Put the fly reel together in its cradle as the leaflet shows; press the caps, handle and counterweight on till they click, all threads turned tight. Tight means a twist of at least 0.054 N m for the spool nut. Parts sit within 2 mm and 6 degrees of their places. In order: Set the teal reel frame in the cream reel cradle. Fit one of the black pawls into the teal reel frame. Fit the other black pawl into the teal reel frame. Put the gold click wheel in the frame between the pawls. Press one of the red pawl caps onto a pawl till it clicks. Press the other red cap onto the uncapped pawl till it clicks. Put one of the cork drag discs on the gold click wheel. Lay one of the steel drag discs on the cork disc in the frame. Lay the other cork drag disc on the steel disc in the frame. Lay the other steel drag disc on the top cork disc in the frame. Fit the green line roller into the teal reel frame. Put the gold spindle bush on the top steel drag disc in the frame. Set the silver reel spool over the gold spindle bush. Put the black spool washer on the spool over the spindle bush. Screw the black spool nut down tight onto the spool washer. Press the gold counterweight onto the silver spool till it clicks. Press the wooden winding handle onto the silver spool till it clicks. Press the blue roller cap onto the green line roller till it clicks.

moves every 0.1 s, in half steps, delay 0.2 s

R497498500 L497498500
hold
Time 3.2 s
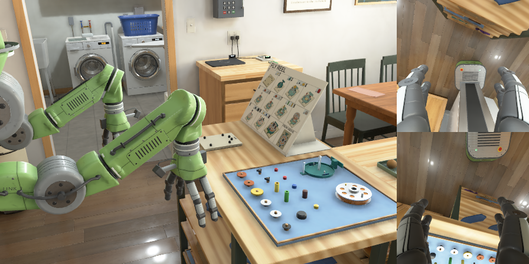C521 R492621443500600500439500579126t518426647i518574647m482574647r482426647e427586412 L432621521500600500561500421126t518574647i518426647m482426647r482574647e366585490

L499500499
R499500499
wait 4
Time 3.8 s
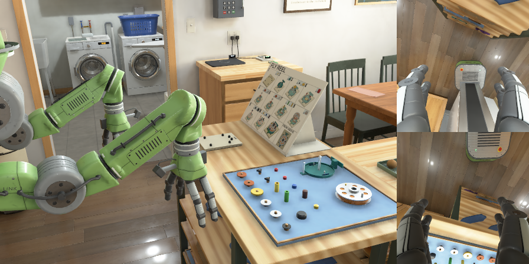C521 R492622443500600500439500579126t518426647i518574647m482574647r482426647e427586412 L432621521500600500561500421126t518574647i518426647m482426647r482574647e366586490

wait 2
R497494500 L497494500
R497482500e500484500 L497482500e500484500
R499466499e500468500 L497466500e500468500
R499450499e501454501 L499450499e501456501
R499444499e501448501 L499446499e504452502
R497446500e501450501 L499448499e501452501
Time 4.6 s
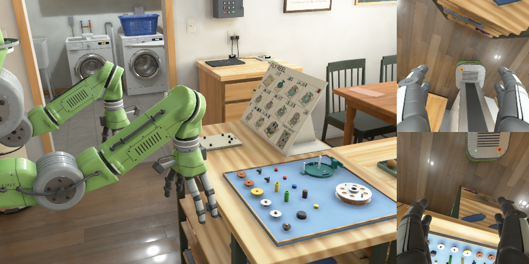C521 R492618443500600500439500579126t518426647i518574647m482574647r482426647e427583412 L432618521500600500561500421126t518574647i518426647m482426647r482574647e366582490

R497452500e500454500 L497452500e500454500
R497456500e500456500 L497454500e500456500
R499456499e500456500 L497454500e500456500
R499454499e500454500 L499454499e500456500
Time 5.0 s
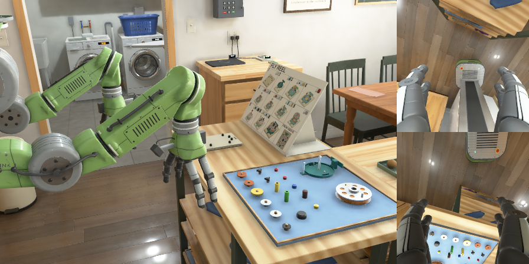C521 R492607443500600500439500579126t518426647i518574647m482574647r482426647e427572413 L432607521500600500561500421126t518574647i518426647m482426647r482574647e367572491

R499458499e500460500 L499460499e500456500
R497470500e500472500 L499472499e497466500
Le500484500
hold
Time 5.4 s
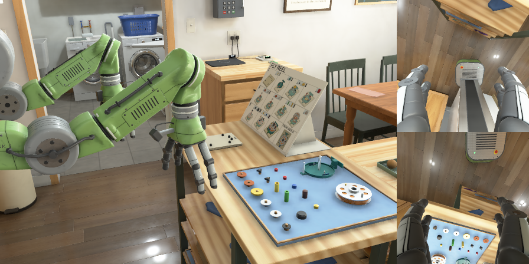C521 R492598443500600500439500579126t518426647i518574647m482574647r482426647e427562412 L432597521500600500561500421126t518574647i518426647m482426647r482574647e366561490

hold
R499498499
hold
R501500499500498500500t500504500i500496500m500496500r500504500 L494498503
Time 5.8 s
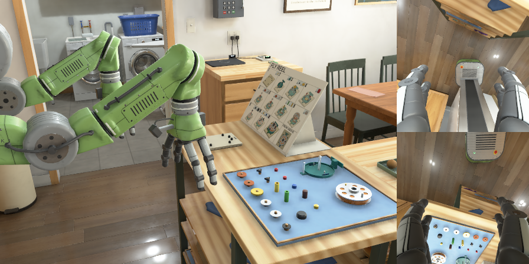C521 R492597443500600500439500579126t518426647i518574647m482574647r482426647e427562413 L432597521500600500561500421126t518574647i518426647m482426647r482574647e366561490

R511504500500490500500t500509500i500491500m500491500r500509500 L487498510500496500500
R527512502500480500500t500512500i500489500m500489500r500511500 L480498522500490500500
R542520504501470499500t500510500i500489500m500489500r500511500 L472500532500486500500
R556526504501462499500t500507500i500489500m500489500r500511500 L465500542500484500500
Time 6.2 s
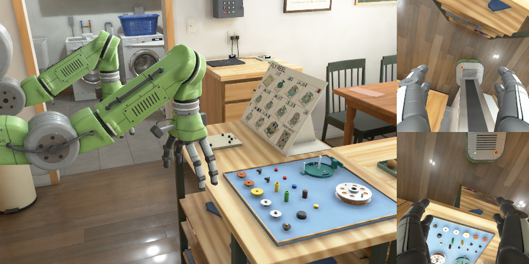C521 R493598443499600500437500578122t518431647i518569647m482569647r482431647e428562413 L431597522500600500562500421126t518574647i518426647m482426647r482574647e366561491

R572532503499452499500t500505500i500489500m500489500r500511500e553500516 L456498555500478500500
R585538505499442499500t500505500i500489500m500489500r500511500e563494517 L446498565500474500500
R595544507500434497500t500506500i500489500m500489500r500511500 L440500573500472500500
R599546505503432497500t500507500i500489496m500489496r500511496 L439500575501470501500
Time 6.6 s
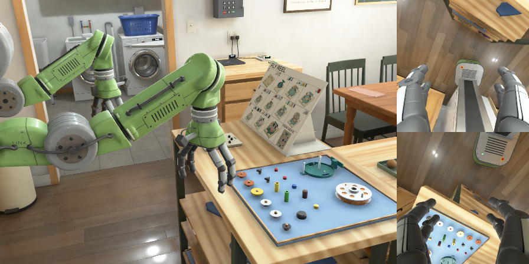C521 R505603444499600500419499558097t518442647i518555647m482555647r482445647e437563416 L424597531500600500571499429126t518574647i518426647m482426647r482574647e363561492

R596544505503434497500t500508500i500489491m500489491r500511491 L442498572501472501500
R588540505502440496500t500509499i500488485m500488485r500512485 L446498565501474501500
R573534505502448496500t500509495i500489487m500489487r500511487 L453498555501478501500
R558526503502458496500t500509492i500489492m500489492r500511492 L461498543501482501500
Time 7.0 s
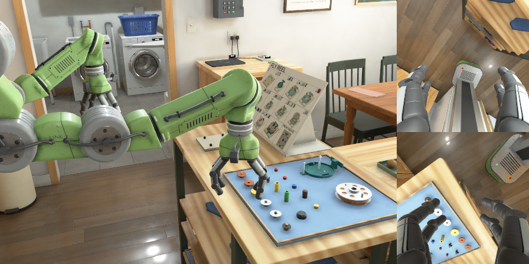C521 R525613446498600500401498515074t518450647i518540643m482540643r482460643e454561420 L413597546501600499584499445126t518574647i518426647m482426647r482574647e361561495

R542518501502468496500t500509489i500497497m500497497r500503497 L469498532501486501500
R530512499500478497500t500512488i500496499m500496499r500504499 L477500522500490500500
R514506500500488497500t500510492i500497500m500497500r500503500
Rt500508495 L494498503
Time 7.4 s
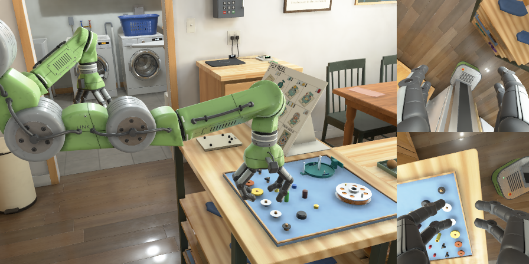C521 R538619447499600500401499484049t518463639i518528631m482528631r482472631e465558422 L405597556500600500590500457126t518574647i518426647m482426647r482574647e360561498

Rt500503500i500499500m500499500r500501500 L499498499
Rt500500502i500491497m500491497r500509497
Rt500502500i500499500m500499500r500501500
R499498499
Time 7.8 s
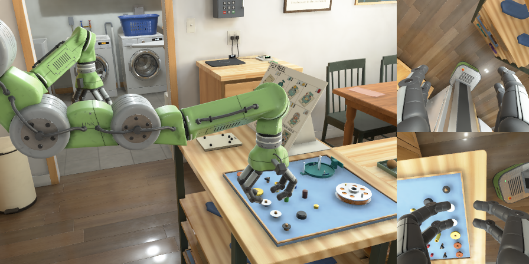C521 R540620447500600500402500478036t518473631i518525631m482525631r482475631e466557423 L403596557500600500591500459126t518574647i518426647m482426647r482574647e360561499

R497498497
L496498498
R496498498
hold
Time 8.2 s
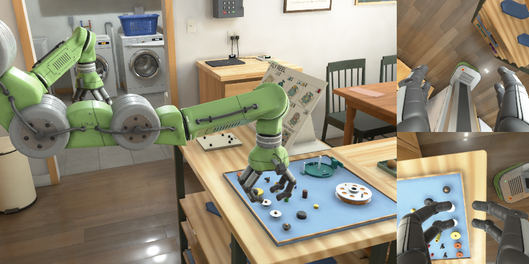C521 R540620447500600500402500478033t518475631i518524630m482524630r482476630e466557422 L403596557500600500591500459126t518574647i518426647m482426647r482574647e360561499

hold
hold
B502500500
B508501501
B515502502
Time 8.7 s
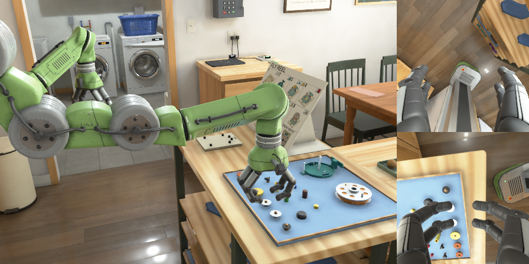C521 R540620446500600500402500479033t518475631i518524630m482524630r482476630e466557422 L403596557500600500591500459126t518574647i518426647m482426647r482574647e360561499

B523503504
L503504506500500500500 B530503505
B536504505
B541505505
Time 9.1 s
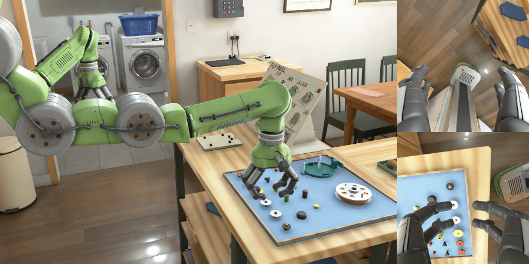C521 R543620451501600500402501478033t518475631i518524630m482524630r482476630e470557427 L406596561500600500591500459126t518574647i518426647m482426647r482574647e364561503

B546506506
B550506508
B553506508
B555507508
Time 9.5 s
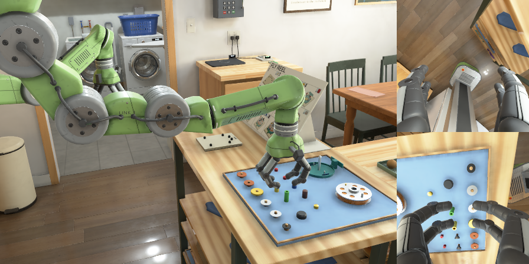C521 R556620466500600500403500476033t518475631i518524630m482524630r482476630e482557440 L416596574500600500592500461126t518574647i518426647m482426647r482574647e375561515

B556507508
B556507508
B554506508
B552506508
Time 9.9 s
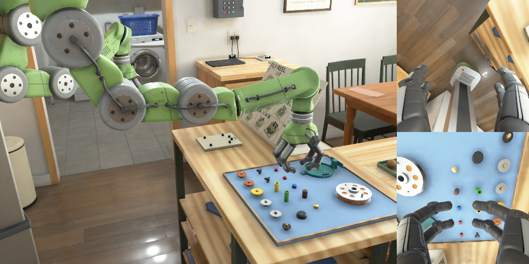C521 R571620486500600500403500474033t518475631i518524630m482524630r482476630e498557459 L429596591500600500593500463126t518574647i518426647m482426647r482574647e389561531

B548506507
B544505506
B540505506
B534504505
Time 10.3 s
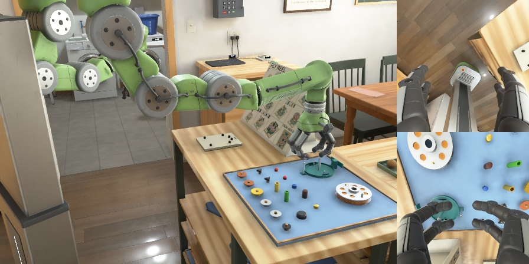C521 R585620507500600500404500472033t518475631i518524630m482524630r482476630e513557477 L441597608500600500594500465126t518574647i518426647m482426647r482574647e402561546

B527503504
B520502503
B514502502
hold
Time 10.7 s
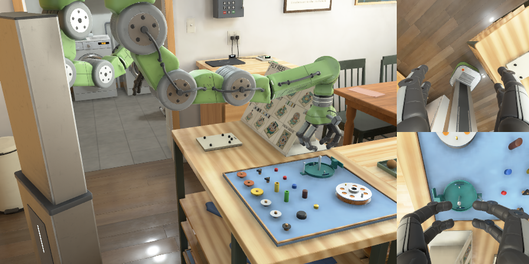C521 R595620520500600500404500471033t518475631i518524630m482524630r482476630e522557490 L449597620500600500594500467126t518574647i518426647m482426647r482574647e410561557

hold
hold
R494508497 B501500500
R494522500
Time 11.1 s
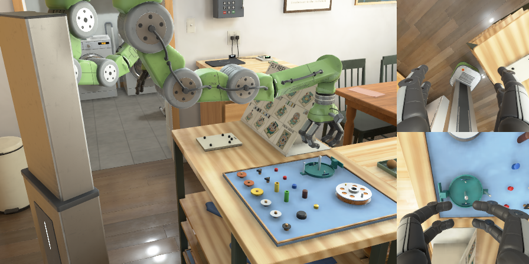C521 R597620523500600500405500470033t518475631i518524630m482524630r482476630e525557493 L451597622500600500594500467126t518574647i518426647m482426647r482574647e412561560

R491542503
R487554501
R484546498
R487530495
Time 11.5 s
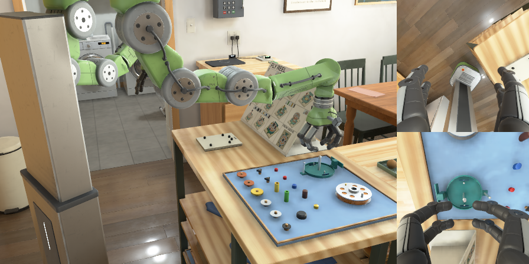C521 R596624523500600500405500470033t518475631i518524630m482524630r482476630e524559493 L451596622500600500594500467126t518574647i518426647m482426647r482574647e413561560

R492512497
hold
hold
hold
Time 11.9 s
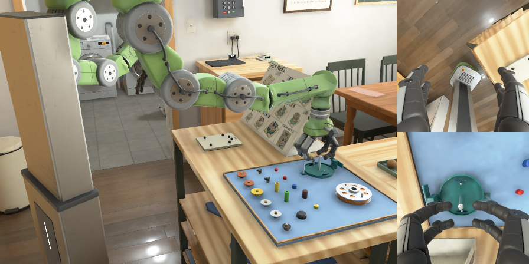C521 R594632523500600500405500470033t518475631i518524630m482524630r482476630e523563492 L451596622500600500594500467126t518574647i518426647m482426647r482574647e413561560

R501502501t500502500i500497500m500497500r500503500
R503506500t500504500i500495500m500495500r500505500
Rt500504500
Rt500504500i500495500m500495500r500505500
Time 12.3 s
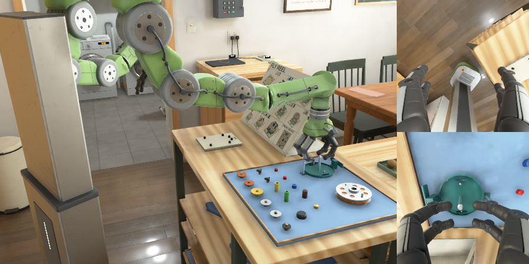C521 R594632523500600500405500470032t518476631i518524630m482524630r482476630e523563493 L451597622500600500594500467126t518574647i518426647m482426647r482574647e413561560

Rt500503500i500495500m500495500r500505500
R497498500t500503500i500495500m500495500r500505500
Rt500503500i500495500m500495500r500505500
Rt500504500i500495500m500495500r500505500
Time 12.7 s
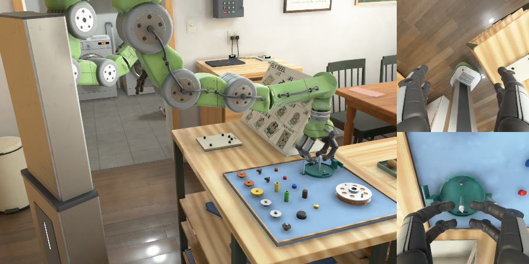C521 R594633523500600500404500470021t518481631i518518630m482518630r482482630e523563493 L451596622500600500594500467126t518574647i518426647m482426647r482574647e413561560

Rt500504500i500495500m500495500r500505500
Rt500504500i500495500m500495500r500505500
Rt500504500i500495500m500495500r500505500
Rt500504500i500495500m500495500r500505500
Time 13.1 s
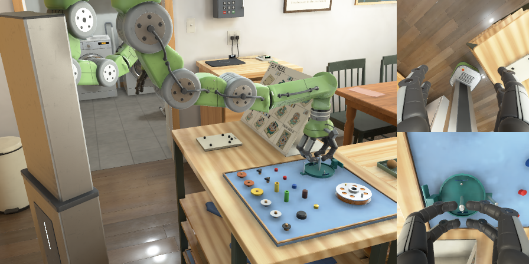C521 R594633523500600500405500470011t518485631i518512630m482512630r482488630e523563493 L451596622500600500594500467126t518574647i518426647m482426647r482574647e413561560

Rt500500499i500500499m500495500r500505500
Rt500502498i500496497m500497498r500503498
Rt500507495i500489493m500491493r500509493
Rt500511493i500483489m500485488r500515488
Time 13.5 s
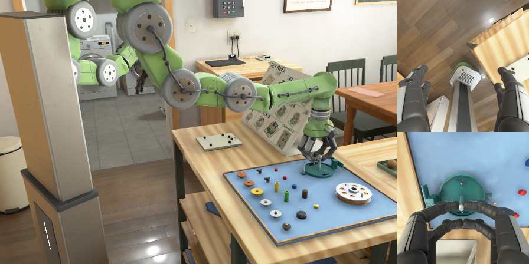C521 R594633523500600500405500470005t518488631i518509631m482507631r482493631e523563493 L451596622500600500594500467126t518574647i518426647m482426647r482574647e413561560

R499492499t500511493i500483489m500485489r500515489
R497484500t500512493i500483489m500484489r500516489
R496478498
R496476498
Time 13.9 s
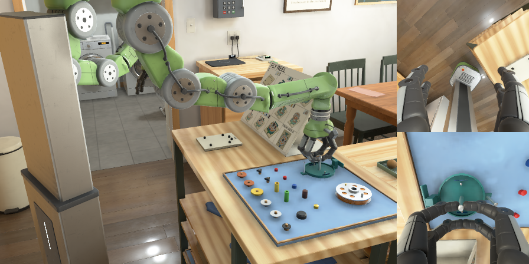C521 R594633523500600500405500470003t518489630i518507630m482506629r482494629e523563493 L451596622500600500594500467126t518574647i518426647m482426647r482574647e413561560

R499480499i500482488
R500484500
hold
hold
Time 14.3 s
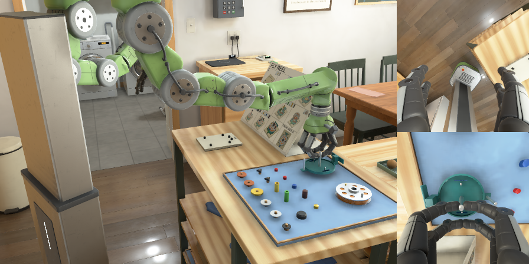C521 R594629523500600500405500470002t518489630i518508630m482506629r482494629e523562493 L451596622500600500594500467126t518574647i518426647m482426647r482574647e413561560

hold
R484494498
R469490499
R445488500
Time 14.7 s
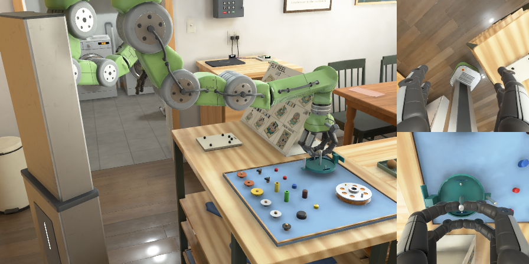C521 R594628523500600500405500470002t518489630i518508630m482506629r482494629e523562493 L451596622500600500594500467126t518574647i518426647m482426647r482574647e413561560

R421484504
R395486509499500501500
R378488517
R371494526
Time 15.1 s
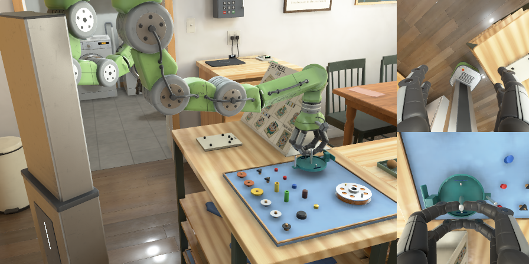C521 R582626524501600500404501470002t518489630i518508630m482506629r482494629e509568490 L451596622500600500594500467126t518574647i518426647m482426647r482574647e413561560

R373498535
R379500546498500504500
R383502556
R388500571
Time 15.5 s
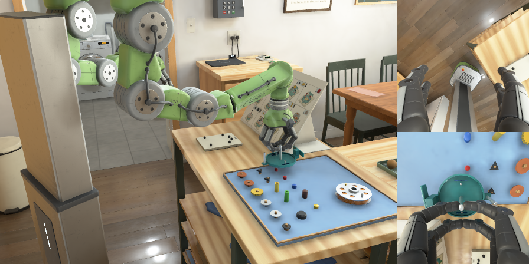C521 R559625529501600500404501470002t518489630i518508630m482506629r482494629e495572487 L451596622500600500594500467126t518574647i518426647m482426647r482574647e413561560

R395500578499500501500
R404500591e484498529
R414500598500500503500e493494542
R425498607500500503500
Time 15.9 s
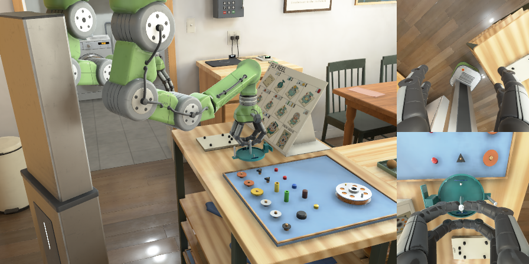C521 R537625542500600499404500470002t518489630i518508630m482506629r482494629e485574487 L451596622500600500594500467126t518574647i518426647m482426647r482574647e413561561

R432500611
R443500617
R453504619
R465506608501500501500
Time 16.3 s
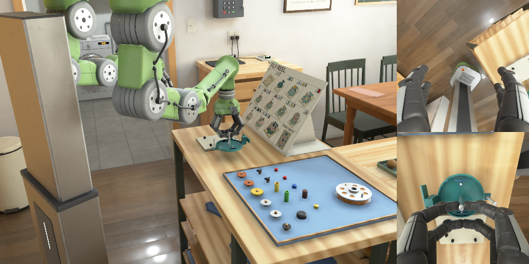C521 R521625564499600497404498470002t518489630i518508630m482506629r482494629e484573498 L451596622500600500594500467126t518574647i518426647m482426647r482574647e413561560

R472510590
R484508562
R491504537
R495500515
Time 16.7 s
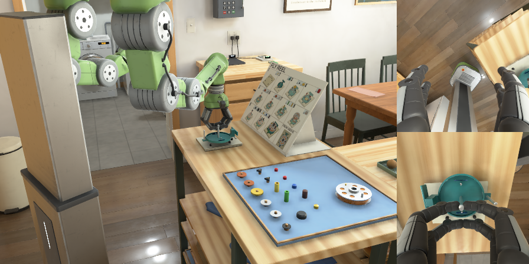C521 R513627586498600497404497471002t518489630i518508630m482506629r482494629e486569516 L451597623500600500594500467126t518574647i518426647m482426647r482574647e413561560

hold
hold
hold
hold
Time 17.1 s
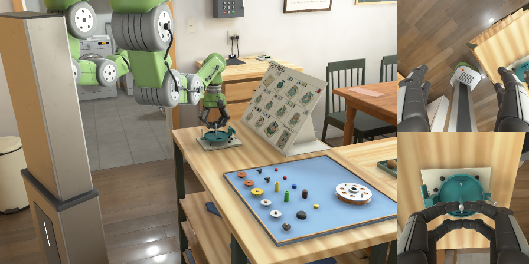C521 R512628591498600497404498471002t518489630i518508630m482506629r482494629e486567520 L451597622501600500594499467126t518574647i518426647m482426647r482574647e413561560

hold
R501498499
R503498497
R502498496
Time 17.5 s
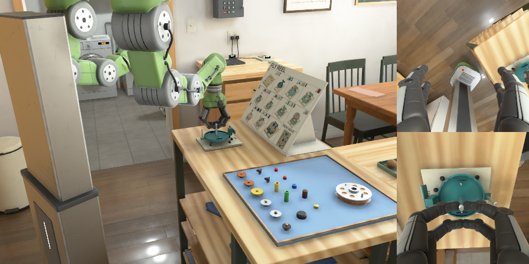C521 R512628591498600498404498470002t518489630i518508630m482506629r482494629e487568520 L451597623500600500594499467126t518574647i518426647m482426647r482574647e413561560

hold
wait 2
R502500496
R502504496
R502506496
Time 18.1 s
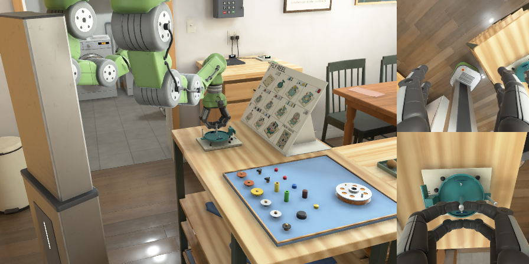C521 R512628591498600498404498471002t518489630i518508630m482506629r482494629e487568520 L451597622501600500594499467126t518574647i518426647m482426647r482574647e413561560

R500506497
R500508497
R500508497
R500504497500498500500
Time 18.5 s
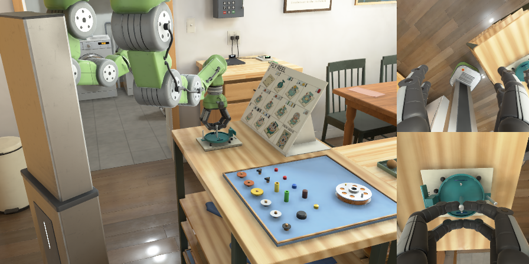C521 R512630591498600498404498470002t518489630i518508630m482506629r482494629e487568520 L451597622500600500594499467126t518574647i518426647m482426647r482574647e413561560

hold
R499498496500500500500
hold
hold
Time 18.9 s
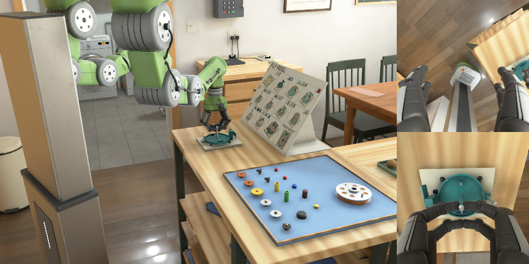C521 R512631591498600498405497470002t518489630i518508630m482506629r482494629e487568520 L451597622501600500594499467126t518574647i518426647m482426647r482574647e413561560

R500500497
R500502497
R500502497
hold
hold
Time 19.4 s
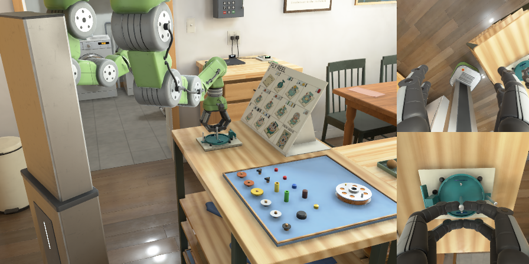C521 R512632591498600497405497470002t518489630i518508630m482506629r482494629e487569520 L451597622501600500594499467126t518574647i518426647m482426647r482574647e413561560

hold
hold
R499498496
hold
R499496496
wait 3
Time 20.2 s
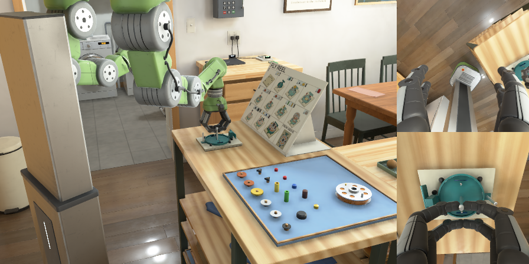C521 R512632591498600497405497470002t518489630i518508630m482506629r482494629e487569519 L451597622500600500594499467126t518574647i518426647m482426647r482574647e413561560

Rt500506497i500490494m500491495r500509495
Rt500499500i500499500m500499500r500501500
Ri500501500m500501500r500499500
R500496497t500498500i500502500m500502500r500498500
Rt500498499i500502499m500502499r500498499
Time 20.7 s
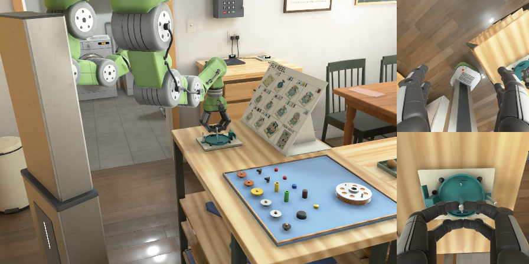C521 R512632591498600497405497470004t518488631i518508631m482506630r482494630e487569519 L451597622500600500594499467126t518574647i518426647m482426647r482574647e413561560

R500494494t500498499i500502499m500503499r500497499
R503488486500502500500t500493500i500509500m500510501r500490501
R511478473500506500500t500492501i500511500m500513501r500487501
R523462451500510500500t500494500
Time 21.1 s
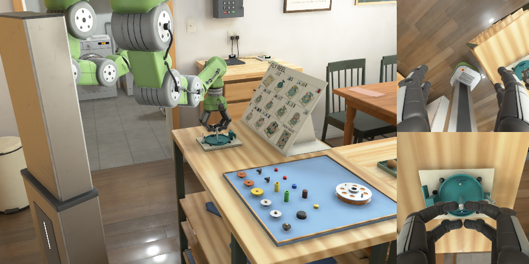C521 R512631590498600498405497470009t518485630i518511630m482509629r482491629e487569519 L451597622501600500594499467126t518574647i518426647m482426647r482574647e413561560

R534452429500514500500t500498500
R546462404501520499500
R554480388501524499500
R557494383499524499500
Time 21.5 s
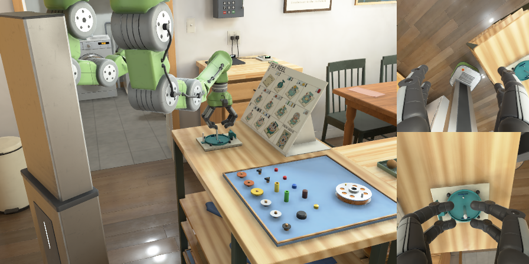C521 R519623577499600499402498480026t518478631i518521630m482521630r482479630e487570508 L451597623501600500594499467126t518574647i518426647m482426647r482574647e413561560

R558498381499524499500e498506431 Le501502501
R558502381499526499500
R558506381499526499500
R558524381499526499500
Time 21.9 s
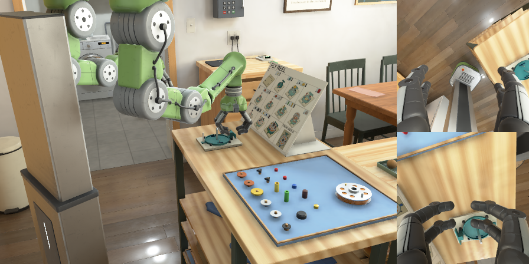C521 R530622556499600500400499496026t518478631i518521630m482521630r482479630e486573496 L451596622501600500594499467126t518574647i518426647m482426647r482574647e413561560

R555542384499524499500
R549560395499522499500
R542566413499518499500
R528556440499514499500
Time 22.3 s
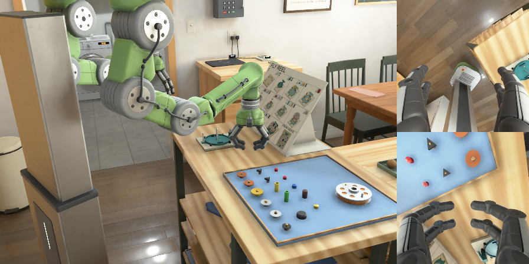C521 R541627533500600501401500513026t518478631i518521630m482521630r482479630e484576484 L451596622501600500594499467126t518574647i518426647m482426647r482574647e413561561

R518536464499508499500
R508518482
hold
hold
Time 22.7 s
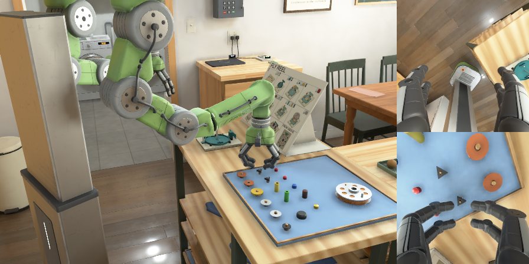C521 R547638521500600500402500522026t518478631i518521630m482521630r482479630e483581479 L451596622500600500594500467126t518574647i518426647m482426647r482574647e413561561

hold
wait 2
R499498501
hold
hold
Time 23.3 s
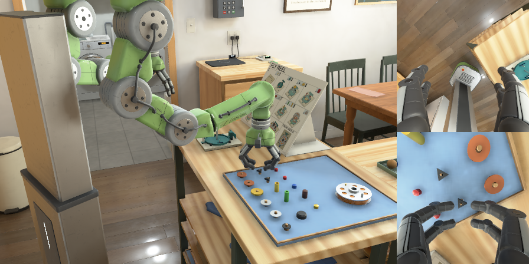C521 R547638521500600500402500522026t518478631i518521630m482521630r482479630e483581479 L451596622500600500594500467126t518574647i518426647m482426647r482574647e413561561

R499500499
hold
Rt500504500i500497500m500498500r500502500
R499504499t500506500i500495500m500496500r500504500
R499508499500502500500
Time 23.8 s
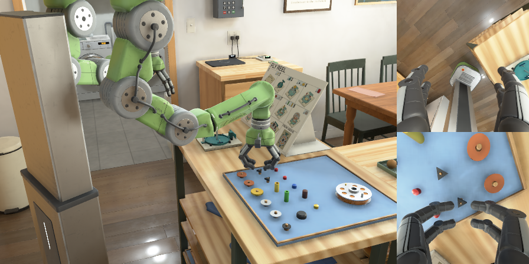C521 R547638522500600500402500522026t518479631i518521630m482521630r482479630e483581479 L451596622500600500594500467126t518574647i518426647m482426647r482574647e413561561

R499506499t500504500i500495501m500496501r500504501
Ri500495500m500496500r500504500
Rt500502500i500495500m500495500r500505500
Rt500503500i500494500m500495500r500505500
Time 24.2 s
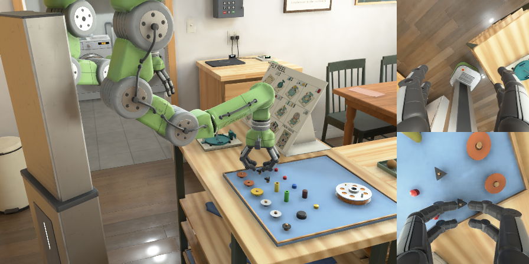C521 R547639522500600500403500522015t518485631i518516631m482517631r482483631e483581479 L451596622500600500594500467126t518574647i518426647m482426647r482574647e413561561

Rt500498499i500500499m500495500r500505500
Rt500498499m500495500r500505500
Ri500501499m500495500r500505500
Rm500495500r500505500
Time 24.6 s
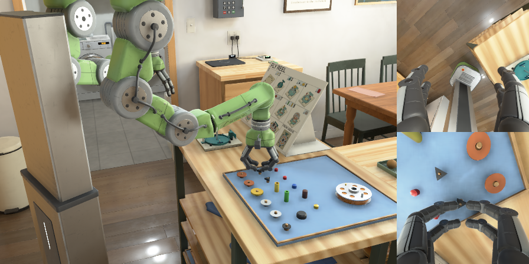C521 R547639522500600500403500522013t518485631i518513631m482511631r482489631e483581479 L451596622500600500594500467126t518574647i518426647m482426647r482574647e413561561

Rm500495500r500505500
Rt500503500i500497499m500498499r500502499
Rt500506498i500493497m500495496r500505496
Rt500506500i500495500m500497499r500503499
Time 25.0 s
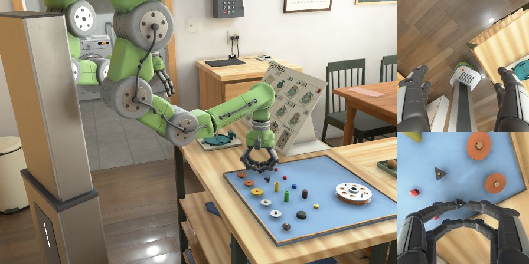C521 R547639522500600500403500522013t518484630i518514630m482507631r482493631e483581479 L451596622500600500594500467126t518574647i518426647m482426647r482574647e413561561

R499498499t500502499i500499499m500498499r500502499
R499496499t500503499i500495498m500495498r500505498
R499492499t500504497i500493495m500493496r500507496
R499486499i500492496m500492496r500508496
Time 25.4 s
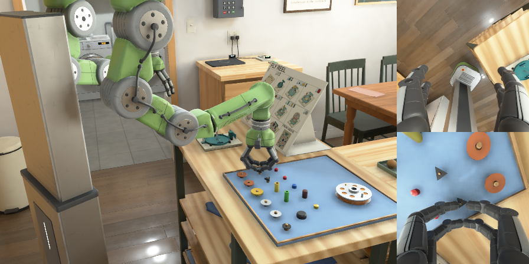C521 R547639522500600500403500522011t518486631i518513631m482506631r482494631e483581479 L451597622500600500594500467126t518574647i518426647m482426647r482574647e413561561

R499482499
R499482499t500505498
R497486497
R500490497
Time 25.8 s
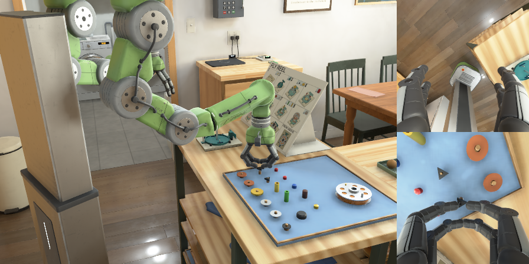C521 R547636522500600500403500522011t518486631i518513631m482506630r482494630e483581479 L451596622500600500594500467126t518574647i518426647m482426647r482574647e413561561

hold
R500496500
hold
hold
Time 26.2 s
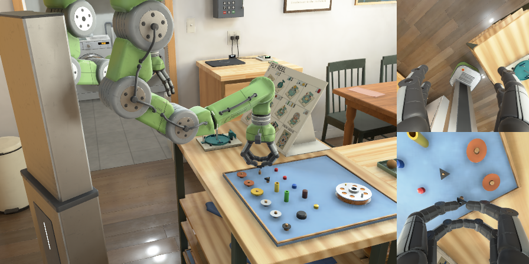C521 R547635522500600500403500522010t518486631i518513631m482506630r482494631e483580479 L451596622500600500594500467126t518574647i518426647m482426647r482574647e413561561

R493486510
R485470525
R475448552
R463432577
R452424601
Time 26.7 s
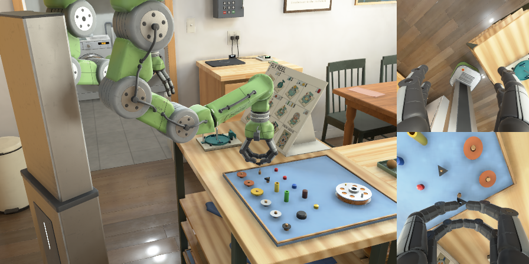C521 R546632524500600500403500522010t518486631i518513631m482506630r482494631e484579480 L451596622500600500594500467126t518574647i518426647m482426647r482574647e413561561

R445426616
R440440623
R440458623
R442480622e509478577
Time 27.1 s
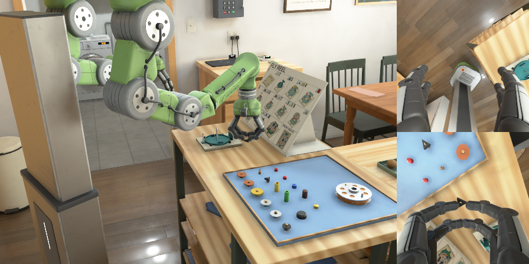C521 R537617543501600499403501522010t518486631i518513631m482506630r482494631e486573489 L451596622500600500594500467126t518574647i518426647m482426647r482574647e413561561

R443494623e506482579
R442512622
R443526620
R449548609
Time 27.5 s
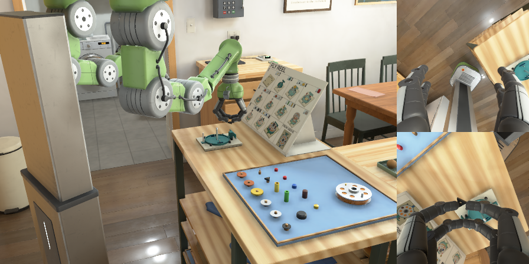C521 R524612573500600499403501522010t518486631i518513631m482506630r482494631e488567509 L451597622500600500594500467126t518574647i518426647m482426647r482574647e413561560

R458568592
R470578564
R481574538506500500500
R491560514
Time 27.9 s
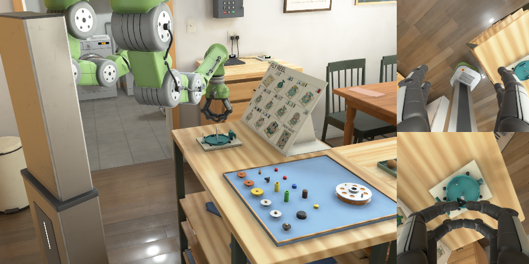C521 R514621592500600498403501522010t518486631i518513631m482506630r482494631e488567521 L451597623500600500594500467126t518574647i518426647m482426647r482574647e413561560

R500542500
R504522496
hold
hold
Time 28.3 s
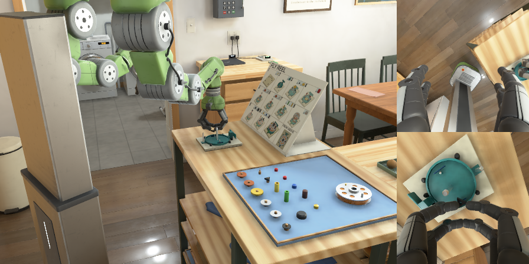C521 R511634598500600499403500522010t518486631i518513631m482506630r482494631e487569525 L451597622501600500594499467126t518574647i518426647m482426647r482574647e413561560

Rt500505496i500493497
hold
hold
R500500494
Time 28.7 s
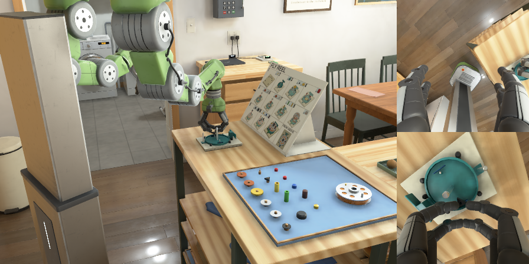C521 R512635598500600500403500522010t518486631i518513631m482506630r482494631e487570525 L451597622501600500594499467126t518574647i518426647m482426647r482574647e413561560

hold
R500498494
hold
hold
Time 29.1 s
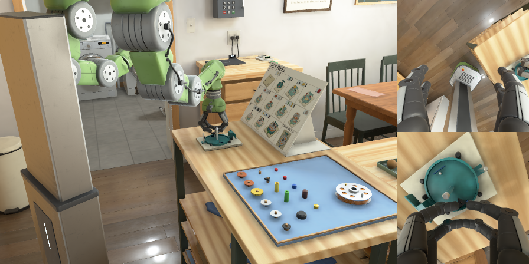C521 R512635598500600500403500522010t518487630i518513631m482506630r482494631e487570524 L451597622501600500594499467126t518574647i518426647m482426647r482574647e413561560

hold
R501502499500502500500
R503506500
R501508501
R501506501
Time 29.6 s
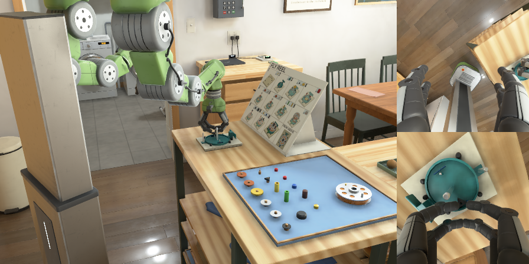C521 R512635598500600500403500523010t518487630i518513631m482506630r482494631e487570524 L451597622501600500594499467126t518574647i518426647m482426647r482574647e413561560

hold
R500500497
R500502497
R499504496
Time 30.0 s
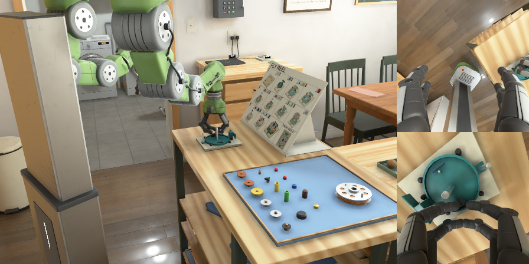C521 R512637599500600500403500523010t518487630i518513631m482506630r482494631e487570525 L451597623501600500594499467126t518574647i518426647m482426647r482574647e413561560

R499506496t500504498
R500506497
hold
Ri500492495
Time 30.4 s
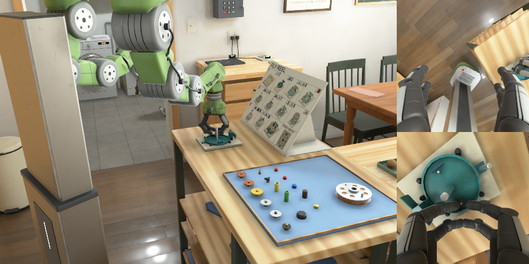C521 R512638598500600500403500523010t518487630i518513631m482506630r482494631e487570525 L451597622501600500594499467126t518574647i518426647m482426647r482574647e413561560

hold
hold
R499498496t500502499i500496498m500496498r500504498
R499496496t500500499i500500501m500499500r500501500
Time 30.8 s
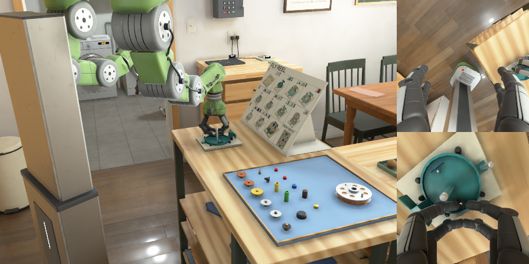C521 R512638599500600500403500523011t518486631i518513631m482506630r482494631e487570525 L451597622501600500594499467126t518574647i518426647m482426647r482574647e413561560

Rt500499500i500501500m500501500r500499500
Rt500498500i500502500m500502500r500498500
Rt500497500i500504500m500504499r500496499
R500494497t500492500i500508499m500512499r500488499
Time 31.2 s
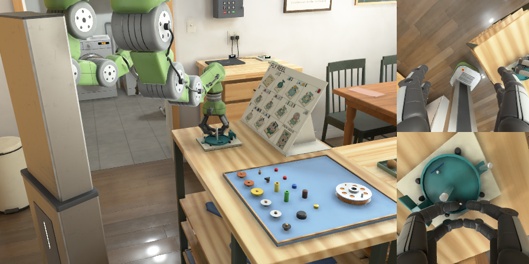C521 R512638598500600500403500523011t518486630i518513631m482507631r482493631e487570525 L451597622501600500594499467126t518574647i518426647m482426647r482574647e413561560

R500486497t500492501i500508500m500513500r500487500
R502474496t500496500i500505499
R505452485500496500500i500502500
R511434468500492500500
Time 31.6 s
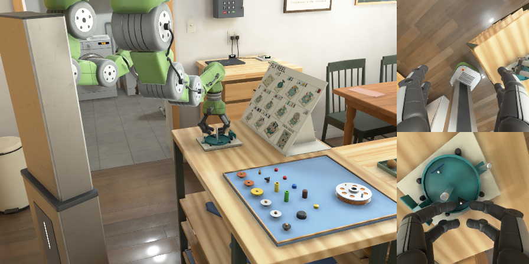C521 R512637598500600500403500523025t518479631i518520631m482516630r482484630e487570525 L451597622501600500594499467126t518574647i518426647m482426647r482574647e413561560

R521438441500482500500m500501500
R532454415500474500500
R541476389497466500500
R547492375497460500500
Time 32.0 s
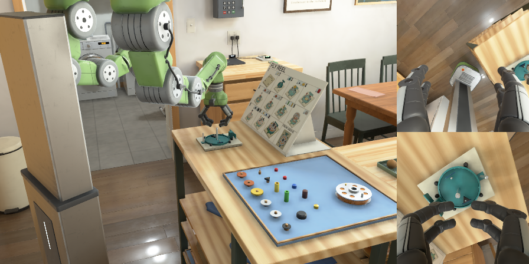C521 R515626593500600501401500517027t518478630i518522631m482521631r482479631e487570520 L451597623501600500594499467126t518574647i518426647m482426647r482574647e413561560

R550500367497456500500
R552502366497456500500
R550502367497458500500
R550500367497458500500
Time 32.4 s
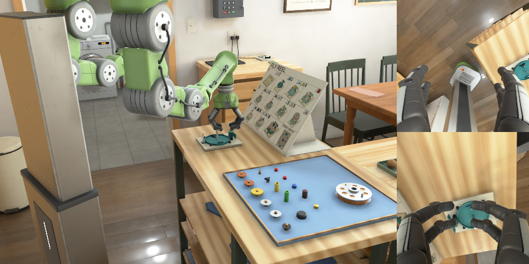C521 R524623569500600501400500490027t518478630i518522631m482521631r482479631e487574502 L451596622501600500594499467126t518574647i518426647m482426647r482574647e413561561

R550500367497456500500
R550504367497456500500
R549516368497458500500
R549532371499458499500
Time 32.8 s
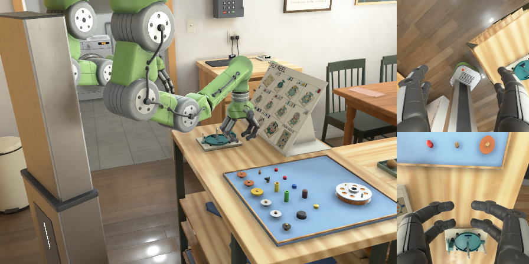C521 R535623542500600501408501461027t518478630i518522631m482521631r482479631e483575486 L451596622501600500594499467126t518574647i518426647m482426647r482574647e413561561

R544552384499462499500
R537564399497468500500
R525560427497478500500e492500486 Le500502500
R515542455499486499500
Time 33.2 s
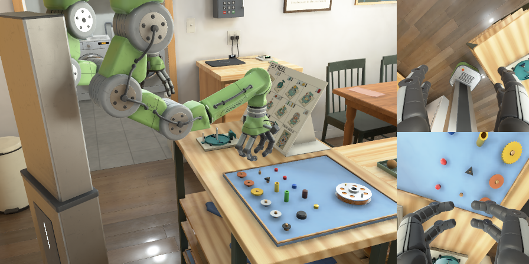C521 R544629517500600501423501436027t518478630i518522631m482521631r482479631e480576476 L451596622501600500594499467126t518574647i518426647m482426647r482574647e413561561

R508520479
R500508492
hold
hold
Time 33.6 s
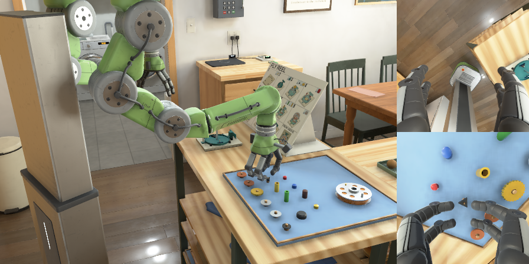C521 R549638506499600501431500427027t518478630i518522631m482521631r482479631e479577474 L451597622500600500594500467126t518574647i518426647m482426647r482574647e413561561

hold
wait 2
R499500501500498500500
hold
R499498499
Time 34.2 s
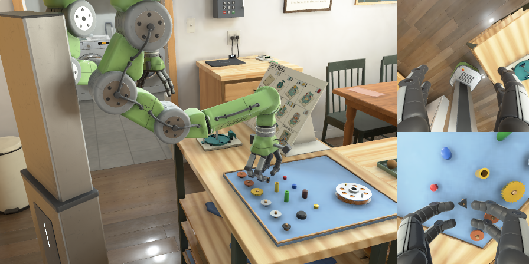C521 R548638506500600500431500428027t518478630i518522631m482521631r482479631e478577474 L451596622500600500594500467126t518574647i518426647m482426647r482574647e413561561

hold
hold
R496504498t500505500i500495500m500495500r500505500
R496508498
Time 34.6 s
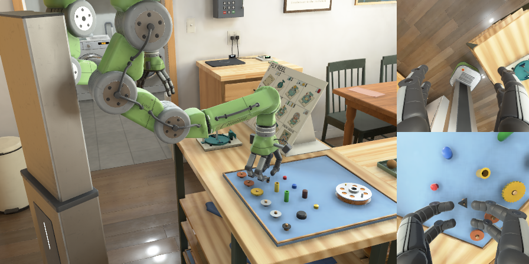C521 R548638506500600500432500427027t518478630i518522631m482521631r482479631e479577474 L451596622500600500594500467126t518574647i518426647m482426647r482574647e413561561

Ri500495500m500495500r500505500
Rt500503500i500495500m500495500r500505500
R499500499i500495500m500495500r500505500
Rt500503500i500495500m500495500r500505500
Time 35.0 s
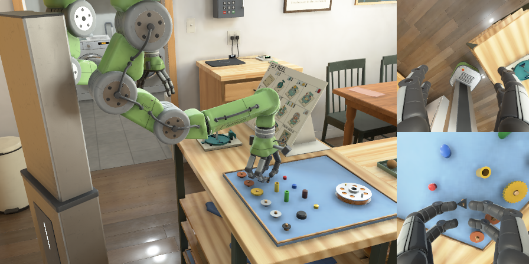C521 R548639506500600500432500427017t518483630i518517631m482516631r482484631e478577474 L451596622500600500594500467126t518574647i518426647m482426647r482574647e413561561

Rt500503500i500495500m500495500r500505500
Rt500498500i500501500m500495500r500505500
Rt500498500m500495500r500505500
Rm500494500r500506500
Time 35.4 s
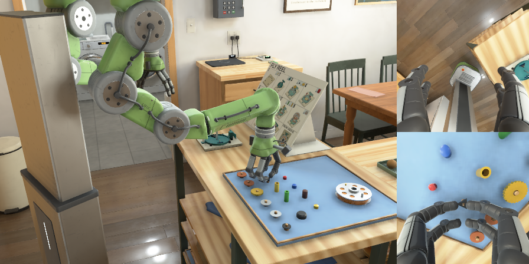C521 R548639506500600500432500427012t518485631i518513631m482511631r482490631e478577474 L451596622500600500594500467126t518574647i518426647m482426647r482574647e413561561

Rt500503499i500496498m500498498r500502498
Rt500506498i500492497m500496496r500504496
R499498499t500504500i500498500m500497499r500503499
Rt500502499i500499499m500496499r500504499
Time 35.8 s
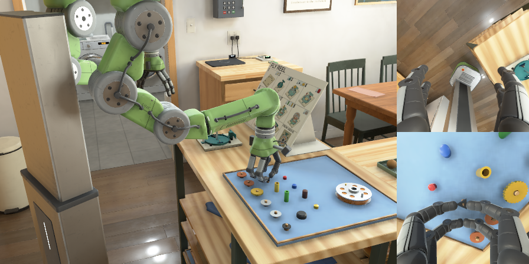C521 R548639506500600500432500427012t518485630i518513630m482507631r482493631e478577474 L451596622500600500594500467126t518574647i518426647m482426647r482574647e413561561

R499498499t500504498i500495497m500494497r500506497
R499496499i500494497m500493496r500507496
R499490499i500495498m500494497r500506497
R499484499t500503499i500496499m500496499r500504499
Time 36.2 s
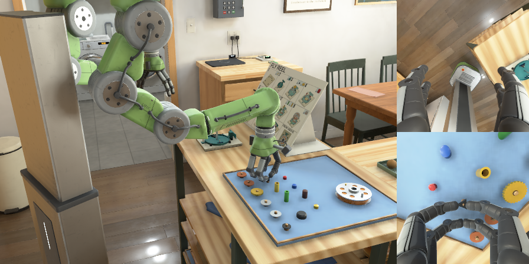C521 R548639506500600500432500427011t518486630i518513630m482506630r482494630e478577474 L451596622500600500594500467126t518574647i518426647m482426647r482574647e413561561

R499482499m500496498r500504498
R497482500i500496498
R499486499
R499490499
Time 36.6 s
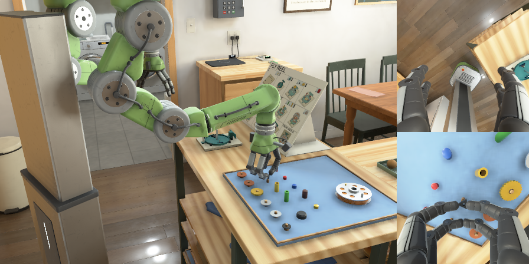C521 R548636506500600500432500427011t518486631i518513631m482506631r482494631e478576474 L451596622500600500594500467126t518574647i518426647m482426647r482574647e413561561

Rm500495498r500505498
hold
R499498499r500505497
Ri500495497m500495497
R500498500500502500500t500503498
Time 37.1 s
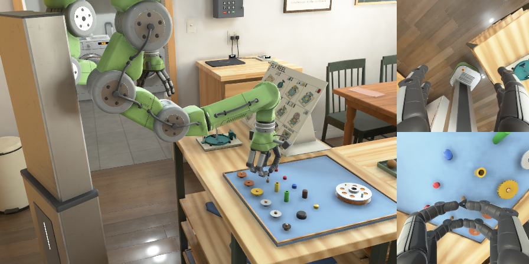C521 R548635506500600500432500427011t518486631i518513631m482506631r482494631e478576474 L451596622500600500594500467126t518574647i518426647m482426647r482574647e413561561

R497496506500510500500m500494497r500506497
R491494514500520500500
R485490528500538500500
R479486545500558500500
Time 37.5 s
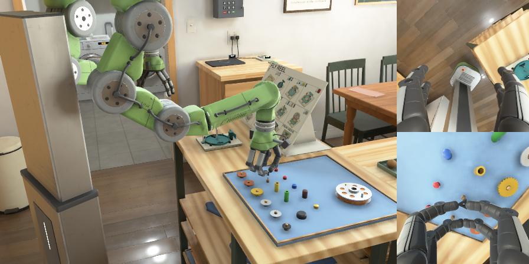C521 R548634507500600500428500430011t518486631i518513631m482506631r482494631e478576474 L451596622500600500594500467126t518574647i518426647m482426647r482574647e413561561

R474486560500578500500i500494497m500494496
R470490570500592500500t500504498m500493496r500507496
R468494574500598500500
R467498576503600500500t500505497
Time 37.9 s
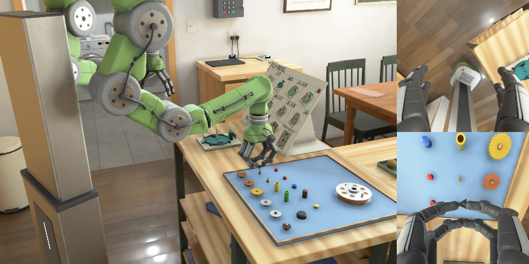C521 R543632517500600500405500469011t518486631i518513631m482506631r482494631e479577476 L451596622500600500594500467126t518574647i518426647m482426647r482574647e413561561

R465498577503602500500
R466498574501602501500
R466498574501602501500
R466500574501602501500
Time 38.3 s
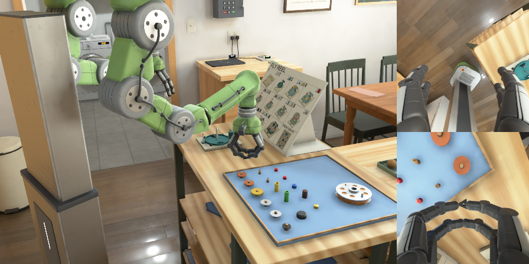C521 R537631534500600500408500539011t518486631i518513631m482506631r482494631e481580480 L451596622500600500594500467126t518574647i518426647m482426647r482574647e413561561

R467498576501600499500
R467498576503602500500
R467498576503602500500
R467500573501602501500
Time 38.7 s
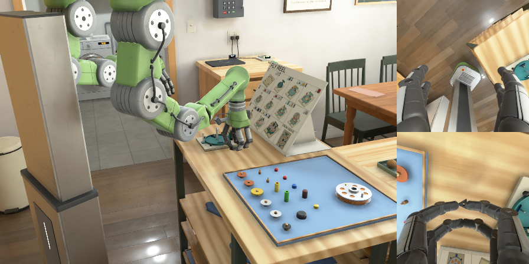C521 R530631549501600499456501590011t518486631i518513631m482506631r482494631e483583488 L451596622500600500594500467126t518574647i518426647m482426647r482574647e413561561

R467504573501600501500
R467508573503598500500
R471510563503586500500
R477512552503572500500
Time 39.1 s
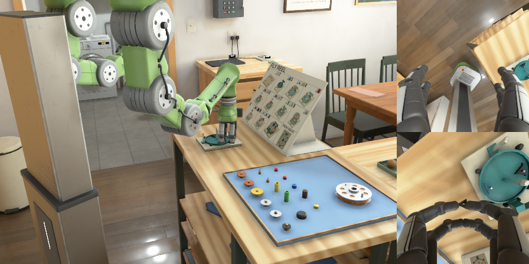C521 R523632565500600499527501596011t518486631i518513631m482506631r482494631e486584498 L451597622500600500594500467126t518574647i518426647m482426647r482574647e413561561

R484510535503552500500
R490506521503532500500
R496502507500514500500
R500498500500504500500
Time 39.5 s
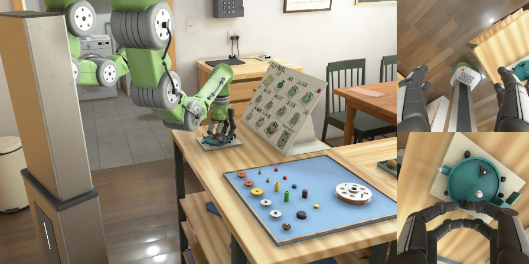C521 R519635576500600500567500574011t518486631i518513631m482506631r482494631e486583506 L451597623500600500594500467126t518574647i518426647m482426647r482574647e413561561

R499500496
hold
hold
R503502494
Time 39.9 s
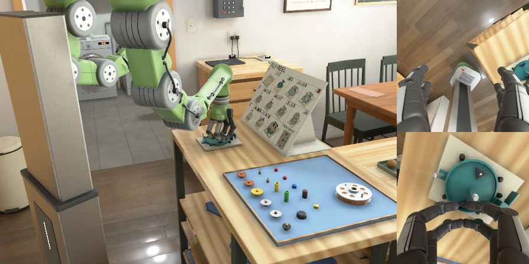C521 R518635576500600500570500572011t518486631i518513631m482506631r482494631e486583507 L451597622500600500594499467126t518574647i518426647m482426647r482574647e413561561

R504506493
R503506492
R503504494
R502504496
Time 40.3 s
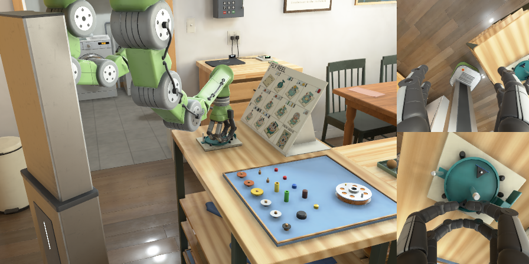C521 R519636576500600500569500572011t518486631i518513631m482506631r482494631e486583507 L451597622500600500594499467126t518574647i518426647m482426647r482574647e413561561

R502504496
R500504497
R500504497
R500504497
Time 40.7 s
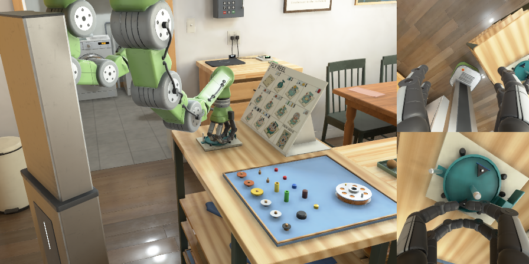C521 R519637575500600500569500572010t518486631i518513631m482506631r482494631e486584506 L451597622501600500594499467126t518574647i518426647m482426647r482574647e413561561

R500504497
R500504497
hold
hold
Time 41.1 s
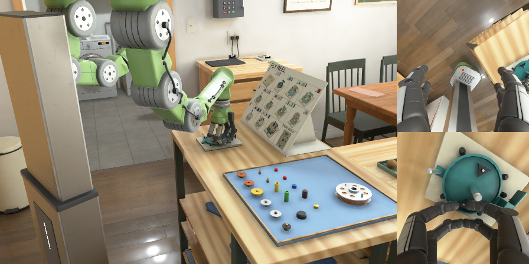C521 R519638575500600500569500572010t518486631i518513631m482506631r482494631e486584506 L451597622501600500594499467126t518574647i518426647m482426647r482574647e413561561

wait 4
R500498494
hold
hold
hold
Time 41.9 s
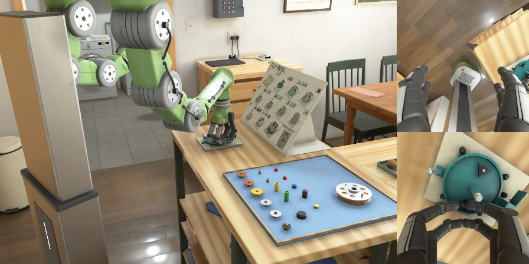C521 R519638575500600500569500572010t518487630i518513631m482506631r482494631e486584506 L451597622501600500594499467126t518574647i518426647m482426647r482574647e413561561

R500498497t500502499i500496498m500496498r500504498
Rt500499500i500499500m500499500r500501500
Ri500501500m500501500r500499500
R500496497t500498500i500502500m500502500r500498500
Rt500497500i500504500m500505499r500495499
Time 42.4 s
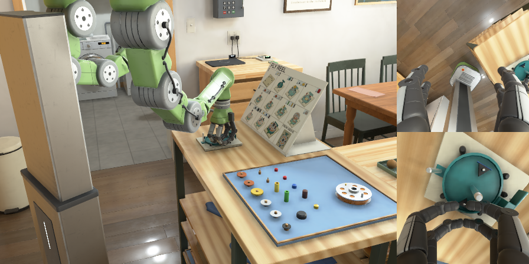C521 R520638575500600500569500572011t518486631i518513631m482506631r482494631e486584506 L451597622501600500594499467126t518574647i518426647m482426647r482574647e413561561

R499494499t500496500i500505500m500509499r500491499
R499486499t500499500i500502500
R499476499
R500480497
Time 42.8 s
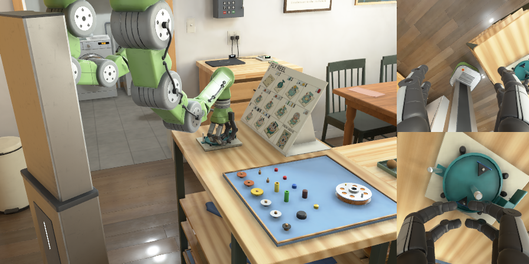C521 R520637575500600500569500572018t518483631i518517631m482513630r482487630e486584506 L451597622500600500594500467126t518574647i518426647m482426647r482574647e413561561

hold
hold
hold
R503490489500502500500t500495500i500504500m500505500r500495500
R509480475500504500500t500492500i500507499m500508500r500492500
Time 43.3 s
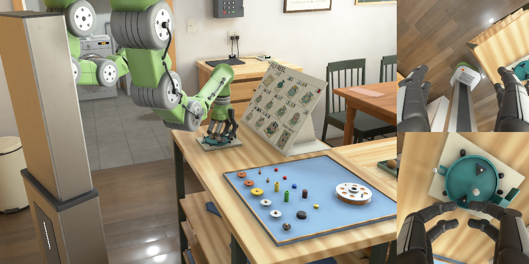C521 R520635575500600500569500572017t518484631i518517631m482516630r482484630e486583506 L451597622500600500594499467126t518574647i518426647m482426647r482574647e413561561

R518482452500508500500
R527490430500512500500i500504500m500504500
R535496406500514500500t500499500
R540498388500518500500
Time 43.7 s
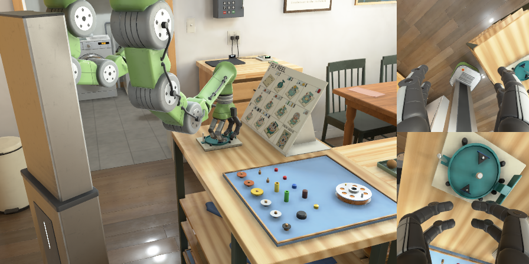C521 R522632569500600500572500569031t518476631i518523630m482523630r482477631e486584503 L451597623501600500594499467126t518574647i518426647m482426647r482574647e413561561

R540500379500520500500
R537500376500520500500
R534500376497520500500
R530502375497520500500
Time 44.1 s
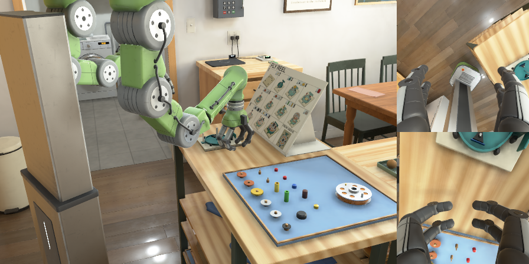C521 R530631546500600501580499559032t518476631i518524631m482524631r482476631e484588489 L451596622501600500594499467126t518574647i518426647m482426647r482574647e413561561

R524502375497520500500
R523502373497520500500
R517500373497520500500
R515500373499520499500
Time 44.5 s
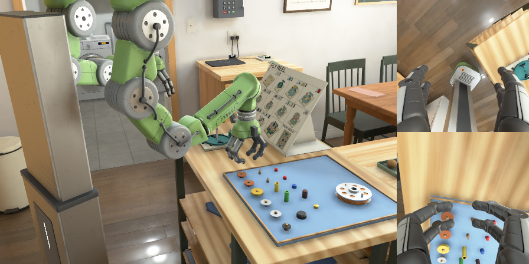C521 R536631521500600501588500547032t518476631i518524631m482524631r482476631e478590477 L451597622501600500594499467126t518574647i518426647m482426647r482574647e413561561

R510502380497518500500
R507504391497516500500
R504514411497514500500
R502526435497510500500
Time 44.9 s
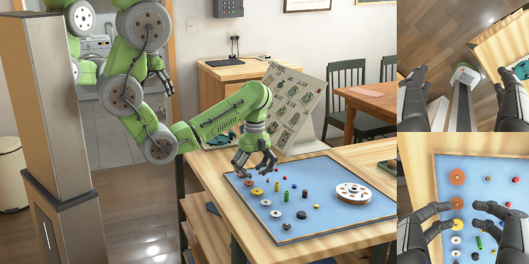C521 R539632496500600501594500535032t518476631i518524631m482524631r482476631e470590470 L451596622501600500594499467126t518574647i518426647m482426647r482574647e413561561

R501532463497506500500
R499528484
R497516494
hold
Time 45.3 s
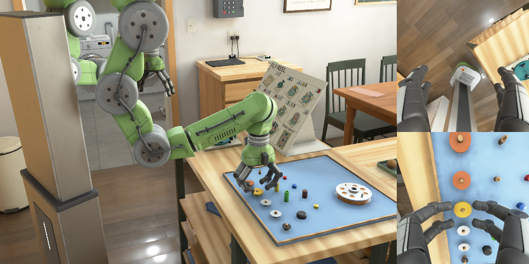C521 R540637484500600500596500529032t518476631i518524631m482524631r482476631e467591469 L451596622500600500594500467126t518574647i518426647m482426647r482574647e413561561

hold
hold
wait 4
R500504500t500506500i500495500m500495500r500505500
R501510499
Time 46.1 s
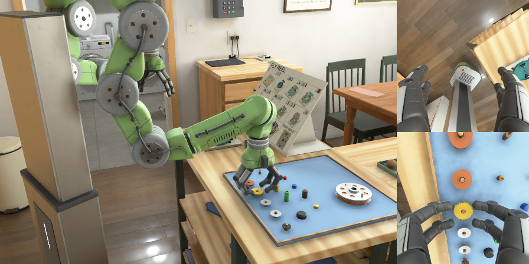C521 R540638484500600500596500529032t518476631i518524631m482524631r482476631e466592469 L451596622500600500594500467126t518574647i518426647m482426647r482574647e413561561

R501508499t500505500i500495500m500495500r500505500
Rt500503500i500495500m500495500r500505500
Ri500495500m500495500r500505500
Rt500502500i500495500m500495500r500505500
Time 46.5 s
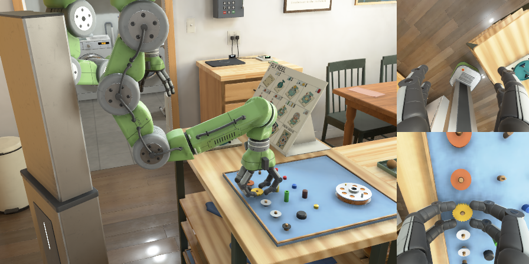C521 R540639484500600500596500529021t518482631i518519631m482519630r482481631e466592469 L451596622500600500594500467126t518574647i518426647m482426647r482574647e413561561

Rt500497500i500498500m500495500r500502500
Rt500500499i500498499m500498499r500502499
Rt500502498i500495497m500495497r500506497
Rm500497497r500505497
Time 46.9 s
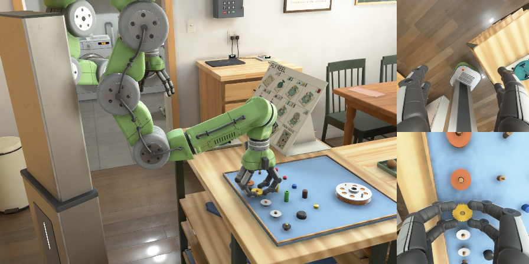C521 R540639484500600500596500529019t518481631i518516631m482515631r482483631e466592469 L451596622500600500594500467126t518574647i518426647m482426647r482574647e413561561

hold
hold
R499498499m500496498
R499494499
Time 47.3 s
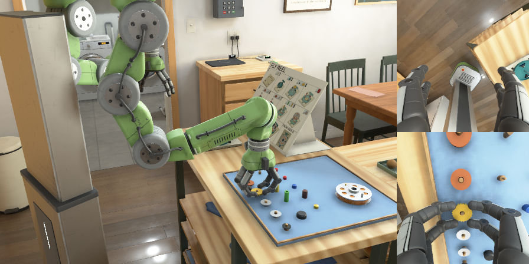C521 R540639484500600500596500529019t518482630i518516631m482515630r482483631e466592469 L451596622500600500594500467126t518574647i518426647m482426647r482574647e413561561

R499488499i500494497
R499484499r500506497
R499482499
R499482499t500503498
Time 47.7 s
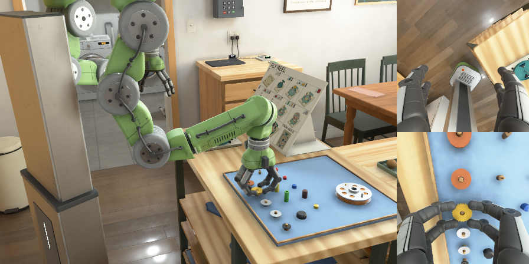C521 R540638484500600500596500529019t518481630i518516631m482515630r482483631e466592469 L451596622500600500594500467126t518574647i518426647m482426647r482574647e413561561

R499486499
R500490500
Rm500495498
hold
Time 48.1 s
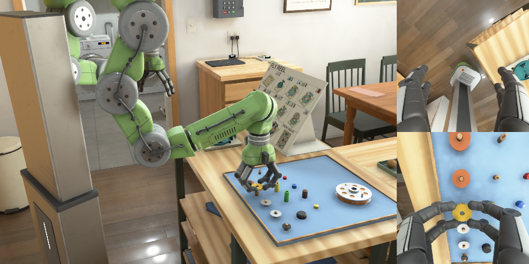C521 R540635484500600500596500529019t519482630i518516631m482515630r482483631e467591469 L451596622500600500594500467126t518574647i518426647m482426647r482574647e413561561

Rt500504499i500493497
Rr500507497
R497498500t500504498i500493496
R495494510500494500500
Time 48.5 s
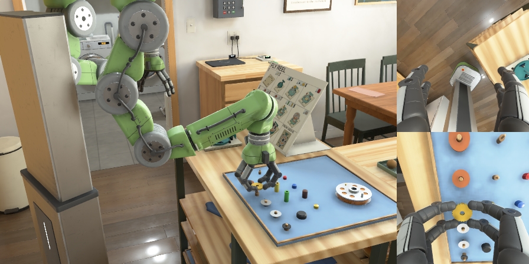C521 R540635484500600500596500529018t519482630i518516631m482515630r482483631e467591469 L451596622500600500594500467126t518574647i518426647m482426647r482574647e413561561

R497486525500488500500
R496474551500478500500
R492464576501468499500
R486458601503456500500
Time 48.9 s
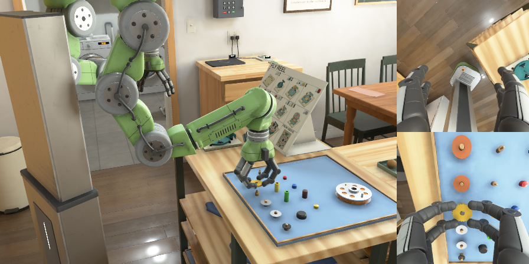C521 R540633488500600500594500534018t519482630i518516631m482515630r482483631e468590469 L451596622500600500594500467126t518574647i518426647m482426647r482574647e413561561

R481456620501448501500
R478462628500444500500
R475472628500442500500
R473484628503442500500
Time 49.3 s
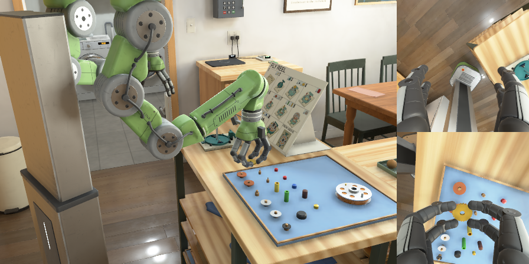C521 R537624513500600499575500567018t519482630i518516631m482515630r482483631e475586474 L451596622500600500594500467126t518574647i518426647m482426647r482574647e413561561

R470492628503444500500
R466496626503444500500
R464496625501442501500
R460498623501442501500
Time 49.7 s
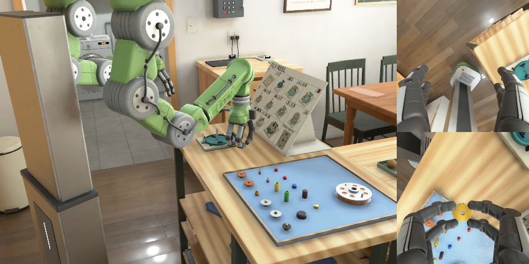C521 R532622536501600499547501588018t519482630i518516631m482515630r482483631e481584481 L451596622500600500594500467126t518574647i518426647m482426647r482574647e413561561

R457498623503444500500
R453498622503444500500
R454498618503444500500
R458504604503450500500
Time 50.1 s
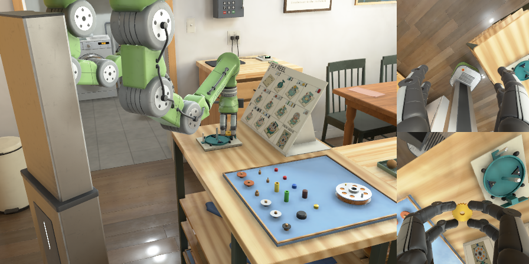C521 R523622562500600499508501600018t519482630i518516631m482515630r482483631e485581497 L451597622500600500594500467126t518574647i518426647m482426647r482574647e413561561

R462510585504460502500
R473512556504472502500
R485510534503482500500
R494506514
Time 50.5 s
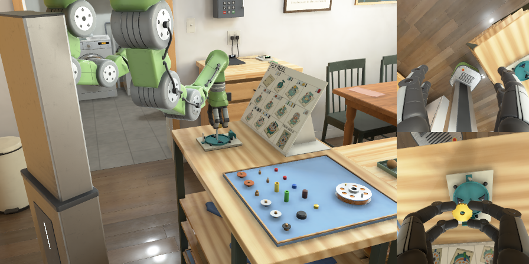C521 R514624584500600499473501596018t519482630i518516631m482515630r482483631e486576513 L451597623500600500594500467126t518574647i518426647m482426647r482574647e413561560

hold
hold
hold
hold
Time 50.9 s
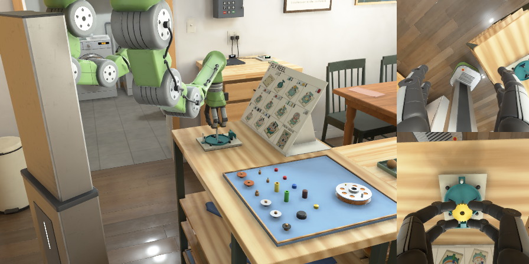C521 R513625586500600500470500595018t519482630i518516631m482515630r482483631e486576515 L451597622501600500594499467126t518574647i518426647m482426647r482574647e413561560

hold
hold
R502498496
hold
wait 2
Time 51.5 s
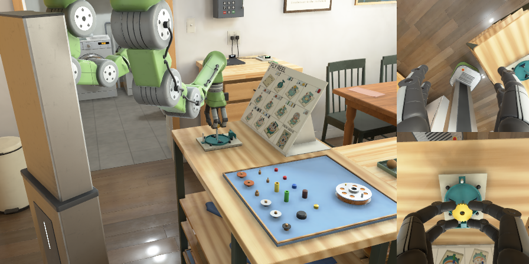C521 R513625586500600500470500595018t519482630i518516631m482515630r482483631e486576515 L451597622501600500594499467126t518574647i518426647m482426647r482574647e413561561

R501502499500498500500
R503506500
R504506499
R504504499
R503502500
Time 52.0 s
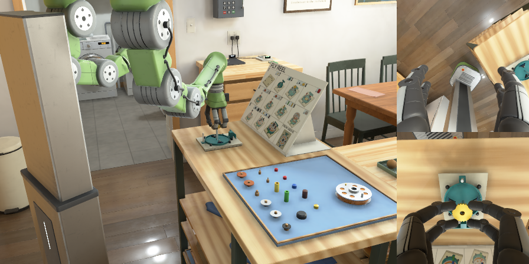C521 R514626586500600500469500595018t519482630i518516631m482515630r482483631e486576515 L451597622501600500594499467126t518574647i518426647m482426647r482574647e413561561

R501502499
R500502497
R499504496
hold
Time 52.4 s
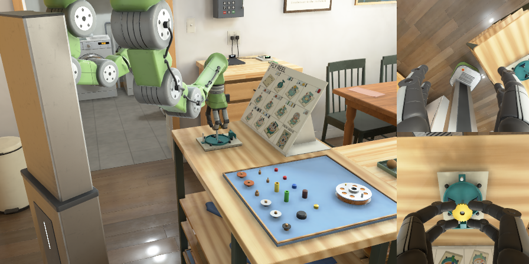C521 R515627586500600500469500595018t519482630i518516631m482515630r482483631e486576515 L451597622501600500594499467126t518574647i518426647m482426647r482574647e413561561

hold
hold
R500510497
R500524497
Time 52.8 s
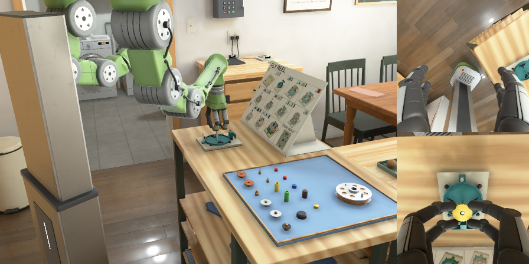C521 R514628586500600500469500595018t519482630i518516631m482515631r482484631e486577515 L451597622501600500594499467126t518574647i518426647m482426647r482574647e413561561

R500538497
R499548496
R500542497
R500530497
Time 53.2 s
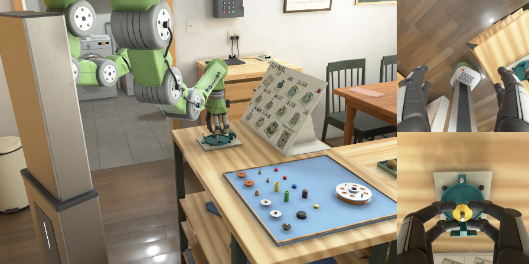C521 R514634586500600500469500595018t519482630i518517631m482515631r482484631e486578515 L451597622501600500594499467126t518574647i518426647m482426647r482574647e413561561

R500514497
hold
hold
Rt500503498i500494497m500496498r500505497
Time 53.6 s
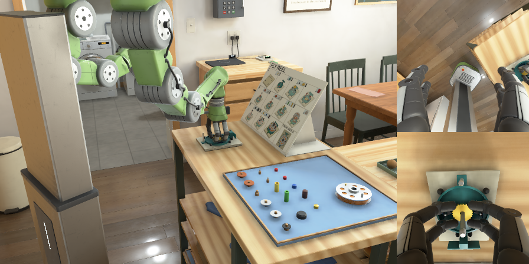C521 R514639586500600500469500595018t519482630i518517631m482515631r482484631e486579514 L451597622501600500594499467126t518574647i518426647m482426647r482574647e413561560

Rt500501499i500498499m500499499r500502499
R500496497t500499500i500501500m500501500r500499500
Rt500498500m500502500
Rt500497500i500502500m500503500r500497500
R499496496t500496500i500505500m500506500r500495500
R499488499t500498501i500504500
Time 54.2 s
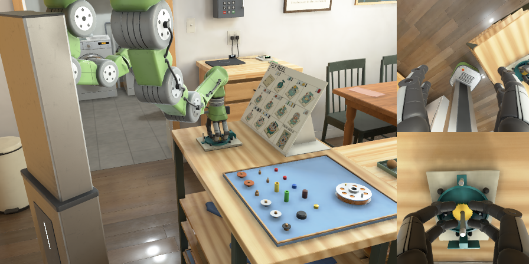C521 R515639586500600500469500595020t519481630i518517631m482516631r482483631e486579514 L451597622500600500594499467126t518574647i518426647m482426647r482574647e413561561

R499478499
R500458497
R503440492
R513430479500496500500
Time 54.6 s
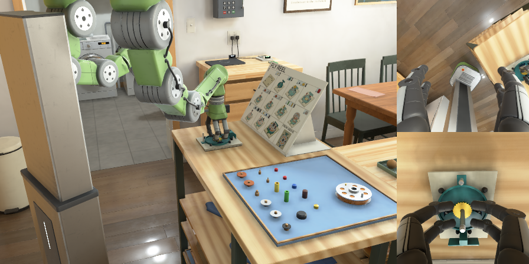C521 R514637586500600500469500595027t519478631i518521631m482521631r482479631e486579514 L451597622500600500594499467126t518574647i518426647m482426647r482574647e413561561

R526430464500490500500
R543436443500484500500
R559446425499480501500
R570466408499476501500
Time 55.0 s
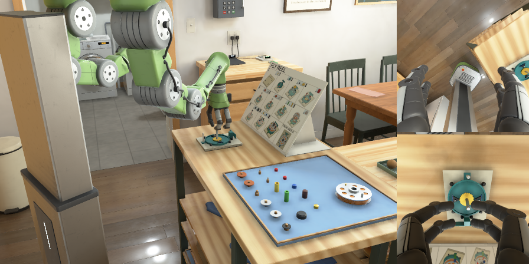C521 R517624583500600501466500594027t519478631i518521631m482522631r482478631e487577513 L450597623501600500594499467126t518574647i518426647m482426647r482574647e413561561

R578484402497474500500
R579498397497472500500
R579506397499472499500
R578522399499472499500
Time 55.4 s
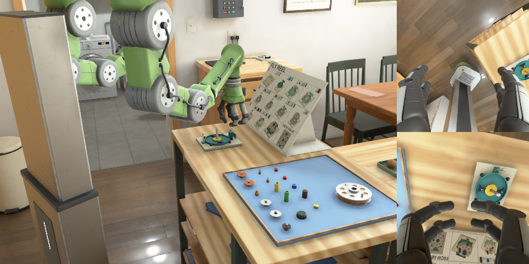C521 R531616566500600501452499588027t519478631i518521631m482522631r482478631e490575503 L451597622501600500594499467126t518574647i518426647m482426647r482574647e413561561

R579538400499472499500
R579556400497472500500
R576566403497474500500
R566570415499476499500
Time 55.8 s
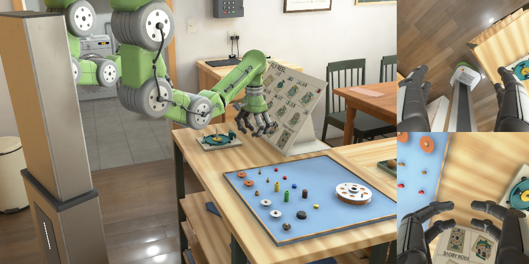C521 R547620546500600501435499576027t519478631i518521631m482522631r482478631e493577493 L451596622501600500594499467126t518574647i518426647m482426647r482574647e413561561

R553566431500480497500
R537552451500486497500
R521534469
R507516485499498499500
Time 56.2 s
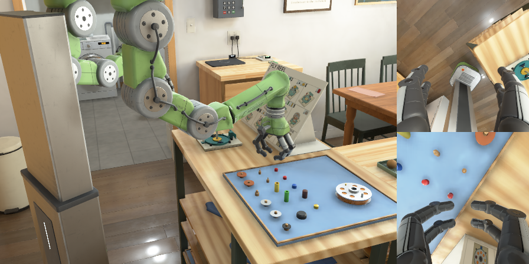C521 R561634528499600500423499564027t519478631i518521631m482522631r482478631e497581487 L451596622500600500594500467126t518574647i518426647m482426647r482574647e413561561

hold
hold
hold
hold
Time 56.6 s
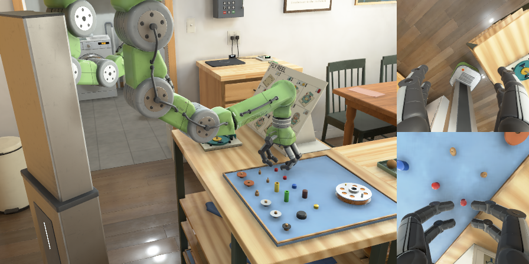C521 R564639524500600500421500561027t519478631i518521631m482522631r482478631e497582486 L451596622500600500594500467126t518574647i518426647m482426647r482574647e413561561

hold
R499498501
hold
hold
hold
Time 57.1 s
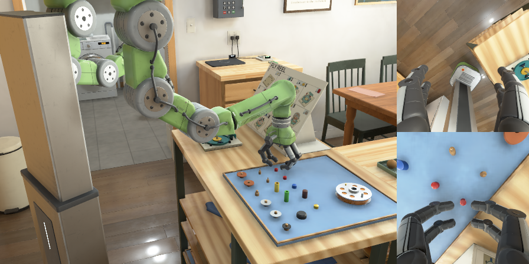C521 R564638525500600500421500561027t519478631i518521631m482522631r482478631e497582486 L451596622500600500594500467126t518574647i518426647m482426647r482574647e413561561

R497508500t500507500i500495500m500495500r500505500
R497514500
R497512500i500495500m500495500r500505500
Rt500503500i500495500m500495500r500505500
Ri500495500m500495500r500505500
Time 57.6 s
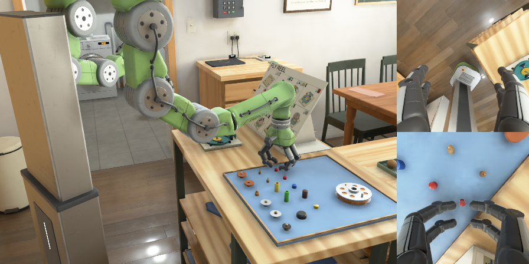C521 R564640525500600500421500561019t519483631i518518631m482519631r482481631e497583486 L451596622500600500594500467126t518574647i518426647m482426647r482574647e413561561

Rt500502500i500495500m500495500r500505500
Rt500503500i500495500m500495500r500505500
Rt500504500i500495500m500495500r500505500
Rt500501500i500497500m500495500r500505500
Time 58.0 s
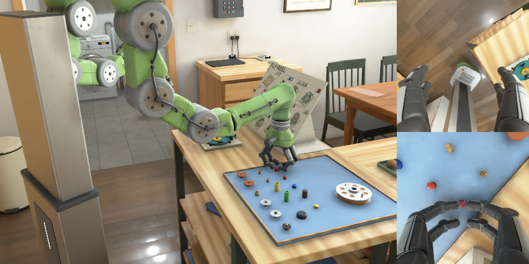C521 R564641525500600500421500561010t519486631i518513631m482513631r482487631e497583486 L451596622500600500594500467126t518574647i518426647m482426647r482574647e413561561

Rt500499499i500500499m500495499r500506499
Rt500501498i500497498m500499499r500501499
Rt500504498i500494497m500497498r500503498
Rt500505498m500496497r500504497
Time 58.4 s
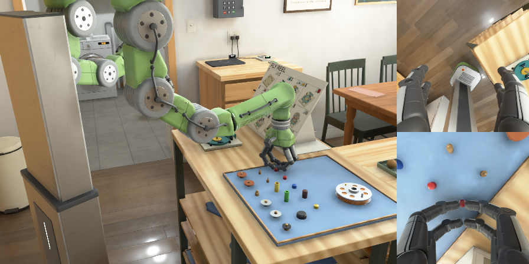C521 R564641525500600500421500561007t519487631i518511632m482507631r482493631e497583486 L451596622500600500594500467126t518574647i518426647m482426647r482574647e413561561

Ri500494497
Ri500493496m500496497r500504497
Rt500505498
R499498499m500496498
R499496499
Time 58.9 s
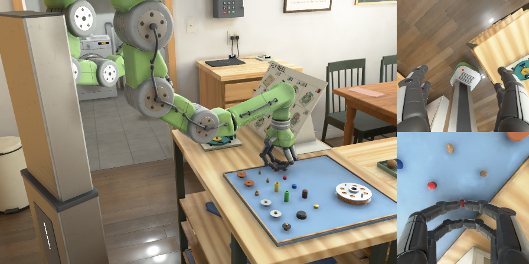C521 R564641525500600500421500561006t519488631i518510631m482506629r482494629e497583486 L451596622500600500594500467126t518574647i518426647m482426647r482574647e413561561

R499490499
R499484499
R497482500
R497482500
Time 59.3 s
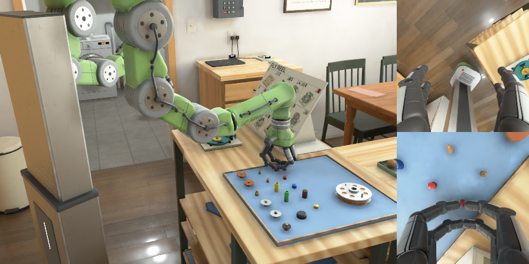C521 R564640525500600500421500561006t519488631i518510631m482506629r482494629e497583486 L451596622500600500594500467126t518574647i518426647m482426647r482574647e413561561

R499484499
R500490497
R499496499
hold
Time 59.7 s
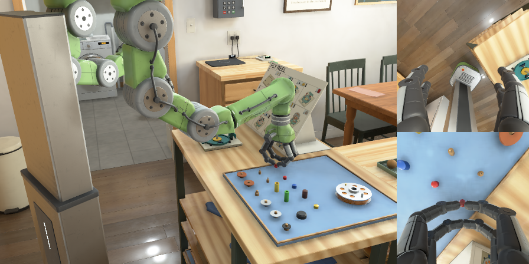C521 R564636525500600500421500561006t519488631i518510631m482506629r482494629e497582486 L451596622500600500594500467126t518574647i518426647m482426647r482574647e413561561

hold
R491486508500498500500e500488503 Le501502501
R484472521500494500500
R469452540501490499500
R455442560500488500500
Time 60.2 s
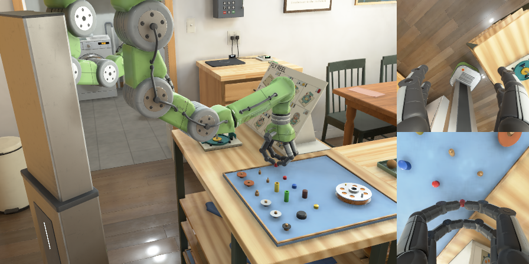C521 R563635526500600500421500561006t519488631i518510631m482506629r482494629e497581486 L451597622500600500594500467126t518574647i518426647m482426647r482574647e413562561

R441436581500484500500
R430444594500480500500
R425464601500478500500
R424482603500478500500
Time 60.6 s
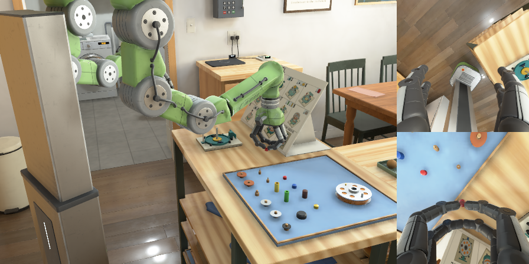C521 R555624538501600500416501554006t519488631i518510631m482506629r482494629e495577491 L451596622500600500594500467126t518574647i518426647m482426647r482574647e413562561

R424494603500478500500
R425496601500478500500
R425498601501478501500
R427498603503478500500
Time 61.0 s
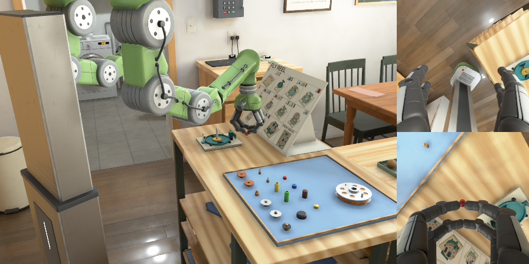C521 R540620559502600499408502540006t519488631i518510631m482506629r482494629e492574500 L451597622500600500594500467126t518574647i518426647m482426647r482574647e413562561

R427500603503478500500
R428502599501480499500
R437516585501482499500
R449534568503486500500
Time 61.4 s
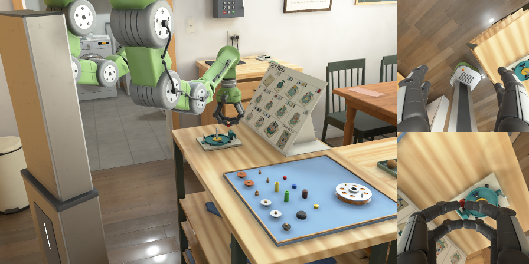C521 R524620581502600499403502525006t519488631i518510631m482506629r482494629e490571513 L451597622500600500594500467126t518574647i518426647m482426647r482574647e413562561

R466554546501490501500
R481560526503494500500
R494552508
R501536499
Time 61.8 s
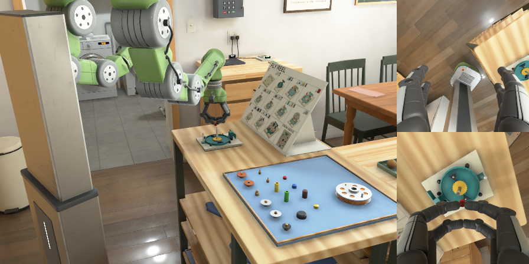C521 R513626596502600498401502515006t519488631i518510631m482506629r482494629e487568523 L450597623501600500594500467126t518574647i518426647m482426647r482574647e413562561

R502518496
hold
hold
hold
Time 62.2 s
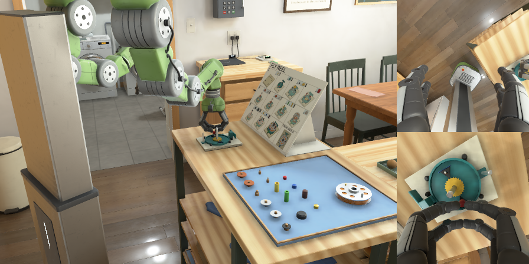C521 R512634597502600499401502514006t519488631i518510631m482506629r482494629e486570524 L451597622500600500594500467126t518574647i518426647m482426647r482574647e413562561

hold
hold
R503498494
hold
hold
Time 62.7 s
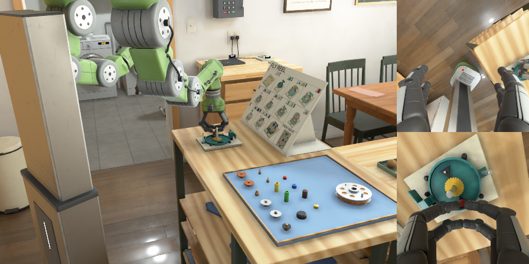C521 R512635597502600500401502514006t519488631i518510631m482506629r482494629e486570524 L451597623500600500594499467126t518574647i518426647m482426647r482574647e413562561

hold
R500502500499500501500
R499506501
R500506500
R500506500
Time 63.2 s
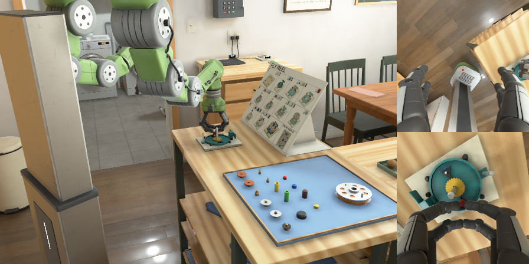C521 R512635597502600500401502514006t519488631i518510631m482506629r482494629e487570524 L451597622501600500594499467126t518574647i518426647m482426647r482574647e413562561

hold
R499500499
R500502497
hold
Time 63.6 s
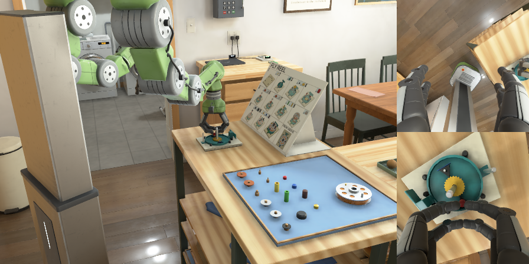C521 R513636598502600499401502514006t519488631i518510631m482506629r482494629e487569525 L451597623501600500594499467126t518574647i518426647m482426647r482574647e413562561

R500500497
hold
hold
R499500496t500509494i500487493m500490494r500510494
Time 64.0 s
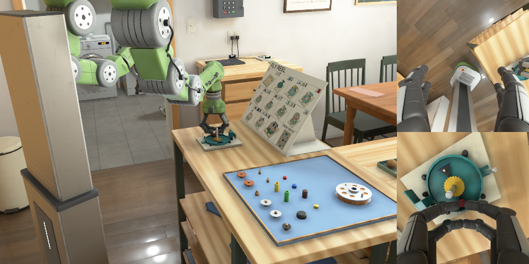C521 R512637598502600499401502514006t519489631i518510631m482506629r482494629e487570525 L450597622501600500594499467126t518574647i518426647m482426647r482574647e413562561

R497500497t500515489i500479485m500482487r500518487
R497502497t500518486i500474481m500478483r500522483
R497504497i500473480
R499508496500500503500m500477483r500523483
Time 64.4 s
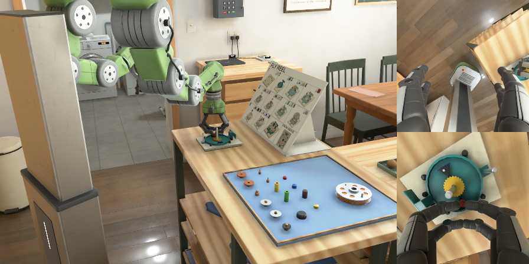C521 R512637598502600499401502514006t519489631i518511631m482506629r482494629e487570525 L451597622500600500594499467126t518574647i518426647m482426647r482574647e413562561

R497514494
R497520491t499518487
R496524490
R496530490
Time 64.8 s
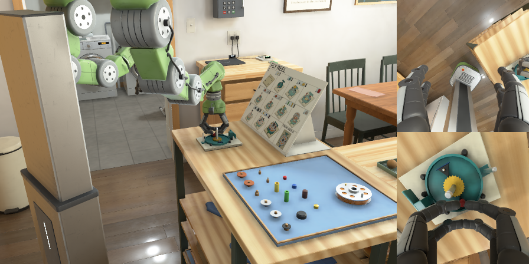C521 R512637598501600499401501514006t520489630i518511631m482505629r482495629e487569526 L450596622501600500594499467126t518574647i518426647m482426647r482574647e413562561

R496532490
hold
hold
R497522491
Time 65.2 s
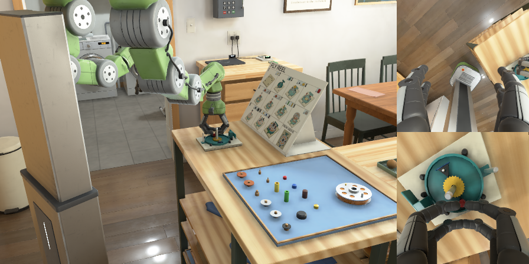C521 R512638598501600500401501514006t519489629i518511630m482505629r482495629e487569526 L450596622501600500594499467126t518574647i518426647m482426647r482574647e413562561

R496514493
R497506494
R499500496
hold
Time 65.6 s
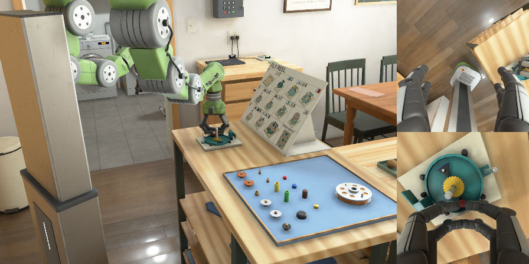C521 R512637598501600499401501514006t519488629i518511630m482505629r482495629e487569526 L450597622501600500594499467126t518574647i518426647m482426647r482574647e413562561

Ri500472479
R497502497501500499500
hold
R499502496t499515491i500478485m500482488r500517488
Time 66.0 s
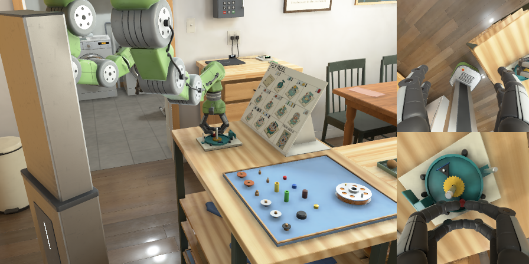C521 R512637598501600499401501514006t519489631i518510631m482505629r482495629e487569526 L451596622501600500594499467126t518574647i518426647m482426647r482574647e413562561

R499504496t500505497i500492495m500493496r500507496
Rt500499500i500501500m500500501r500500501
Rm500501500r500499500
Rt500498500i500502500m500501499r500498499
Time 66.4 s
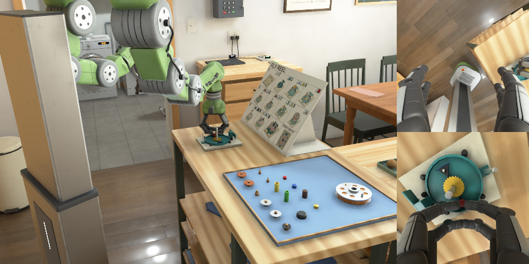C521 R512637598501600499401501514006t519489631i518510631m482505629r482495629e487569525 L451596622500600500594500467126t518574647i518426647m482426647r482574647e413562561

R499502496t500497500i500503500m500502499r500498499
Rt500493501i500506500m500507500r500493500
R500498497t500489503i500508500m500511501r500489501
R500494497t499493501m500510501r500490501
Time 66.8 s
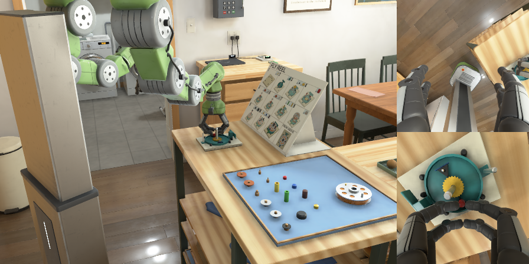C521 R512637598501600499401501514010t519486630i518512631m482508629r482492629e487570525 L451597622501600500594499467126t518574647i518426647m482426647r482574647e413562561

R500484497t499499500
R500474494
R506454489500502500500t500502499
R513440476500506500500m500501500r500499500
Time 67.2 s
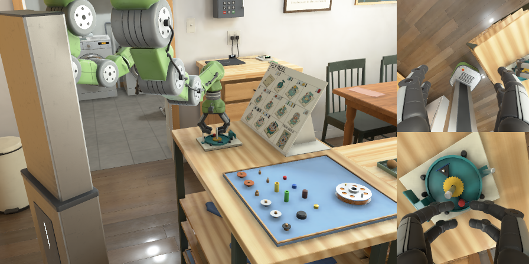C521 R512636598501600499401501513024t518479631i518519631m482518630r482482630e487570525 L451597623501600500594499467126t518574647i518426647m482426647r482574647e413562561

R528440454500512500500
R540454432500518500500
R555474409499524501500
R566490396499528501500
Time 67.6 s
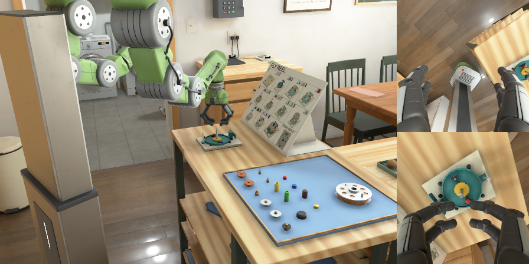C521 R516625592501600500402501519023t518480630i518520631m482519630r482481630e488570521 L450597623501600500594499467126t518574647i518426647m482426647r482574647e413562561

R572498387499532501500
R574500386500532500500
R571502386499532499500
R571502386497532500500
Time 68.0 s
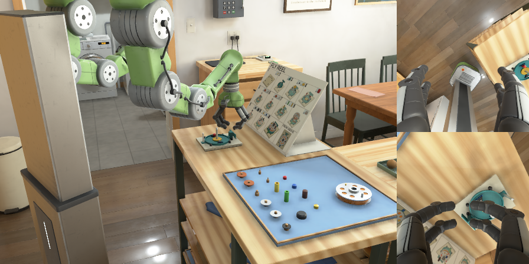C521 R530622571500600500408500539023t518480630i518520631m482520630r482481630e490575508 L451596622501600500594499467126t518574647i518426647m482426647r482574647e413562561

R571500386499532501500
R571500386500532500500
R571502386499532499500
R572508387497532500500
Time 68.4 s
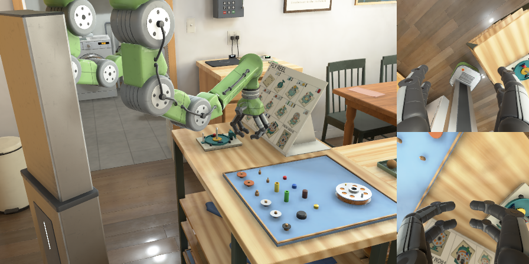C521 R544622548500600501419500558023t518480630i518520631m482520630r482481630e492578495 L451597622501600500594499467126t518574647i518426647m482426647r482574647e413562561

R571522389499532501500
R568540391500530500500
R561556404499526499500
R550564419499522499500
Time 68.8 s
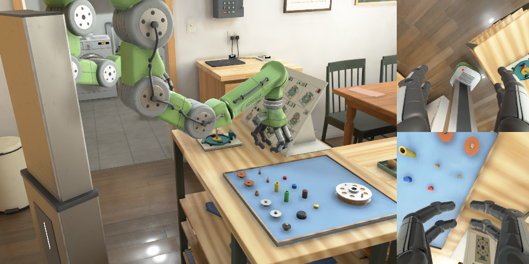C521 R559625526499600501434499575023t518480630i518520631m482520630r482481630e495580487 L451596622501600500594499467126t518574647i518426647m482426647r482574647e413562561

R534556443499516499500
R519538465499510499500
R509518483
hold
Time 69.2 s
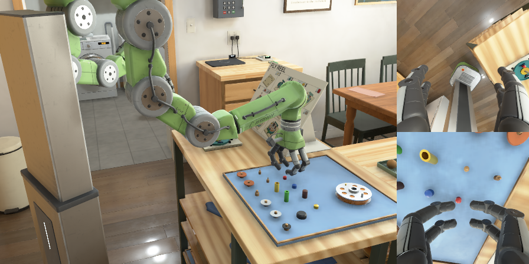C521 R569637511500600500445499584023t518480630i518520631m482520630r482481630e498583482 L451596622500600500594500467126t518574647i518426647m482426647r482574647e413562561

hold
hold
hold
hold
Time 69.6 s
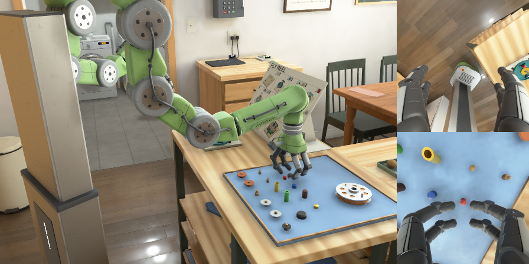C521 R569639510500600500446500584023t518480630i518520631m482520630r482481630e498584481 L451596622500600500594500467126t518574647i518426647m482426647r482574647e413562561

R496498501
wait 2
R497500500
hold
Rt500503500i500497499m500497500r500502500
R500506500t500505500i500494499m500495500r500505500
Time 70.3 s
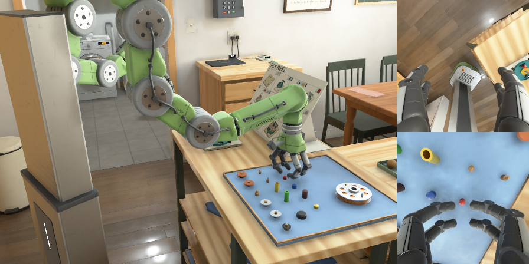C521 R569639510500600500446500584023t518480630i518520631m482520630r482481630e498584481 L451596622500600500594500467126t518574647i518426647m482426647r482574647e413562561

R500514500
R499512499t500504500i500495500m500495500r500505500
Ri500495500m500495500r500505500
Rt500503500i500495500m500495500r500505500
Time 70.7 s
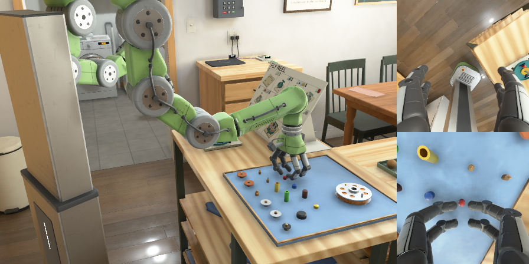C521 R569640510500600500446500584015t518485630i518515630m482516630r482484630e498584481 L451596622500600500594500467126t518574647i518426647m482426647r482574647e413562561

Rt500503500i500495500m500495500r500505500
Rt500504500i500495500m500495500r500505500
Rt500499500i500501500m500495500r500505500
Rm500495500r500505500
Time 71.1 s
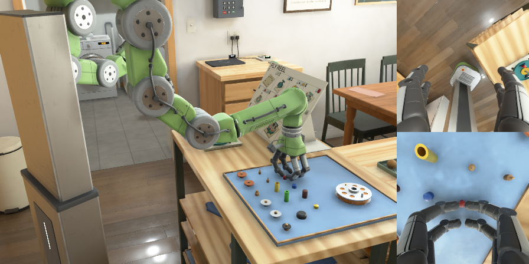C521 R569641510500600500446500584007t518487631i518511631m482510631r482490630e498585481 L451596622500600500594500467126t518574647i518426647m482426647r482574647e413562561

Rt500502499i500496498m500498499r500501499
Rt500505498i500493497m500496497r500504497
Ri500492497m500496496
hold
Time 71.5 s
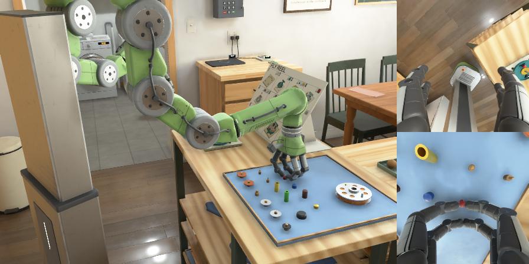C521 R569641510500600500446500584008t518487631i518511631m482507631r482493631e498585481 L451596622500600500594500467126t518574647i518426647m482426647r482574647e413562561

hold
R499500499
R499496499
R499490499
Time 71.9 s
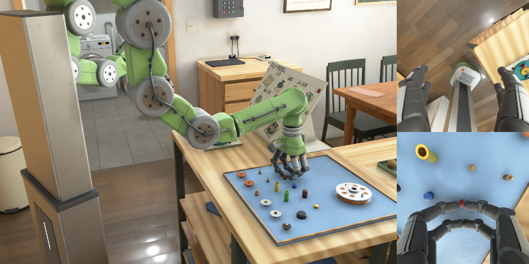C521 R569641510500600500446500584006t518488631i518510631m482506629r482494630e498585481 L451596622500600500594500467126t518574647i518426647m482426647r482574647e413562561

R499484499
R499482499
R497482500
R497486500
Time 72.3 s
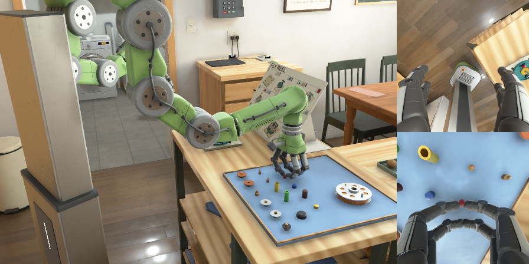C521 R569639510500600500446500584006t518488631i518510631m482506629r482494630e498584481 L451596622500600500594500467126t518574647i518426647m482426647r482574647e413562561

R499490499
hold
R499498499
hold
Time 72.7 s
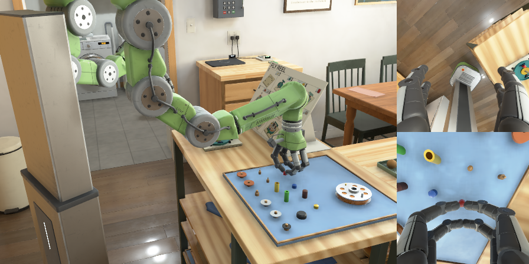C521 R569636510500600500446500584006t518488631i518510631m482506629r482494630e498584481 L451596622500600500594500467126t518574647i518426647m482426647r482574647e413562561

hold
R490496510500506500500
R480492522500514500500
R463486546500526500500
R449482568501538501500
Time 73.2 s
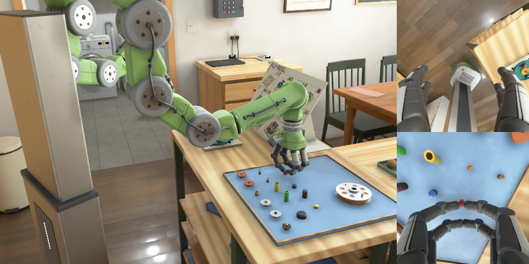C521 R569636511500600500447500585006t518488631i518510631m482506629r482494630e498584481 L451596622500600500594500467126t518574647i518426647m482426647r482574647e413562561

R433482589501550501500
R422484601501558501500
R417490607501562501500
R417494607501562501500
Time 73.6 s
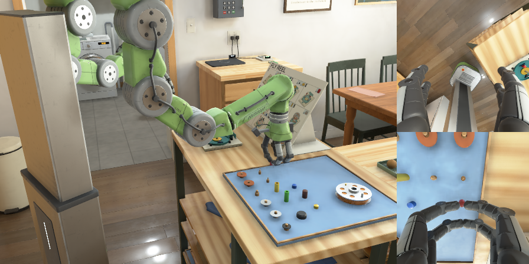C521 R557633527500600500476500597006t518488631i518510631m482506629r482494630e493585486 L451596622500600500594500467126t518574647i518426647m482426647r482574647e413562561

R417496607501562501500
R418496608501562501500
R418500608501562501500
R419504607503560503500
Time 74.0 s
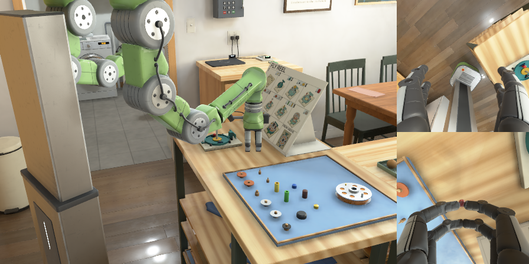C521 R542632546500600500515500599006t518488631i518510631m482506629r482494630e490586492 L451596622500600500594500467126t518574647i518426647m482426647r482574647e413562561

R428508596503554503500
R438512580503546503500
R458510554501534501500
R474506533501520501500
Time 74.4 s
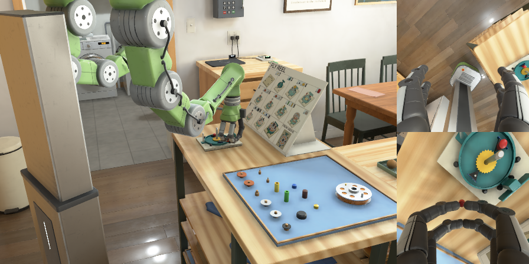C521 R526633568499600500554501584006t518488631i518510631m482506629r482494630e488585503 L451597622500600500594500467126t518574647i518426647m482426647r482574647e413562561

R488502514503510500500
hold
hold
hold
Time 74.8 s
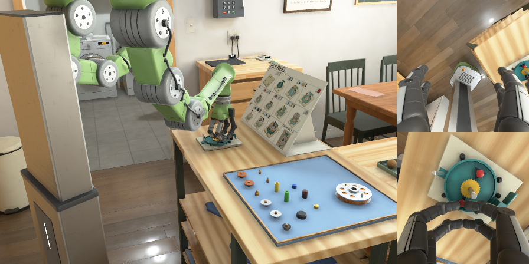C521 R519635577498600500568501574006t518488631i518510631m482506629r482494630e487584508 L451597623500600500594499467126t518574647i518426647m482426647r482574647e413562561

hold
hold
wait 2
R502498496
hold
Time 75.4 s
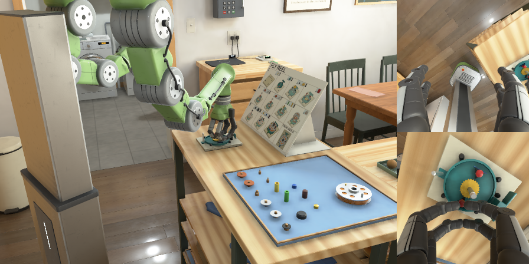C521 R519635577499600501568500573006t518488631i518510631m482506629r482494630e487584507 L451597622500600500594500467126t518574647i518426647m482426647r482574647e413562561

hold
R499500499
R500502497
R502504496
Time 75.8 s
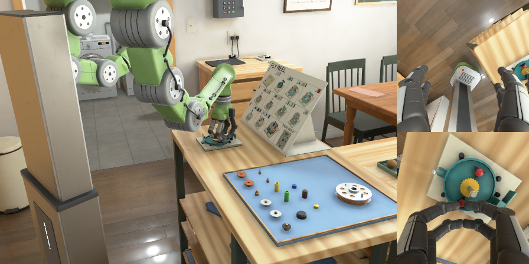C521 R520635576499600501568500573006t518488631i518510631m482506629r482494630e487584507 L451597622500600500594500467126t518574647i518426647m482426647r482574647e413562561

R503504494499500499500
R503506494
R502504496
R502502496
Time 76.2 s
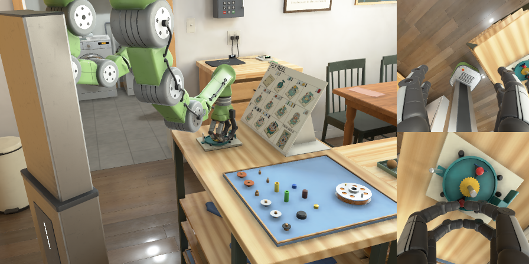C521 R520636576499600500568500573006t518488631i518510631m482506629r482494630e487584507 L451597622500600500594500467126t518574647i518426647m482426647r482574647e413562561

R500502497
R500504497
hold
hold
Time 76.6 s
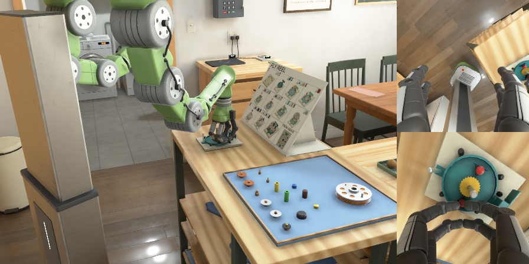C521 R520637576499600500568500573006t518488631i518510631m482506629r482494630e487584507 L451597622501600500594499467126t518574647i518426647m482426647r482574647e413562561

R501500499i500493496
hold
R501502499
R501504499
R502508496
R500514494
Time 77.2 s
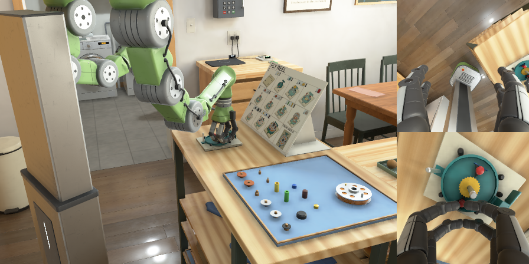C521 R520637576499600501568500574006t518488631i518510631m482506629r482494630e487584507 L450596622501600500594499467126t518574647i518426647m482426647r482574647e413562561

R499520493
R499524493
R500526492
R499528490
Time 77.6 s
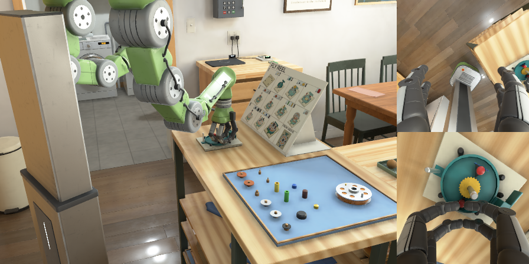C521 R520638576499600501568500574006t518488629i518510630m482506629r482494630e487584507 L450596622501600500594499467126t518574647i518426647m482426647r482574647e413562561

hold
hold
R500518494
R500510494
R502504496
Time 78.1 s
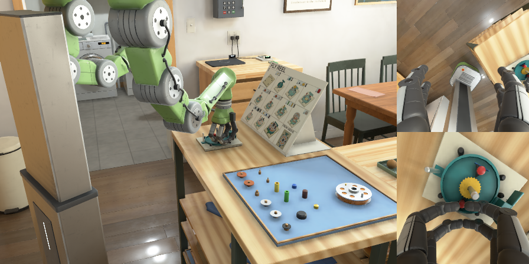C521 R520638576499600502568499574007t518488628i518511628m482506629r482494630e487585506 L450596622501600500594499467126t518574647i518426647m482426647r482574647e413562561

R503498497
hold
hold
hold
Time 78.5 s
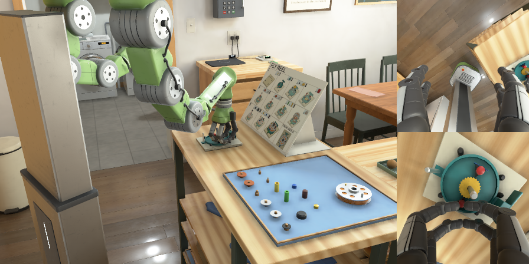C521 R520637576499600501568500574006t518487630i518509630m482506629r482494630e487584507 L451597622500600500594499467126t518574647i518426647m482426647r482574647e413562561

hold
Ri500495498m500497499r500503499
Rt500501499i500498499m500499499r500501499
Rt500499500i500501500m500501500r500499500
Rt500498500m500501500
Rt500498500i500503500m500502500r500498500
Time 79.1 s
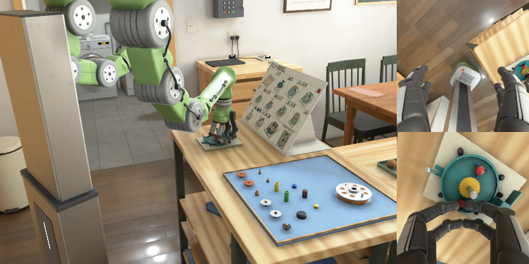C521 R520637576499600501568500574006t518487630i518509631m482506630r482493630e487584507 L450597622501600500594499467126t518574647i518426647m482426647r482574647e413562561

Rt500497501i500504501m500503500r500497500
R499498496t500494501i500507500m500507500r500492500
R499494496t500492500i500508500m500511500r500490500
R499484487t500496500r500491501
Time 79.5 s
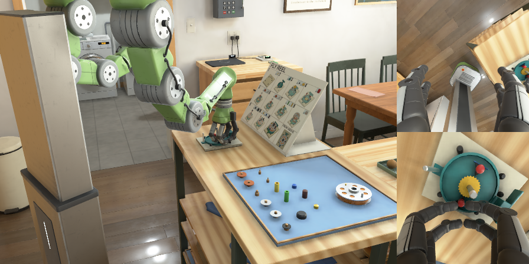C521 R521638576499600500568500573012t518484630i518512631m482509630r482491630e487584507 L451597622500600500594500467126t518574647i518426647m482426647r482574647e413562561

R504476472t500500499m500506501
R509472445t500502500
R513472421
R517482396
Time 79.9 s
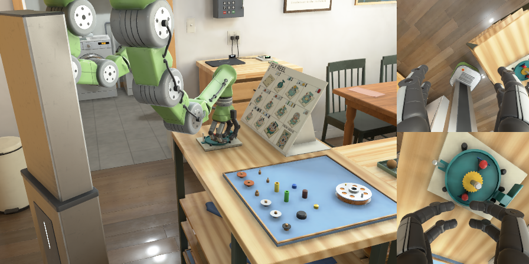C521 R521634572499600501568500573023t518480630i518519631m482519630r482481631e487585505 L451597623501600500594499467126t518574647i518426647m482426647r482574647e413562561

R520494379
R522500369
R520500368497500500500
R520502368
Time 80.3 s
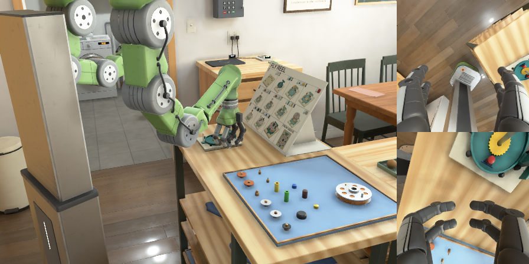C521 R525631551499600501568499573023t518480630i518519631m482519631r482481631e483589491 L451596622501600500594499467126t518574647i518426647m482426647r482574647e413562561

R520506373
R519518386
R515530406497500497500
R510536432
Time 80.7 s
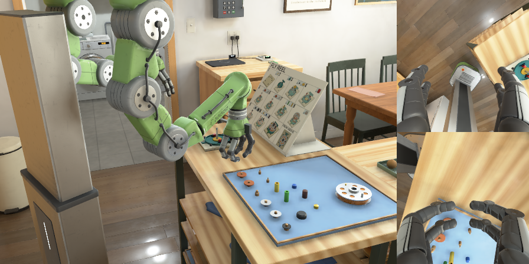C521 R529632525499600501568500573023t518480630i518519631m482519631r482481631e476591476 L451596622501600500594499467126t518574647i518426647m482426647r482574647e413562561

R507530458
R503518480
hold
hold
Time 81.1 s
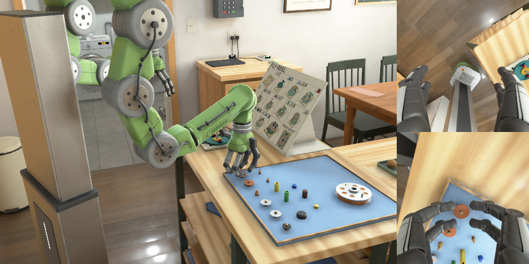C521 R532638512500600500568500573023t518480630i518519631m482519631r482481631e470593470 L451596622500600500594500467126t518574647i518426647m482426647r482574647e413562561

hold
R499504496t500506500i500495500m500495500r500505500
R500508494
R500508494i500495500m500495500r500505500
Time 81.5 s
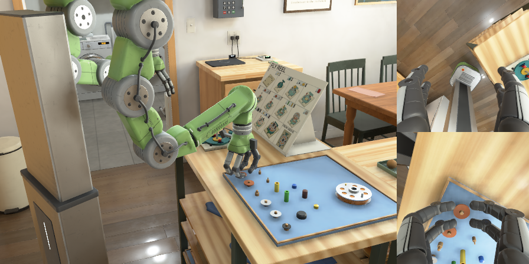C521 R532639512500600500568500573023t518481630i518519631m482519631r482481631e469593470 L451596622500600500594500467126t518574647i518426647m482426647r482574647e413562561

Rt500503500i500495500m500495500r500505500
Rt500502500i500495500m500495500r500505500
Rt500503500i500495500m500495500r500505500
Rt500498500i500500499m500495500r500505500
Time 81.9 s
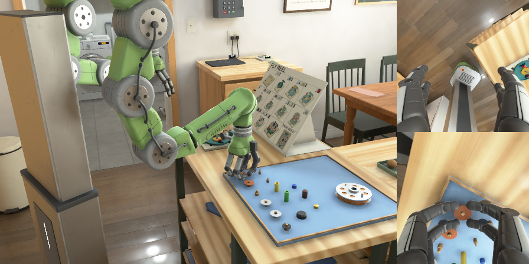C521 R532640512500600500568500573010t518487631i518513631m482513631r482487631e469593470 L451596622500600500594500467126t518574647i518426647m482426647r482574647e413562561

Ri500501500m500497500r500500499
Rt500501499i500496498m500497498r500503498
hold
Rt500503499
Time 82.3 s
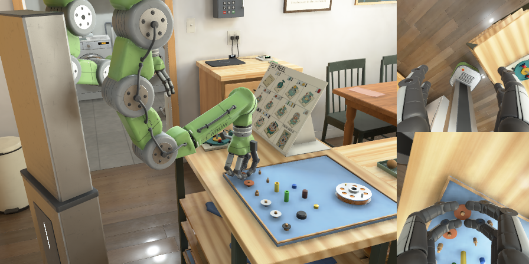C521 R532640512500600500568500573010t518486630i518512631m482508631r482490630e469593470 L451596622500600500594500467126t518574647i518426647m482426647r482574647e413562561

hold
hold
hold
hold
hold
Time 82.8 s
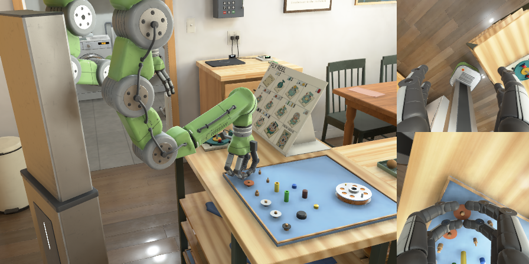C521 R532640512500600500568500573008t518487630i518511631m482507629r482492629e469593470 L451596622500600500594500467126t518574647i518426647m482426647r482574647e413562561

R499498499
R499494499
R499490499
R499484499
R499482499
R499482499
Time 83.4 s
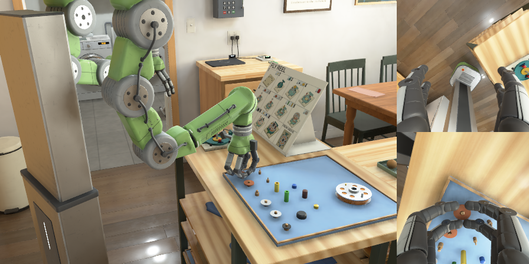C521 R532639512500600500568500573008t518487631i518511631m482507629r482492629e469593470 L451596622500600500594500467126t518574647i518426647m482426647r482574647e413562561

R499486499
R499492499
hold
hold
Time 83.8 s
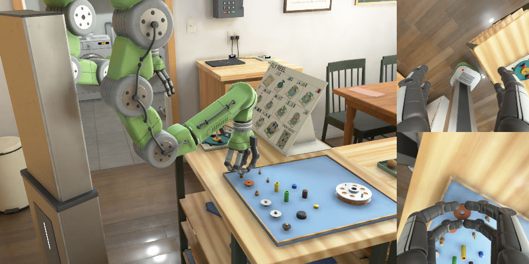C521 R532636512500600500568500573007t518487630i518511630m482507629r482492629e470592470 L451596622500600500594500467126t518574647i518426647m482426647r482574647e413562561

R497494508500496500500
R492490524500490500500m500499499r500499501
R486482549500480500500
R481476573500470500500
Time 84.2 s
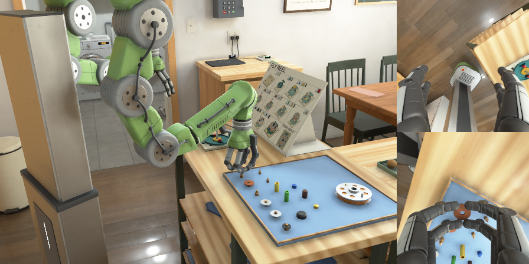C521 R531635513500600500567500575007t518487630i518511630m482507629r482492629e470592470 L451596622500600500594500467126t518574647i518426647m482426647r482574647e413562561

R476468597500460500500
R472464612501454501500
R469462621501450501500
R467466622501448501500
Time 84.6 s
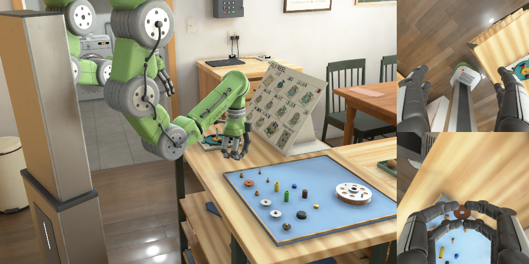C521 R527630530501600499547500588007t518487630i518511630m482507629r482491630e475590476 L451596622500600500594500467126t518574647i518426647m482426647r482574647e413562561

R467472622501448501500i500496498r500502499
R467480622503450500500t500502499
R469488621503450500500
R471496618503450500500
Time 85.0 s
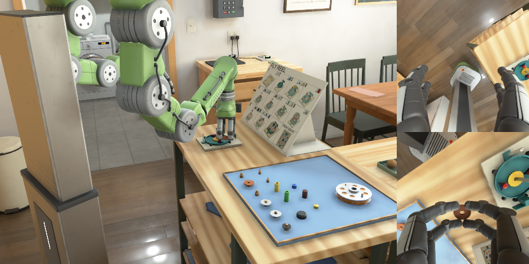C521 R521623555500600499513501599007t518487630i518511630m482507629r482491630e482585491 L451596622500600500594500467126t518574647i518426647m482426647r482574647e413562561

R475506604503456500500
R478512587503464500500
R484512559503476500500
R491508534503484500500
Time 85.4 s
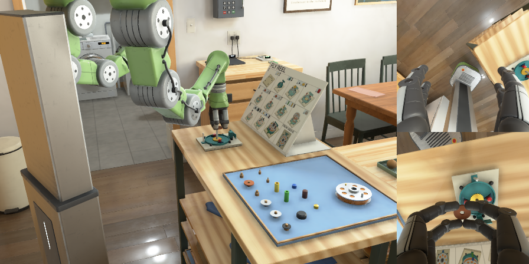C521 R515624579500600499480501598007t518487630i518511630m482507629r482491630e486580508 L451597623500600500594500467126t518574647i518426647m482426647r482574647e413562561

R497504511
hold
hold
hold
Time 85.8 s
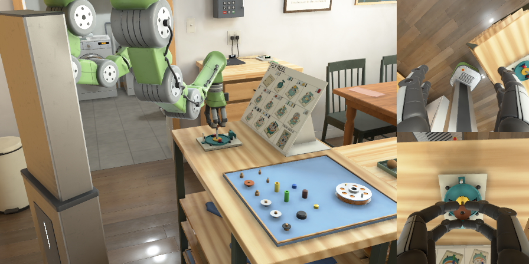C521 R513625586500600500470500595007t518487630i518511630m482507629r482491630e486577515 L451597623501600500594499467126t518574647i518426647m482426647r482574647e413562561

R501500499
hold
R501500499
R504504499
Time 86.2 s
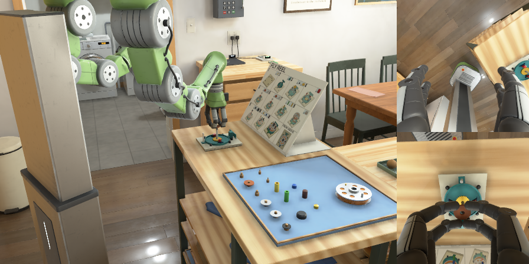C521 R513625586500600500470500595007t518487630i518511630m482507629r482491630e486577515 L451597622500600500594499467126t518574647i518426647m482426647r482574647e413562561

R506506500
R504506499
R503504497
R503504497
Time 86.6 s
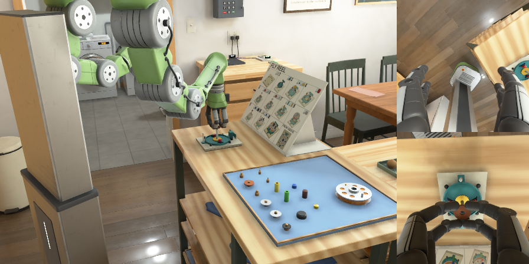C521 R514626586500600500470500595007t518487630i518511630m482507629r482491630e486577515 L451597622501600500594499467126t518574647i518426647m482426647r482574647e413562561

R501502499
R500504497
hold
R500502497
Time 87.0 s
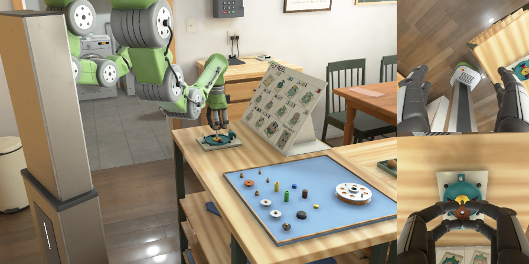C521 R515627587500600500470500595007t518487630i518511630m482507629r482491630e487577515 L451597622501600500594499467126t518574647i518426647m482426647r482574647e413562561

hold
hold
hold
R500518497
R499538499
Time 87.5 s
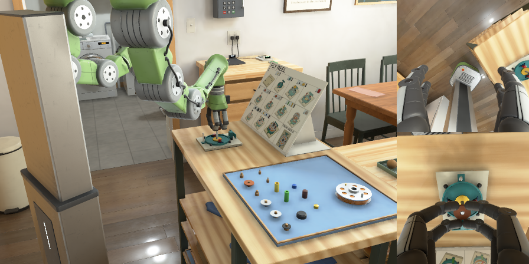C521 R515628586500600500470500595007t518487630i518511630m482507629r482491630e487578515 L451597622501600500594499467126t518574647i518426647m482426647r482574647e413562561

R500548497
R500544497
R500528497
hold
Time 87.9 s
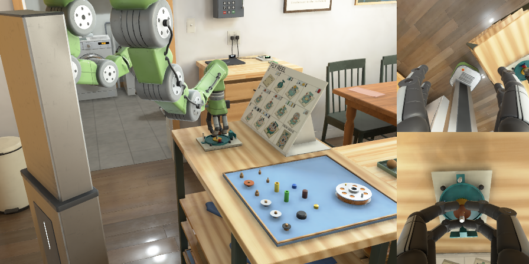C521 R515634587500600500470500595007t518487630i518511630m482507629r482492630e486579515 L451597622501600500594499467126t518574647i518426647m482426647r482574647e413562561

hold
hold
Rt500501499i500498499r500500499
R500498497t500499500i500499500r500501500
Ri500501500m500501500r500499500
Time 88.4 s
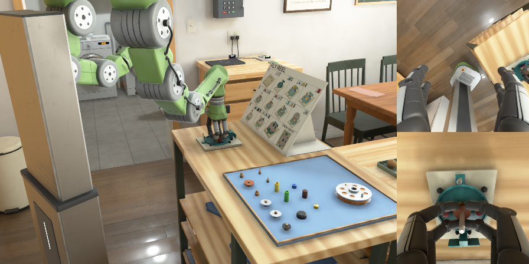C521 R515638587500600500470500596007t518487630i518511630m482507629r482492630e486580515 L451597622501600500594499467126t518574647i518426647m482426647r482574647e413562561

R500496497t500498500i500502500m500502500r500498500
Rt500497500i500503500m500503500r500497500
R500494497t500497500i500504500m500504500r500496500
R499486496t500496500i500504500m500505500r500495500
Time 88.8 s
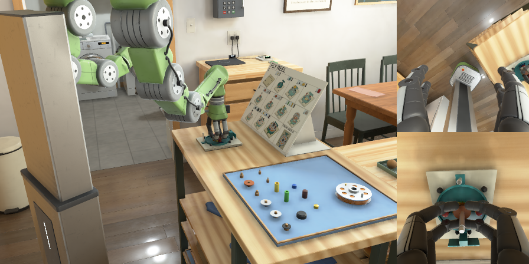C521 R515638587500600500470500596009t519486630i518511631m482507629r482491630e486580515 L451597622500600500594499467126t518574647i518426647m482426647r482574647e413562561

R499476496t500499500m500506501r500495500
R500480497i500502500
Rm500504501
Rm500502501
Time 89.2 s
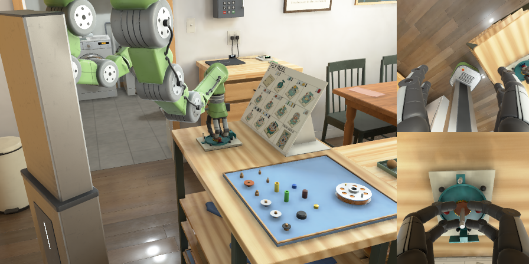C521 R515635586500600500470500595017t518482630i518515631m482513629r482486630e486579515 L451597622500600500594499467126t518574647i518426647m482426647r482574647e413562561

hold
R500498497t500499500i500502500m500502501r500498500
R499486496
R500470494
R506450489500504500500
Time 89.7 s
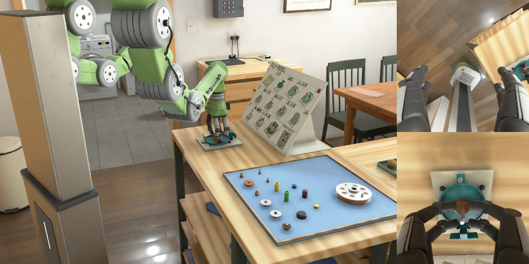C521 R515634587500600500470500595018t518483630i518517631m482516630r482484630e486579515 L451597622500600500594499467126t518574647i518426647m482426647r482574647e413562561

R518436475500510500500m500501500
R535440453500520500500
R551456432500530500500
R565476408499540501500
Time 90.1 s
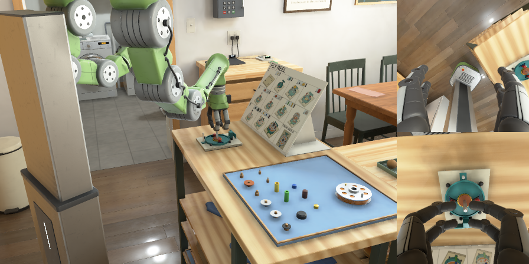C521 R516625584500600500473500596020t518482630i518518631m482518631r482482630e487578514 L451597623501600500594499467126t518574647i518426647m482426647r482574647e413562561

R572490390499546501500
R571500380499550501500
R564502376497550500500
R557502371497550500500
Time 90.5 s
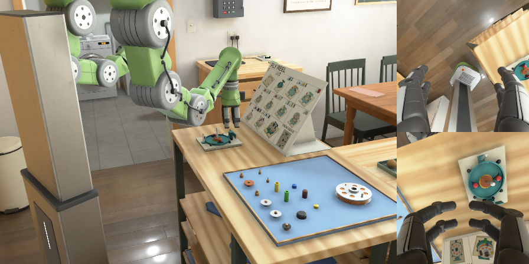C521 R529619568500600501499499600020t518482630i518518631m482518631r482482630e490580504 L451597622501600500594499467126t518574647i518426647m482426647r482574647e413562561

R550500370497550500500
R543500368499550499500
R536502367499550499500
R528502363499550501500
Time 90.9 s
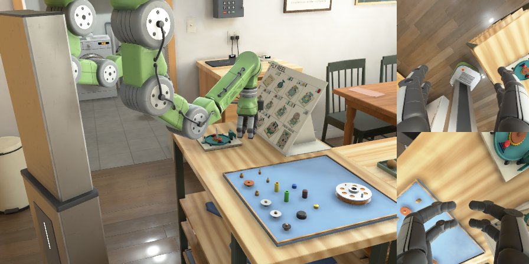C521 R541619542500600501534499594020t518482630i518518631m482518631r482482630e490583490 L451597622501600500594499467126t518574647i518426647m482426647r482574647e413562561

R521502362499550501500
R511502360497550500500
R504502359497550500500
R497504360497550500500
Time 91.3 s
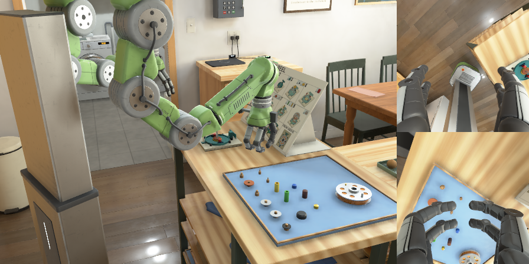C521 R547619515500600502564499577020t518482630i518518631m482518631r482482630e485585478 L451596622501600500594499467126t518574647i518426647m482426647r482574647e413562561

R491514365497550500500
R485536379497544500500
R483556398499536501500
R488570426499526501500
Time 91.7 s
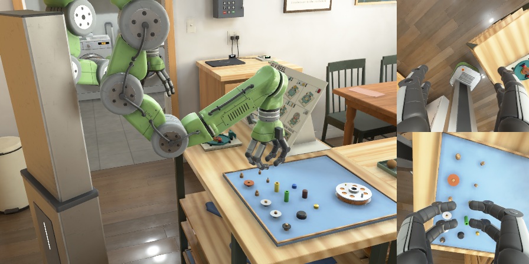C521 R547620487501600501587499549020t518482630i518518631m482518631r482482630e477586471 L451596622501600500594499467126t518574647i518426647m482426647r482574647e413562561

R493572455497518500500
R495558477
R495540491
R496518498
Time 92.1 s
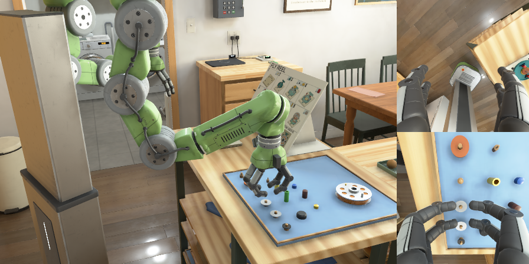C521 R545633471500600501595500531020t518482630i518518631m482518631r482482630e472594469 L451596622500600500594500467126t518574647i518426647m482426647r482574647e413562561

Re494468500
R499498499
Re497466500
hold
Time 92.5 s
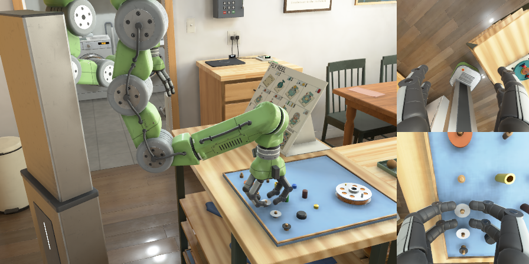C521 R545639470500600500595500530020t518482630i518518631m482518631r482482630e470595469 L451596622500600500594500467126t518574647i518426647m482426647r482574647e413562561

hold
R500504500t500503500i500497500m500497500r500502500
R499510501t500505500i500495500m500495500r500505500
Ri500495500
Rt500504500i500495500m500495500r500505500
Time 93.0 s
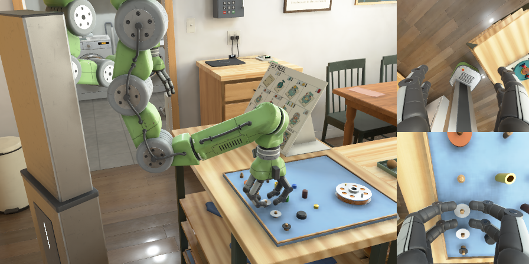C521 R545639470500600500595500530017t519483630i518517631m482517631r482483630e470595469 L451596622500600500594500467126t518574647i518426647m482426647r482574647e413562561

Rt500503500i500495500m500495500r500505500
Rt500503500i500495500m500495500r500505500
Rt500503500i500495500m500495500r500505500
Rt500504500i500495500m500495500r500505500
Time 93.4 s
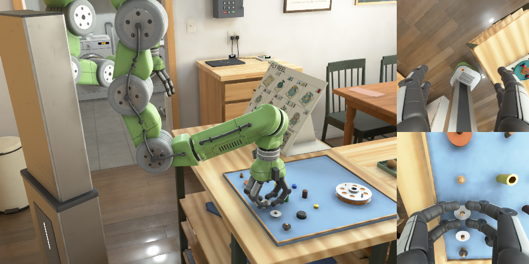C521 R545640470500600500595500530006t519488630i518511631m482511631r482489630e470595469 L451596622500600500594500467126t518574647i518426647m482426647r482574647e413562561

Rt500504500i500495500m500495500r500505500
Rt500504500
Rt500500499i500499499m500499499r500501499
Rt500502498i500495497m500495497r500505497
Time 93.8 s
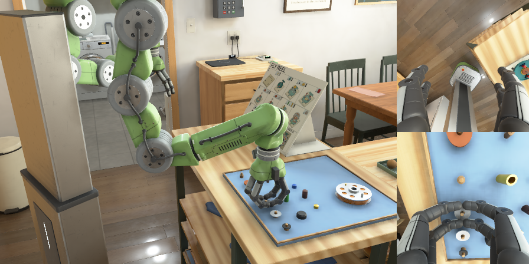C521 R545640470501600500595499530000t519492631i518507631m482506631r482493631e470595469 L451596622500600500594500467126t518574647i518426647m482426647r482574647e413562561

Rt500503498i500494497m500494497r500506497
Rm500494497
R499498499
R499496499
R499490499
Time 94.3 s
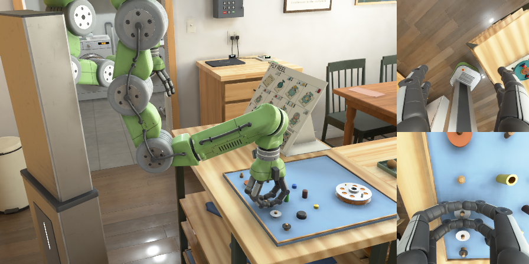C521 R545640470500600500595500530000t519493630i518506631m482506631r482493631e470595469 L451596622500600500594500467126t518574647i518426647m482426647r482574647e413562561

R499486499
R499482499
R499482499
R499486499
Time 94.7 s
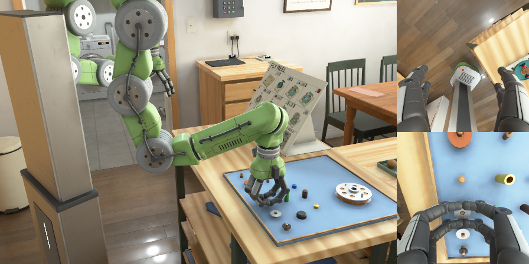C521 R545638470500600500595500530000t519493631i518506631m482506631r482493631e470595469 L451596622500600500594500467126t518574647i518426647m482426647r482574647e413562561

R499490499
hold
hold
hold
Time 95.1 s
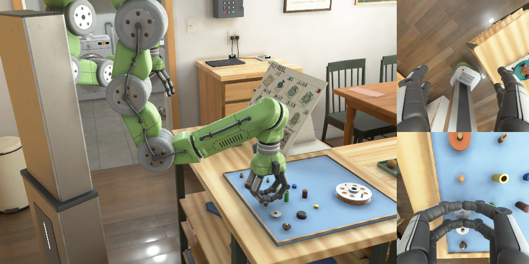C521 R545635470501600500595499530000t519493631i518506631m482506631r482493631e471594469 L451596622500600500594500467126t518574647i518426647m482426647r482574647e413562561

hold
hold
R497498500
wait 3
R498494510500496500500
R501486527500490500500
R500474555500480500500
R499464581500470500500
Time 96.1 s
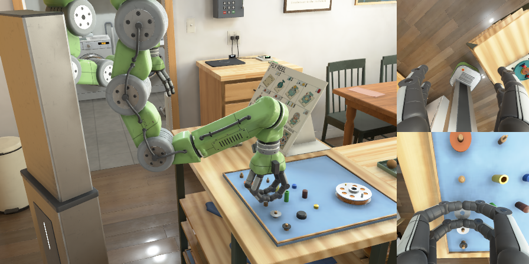C521 R545635471500600500595500531000t519493631i518506631m482506631r482493631e471594469 L451596622500600500594500467126t518574647i518426647m482426647r482574647e413562561

R499458606500460500500
R495456623501454501500
R489464631501452501500
R485474633503450500500
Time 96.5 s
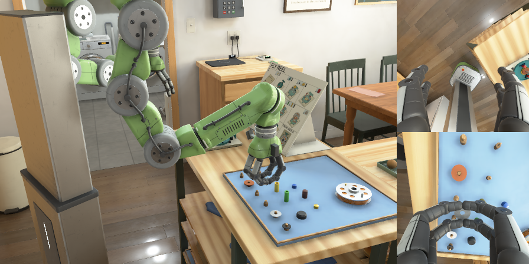C521 R545628487500600499587500549000t519493631i518506631m482506631r482493631e474592470 L451596622500600500594500467126t518574647i518426647m482426647r482574647e413562561

R481484631503450500500
R477492630503450500500
R470498628503450500500
R465498629503450500500
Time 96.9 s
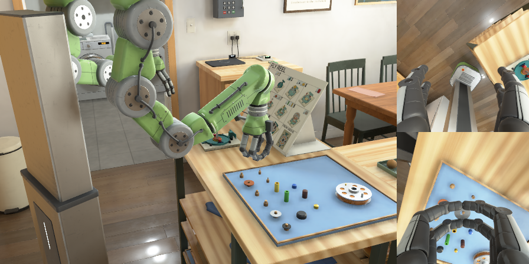C521 R542623517500600499561500579000t519493631i518506631m482506631r482493631e482588479 L451596622500600500594500467126t518574647i518426647m482426647r482574647e413562561

R460498626503450500500
R456498625503450500500
R452498623501450501500
R447498622501450501500
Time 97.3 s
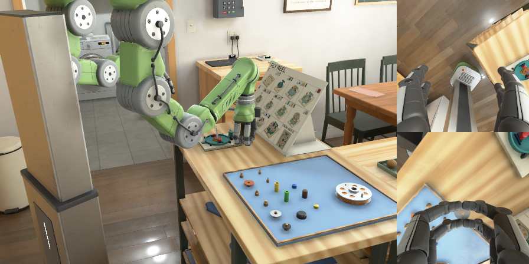C521 R536623541500600500534500594000t519493631i518506631m482506631r482493631e486587488 L451596622500600500594500467126t518574647i518426647m482426647r482574647e413562561

R442498619503452500500
R440498614503452500500
R444504600503456500500
R451510582503464500500
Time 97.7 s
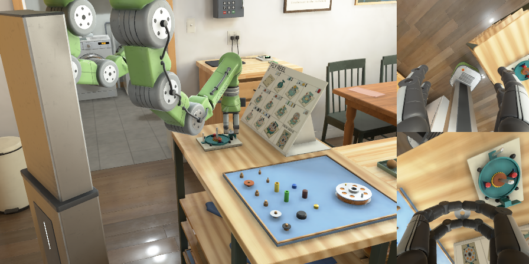C521 R523623569500600499495501600000t519493631i518506631m482506631r482493631e488582507 L451597622500600500594500467126t518574647i518426647m482426647r482574647e413562561

R465512556503474500500
R478510532503484500500
R490508512
hold
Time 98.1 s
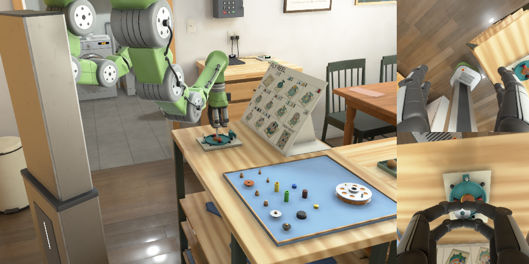C521 R515625584500600499473501596000t519493631i518506631m482506631r482493631e487579515 L451597623500600500594500467126t518574647i518426647m482426647r482574647e413562561

hold
hold
hold
hold
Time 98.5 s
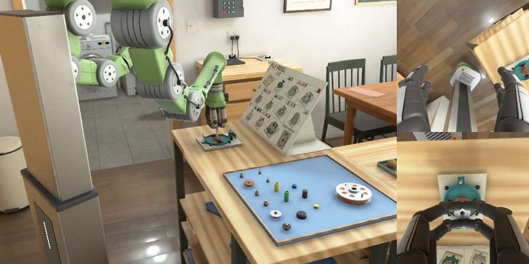C521 R513626586500600500470500595000t519493631i518506631m482506631r482493631e486579516 L451597622500600500594500467126t518574647i518426647m482426647r482574647e413562561

R500498497
R502498496
hold
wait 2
R501500499
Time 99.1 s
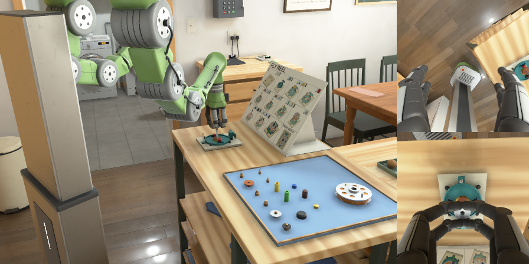C521 R514626586500600500470500595000t519493631i518506631m482506631r482493631e486579515 L451597622501600500594499467126t518574647i518426647m482426647r482574647e413562561

R504504499
R504506499
R504506499
R504502499
R503502497
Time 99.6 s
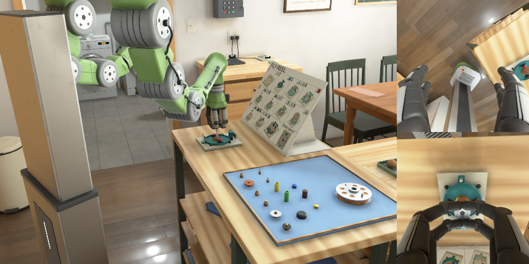C521 R514627586500600500470500595000t519493631i518506631m482506631r482493631e487579516 L451597622501600500594499467126t518574647i518426647m482426647r482574647e413562561

R500502497
R500504497
hold
hold
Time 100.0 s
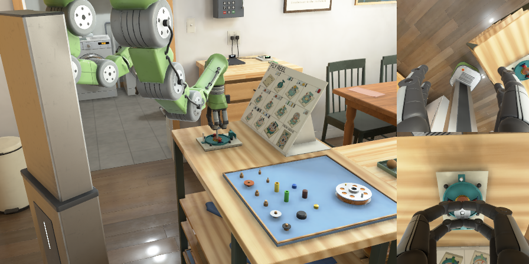C521 R515628586500600500470500595000t519493631i518506631m482506631r482493631e487579516 L450597622501600500594499467126t518574647i518426647m482426647r482574647e413562561

R499500496
hold
R500502497
R500516497
R500532497
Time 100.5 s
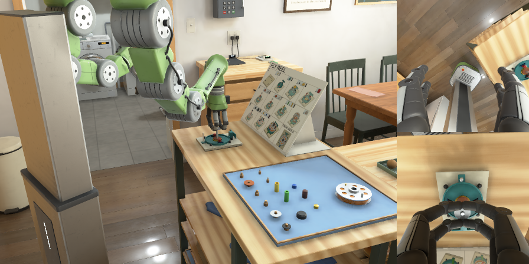C521 R515628586500600500470500595000t519493631i518506631m482506631r482493631e487579515 L451597622500600500594499467126t518574647i518426647m482426647r482574647e413562561

R499548496
R500562494
R500564494
hold
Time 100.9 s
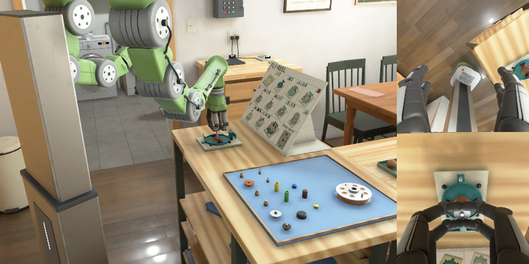C521 R515629587501600502470498595000t519492628i518505628m482505630r482492630e487579516 L450596621501600500594499467126t518574647i518426647m482426647r482574647e413562561

Rt500502499i500495498
Ri500496498m500496498r500505498
hold
R500496497t500499499i500500498m500500498r500501498
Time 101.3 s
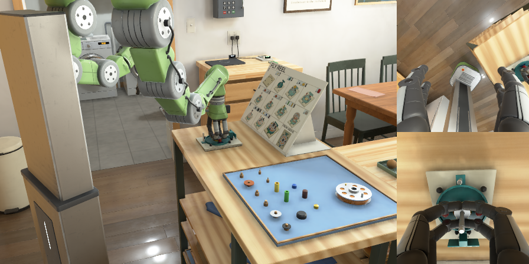C521 R515638587500600500470500595000t519493631i518506631m482505631r482493631e486581515 L451597623500600500594500467126t518574647i518426647m482426647r482574647e413562561

R501498499t500492500i500508499m500508499r500493499
R501498499t500488501i500513500m500513500r500488500
Ri500513500m500512500r500488500
Rt500494499
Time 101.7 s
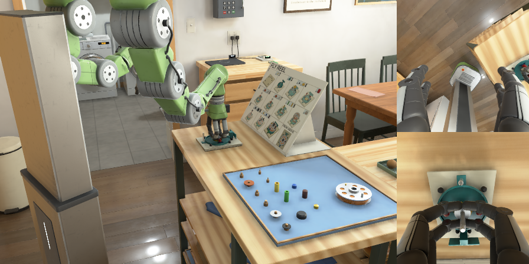C521 R515637586500600500470500595001t519491630i518507630m482507630r482492630e486581515 L450596622501600500594499467126t518574647i518426647m482426647r482574647e413562561

R499494496t500498499i500503500
R499486496r500499500
R499476496
R502456487500504500500
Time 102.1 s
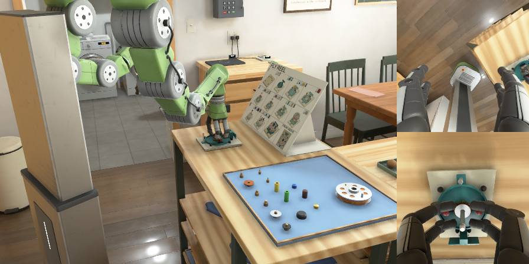C521 R515637587500600500470500595023t519481630i518520630m482519630r482481630e486581515 L451597622501600500594499467126t518574647i518426647m482426647r482574647e413562561

R505440473500508500500
R513440449500516500500
R518452423500524500500
R524472397499534501500
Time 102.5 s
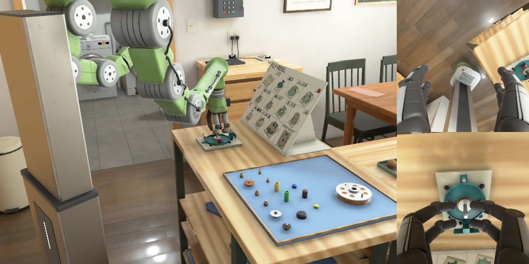C521 R515629584500600500473500596023t519480630i518519630m482519630r482480630e486581514 L451597623500600500594499467126t518574647i518426647m482426647r482574647e413562561

R527490380499540501500
R530500372499542501500
R530502369497544500500
R530500369497544500500
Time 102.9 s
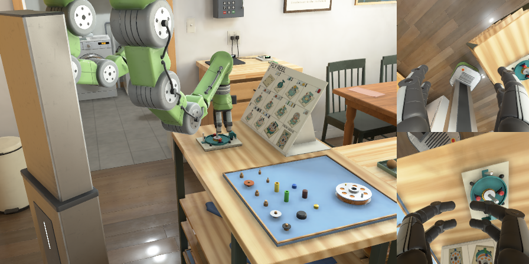C521 R520622562500600501498499600023t519480630i518519630m482519630r482480630e484586496 L451597622501600500594499467126t518574647i518426647m482426647r482574647e413562561

R530502369497544500500
R530502369497544500500
R530506369497544500500
R530522369497544500500
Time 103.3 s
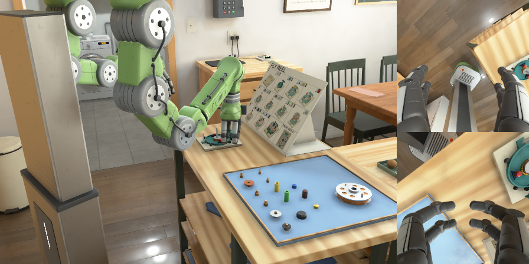C521 R526622539500600501525499597023t519480630i518519630m482519630r482480630e480588483 L451597622500600500594499467126t518574647i518426647m482426647r482574647e413562561

R529542373497544500500
R526558387497538500500
R521566406497532500500
R516556433499522499500
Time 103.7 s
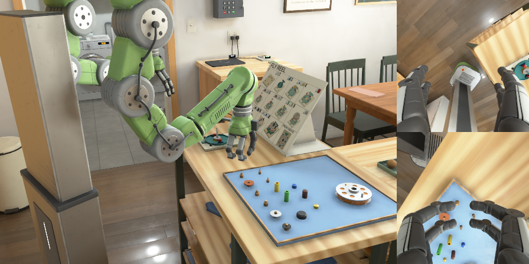C521 R532626513500600501553499585023t519480630i518519630m482519630r482480630e473591472 L451596622501600500594499467126t518574647i518426647m482426647r482574647e413562561

R510538458499514499500
R503518480
R499506493
hold
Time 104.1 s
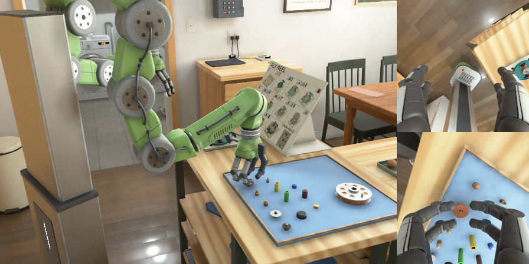C521 R536637499500600501567500574023t519480630i518519630m482519630r482480630e468595469 L451596622500600500594500467126t518574647i518426647m482426647r482574647e413562561

R499498499500502500500
R499498499
hold
hold
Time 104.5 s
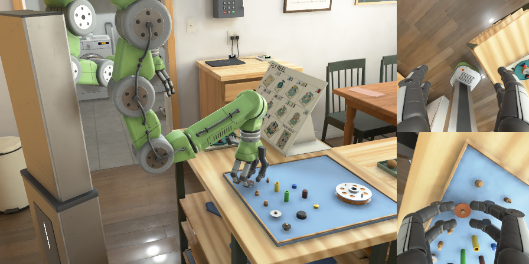C521 R536638498500600500568500574023t519480630i518519630m482519630r482480630e468596469 L451596622500600500594500467126t518574647i518426647m482426647r482574647e413562561

hold
R499506499t500505500i500495500m500495500r500505500
R499510499
Rt500505500i500495500
R500502500t500503500i500495500m500495500r500505500
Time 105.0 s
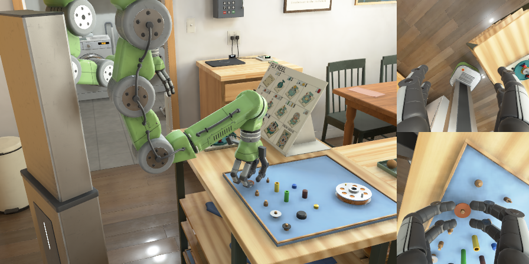C521 R536639498500600500568500573021t519481630i518519630m482518630r482481630e468596469 L451596622500600500594500467126t518574647i518426647m482426647r482574647e413562561

Rt500502500i500495500m500495500r500505500
Rt500503500i500495500m500495500r500505500
Rt500503500i500500501m500495500r500500501
Rt500498500i500501500m500498500r500499500
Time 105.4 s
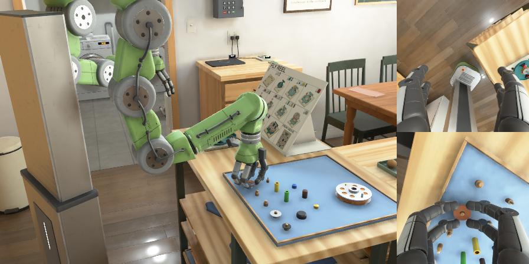C521 R536640498500600500568500573010t519487630i518512631m482512630r482487630e467596469 L451596622500600500594500467126t518574647i518426647m482426647r482574647e413562561

Rt500500499i500496498m500497498r500504498
Rt500501498i500495497r500505497
Rt500503499i500495498m500497498r500505498
Rr500502500
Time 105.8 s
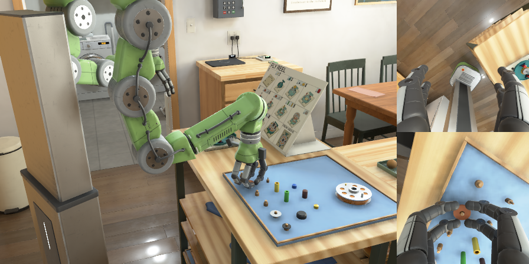C521 R536640498500600500568500573009t519487630i518511631m482510631r482488631e467596469 L451596622500600500594500467126t518574647i518426647m482426647r482574647e413562561

Rt500502499i500497499m500498499r500500501
Rr500499501
hold
hold
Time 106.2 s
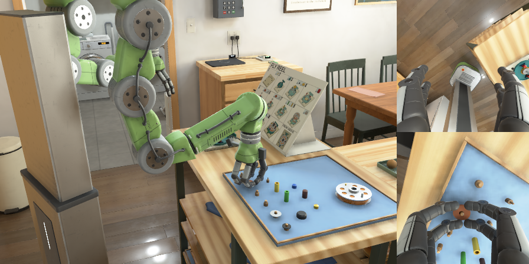C521 R536640498500600500568500573007t519487630i518510630m482509630r482492629e467596469 L451596622500600500594500467126t518574647i518426647m482426647r482574647e413562561

R499498499
R499494499
R499488499
R499484499
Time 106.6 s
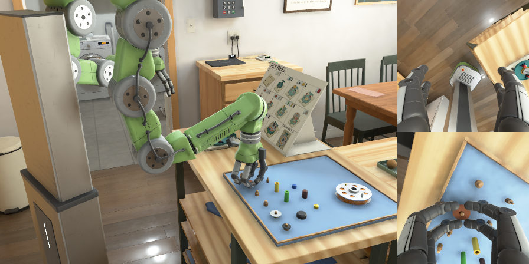C521 R536640498500600500568500573007t519487630i518510630m482509630r482491630e467596469 L451596622500600500594500467126t518574647i518426647m482426647r482574647e413562561

R499482499
R499484499
R499486499
R499490499
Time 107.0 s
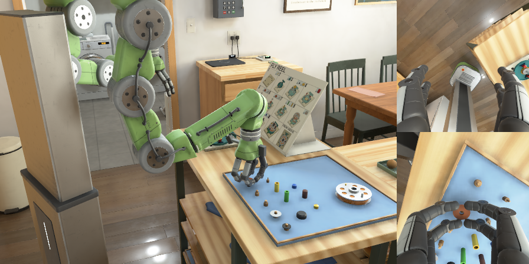C521 R536637498500600500568500573007t519487630i518510630m482509630r482491630e468595469 L451596622500600500594500467126t518574647i518426647m482426647r482574647e413562561

hold
R499498499
hold
hold
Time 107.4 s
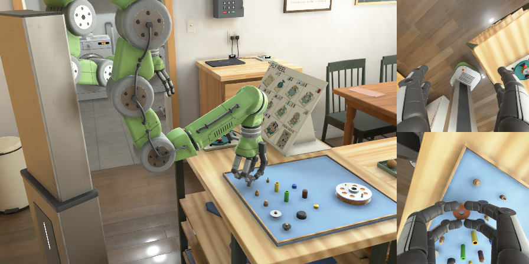C521 R536635498500600500568500573007t519487630i518510630m482509630r482491630e468595469 L451596622500600500594500467126t518574647i518426647m482426647r482574647e413562561

hold
hold
R497500500
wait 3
R495496510500496500500
R491492525500490500500
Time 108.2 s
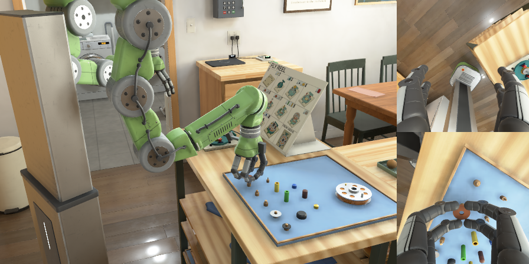C521 R536635498500600500568500573007t519487630i518510630m482509630r482491630e468595469 L451596622500600500594500467126t518574647i518426647m482426647r482574647e413562561

R485486551500482500500
R481482573500474500500
R475474598500466500500
R470468614501462499500
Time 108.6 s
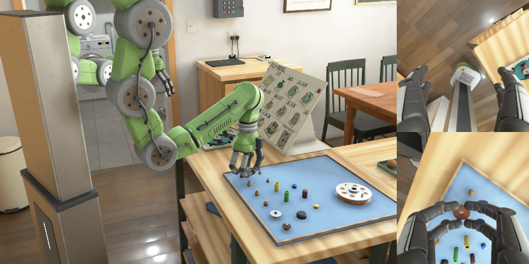C521 R534633506500600500561500579007t519487630i518510630m482509630r482491630e469595470 L451596622500600500594500467126t518574647i518426647m482426647r482574647e413562561

R468466624503458500500
R467466625501456501500t500503499i500497498
R467468625501456501500r500501500
R467474625503458500500
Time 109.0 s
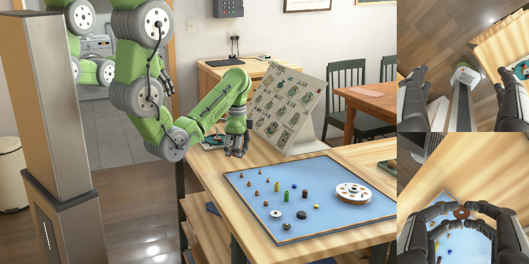C521 R528627529500600500537500593007t519487630i518510630m482509630r482491630e476592477 L451597622500600500594500467126t518574647i518426647m482426647r482574647e413562561

R467480625503458500500
R467486625501456501500
R467494625501456501500
R469502621503458500500
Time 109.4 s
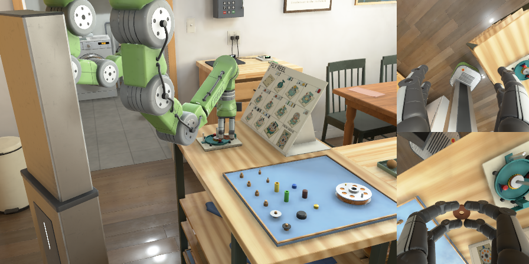C521 R521623556500600499507501600007t519487631i518510630m482509630r482491630e483588492 L451596622500600500594500467126t518574647i518426647m482426647r482574647e413562561

R472506607503462500500
R476510589503468500500
R484510562503478500500
R492506535503488500500
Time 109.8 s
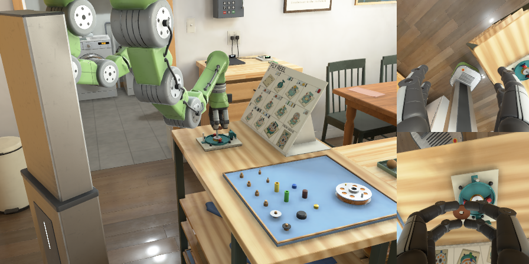C521 R515624580500600499478501598007t519487631i518510630m482509630r482491630e486582510 L451597623500600500594500467126t518574647i518426647m482426647r482574647e413562561

R498502513503494500500
hold
R499500496503500500500
hold
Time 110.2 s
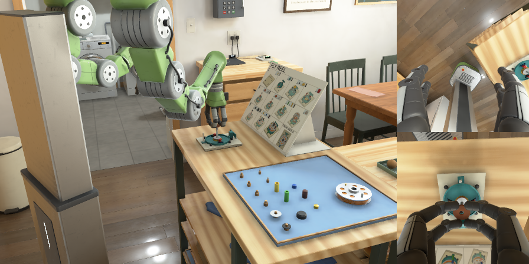C521 R513625587500600499470501595007t519487631i518510630m482509630r482491630e486579517 L451597623501600500594499467126t518574647i518426647m482426647r482574647e413562561

hold
Re500474500
Re500474500
R503498497
hold
R502498496
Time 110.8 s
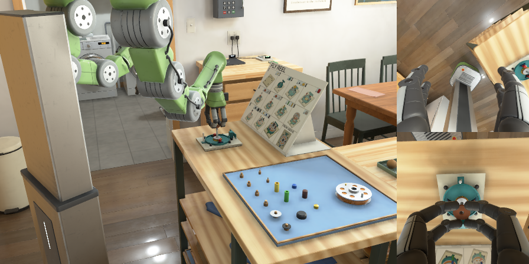C521 R513625587500600500470500595007t519487631i518510630m482509630r482491630e486579516 L451597623500600500594499467126t518574647i518426647m482426647r482574647e413562561

hold
Rm500499500r500499500
hold
R501500499
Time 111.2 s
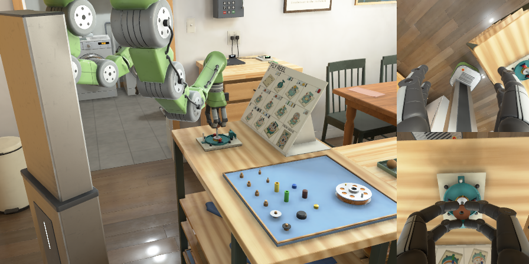C521 R514625587500600500470500595007t519487631i518510630m482509630r482491630e486579516 L451597622500600500594499467126t518574647i518426647m482426647r482574647e413562561

R504504499
R506506497
R503506497
R503504497
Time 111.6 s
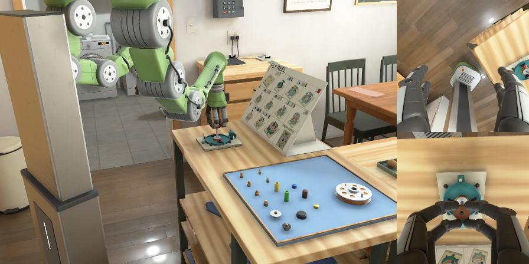C521 R514626587500600500470500595007t519487630i518510630m482509630r482490630e487579516 L451597622501600500594499467126t518574647i518426647m482426647r482574647e413562561

R501502499
R501502499
R500504497
hold
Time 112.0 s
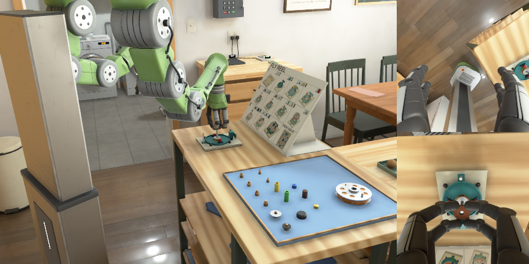C521 R515627587500600500470500595007t519487630i518510630m482509630r482490630e487579516 L451597622501600500594499467126t518574647i518426647m482426647r482574647e413562561

R500502497
R500500497
hold
hold
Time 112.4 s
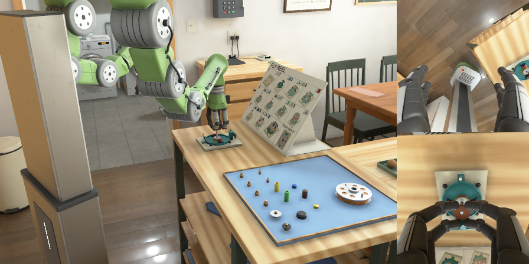C521 R515628587500600500470500595007t519487630i518510630m482509630r482490630e487580516 L450597622501600500594499467126t518574647i518426647m482426647r482574647e413562561

R500516497
R500534497
R500542497
R500538497
R500524497
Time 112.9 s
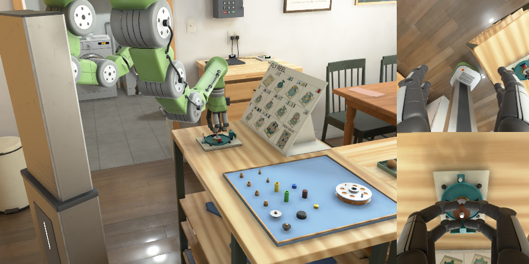C521 R515631587500600500470500595007t519487630i518510630m482509630r482490630e487580516 L450597622501600500594499467126t518574647i518426647m482426647r482574647e413562561

hold
hold
hold
Rt500501499i500499499
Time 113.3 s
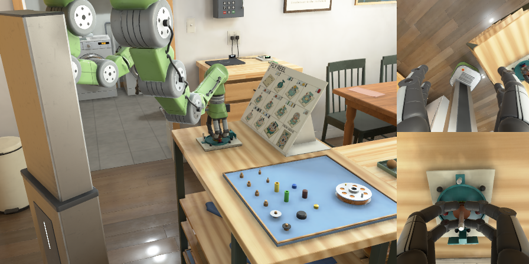C521 R515637587500600500470500595007t519487630i518510630m482509630r482490630e486581515 L451597622501600500594499467126t518574647i518426647m482426647r482574647e413562561

R500496497t500499500i500499500m500499500
Ri500501500m500501500r500499500
Rt500498500i500502500m500502500r500498500
Rt500497500i500503500m500503500r500497500
R500496497t500497500i500504500m500504500r500496500
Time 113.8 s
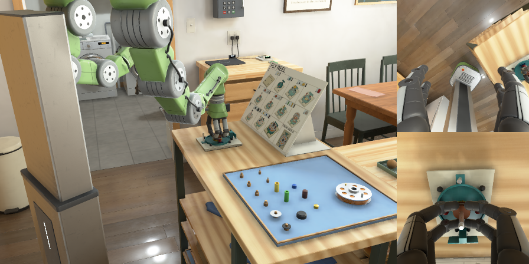C521 R515637587500600500470500595008t519487630i518510630m482509630r482490630e486581515 L451597622500600500594499467126t518574647i518426647m482426647r482574647e413562561

R500488497t500496500i500506500m500508500r500494500
R500476497
R500456494t500499500r500496500
R503440492500502500500
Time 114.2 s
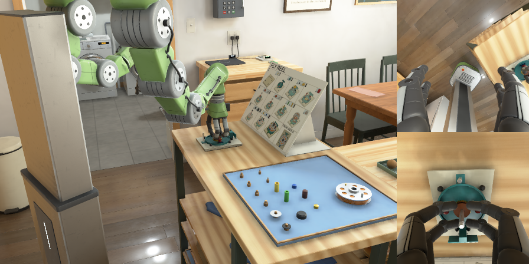C521 R515636587500600500470500595015t519483631i518515630m482513630r482486630e486581515 L451597622500600500594499467126t518574647i518426647m482426647r482574647e413562561

R517438481500506500500
R532452464500510500500
R550472442499514501500
R564488422499520501500
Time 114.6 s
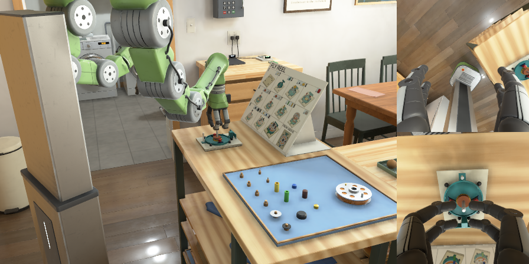C521 R517624584500600501473500596020t519482631i518518630m482518630r482482630e488580514 L450597623501600500594499467126t518574647i518426647m482426647r482574647e413562561

R573498409500524500500
R575500399500526500500
R572500390497528500500
R567500387497528500500
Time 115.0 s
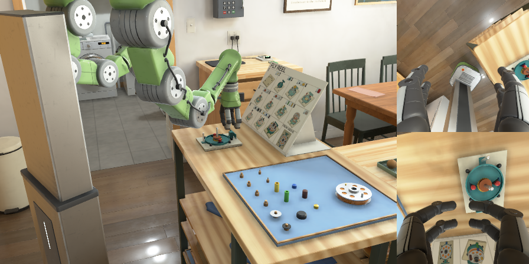C521 R529622571500600501485499599020t519482631i518518630m482518630r482482630e491582507 L451597622501600500594499467126t518574647i518426647m482426647r482574647e413562561

R560500386499528499500
R555500384499528499500
R548500380499528499500
R543500377497526500500
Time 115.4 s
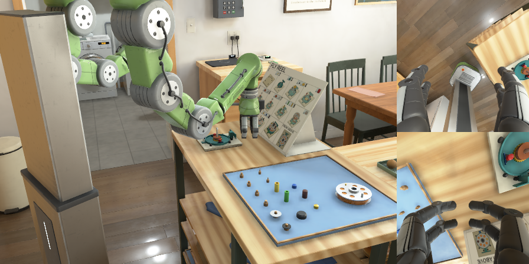C521 R543622549500600501505499600020t519482631i518518630m482518630r482482630e493585495 L451596622501600500594499467126t518574647i518426647m482426647r482574647e413562561

R533500375499526501500
R526498373499528501500
R518500370499528499500
R512500370499528499500
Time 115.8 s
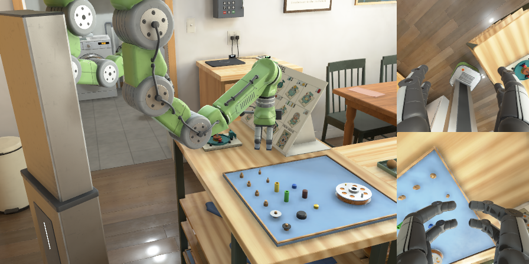C521 R552622524500600501524499597020t519482631i518518630m482518630r482482630e491587484 L451596622501600500594499467126t518574647i518426647m482426647r482574647e413562561

R505500371497526500500
R499500371497526500500
R491504371497528500500
R485510371497528500500
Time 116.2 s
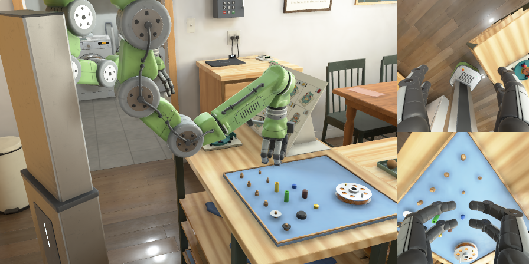C521 R555622497500600501542499591020t519482631i518518630m482518630r482482630e486587475 L451596622500600500594499467126t518574647i518426647m482426647r482574647e413562561

R481526378497526500500
R477546389499522501500
R480560412499518501500
R483566436497514500500
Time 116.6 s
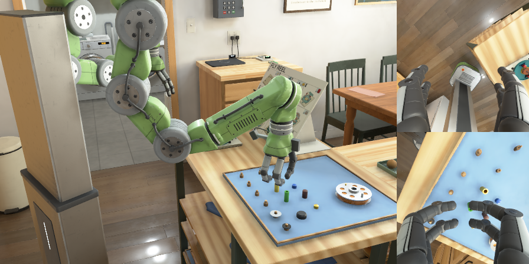C521 R552624471500600501559499581020t519482631i518518630m482518630r482482630e480589469 L451596622500600500594499467126t518574647i518426647m482426647r482574647e413562561

R490554463497508500500
R495536483499504499500
R499516496
hold
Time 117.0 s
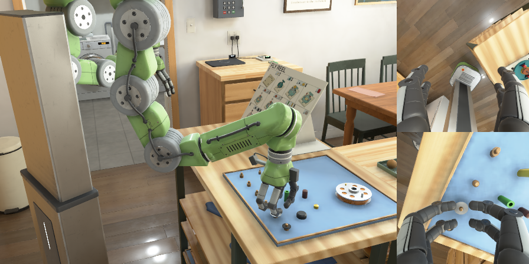C521 R549636457500600501567500574020t519482631i518518630m482518630r482482630e476594468 L451596622500600500594500467126t518574647i518426647m482426647r482574647e413562561

hold
hold
hold
hold
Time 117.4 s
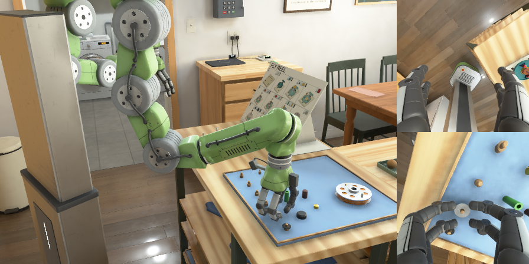C521 R549639457500600500568500574020t519482631i518518630m482518630r482482630e475595468 L451596622500600500594500467126t518574647i518426647m482426647r482574647e413562561

R494500500
Re493468501
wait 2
R500504500t500507500i500495500m500495500r500505500
R500508500
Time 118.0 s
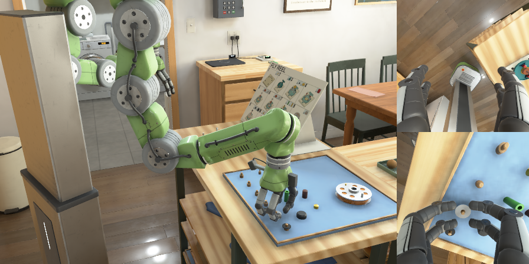C521 R549639457500600500568500574020t519482631i518518630m482518630r482482630e475595468 L451596622500600500594500467126t518574647i518426647m482426647r482574647e413562561

Rm500495500
R499502499t500503500i500495500m500495500r500505500
Ri500495500m500495500r500505500
Rt500503500i500495500m500495500r500505500
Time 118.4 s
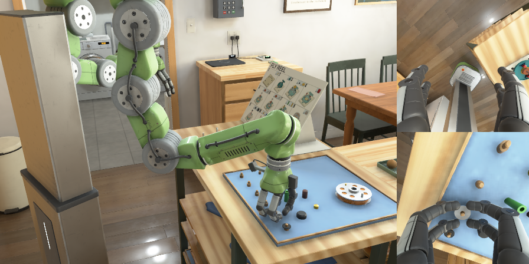C521 R549640457500600500568500574008t519489631i518513630m482513630r482487630e475595468 L451596622500600500594500467126t518574647i518426647m482426647r482574647e413562561

Rt499503500i500498500m500495500r500505500
Rt499499500i500501500m500495500r500505500
Rm500501500r500505500
Rt500502499i500496499m500497498r500502499
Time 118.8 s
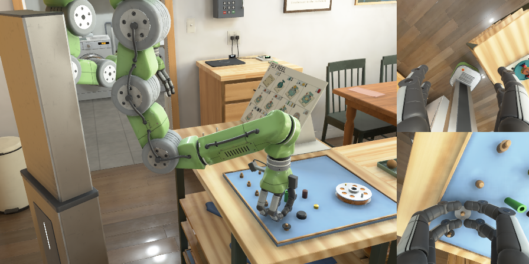C521 R549640457500600500568499574003t518491631i518510631m482508631r482491631e475595468 L451596622500600500594500467126t518574647i518426647m482426647r482574647e413562561

Rt500504499i500494498m500495497r500502498
Rt500504498m500495497
hold
Rr500503498
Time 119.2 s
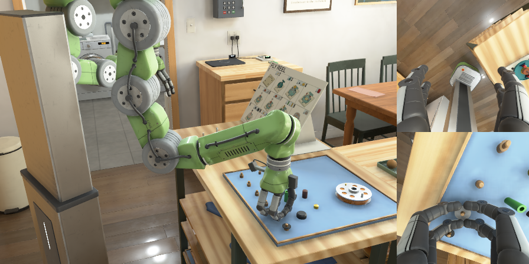C521 R549640457500600500568500574000t518491631i518508630m482508631r482494630e475595468 L451596622500600500594500467126t518574647i518426647m482426647r482574647e413562561

R499498499m500495498
R499496499
R499490499
R497484500
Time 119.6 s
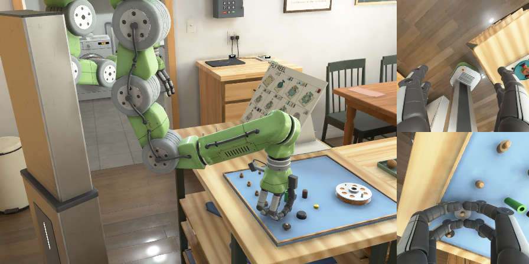C521 R549640457500600500568500574000t518491630i518507630m482507631r482494630e475595468 L451596622500600500594500467126t518574647i518426647m482426647r482574647e413562561

R497482500
R499482499
R500484500
R499490499
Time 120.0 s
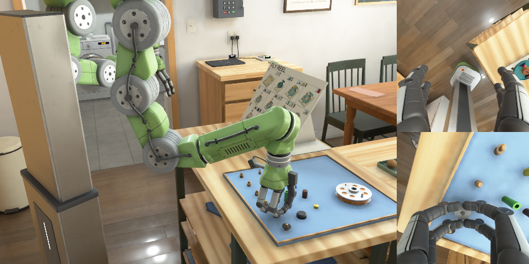C521 R549637457500600500568499574000t518491630i518507630m482507631r482493630e475595468 L451596622500600500594500467126t518574647i518426647m482426647r482574647e413562561

hold
R499498499
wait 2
R501494510500498500500
R504486524500494500500
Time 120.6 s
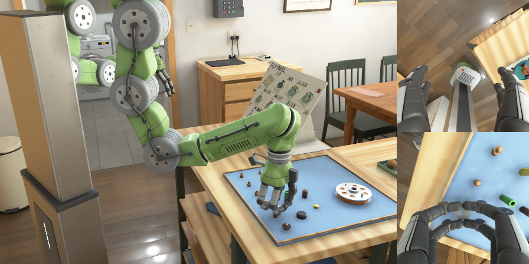C521 R549635457500600500568500574000t518491630i518507630m482507631r482493630e476594468 L451596622500600500594500467126t518574647i518426647m482426647r482574647e413562561

R510476548500490500500
R515468571500484500500
R517460597500478500500
R517456614500476500500
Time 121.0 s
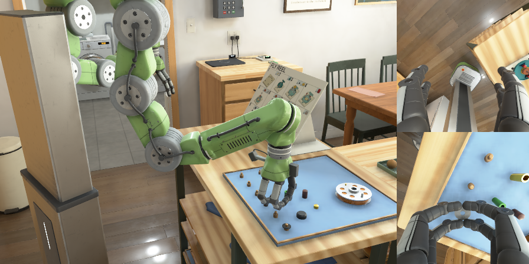C521 R551632464500600500564500577000t518491630i518507630m482507631r482493630e478593469 L451596622500600500594500467126t518574647i518426647m482426647r482574647e413562561

R514462625501474501500
R509472626503472500500
R501482626503472500500
R495490626501474499500
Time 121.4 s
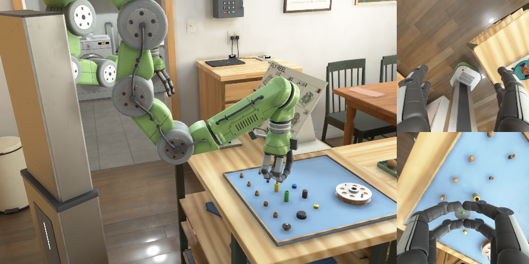C521 R554625484500600499551501586000t518491630i518507630m482507631r482493630e483590472 L451596622500600500594500467126t518574647i518426647m482426647r482574647e413562561

R488496627501474499500
R481498625503472500500
R474498624503472500500
R467498622503472500500
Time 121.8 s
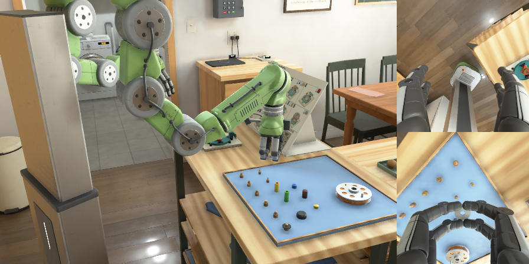C521 R554623511500600499534501594000t518491630i518507630m482507631r482493630e489588479 L451596622500600500594500467126t518574647i518426647m482426647r482574647e413562561

R460498621503474500500
R453498616503474500500
R446498615503472500500
R440498612503472500500
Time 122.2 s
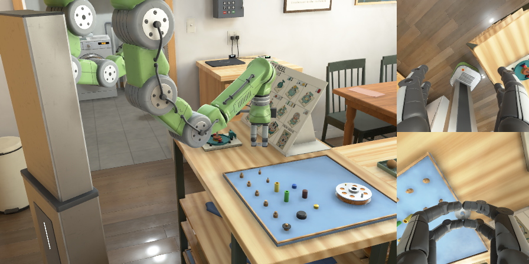C521 R547623536500600499514501599000t518492630i518507630m482507631r482493630e492587490 L451596622500600500594500467126t518574647i518426647m482426647r482574647e413562561

R434498607501474501500
R429498603501474501500
R424498600503472500500
R423500596503472500500
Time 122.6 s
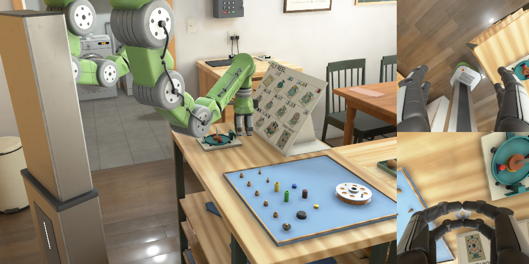C521 R535623560500600499495501600000t518492630i518507630m482507631r482493630e492585501 L451596622500600500594500467126t518574647i518426647m482426647r482574647e413562561

R430504580503478500500
R439510563503482500500
R456514541503486500500
R473512523501492501500
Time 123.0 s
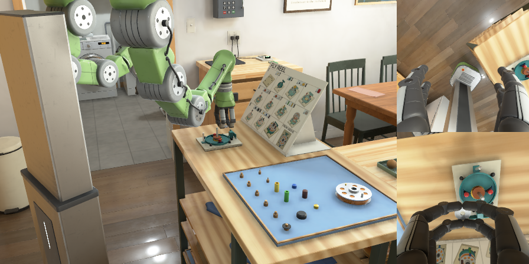C521 R518624581500600499475501597000t518492630i518507630m482507631r482493630e487581514 L451597623500600500594500467126t518574647i518426647m482426647r482574647e413562561

R488506508501496501500
hold
hold
hold
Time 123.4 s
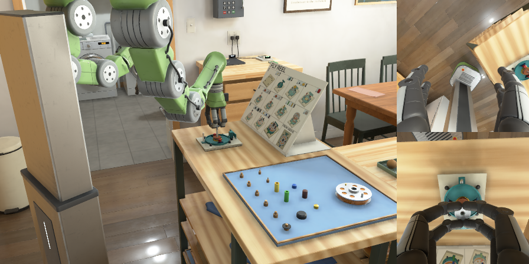C521 R513626586500600500470500595000t518492630i518507630m482507631r482493630e486580516 L450597623501600500594499467126t518574647i518426647m482426647r482574647e413562561

hold
hold
R502498496
hold
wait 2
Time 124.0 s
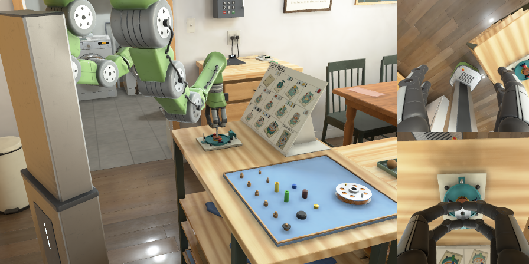C521 R513626586500600500470500595000t518492630i518507630m482507631r482493630e486580516 L451597622501600500594499467126t518574647i518426647m482426647r482574647e413562561

R503502497
R504504499
R504506499
R504504499
R503504497
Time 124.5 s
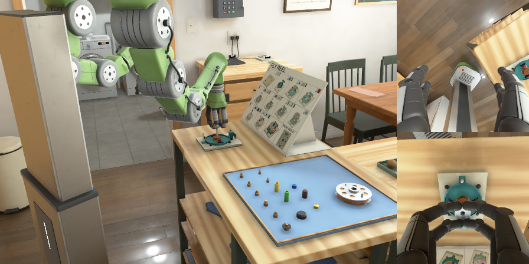C521 R514626586500600500470500595000t518492630i518507630m482507631r482493630e487580516 L451597622501600500594499467126t518574647i518426647m482426647r482574647e413562561

hold
R500502497
R500504497
hold
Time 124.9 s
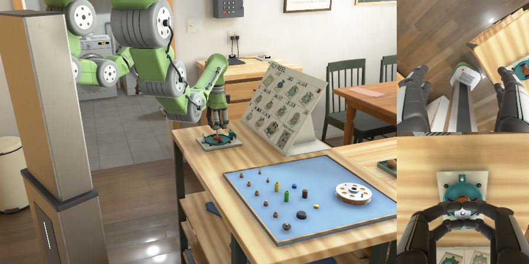C521 R515627586500600500470500595000t518492630i518507630m482507631r482493630e487580516 L451597622500600500594499467126t518574647i518426647m482426647r482574647e413562561

R499500496
hold
hold
R500514497
R500530497
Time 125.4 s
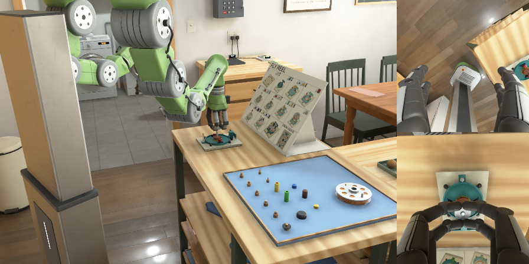C521 R515628586500600500470500595000t518492630i518507630m482507631r482493630e487581516 L451597622500600500594499467126t518574647i518426647m482426647r482574647e413562561

R500540497
R500538497
R499522499
hold
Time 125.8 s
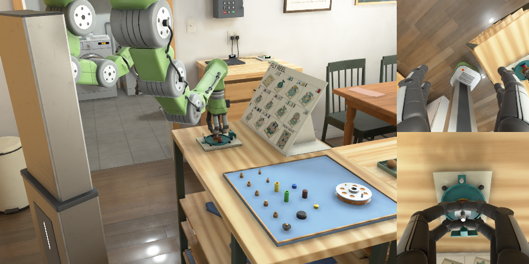C521 R515633586500600500470500595000t518492630i518507630m482507631r482493630e487581515 L450597622501600500594499467126t518574647i518426647m482426647r482574647e413562561

hold
hold
R500496497t500501500i500498499m500497498r500502499
Rt500495501i500505500m500505499r500495500
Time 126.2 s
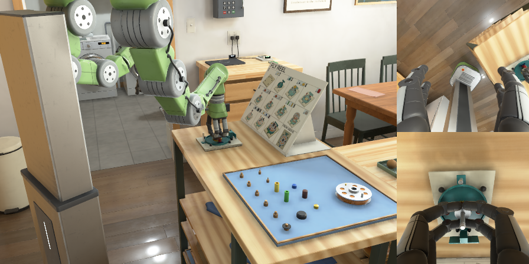C521 R514636586500600500470500595000t518492630i518507630m482507631r482493630e486582515 L451597622501600500594499467126t518574647i518426647m482426647r482574647e413562561

Rt500489501i500513501m500513500r500487501
R500496497t500486502i500515501m500515500r500485501
Rt500490501
R500496497t500495500
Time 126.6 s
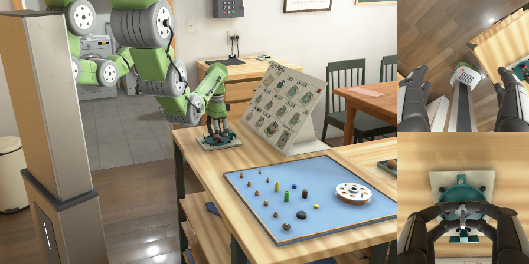C521 R515636586500600500470500595014t518484631i518514631m482514630r482486630e486582515 L451597622500600500594499467126t518574647i518426647m482426647r482574647e413562561

R500488497t500499499
R502474496
R506454486
R513440473500502500500
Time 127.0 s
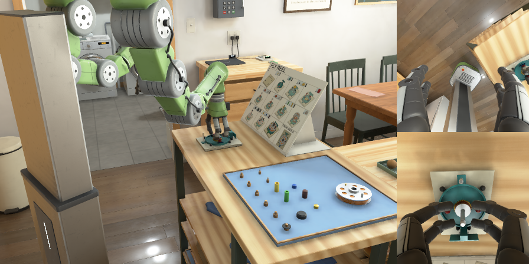C521 R515634586500600500470500595029t518477631i518522631m482522630r482478631e486582515 L451597622501600500594499467126t518574647i518426647m482426647r482574647e413562561

R528446451500504500500
R543462429500506500500
R556482405499506501500
R564494390497508500500
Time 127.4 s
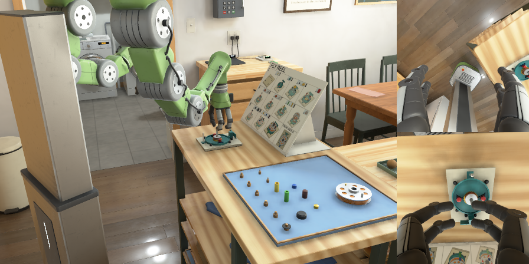C521 R519624580500600501472499596029t518477631i518522631m482522630r482478631e487582513 L450597623501600500594499467126t518574647i518426647m482426647r482574647e413562561

R567500381497508500500
R564502379499508499500
R563502377499508499500
R560500377497508500500
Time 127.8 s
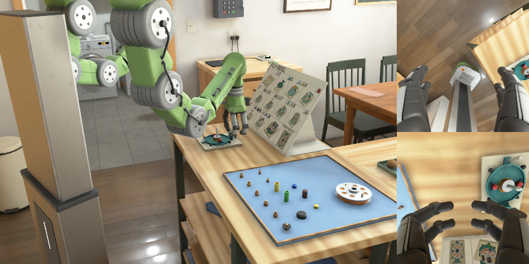C521 R532622558500600501477499597029t518477631i518522631m482522630r482478631e489586500 L451597622501600500594499467126t518574647i518426647m482426647r482574647e413562561

R557500377497508500500
R556502376497510500500
R553502373497510500500
R551500371497508500500
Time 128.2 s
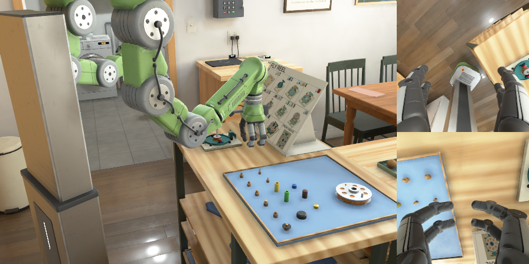C521 R544622533500600501482499598029t518477631i518522631m482522630r482478631e489587488 L451596622501600500594499467126t518574647i518426647m482426647r482574647e413562561

R549500371499508499500
R544500370499508499500
R542504370497508500500
R539510372497508500500
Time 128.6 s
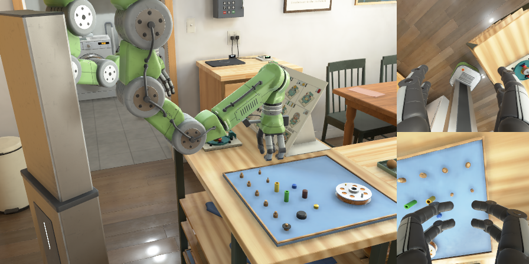C521 R555622508500600501489499599029t518477631i518522631m482522630r482478631e489587479 L451596622501600500594499467126t518574647i518426647m482426647r482574647e413562561

R534528385497508500500
R527544403499506499500
R517546431499504499500
R511536456
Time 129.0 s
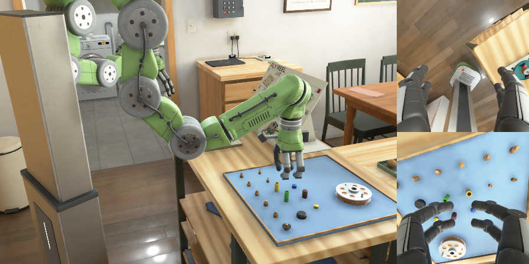C521 R562626483500600501494499600029t518477631i518522631m482522630r482478631e490588473 L451596622501600500594499467126t518574647i518426647m482426647r482574647e413562561

R503520480
R499506493
R496498498500502500500
hold
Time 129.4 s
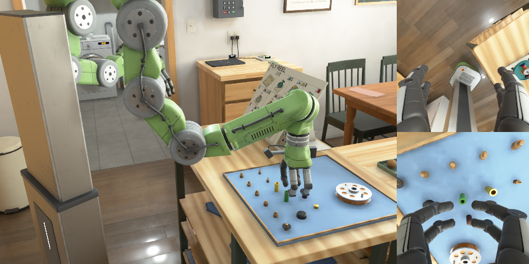C521 R565633476500600500495500600029t518477631i518522631m482522630r482478631e491590471 L451596622500600500594500467126t518574647i518426647m482426647r482574647e413562561

hold
R499500499
hold
R499508499t500506500i500494500m500495500r500505500
R497524500
R497526500t500505500m500495500r500505500
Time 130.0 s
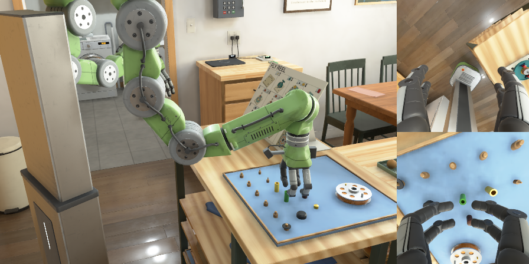C521 R565633475500600501496499600029t518477631i518522631m482522630r482478631e491590470 L451596622500600500594500467126t518574647i518426647m482426647r482574647e413562561

R499514501t500503500i500494500m500495500r500505500
Ri500494500m500495500r500505500
Rt500502500i500494500m500495500r500505500
Rt500503500i500494500m500495500r500505500
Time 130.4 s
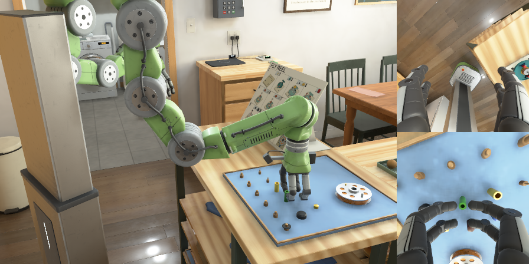C521 R565637476500600500496500600015t518484631i518515631m482516630r482484631e490592470 L451596622500600500594500467126t518574647i518426647m482426647r482574647e413562561

Rt500504499i500494499m500495500r500505500
Rt500499499i500499499m500495500r500505500
Rm500495500r500505500
Rm500495500r500505500
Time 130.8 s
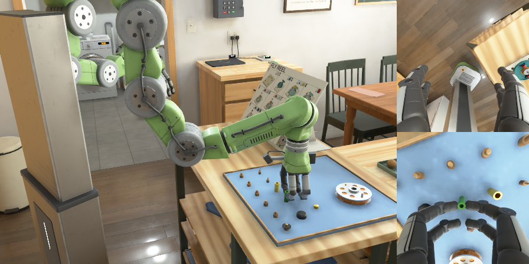C521 R565637476500600501496499600009t518486631i518511632m482511631r482489631e490592470 L451596622500600500594500467126t518574647i518426647m482426647r482574647e413562561

Rt500503499i500497499m500499499r500502499
Rt500506498i500494497m500497497r500504497
Rt500507497i500491495m500494495r500507494
R497496500i500491495
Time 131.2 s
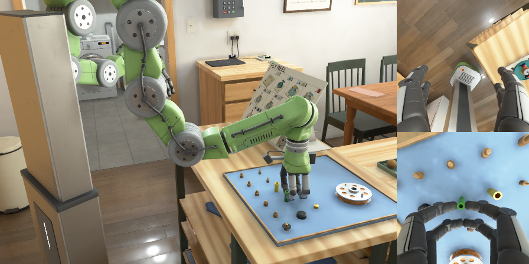C521 R565637476500600500496499600010t518484631i518511631m482507631r482493631e490592470 L451596622500600500594500467126t518574647i518426647m482426647r482574647e413562561

R497490500t500506497i500490495m500493496r500507496
R499484499
R499480499
R499480499
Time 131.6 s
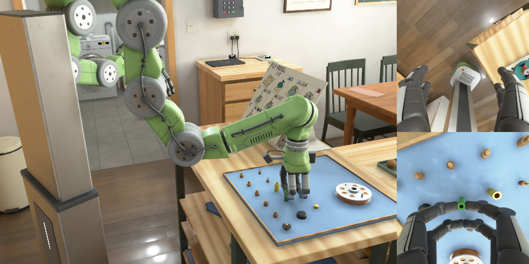C521 R564636476500600500496500600007t518486630i518510630m482506629r482494629e490591470 L451596622500600500594500467126t518574647i518426647m482426647r482574647e413562561

R497484500
R499490499
hold
hold
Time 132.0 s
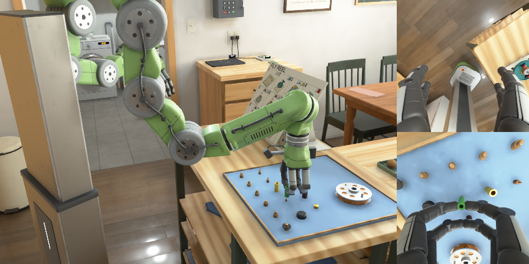C521 R565633476500600500496500600007t518486630i518510631m482506629r482494629e490591471 L451596622500600500594500467126t518574647i518426647m482426647r482574647e413562561

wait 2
R497498500
R496498501
R496500501
hold
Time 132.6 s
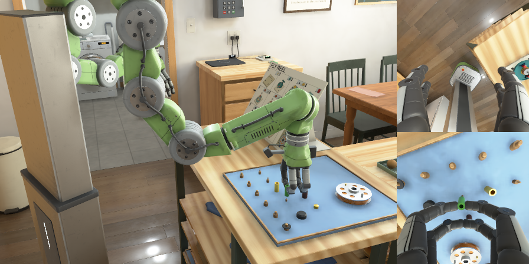C521 R565632476500600501496499600007t518486630i518510631m482506629r482494629e491590470 L451596622500600500594500467126t518574647i518426647m482426647r482574647e413562561

hold
hold
R495486513
R491470528500498500500
R486452555500496500500
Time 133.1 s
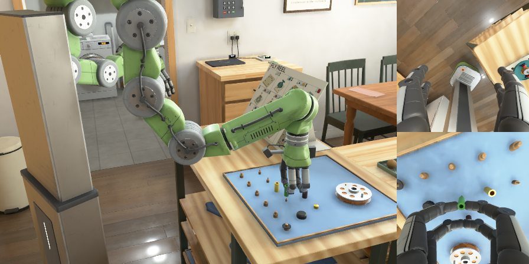C521 R564632476500600500496500600007t518486630i518510631m482506629r482494629e490590471 L451596622500600500594500467126t518574647i518426647m482426647r482574647e413562561

R478444581500494500500
R469458607500492500500
R463478621500492500500
R457490629501492501500
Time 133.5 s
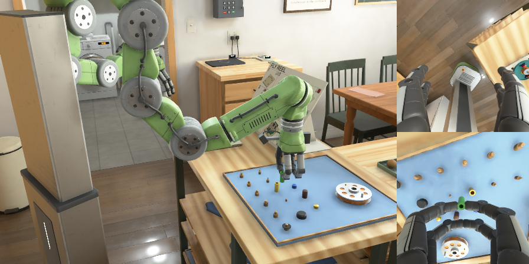C521 R562624487500600500493500600007t518486630i518510631m482506629r482494629e490588473 L451596622500600500594500467126t518574647i518426647m482426647r482574647e413562561

R453496628501492501500
R447498625501492501500
R443500623501492501500
R436500621501492501500
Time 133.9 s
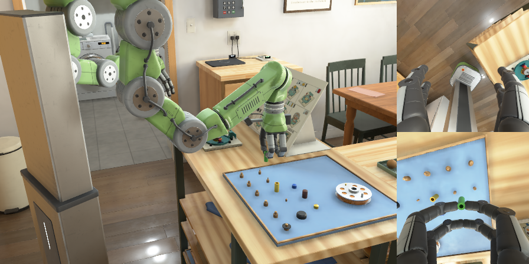C521 R554621512500600499488501599007t518486630i518510631m482506629r482494629e490586480 L451596622500600500594500467126t518574647i518426647m482426647r482574647e413562561

R432498620501492501500
R429498617503492500500
R426498614504492502500
R421498611503492503500
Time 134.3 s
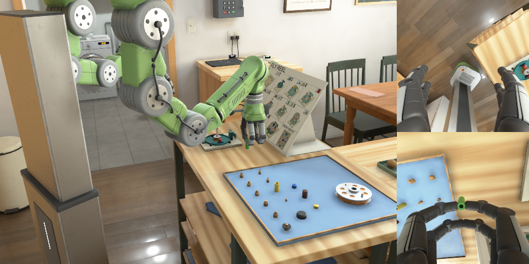C521 R541621538500600499482501598007t518486630i518510631m482506629r482494629e489586489 L451596622500600500594500467126t518574647i518426647m482426647r482574647e413562561

R418498608501492501500
R414498604501492501500
R413498600501492501500
R419500586503492500500
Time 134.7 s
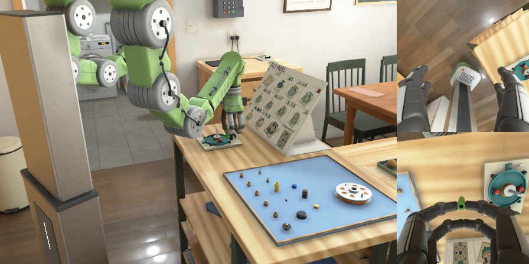C521 R525621561499600499476501597007t518486630i518510631m482506629r482494629e487585500 L451597622500600500594500467126t518574647i518426647m482426647r482574647e413562561

R429502570503494500500
R449510548503496503500
R470516529
R486512511503498500500
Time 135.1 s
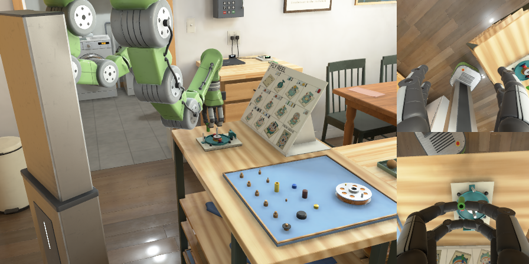C521 R508622579499600499471501596007t518486630i518510631m482506629r482494629e484583511 L451597623500600500594500467126t518574647i518426647m482426647r482574647e413562561

hold
hold
hold
hold
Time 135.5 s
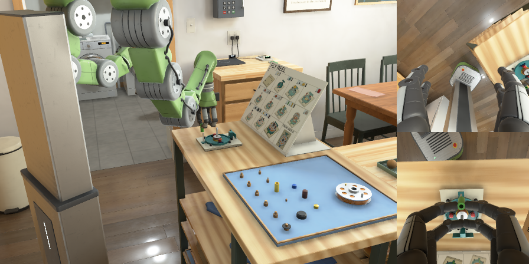C521 R504624584499600500470500595007t518486630i518510631m482506629r482494629e482583513 L451597622500600500594500467126t518574647i518426647m482426647r482574647e413562561

hold
R502500496
hold
R502498496
hold
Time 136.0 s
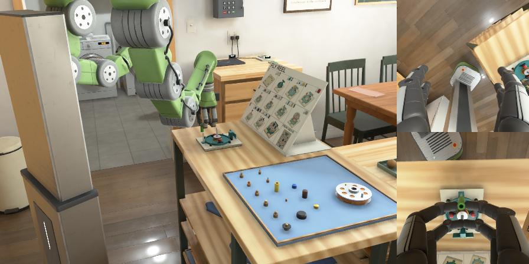C521 R504624584499600500470500595007t518486630i518510631m482506629r482494629e482583513 L451597623501600500594499467126t518574647i518426647m482426647r482574647e413562561

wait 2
R502502496501500501500
R503506497504500502500
R503506497
R503504497
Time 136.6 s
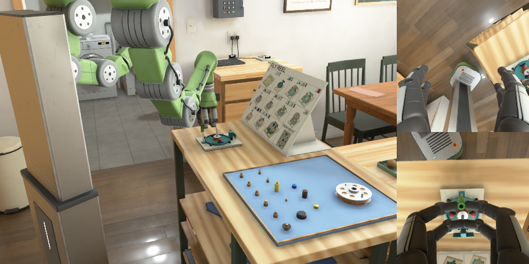C521 R505624584499600500470499595007t518486630i518510631m482506629r482494629e482583513 L451597622501600500594499467126t518574647i518426647m482426647r482574647e413562561

R503502497501500501500
R500502497
R500504497
R499504496
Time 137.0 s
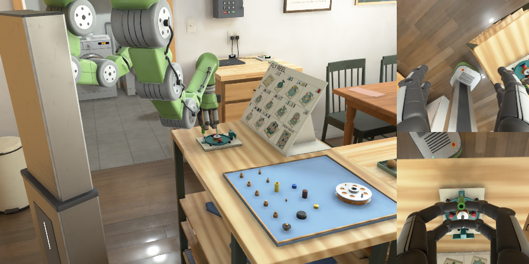C521 R505626584498600502470498595007t518486630i518510631m482506629r482494629e483584512 L451597622500600500594499467126t518574647i518426647m482426647r482574647e413562561

R499502496
hold
hold
R500516497
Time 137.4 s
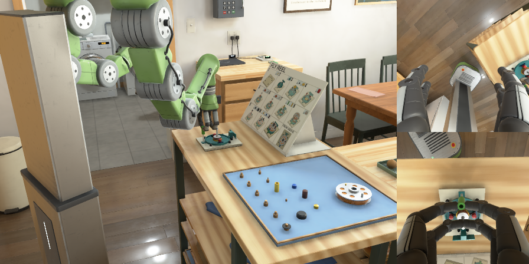C521 R505627583498600502470497595007t518486630i518510631m482506629r482494629e483584512 L451597622501600500594499467126t518574647i518426647m482426647r482574647e413562561

R500532497499500499500
R500540497
R499536499
R500522497500500500500
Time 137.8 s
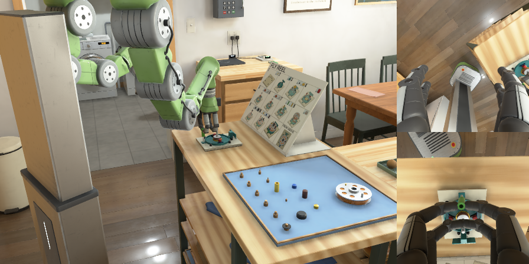C521 R505630583498600501470498595007t518486630i518510631m482506629r482494629e482585511 L451597622501600500594499467126t518574647i518426647m482426647r482574647e413562561

hold
hold
hold
Rt500503498i500495498m500497498r500503498
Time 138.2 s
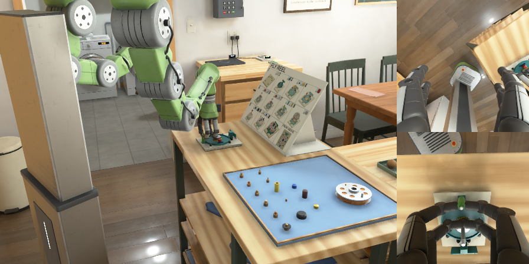C521 R505635583498600501470499595007t518487630i518510631m482506629r482494629e482585511 L451597622500600500594499467126t518574647i518426647m482426647r482574647e413562561

R500496497t500499500i500499500m500499500r500501500
Ri500501500m500501500r500499500
Rt500498500i500502500m500502500r500498500
Rt500498500m500502500r500498500
R500496497t500497500i500503500m500503500r500497500
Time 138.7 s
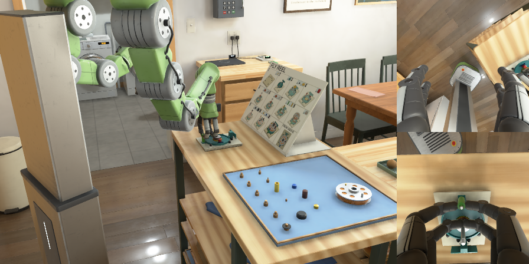C521 R505635584498600501470499595010t518485631i518511631m482507630r482493630e482585511 L451597622501600500594499467126t518574647i518426647m482426647r482574647e413562561

R500486497t500493500i500509499m500511500r500488500
R500474497t500492501i500510500m500513501r500486501
R506454489t500496500i500508500
R516438476i500504500m500506501
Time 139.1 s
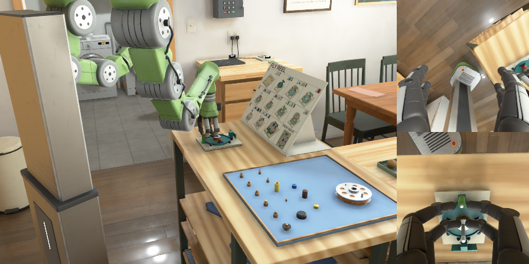C521 R505633583498600501470499595021t518480631i518516631m482514629r482486630e482585511 L451597622500600500594499467126t518574647i518426647m482426647r482574647e413562561

R534436454
R551446435
R567468414499500499500
R576486397
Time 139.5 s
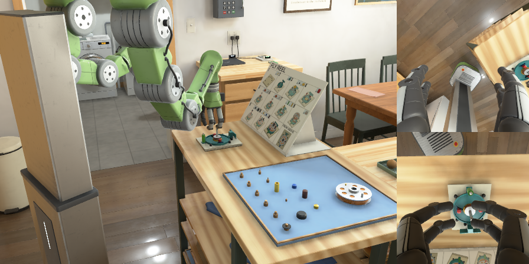C521 R510622577498600501470498595029t518477631i518522631m482522630r482478631e484584510 L450597623501600500594499467126t518574647i518426647m482426647r482574647e413562561

R578496387
R577498386
R574500386
R572500384
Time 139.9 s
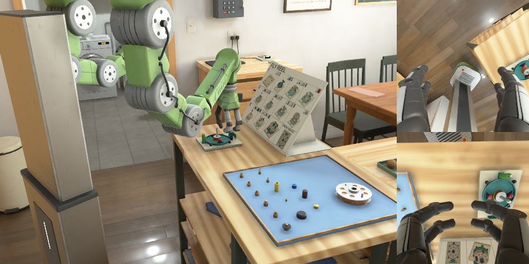C521 R525618557499600502470498595029t518477631i518522631m482522631r482478631e486584498 L451597622501600500594499467126t518574647i518426647m482426647r482574647e413562561

R570500382
R565502380497500497500
R561502379
R560504377
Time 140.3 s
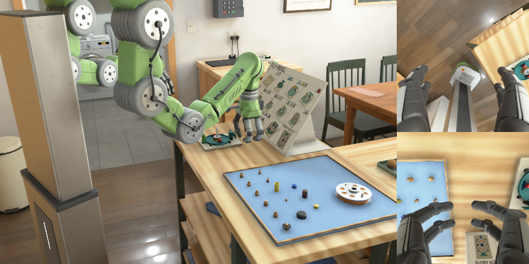C521 R540618534499600502470498595029t518477631i518522631m482522631r482478631e487584487 L451597622501600500594499467126t518574647i518426647m482426647r482574647e413562561

R557516374
R554532377
R547552389
R536564408
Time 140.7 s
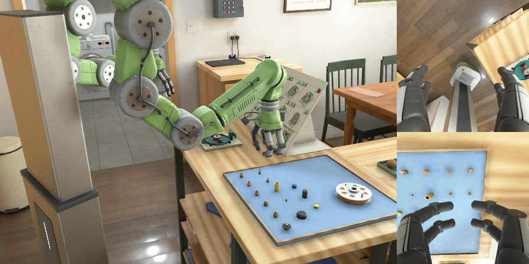C521 R552621509499600501470499595029t518477631i518522631m482522631r482478631e487584479 L451596622501600500594499467126t518574647i518426647m482426647r482574647e413562561

R524556433
R512538458497500497500
R505518479
R499506493
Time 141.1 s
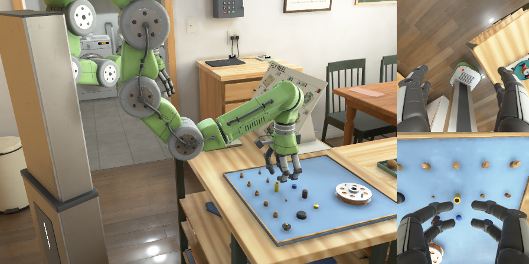C521 R560632492499600501470499595029t518477631i518522631m482522631r482478631e488589474 L451596622500600500594500467126t518574647i518426647m482426647r482574647e413562561

R499500499
hold
hold
hold
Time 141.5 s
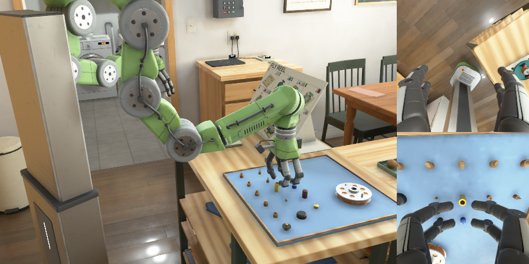C521 R560634491500600500470500595029t518477631i518522631m482522631r482478631e487590473 L451596622500600500594500467126t518574647i518426647m482426647r482574647e413562561

hold
R497498500
hold
hold
R497500500
Re496462498
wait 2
R499514499t500506500i500495500m500495500r500505500
R499526499
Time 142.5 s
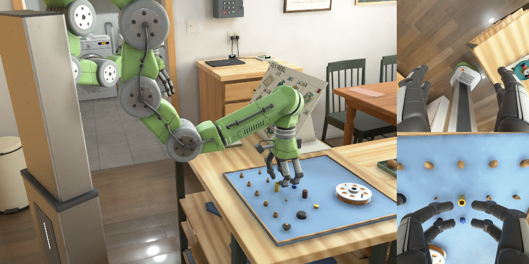C521 R560634491500600500470500595029t518477631i518522631m482522631r482478631e487590473 L451596622500600500594500467126t518574647i518426647m482426647r482574647e413562561

R499522499i500495500m500495500r500505500
Rt500503500i500495500m500495500r500505500
Ri500495500m500495500r500505500
Rt500502500i500495500m500495500r500505500
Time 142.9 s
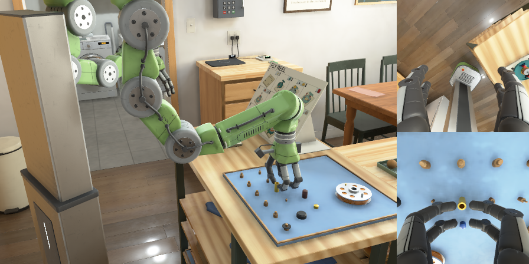C521 R560638491500600500470500595018t518483631i518517631m482517631r482483631e486591473 L451596622500600500594500467126t518574647i518426647m482426647r482574647e413562561

Rt500503500i500495500m500495500r500505500
Rt500504500i500494500m500495500r500505500
Rt500499500i500500499m500495500r500505500
Ri500500499m500495500r500505500
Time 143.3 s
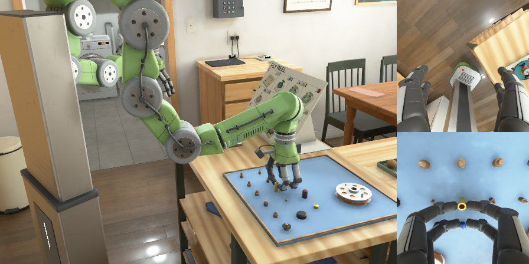C521 R560638491500600500470500595012t518485631i518513631m482512631r482488631e486591473 L451596622500600500594500467126t518574647i518426647m482426647r482574647e413562561

Rm500495500r500505500
Rt500504498i500495498m500498498r500502498
Rt500506497i500492496m500496496r500504496
Rt500507497i500490495m500494495r500507495
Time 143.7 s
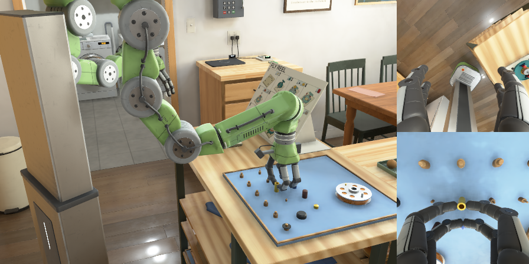C521 R560638491500600500470500595013t518484631i518513631m482507631r482493631e486591473 L451596622500600500594500467126t518574647i518426647m482426647r482574647e413562561

R499492499r500506496
R499486499t501506498i500490496m500494497r500506497
R497480500
R497480500t500506497i500490495
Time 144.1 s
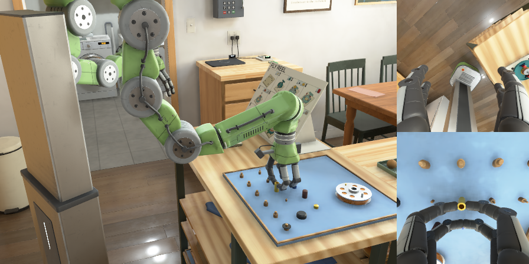C521 R560637491500600500470500595009t518486630i518511630m482506629r482494629e486591473 L451596622500600500594500467126t518574647i518426647m482426647r482574647e413562561

R499482499
R500486500
R499492499
hold
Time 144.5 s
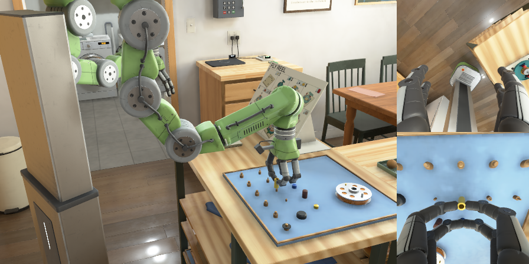C521 R560634491500600500470500595008t518486631i518511631m482506629r482494629e487590473 L451596622500600500594500467126t518574647i518426647m482426647r482574647e413562561

hold
hold
R497496511
R492492527
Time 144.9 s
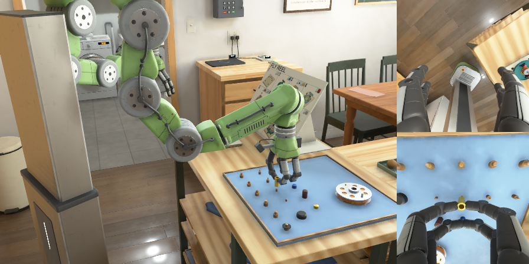C521 R560633491500600500470500595008t518486631i518511631m482506629r482494629e487590473 L451596622500600500594500467126t518574647i518426647m482426647r482574647e413562561

R486488552
R480482574
R472474601
R464470616
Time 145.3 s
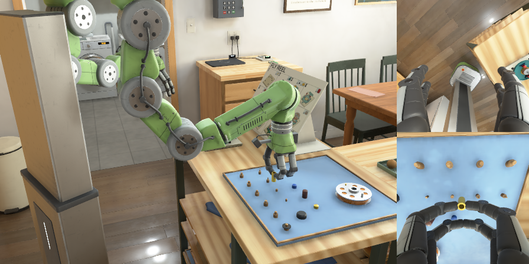C521 R558632498500600500470500595008t518486631i518511631m482506629r482494629e487589475 L451596622500600500594500467126t518574647i518426647m482426647r482574647e413562561

R459468622
R456466622503500500500
R454464623
R450468622
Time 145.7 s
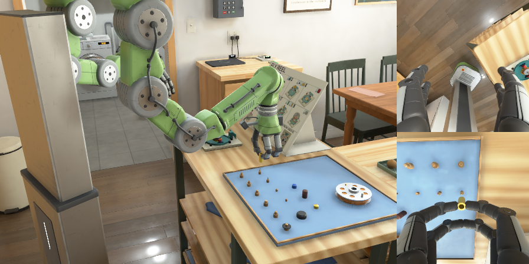C521 R551626522501600499470501595008t518486631i518511631m482506629r482494629e489587481 L451597622500600500594500467126t518574647i518426647m482426647r482574647e413562561

R447474619
R445480616
R442484616
R439490616501500499500
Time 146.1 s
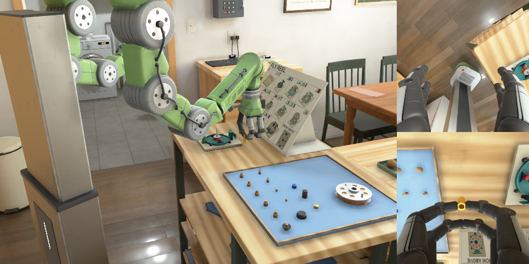C521 R541620548501600500470501595008t518486631i518511631m482506629r482494629e491584493 L451596622500600500594500467126t518574647i518426647m482426647r482574647e413562561

R436496613
R436502607
R441508595
R450512578
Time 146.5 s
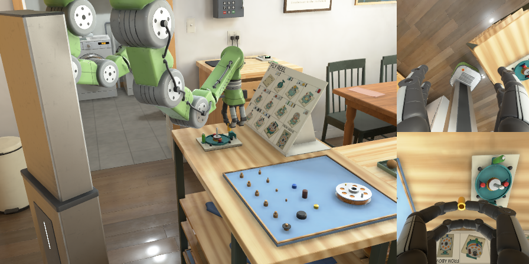C521 R528619572502600499470501595008t518486631i518511631m482506629r482494629e491581507 L451597622500600500594500467126t518574647i518426647m482426647r482574647e413562561

R465510553
R479506531
R491502511
R497500500503500500500
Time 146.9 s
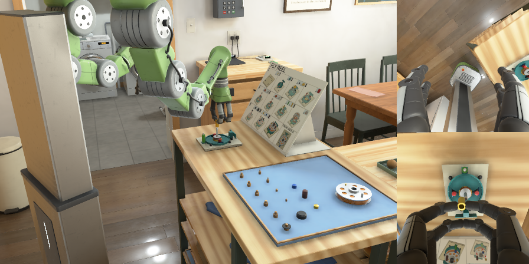C521 R519621587502600499470501595008t518486631i518511631m482506629r482494629e489577518 L450597623500600500594500467126t518574647i518426647m482426647r482574647e413562561

hold
hold
hold
hold
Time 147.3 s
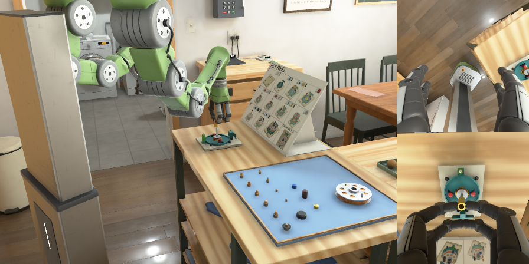C521 R518621588502600500470500595008t518486631i518511631m482506629r482494629e488577518 L451597622500600500594500467126t518574647i518426647m482426647r482574647e413562561

R502498496
hold
R502498496
hold
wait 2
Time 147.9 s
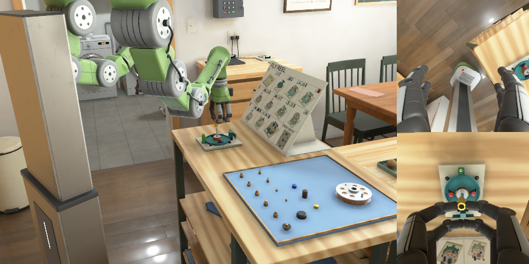C521 R518621588502600500470500595008t518486631i518511631m482506629r482494629e489577518 L451597622500600500594499467126t518574647i518426647m482426647r482574647e413562561

R500502497
R501504499501500501500
R503506497
R504504499
hold
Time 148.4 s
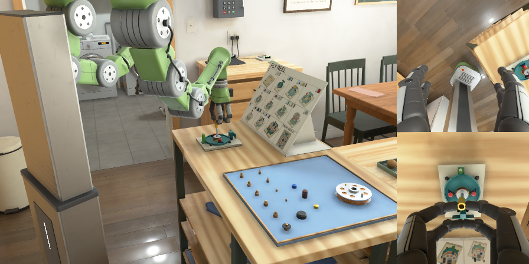C521 R518622588501600501470500595008t518486631i518511631m482506629r482494629e489577518 L451597622501600500594499467126t518574647i518426647m482426647r482574647e413562561

R501502499
R500504497
R499504496
R499502496
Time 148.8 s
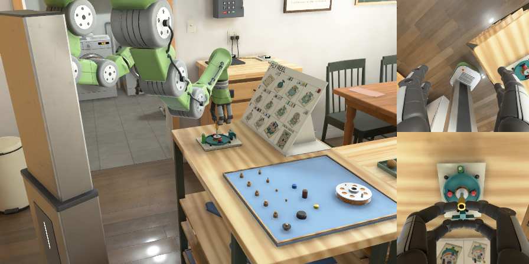C521 R519623588501600501470499595008t518486631i518511631m482506629r482494629e489577518 L451597622500600500594499467126t518574647i518426647m482426647r482574647e413562561

hold
hold
hold
R499514499
R499530499
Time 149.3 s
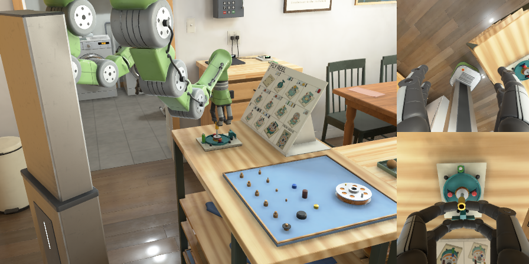C521 R519624588501600501470499595008t518486631i518511631m482506629r482494629e489578518 L451597622500600500594499467126t518574647i518426647m482426647r482574647e413562561

R499538496
R499536496
R500522497
hold
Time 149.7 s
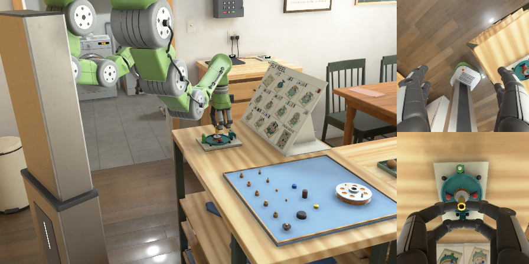C521 R519629588501600501470500595008t518486631i518511631m482506629r482494629e489579517 L451597622501600500594499467126t518574647i518426647m482426647r482574647e413562561

R500498497
hold
Rt500504498i500492496m500495498r500505498
Rt500501499i500497498m500498499r500502499
R500496497t500499500i500501500m500501500r500499500
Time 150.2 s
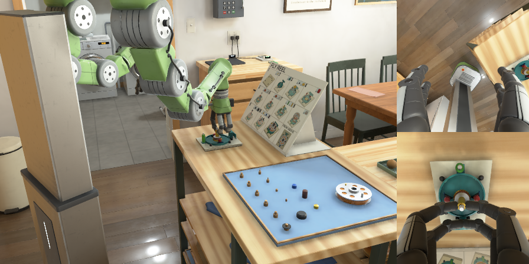C521 R519632588501600501470499595008t518486631i518511631m482506629r482494629e488579517 L451597622501600500594499467126t518574647i518426647m482426647r482574647e413562561

Rt500499500
Rt500498500i500502500m500502500r500498500
Rt500498500i500502500m500503500r500498500
R499496496t500495499i500506499m500507500r500493500
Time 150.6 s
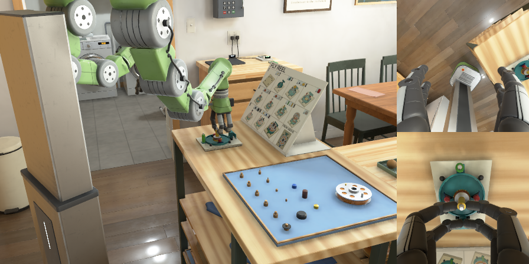C521 R519632588501600501470499595011t518485631i518512631m482507630r482493630e488579517 L451597622500600500594499467126t518574647i518426647m482426647r482574647e413562561

R500486494t500490501i500510499m500514500r500486500
R505476490t500487500i500515500m500518501r500481501
R513460473t500485505i500517503m500520504r500480504
R527452453t500486509i500518510m500519510r500481510
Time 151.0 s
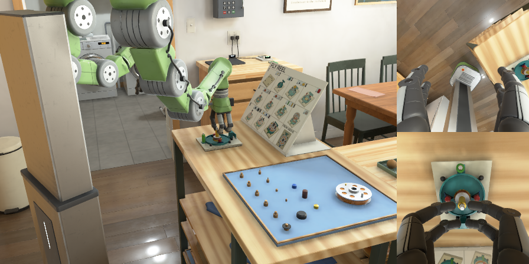C521 R519631588501600501470499595022t518479631i518517631m482514630r482486630e488579517 L451597622500600500594499467126t518574647i518426647m482426647r482574647e413562561

R544462428t500485514i500514514m500515514r500485514
R559480405t501485510i500515511m500515511r500485511
R569494393t501484506i500518507m500519507r500481507
R575498387t500481502i500520503m500520503r500480503
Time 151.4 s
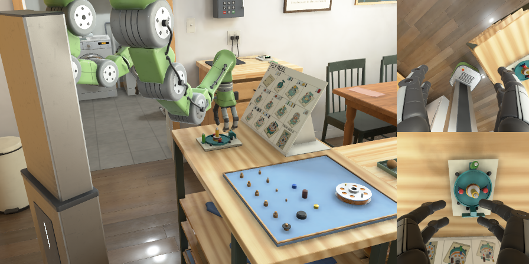C521 R524623579501600502470499595062t518460641i518539640m482538640r482462640e490581512 L450597623501600500594499467126t518574647i518426647m482426647r482574647e413562561

R578500387t500482500i500518501m500519501r500481501
R578500387t500490499
R579500389497502500500
R579500392t500499500
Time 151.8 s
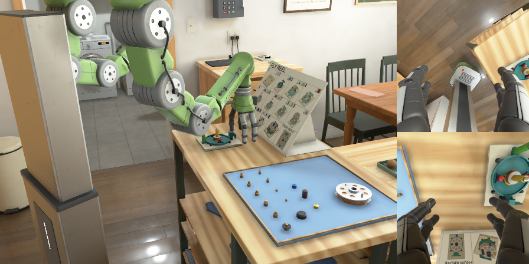C521 R539622558501600502470498595107t518437647i518561647m482560647r482440647e493584500 L451596622501600500594499467126t518574647i518426647m482426647r482574647e413562561

R582500392t500499500
R583500393t499500500
R585498395t500501500
R585498398
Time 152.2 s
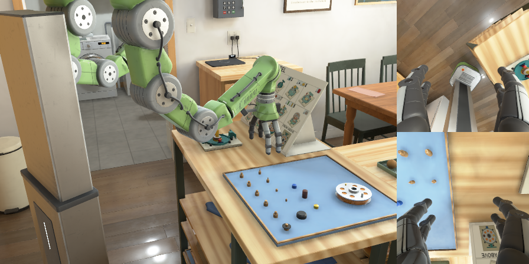C521 R556622536500600501471499596116t519433647i518565647m482566647r482434647e497585491 L451597622501600500594499467126t518574647i518426647m482426647r482574647e413562561

R585500398
R587498400
R589498402499502499500
R590498403
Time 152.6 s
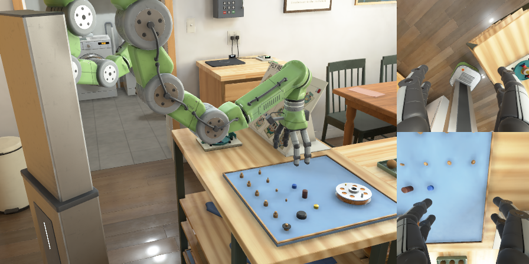C521 R573622514500600501471499596115t518434647i518565647m482566647r482434647e506582485 L451596622501600500594499467126t518574647i518426647m482426647r482574647e413562561

R590498403
R590498406499500499500
R580508419
R567520434
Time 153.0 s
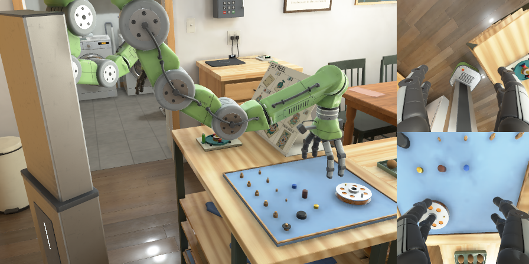C521 R592622494499600501471499596115t518434647i518565647m482566647r482434647e519577479 L451596622501600500594499467126t518574647i518426647m482426647r482574647e413562561

R548526455
R529524472
R510516490
R501504499
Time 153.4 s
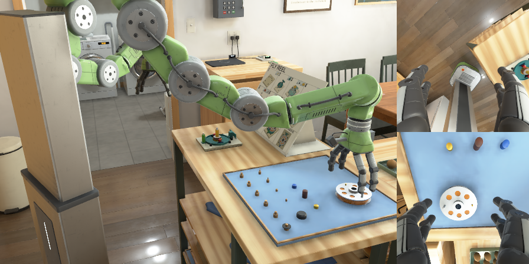C521 R607626480499600501471499596115t518434647i518565647m482566647r482434647e531569474 L451596622500600500594500467126t518574647i518426647m482426647r482574647e413562561

hold
hold
hold
hold
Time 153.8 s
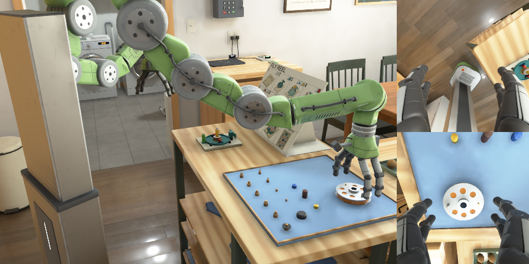C521 R609628478500600500471500596115t518434647i518565647m482566647r482434647e532568473 L451596622500600500594500467126t518574647i518426647m482426647r482574647e413562561

R496498501
R494498503
hold
hold
hold
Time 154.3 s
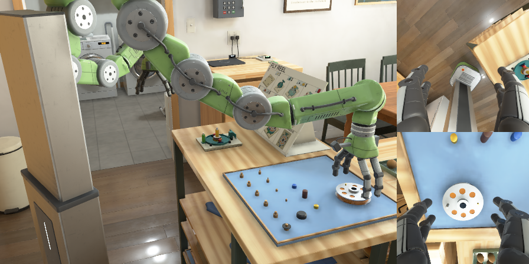C521 R609628479500600500471500596115t518434647i518565647m482566647r482434647e531568473 L451596622500600500594500467126t518574647i518426647m482426647r482574647e413562561

R497514500t500506500i500496500m500494500r500505500
R497532500t500511500i500490500m500489500r500511500
R497540500t500511500i500489500m500488500r500511500
R497538500t500508500i500489500m500488500r500511500
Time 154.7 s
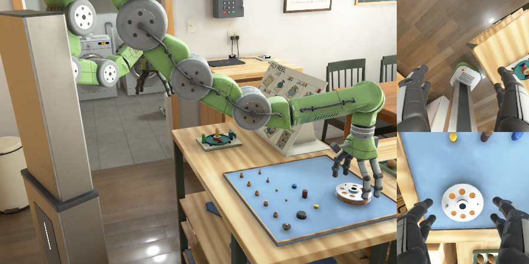C521 R609631479500600500471500596110t518437647i518563647m482563647r482437647e531568473 L451596622500600500594500467126t518574647i518426647m482426647r482574647e413562561

R497522500t500505500i500489500m500488500r500511500
Rt500504500i500489499m500488496r500511498
R496498498t500505500i500489495m500495500r500510495
Rt500507500i500500499m500501501r500499500
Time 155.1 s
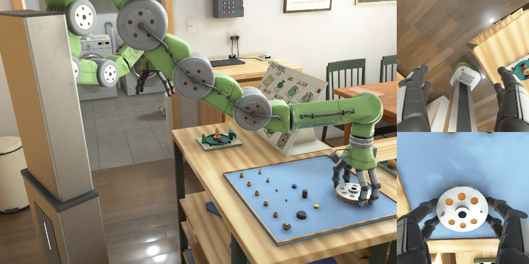C521 R609637479500600500471500596085t518448647i518549647m482548647r482451647e532569473 L451596622500600500594500467126t518574647i518426647m482426647r482574647e413562561

R497496500t500500501i500496501m500492500r500506502
Rt500505500i500484501m500479497r500516501
Rt500511500i500473498m500470494r500527498
Rt500516499i500475497r500528497
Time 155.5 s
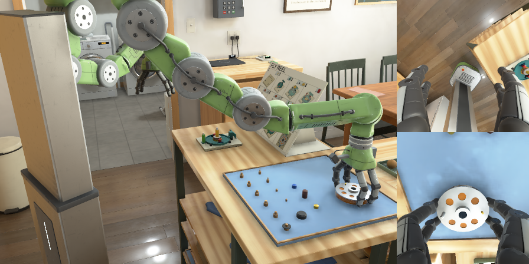C521 R609637479500600500471500596081t518449647i518547646m482545646r482453646e531569473 L451596622500600500594500467126t518574647i518426647m482426647r482574647e413562561

Ri500478498m500476496
hold
hold
Ri500477497
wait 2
R497492500
R497484500
R497478500
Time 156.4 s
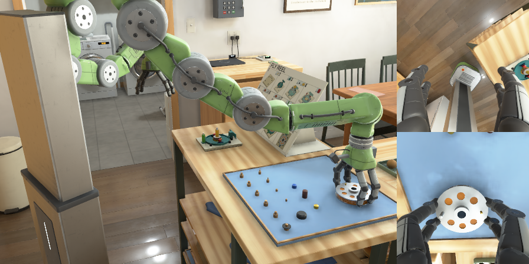C521 R609637479500600500471500596077t519450647i518543646m482542645r482454646e531569473 L451596622500600500594500467126t518574647i518426647m482426647r482574647e413562561

R497476500500502500500
R497480500
R494486500
R497490500
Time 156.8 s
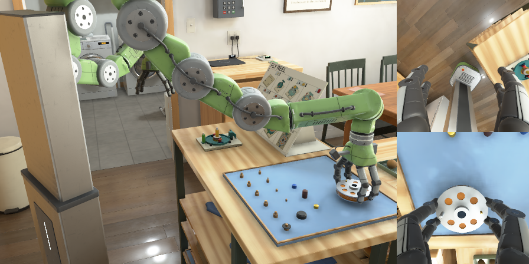C521 R609634479500600500472500596077t519450647i518543646m482542645r482454646e531569473 L451596622500600500594500467126t518574647i518426647m482426647r482574647e413562561

R497494500
hold
hold
R488494508
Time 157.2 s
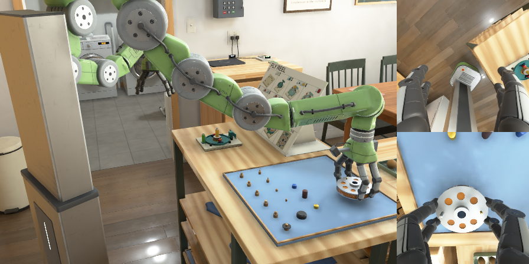C521 R609632479500600500472500596077t519450647i518543646m482542645r482454646e531569473 L451596622500600500594500467126t518574647i518426647m482426647r482574647e413562561

R475492518
R458486534
R441480551
R422476569499498501500
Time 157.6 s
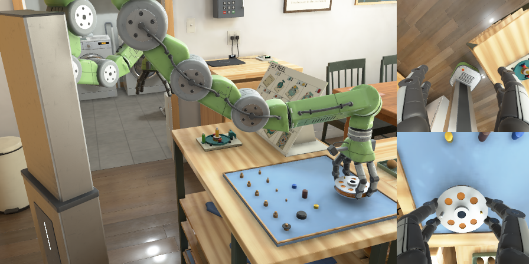C521 R607632480500600500472500596077t519450647i518543646m482542645r482454646e529570474 L451596622500600500594500467126t518574647i518426647m482426647r482574647e413562561

R410472583
R406468589
R404466591
R406466592
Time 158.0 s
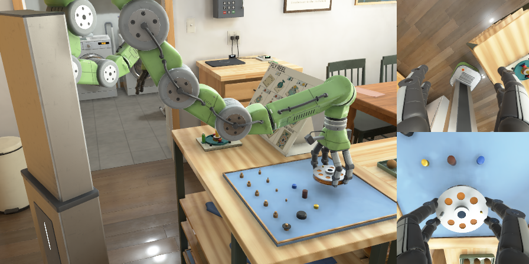C521 R593627493500600500471500596077t519450647i518543646m482542645r482454646e518578479 L451596622500600500594500467126t518574647i518426647m482426647r482574647e413562561

R407468594
R408474595
R410480597500498503500
R413486597
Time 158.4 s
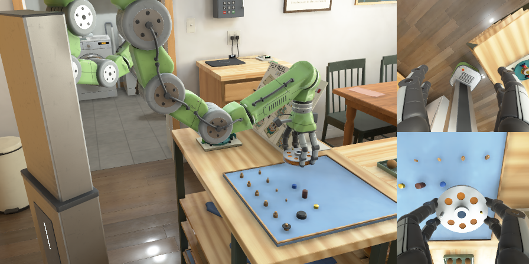C521 R574621512501600499471501596077t519450647i518543646m482542645r482454646e505582484 L451596622500600500594500467126t518574647i518426647m482426647r482574647e413562561

R414492598
R414496598501500504500
R415498600
R417498601
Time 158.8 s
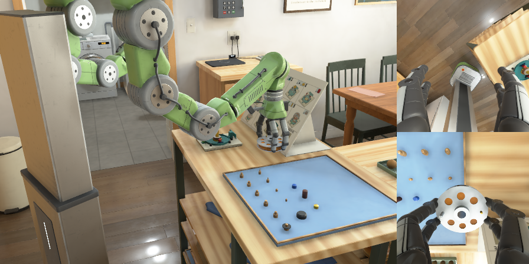C521 R556618532500600499471501596077t519450647i518543646m482542645r482454646e497582490 L451596622500600500594500467126t518574647i518426647m482426647r482574647e413562561

R418498600
R420498601
R421498603500498503500
R424500603
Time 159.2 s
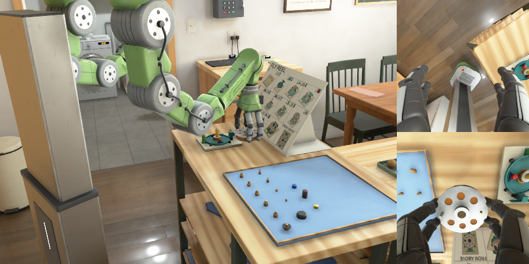C521 R539618553499600499471501596077t519450647i518543646m482542645r482454646e493582498 L451596622500600500594500467126t518574647i518426647m482426647r482574647e413562561

R427502600
R437506590
R449508574
R465508550
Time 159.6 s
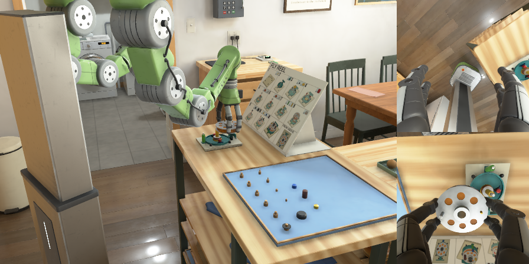C521 R523619574498600498470501595077t519450647i518543646m482542645r482454646e490580511 L451597622500600500594500467126t518574647i518426647m482426647r482574647e413562561

R478506529
R490500512
hold
hold
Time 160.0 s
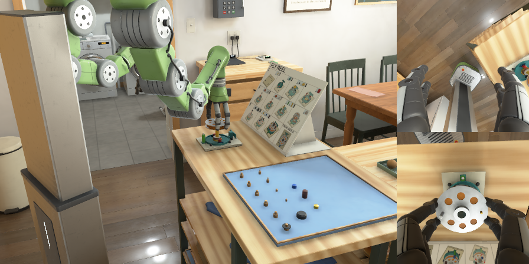C521 R515621587498600498470501595077t519450647i518543646m482542645r482454646e488578518 L450597623501600500594499467126t518574647i518426647m482426647r482574647e413562561

hold
hold
hold
R502498496
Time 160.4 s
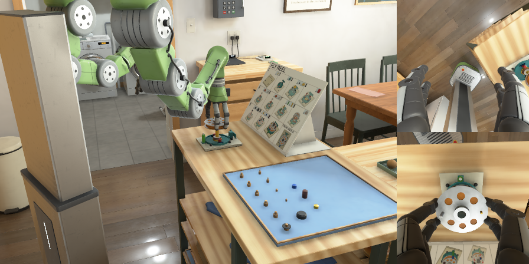C521 R514621587498600499470501595077t519450647i518543646m482542645r482454646e488578519 L451597622500600500594500467126t518574647i518426647m482426647r482574647e413562561

R503498494
hold
hold
hold
R503504497498500507500
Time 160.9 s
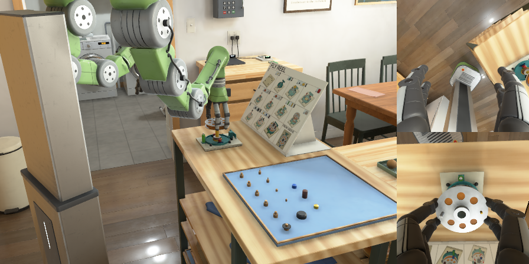C521 R515621587498600499470501595077t519450647i518543646m482542645r482454646e488578518 L451597622501600500594499467126t518574647i518426647m482426647r482574647e413562561

R506510497495500515500
R507512499494500520500
R506512497495500518500
R504510499497500511500
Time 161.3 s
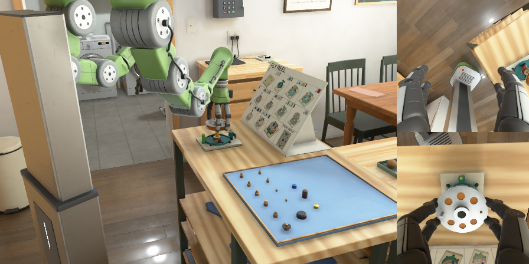C521 R515623587491599496470501595077t519450647i518543646m482542645r482454646e490577520 L450597622501600500594499467126t518574647i518426647m482426647r482574647e413562561

R500510497i501477497m501475496r501527496
R497506497i501477497m501475496r501527496
R494504494i501477497m501475496r501527496
R493504493501500499500i501477497m501475496r501526497
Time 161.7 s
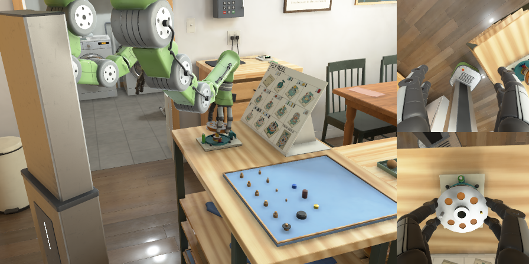C521 R516625587484599494470501595077t519450647i518543646m482542645r482454646e493574522 L451597623500600500594500467126t518574647i518426647m482426647r482574647e413562561

R493504493502500496500i501477498m501475496r501526497
R494504494502500490500i501477498m501475496r501526497
R497500497505500485500i501477497m501475496r501526497
R497500497506500483500i501477497m501475496r501526497
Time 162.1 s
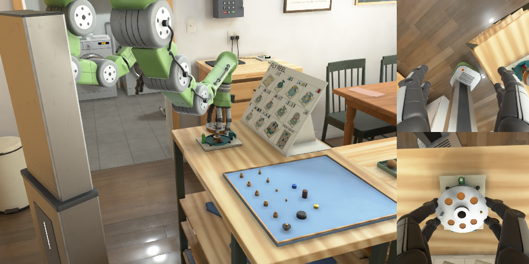C521 R515626587487599495470501595077t519450647i518544647m482543645r482454646e491576520 L451597623500600500594500467126t518574647i518426647m482426647r482574647e413562561

R497500497507500485500i501477497m501475496r501526497
R497500497505500490500i501477497m501475496r501526497
R500498497t499514500i501477497m501475496r501526497
Ri501477497m501475496r501526497
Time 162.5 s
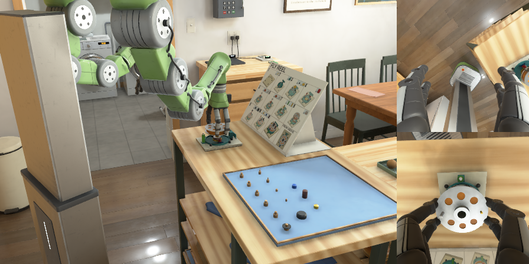C521 R515627587497600499470500595077t519450647i518544647m482543645r482454646e488579518 L450596622501600500594499467126t518574647i518426647m482426647r482574647e413562561

Ri501477497m501475496r501526497
Ri501477497m501475496r501526497
Ri501477497m501475496r501526497
R499504496i501477497m501475496r501526497
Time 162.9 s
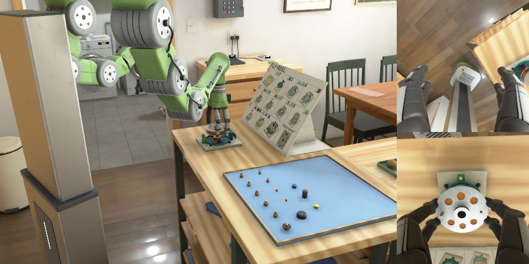C521 R515627587497600499470500595077t518450647i518544647m482543645r482454646e488580517 L451597623500600500594500467126t518574647i518426647m482426647r482574647e413562561

R499522496i501477497m501475496r501526497
R499534499500498500500i501477497m501475496r501526497
R499524499i501477497m501475496r501526497
Ri501477497m501475496r501526497
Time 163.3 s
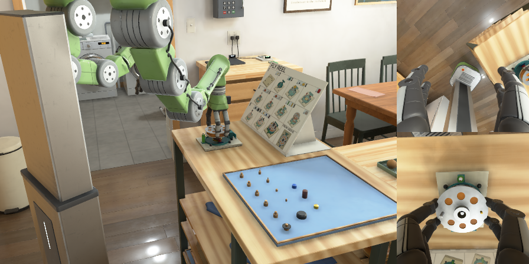C521 R515630586497600499470501595077t518450647i518544647m482543645r482454646e488580517 L451597622501600500594499467126t518574647i518426647m482426647r482574647e413562561

Ri501477497m501475496r501526497
Ri501477497m501475496r501526497
Ri501477497m501475496r501526497
Rt500513500i501479498m501478497r501524498
Rt500506500i501491500m501490499r501511500
Rt500499500i500500501m500500501r500500501
Ri500501500m500501502r500499500
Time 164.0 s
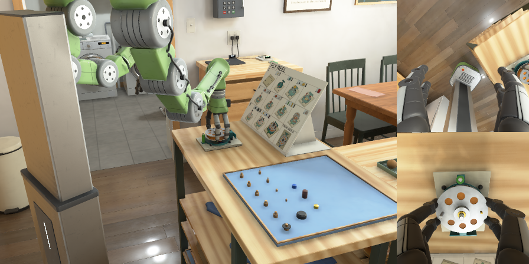C521 R515632587498600499469500595078t519450647i518544647m482543645r482453646e487580517 L451597622501600500594499467126t518574647i518426647m482426647r482574647e413562561

R500498497t500498500i500501500m500501501r500499500
R500498497t500498500i500501500m500501501r500499500
R500496497t500496500i500503500m500503500r500497500
R500482497t500492500i500512500m500513500r500491500
R500464497t500495500i500513499m500513500r500490500
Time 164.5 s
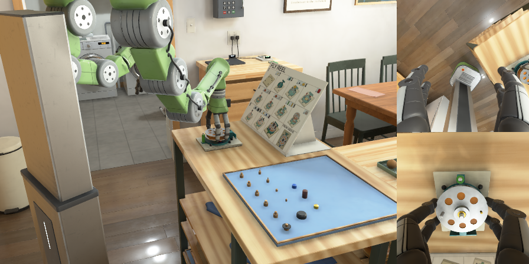C521 R515632587498600499469500595083t519447647i518546647m482546646r482451646e488580517 L451597622500600500594499467126t518574647i518426647m482426647r482574647e413562561

R500452497t500499500i500508500m500508500r500494500
R499452496i500502500r500499500
R499464496i500499500
hold
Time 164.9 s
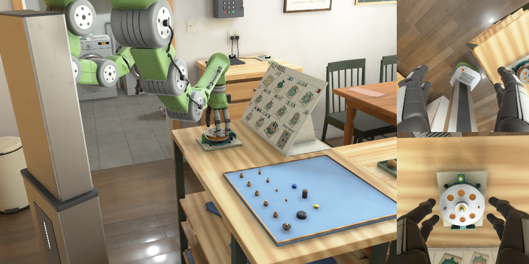C521 R515626587498600499469500595100t519441647i518558647m482557647r482442647e488579517 L451597622500600500594499467126t518574647i518426647m482426647r482574647e413562561

hold
hold
R509488489t500501500i500499500r500501500
R520480475500498500500t500506500i500494500m500494500r500507500
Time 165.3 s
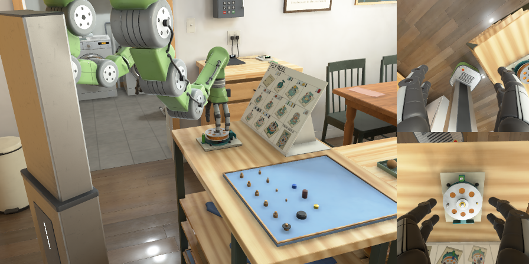C521 R515621587498600499469500595098t519443647i518557647m482557647r482442647e488578518 L451597622500600500594499467126t518574647i518426647m482426647r482574647e413562561

R539482454t500511500i500488500m500489500r500512500
R557490435500496500500t500510500i500488500m500488500r500512500
R573496411500494500500t500507500i500488494m500488496r500512494
R581498396500494500500t500504499i500488488m500488490r500512488
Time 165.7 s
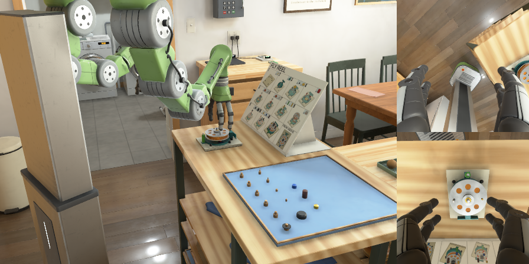C521 R519619582498600499468500595087t519448647i518551647m482552647r482448647e490579516 L450597623501600500594499467126t518574647i518426647m482426647r482574647e413562561

R581500388500494500500t500504497i500488485m500487485r500513485
R578500385499494499500t500506493i500489489m500489487r500511489
R571498380499494499500t500508490i500490495m500490493r500510495
R564498379499494499500t500512487i500497498m500497497r500503498
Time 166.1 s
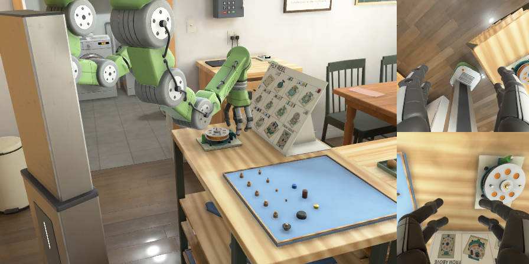C521 R537618560497600500464499593059t519457645i518533634m482533635r482467634e494582501 L451597622501600500594499467126t518574647i518426647m482426647r482574647e413562561

R558500376499492499500t500510491i500496500m500495500r500504500
R553500373499492499500t500508495m500497500
R547500370499494499500t500506498i500498500
R540500368499494499500t500497502i500495499m500496499r500504499
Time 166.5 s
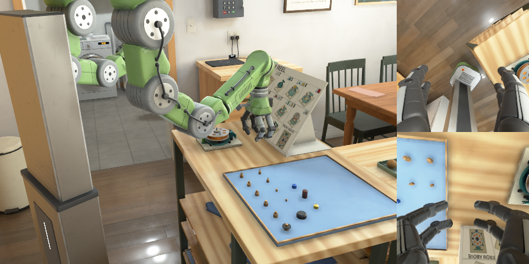C521 R549618538498600500460499592041t519470632i518527631m482527630r482473630e495583491 L451597622501600500594499467126t518574647i518426647m482426647r482574647e413562561

R533500366499494499500t500502500i500499500m500499500r500501500
R526500362499494499500
R518500362499494499500
R512500362499494499500i500501500m500501500r500499500
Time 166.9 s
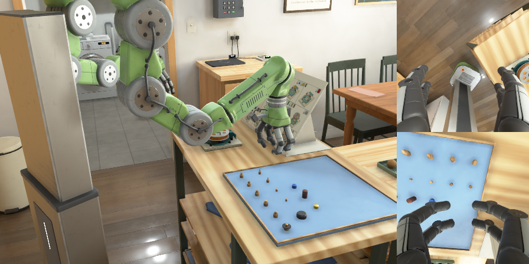C521 R558618511499600501456499590035t519472632i518523630m482523630r482477630e493582480 L451596622500600500594499467126t518574647i518426647m482426647r482574647e413562561

R506506362499492499500
R501516361497492500500
R494536363497494500500
R488558365499494499500
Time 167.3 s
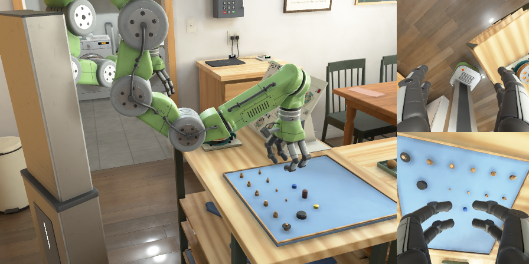C521 R561619483499600501452499588033t519475631i518524631m482524630r482476631e489582472 L451596622501600500594499467126t518574647i518426647m482426647r482574647e413562561

R485572379499494499500
R483572398
R486558427497498497500
R490540454497498497500
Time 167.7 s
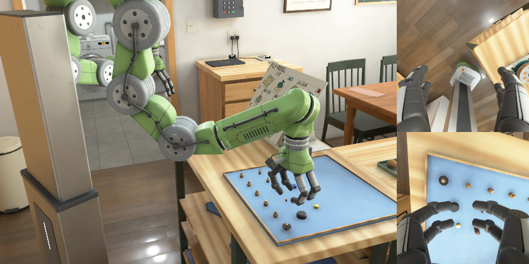C521 R559629456499600501448498585033t519475631i518524631m482524630r482476631e486586466 L451596622500600500594499467126t518574647i518426647m482426647r482574647e413562561

R495520480
Re496464501
hold
hold
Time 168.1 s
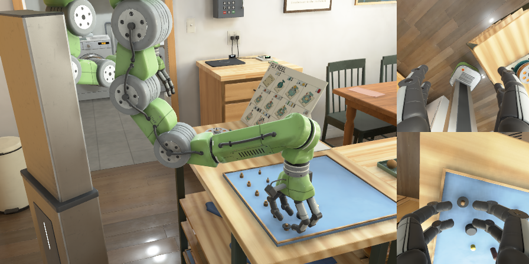C521 R557638445500600501446499584033t519475631i518524631m482524630r482476631e484589465 L451596622500600500594500467126t518574647i518426647m482426647r482574647e413562561

hold
hold
R497500500
R496500501
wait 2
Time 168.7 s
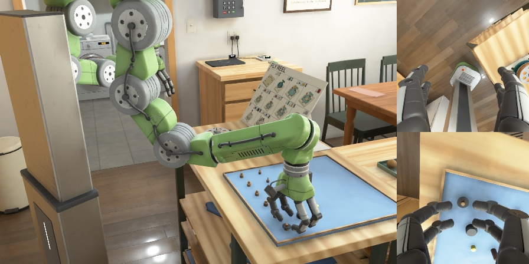C521 R557639445500600500447500584033t519475631i518524631m482524630r482476631e483590465 L451596622500600500594500467126t518574647i518426647m482426647r482574647e413562561

Re499462501
Re499462501
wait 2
R497504500t500505500i500495500m500495500r500505500
R497508500
Rt500505500i500495500r500505500
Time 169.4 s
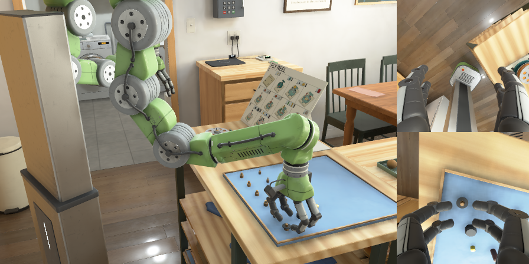C521 R557639445500600500446500584033t519475631i518524631m482524630r482476631e483590465 L451596622500600500594500467126t518574647i518426647m482426647r482574647e413562561

R499502499t500503500i500495500m500495500r500505500
Ri500495500m500495500r500505500
Rt500502500i500495500m500495500r500505500
Rt500503500i500495500m500495500r500505500
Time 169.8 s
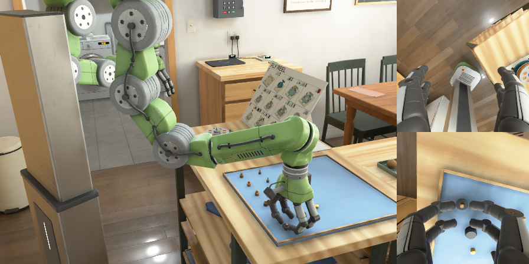C521 R557640445500600500446500584020t519481631i518518631m482518630r482482631e483590465 L451596622500600500594500467126t518574647i518426647m482426647r482574647e413562561

Rt500504500i500495500m500495500r500505500
Rt500499500i500500499m500495500r500505500
Ri500500499m500495500r500505500
Rm500495500r500505500
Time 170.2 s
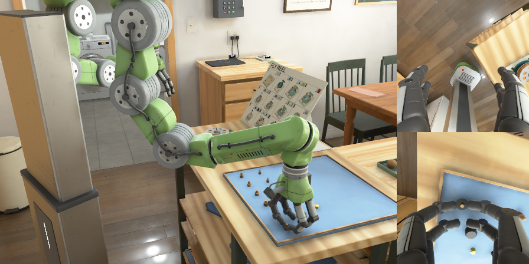C521 R557640445500600500446500584015t519483632i518514632m482512630r482488631e483590465 L451596622500600500594500467126t518574647i518426647m482426647r482574647e413562561

Rm500495500r500505500
Rm500495500r500505500
Rt500505498i500496498m500498498r500503498
Rt500506498i500495498m500497497r500504497
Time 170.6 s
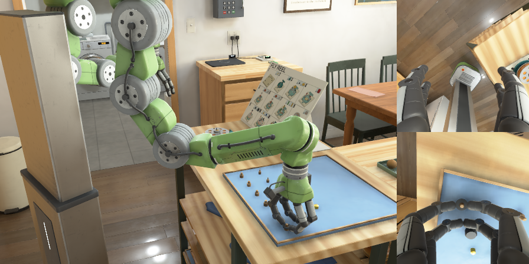C521 R557640445500600500446500584017t519481631i518514630m482507631r482493631e483590465 L451596622500600500594500467126t518574647i518426647m482426647r482574647e413562561

Ri500495498m500497497
R497496500
R497494500
R500490500i500494498
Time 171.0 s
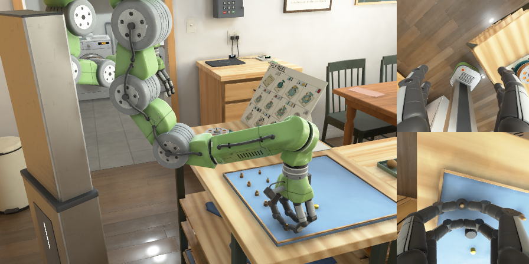C521 R557640445500600500446500584014t519484631i518514630m482507630r482494630e483590465 L451596622500600500594500467126t518574647i518426647m482426647r482574647e413562561

R499486499
R499482499
R497482500
R499484499
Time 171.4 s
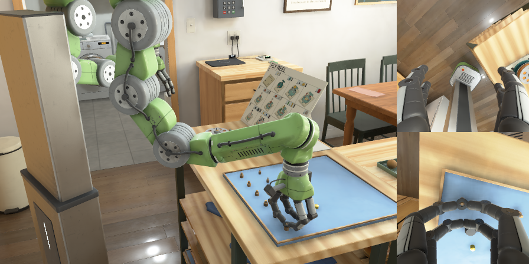C521 R557638445500600500446500584014t519484631i518514631m482507630r482494630e483589465 L451596622500600500594500467126t518574647i518426647m482426647r482574647e413562561

R499490499
R499494499
hold
hold
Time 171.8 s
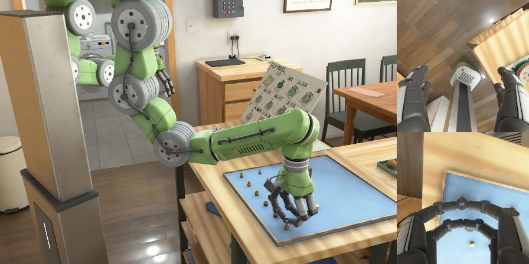C521 R557635445500600500446500584014t519484631i518514631m482507630r482494630e484589465 L451596622500600500594500467126t518574647i518426647m482426647r482574647e413562561

hold
R500494511
R502488526500498500500
R509476550
R512466571500496500500
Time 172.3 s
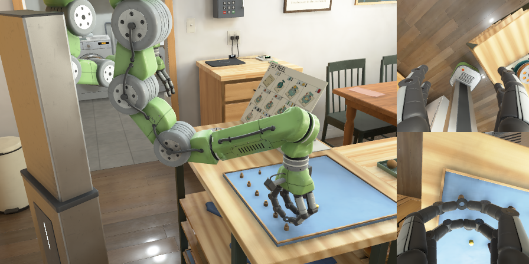C521 R557634447500600500446500584014t519484631i518514631m482507630r482494630e484589465 L451596622500600500594500467126t518574647i518426647m482426647r482574647e413562561

R513458598500494500500
R513458615501494501500
R509464626501494501500
R507472626501494499500e516484526
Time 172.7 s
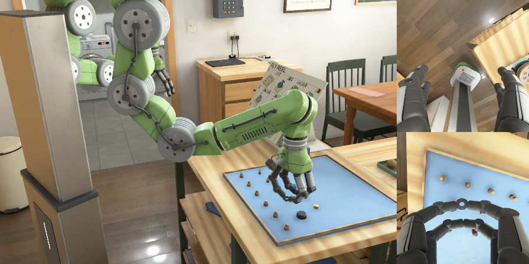C521 R560627464500600499444501583014t519484631i518514631m482507630r482494630e485587467 L451596622500600500594500467126t518574647i518426647m482426647r482574647e413562561

R501482629501494499500e516488532
R494492627503494500500e518494533
R488498627503494500500e517500536
R484498625503494500500
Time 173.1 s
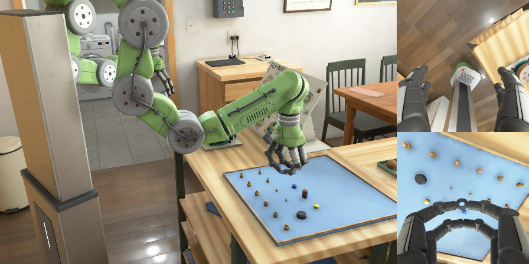C521 R561623490500600499440501580014t519484631i518514631m482507630r482494630e489584473 L451596622500600500594500467126t518574647i518426647m482426647r482574647e413561561

R478500625503494500500t500503499i500494496
R471500624503494500500
R464500622503492500500
R460498621503492500500
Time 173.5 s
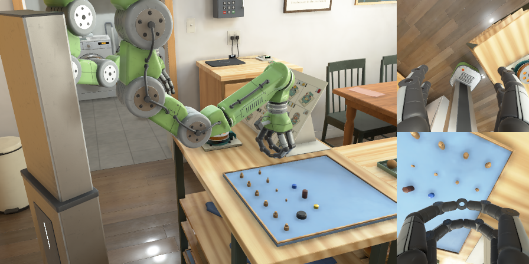C521 R557623516500600499437501578014t519484631i518514631m482507630r482494630e492583481 L451596622500600500594500467126t518574647i518426647m482426647r482574647e413562561

R456498619501494501500
R450498616500494500500
R445498613501494499500
R439498610503494500500
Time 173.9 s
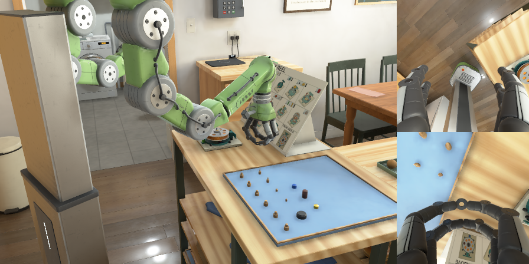C521 R548623544500600499433501574014t519484631i518514630m482507630r482494630e494582494 L451596622500600500594500467126t518574647i518426647m482426647r482574647e413562561

R433498610503494500500
R429498606503494500500
R425498601503494500500
R424500597501494501500
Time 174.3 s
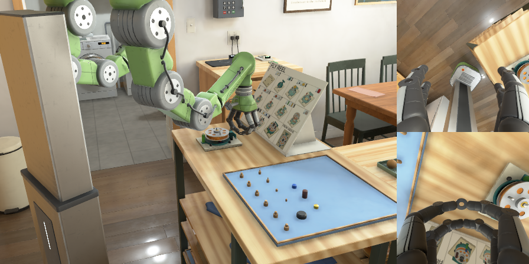C521 R536623565501600499430501571014t519484631i518514630m482507630r482494630e493581503 L451596622500600500594500467126t518574647i518426647m482426647r482574647e413562561

R430506583501494501500
R442510566503496500500
R459512544503496500500
R474510525
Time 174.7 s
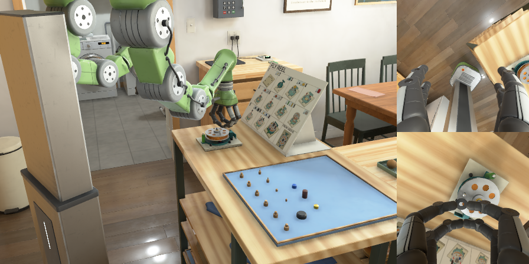C521 R521624584500600499427501568014t519484631i518514630m482507630r482494630e490577515 L451597623500600500594500467126t518574647i518426647m482426647r482574647e413562561

R488506508
R497502500
hold
hold
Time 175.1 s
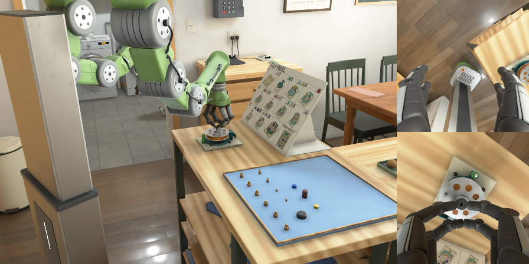C521 R516626589500600500426500567014t519484631i518514630m482507630r482494630e488576519 L451597622501600500594499467126t518574647i518426647m482426647r482574647e413562561

hold
hold
R502498496
R503498494
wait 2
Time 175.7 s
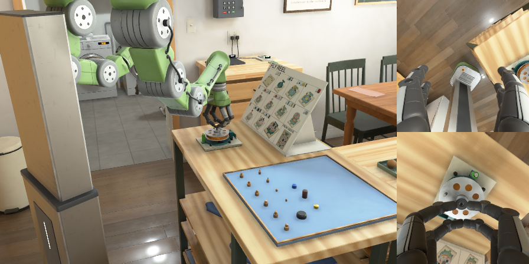C521 R516626589500600500426500567014t519484631i518514630m482507630r482494630e488576518 L451597622501600500594499467126t518574647i518426647m482426647r482574647e413562561

hold
R500500500
R499504501
R501506501
R503506500
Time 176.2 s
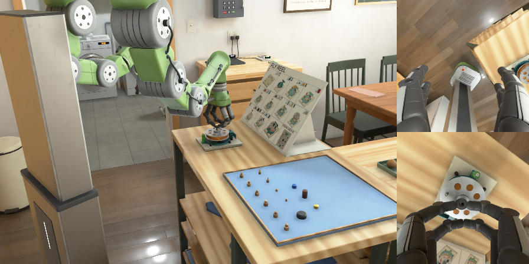C521 R517626589500600500426500568014t519484631i518514630m482507630r482494630e488576518 L451597622500600500594499467126t518574647i518426647m482426647r482574647e413562561

hold
R500502497
R499504496
R499504496
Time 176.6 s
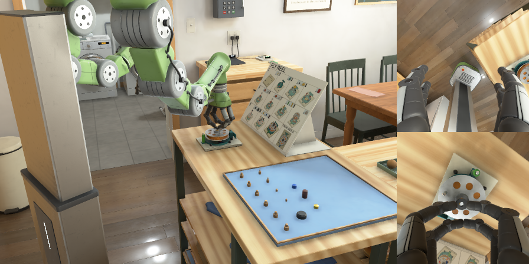C521 R517627590500600500426500567014t519484631i518514630m482507630r482494630e488576519 L451597622500600500594499467126t518574647i518426647m482426647r482574647e413562561

hold
R499500499
hold
hold
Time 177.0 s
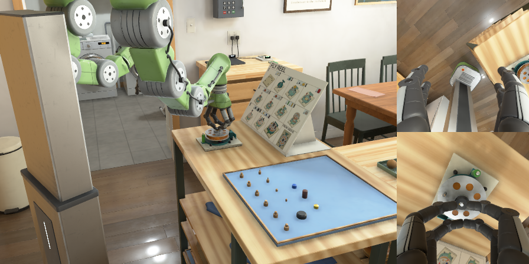C521 R517628590500600500426500568014t519484631i518514630m482507630r482494630e488576519 L451597622501600500594499467126t518574647i518426647m482426647r482574647e413562561

R500500497
R500502497
hold
hold
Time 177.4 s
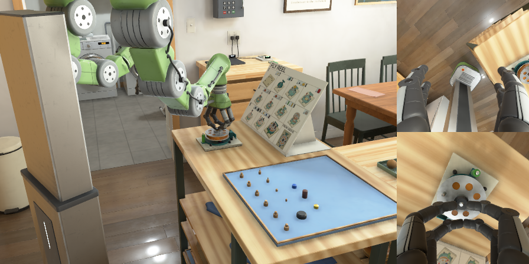C521 R517628590500600500426500567014t519484631i518514630m482507630r482494630e488576519 L451597622500600500594499467126t518574647i518426647m482426647r482574647e413562561

hold
R499498496t500502499i500497499m500498499r500502499
Rt500500501i500499500m500499500r500501500
R500496497t500499500i500501500m500501500r500499500
R500496497t500498500i500502500m500502500r500498500
Rt500497500i500503500m500503500r500497500
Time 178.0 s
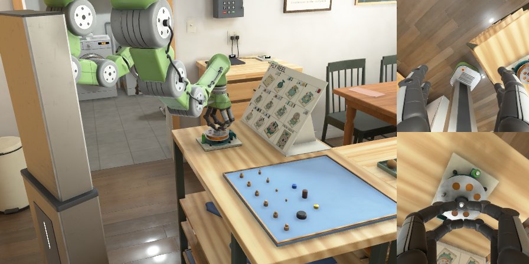C521 R517628590500600500426500567014t519483632i518514631m482507630r482494630e488577519 L451597622500600500594499467126t518574647i518426647m482426647r482574647e413562561

R502496496t500493499i500508500m500512500r500487500
R507488487500496500500t500490499i500513500m500517500r500482500
R516480476500490500500t500493499i500510500
R532472458500482500500t500498499i500505500
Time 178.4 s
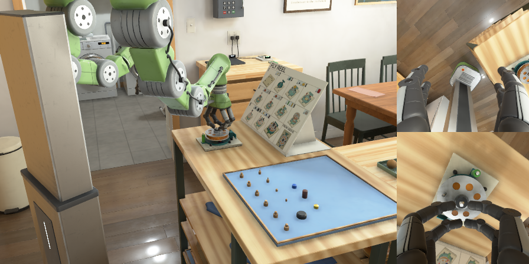C521 R517628590500600500426500567021t519480632i518517631m482511630r482490630e488576519 L451597622500600500594499467126t518574647i518426647m482426647r482574647e413562561

R548470440500472500500t500501500
R563480418500464500500t500501500
R570492403500458500500
R572498393499454499500
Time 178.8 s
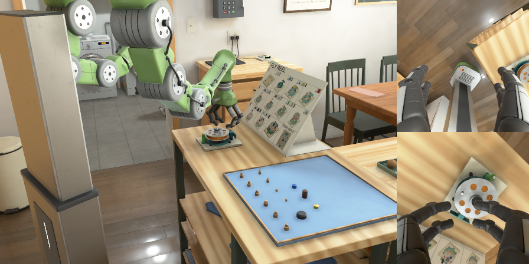C521 R525622580500600500416500555036t519474630i518526631m482525630r482475630e491578511 L450597623501600500594499467126t518574647i518426647m482426647r482574647e413562561

R571500389499452499500
R567500387499452499500
R561500384497452500500
R555500384497452500500
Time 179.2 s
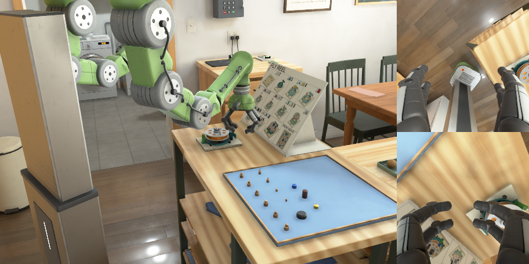C521 R538622562500600501404500529036t519474630i518526631m482526630r482474630e493580502 L451597622501600500594499467126t518574647i518426647m482426647r482574647e413562561

R553500381499452499500
R547500378499452499500
R543500377499452499500
R536500375497452500500
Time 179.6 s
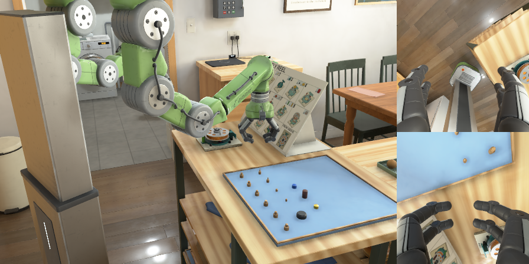C521 R550622538500600501400500495036t519474630i518526631m482526630r482474630e493581490 L451597622501600500594499467126t518574647i518426647m482426647r482574647e413562561

R530500375497452500500
R526500373499452499500
R522500372499452499500
R516500372497452500500
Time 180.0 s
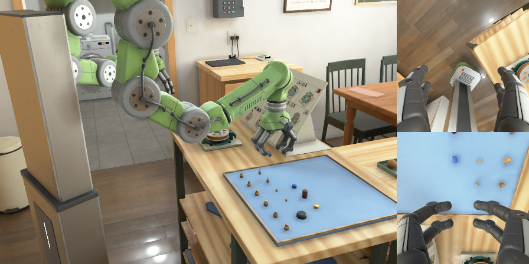C521 R558622512500600501407500462036t519474630i518526631m482526630r482474630e491580480 L451596622500600500594499467126t518574647i518426647m482426647r482574647e413562561

R510504372497452500500
R506520370499452499500
R502538374499454499500
R499556388497460500500
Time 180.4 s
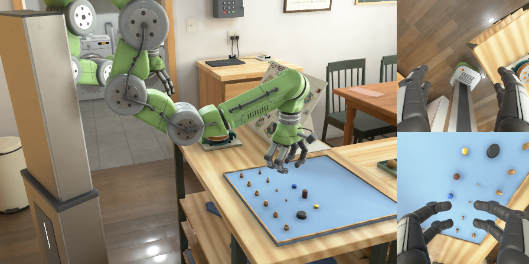C521 R562623486500600501426500433036t519474630i518526631m482526630r482474630e488578473 L451596622500600500594500467126t518574647i518426647m482426647r482574647e413562561

R497564409497466500500
R497554436499476499500
R495536460499486499500
R496516482
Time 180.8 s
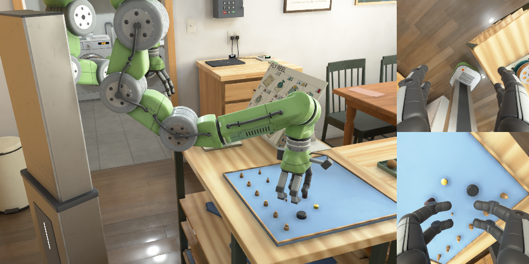C521 R562633463499600501448500415036t519474630i518526631m482526630r482474630e486580468 L451596622500600500594500467126t518574647i518426647m482426647r482574647e413562561

R497506494499498499500
hold
hold
hold
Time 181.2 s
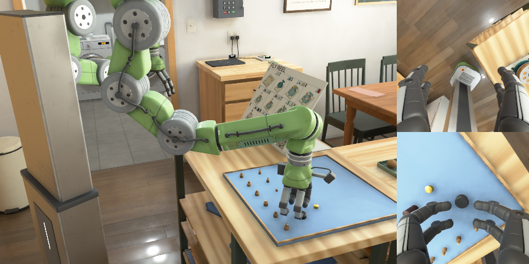C521 R562638458500600500454500411036t519474630i518526631m482526630r482474630e486581467 L451596622500600500594500467126t518574647i518426647m482426647r482574647e413562561

hold
R499498501
hold
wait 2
R496510498t500505500i500495500m500496500r500505500
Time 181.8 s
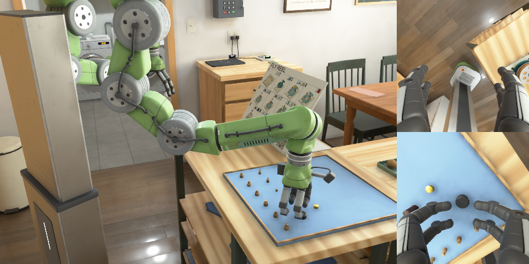C521 R562638458500600500454500411036t519474630i518526631m482526630r482474630e486581467 L451596622500600500594500467126t518574647i518426647m482426647r482574647e413562561

R496518498
R496514498i500495500m500496500r500505500
Rt500502500i500495500m500496500r500505500
Rt500502500i500495500m500496500r500505500
Rt500502500i500495500m500496500r500505500
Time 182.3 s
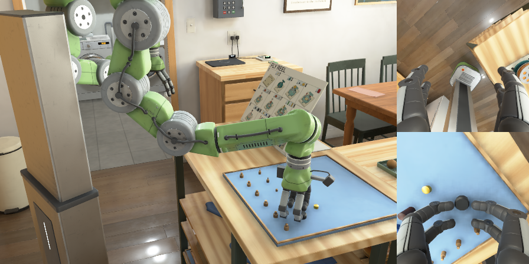C521 R562640458500600500453500411027t519479630i518522631m482522630r482479630e485582467 L451596622500600500594500467126t518574647i518426647m482426647r482574647e413562561

Rt500503500i500495500m500496500r500505500
Rt500499500i500500499m500496501r500505500
Ri500501500m500496501r500505501
Rm500495500r500505500
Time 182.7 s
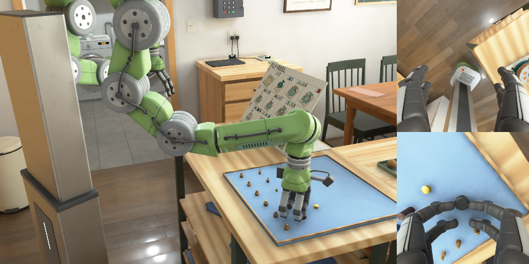C521 R562640458500600500453500411021t519480631i518517631m482518630r482484630e485582467 L451596622500600500594500467126t518574647i518426647m482426647r482574647e413562561

Rm500495500r500505500
Rm500495500r500505500
Rm500495500r500505500
Rm500495500r500505500
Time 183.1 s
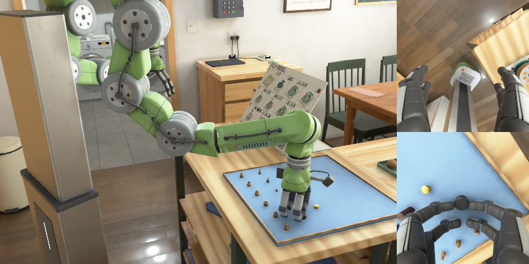C521 R562640458500600500454500411023t519479631i518518631m482512631r482490631e485582467 L451596622500600500594500467126t518574647i518426647m482426647r482574647e413562561

Rm500495500
Rt500505499i500497498m500498498r500503498
R499498499t500507498i500493497m500495496r500506496
R499494499t500504500i500498500m500496499r500502499
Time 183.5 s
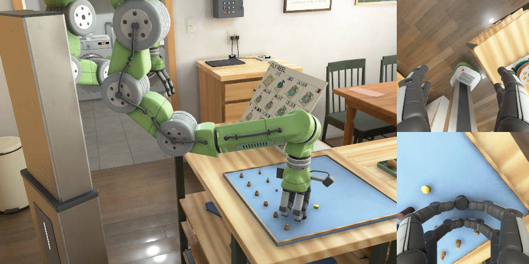C521 R561640458500600500454500411023t519479631i518518631m482508632r482494632e485582467 L451596622500600500594500467126t518574647i518426647m482426647r482574647e413562561

R499490499t500504499i500496498m500496498r500504498
R499484499t500505498i500493497m500493497r500507497
R497482500i500492496m500493496r500507496
R497482500t500506497i500491496m500492496r500508496
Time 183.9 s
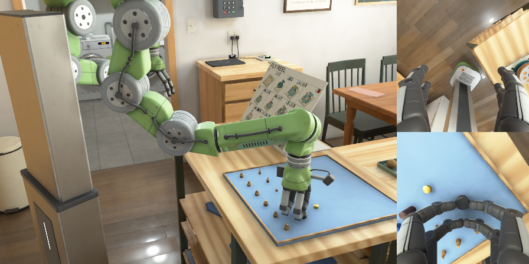C521 R562639458500600500454500411020t519482631i518518631m482507631r482495631e485582467 L451596622500600500594500467126t518574647i518426647m482426647r482574647e413562561

R499486499
R499490499
hold
hold
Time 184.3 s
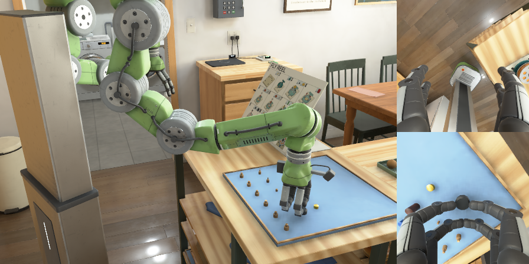C521 R562636458500600500454500411020t519482631i518518631m482507631r482495631e485581467 L451596622500600500594500467126t518574647i518426647m482426647r482574647e413562561

R497498500
hold
R499498501500498500500
R497494511500494500500
R495486527500488500500
R493474554500478500500
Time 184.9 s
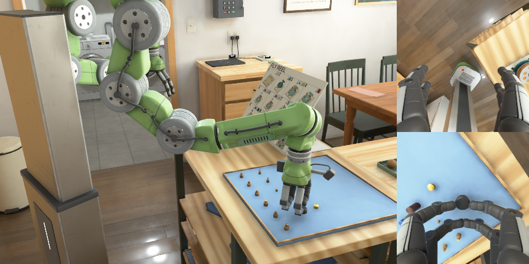C521 R562636458500600500454500411020t519482631i518518631m482507631r482495631e485581467 L451596622500600500594500467126t518574647i518426647m482426647r482574647e413562561

R489464579500468500500
R486454604500456500500
R480452621500448500500
R474456629500446500500
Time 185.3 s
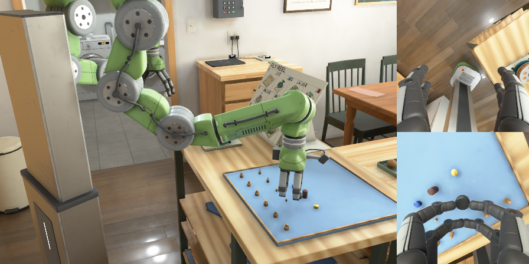C521 R560629474500600500476500403020t519482631i518518631m482507631r482495631e484578470 L451596622500600500594500467126t518574647i518426647m482426647r482574647e413562561

R471464629503446500500
R467476628503444500500
R464486628501444501500
R460494626501444501500
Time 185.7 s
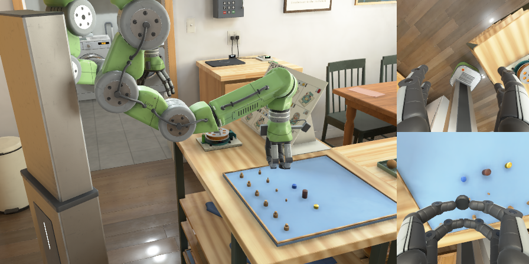C521 R555622497501600499509499400020t519482631i518518631m482507631r482495631e483575473 L451597622500600500594500467126t518574647i518426647m482426647r482574647e413562561

R457498626501446501500
R453498625503446500500
R449498623503444500500
R443500620503444500500
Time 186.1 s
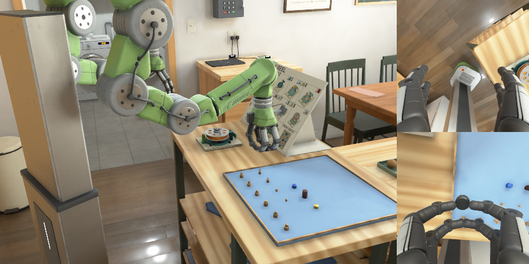C521 R547621524500600499547499412020t519482631i518518631m482507631r482495631e485573480 L451596622500600500594500467126t518574647i518426647m482426647r482574647e413562561

R440500620501444501500
R438498617501444501500t500507497i500492497
R435498614503444500500
R431498613504446502500
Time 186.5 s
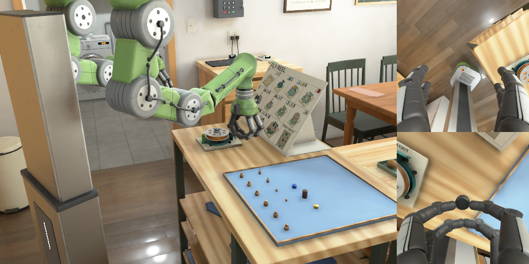C521 R535621549500600499578499437020t519482631i518518631m482507631r482495631e486572489 L451596622500600500594500467126t518574647i518426647m482426647r482574647e413562561

R429500608503446500500
R435504595501452501500
R444510578501460501500
R460514554503472500500
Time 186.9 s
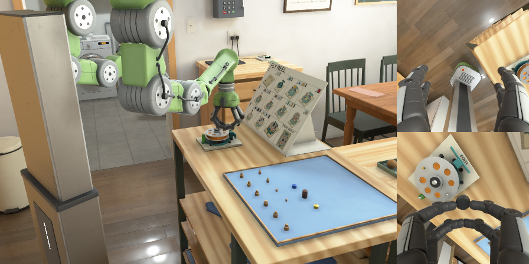C521 R520621574501600499597499475020t519483631i518519632m482507631r482495631e486568505 L451597622500600500594500467126t518574647i518426647m482426647r482574647e413562561

R475512532503482500500
R488508514
hold
hold
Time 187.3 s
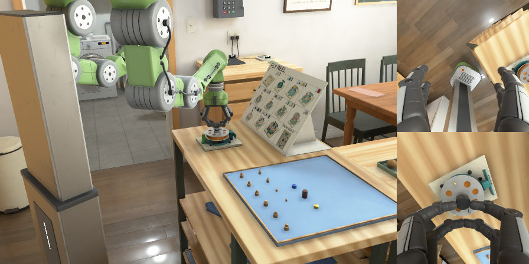C521 R514623582500600499599500489020t519483631i518519632m482507631r482495631e485567511 L451597623500600500594499467126t518574647i518426647m482426647r482574647e413562561

R502498496
hold
hold
hold
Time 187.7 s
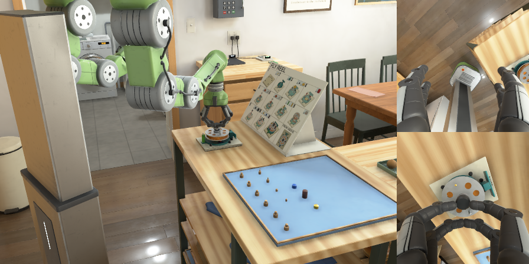C521 R514624582500600500599500489020t519483631i518519632m482507631r482495631e485567511 L451597622500600500594500467126t518574647i518426647m482426647r482574647e413562561

R502498496
hold
hold
hold
R497502494
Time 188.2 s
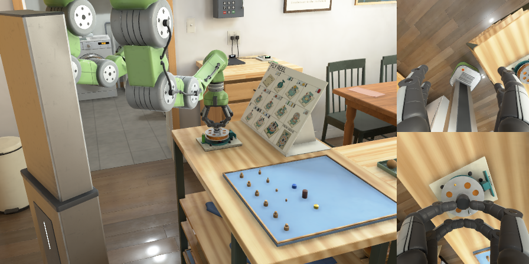C521 R514624582500600500599500489020t519483631i518519632m482507631r482495631e485567511 L451597622500600500594499467126t518574647i518426647m482426647r482574647e413562561

R497506491
R497506491
R499504493
R500504494
hold
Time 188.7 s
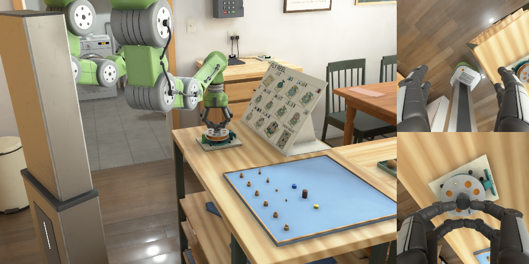C521 R514625581500600500599500489020t519483631i518519632m482507631r482495631e485568510 L451597622500600500594499467126t518574647i518426647m482426647r482574647e413562561

R499502496
hold
hold
R496502496500522500500
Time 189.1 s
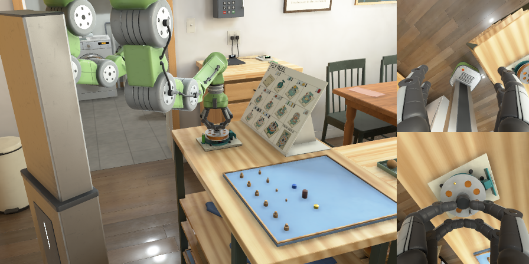C521 R514625581500600500599500489020t519483631i518519632m482507631r482495631e485568510 L450597622501600500594499467126t518574647i518426647m482426647r482574647e413562561

R492502497500550500500
R487504501500580500500
R486502505500600500500
R486502508501612501500
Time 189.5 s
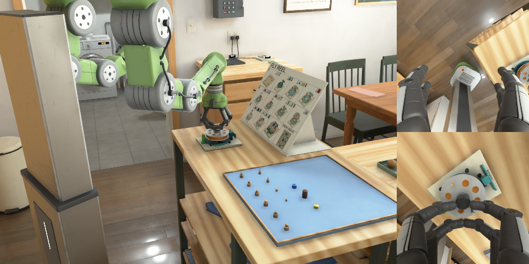C521 R513625581500600500594500467020t519483631i518519632m482507631r482495631e484569509 L451597622501600500594499467126t518574647i518426647m482426647r482574647e413562561

R488502511501620501500
R491502514500622500500
R495502515499622501500
R501502516501622501500
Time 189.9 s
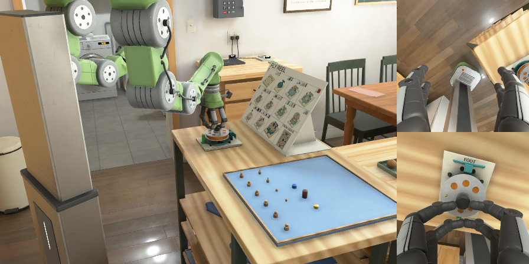C521 R510625584500600501542500409020t519482631i518519632m482507631r482495631e484572511 L450597622501600500594499467126t518574647i518426647m482426647r482574647e413562561

R507502516501624501500
R510502513500624500500
R514502512500622500500
R517502509501622501500
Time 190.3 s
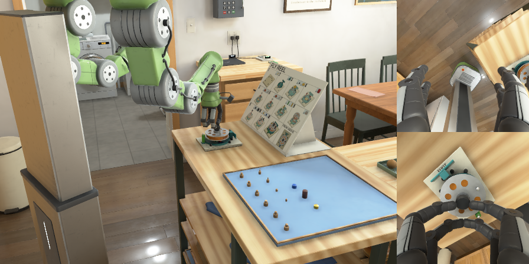C521 R510625588500600500458500409020t519482631i518519632m482507631r482495631e484573515 L450597622501600500594499467126t518574647i518426647m482426647r482574647e413562561

R518502505501622501500
R521502499500624500500
R521502496500622500500
R520502492500622500500
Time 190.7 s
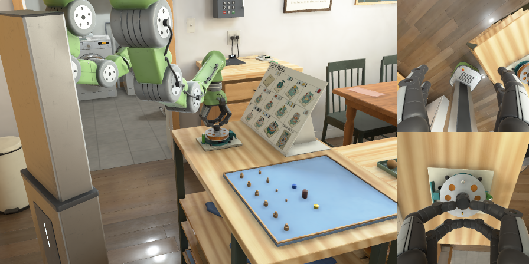C521 R514626591500600500401500484020t519483631i518519631m482507631r482495631e487573519 L451597622501600500594499467126t518574647i518426647m482426647r482574647e413562561

R520502489503622500500
R519502485501622499500
R516502482500622500500
R512502478500622500500
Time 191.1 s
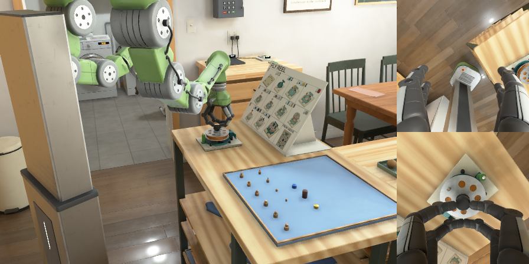C521 R517626590500600500417500556020t519483631i518519631m482507631r482495631e488574519 L450597622501600500594499467126t518574647i518426647m482426647r482574647e413562561

R508502476500622500500
R505502476500622500500
R499502476500620500500
R496502476500616500500
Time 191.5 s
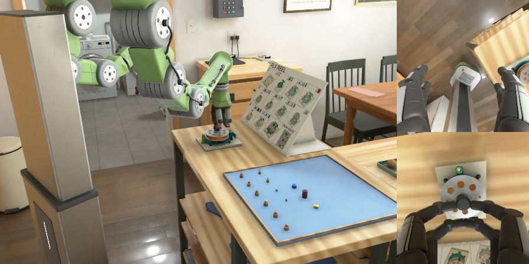C521 R519626586500600500489500599020t519483631i518519631m482507631r482495631e489577517 L450597623501600500594499467126t518574647i518426647m482426647r482574647e413562561

R493502479500606500500
R493502484500586500500
R495502486499562499500
R499502490499534499500
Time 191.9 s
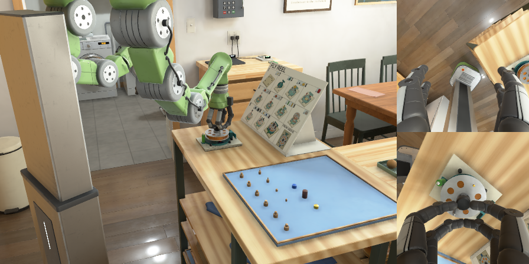C521 R518626583500600501563500578020t519483631i518519631m482507631r482495631e488580514 L450597623501600500594499467126t518574647i518426647m482426647r482574647e413562561

R500502494500514500500
Rt500504498i500491496
hold
Rt500503499i500493497m500494497r500506497
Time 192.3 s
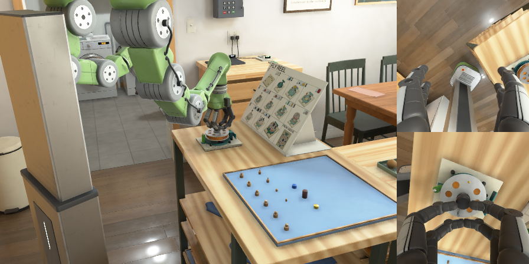C521 R517626582500600500579500562019t519484631i518518631m482507631r482495631e487581513 L451597622501600500594499467126t518574647i518426647m482426647r482574647e413562561

R499500496t500501499i500498499m500498499r500502499
Rt500499500i500501500m500501500r500499500
R500498497i500502500m500501500r500499500
Rt500497500i500502500m500502499r500498499
R500498497t500497500i500503500m500502499r500498499
Rt500495500i500506500m500507500r500493500
Rt500494500i500507500m500513500r500485500
R500498497500496500500t500497500i500504500
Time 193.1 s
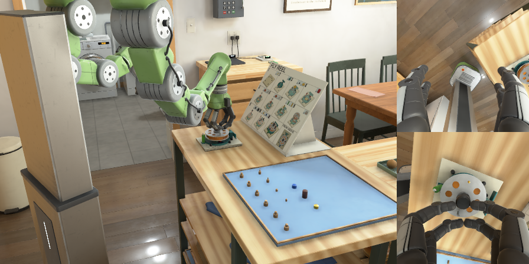C521 R517626582500600500578500562024t519481631i518521631m482509631r482493631e487581513 L451597622500600500594500467126t518574647i518426647m482426647r482574647e413562561

R503498503500476500500t499500500i500500499
R507498507500450500500t500502500i500497500
R508498512500422500500i500496500
R507498513500402500500i500497500
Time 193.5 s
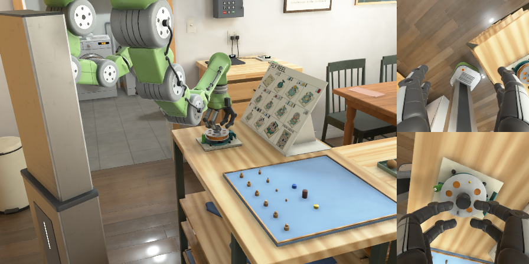C521 R517626582500600500574500567033t518477631i518526631m482521631r482480631e487581513 L451597622501600500594499467126t518574647i518426647m482426647r482574647e413562561

R502498514501388499500
R500498514500382500500
R497498514500378500500
R494496514500378500500
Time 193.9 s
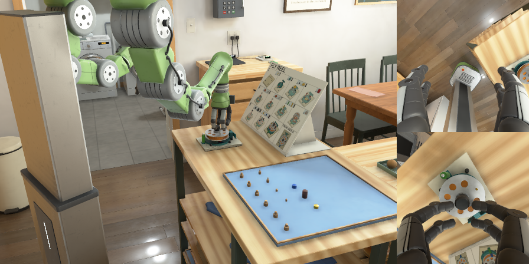C521 R519626585500600500518500598028t519478631i518523631m482522631r482478631e489578516 L451597622500600500594500467126t518574647i518426647m482426647r482574647e413562561

R490498512501378499500
R487498512501378499500
R483500508500378500500
R482498504500380500500
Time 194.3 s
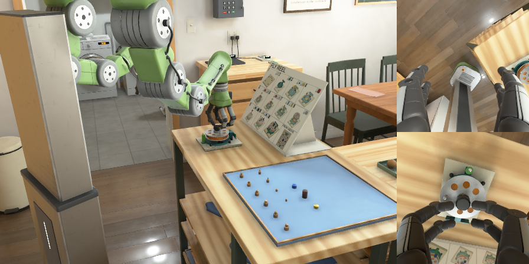C521 R518626589500600500437500577028t519478631i518522631m482522631r482478631e489575518 L451597622500600500594499467126t518574647i518426647m482426647r482574647e413562561

R482498498500380500500
R482498495500378500500
R482498492500378500500
R483500488500378500500
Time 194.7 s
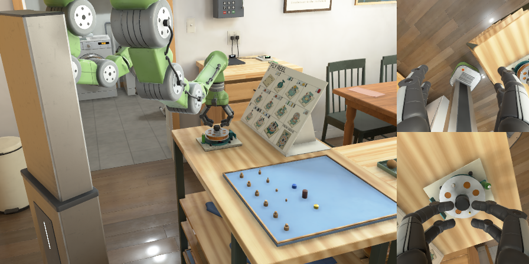C521 R514626590500600500400500502028t519478631i518522631m482522631r482478631e487574519 L451597622500600500594499467126t518574647i518426647m482426647r482574647e413562561

R486498485500378500500
R489498483500378500500
R492500480500378500500
R496500479500378500500
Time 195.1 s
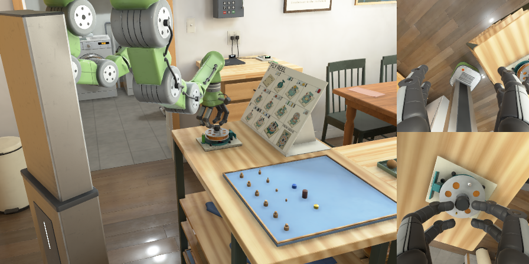C521 R511626589500600500435500424028t519478631i518522631m482522631r482478631e485573517 L451597622500600500594499467126t518574647i518426647m482426647r482574647e413562561

R501498477500378500500
R505498479500380500500
R508500482500386500500
R510498485500396500500
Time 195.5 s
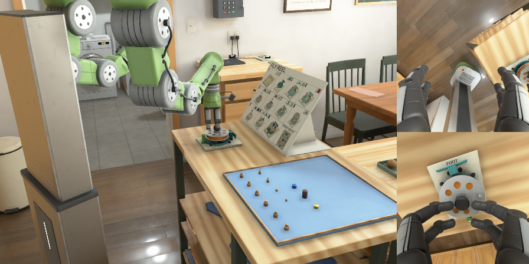C521 R510626585500600500516500401028t519478631i518522631m482522631r482478631e484573513 L451597622500600500594499467126t518574647i518426647m482426647r482574647e413562561

R509498489501416499500
R506500492500438500500
R503500494500466500500e501486499 Le501502501
R502498496
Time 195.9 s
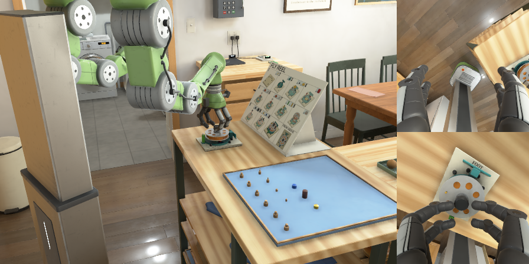C521 R512626582500600500578500437028t519478631i518522631m482522631r482478631e484571510 L451597622500600500594499467126t518574647i518426647m482426647r482574647e413562561

R500498497500498500500
hold
hold
R499500496t500502500i500497500m500497500r500503500
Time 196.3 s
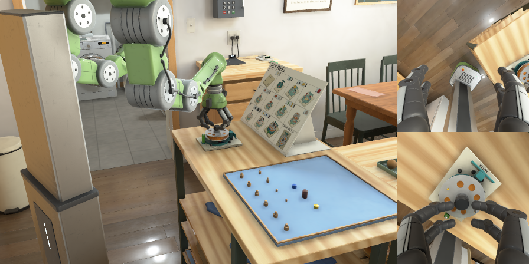C521 R512626582500600500587500450028t519478631i518522631m482522631r482478631e484569510 L451597622501600500594499467126t518574647i518426647m482426647r482574647e413562561

R497502494t500504500i500495500m500495500r500505500
Rt500504500i500495500m500495500r500505500
Rt500499500i500495500m500495500r500505500
Ri500498500m500495500r500505500
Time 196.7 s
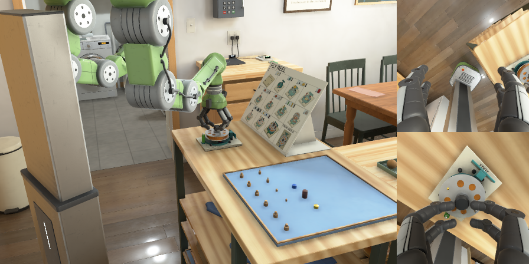C521 R512626582500600500587500450023t519480631i518519631m482519631r482481631e484570510 L451597622501600500594499467126t518574647i518426647m482426647r482574647e413562561

Ri500500499m500495500r500505500
Rm500495500r500505500
Rm500495500r500505500
Rm500495500r500505500
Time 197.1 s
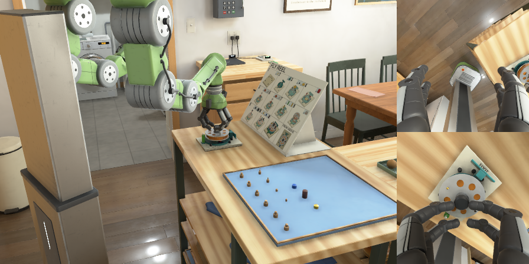C521 R512626581500600500587500450023t519479631i518518630m482513631r482488631e484570510 L451597622500600500594500467126t518574647i518426647m482426647r482574647e413562561

Rm500495500r500505500
Rm500495500r500505500
R500498497501504499500t500505499i500497499m500498498r500503498
R497498500501524499500t500508497i500492497m500494495r500507495
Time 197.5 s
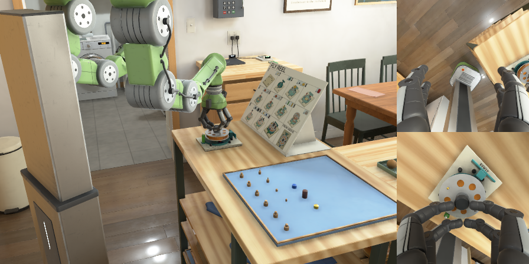C521 R512626582500600500587500450023t519479631i518518630m482508631r482493631e484570510 L451597622501600500594499467126t518574647i518426647m482426647r482574647e413562561

R494498503500550500500t500503500i500496501m500497500r500503500
R493500507500578500500t500504499i500497499m500497499r500503499
R493500510500598500500t500506498i500494497m500494497r500506497
R493502513500612500500t500507497i500493496m500493495r500507495
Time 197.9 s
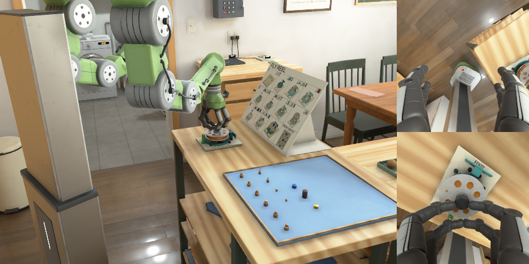C521 R511626582500600500572500431021t519481631i518517631m482507631r482494631e484570510 L450596622501600500594499467126t518574647i518426647m482426647r482574647e413562561

R497502514501618501500t500507497i500492495m500492495r500508495
R500500514501622501500t500508497i500491495r500508495
R504500513500622500500i500490495m500491495r500509495
R508502512500622500500t500509496i500489494m500490494r500510494
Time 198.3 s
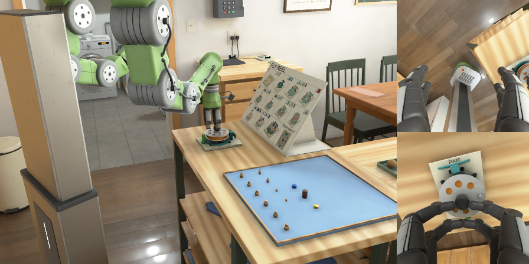C521 R509626586500600500501500400020t519481631i518518631m482506630r482495630e484572513 L450597623501600500594499467126t518574647i518426647m482426647r482574647e413562561

R512502510500622500500
R514502506501622501500i500487493m500489493r500511493
R517502503501622501500
R518502499501624501500
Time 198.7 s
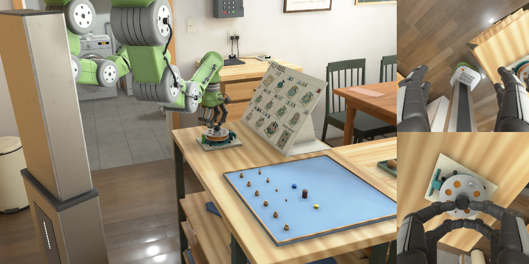C521 R511626589501600500424500435020t518481631i518518631m482506630r482495630e485573516 L450597623501600500594499467126t518574647i518426647m482426647r482574647e413562561

R520502495500624500500
R519502491500622500500
R517502486501622501500
R515502483501622501500
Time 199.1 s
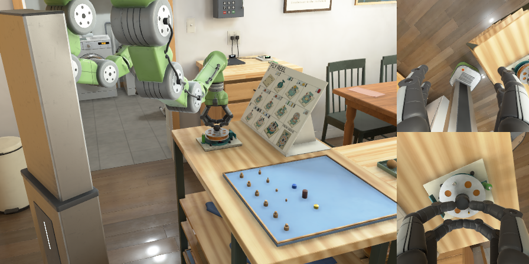C521 R515626591501600500404501527020t518482631i518518631m482506629r482495630e487573519 L451597623501600500594499467126t518574647i518426647m482426647r482574647e413562561

R512502481501622501500
R509502478500622503500
R505502476501622501500
R501502475500622500500
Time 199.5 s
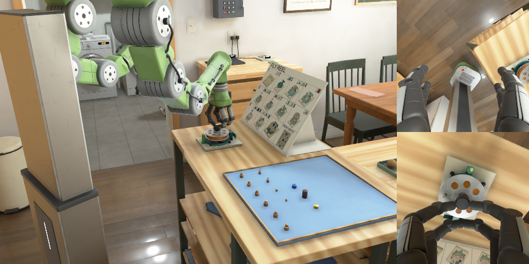C521 R518626588500600500449500586020t518482631i518518631m482506629r482495630e488575518 L451597622500600500594500467126t518574647i518426647m482426647r482574647e413562561

R496502476500620500500
R493502479500614500500
R491502481501606501500
R492502486500586500500t500509496i500485492r500511493
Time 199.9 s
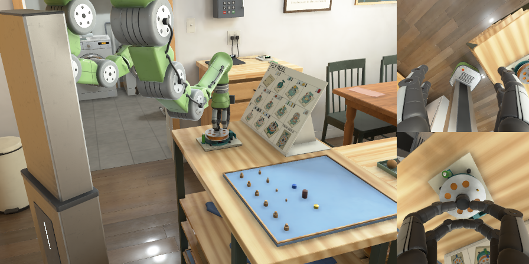C521 R519626584501600500532500595020t518482631i518518631m482506629r482495630e488578515 L451597622500600500594499467126t518574647i518426647m482426647r482574647e413562561

R493502490499564501500
R496502493500534500500
R499502496500512500500
hold
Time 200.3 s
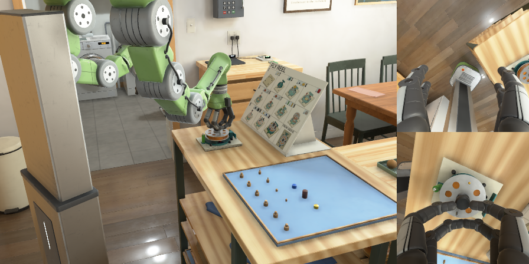C521 R517626582500600500577500563020t518482631i518518631m482506629r482495630e487580513 L450596622501600500594499467126t518574647i518426647m482426647r482574647e413562561

hold
R500500497t500504498i500492496m500494497r500506497
Rt500500499i500499500m500499500r500501500
Rt500499500i500501500m500501500r500499500
Rt500498500i500502500m500501500r500499500
R499498496t500497500i500503500m500502499r500498499
Rt500497500i500504500m500502499r500497499
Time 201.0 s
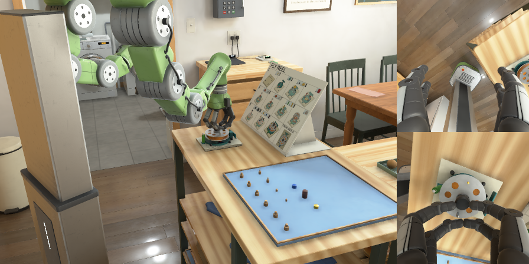C521 R517626582500600500578500562022t518481631i518519631m482507630r482493631e487580513 L451597622500600500594499467126t518574647i518426647m482426647r482574647e413562561

Rt500494500i500508500m500512500r500488500
R500498497500496500500t500497500i500505500m500513501r500486501
R503498500500478500500t500500499i500501500m500511501
R506498506500454500500t500502500i500497499r500494500
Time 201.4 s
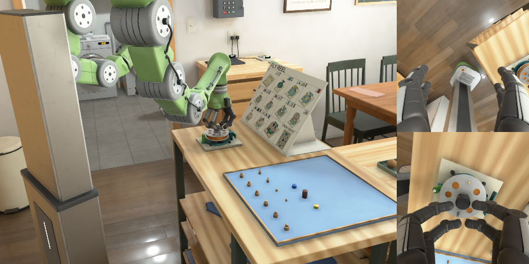C521 R517626582500600500578500562032t518476631i518524631m482513630r482487630e487580513 L451597622501600500594499467126t518574647i518426647m482426647r482574647e413562561

R507498510500426500500
R508498512500406500500m500501500
R504498513500392500500i500499500
R501498513500386500500
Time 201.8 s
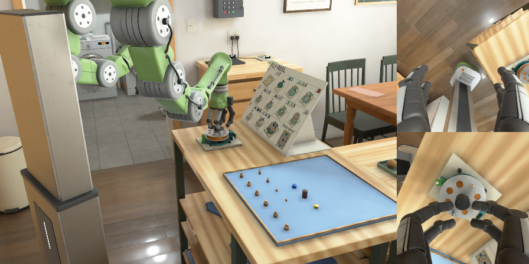C521 R518626584500600500548500587029t518477631i518523630m482521631r482478631e488579514 L451597622500600500594499467126t518574647i518426647m482426647r482574647e413562561

R497498514500384500500
R494498514500384500500
R491498514500384500500
R488498511501384501500
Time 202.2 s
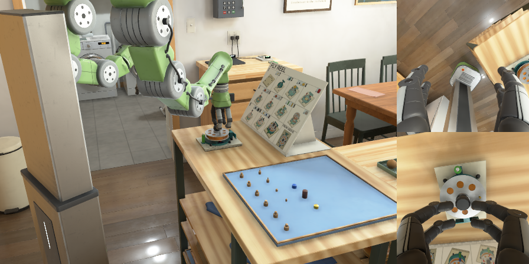C521 R519626587500600499470501595029t518478631i518522630m482522631r482478631e489576517 L451597622500600500594499467126t518574647i518426647m482426647r482574647e413562561

R486498508500384500500
R484498504501384499500
R482498501501384499500
R480500497500384500500
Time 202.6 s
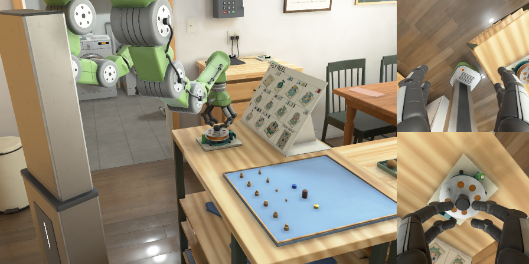C521 R516626590500600500405500532029t518478631i518522630m482522631r482478631e488573519 L451597622500600500594499467126t518574647i518426647m482426647r482574647e413562561

R483498494500384500500
R485500490500384500500
R486498488500386500500
R486498485500384500500
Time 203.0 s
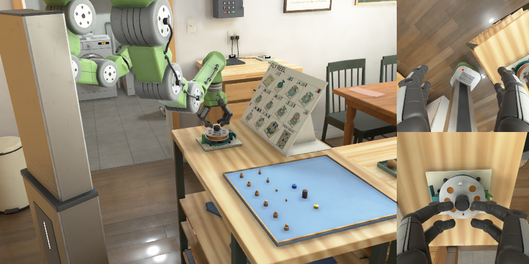C521 R512626590500600500412500452029t518478631i518522630m482522631r482478631e486573517 L451597622501600500594499467126t518574647i518426647m482426647r482574647e413562561

R491498481500384500500
R493498481500384500500
R498498480500384500500
R501500480499384499500
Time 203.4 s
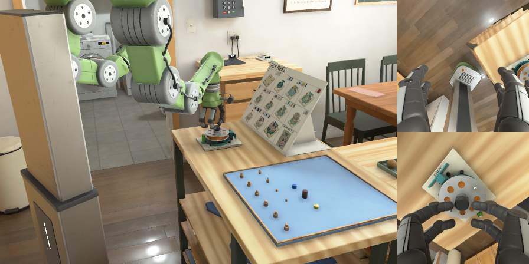C521 R510626587500600500466500406029t518478631i518522630m482522631r482478631e485573515 L451597622500600500594499467126t518574647i518426647m482426647r482574647e413562561

R505500479500384500500
R508500482500384500500
R510498485500390500500
R510498488500400500500
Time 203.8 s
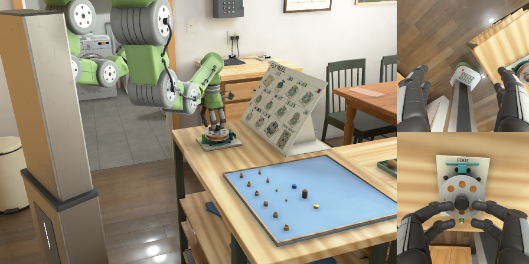C521 R511626584500600500546500411029t518478631i518522630m482522631r482478631e484572512 L451597622501600500594499467126t518574647i518426647m482426647r482574647e413562561

R510498490500420500500
R507498493501440499500
R503500494500468500500
R502500496500488500500
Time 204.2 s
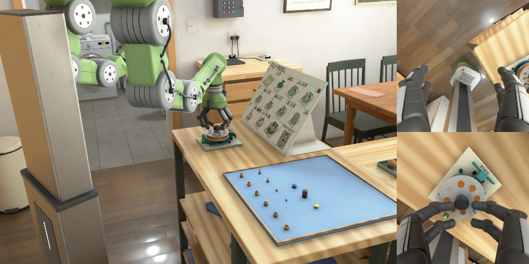C521 R513626582500600500591500458029t518478631i518522630m482522631r482478631e484570510 L451597622500600500594499467126t518574647i518426647m482426647r482574647e413562561

hold
hold
Rt500503500i500497500m500497500r500503500
R499500496t500505500i500495500m500495500r500505500
Rt500505500m500495500
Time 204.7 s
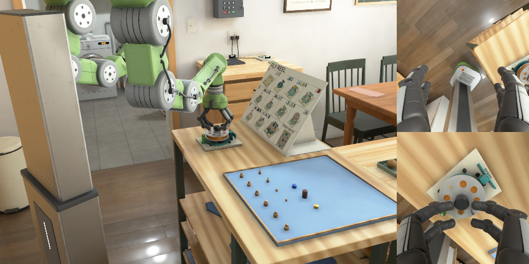C521 R513626581500600500594500467029t518478631i518522630m482522631r482478631e485570510 L451597622500600500594499467126t518574647i518426647m482426647r482574647e413562561

Rt500499500i500495500m500495500r500505500
R500500497i500495500m500495500r500505500
Ri500495500m500495500r500505500
Ri500501500m500495500r500505500
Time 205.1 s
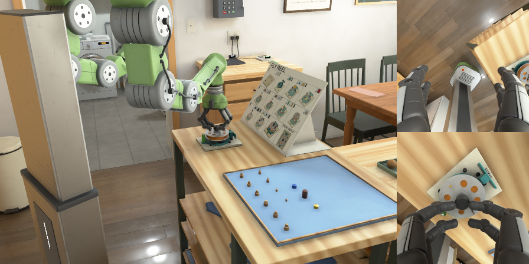C521 R513626581500600500594500467021t518480631i518517631m482516631r482484631e484570510 L450597622501600500594499467126t518574647i518426647m482426647r482574647e413562561

Ri500501500m500495500r500505500
Rm500495500r500505500
Rm500495500r500505500
Rm500495500r500505500
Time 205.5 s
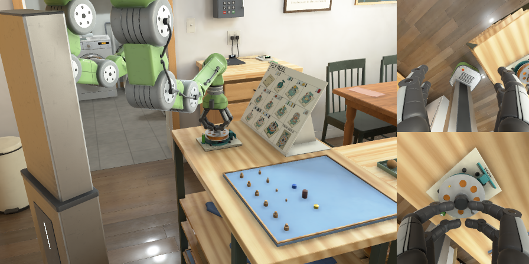C521 R513626581500600500594500467022t518479631i518517631m482510631r482490631e484570510 L451597622500600500594500467126t518574647i518426647m482426647r482574647e413562561

R500498497500504500500t500505499i500497499m500498499r500502499
R496498498500524500500t500507498i500494497m500496497r500504497
R493498501500548500500
R490500504500574500500t500506498i500493497m500495497r500505497
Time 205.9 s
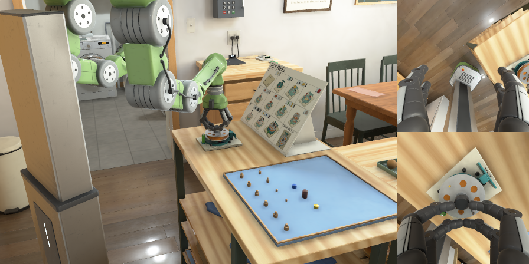C521 R513626581500600500593500464020t518481631i518516631m482507631r482493631e484570510 L451597622501600500594499467126t518574647i518426647m482426647r482574647e413562561

R490500507500594500500t500507498i500492497m500494497r500506497
R490500510500606500500t500507497i500491496
R493500513500614500500i500490495m500493496r500507496
R497502514501616501500t500508496i500489495m500492496
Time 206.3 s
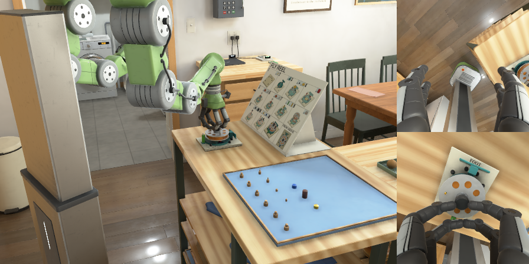C521 R511626583500600500560500420019t518482631i518516631m482506630r482494630e484571511 L450596622501600500594499467126t518574647i518426647m482426647r482574647e413562561

R500502514500616500500i500488494m500491495r500508495
R504500513500616500500
R508502512500616500500t500510495i500487493m500490494r500510494
R512502510501616501500
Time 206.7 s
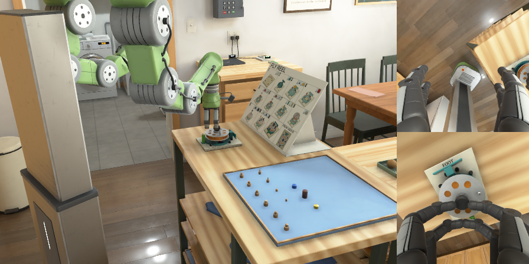C521 R510626587500600500482500402019t518482631i518516631m482506630r482494630e484573514 L450597622501600500594499467126t518574647i518426647m482426647r482574647e413562561

R514500509500618500500i500485492m500489493r500511493
R517500503500618500500
R518502502500618500500
R518502496501616501500
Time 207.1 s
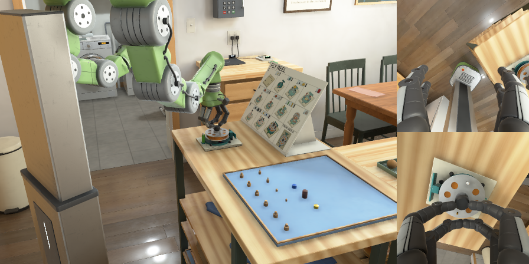C521 R512626590500600500415500447018t518482631i518516631m482506630r482494630e485573517 L450597623501600500594499467126t518574647i518426647m482426647r482574647e413562561

R519502493501616499500
R517502489500616500500
R517502486500616500500i500486493
R515502483501618501500
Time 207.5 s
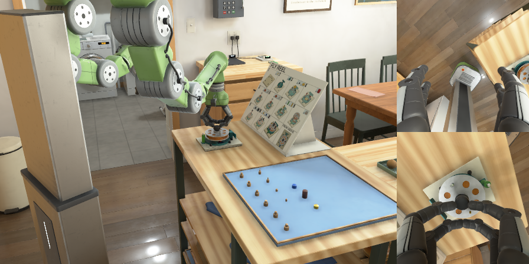C521 R516626590500600500407500536018t518482631i518517631m482506630r482494630e488574519 L451597623501600500594499467126t518574647i518426647m482426647r482574647e413562561

R512502481501618501500
R509502478500616500500
R505502476500616500500
R501502475500616500500
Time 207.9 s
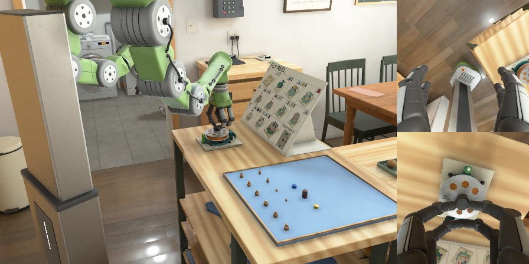C521 R518626588500600500455500589018t518482631i518517631m482506630r482494630e489575518 L451597622501600500594499467126t518574647i518426647m482426647r482574647e413562561

R496502476500616500500
R493502479500610500500
R492502480500600500500
R492502486500580500500
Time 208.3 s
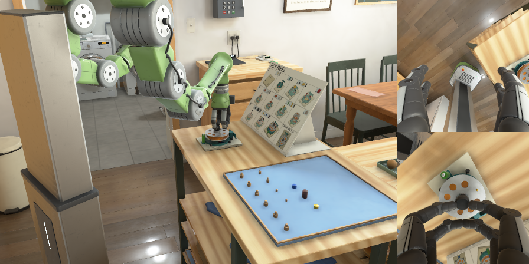C521 R519626584500600500535500594018t518482631i518517631m482506630r482494630e488578515 L451597622500600500594499467126t518574647i518426647m482426647r482574647e413562561

R493502490500560500500
R496502493500534500500
hold
hold
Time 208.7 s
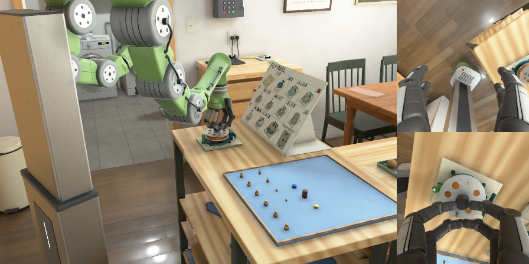C521 R517626582500600501578499563018t518483631i518517631m482506630r482494630e487580513 L450597622501600500594499467126t518574647i518426647m482426647r482574647e413562561

hold
R499500496t500505497i500492497m500494497r500506497
Rt500501500i500499500m500499500r500501500
Rt500499500i500501500m500501500r500499500
Rt500498500i500502500m500502500r500498500
Rt500497500i500503500m500502499r500498499
R500498497t500496500i500503500m500503500r500497500
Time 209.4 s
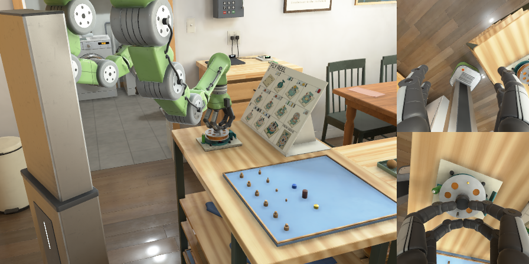C521 R517626582500600500579499561019t518482631i518517631m482506630r482493630e487581513 L451597622500600500594499467126t518574647i518426647m482426647r482574647e413562561

Rt500493500i500509500m500513500r500487500
R501498499500496500500t500497500i500507500m500513501r500487501
R503498500500476500500t500500499i500503499m500511500
R504498504500452500500i500498499
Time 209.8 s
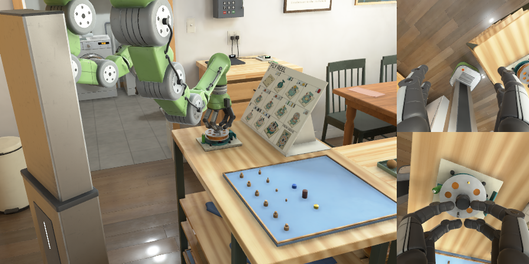C521 R517626582500600500579500561028t518478631i518522631m482511630r482489630e487581513 L451597622501600500594499467126t518574647i518426647m482426647r482574647e413562561

R507496510500426500500i500496499m500502500
R508498512500406500500t500501500i500497500r500499500
R504498513500392500500
R501500513500386500500
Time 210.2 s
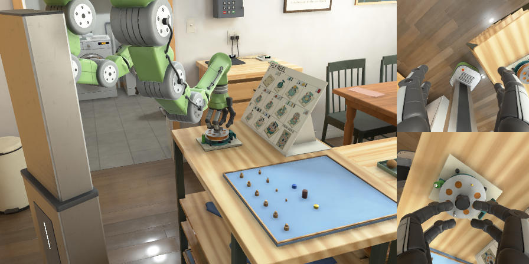C521 R518626583500600500556500583030t518477630i518524630m482522630r482479631e488579514 L451597622501600500594499467126t518574647i518426647m482426647r482574647e413562561

R498498516500382500500
R494498514500382500500
R491496514500382500500
R487498510500382500500
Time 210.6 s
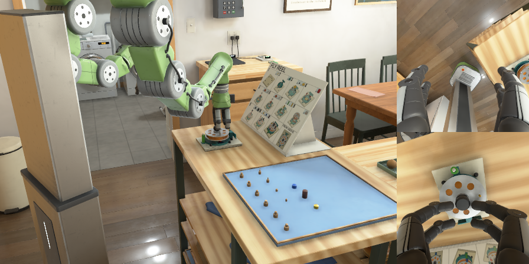C521 R519626587500600500480500598028t518478630i518522631m482522630r482478631e489576517 L451597622500600500594500467126t518574647i518426647m482426647r482574647e413562561

R486498508501384499500
R484500504500384500500
R482498501500382500500
R480498497500382500500
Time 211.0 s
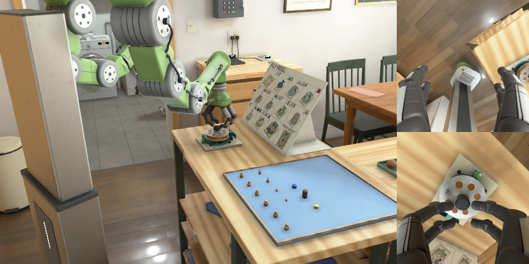C521 R516626590500600500414500550028t518478630i518522631m482522630r482478631e488574519 L451597622500600500594499467126t518574647i518426647m482426647r482574647e413562561

R482500492500384500500
R483498491500382500500
R485500487500382500500
R488498484500382500500
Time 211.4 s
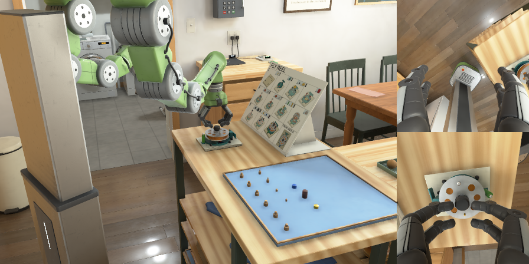C521 R513626590500600500405500469028t518478630i518522631m482522630r482478631e486573518 L451597622500600500594499467126t518574647i518426647m482426647r482574647e413562561

R491498481500384500500
R495498480500384500500
R498500480500382500500
R502500479500382500500
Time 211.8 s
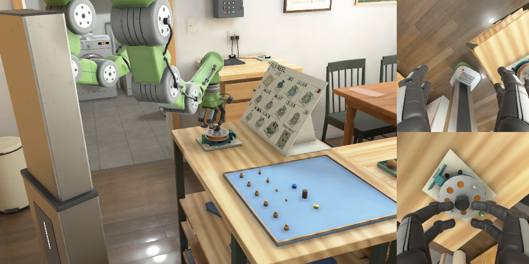C521 R510626587500600500459500409028t518478630i518522631m482522630r482478631e485573515 L451597622501600500594499467126t518574647i518426647m482426647r482574647e413562561

R505500479500382500500
R508498482500384500500
R510498485500390500500
R512498489500400500500
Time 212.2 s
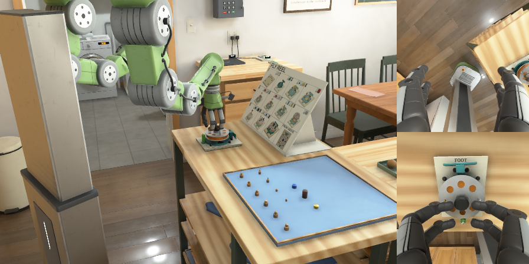C521 R510626584500600500541500409028t518478630i518522631m482522630r482478631e484572512 L451597622501600500594499467126t518574647i518426647m482426647r482574647e413562561

R510500490500418500500
R509498495500438500500
R504498496500466500500
hold
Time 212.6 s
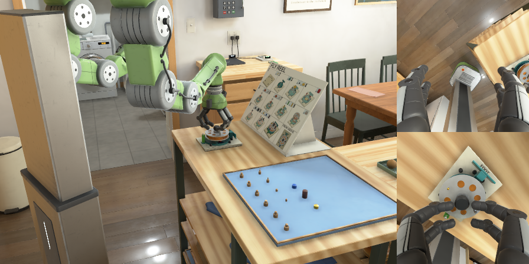C521 R513626582500600500591500458028t518478630i518522631m482522630r482478631e484570510 L451597622500600500594499467126t518574647i518426647m482426647r482574647e413562561

hold
R499500496t500502500i500497500m500497500r500503500
R499502496t500505500i500495500m500495500r500505500
Ri500495500r500505500
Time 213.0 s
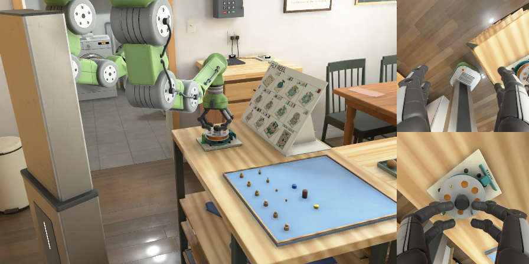C521 R513626581500600500596500472028t518478630i518522631m482522630r482478631e485570510 L451597622500600500594499467126t518574647i518426647m482426647r482574647e413562561

Rt500504500i500495500m500495500r500505500
Rt500498500i500498500m500495500r500505500
Ri500500499m500495500r500505500
Rm500495500r500505500
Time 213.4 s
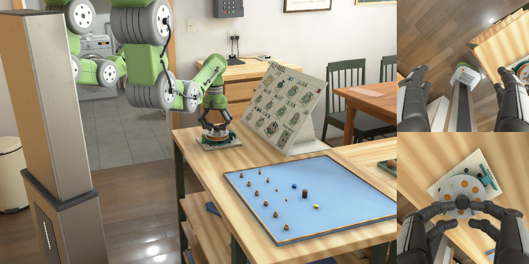C521 R513626581500600500596500472020t518481631i518518631m482517630r482483631e485570510 L450597622501600500594499467126t518574647i518426647m482426647r482574647e413562561

Rm500495500r500505500
R500498497m500495500r500505500
Ri500500501m500495500r500505500
Rm500495500r500505500
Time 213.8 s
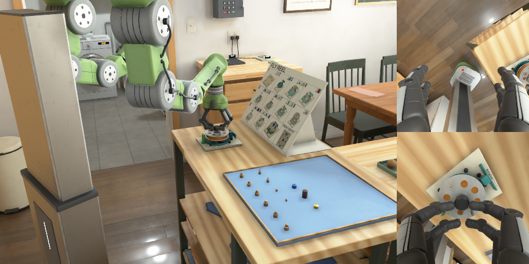C521 R513627581500600500596500471022t518479631i518518630m482511631r482489631e485570510 L451597622500600500594500467126t518574647i518426647m482426647r482574647e413562561

R499498499501504499500t500505499i500498499m500498498r500502498
R496498498501522499500t500508498i500492497m500494496r500507496
R492500500500546500500t500507500i500495500m500497500r500503500
R491500503500576500500t500504499i500497499m500498499r500502499
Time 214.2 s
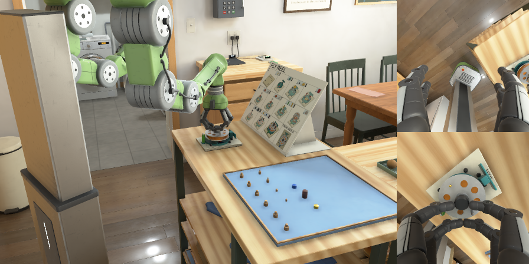C521 R513626581500600500596500471021t518480631i518518631m482507631r482493631e485570510 L451597622501600500594499467126t518574647i518426647m482426647r482574647e413562561

R489502505500596500500t500507497i500492496m500493496r500507496
R491502508500610500500t500510494i500487492m500489492r500511492
R491502511501616501500m500488492r500512492
R495502513501618501500m500489493
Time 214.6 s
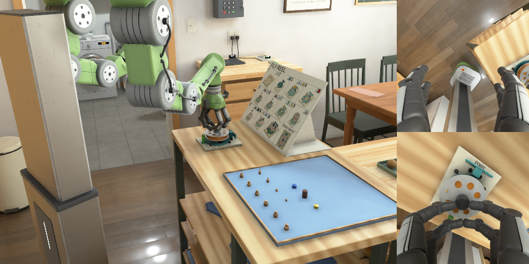C521 R511626583501600500571500430020t518482631i518518631m482506630r482494630e484572510 L450597622501600500594499467126t518574647i518426647m482426647r482574647e413562561

R498502513500618500500r500511493
R504502513499618501500
R507502513501618501500
R510500510501618501500
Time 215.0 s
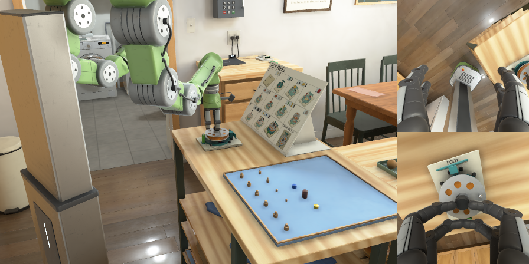C521 R510626586501600500496500400019t518482631i518517631m482505629r482495630e484573513 L450597623501600500594499467126t518574647i518426647m482426647r482574647e413562561

R511500509500618500500
R514500506500618500500
R515500505501618501500
R517500500501618501500
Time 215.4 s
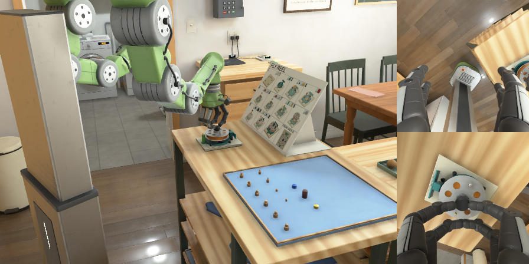C521 R511626589500600500423500436019t518482631i518517630m482505629r482495630e485574517 L451597622501600500594499467126t518574647i518426647m482426647r482574647e413562561

R518500496500618500500
R517500492500618500500
R517500489500616500500
R515500486501616501500
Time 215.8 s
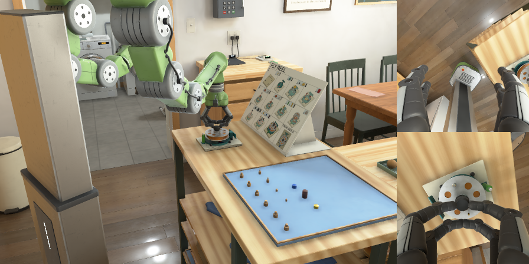C521 R515626590500600500401500515019t518483631i518517630m482505629r482495630e487574519 L451597622501600500594499467126t518574647i518426647m482426647r482574647e413562561

R512500483501618499500
R509500480501618499500
R508500479500616500500
R502500479500618500500
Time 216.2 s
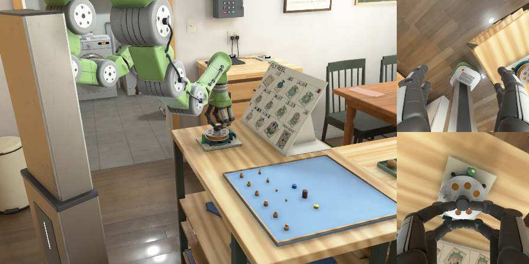C521 R518627588500600500445500584019t518483631i518518630m482505629r482495630e488576518 L451597622501600500594499467126t518574647i518426647m482426647r482574647e413562561

R499500479500616500500
R498500480500610500500
R495500483500600500500
R495500486500582500500
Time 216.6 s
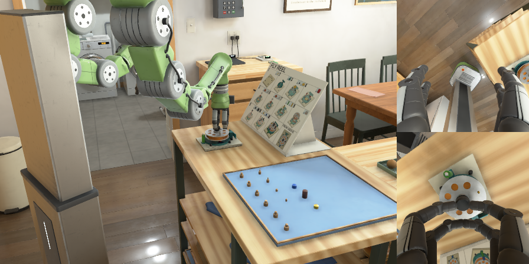C521 R518627585500600500526500597019t518483631i518518630m482505629r482495630e488578515 L450597623501600500594499467126t518574647i518426647m482426647r482574647e413562561

R495500489500560500500
R497500491500534500500
hold
R503500494500502500500
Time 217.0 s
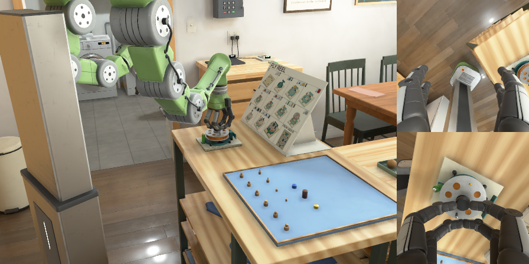C521 R517627583500600500578500563019t518483631i518518630m482505629r482495630e487580513 L450597623501600500594499467126t518574647i518426647m482426647r482574647e413562561

hold
Rt500507496i500490495m500492495r500508495
Rt500502499i500496499m500497499r500503499
R502498496t500499500i500501500m500501500r500499500
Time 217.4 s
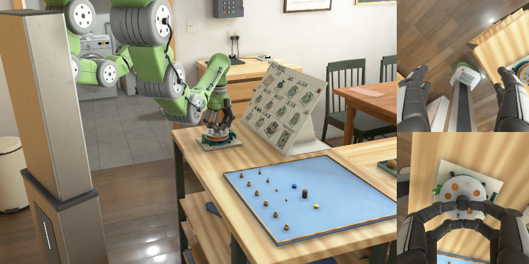C521 R517627582500600500579500561019t518483631i518518630m482505629r482495630e487580513 L450597623501600500594499467126t518574647i518426647m482426647r482574647e413562561

Rt500498500m500501500r500499500
Rt500498500i500503500m500502499r500498499
Rt500497500i500503500m500502499r500498499
Rt500495500i500506500m500507500r500493500
Rt500495500i500507500m500513501r500486501
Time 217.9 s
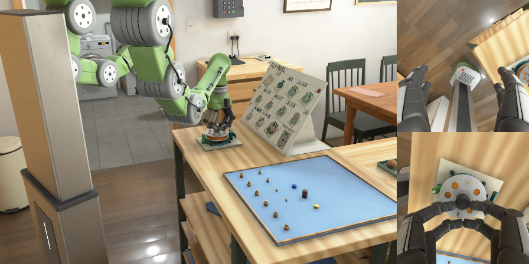C521 R517627582500600500579500561021t519481631i518519630m482507630r482493630e487580513 L451597622500600500594500467126t518574647i518426647m482426647r482574647e413562561

R500498497500496500500t500498500i500504500m500512501
R503498500500476500500i500501500
R504498504500454500500t500501500i500497500
R505498509501428499500t500501500m500502500
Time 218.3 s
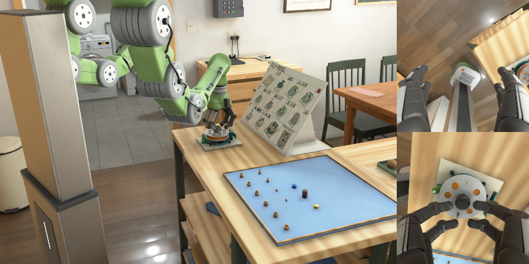C521 R517626582500600500579500562033t519476631i518525631m482518630r482482630e487580513 L451597622501600500594499467126t518574647i518426647m482426647r482574647e413562561

R505498509500408500500
R504498513500394500500
R502498514500390500500
R498498516500386500500
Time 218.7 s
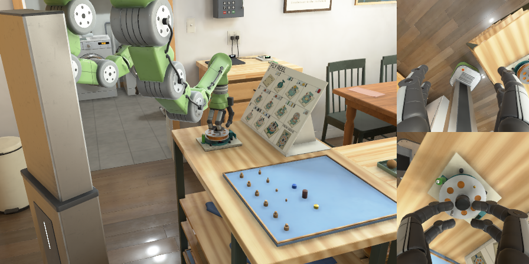C521 R518626584500600500542500591029t519478631i518523631m482522630r482478631e488579515 L451597622500600500594500467126t518574647i518426647m482426647r482574647e413562561

R494498514500386500500
R491498511500386500500
R488498511500386500500
R486498508500386500500
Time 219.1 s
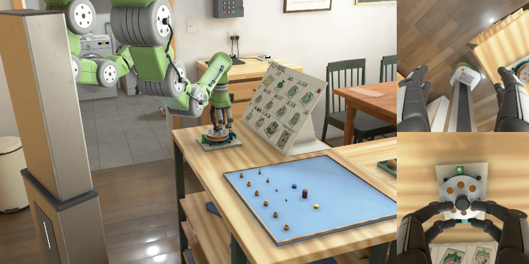C521 R518627588500600500464501593029t519478631i518522631m482522630r482478631e489576517 L451597622500600500594499467126t518574647i518426647m482426647r482574647e413562561

R486498505500386500500
R484498501500386500500
R483498500500386500500
R482500495500386500500
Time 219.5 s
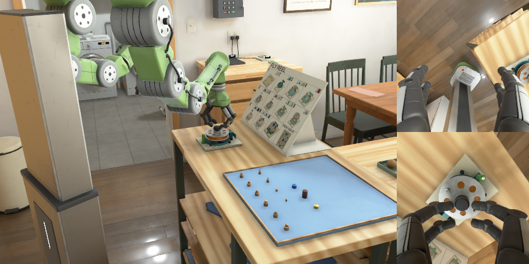C521 R516626590500600500407500537029t519478631i518522631m482522630r482478631e488574519 L451597622500600500594499467126t518574647i518426647m482426647r482574647e413562561

R482500492500386500500
R483498488500386500500
R486498485500386500500
R489498483500386500500
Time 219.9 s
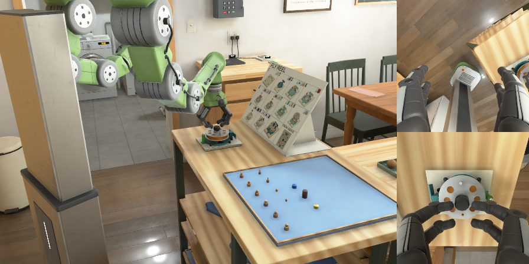C521 R512627590500600500409500458029t519478631i518522631m482522630r482478631e486574518 L451597622500600500594499467126t518574647i518426647m482426647r482574647e413562561

R493498481500386500500
R496500479500386500500
R499500479500386500500
R503498480500386500500
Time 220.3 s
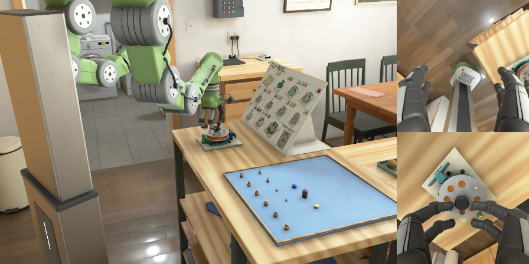C521 R510626587500600500469500405029t519478631i518522631m482522630r482478631e484574515 L451597622501600500594499467126t518574647i518426647m482426647r482574647e413562561

R506498483500388500500
R509500483500394500500
R509500486500402500500
R509498489500420500500
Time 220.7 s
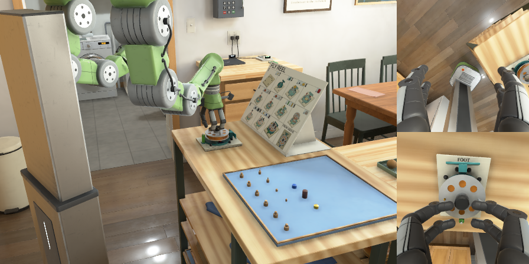C521 R510626584500600500547500412029t519478631i518522631m482522630r482478631e484573511 L451597622500600500594499467126t518574647i518426647m482426647r482574647e413562561

R507498493499440499500
R504498496500468500500
R502498496500488500500
R500498497
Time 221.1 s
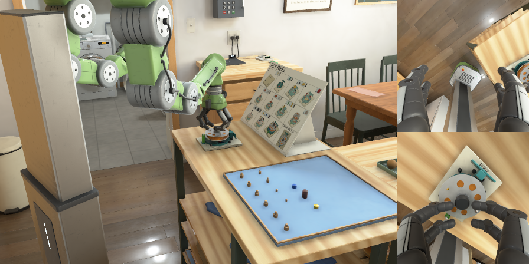C521 R512626582500600500588500453029t519478631i518522631m482522630r482478631e484571510 L451597622500600500594499467126t518574647i518426647m482426647r482574647e413562561

hold
Rt500503500i500497500m500498500r500503500
R500500497t500505500i500495500m500495500r500505500
R500502497i500495500r500505500
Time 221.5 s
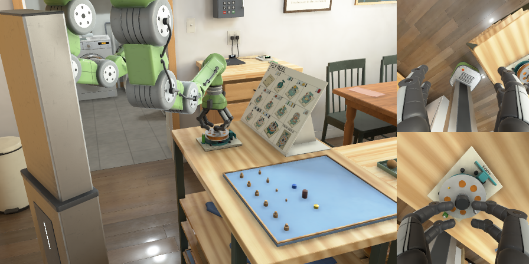C521 R512626582500600500590500457028t519478631i518522631m482522630r482478631e484571510 L451597622501600500594499467126t518574647i518426647m482426647r482574647e413562561

Rt500503500i500495500m500495500r500505500
Rt500498500i500495500m500495500r500505500
Ri500500499r500505500
Rm500495501r500505500
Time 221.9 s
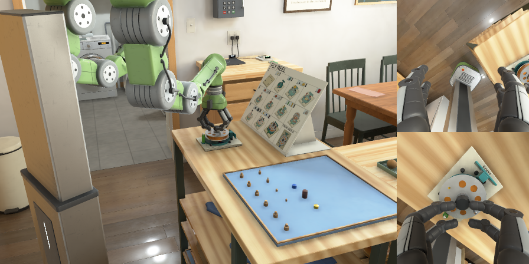C521 R512627582500600500590500457021t519481631i518518631m482517630r482484631e484571510 L450597622501600500594499467126t518574647i518426647m482426647r482574647e413562561

Ri500501500m500495501r500505500
Rm500495500r500505500
Rm500494500r500505500
Rm500494500r500505500
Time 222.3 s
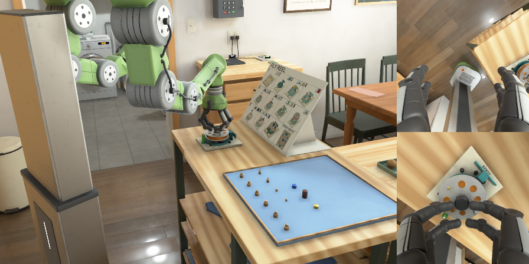C521 R513627582500600500590500457023t519479631i518518630m482511631r482490631e484571510 L451597622500600500594500467126t518574647i518426647m482426647r482574647e413562561

Rt500503499i500499499m500499499r500501499
R500500497500504500500t500506498i500494498m500496497r500504497
R497500497500524500500t500506498m500496496
R494500500500548500500t500506498i500494498r500505497
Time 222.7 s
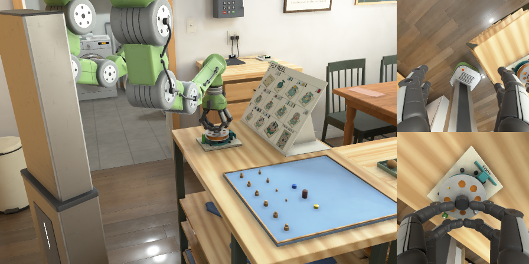C521 R512627582500600500590500457022t519480630i518518630m482507631r482493631e484571510 L451597622501600500594499467126t518574647i518426647m482426647r482574647e413562561

R491500505500574500500m500496498
R490500507500594500500i500493497m500495498r500505498
R491500511500608500500t500507497i500492496m500494497r500506497
R494500514500614500500
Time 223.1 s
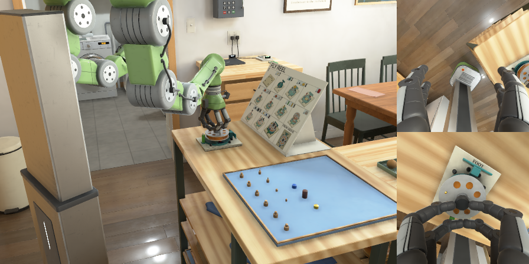C521 R511627583500600500567500426020t519481631i518518631m482506630r482494629e484572511 L450597622501600500594499467126t518574647i518426647m482426647r482574647e413562561

R498500513500616500500t500508497i500490496m500493496r500507496
R501500513501616501500
R507502513501616501500t500509496i500489495m500491495r500509495
R508502512500618500500i500488493m500491494r500509494
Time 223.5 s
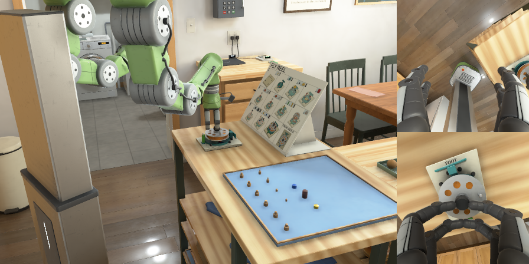C521 R510627586500600500492500400020t519481631i518518631m482506630r482494630e484573513 L450597623501600500594499467126t518574647i518426647m482426647r482574647e413562561

R511502509500618500500t500510495i500487493m500490494r500510494
R514502506500618500500
R517502503500616500500
R518502499500616500500
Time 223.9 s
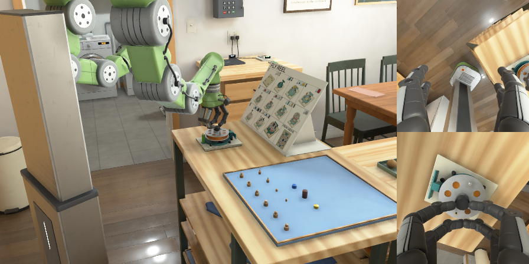C521 R511627590500600500421500439020t519481631i518518631m482506630r482494630e485574517 L451597623501600500594499467126t518574647i518426647m482426647r482574647e413562561

R517502495501616501500
R517502492501616501500
R516502488500618500500
R516502485500616500500
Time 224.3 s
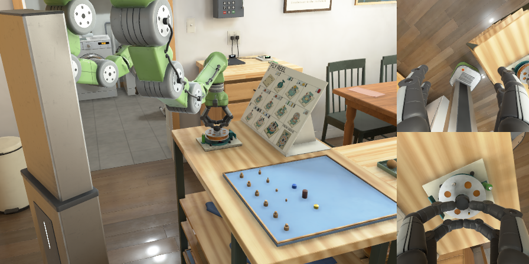C521 R515627591500600500401500517020t519482631i518518631m482506630r482494630e487574519 L451597623501600500594499467126t518574647i518426647m482426647r482574647e413562561

R512502483500610500500
R508502482500600500500
R505502485500580500500
R502502487501560499500
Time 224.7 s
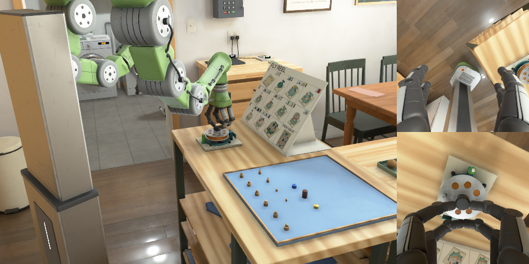C521 R518627589500600500444500583020t519482631i518518631m482506630r482494630e489575518 L451597622501600500594499467126t518574647i518426647m482426647r482574647e413562561

R499502490500534500500
R499502493
hold
hold
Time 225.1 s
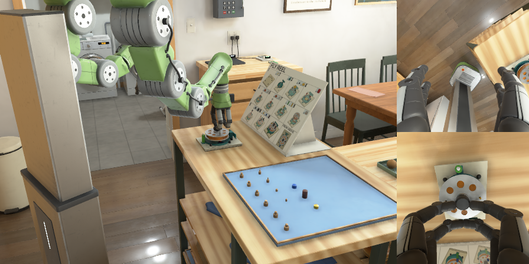C521 R519627587500600500477500597020t519482631i518518631m482506630r482494630e489577517 L451597622501600500594499467126t518574647i518426647m482426647r482574647e413562561

R499502496501508499500t500511494i500483491m500487492r500512492
R500502494501518499500t500512493i500482490m500486491r500514491
R500502494500522500500
R500502494500520500500i500481490
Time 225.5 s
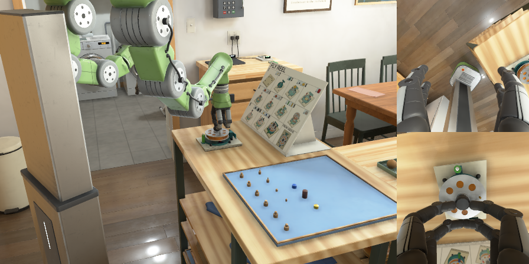C521 R519627587501600500481500598020t519482631i518518631m482506630r482494629e489577517 L451597622501600500594499467126t518574647i518426647m482426647r482574647e413562561

R500502494500516500500
R499502496500510500500
R499502496500508500500
R499502496500508500500
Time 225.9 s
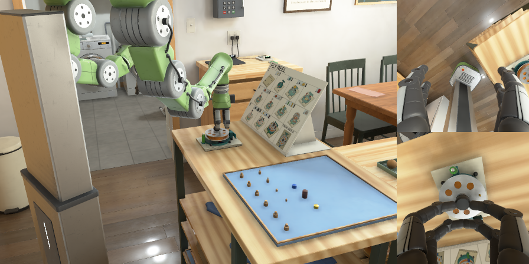C521 R519627586500600500494500600020t519482631i518518631m482506629r482495629e489577516 L451597622500600500594499467126t518574647i518426647m482426647r482574647e413562561

R499502496500508500500
R499502496500508500500
R499498499500498500500
hold
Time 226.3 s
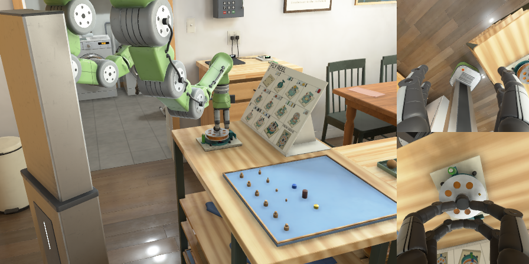C521 R519627586500600500499500600020t519482631i518518631m482506629r482495629e489577516 L451597622500600500594500467126t518574647i518426647m482426647r482574647e413562561

hold
hold
hold
R499500496501508499500
R499502496501514499500
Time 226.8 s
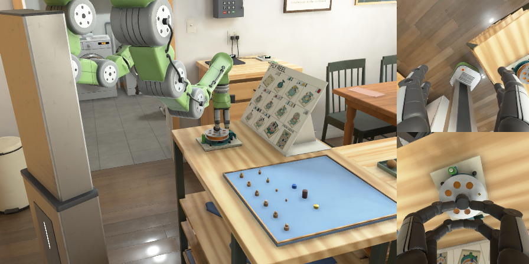C521 R519627586500600500498500600020t519482631i518518631m482506629r482495629e489577516 L451597622500600500594500467126t518574647i518426647m482426647r482574647e413562561

R499502496501512499500
hold
hold
Rt500509494i500485492m500489493r500510493
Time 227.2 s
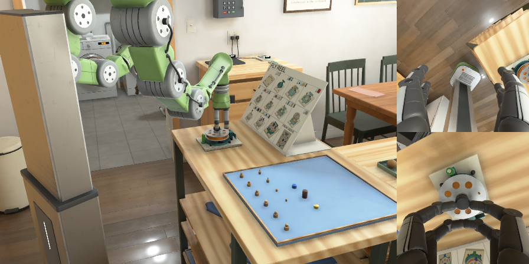C521 R519627586501600500505499600020t519482631i518518631m482506629r482495629e489578516 L451596622501600500594500467126t518574647i518426647m482426647r482574647e413562561

Rt500503498i500495498m500496498r500504498
R499500499t500499500i500501500m500501500r500499500
Rt500499500
R500500497500500500500t500498500i500503500m500502499r500498499
R500496494t500497500i500504500r500498499
R505490487t500494500i500506500m500507500r500493500
R512484475500502500500i500506500m500513501r500486501
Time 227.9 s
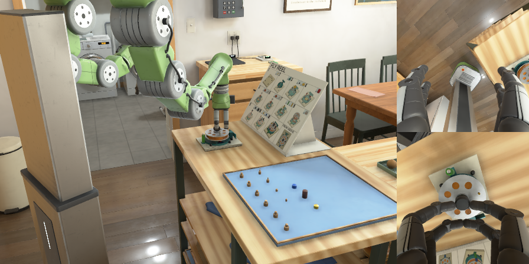C521 R519627586500600500505500600025t519480631i518520631m482508629r482493629e488578516 L451597622500600500594499467126t518574647i518426647m482426647r482574647e413562561

R524486453500504500500t500499500i500503499m500512501
R534490429500504500500t500502500i500499499r500491501
R546496406500506500500i500497500
R555498393500506500500i500497500
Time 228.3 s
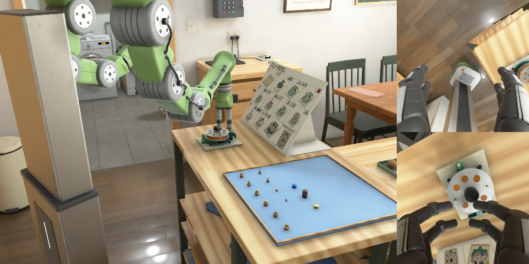C521 R522624579501600500507499600033t519476631i518525631m482519630r482481630e489579513 L450597623501600500594499467126t518574647i518426647m482426647r482574647e413562561

R561500384499506501500m500501500
R560500383499506501500
R560502383497508500500
R560502383499508499500
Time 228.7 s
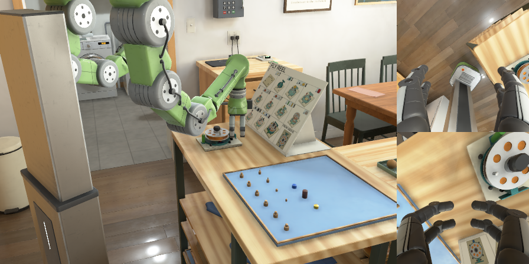C521 R535624555500600501511499599028t519478631i518522631m482521630r482478630e490584496 L451596622501600500594499467126t518574647i518426647m482426647r482574647e413562561

R561500384499508499500
R560500383497506500500
R560500383497506500500
R560500383499508499500
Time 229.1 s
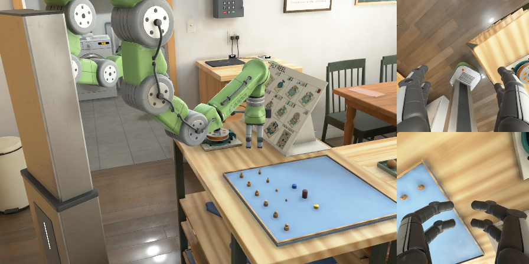C521 R548624531500600501517499599028t519478631i518522631m482522630r482478630e490586486 L451596622501600500594499467126t518574647i518426647m482426647r482574647e413562561

R561500384499508499500
R561500384497506500500
R561500381497506500500
R560500383499508499500
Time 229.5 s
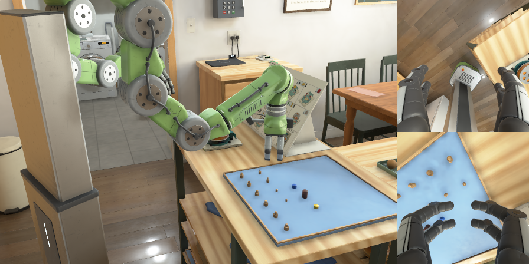C521 R559624510500600501521499598028t519478631i518522631m482522630r482478630e491586480 L451596622501600500594499467126t518574647i518426647m482426647r482574647e413562561

R558500384499508499500
R560502386499506499500
R558514390499506499500
R552530398497506500500
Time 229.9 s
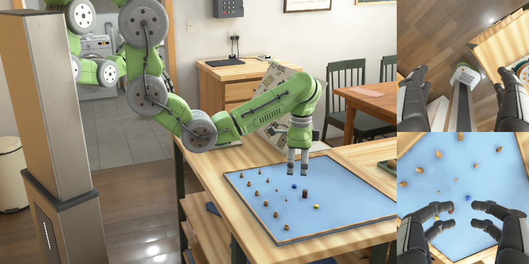C521 R571624486500600501526499597028t519478631i518522631m482522630r482478630e497584475 L451596622501600500594499467126t518574647i518426647m482426647r482574647e413562561

R542548419497506500500
R530560441499504499500
R516552468
R506534486
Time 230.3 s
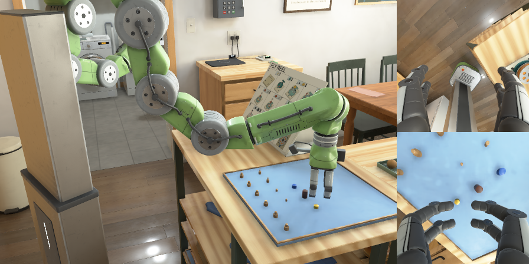C521 R581632468499600501530500595028t519478631i518522631m482522630r482478630e506583469 L451596622500600500594500467126t518574647i518426647m482426647r482574647e413562561

R500516497
hold
hold
hold
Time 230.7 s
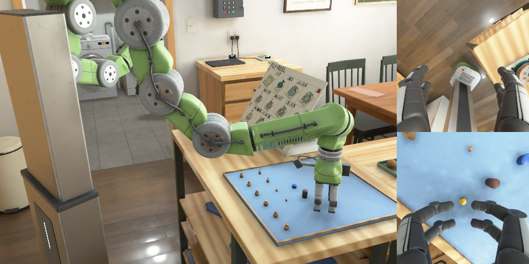C521 R583639464500600501530500595028t519478631i518522631m482522630r482478630e507584467 L451596622500600500594500467126t518574647i518426647m482426647r482574647e413562561

hold
hold
R496498501
hold
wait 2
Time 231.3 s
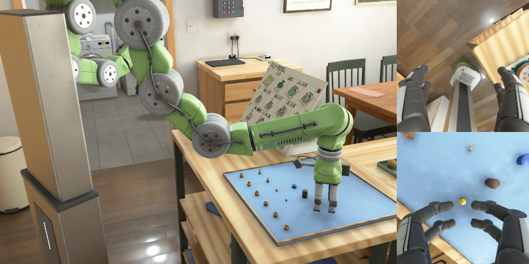C521 R583639465500600500530500595028t519478631i518522631m482522630r482478630e506585468 L451596622500600500594500467126t518574647i518426647m482426647r482574647e413562561

R499506501t500505500i500495500m500495500r500505500
R497514503
Ri500495500
R499502499t500503500i500495500m500495500r500505500
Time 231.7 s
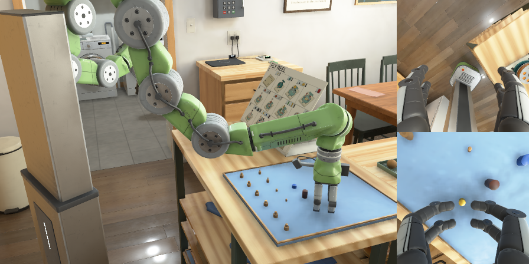C521 R583640465500600500530500595021t519481631i518519631m482519630r482481630e506585468 L451596622500600500594500467126t518574647i518426647m482426647r482574647e413562561

Ri500495500m500495500r500505500
Rt500503500i500495500m500495500
R497498500t500504500i500495500m500495500r500505500
Rt500504500i500495500m500495500r500505500
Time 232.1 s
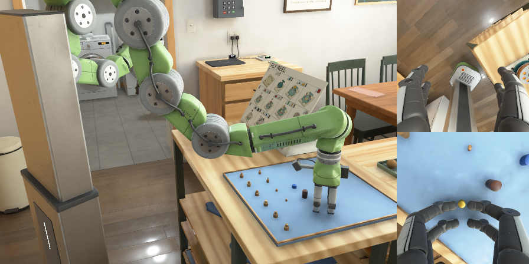C521 R583641465500600500530500595014t519484631i518514631m482514630r482486630e506585468 L451596622500600500594500467126t518574647i518426647m482426647r482574647e413562561

Rt500504500i500495500m500495500r500505500
Rt500499499i500500499m500495500r500505500
Ri500500499m500495500r500505500
Rt500502498i500497498m500499499r500501499
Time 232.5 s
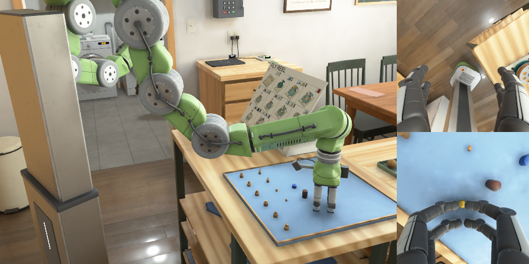C521 R583641465500600500530500595008t519487632i518511632m482508630r482491630e506585468 L451596622500600500594500467126t518574647i518426647m482426647r482574647e413562561

Rt500505498i500494497m500497497r500503497
Ri500493498m500496497r500504497
hold
Rt500504498i500492497m500496498r500504498
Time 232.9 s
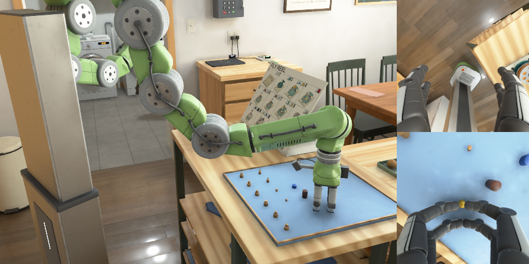C521 R583641465500600500530500595007t519487630i518511630m482506630r482493630e506585468 L451596622500600500594500467126t518574647i518426647m482426647r482574647e413562561

R497498500t500505498
R497496500i500493496
R497490500
R499484499
R499480499
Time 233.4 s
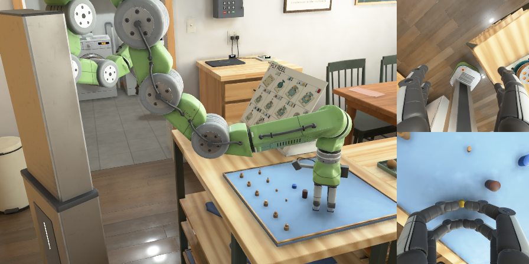C521 R583640465500600501530500595007t519487631i518510631m482506630r482494629e506585468 L451596622500600500594500467126t518574647i518426647m482426647r482574647e413562561

R497480500
R497486500
R497490500
R499494499
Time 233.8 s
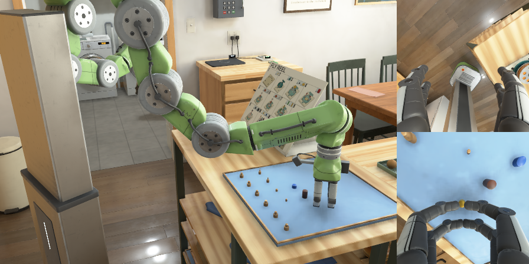C521 R583637465500600500530499595007t519487631i518510631m482506630r482494629e506584468 L451596622500600500594500467126t518574647i518426647m482426647r482574647e413562561

hold
hold
R491486511500496500500
R484470526500490500500
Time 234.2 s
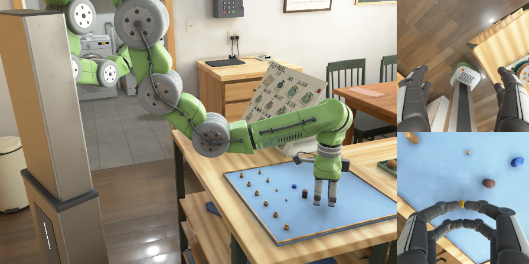C521 R583636465500600500530500595007t519487631i518510631m482506630r482494629e506584468 L451596622500600500594500467126t518574647i518426647m482426647r482574647e413562561

R470448550499480499500
R458436572497472500500
R447442595499464501500
R438458612499456501500
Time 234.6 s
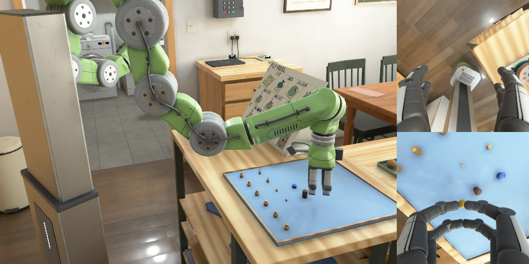C521 R579629472501600500521500598007t519487631i518510631m482506630r482494629e504584469 L451596622500600500594500467126t518574647i518426647m482426647r482574647e413562561

R433478619499452501500
R435490620499452501500
R436498619497454503500
R435500617497452503500
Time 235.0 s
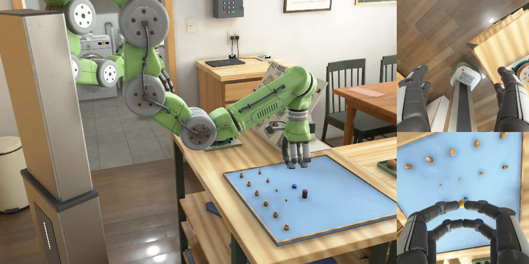C521 R567621495501600498490502599007t519487631i518510631m482506630r482494629e496583476 L451596622500600500594500467126t518574647i518426647m482426647r482574647e413562561

R433500619500452503500
R433500619500452503500
R435500617500454503500
R436498619500454503500
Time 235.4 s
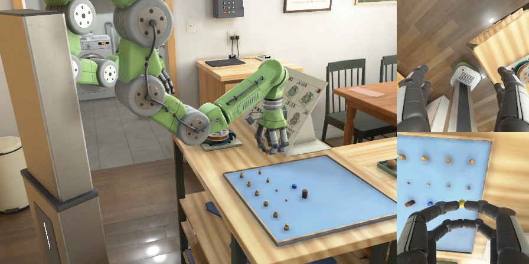C521 R554621519501600496457504590007t519487631i518510631m482506630r482494629e491582482 L451596622500600500594500467126t518574647i518426647m482426647r482574647e413562561

R436498619498454504500
R435498620498452504500e503482558
R433498619500452503500e501480562
R435498617500452503500e500478566
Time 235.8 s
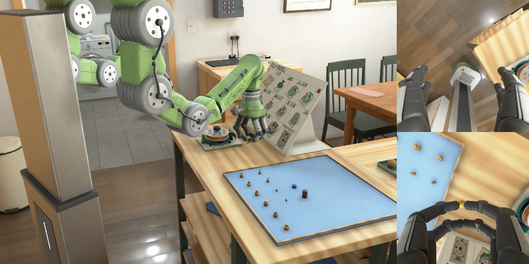C521 R540621544500600494430505571007t519487631i518510631m482506630r482494629e490581491 L451596622500600500594500467126t518574647i518426647m482426647r482574647e413562561

R435498617500454503500e500476572
R436498619500454503500
R438498617501454504500
R438496614501454504500
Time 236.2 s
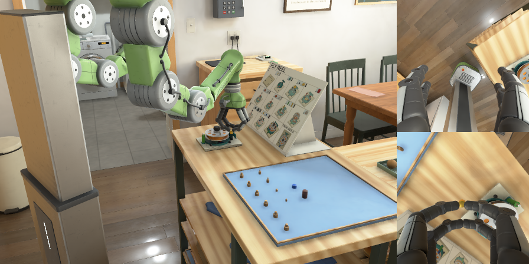C521 R527622568501600492410504544007t519487631i518510631m482506630r482494629e490576505 L451597622500600500594500467126t518574647i518426647m482426647r482574647e413562561

R445496602501458504500
R454498585500466503500
R467510559501476501500
R481520535501484501500
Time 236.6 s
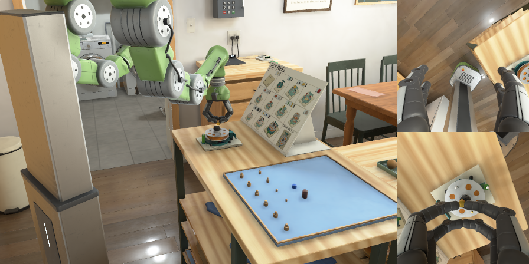C521 R515622591500600491401502514007t519487631i518510631m482506630r482494629e488568522 L451597623500600500594500467126t518574647i518426647m482426647r482574647e413562561

R493528515
R498526504
R500518497
hold
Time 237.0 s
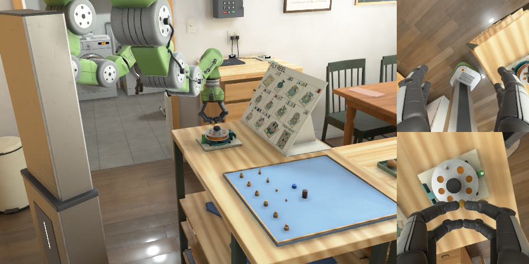C521 R511626598501600490400501504007t519487631i518510631m482506630r482494629e487564530 L450597622501600500594499467126t518574647i518426647m482426647r482574647e413562561

R502498496503500500500
hold
hold
hold
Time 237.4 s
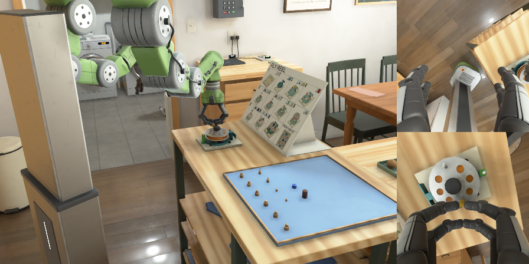C521 R511628598500600492400501504007t519487631i518510631m482506630r482494629e487565530 L451597622501600500594499467126t518574647i518426647m482426647r482574647e413562561

hold
hold
R500498494
hold
R502498496
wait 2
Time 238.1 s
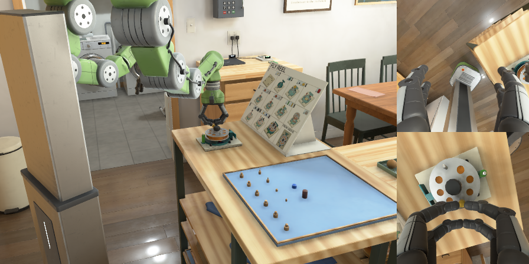C521 R511628598500600492400501504007t519487631i518510631m482506630r482494629e487565529 L451597622501600500594499467126t518574647i518426647m482426647r482574647e413562561

R499502499
R497504500
R497506500
R499504499
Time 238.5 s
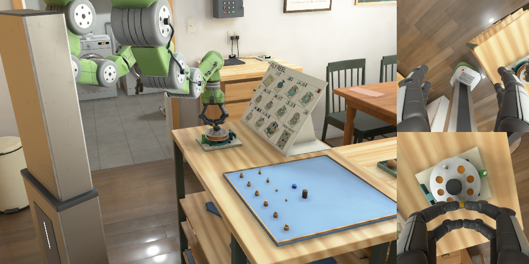C521 R511628598500600492400501504007t519487631i518510631m482506630r482494629e488565529 L451597622501600500594499467126t518574647i518426647m482426647r482574647e413562561

R500502497
R500502497t500505497i500493497
R500502497
R500502497
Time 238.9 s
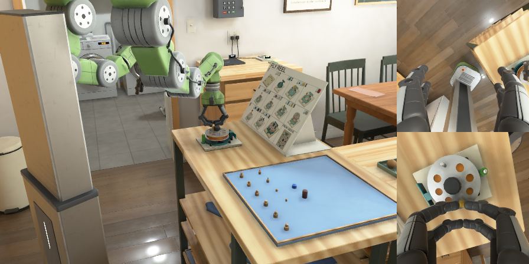C521 R511629599500600492400501504007t519487631i518510631m482506630r482494629e488565530 L451597623501600500594499467126t518574647i518426647m482426647r482574647e413562561

hold
hold
hold
R499500496t500509494i500487492m500490494r500510494
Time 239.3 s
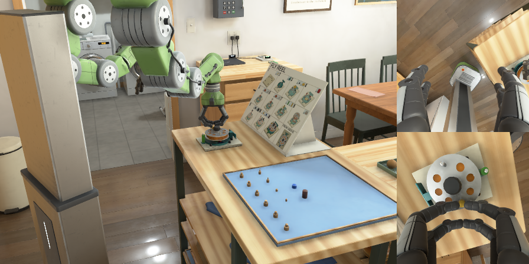C521 R511630599500600492400501504006t519488631i518510632m482506630r482494629e488565530 L451597622501600500594499467126t518574647i518426647m482426647r482574647e413562561

R497500497t500515489i500479485m500482487r500518487
R497500497t500518486i500474479m500478482r500522482
R499502496
R499506496t500519486i500472479m500477483r500522483
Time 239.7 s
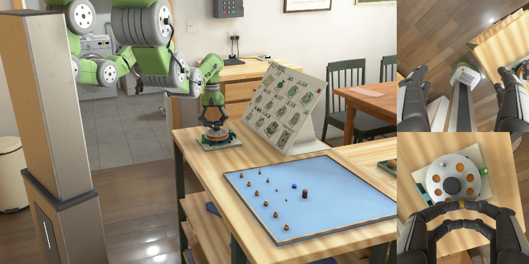C521 R511630599500600492400501504006t519488631i518510632m482506629r482494629e487565530 L451597622501600500594499467126t518574647i518426647m482426647r482574647e413562561

R499512493t499519486
R497516491
R499522490
R499526490
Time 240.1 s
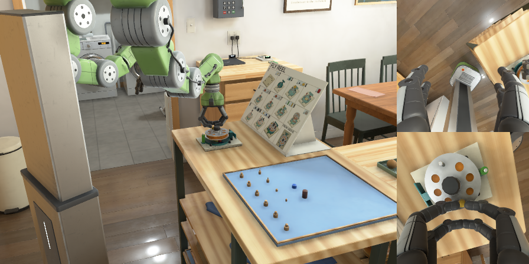C521 R511630599501600492400501505007t518488630i518511631m482505629r482495629e487565530 L450596622501600500594499467126t518574647i518426647m482426647r482574647e413562561

R497528491
R497528491t501519488m500478482
R497526491
R497520491
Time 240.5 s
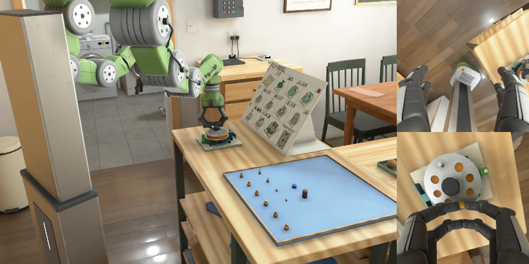C521 R511631599501600492400501505007t518487630i518511631m482505629r482495629e488565530 L450596622501600500594499467126t518574647i518426647m482426647r482574647e413562561

R499512493
R499504493
R500498494
hold
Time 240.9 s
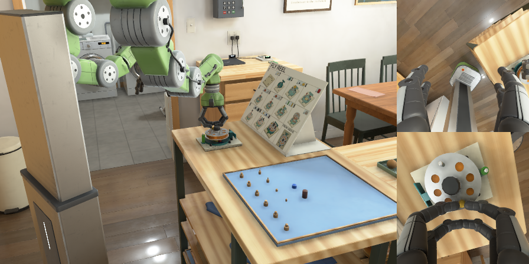C521 R511631599501600491400501504007t519488630i518510631m482505629r482495629e488564531 L451597622501600500594499467126t518574647i518426647m482426647r482574647e413562561

R499500496
Rt500519486i500472477
hold
Rt500515490i500477484m500482487r500518488
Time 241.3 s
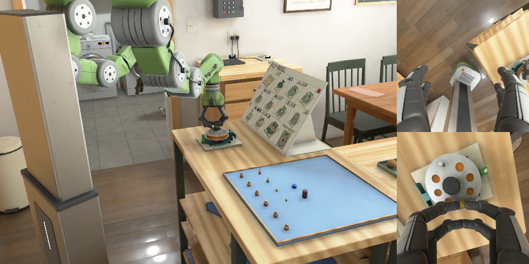C521 R511630599501600492400501504006t519488631i518510632m482505629r482495629e487565530 L450596622501600500594499467126t518574647i518426647m482426647r482574647e413562561

Rt500505497i500491495m500493496r500507496
R499502496t500499500i500500501m500500501r500500501
Rt500499500i500501500m500501500r500499500
Rt500498500i500503500m500501499r500498499
Rt500497500i500504500m500502499r500498499
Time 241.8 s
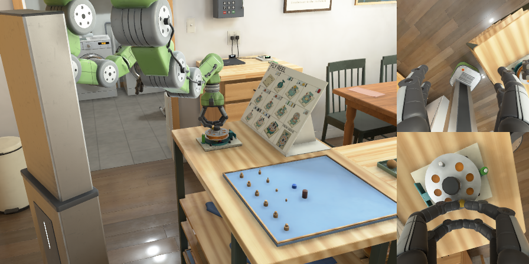C521 R511630599500600492400501504006t519488631i518510632m482505630r482494629e487565530 L451597622501600500594499467126t518574647i518426647m482426647r482574647e413562561

Rt500494500i500507500m500507500r500494500
R500498497t500488501i500510499m500513501r500488501
R500492497t500489500i500510499m500514501r500487501
R500484494t500495500r500490501
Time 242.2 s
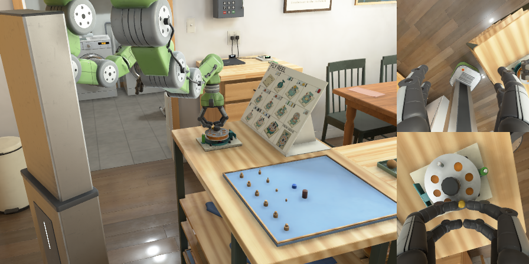C521 R511631599500600491400501504014t519484631i518514632m482508630r482491629e487565530 L451597622501600500594499467126t518574647i518426647m482426647r482574647e413562561

R503476489500502500500t500501499
R513462473500508500500i500501500
R524452455500512500500m500501500
R539460430501520499500
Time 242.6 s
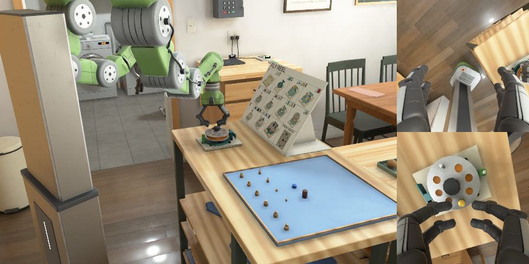C521 R511628598500600492400501505032t519475631i518523631m482522631r482478630e487565529 L451597623501600500594499467126t518574647i518426647m482426647r482574647e413562561

R549478409501526499500
R559492394500530500500
R564498387499532499500
R565500386499534499500
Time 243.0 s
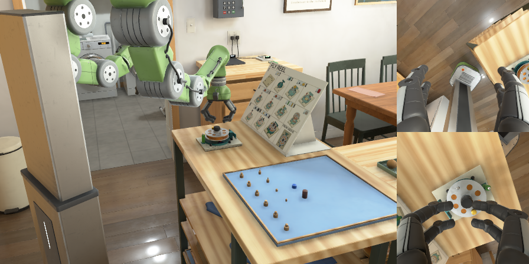C521 R518621586500600493402501518030t519477630i518523631m482523631r482477631e489570519 L451597623501600500594499467126t518574647i518426647m482426647r482574647e413562561

R564502384499534499500
R565500386500534497500
R565500386500534497500
R562500386499534499500
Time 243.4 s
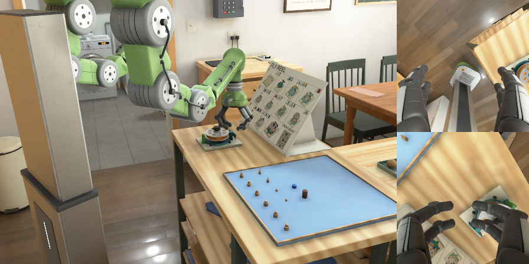C521 R531620563499600494409502540030t519477630i518523631m482523631r482477631e491576504 L451596622501600500594499467126t518574647i518426647m482426647r482574647e413562561

R564502384499534499500
R564502384501534499500
R565500386501534499500
R564500384500534497500
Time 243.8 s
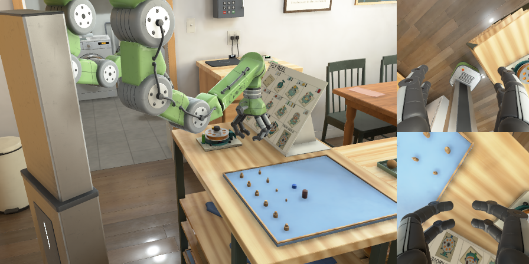C521 R544620540499600495421502561030t519477630i518523631m482523631r482477631e492579491 L451596622501600500594499467126t518574647i518426647m482426647r482574647e413562561

R562500386500532497500
R562500386501532499500
R564502387501534499500
R564516387501534499500
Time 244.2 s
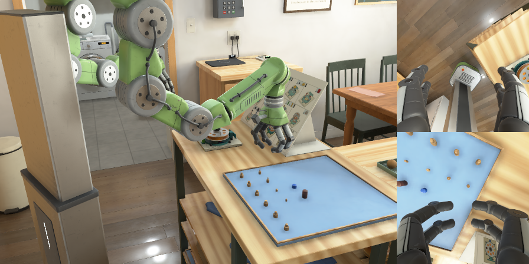C521 R558620517499600498437501578030t519477630i518523631m482523631r482477631e494580483 L451596622501600500594499467126t518574647i518426647m482426647r482574647e413562561

R561532390500532497500
R552550404500528497500
R543558420500524497500
R530550444501516499500
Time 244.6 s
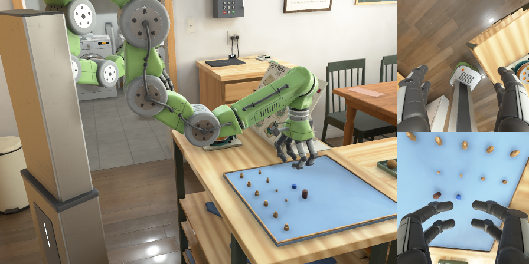C521 R571624494499600500457500591030t519477630i518523631m482523631r482477631e499581477 L451596622501600500594499467126t518574647i518426647m482426647r482574647e413562561

R518534467500510497500
R506518486
hold
hold
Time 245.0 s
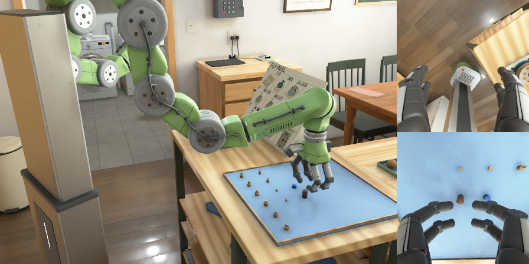C521 R578634482500600501469499595030t519477630i518523631m482523631r482477631e503584473 L451596622500600500594500467126t518574647i518426647m482426647r482574647e413562561

R497498500500500500500
hold
R499500499t500503500i500497500m500497500r500503500
R499510499t500505500i500495500m500495500r500505500
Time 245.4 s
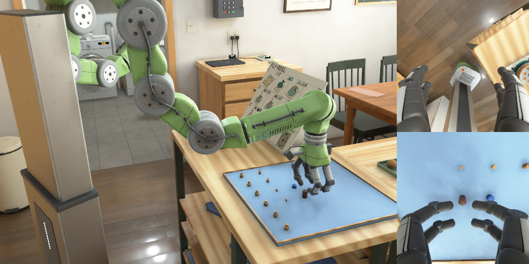C521 R578635481500600500470500595030t519477630i518523631m482523631r482477631e503584473 L451596622500600500594500467126t518574647i518426647m482426647r482574647e413562561

R497520500i500495500m500495500
R497518500t500503500i500495500m500495500r500505500
Rt500502500i500495500m500495500r500505500
Rt500502500i500495500m500495500r500505500
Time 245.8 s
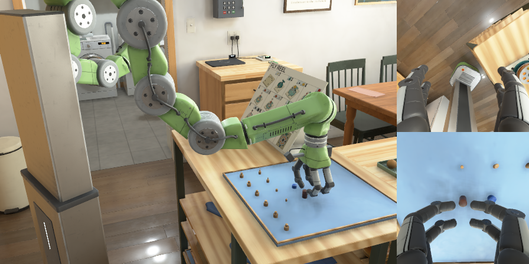C521 R579637481500600500470500595022t519481630i518520631m482519631r482481631e503585473 L451596622500600500594500467126t518574647i518426647m482426647r482574647e413562561

Rt500503500i500495500m500495500r500505500
Rt500503500i500495500m500495500r500505500
Rt500504500i500495500m500495500r500505500
Rt500499500i500500499m500495500r500505500
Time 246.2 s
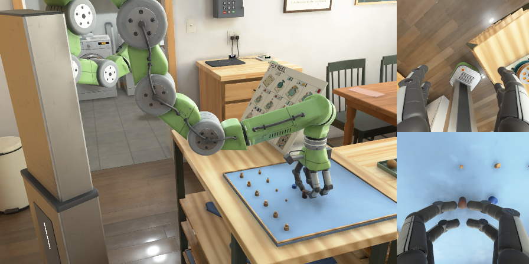C521 R579638481500600500470500595013t519484631i518514631m482512631r482487631e502585473 L451596622500600500594500467126t518574647i518426647m482426647r482574647e413562561

Ri500500499m500495500r500505500
Rm500495500r500505500
Rt500504499i500494498m500497498r500503498
Rt500507497i500490495m500494495r500506495
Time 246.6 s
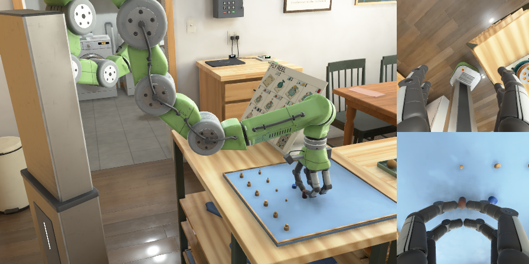C521 R579638481500600500470500595014t519484631i518513631m482507631r482493631e502585473 L451596622500600500594500467126t518574647i518426647m482426647r482574647e413562561

Rt500509496i500488494m500491493r500508493
R497492500m500492494
R497486500t500508496i500488494m500491495r500509495
R499480499
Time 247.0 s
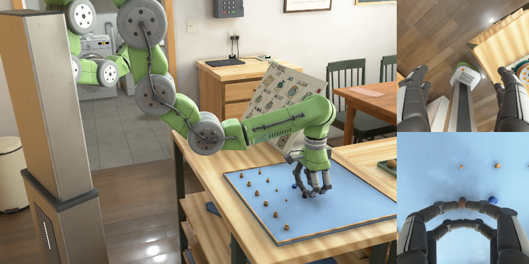C521 R579638481500600500470500595010t519486630i518512630m482506630r482494629e502585473 L451596622500600500594500467126t518574647i518426647m482426647r482574647e413562561

R499480499
R499482499
R499486499
hold
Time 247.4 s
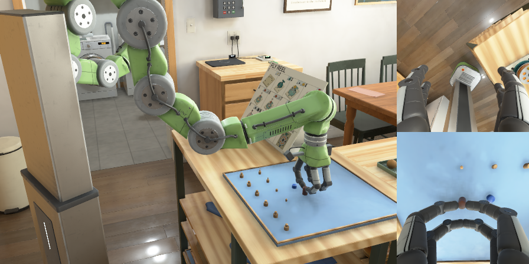C521 R578635481500600500470500595010t519486630i518512631m482506630r482494629e503584473 L451596622500600500594500467126t518574647i518426647m482426647r482574647e413562561

hold
hold
hold
R499498501
R497498503
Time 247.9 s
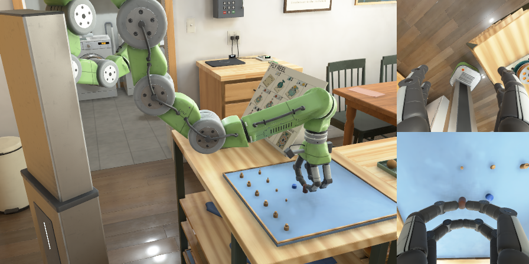C521 R579633481500600500470500595010t519486630i518512631m482506630r482494629e503584473 L451596622500600500594500467126t518574647i518426647m482426647r482574647e413562561

hold
R496498501
hold
hold
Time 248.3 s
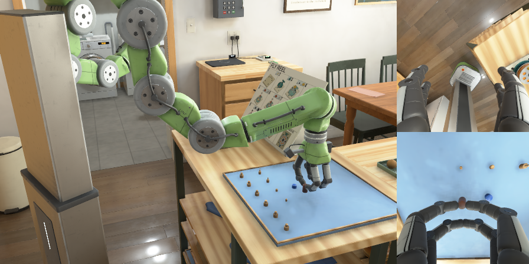C521 R578633482500600500470500595010t519486630i518512631m482506630r482494629e503584473 L451596622500600500594500467126t518574647i518426647m482426647r482574647e413562561

R491496508500504500500
R481492524500508500500
R468488547500516500500
R454482571500522500500
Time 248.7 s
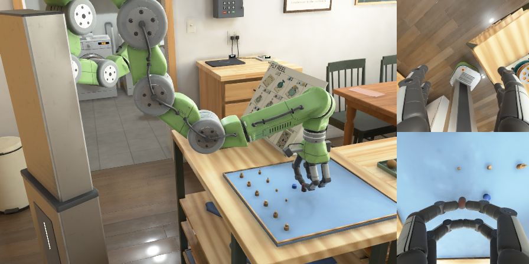C521 R577633483500600500472500596010t519486630i518512631m482506630r482494629e502584473 L451596622500600500594500467126t518574647i518426647m482426647r482574647e413562561

R441474592500530500500
R431468607501534501500
R426466614501536501500
R426466614500536503500
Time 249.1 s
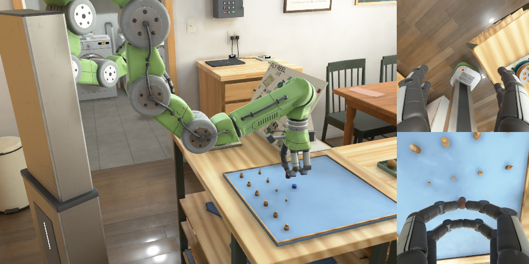C521 R568629499500600500489500599010t519486630i518512631m482506630r482494629e497585477 L451596622500600500594500467126t518574647i518426647m482426647r482574647e413562561

R428468616500538503500
R428472616501538501500
R428478616501538501500
R426484614503536503500
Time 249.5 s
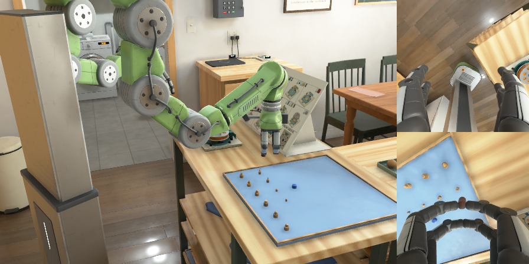C521 R553622523500600499515501599010t519486630i518512631m482506630r482494629e492585483 L451596622500600500594500467126t518574647i518426647m482426647r482574647e413562561

R428490613503536503500
R429496614501536501500
R429500614501538501500
R428502613501536501500
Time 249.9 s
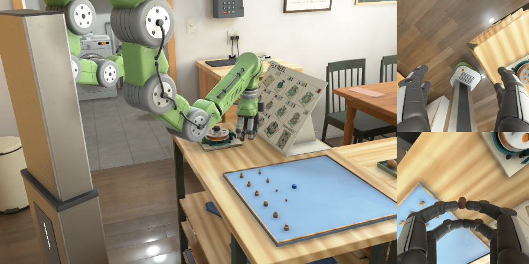C521 R538620546499600500541501591010t519486630i518512631m482506630r482494629e490585492 L451596622500600500594500467126t518574647i518426647m482426647r482574647e413562561

R435506600501532501500
R447512583501528501500
R463510557501520501500
R478506535503512500500
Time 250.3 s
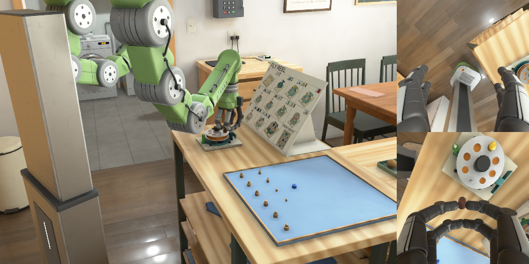C521 R524621568499600499562502579010t519486630i518512631m482506630r482494629e489584504 L451597622500600500594500467126t518574647i518426647m482426647r482574647e413562561

R491502514
hold
R500498497501500501500
hold
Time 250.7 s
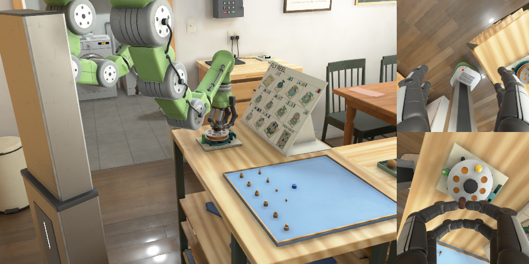C521 R520623575499600500568501574010t519486630i518512631m482506630r482494629e488583510 L451597622501600500594499467126t518574647i518426647m482426647r482574647e413562561

Rt499507497i500487493
R502498496
R504498496501500501500
R506502494
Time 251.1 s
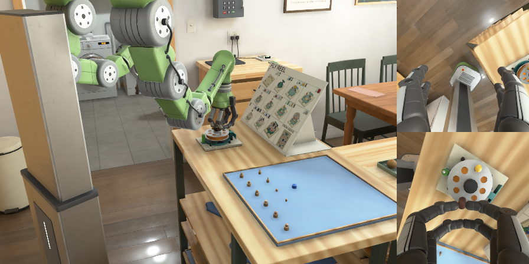C521 R520623575498600500568501574010t518486631i518512631m482506630r482494629e488583510 L451597622500600500594500467126t518574647i518426647m482426647r482574647e413562561

R504504493
R502506493
R502506496
R500504497
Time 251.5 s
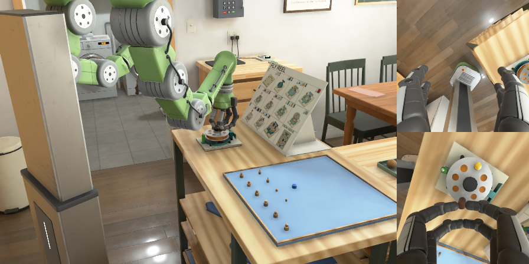C521 R521624575498600500568501574010t518486631i518512631m482506630r482494629e489584509 L451597622500600500594500467126t518574647i518426647m482426647r482574647e413562561

R500502497
hold
R500502497
hold
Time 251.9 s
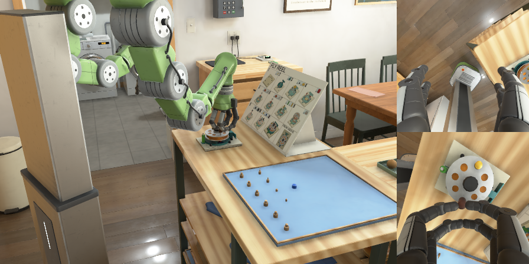C521 R521625575498600500568501574010t518486631i518512631m482506630r482494629e489584509 L451597622500600500594499467126t518574647i518426647m482426647r482574647e413562561

hold
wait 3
R499498496
hold
hold
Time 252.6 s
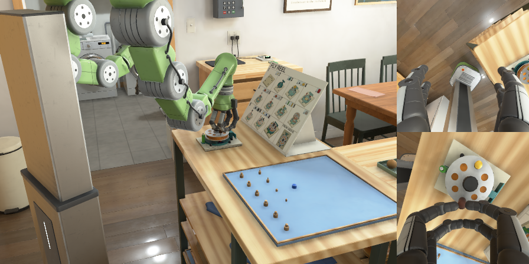C521 R521625575498600500568501574010t518486631i518512631m482506630r482494629e489584509 L451597622500600500594499467126t518574647i518426647m482426647r482574647e413562561

hold
R502504496501500501500t501512493i499481487m500485490r500515490
R503508497503500503500t501518489i499474480m500478483r500522483
R501512499t500518488i499473479m500477482r500523482
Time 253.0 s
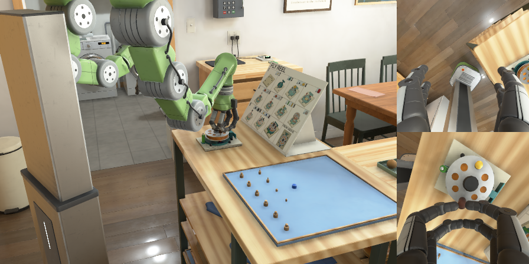C521 R521625575498600501568501574010t518486631i518512631m482506630r482494629e489584508 L451597622500600500594499467126t518574647i518426647m482426647r482574647e413562561

R499512499t500518488i499472478m500477482r500523482
R499514496i499472478
R499512496i499472478
R497514494
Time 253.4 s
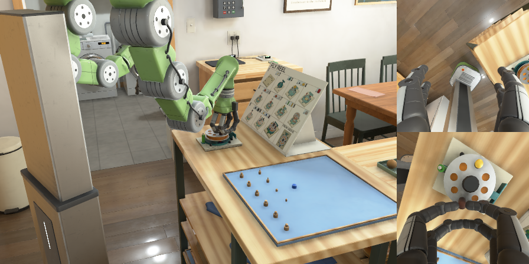C521 R521628575496600501568502574009t519487630i518512631m482505629r482495629e489585508 L451597622500600500594500467126t518574647i518426647m482426647r482574647e413562561

R496520493
R497524491
R497524491
R496524493i500472481
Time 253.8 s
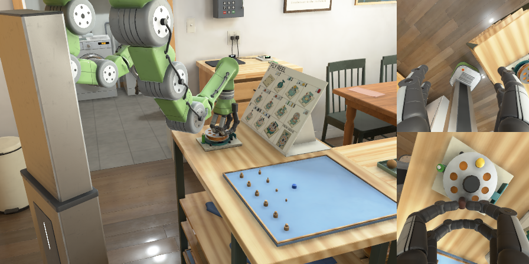C521 R522629575496600503568500574009t519487630i518512630m482505629r482495629e489585507 L450596622501600500594499467126t518574647i518426647m482426647r482574647e413562561

hold
R497514494
R499506496
R500500497
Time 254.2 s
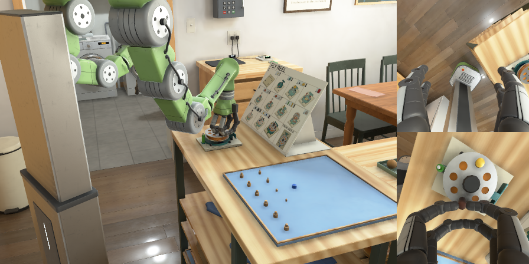C521 R521629574496600504568500574010t519487629i518512630m482505629r482495629e489585507 L450596622501600500594499467126t518574647i518426647m482426647r482574647e413562561

R499496499
R497496497
R499496496
hold
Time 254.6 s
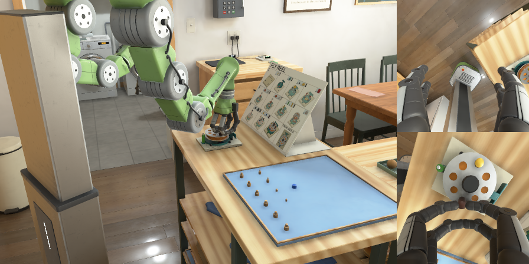C521 R522628575496600502568501574009t519487630i518512631m482505629r482495629e489585507 L451597623500600500594500467126t518574647i518426647m482426647r482574647e413562561

hold
hold
R499498499i500474481m500479484r500521485
R499496499t499515491i500476484m500481487r500518487
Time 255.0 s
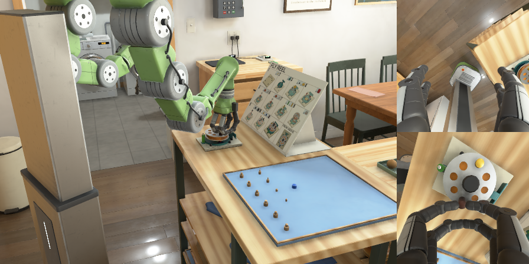C521 R522628575496600502568501574009t519487630i518512631m482505629r482495629e489585508 L451596622501600500594499467126t518574647i518426647m482426647r482574647e413562561

R497496497500506500500t499514492i500478486m500483489r500516489
R496496496500512500500t499512492i500480487m500485490r500515490
R494498494t500511493i500481488m500486491r500514491
R496498496500504500500i500482489m500487492r500513492
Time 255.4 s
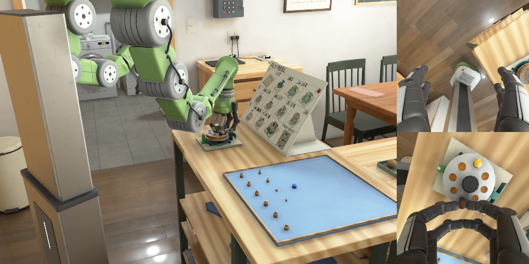C521 R521628575496600502570501572009t519487631i518512631m482505629r482495629e489585508 L451597622500600500594500467126t518574647i518426647m482426647r482574647e413562561

R499500496t500510494r500512493
R500504497i500483490m500488493
Rr500511493
hold
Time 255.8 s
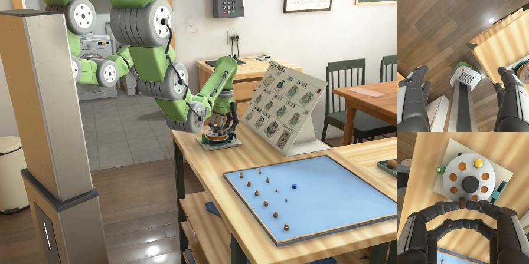C521 R521628574497600502572501569009t518487631i518512631m482505630r482495629e488585507 L451596622501600500594499467126t518574647i518426647m482426647r482574647e413562561

hold
R500498497t500509495i500484491m500489493
R499496499
R497496497500504500500
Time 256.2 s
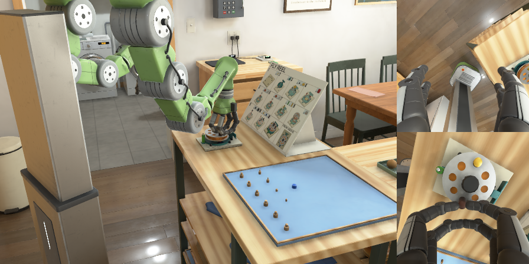C521 R521628574496600502572501569009t518487631i518512631m482505630r482495629e488585507 L451597622500600500594500467126t518574647i518426647m482426647r482574647e413562561

R496496496500510500500r500511494
hold
hold
R500502497
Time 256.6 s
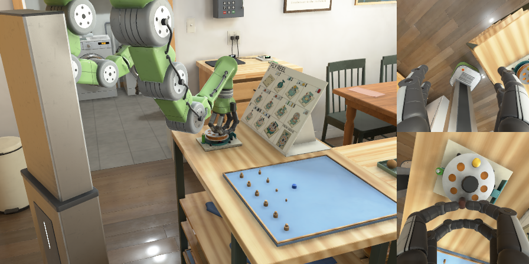C521 R520627574497600502575501566009t518487631i518512632m482505630r482495629e488585507 L451597622500600500594499467126t518574647i518426647m482426647r482574647e413562561

R500504497
hold
hold
R499498499i499484490
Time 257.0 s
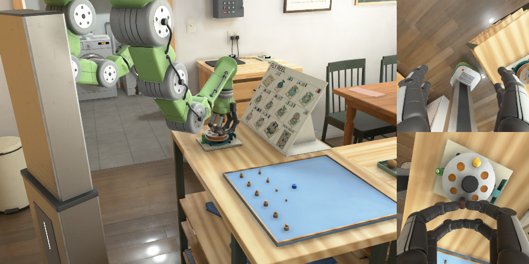C521 R521628574496600502575501566009t518487631i518512631m482505630r482495629e488585507 L451596622501600500594499467126t518574647i518426647m482426647r482574647e413562561

R499496499i499484490
R499496499500502500500i499484490
R500498497500506500500i499484490
R499498496i498484490
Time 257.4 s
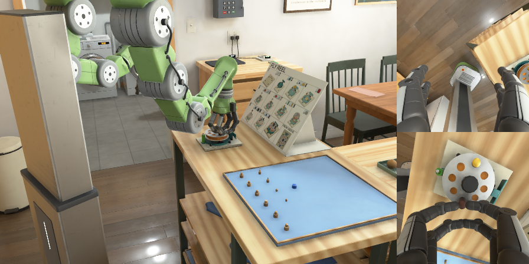C521 R520628574496600502575502566009t518487631i518512631m482505630r482495629e488585507 L451597622500600500594500467126t518574647i518426647m482426647r482574647e413562561

Ri498484490
R499500499i498484490
R499504499i498484490
Ri498484490
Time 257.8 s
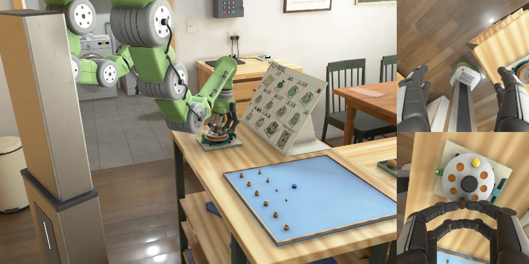C521 R520628574497600502577501564009t518487631i518512631m482505630r482495629e488585507 L451597622501600500594499467126t518574647i518426647m482426647r482574647e413562561

R500502497i498484490
Ri498484490
Ri498484490
Rt500507496i498488493m500492495r500508495
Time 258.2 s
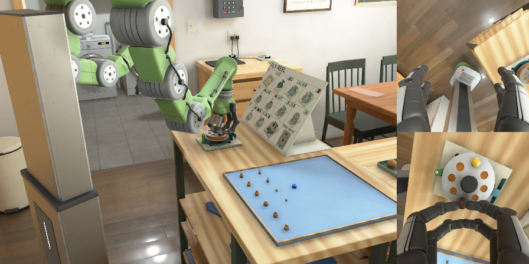C521 R520628574496600502577501564009t518487631i518512631m482505630r482495629e488585507 L451596622500600500594500467126t518574647i518426647m482426647r482574647e413562561

Rt500502499i499495498m500497499r500503499
R500502497t500499500i500500501m500501500r500499500
Rt500499500i500501500
Rt500499500i500502500m500501500r500499500
Rt500498500i500503500m500502500r500498500
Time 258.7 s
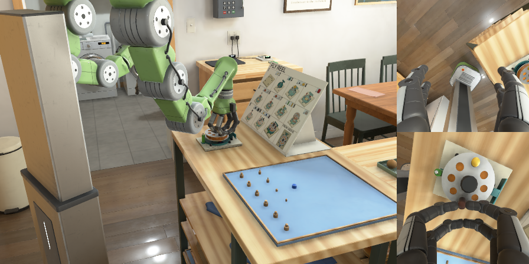C521 R521628574496600502577501564011t518485631i518512631m482506631r482494630e488585507 L451597622500600500594500467126t518574647i518426647m482426647r482574647e413562561

R499498499t500495500i500506500m500507500r500493500
R497496497t500492500i500508499m500512500r500488500
R500494494t500496500i500505499m500511500r500489500
R506496486500494500500t500500499
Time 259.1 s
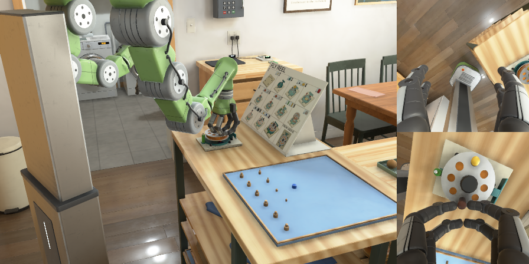C521 R521628574496600502577502564017t518482631i518516632m482509630r482491630e488585507 L451597622500600500594500467126t518574647i518426647m482426647r482574647e413562561

R515494475501488499500t500502500
R530490453501478499500
R546486432500468500500
R560488410500456500500
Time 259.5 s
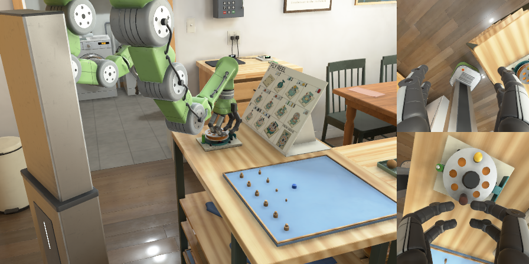C521 R522628572497600502574501567025t518479630i518521631m482520631r482481630e488586506 L451597622501600500594499467126t518574647i518426647m482426647r482574647e413562561

R571492394501450499500
R574498386500446497500
R574504386500444497500
R574512389497444497500
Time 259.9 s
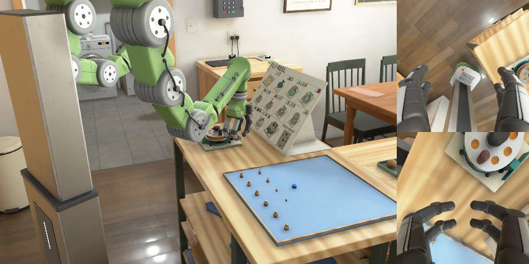C521 R533625555497600502552500585025t518480631i518521631m482520631r482480630e490588497 L451597622501600500594499467126t518574647i518426647m482426647r482574647e413562561

R575520387497444497500
R575526387497444497500
R575530387499444496500
R574534389499446496500
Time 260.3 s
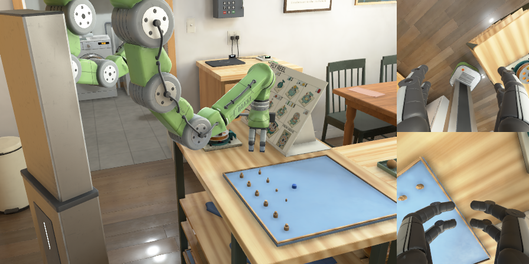C521 R549628532497600501515499599025t518480631i518521631m482520631r482480630e492589487 L451596622501600500594499467126t518574647i518426647m482426647r482574647e413562561

R572534390500446497500
R563528401499452496500
R554520418499460496500
R537514443499472496500
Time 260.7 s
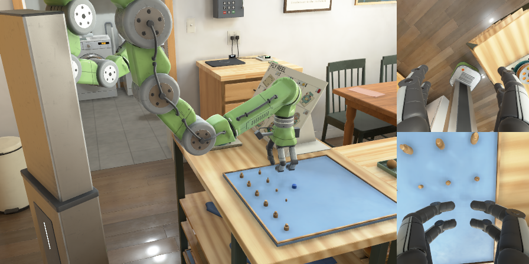C521 R564634510498600501476499597025t518480631i518521631m482520631r482480630e496589480 L451596622501600500594499467126t518574647i518426647m482426647r482574647e413562561

R524508464499482499500
R509502483499492499500
hold
hold
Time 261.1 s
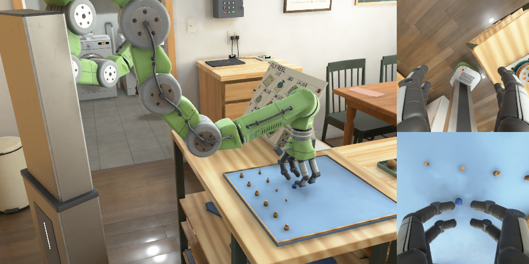C521 R574638496499600501454499589025t518480631i518521631m482520631r482480630e500588477 L451596622500600500594500467126t518574647i518426647m482426647r482574647e413562561

hold
hold
hold
hold
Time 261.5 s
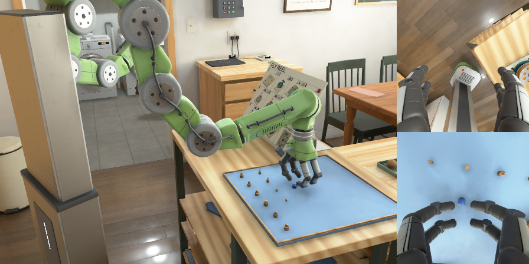C521 R573638496500600500454500589025t518480631i518521631m482520631r482480630e500588477 L451596622500600500594500467126t518574647i518426647m482426647r482574647e413562561

R499500501
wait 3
R499506499t500506500i500495500m500495500r500505500
R497514497
R497512497i500495500m500495500
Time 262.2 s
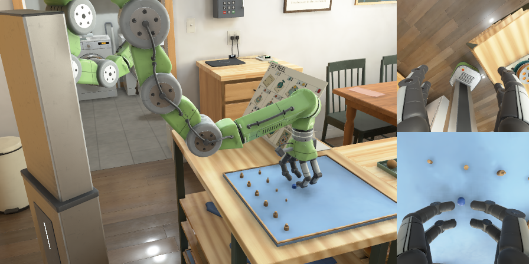C521 R574638496500600500454500589025t518480631i518521631m482520631r482480630e500588477 L451596622500600500594500467126t518574647i518426647m482426647r482574647e413562561

Rt500503500i500495500m500495500r500505500
Rt500502500i500495500m500495500r500505500
Rt500503500i500495500m500495500
Rt500503500i500495500m500495500r500505500
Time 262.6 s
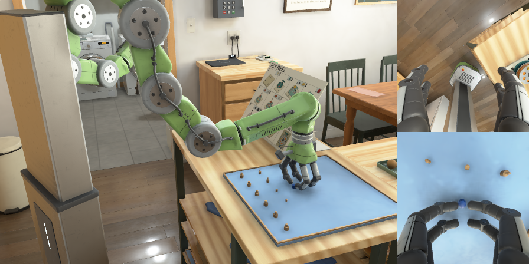C521 R574640496500600500454500589013t518486631i518515631m482515631r482485630e500589477 L451596622500600500594500467126t518574647i518426647m482426647r482574647e413562561

Rt500499499i500500499m500495500r500505500
Ri500500499m500495500r500505500
Rm500495500r500505500
Rt500503499i500496499m500498498r500501499
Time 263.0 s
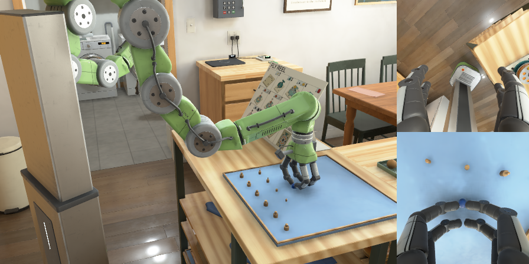C521 R574640496500600500454500589009t518487631i518512631m482509631r482491630e500589477 L451596622500600500594500467126t518574647i518426647m482426647r482574647e413562561

Rt500505498i500493497m500496496r500504496
Rt500501500i500500501m500499499r500501499
Rt500502499i500497498m500496499r500504499
R499498499t500504498i500494496m500493497r500507497
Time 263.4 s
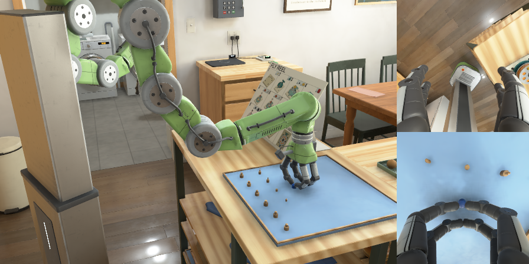C521 R574640496500600500454500589008t518487630i518511631m482506630r482494629e500589477 L451596622500600500594500467126t518574647i518426647m482426647r482574647e413562561

R499494499
R499488499t500505498
R499484499i500494497
R497482500
R497482500
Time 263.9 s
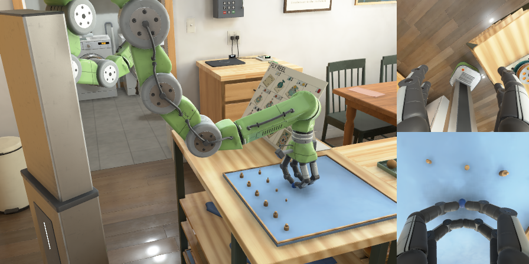C521 R574639496500600500454500589008t518487631i518511630m482506630r482494630e500588477 L451596622500600500594500467126t518574647i518426647m482426647r482574647e413562561

R499486499
R499490499
hold
hold
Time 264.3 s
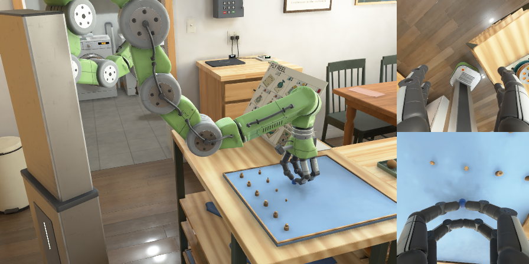C521 R573636496500600500454500589008t518487631i518512631m482506630r482494630e500588477 L451596622500600500594500467126t518574647i518426647m482426647r482574647e413562561

hold
R491492508500496500500
R483486519500490500500
R466476537499482499500
R449466557500476500500
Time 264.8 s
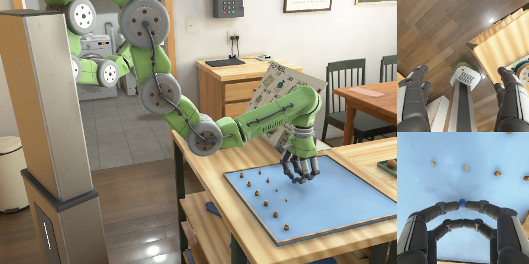C521 R573635497500600500454500589008t518487631i518512631m482506630r482494630e500588477 L451596622500600500594500467126t518574647i518426647m482426647r482574647e413562561

R434456576500468500500
R423454590500462500500
R418460597500460500500
R417466598500458500500
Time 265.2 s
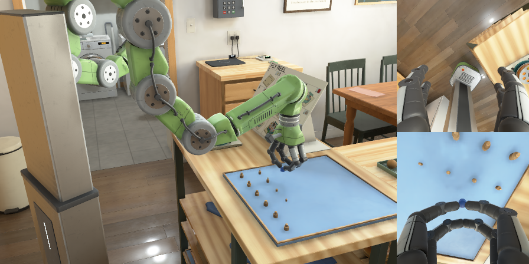C521 R564629508501600500440500580008t518487631i518512631m482506630r482494630e495588480 L451596622500600500594500467126t518574647i518426647m482426647r482574647e413562561

R417476598500458500500
R418486597500458500500
R418494597500458503500
R418498597500458503500
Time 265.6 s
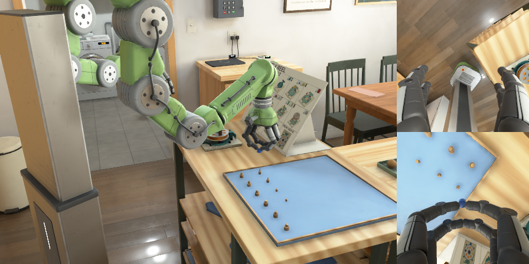C521 R545621530502600499417502556008t518487631i518512631m482506630r482494630e487585486 L451596622500600500594500467126t518574647i518426647m482426647r482574647e413562561

R417500598501458501500
R415500597500458500500
R418498597500458500500
R418500597501458501500
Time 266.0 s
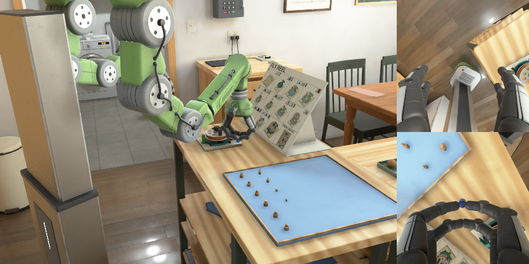C521 R530621548502600499405502532008t518487631i518512631m482506630r482494630e485585491 L451596622500600500594500467126t518574647i518426647m482426647r482574647e413562561

R418504597501458501500
R420510593501460501500
R430520583500464500500
R443526568500470500500
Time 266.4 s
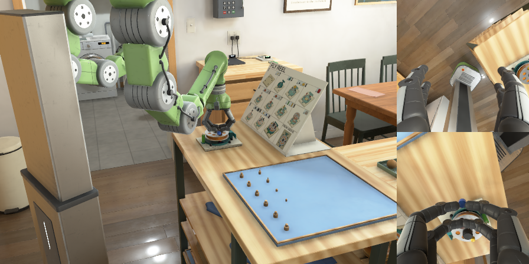C521 R513622568502600498400502502008t518487631i518512631m482506630r482494630e483583502 L451597622500600500594500467126t518574647i518426647m482426647r482574647e413562561

R461522546501480501500
R477514528504488502500
R490506510
R497502500
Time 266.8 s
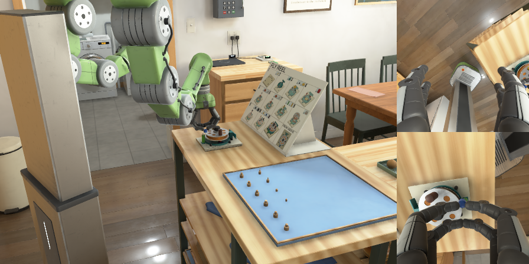C521 R501626583502600498402502481008t518487631i518512631m482506630r482494630e480581512 L450597623500600500594500467126t518574647i518426647m482426647r482574647e413562561

Re500478500
R501498499500500500500
hold
hold
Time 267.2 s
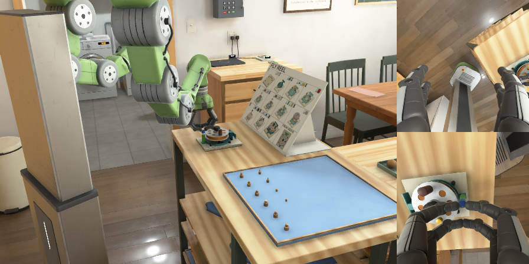C521 R500628585502600499402502479008t518487631i518512631m482506630r482494630e479581512 L451596622501600500594500467126t518574647i518426647m482426647r482574647e413562561

hold
hold
R500498494
R502498493
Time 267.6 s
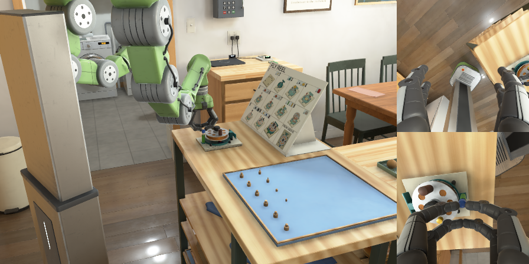C521 R500627585502600499402502479008t518487631i518512631m482506630r482494630e480581513 L451597623501600500594499467126t518574647i518426647m482426647r482574647e413562561

hold
hold
hold
R497504500
R496506501503500500500
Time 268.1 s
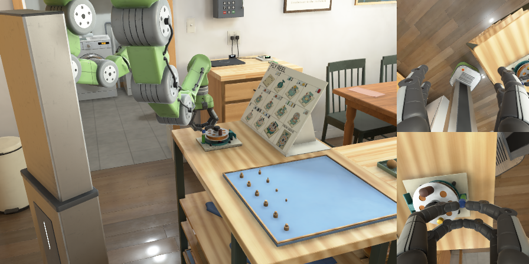C521 R500627585502600499402502479008t518487631i518512631m482506630r482494630e480581512 L451597622501600500594499467126t518574647i518426647m482426647r482574647e413562561

R496506501
R499504501
R500504500
hold
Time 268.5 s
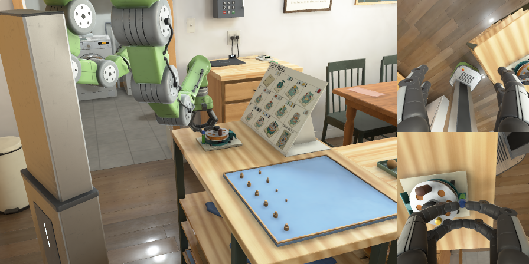C521 R500629585502600500402502479008t518488631i518512631m482506630r482494630e479581512 L451597622501600500594499467126t518574647i518426647m482426647r482574647e413562561

R500502497
R500502497
hold
hold
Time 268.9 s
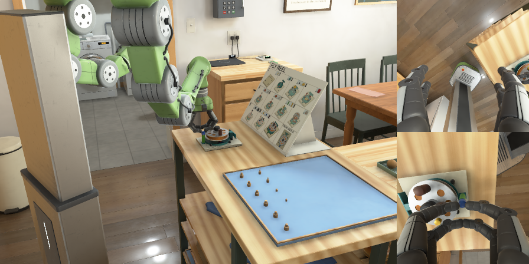C521 R500630586502600500402502479008t518488631i518512631m482506630r482494630e479581512 L451597622501600500594499467126t518574647i518426647m482426647r482574647e413562561

R499500496t500507495i500491496m500491495r500509495
R497502497t500512492i500484491m500483489r500517489
R497502497499500501500t501517487i500476483m500476481r500524481
R497504497t501518487i500474482m500475480r500525481
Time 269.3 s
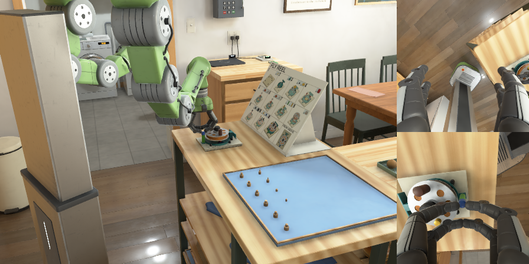C521 R499630586502600500402502479008t518488631i518512631m482506630r482494630e479582512 L451597622501600500594499467126t518574647i518426647m482426647r482574647e413562561

R497510494t500518486m500475480r500525480
R497516491
R496520490
R496526490t500518487
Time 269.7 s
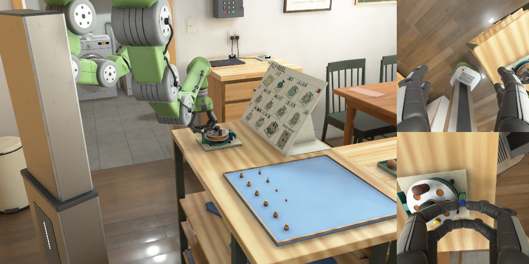C521 R499630586502600500402502479008t519488630i518512630m482505630r482495630e479581513 L451597622500600500594499467126t518574647i518426647m482426647r482574647e413562561

R496530490t501518489i500473481
R497532489
hold
hold
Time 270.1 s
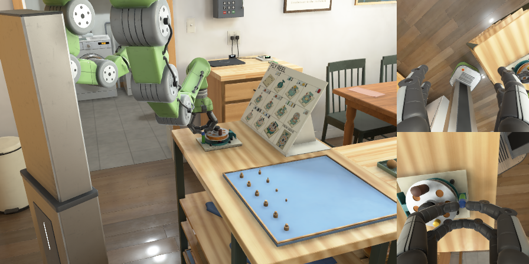C521 R499631586502600500402502478009t518487629i518512630m482505630r482495630e479581513 L450596622501600500594499467126t518574647i518426647m482426647r482574647e413562561

R495522489
R496514490
R497506491
R497502494
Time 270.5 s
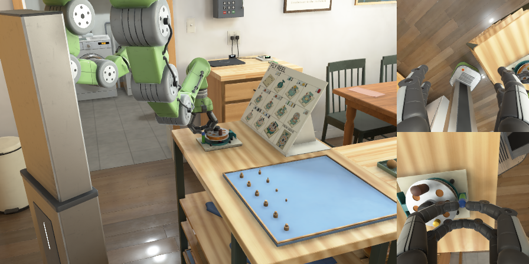C521 R499631586502600499402502478009t519487629i518512630m482505630r482495630e479581513 L450597622501600500594499467126t518574647i518426647m482426647r482574647e413562561

R497500494
hold
hold
hold
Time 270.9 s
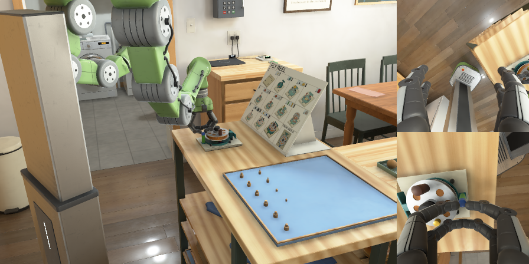C521 R499630586502600499402501478008t519488631i518512631m482505630r482495630e479581513 L451597623500600500594499467126t518574647i518426647m482426647r482574647e413562561

R497498494t499517488i500475481m500476482r500523482
R497496494t499515490i500478484m500479485r500520486
R499494496t500513491i500480486m500481487r500518488
Rt500512492i500482488m500483489r500517489
R497496500i500483489m500484490r500516490
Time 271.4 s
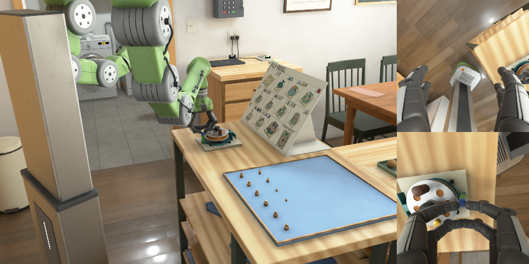C521 R499630585501600499402501479008t518488631i518511631m482505630r482495630e479581512 L451597622500600500594499467126t518574647i518426647m482426647r482574647e413562561

R499498501t500511493i500484490m500485490r500515491
R499498501i500485490r500514491
R500498500m500486491
R501500499t500510494i500485491r500513492
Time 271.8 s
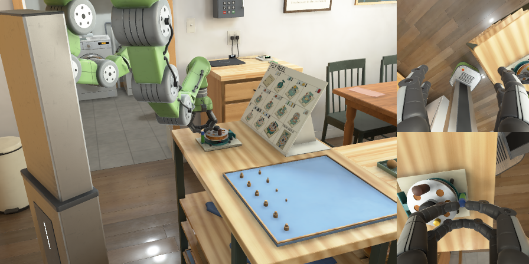C521 R499630586501600499402501479008t518488631i518511631m482505630r482495630e479581513 L451596622501600500594499467126t518574647i518426647m482426647r482574647e413562561

R501502499i500486491
R500502497
Rm500487492
hold
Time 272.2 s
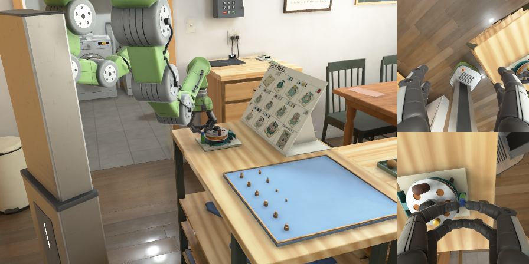C521 R499630586501600499402501479008t518488631i518512631m482505631r482495630e479581513 L450597622501600500594499467126t518574647i518426647m482426647r482574647e413562561

Rt500509494
Rt500507496i500489494m500490494r500510495
R500502497t500502498i500496498m500496498r500504498
R500504497t500499500i500501500m500500499r500499500
Rm500501500
R500502497t500498500i500503500m500501499r500499499
Rt500497500m500502499r500498499
R500500497t500493500i500507500m500506499r500493499
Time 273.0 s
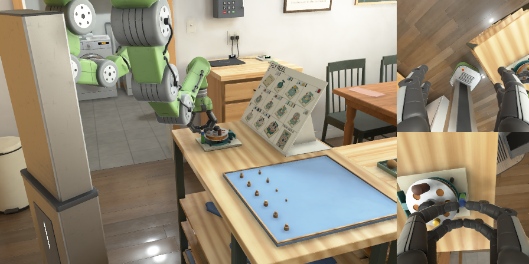C521 R499630586502600499402501479008t518487631i518512631m482507631r482493631e479581513 L450596622501600500594499467126t518574647i518426647m482426647r482574647e413562561

R499496496t500493501i500505500m500509500r500491500
R500492497i500502500
R503484497t500496501
R501474499
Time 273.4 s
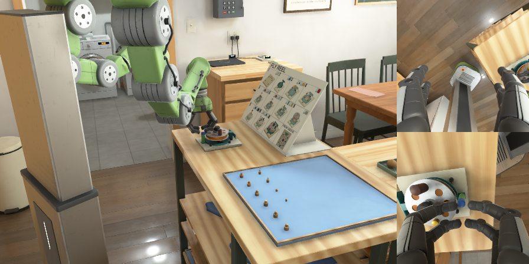C521 R499630586501600499402501479018t518483630i518517631m482512630r482488630e479581513 L450597622501600500594499467126t518574647i518426647m482426647r482574647e413562561

R494466500501504501500i500499500
R486460505501508501500t500503500
R474442511501516501500t500504500
R466428516501522501500
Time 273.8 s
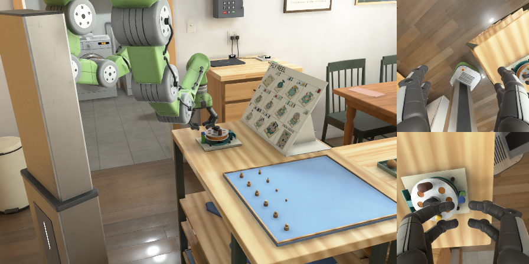C521 R498625587501600500402501481022t518479631i518517631m482516631r482484630e479579514 L451597623500600500594500467126t518574647i518426647m482426647r482574647e413562561

R470436515500520500500
R480454508500514500500
R491476503
hold
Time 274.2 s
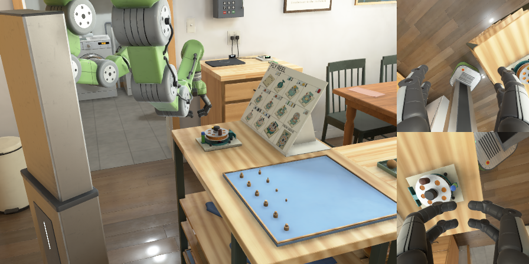C521 R493613590501600501400501492018t518483631i518517631m482516631r482484630e478575518 L450596622501600500594499467126t518574647i518426647m482426647r482574647e413562561

hold
hold
R504488499
R513480502
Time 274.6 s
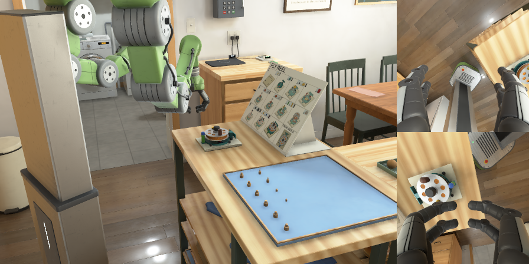C521 R492610590501600500400501495018t518483631i518517631m482516631r482484630e478574519 L451597622500600500594499467126t518574647i518426647m482426647r482574647e413562561

R527486508
R538506514
R552532520
R560554523
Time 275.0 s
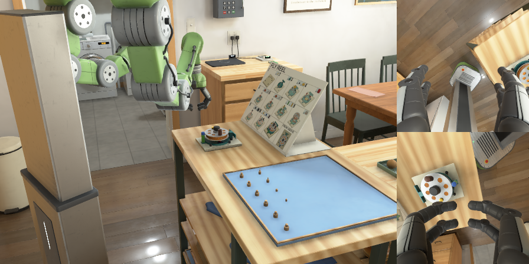C521 R494608591501600500400501495018t518483631i518517631m482516631r482484630e479572520 L450597622501600500594499467126t518574647i518426647m482426647r482574647e413562561

R557568523
R548572518
R532558511
R518538505
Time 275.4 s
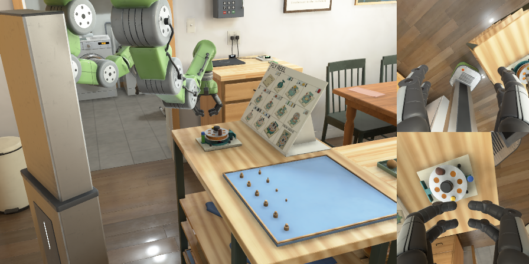C521 R506618597500600499400500495018t518483631i518517631m482516631r482484630e484572524 L451597623500600500594500467126t518574647i518426647m482426647r482574647e413562561

R507518502
hold
hold
hold
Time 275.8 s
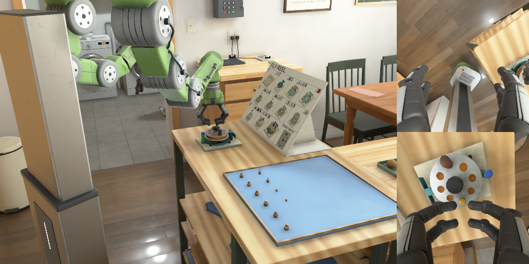C521 R511628599500600500400500495017t518483631i518517631m482516631r482484630e486572525 L451597622501600500594499467126t518574647i518426647m482426647r482574647e413562561

R500508497
R500516497
R502514496
R504504496
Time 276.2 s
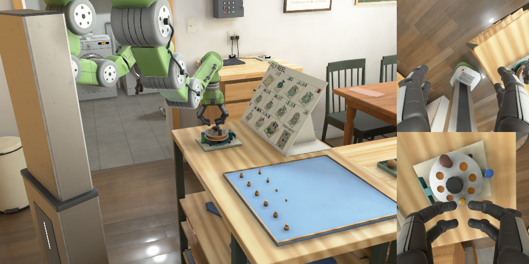C521 R511628599501600500400501495017t518483631i518517631m482516631r482484630e486572525 L451597622501600500594499467126t518574647i518426647m482426647r482574647e413562561

R506498497
R506498497
hold
hold
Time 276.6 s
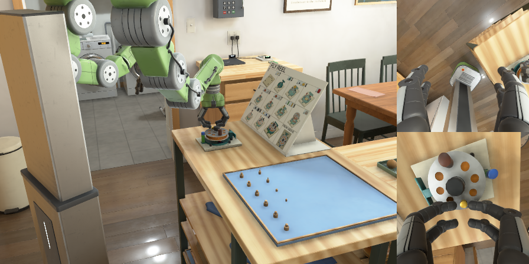C521 R511630599501600500400501495017t518483631i518517631m482516631r482484630e487572525 L451597622501600500594499467126t518574647i518426647m482426647r482574647e413562561

hold
R502498496
Re504486504
R503498497
hold
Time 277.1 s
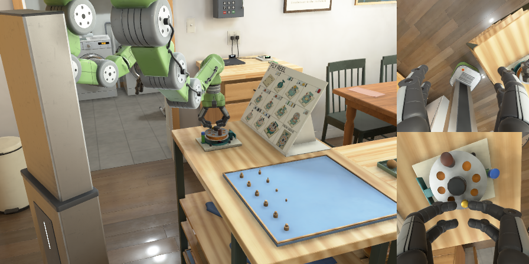C521 R512630599501600500400501495018t518483631i518517631m482516631r482484630e487572525 L451597622501600500594499467126t518574647i518426647m482426647r482574647e413562561

R500498497
hold
Rt500497500i500503500m500503500r500497500
R496492496t500492500i500509500m500509500r500491500
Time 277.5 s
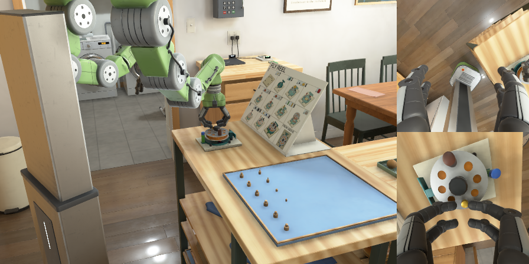C521 R512630599501600500400501495018t518483631i518517631m482516631r482484630e487572525 L451597622501600500594499467126t518574647i518426647m482426647r482574647e413562561

R493484496t500489501i500511500m500511500r500489500
R489474494
R483466491t500496500
R472448485
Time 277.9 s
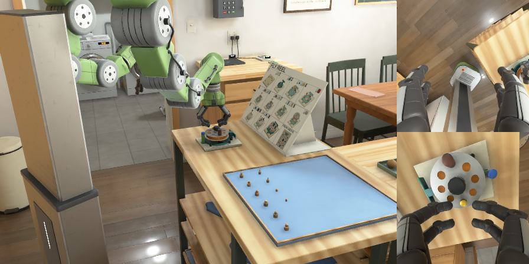C521 R511628599501600500400501495035t518474632i518525631m482525631r482475631e487572525 L451597622500600500594499467126t518574647i518426647m482426647r482574647e413562561

R459430481t500500499
R445422475
R439428470499500501500
R440450472
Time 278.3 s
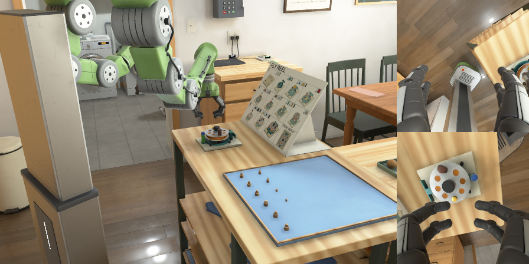C521 R505617596501600501400501495040t518472631i518528631m482528631r482472631e484572523 L451597623500600500594499467126t518574647i518426647m482426647r482574647e413562561

R450476476
R465502484
R479514490
R492514494
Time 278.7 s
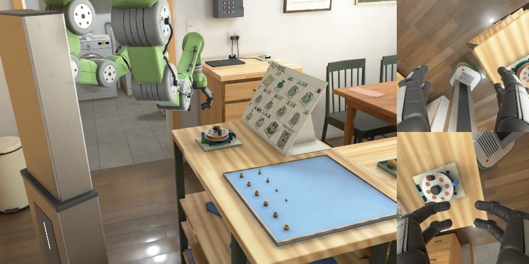C521 R494608591501600501400501495040t518472631i518528631m482528631r482472631e479572520 L450596622501600500594499467126t518574647i518426647m482426647r482574647e413562561

hold
hold
R499498496
hold
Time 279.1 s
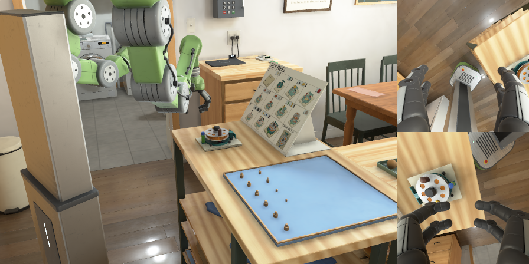C521 R492611591500600500400500495040t518472631i518528631m482528631r482472631e478573519 L451597623500600500594499467126t518574647i518426647m482426647r482574647e413562561

hold
hold
hold
hold
hold
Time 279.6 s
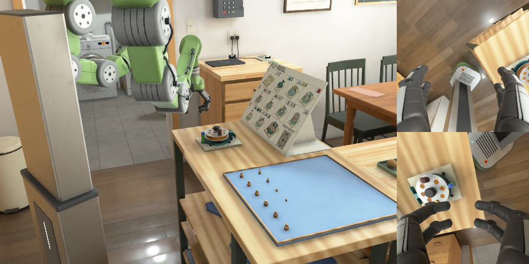C521 R492611590500600500400500495040t518472631i518528631m482528631r482472631e478573519 L450597622501600500594499467126t518574647i518426647m482426647r482574647e413562561

hold
hold
hold
hold
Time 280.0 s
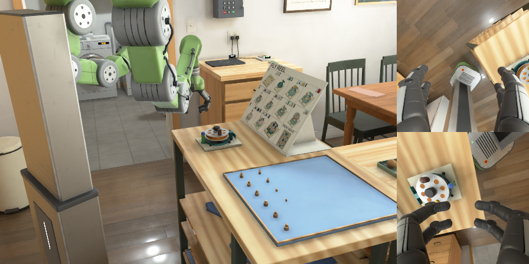C521 R492611590500600500400500495040t518472631i518528631m482528631r482472631e478573519 L451597622500600500594499467126t518574647i518426647m482426647r482574647e413562561

hold
hold
hold
hold
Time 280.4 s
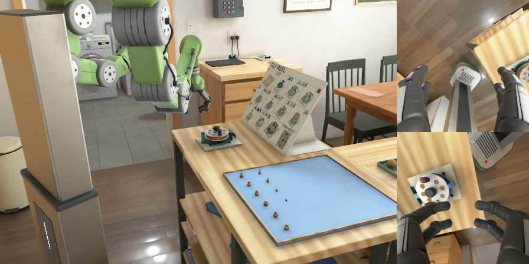C521 R492611590500600500400500495040t518472631i518528631m482528631r482472631e478573519 L451597622501600500594499467126t518574647i518426647m482426647r482574647e413562561

done
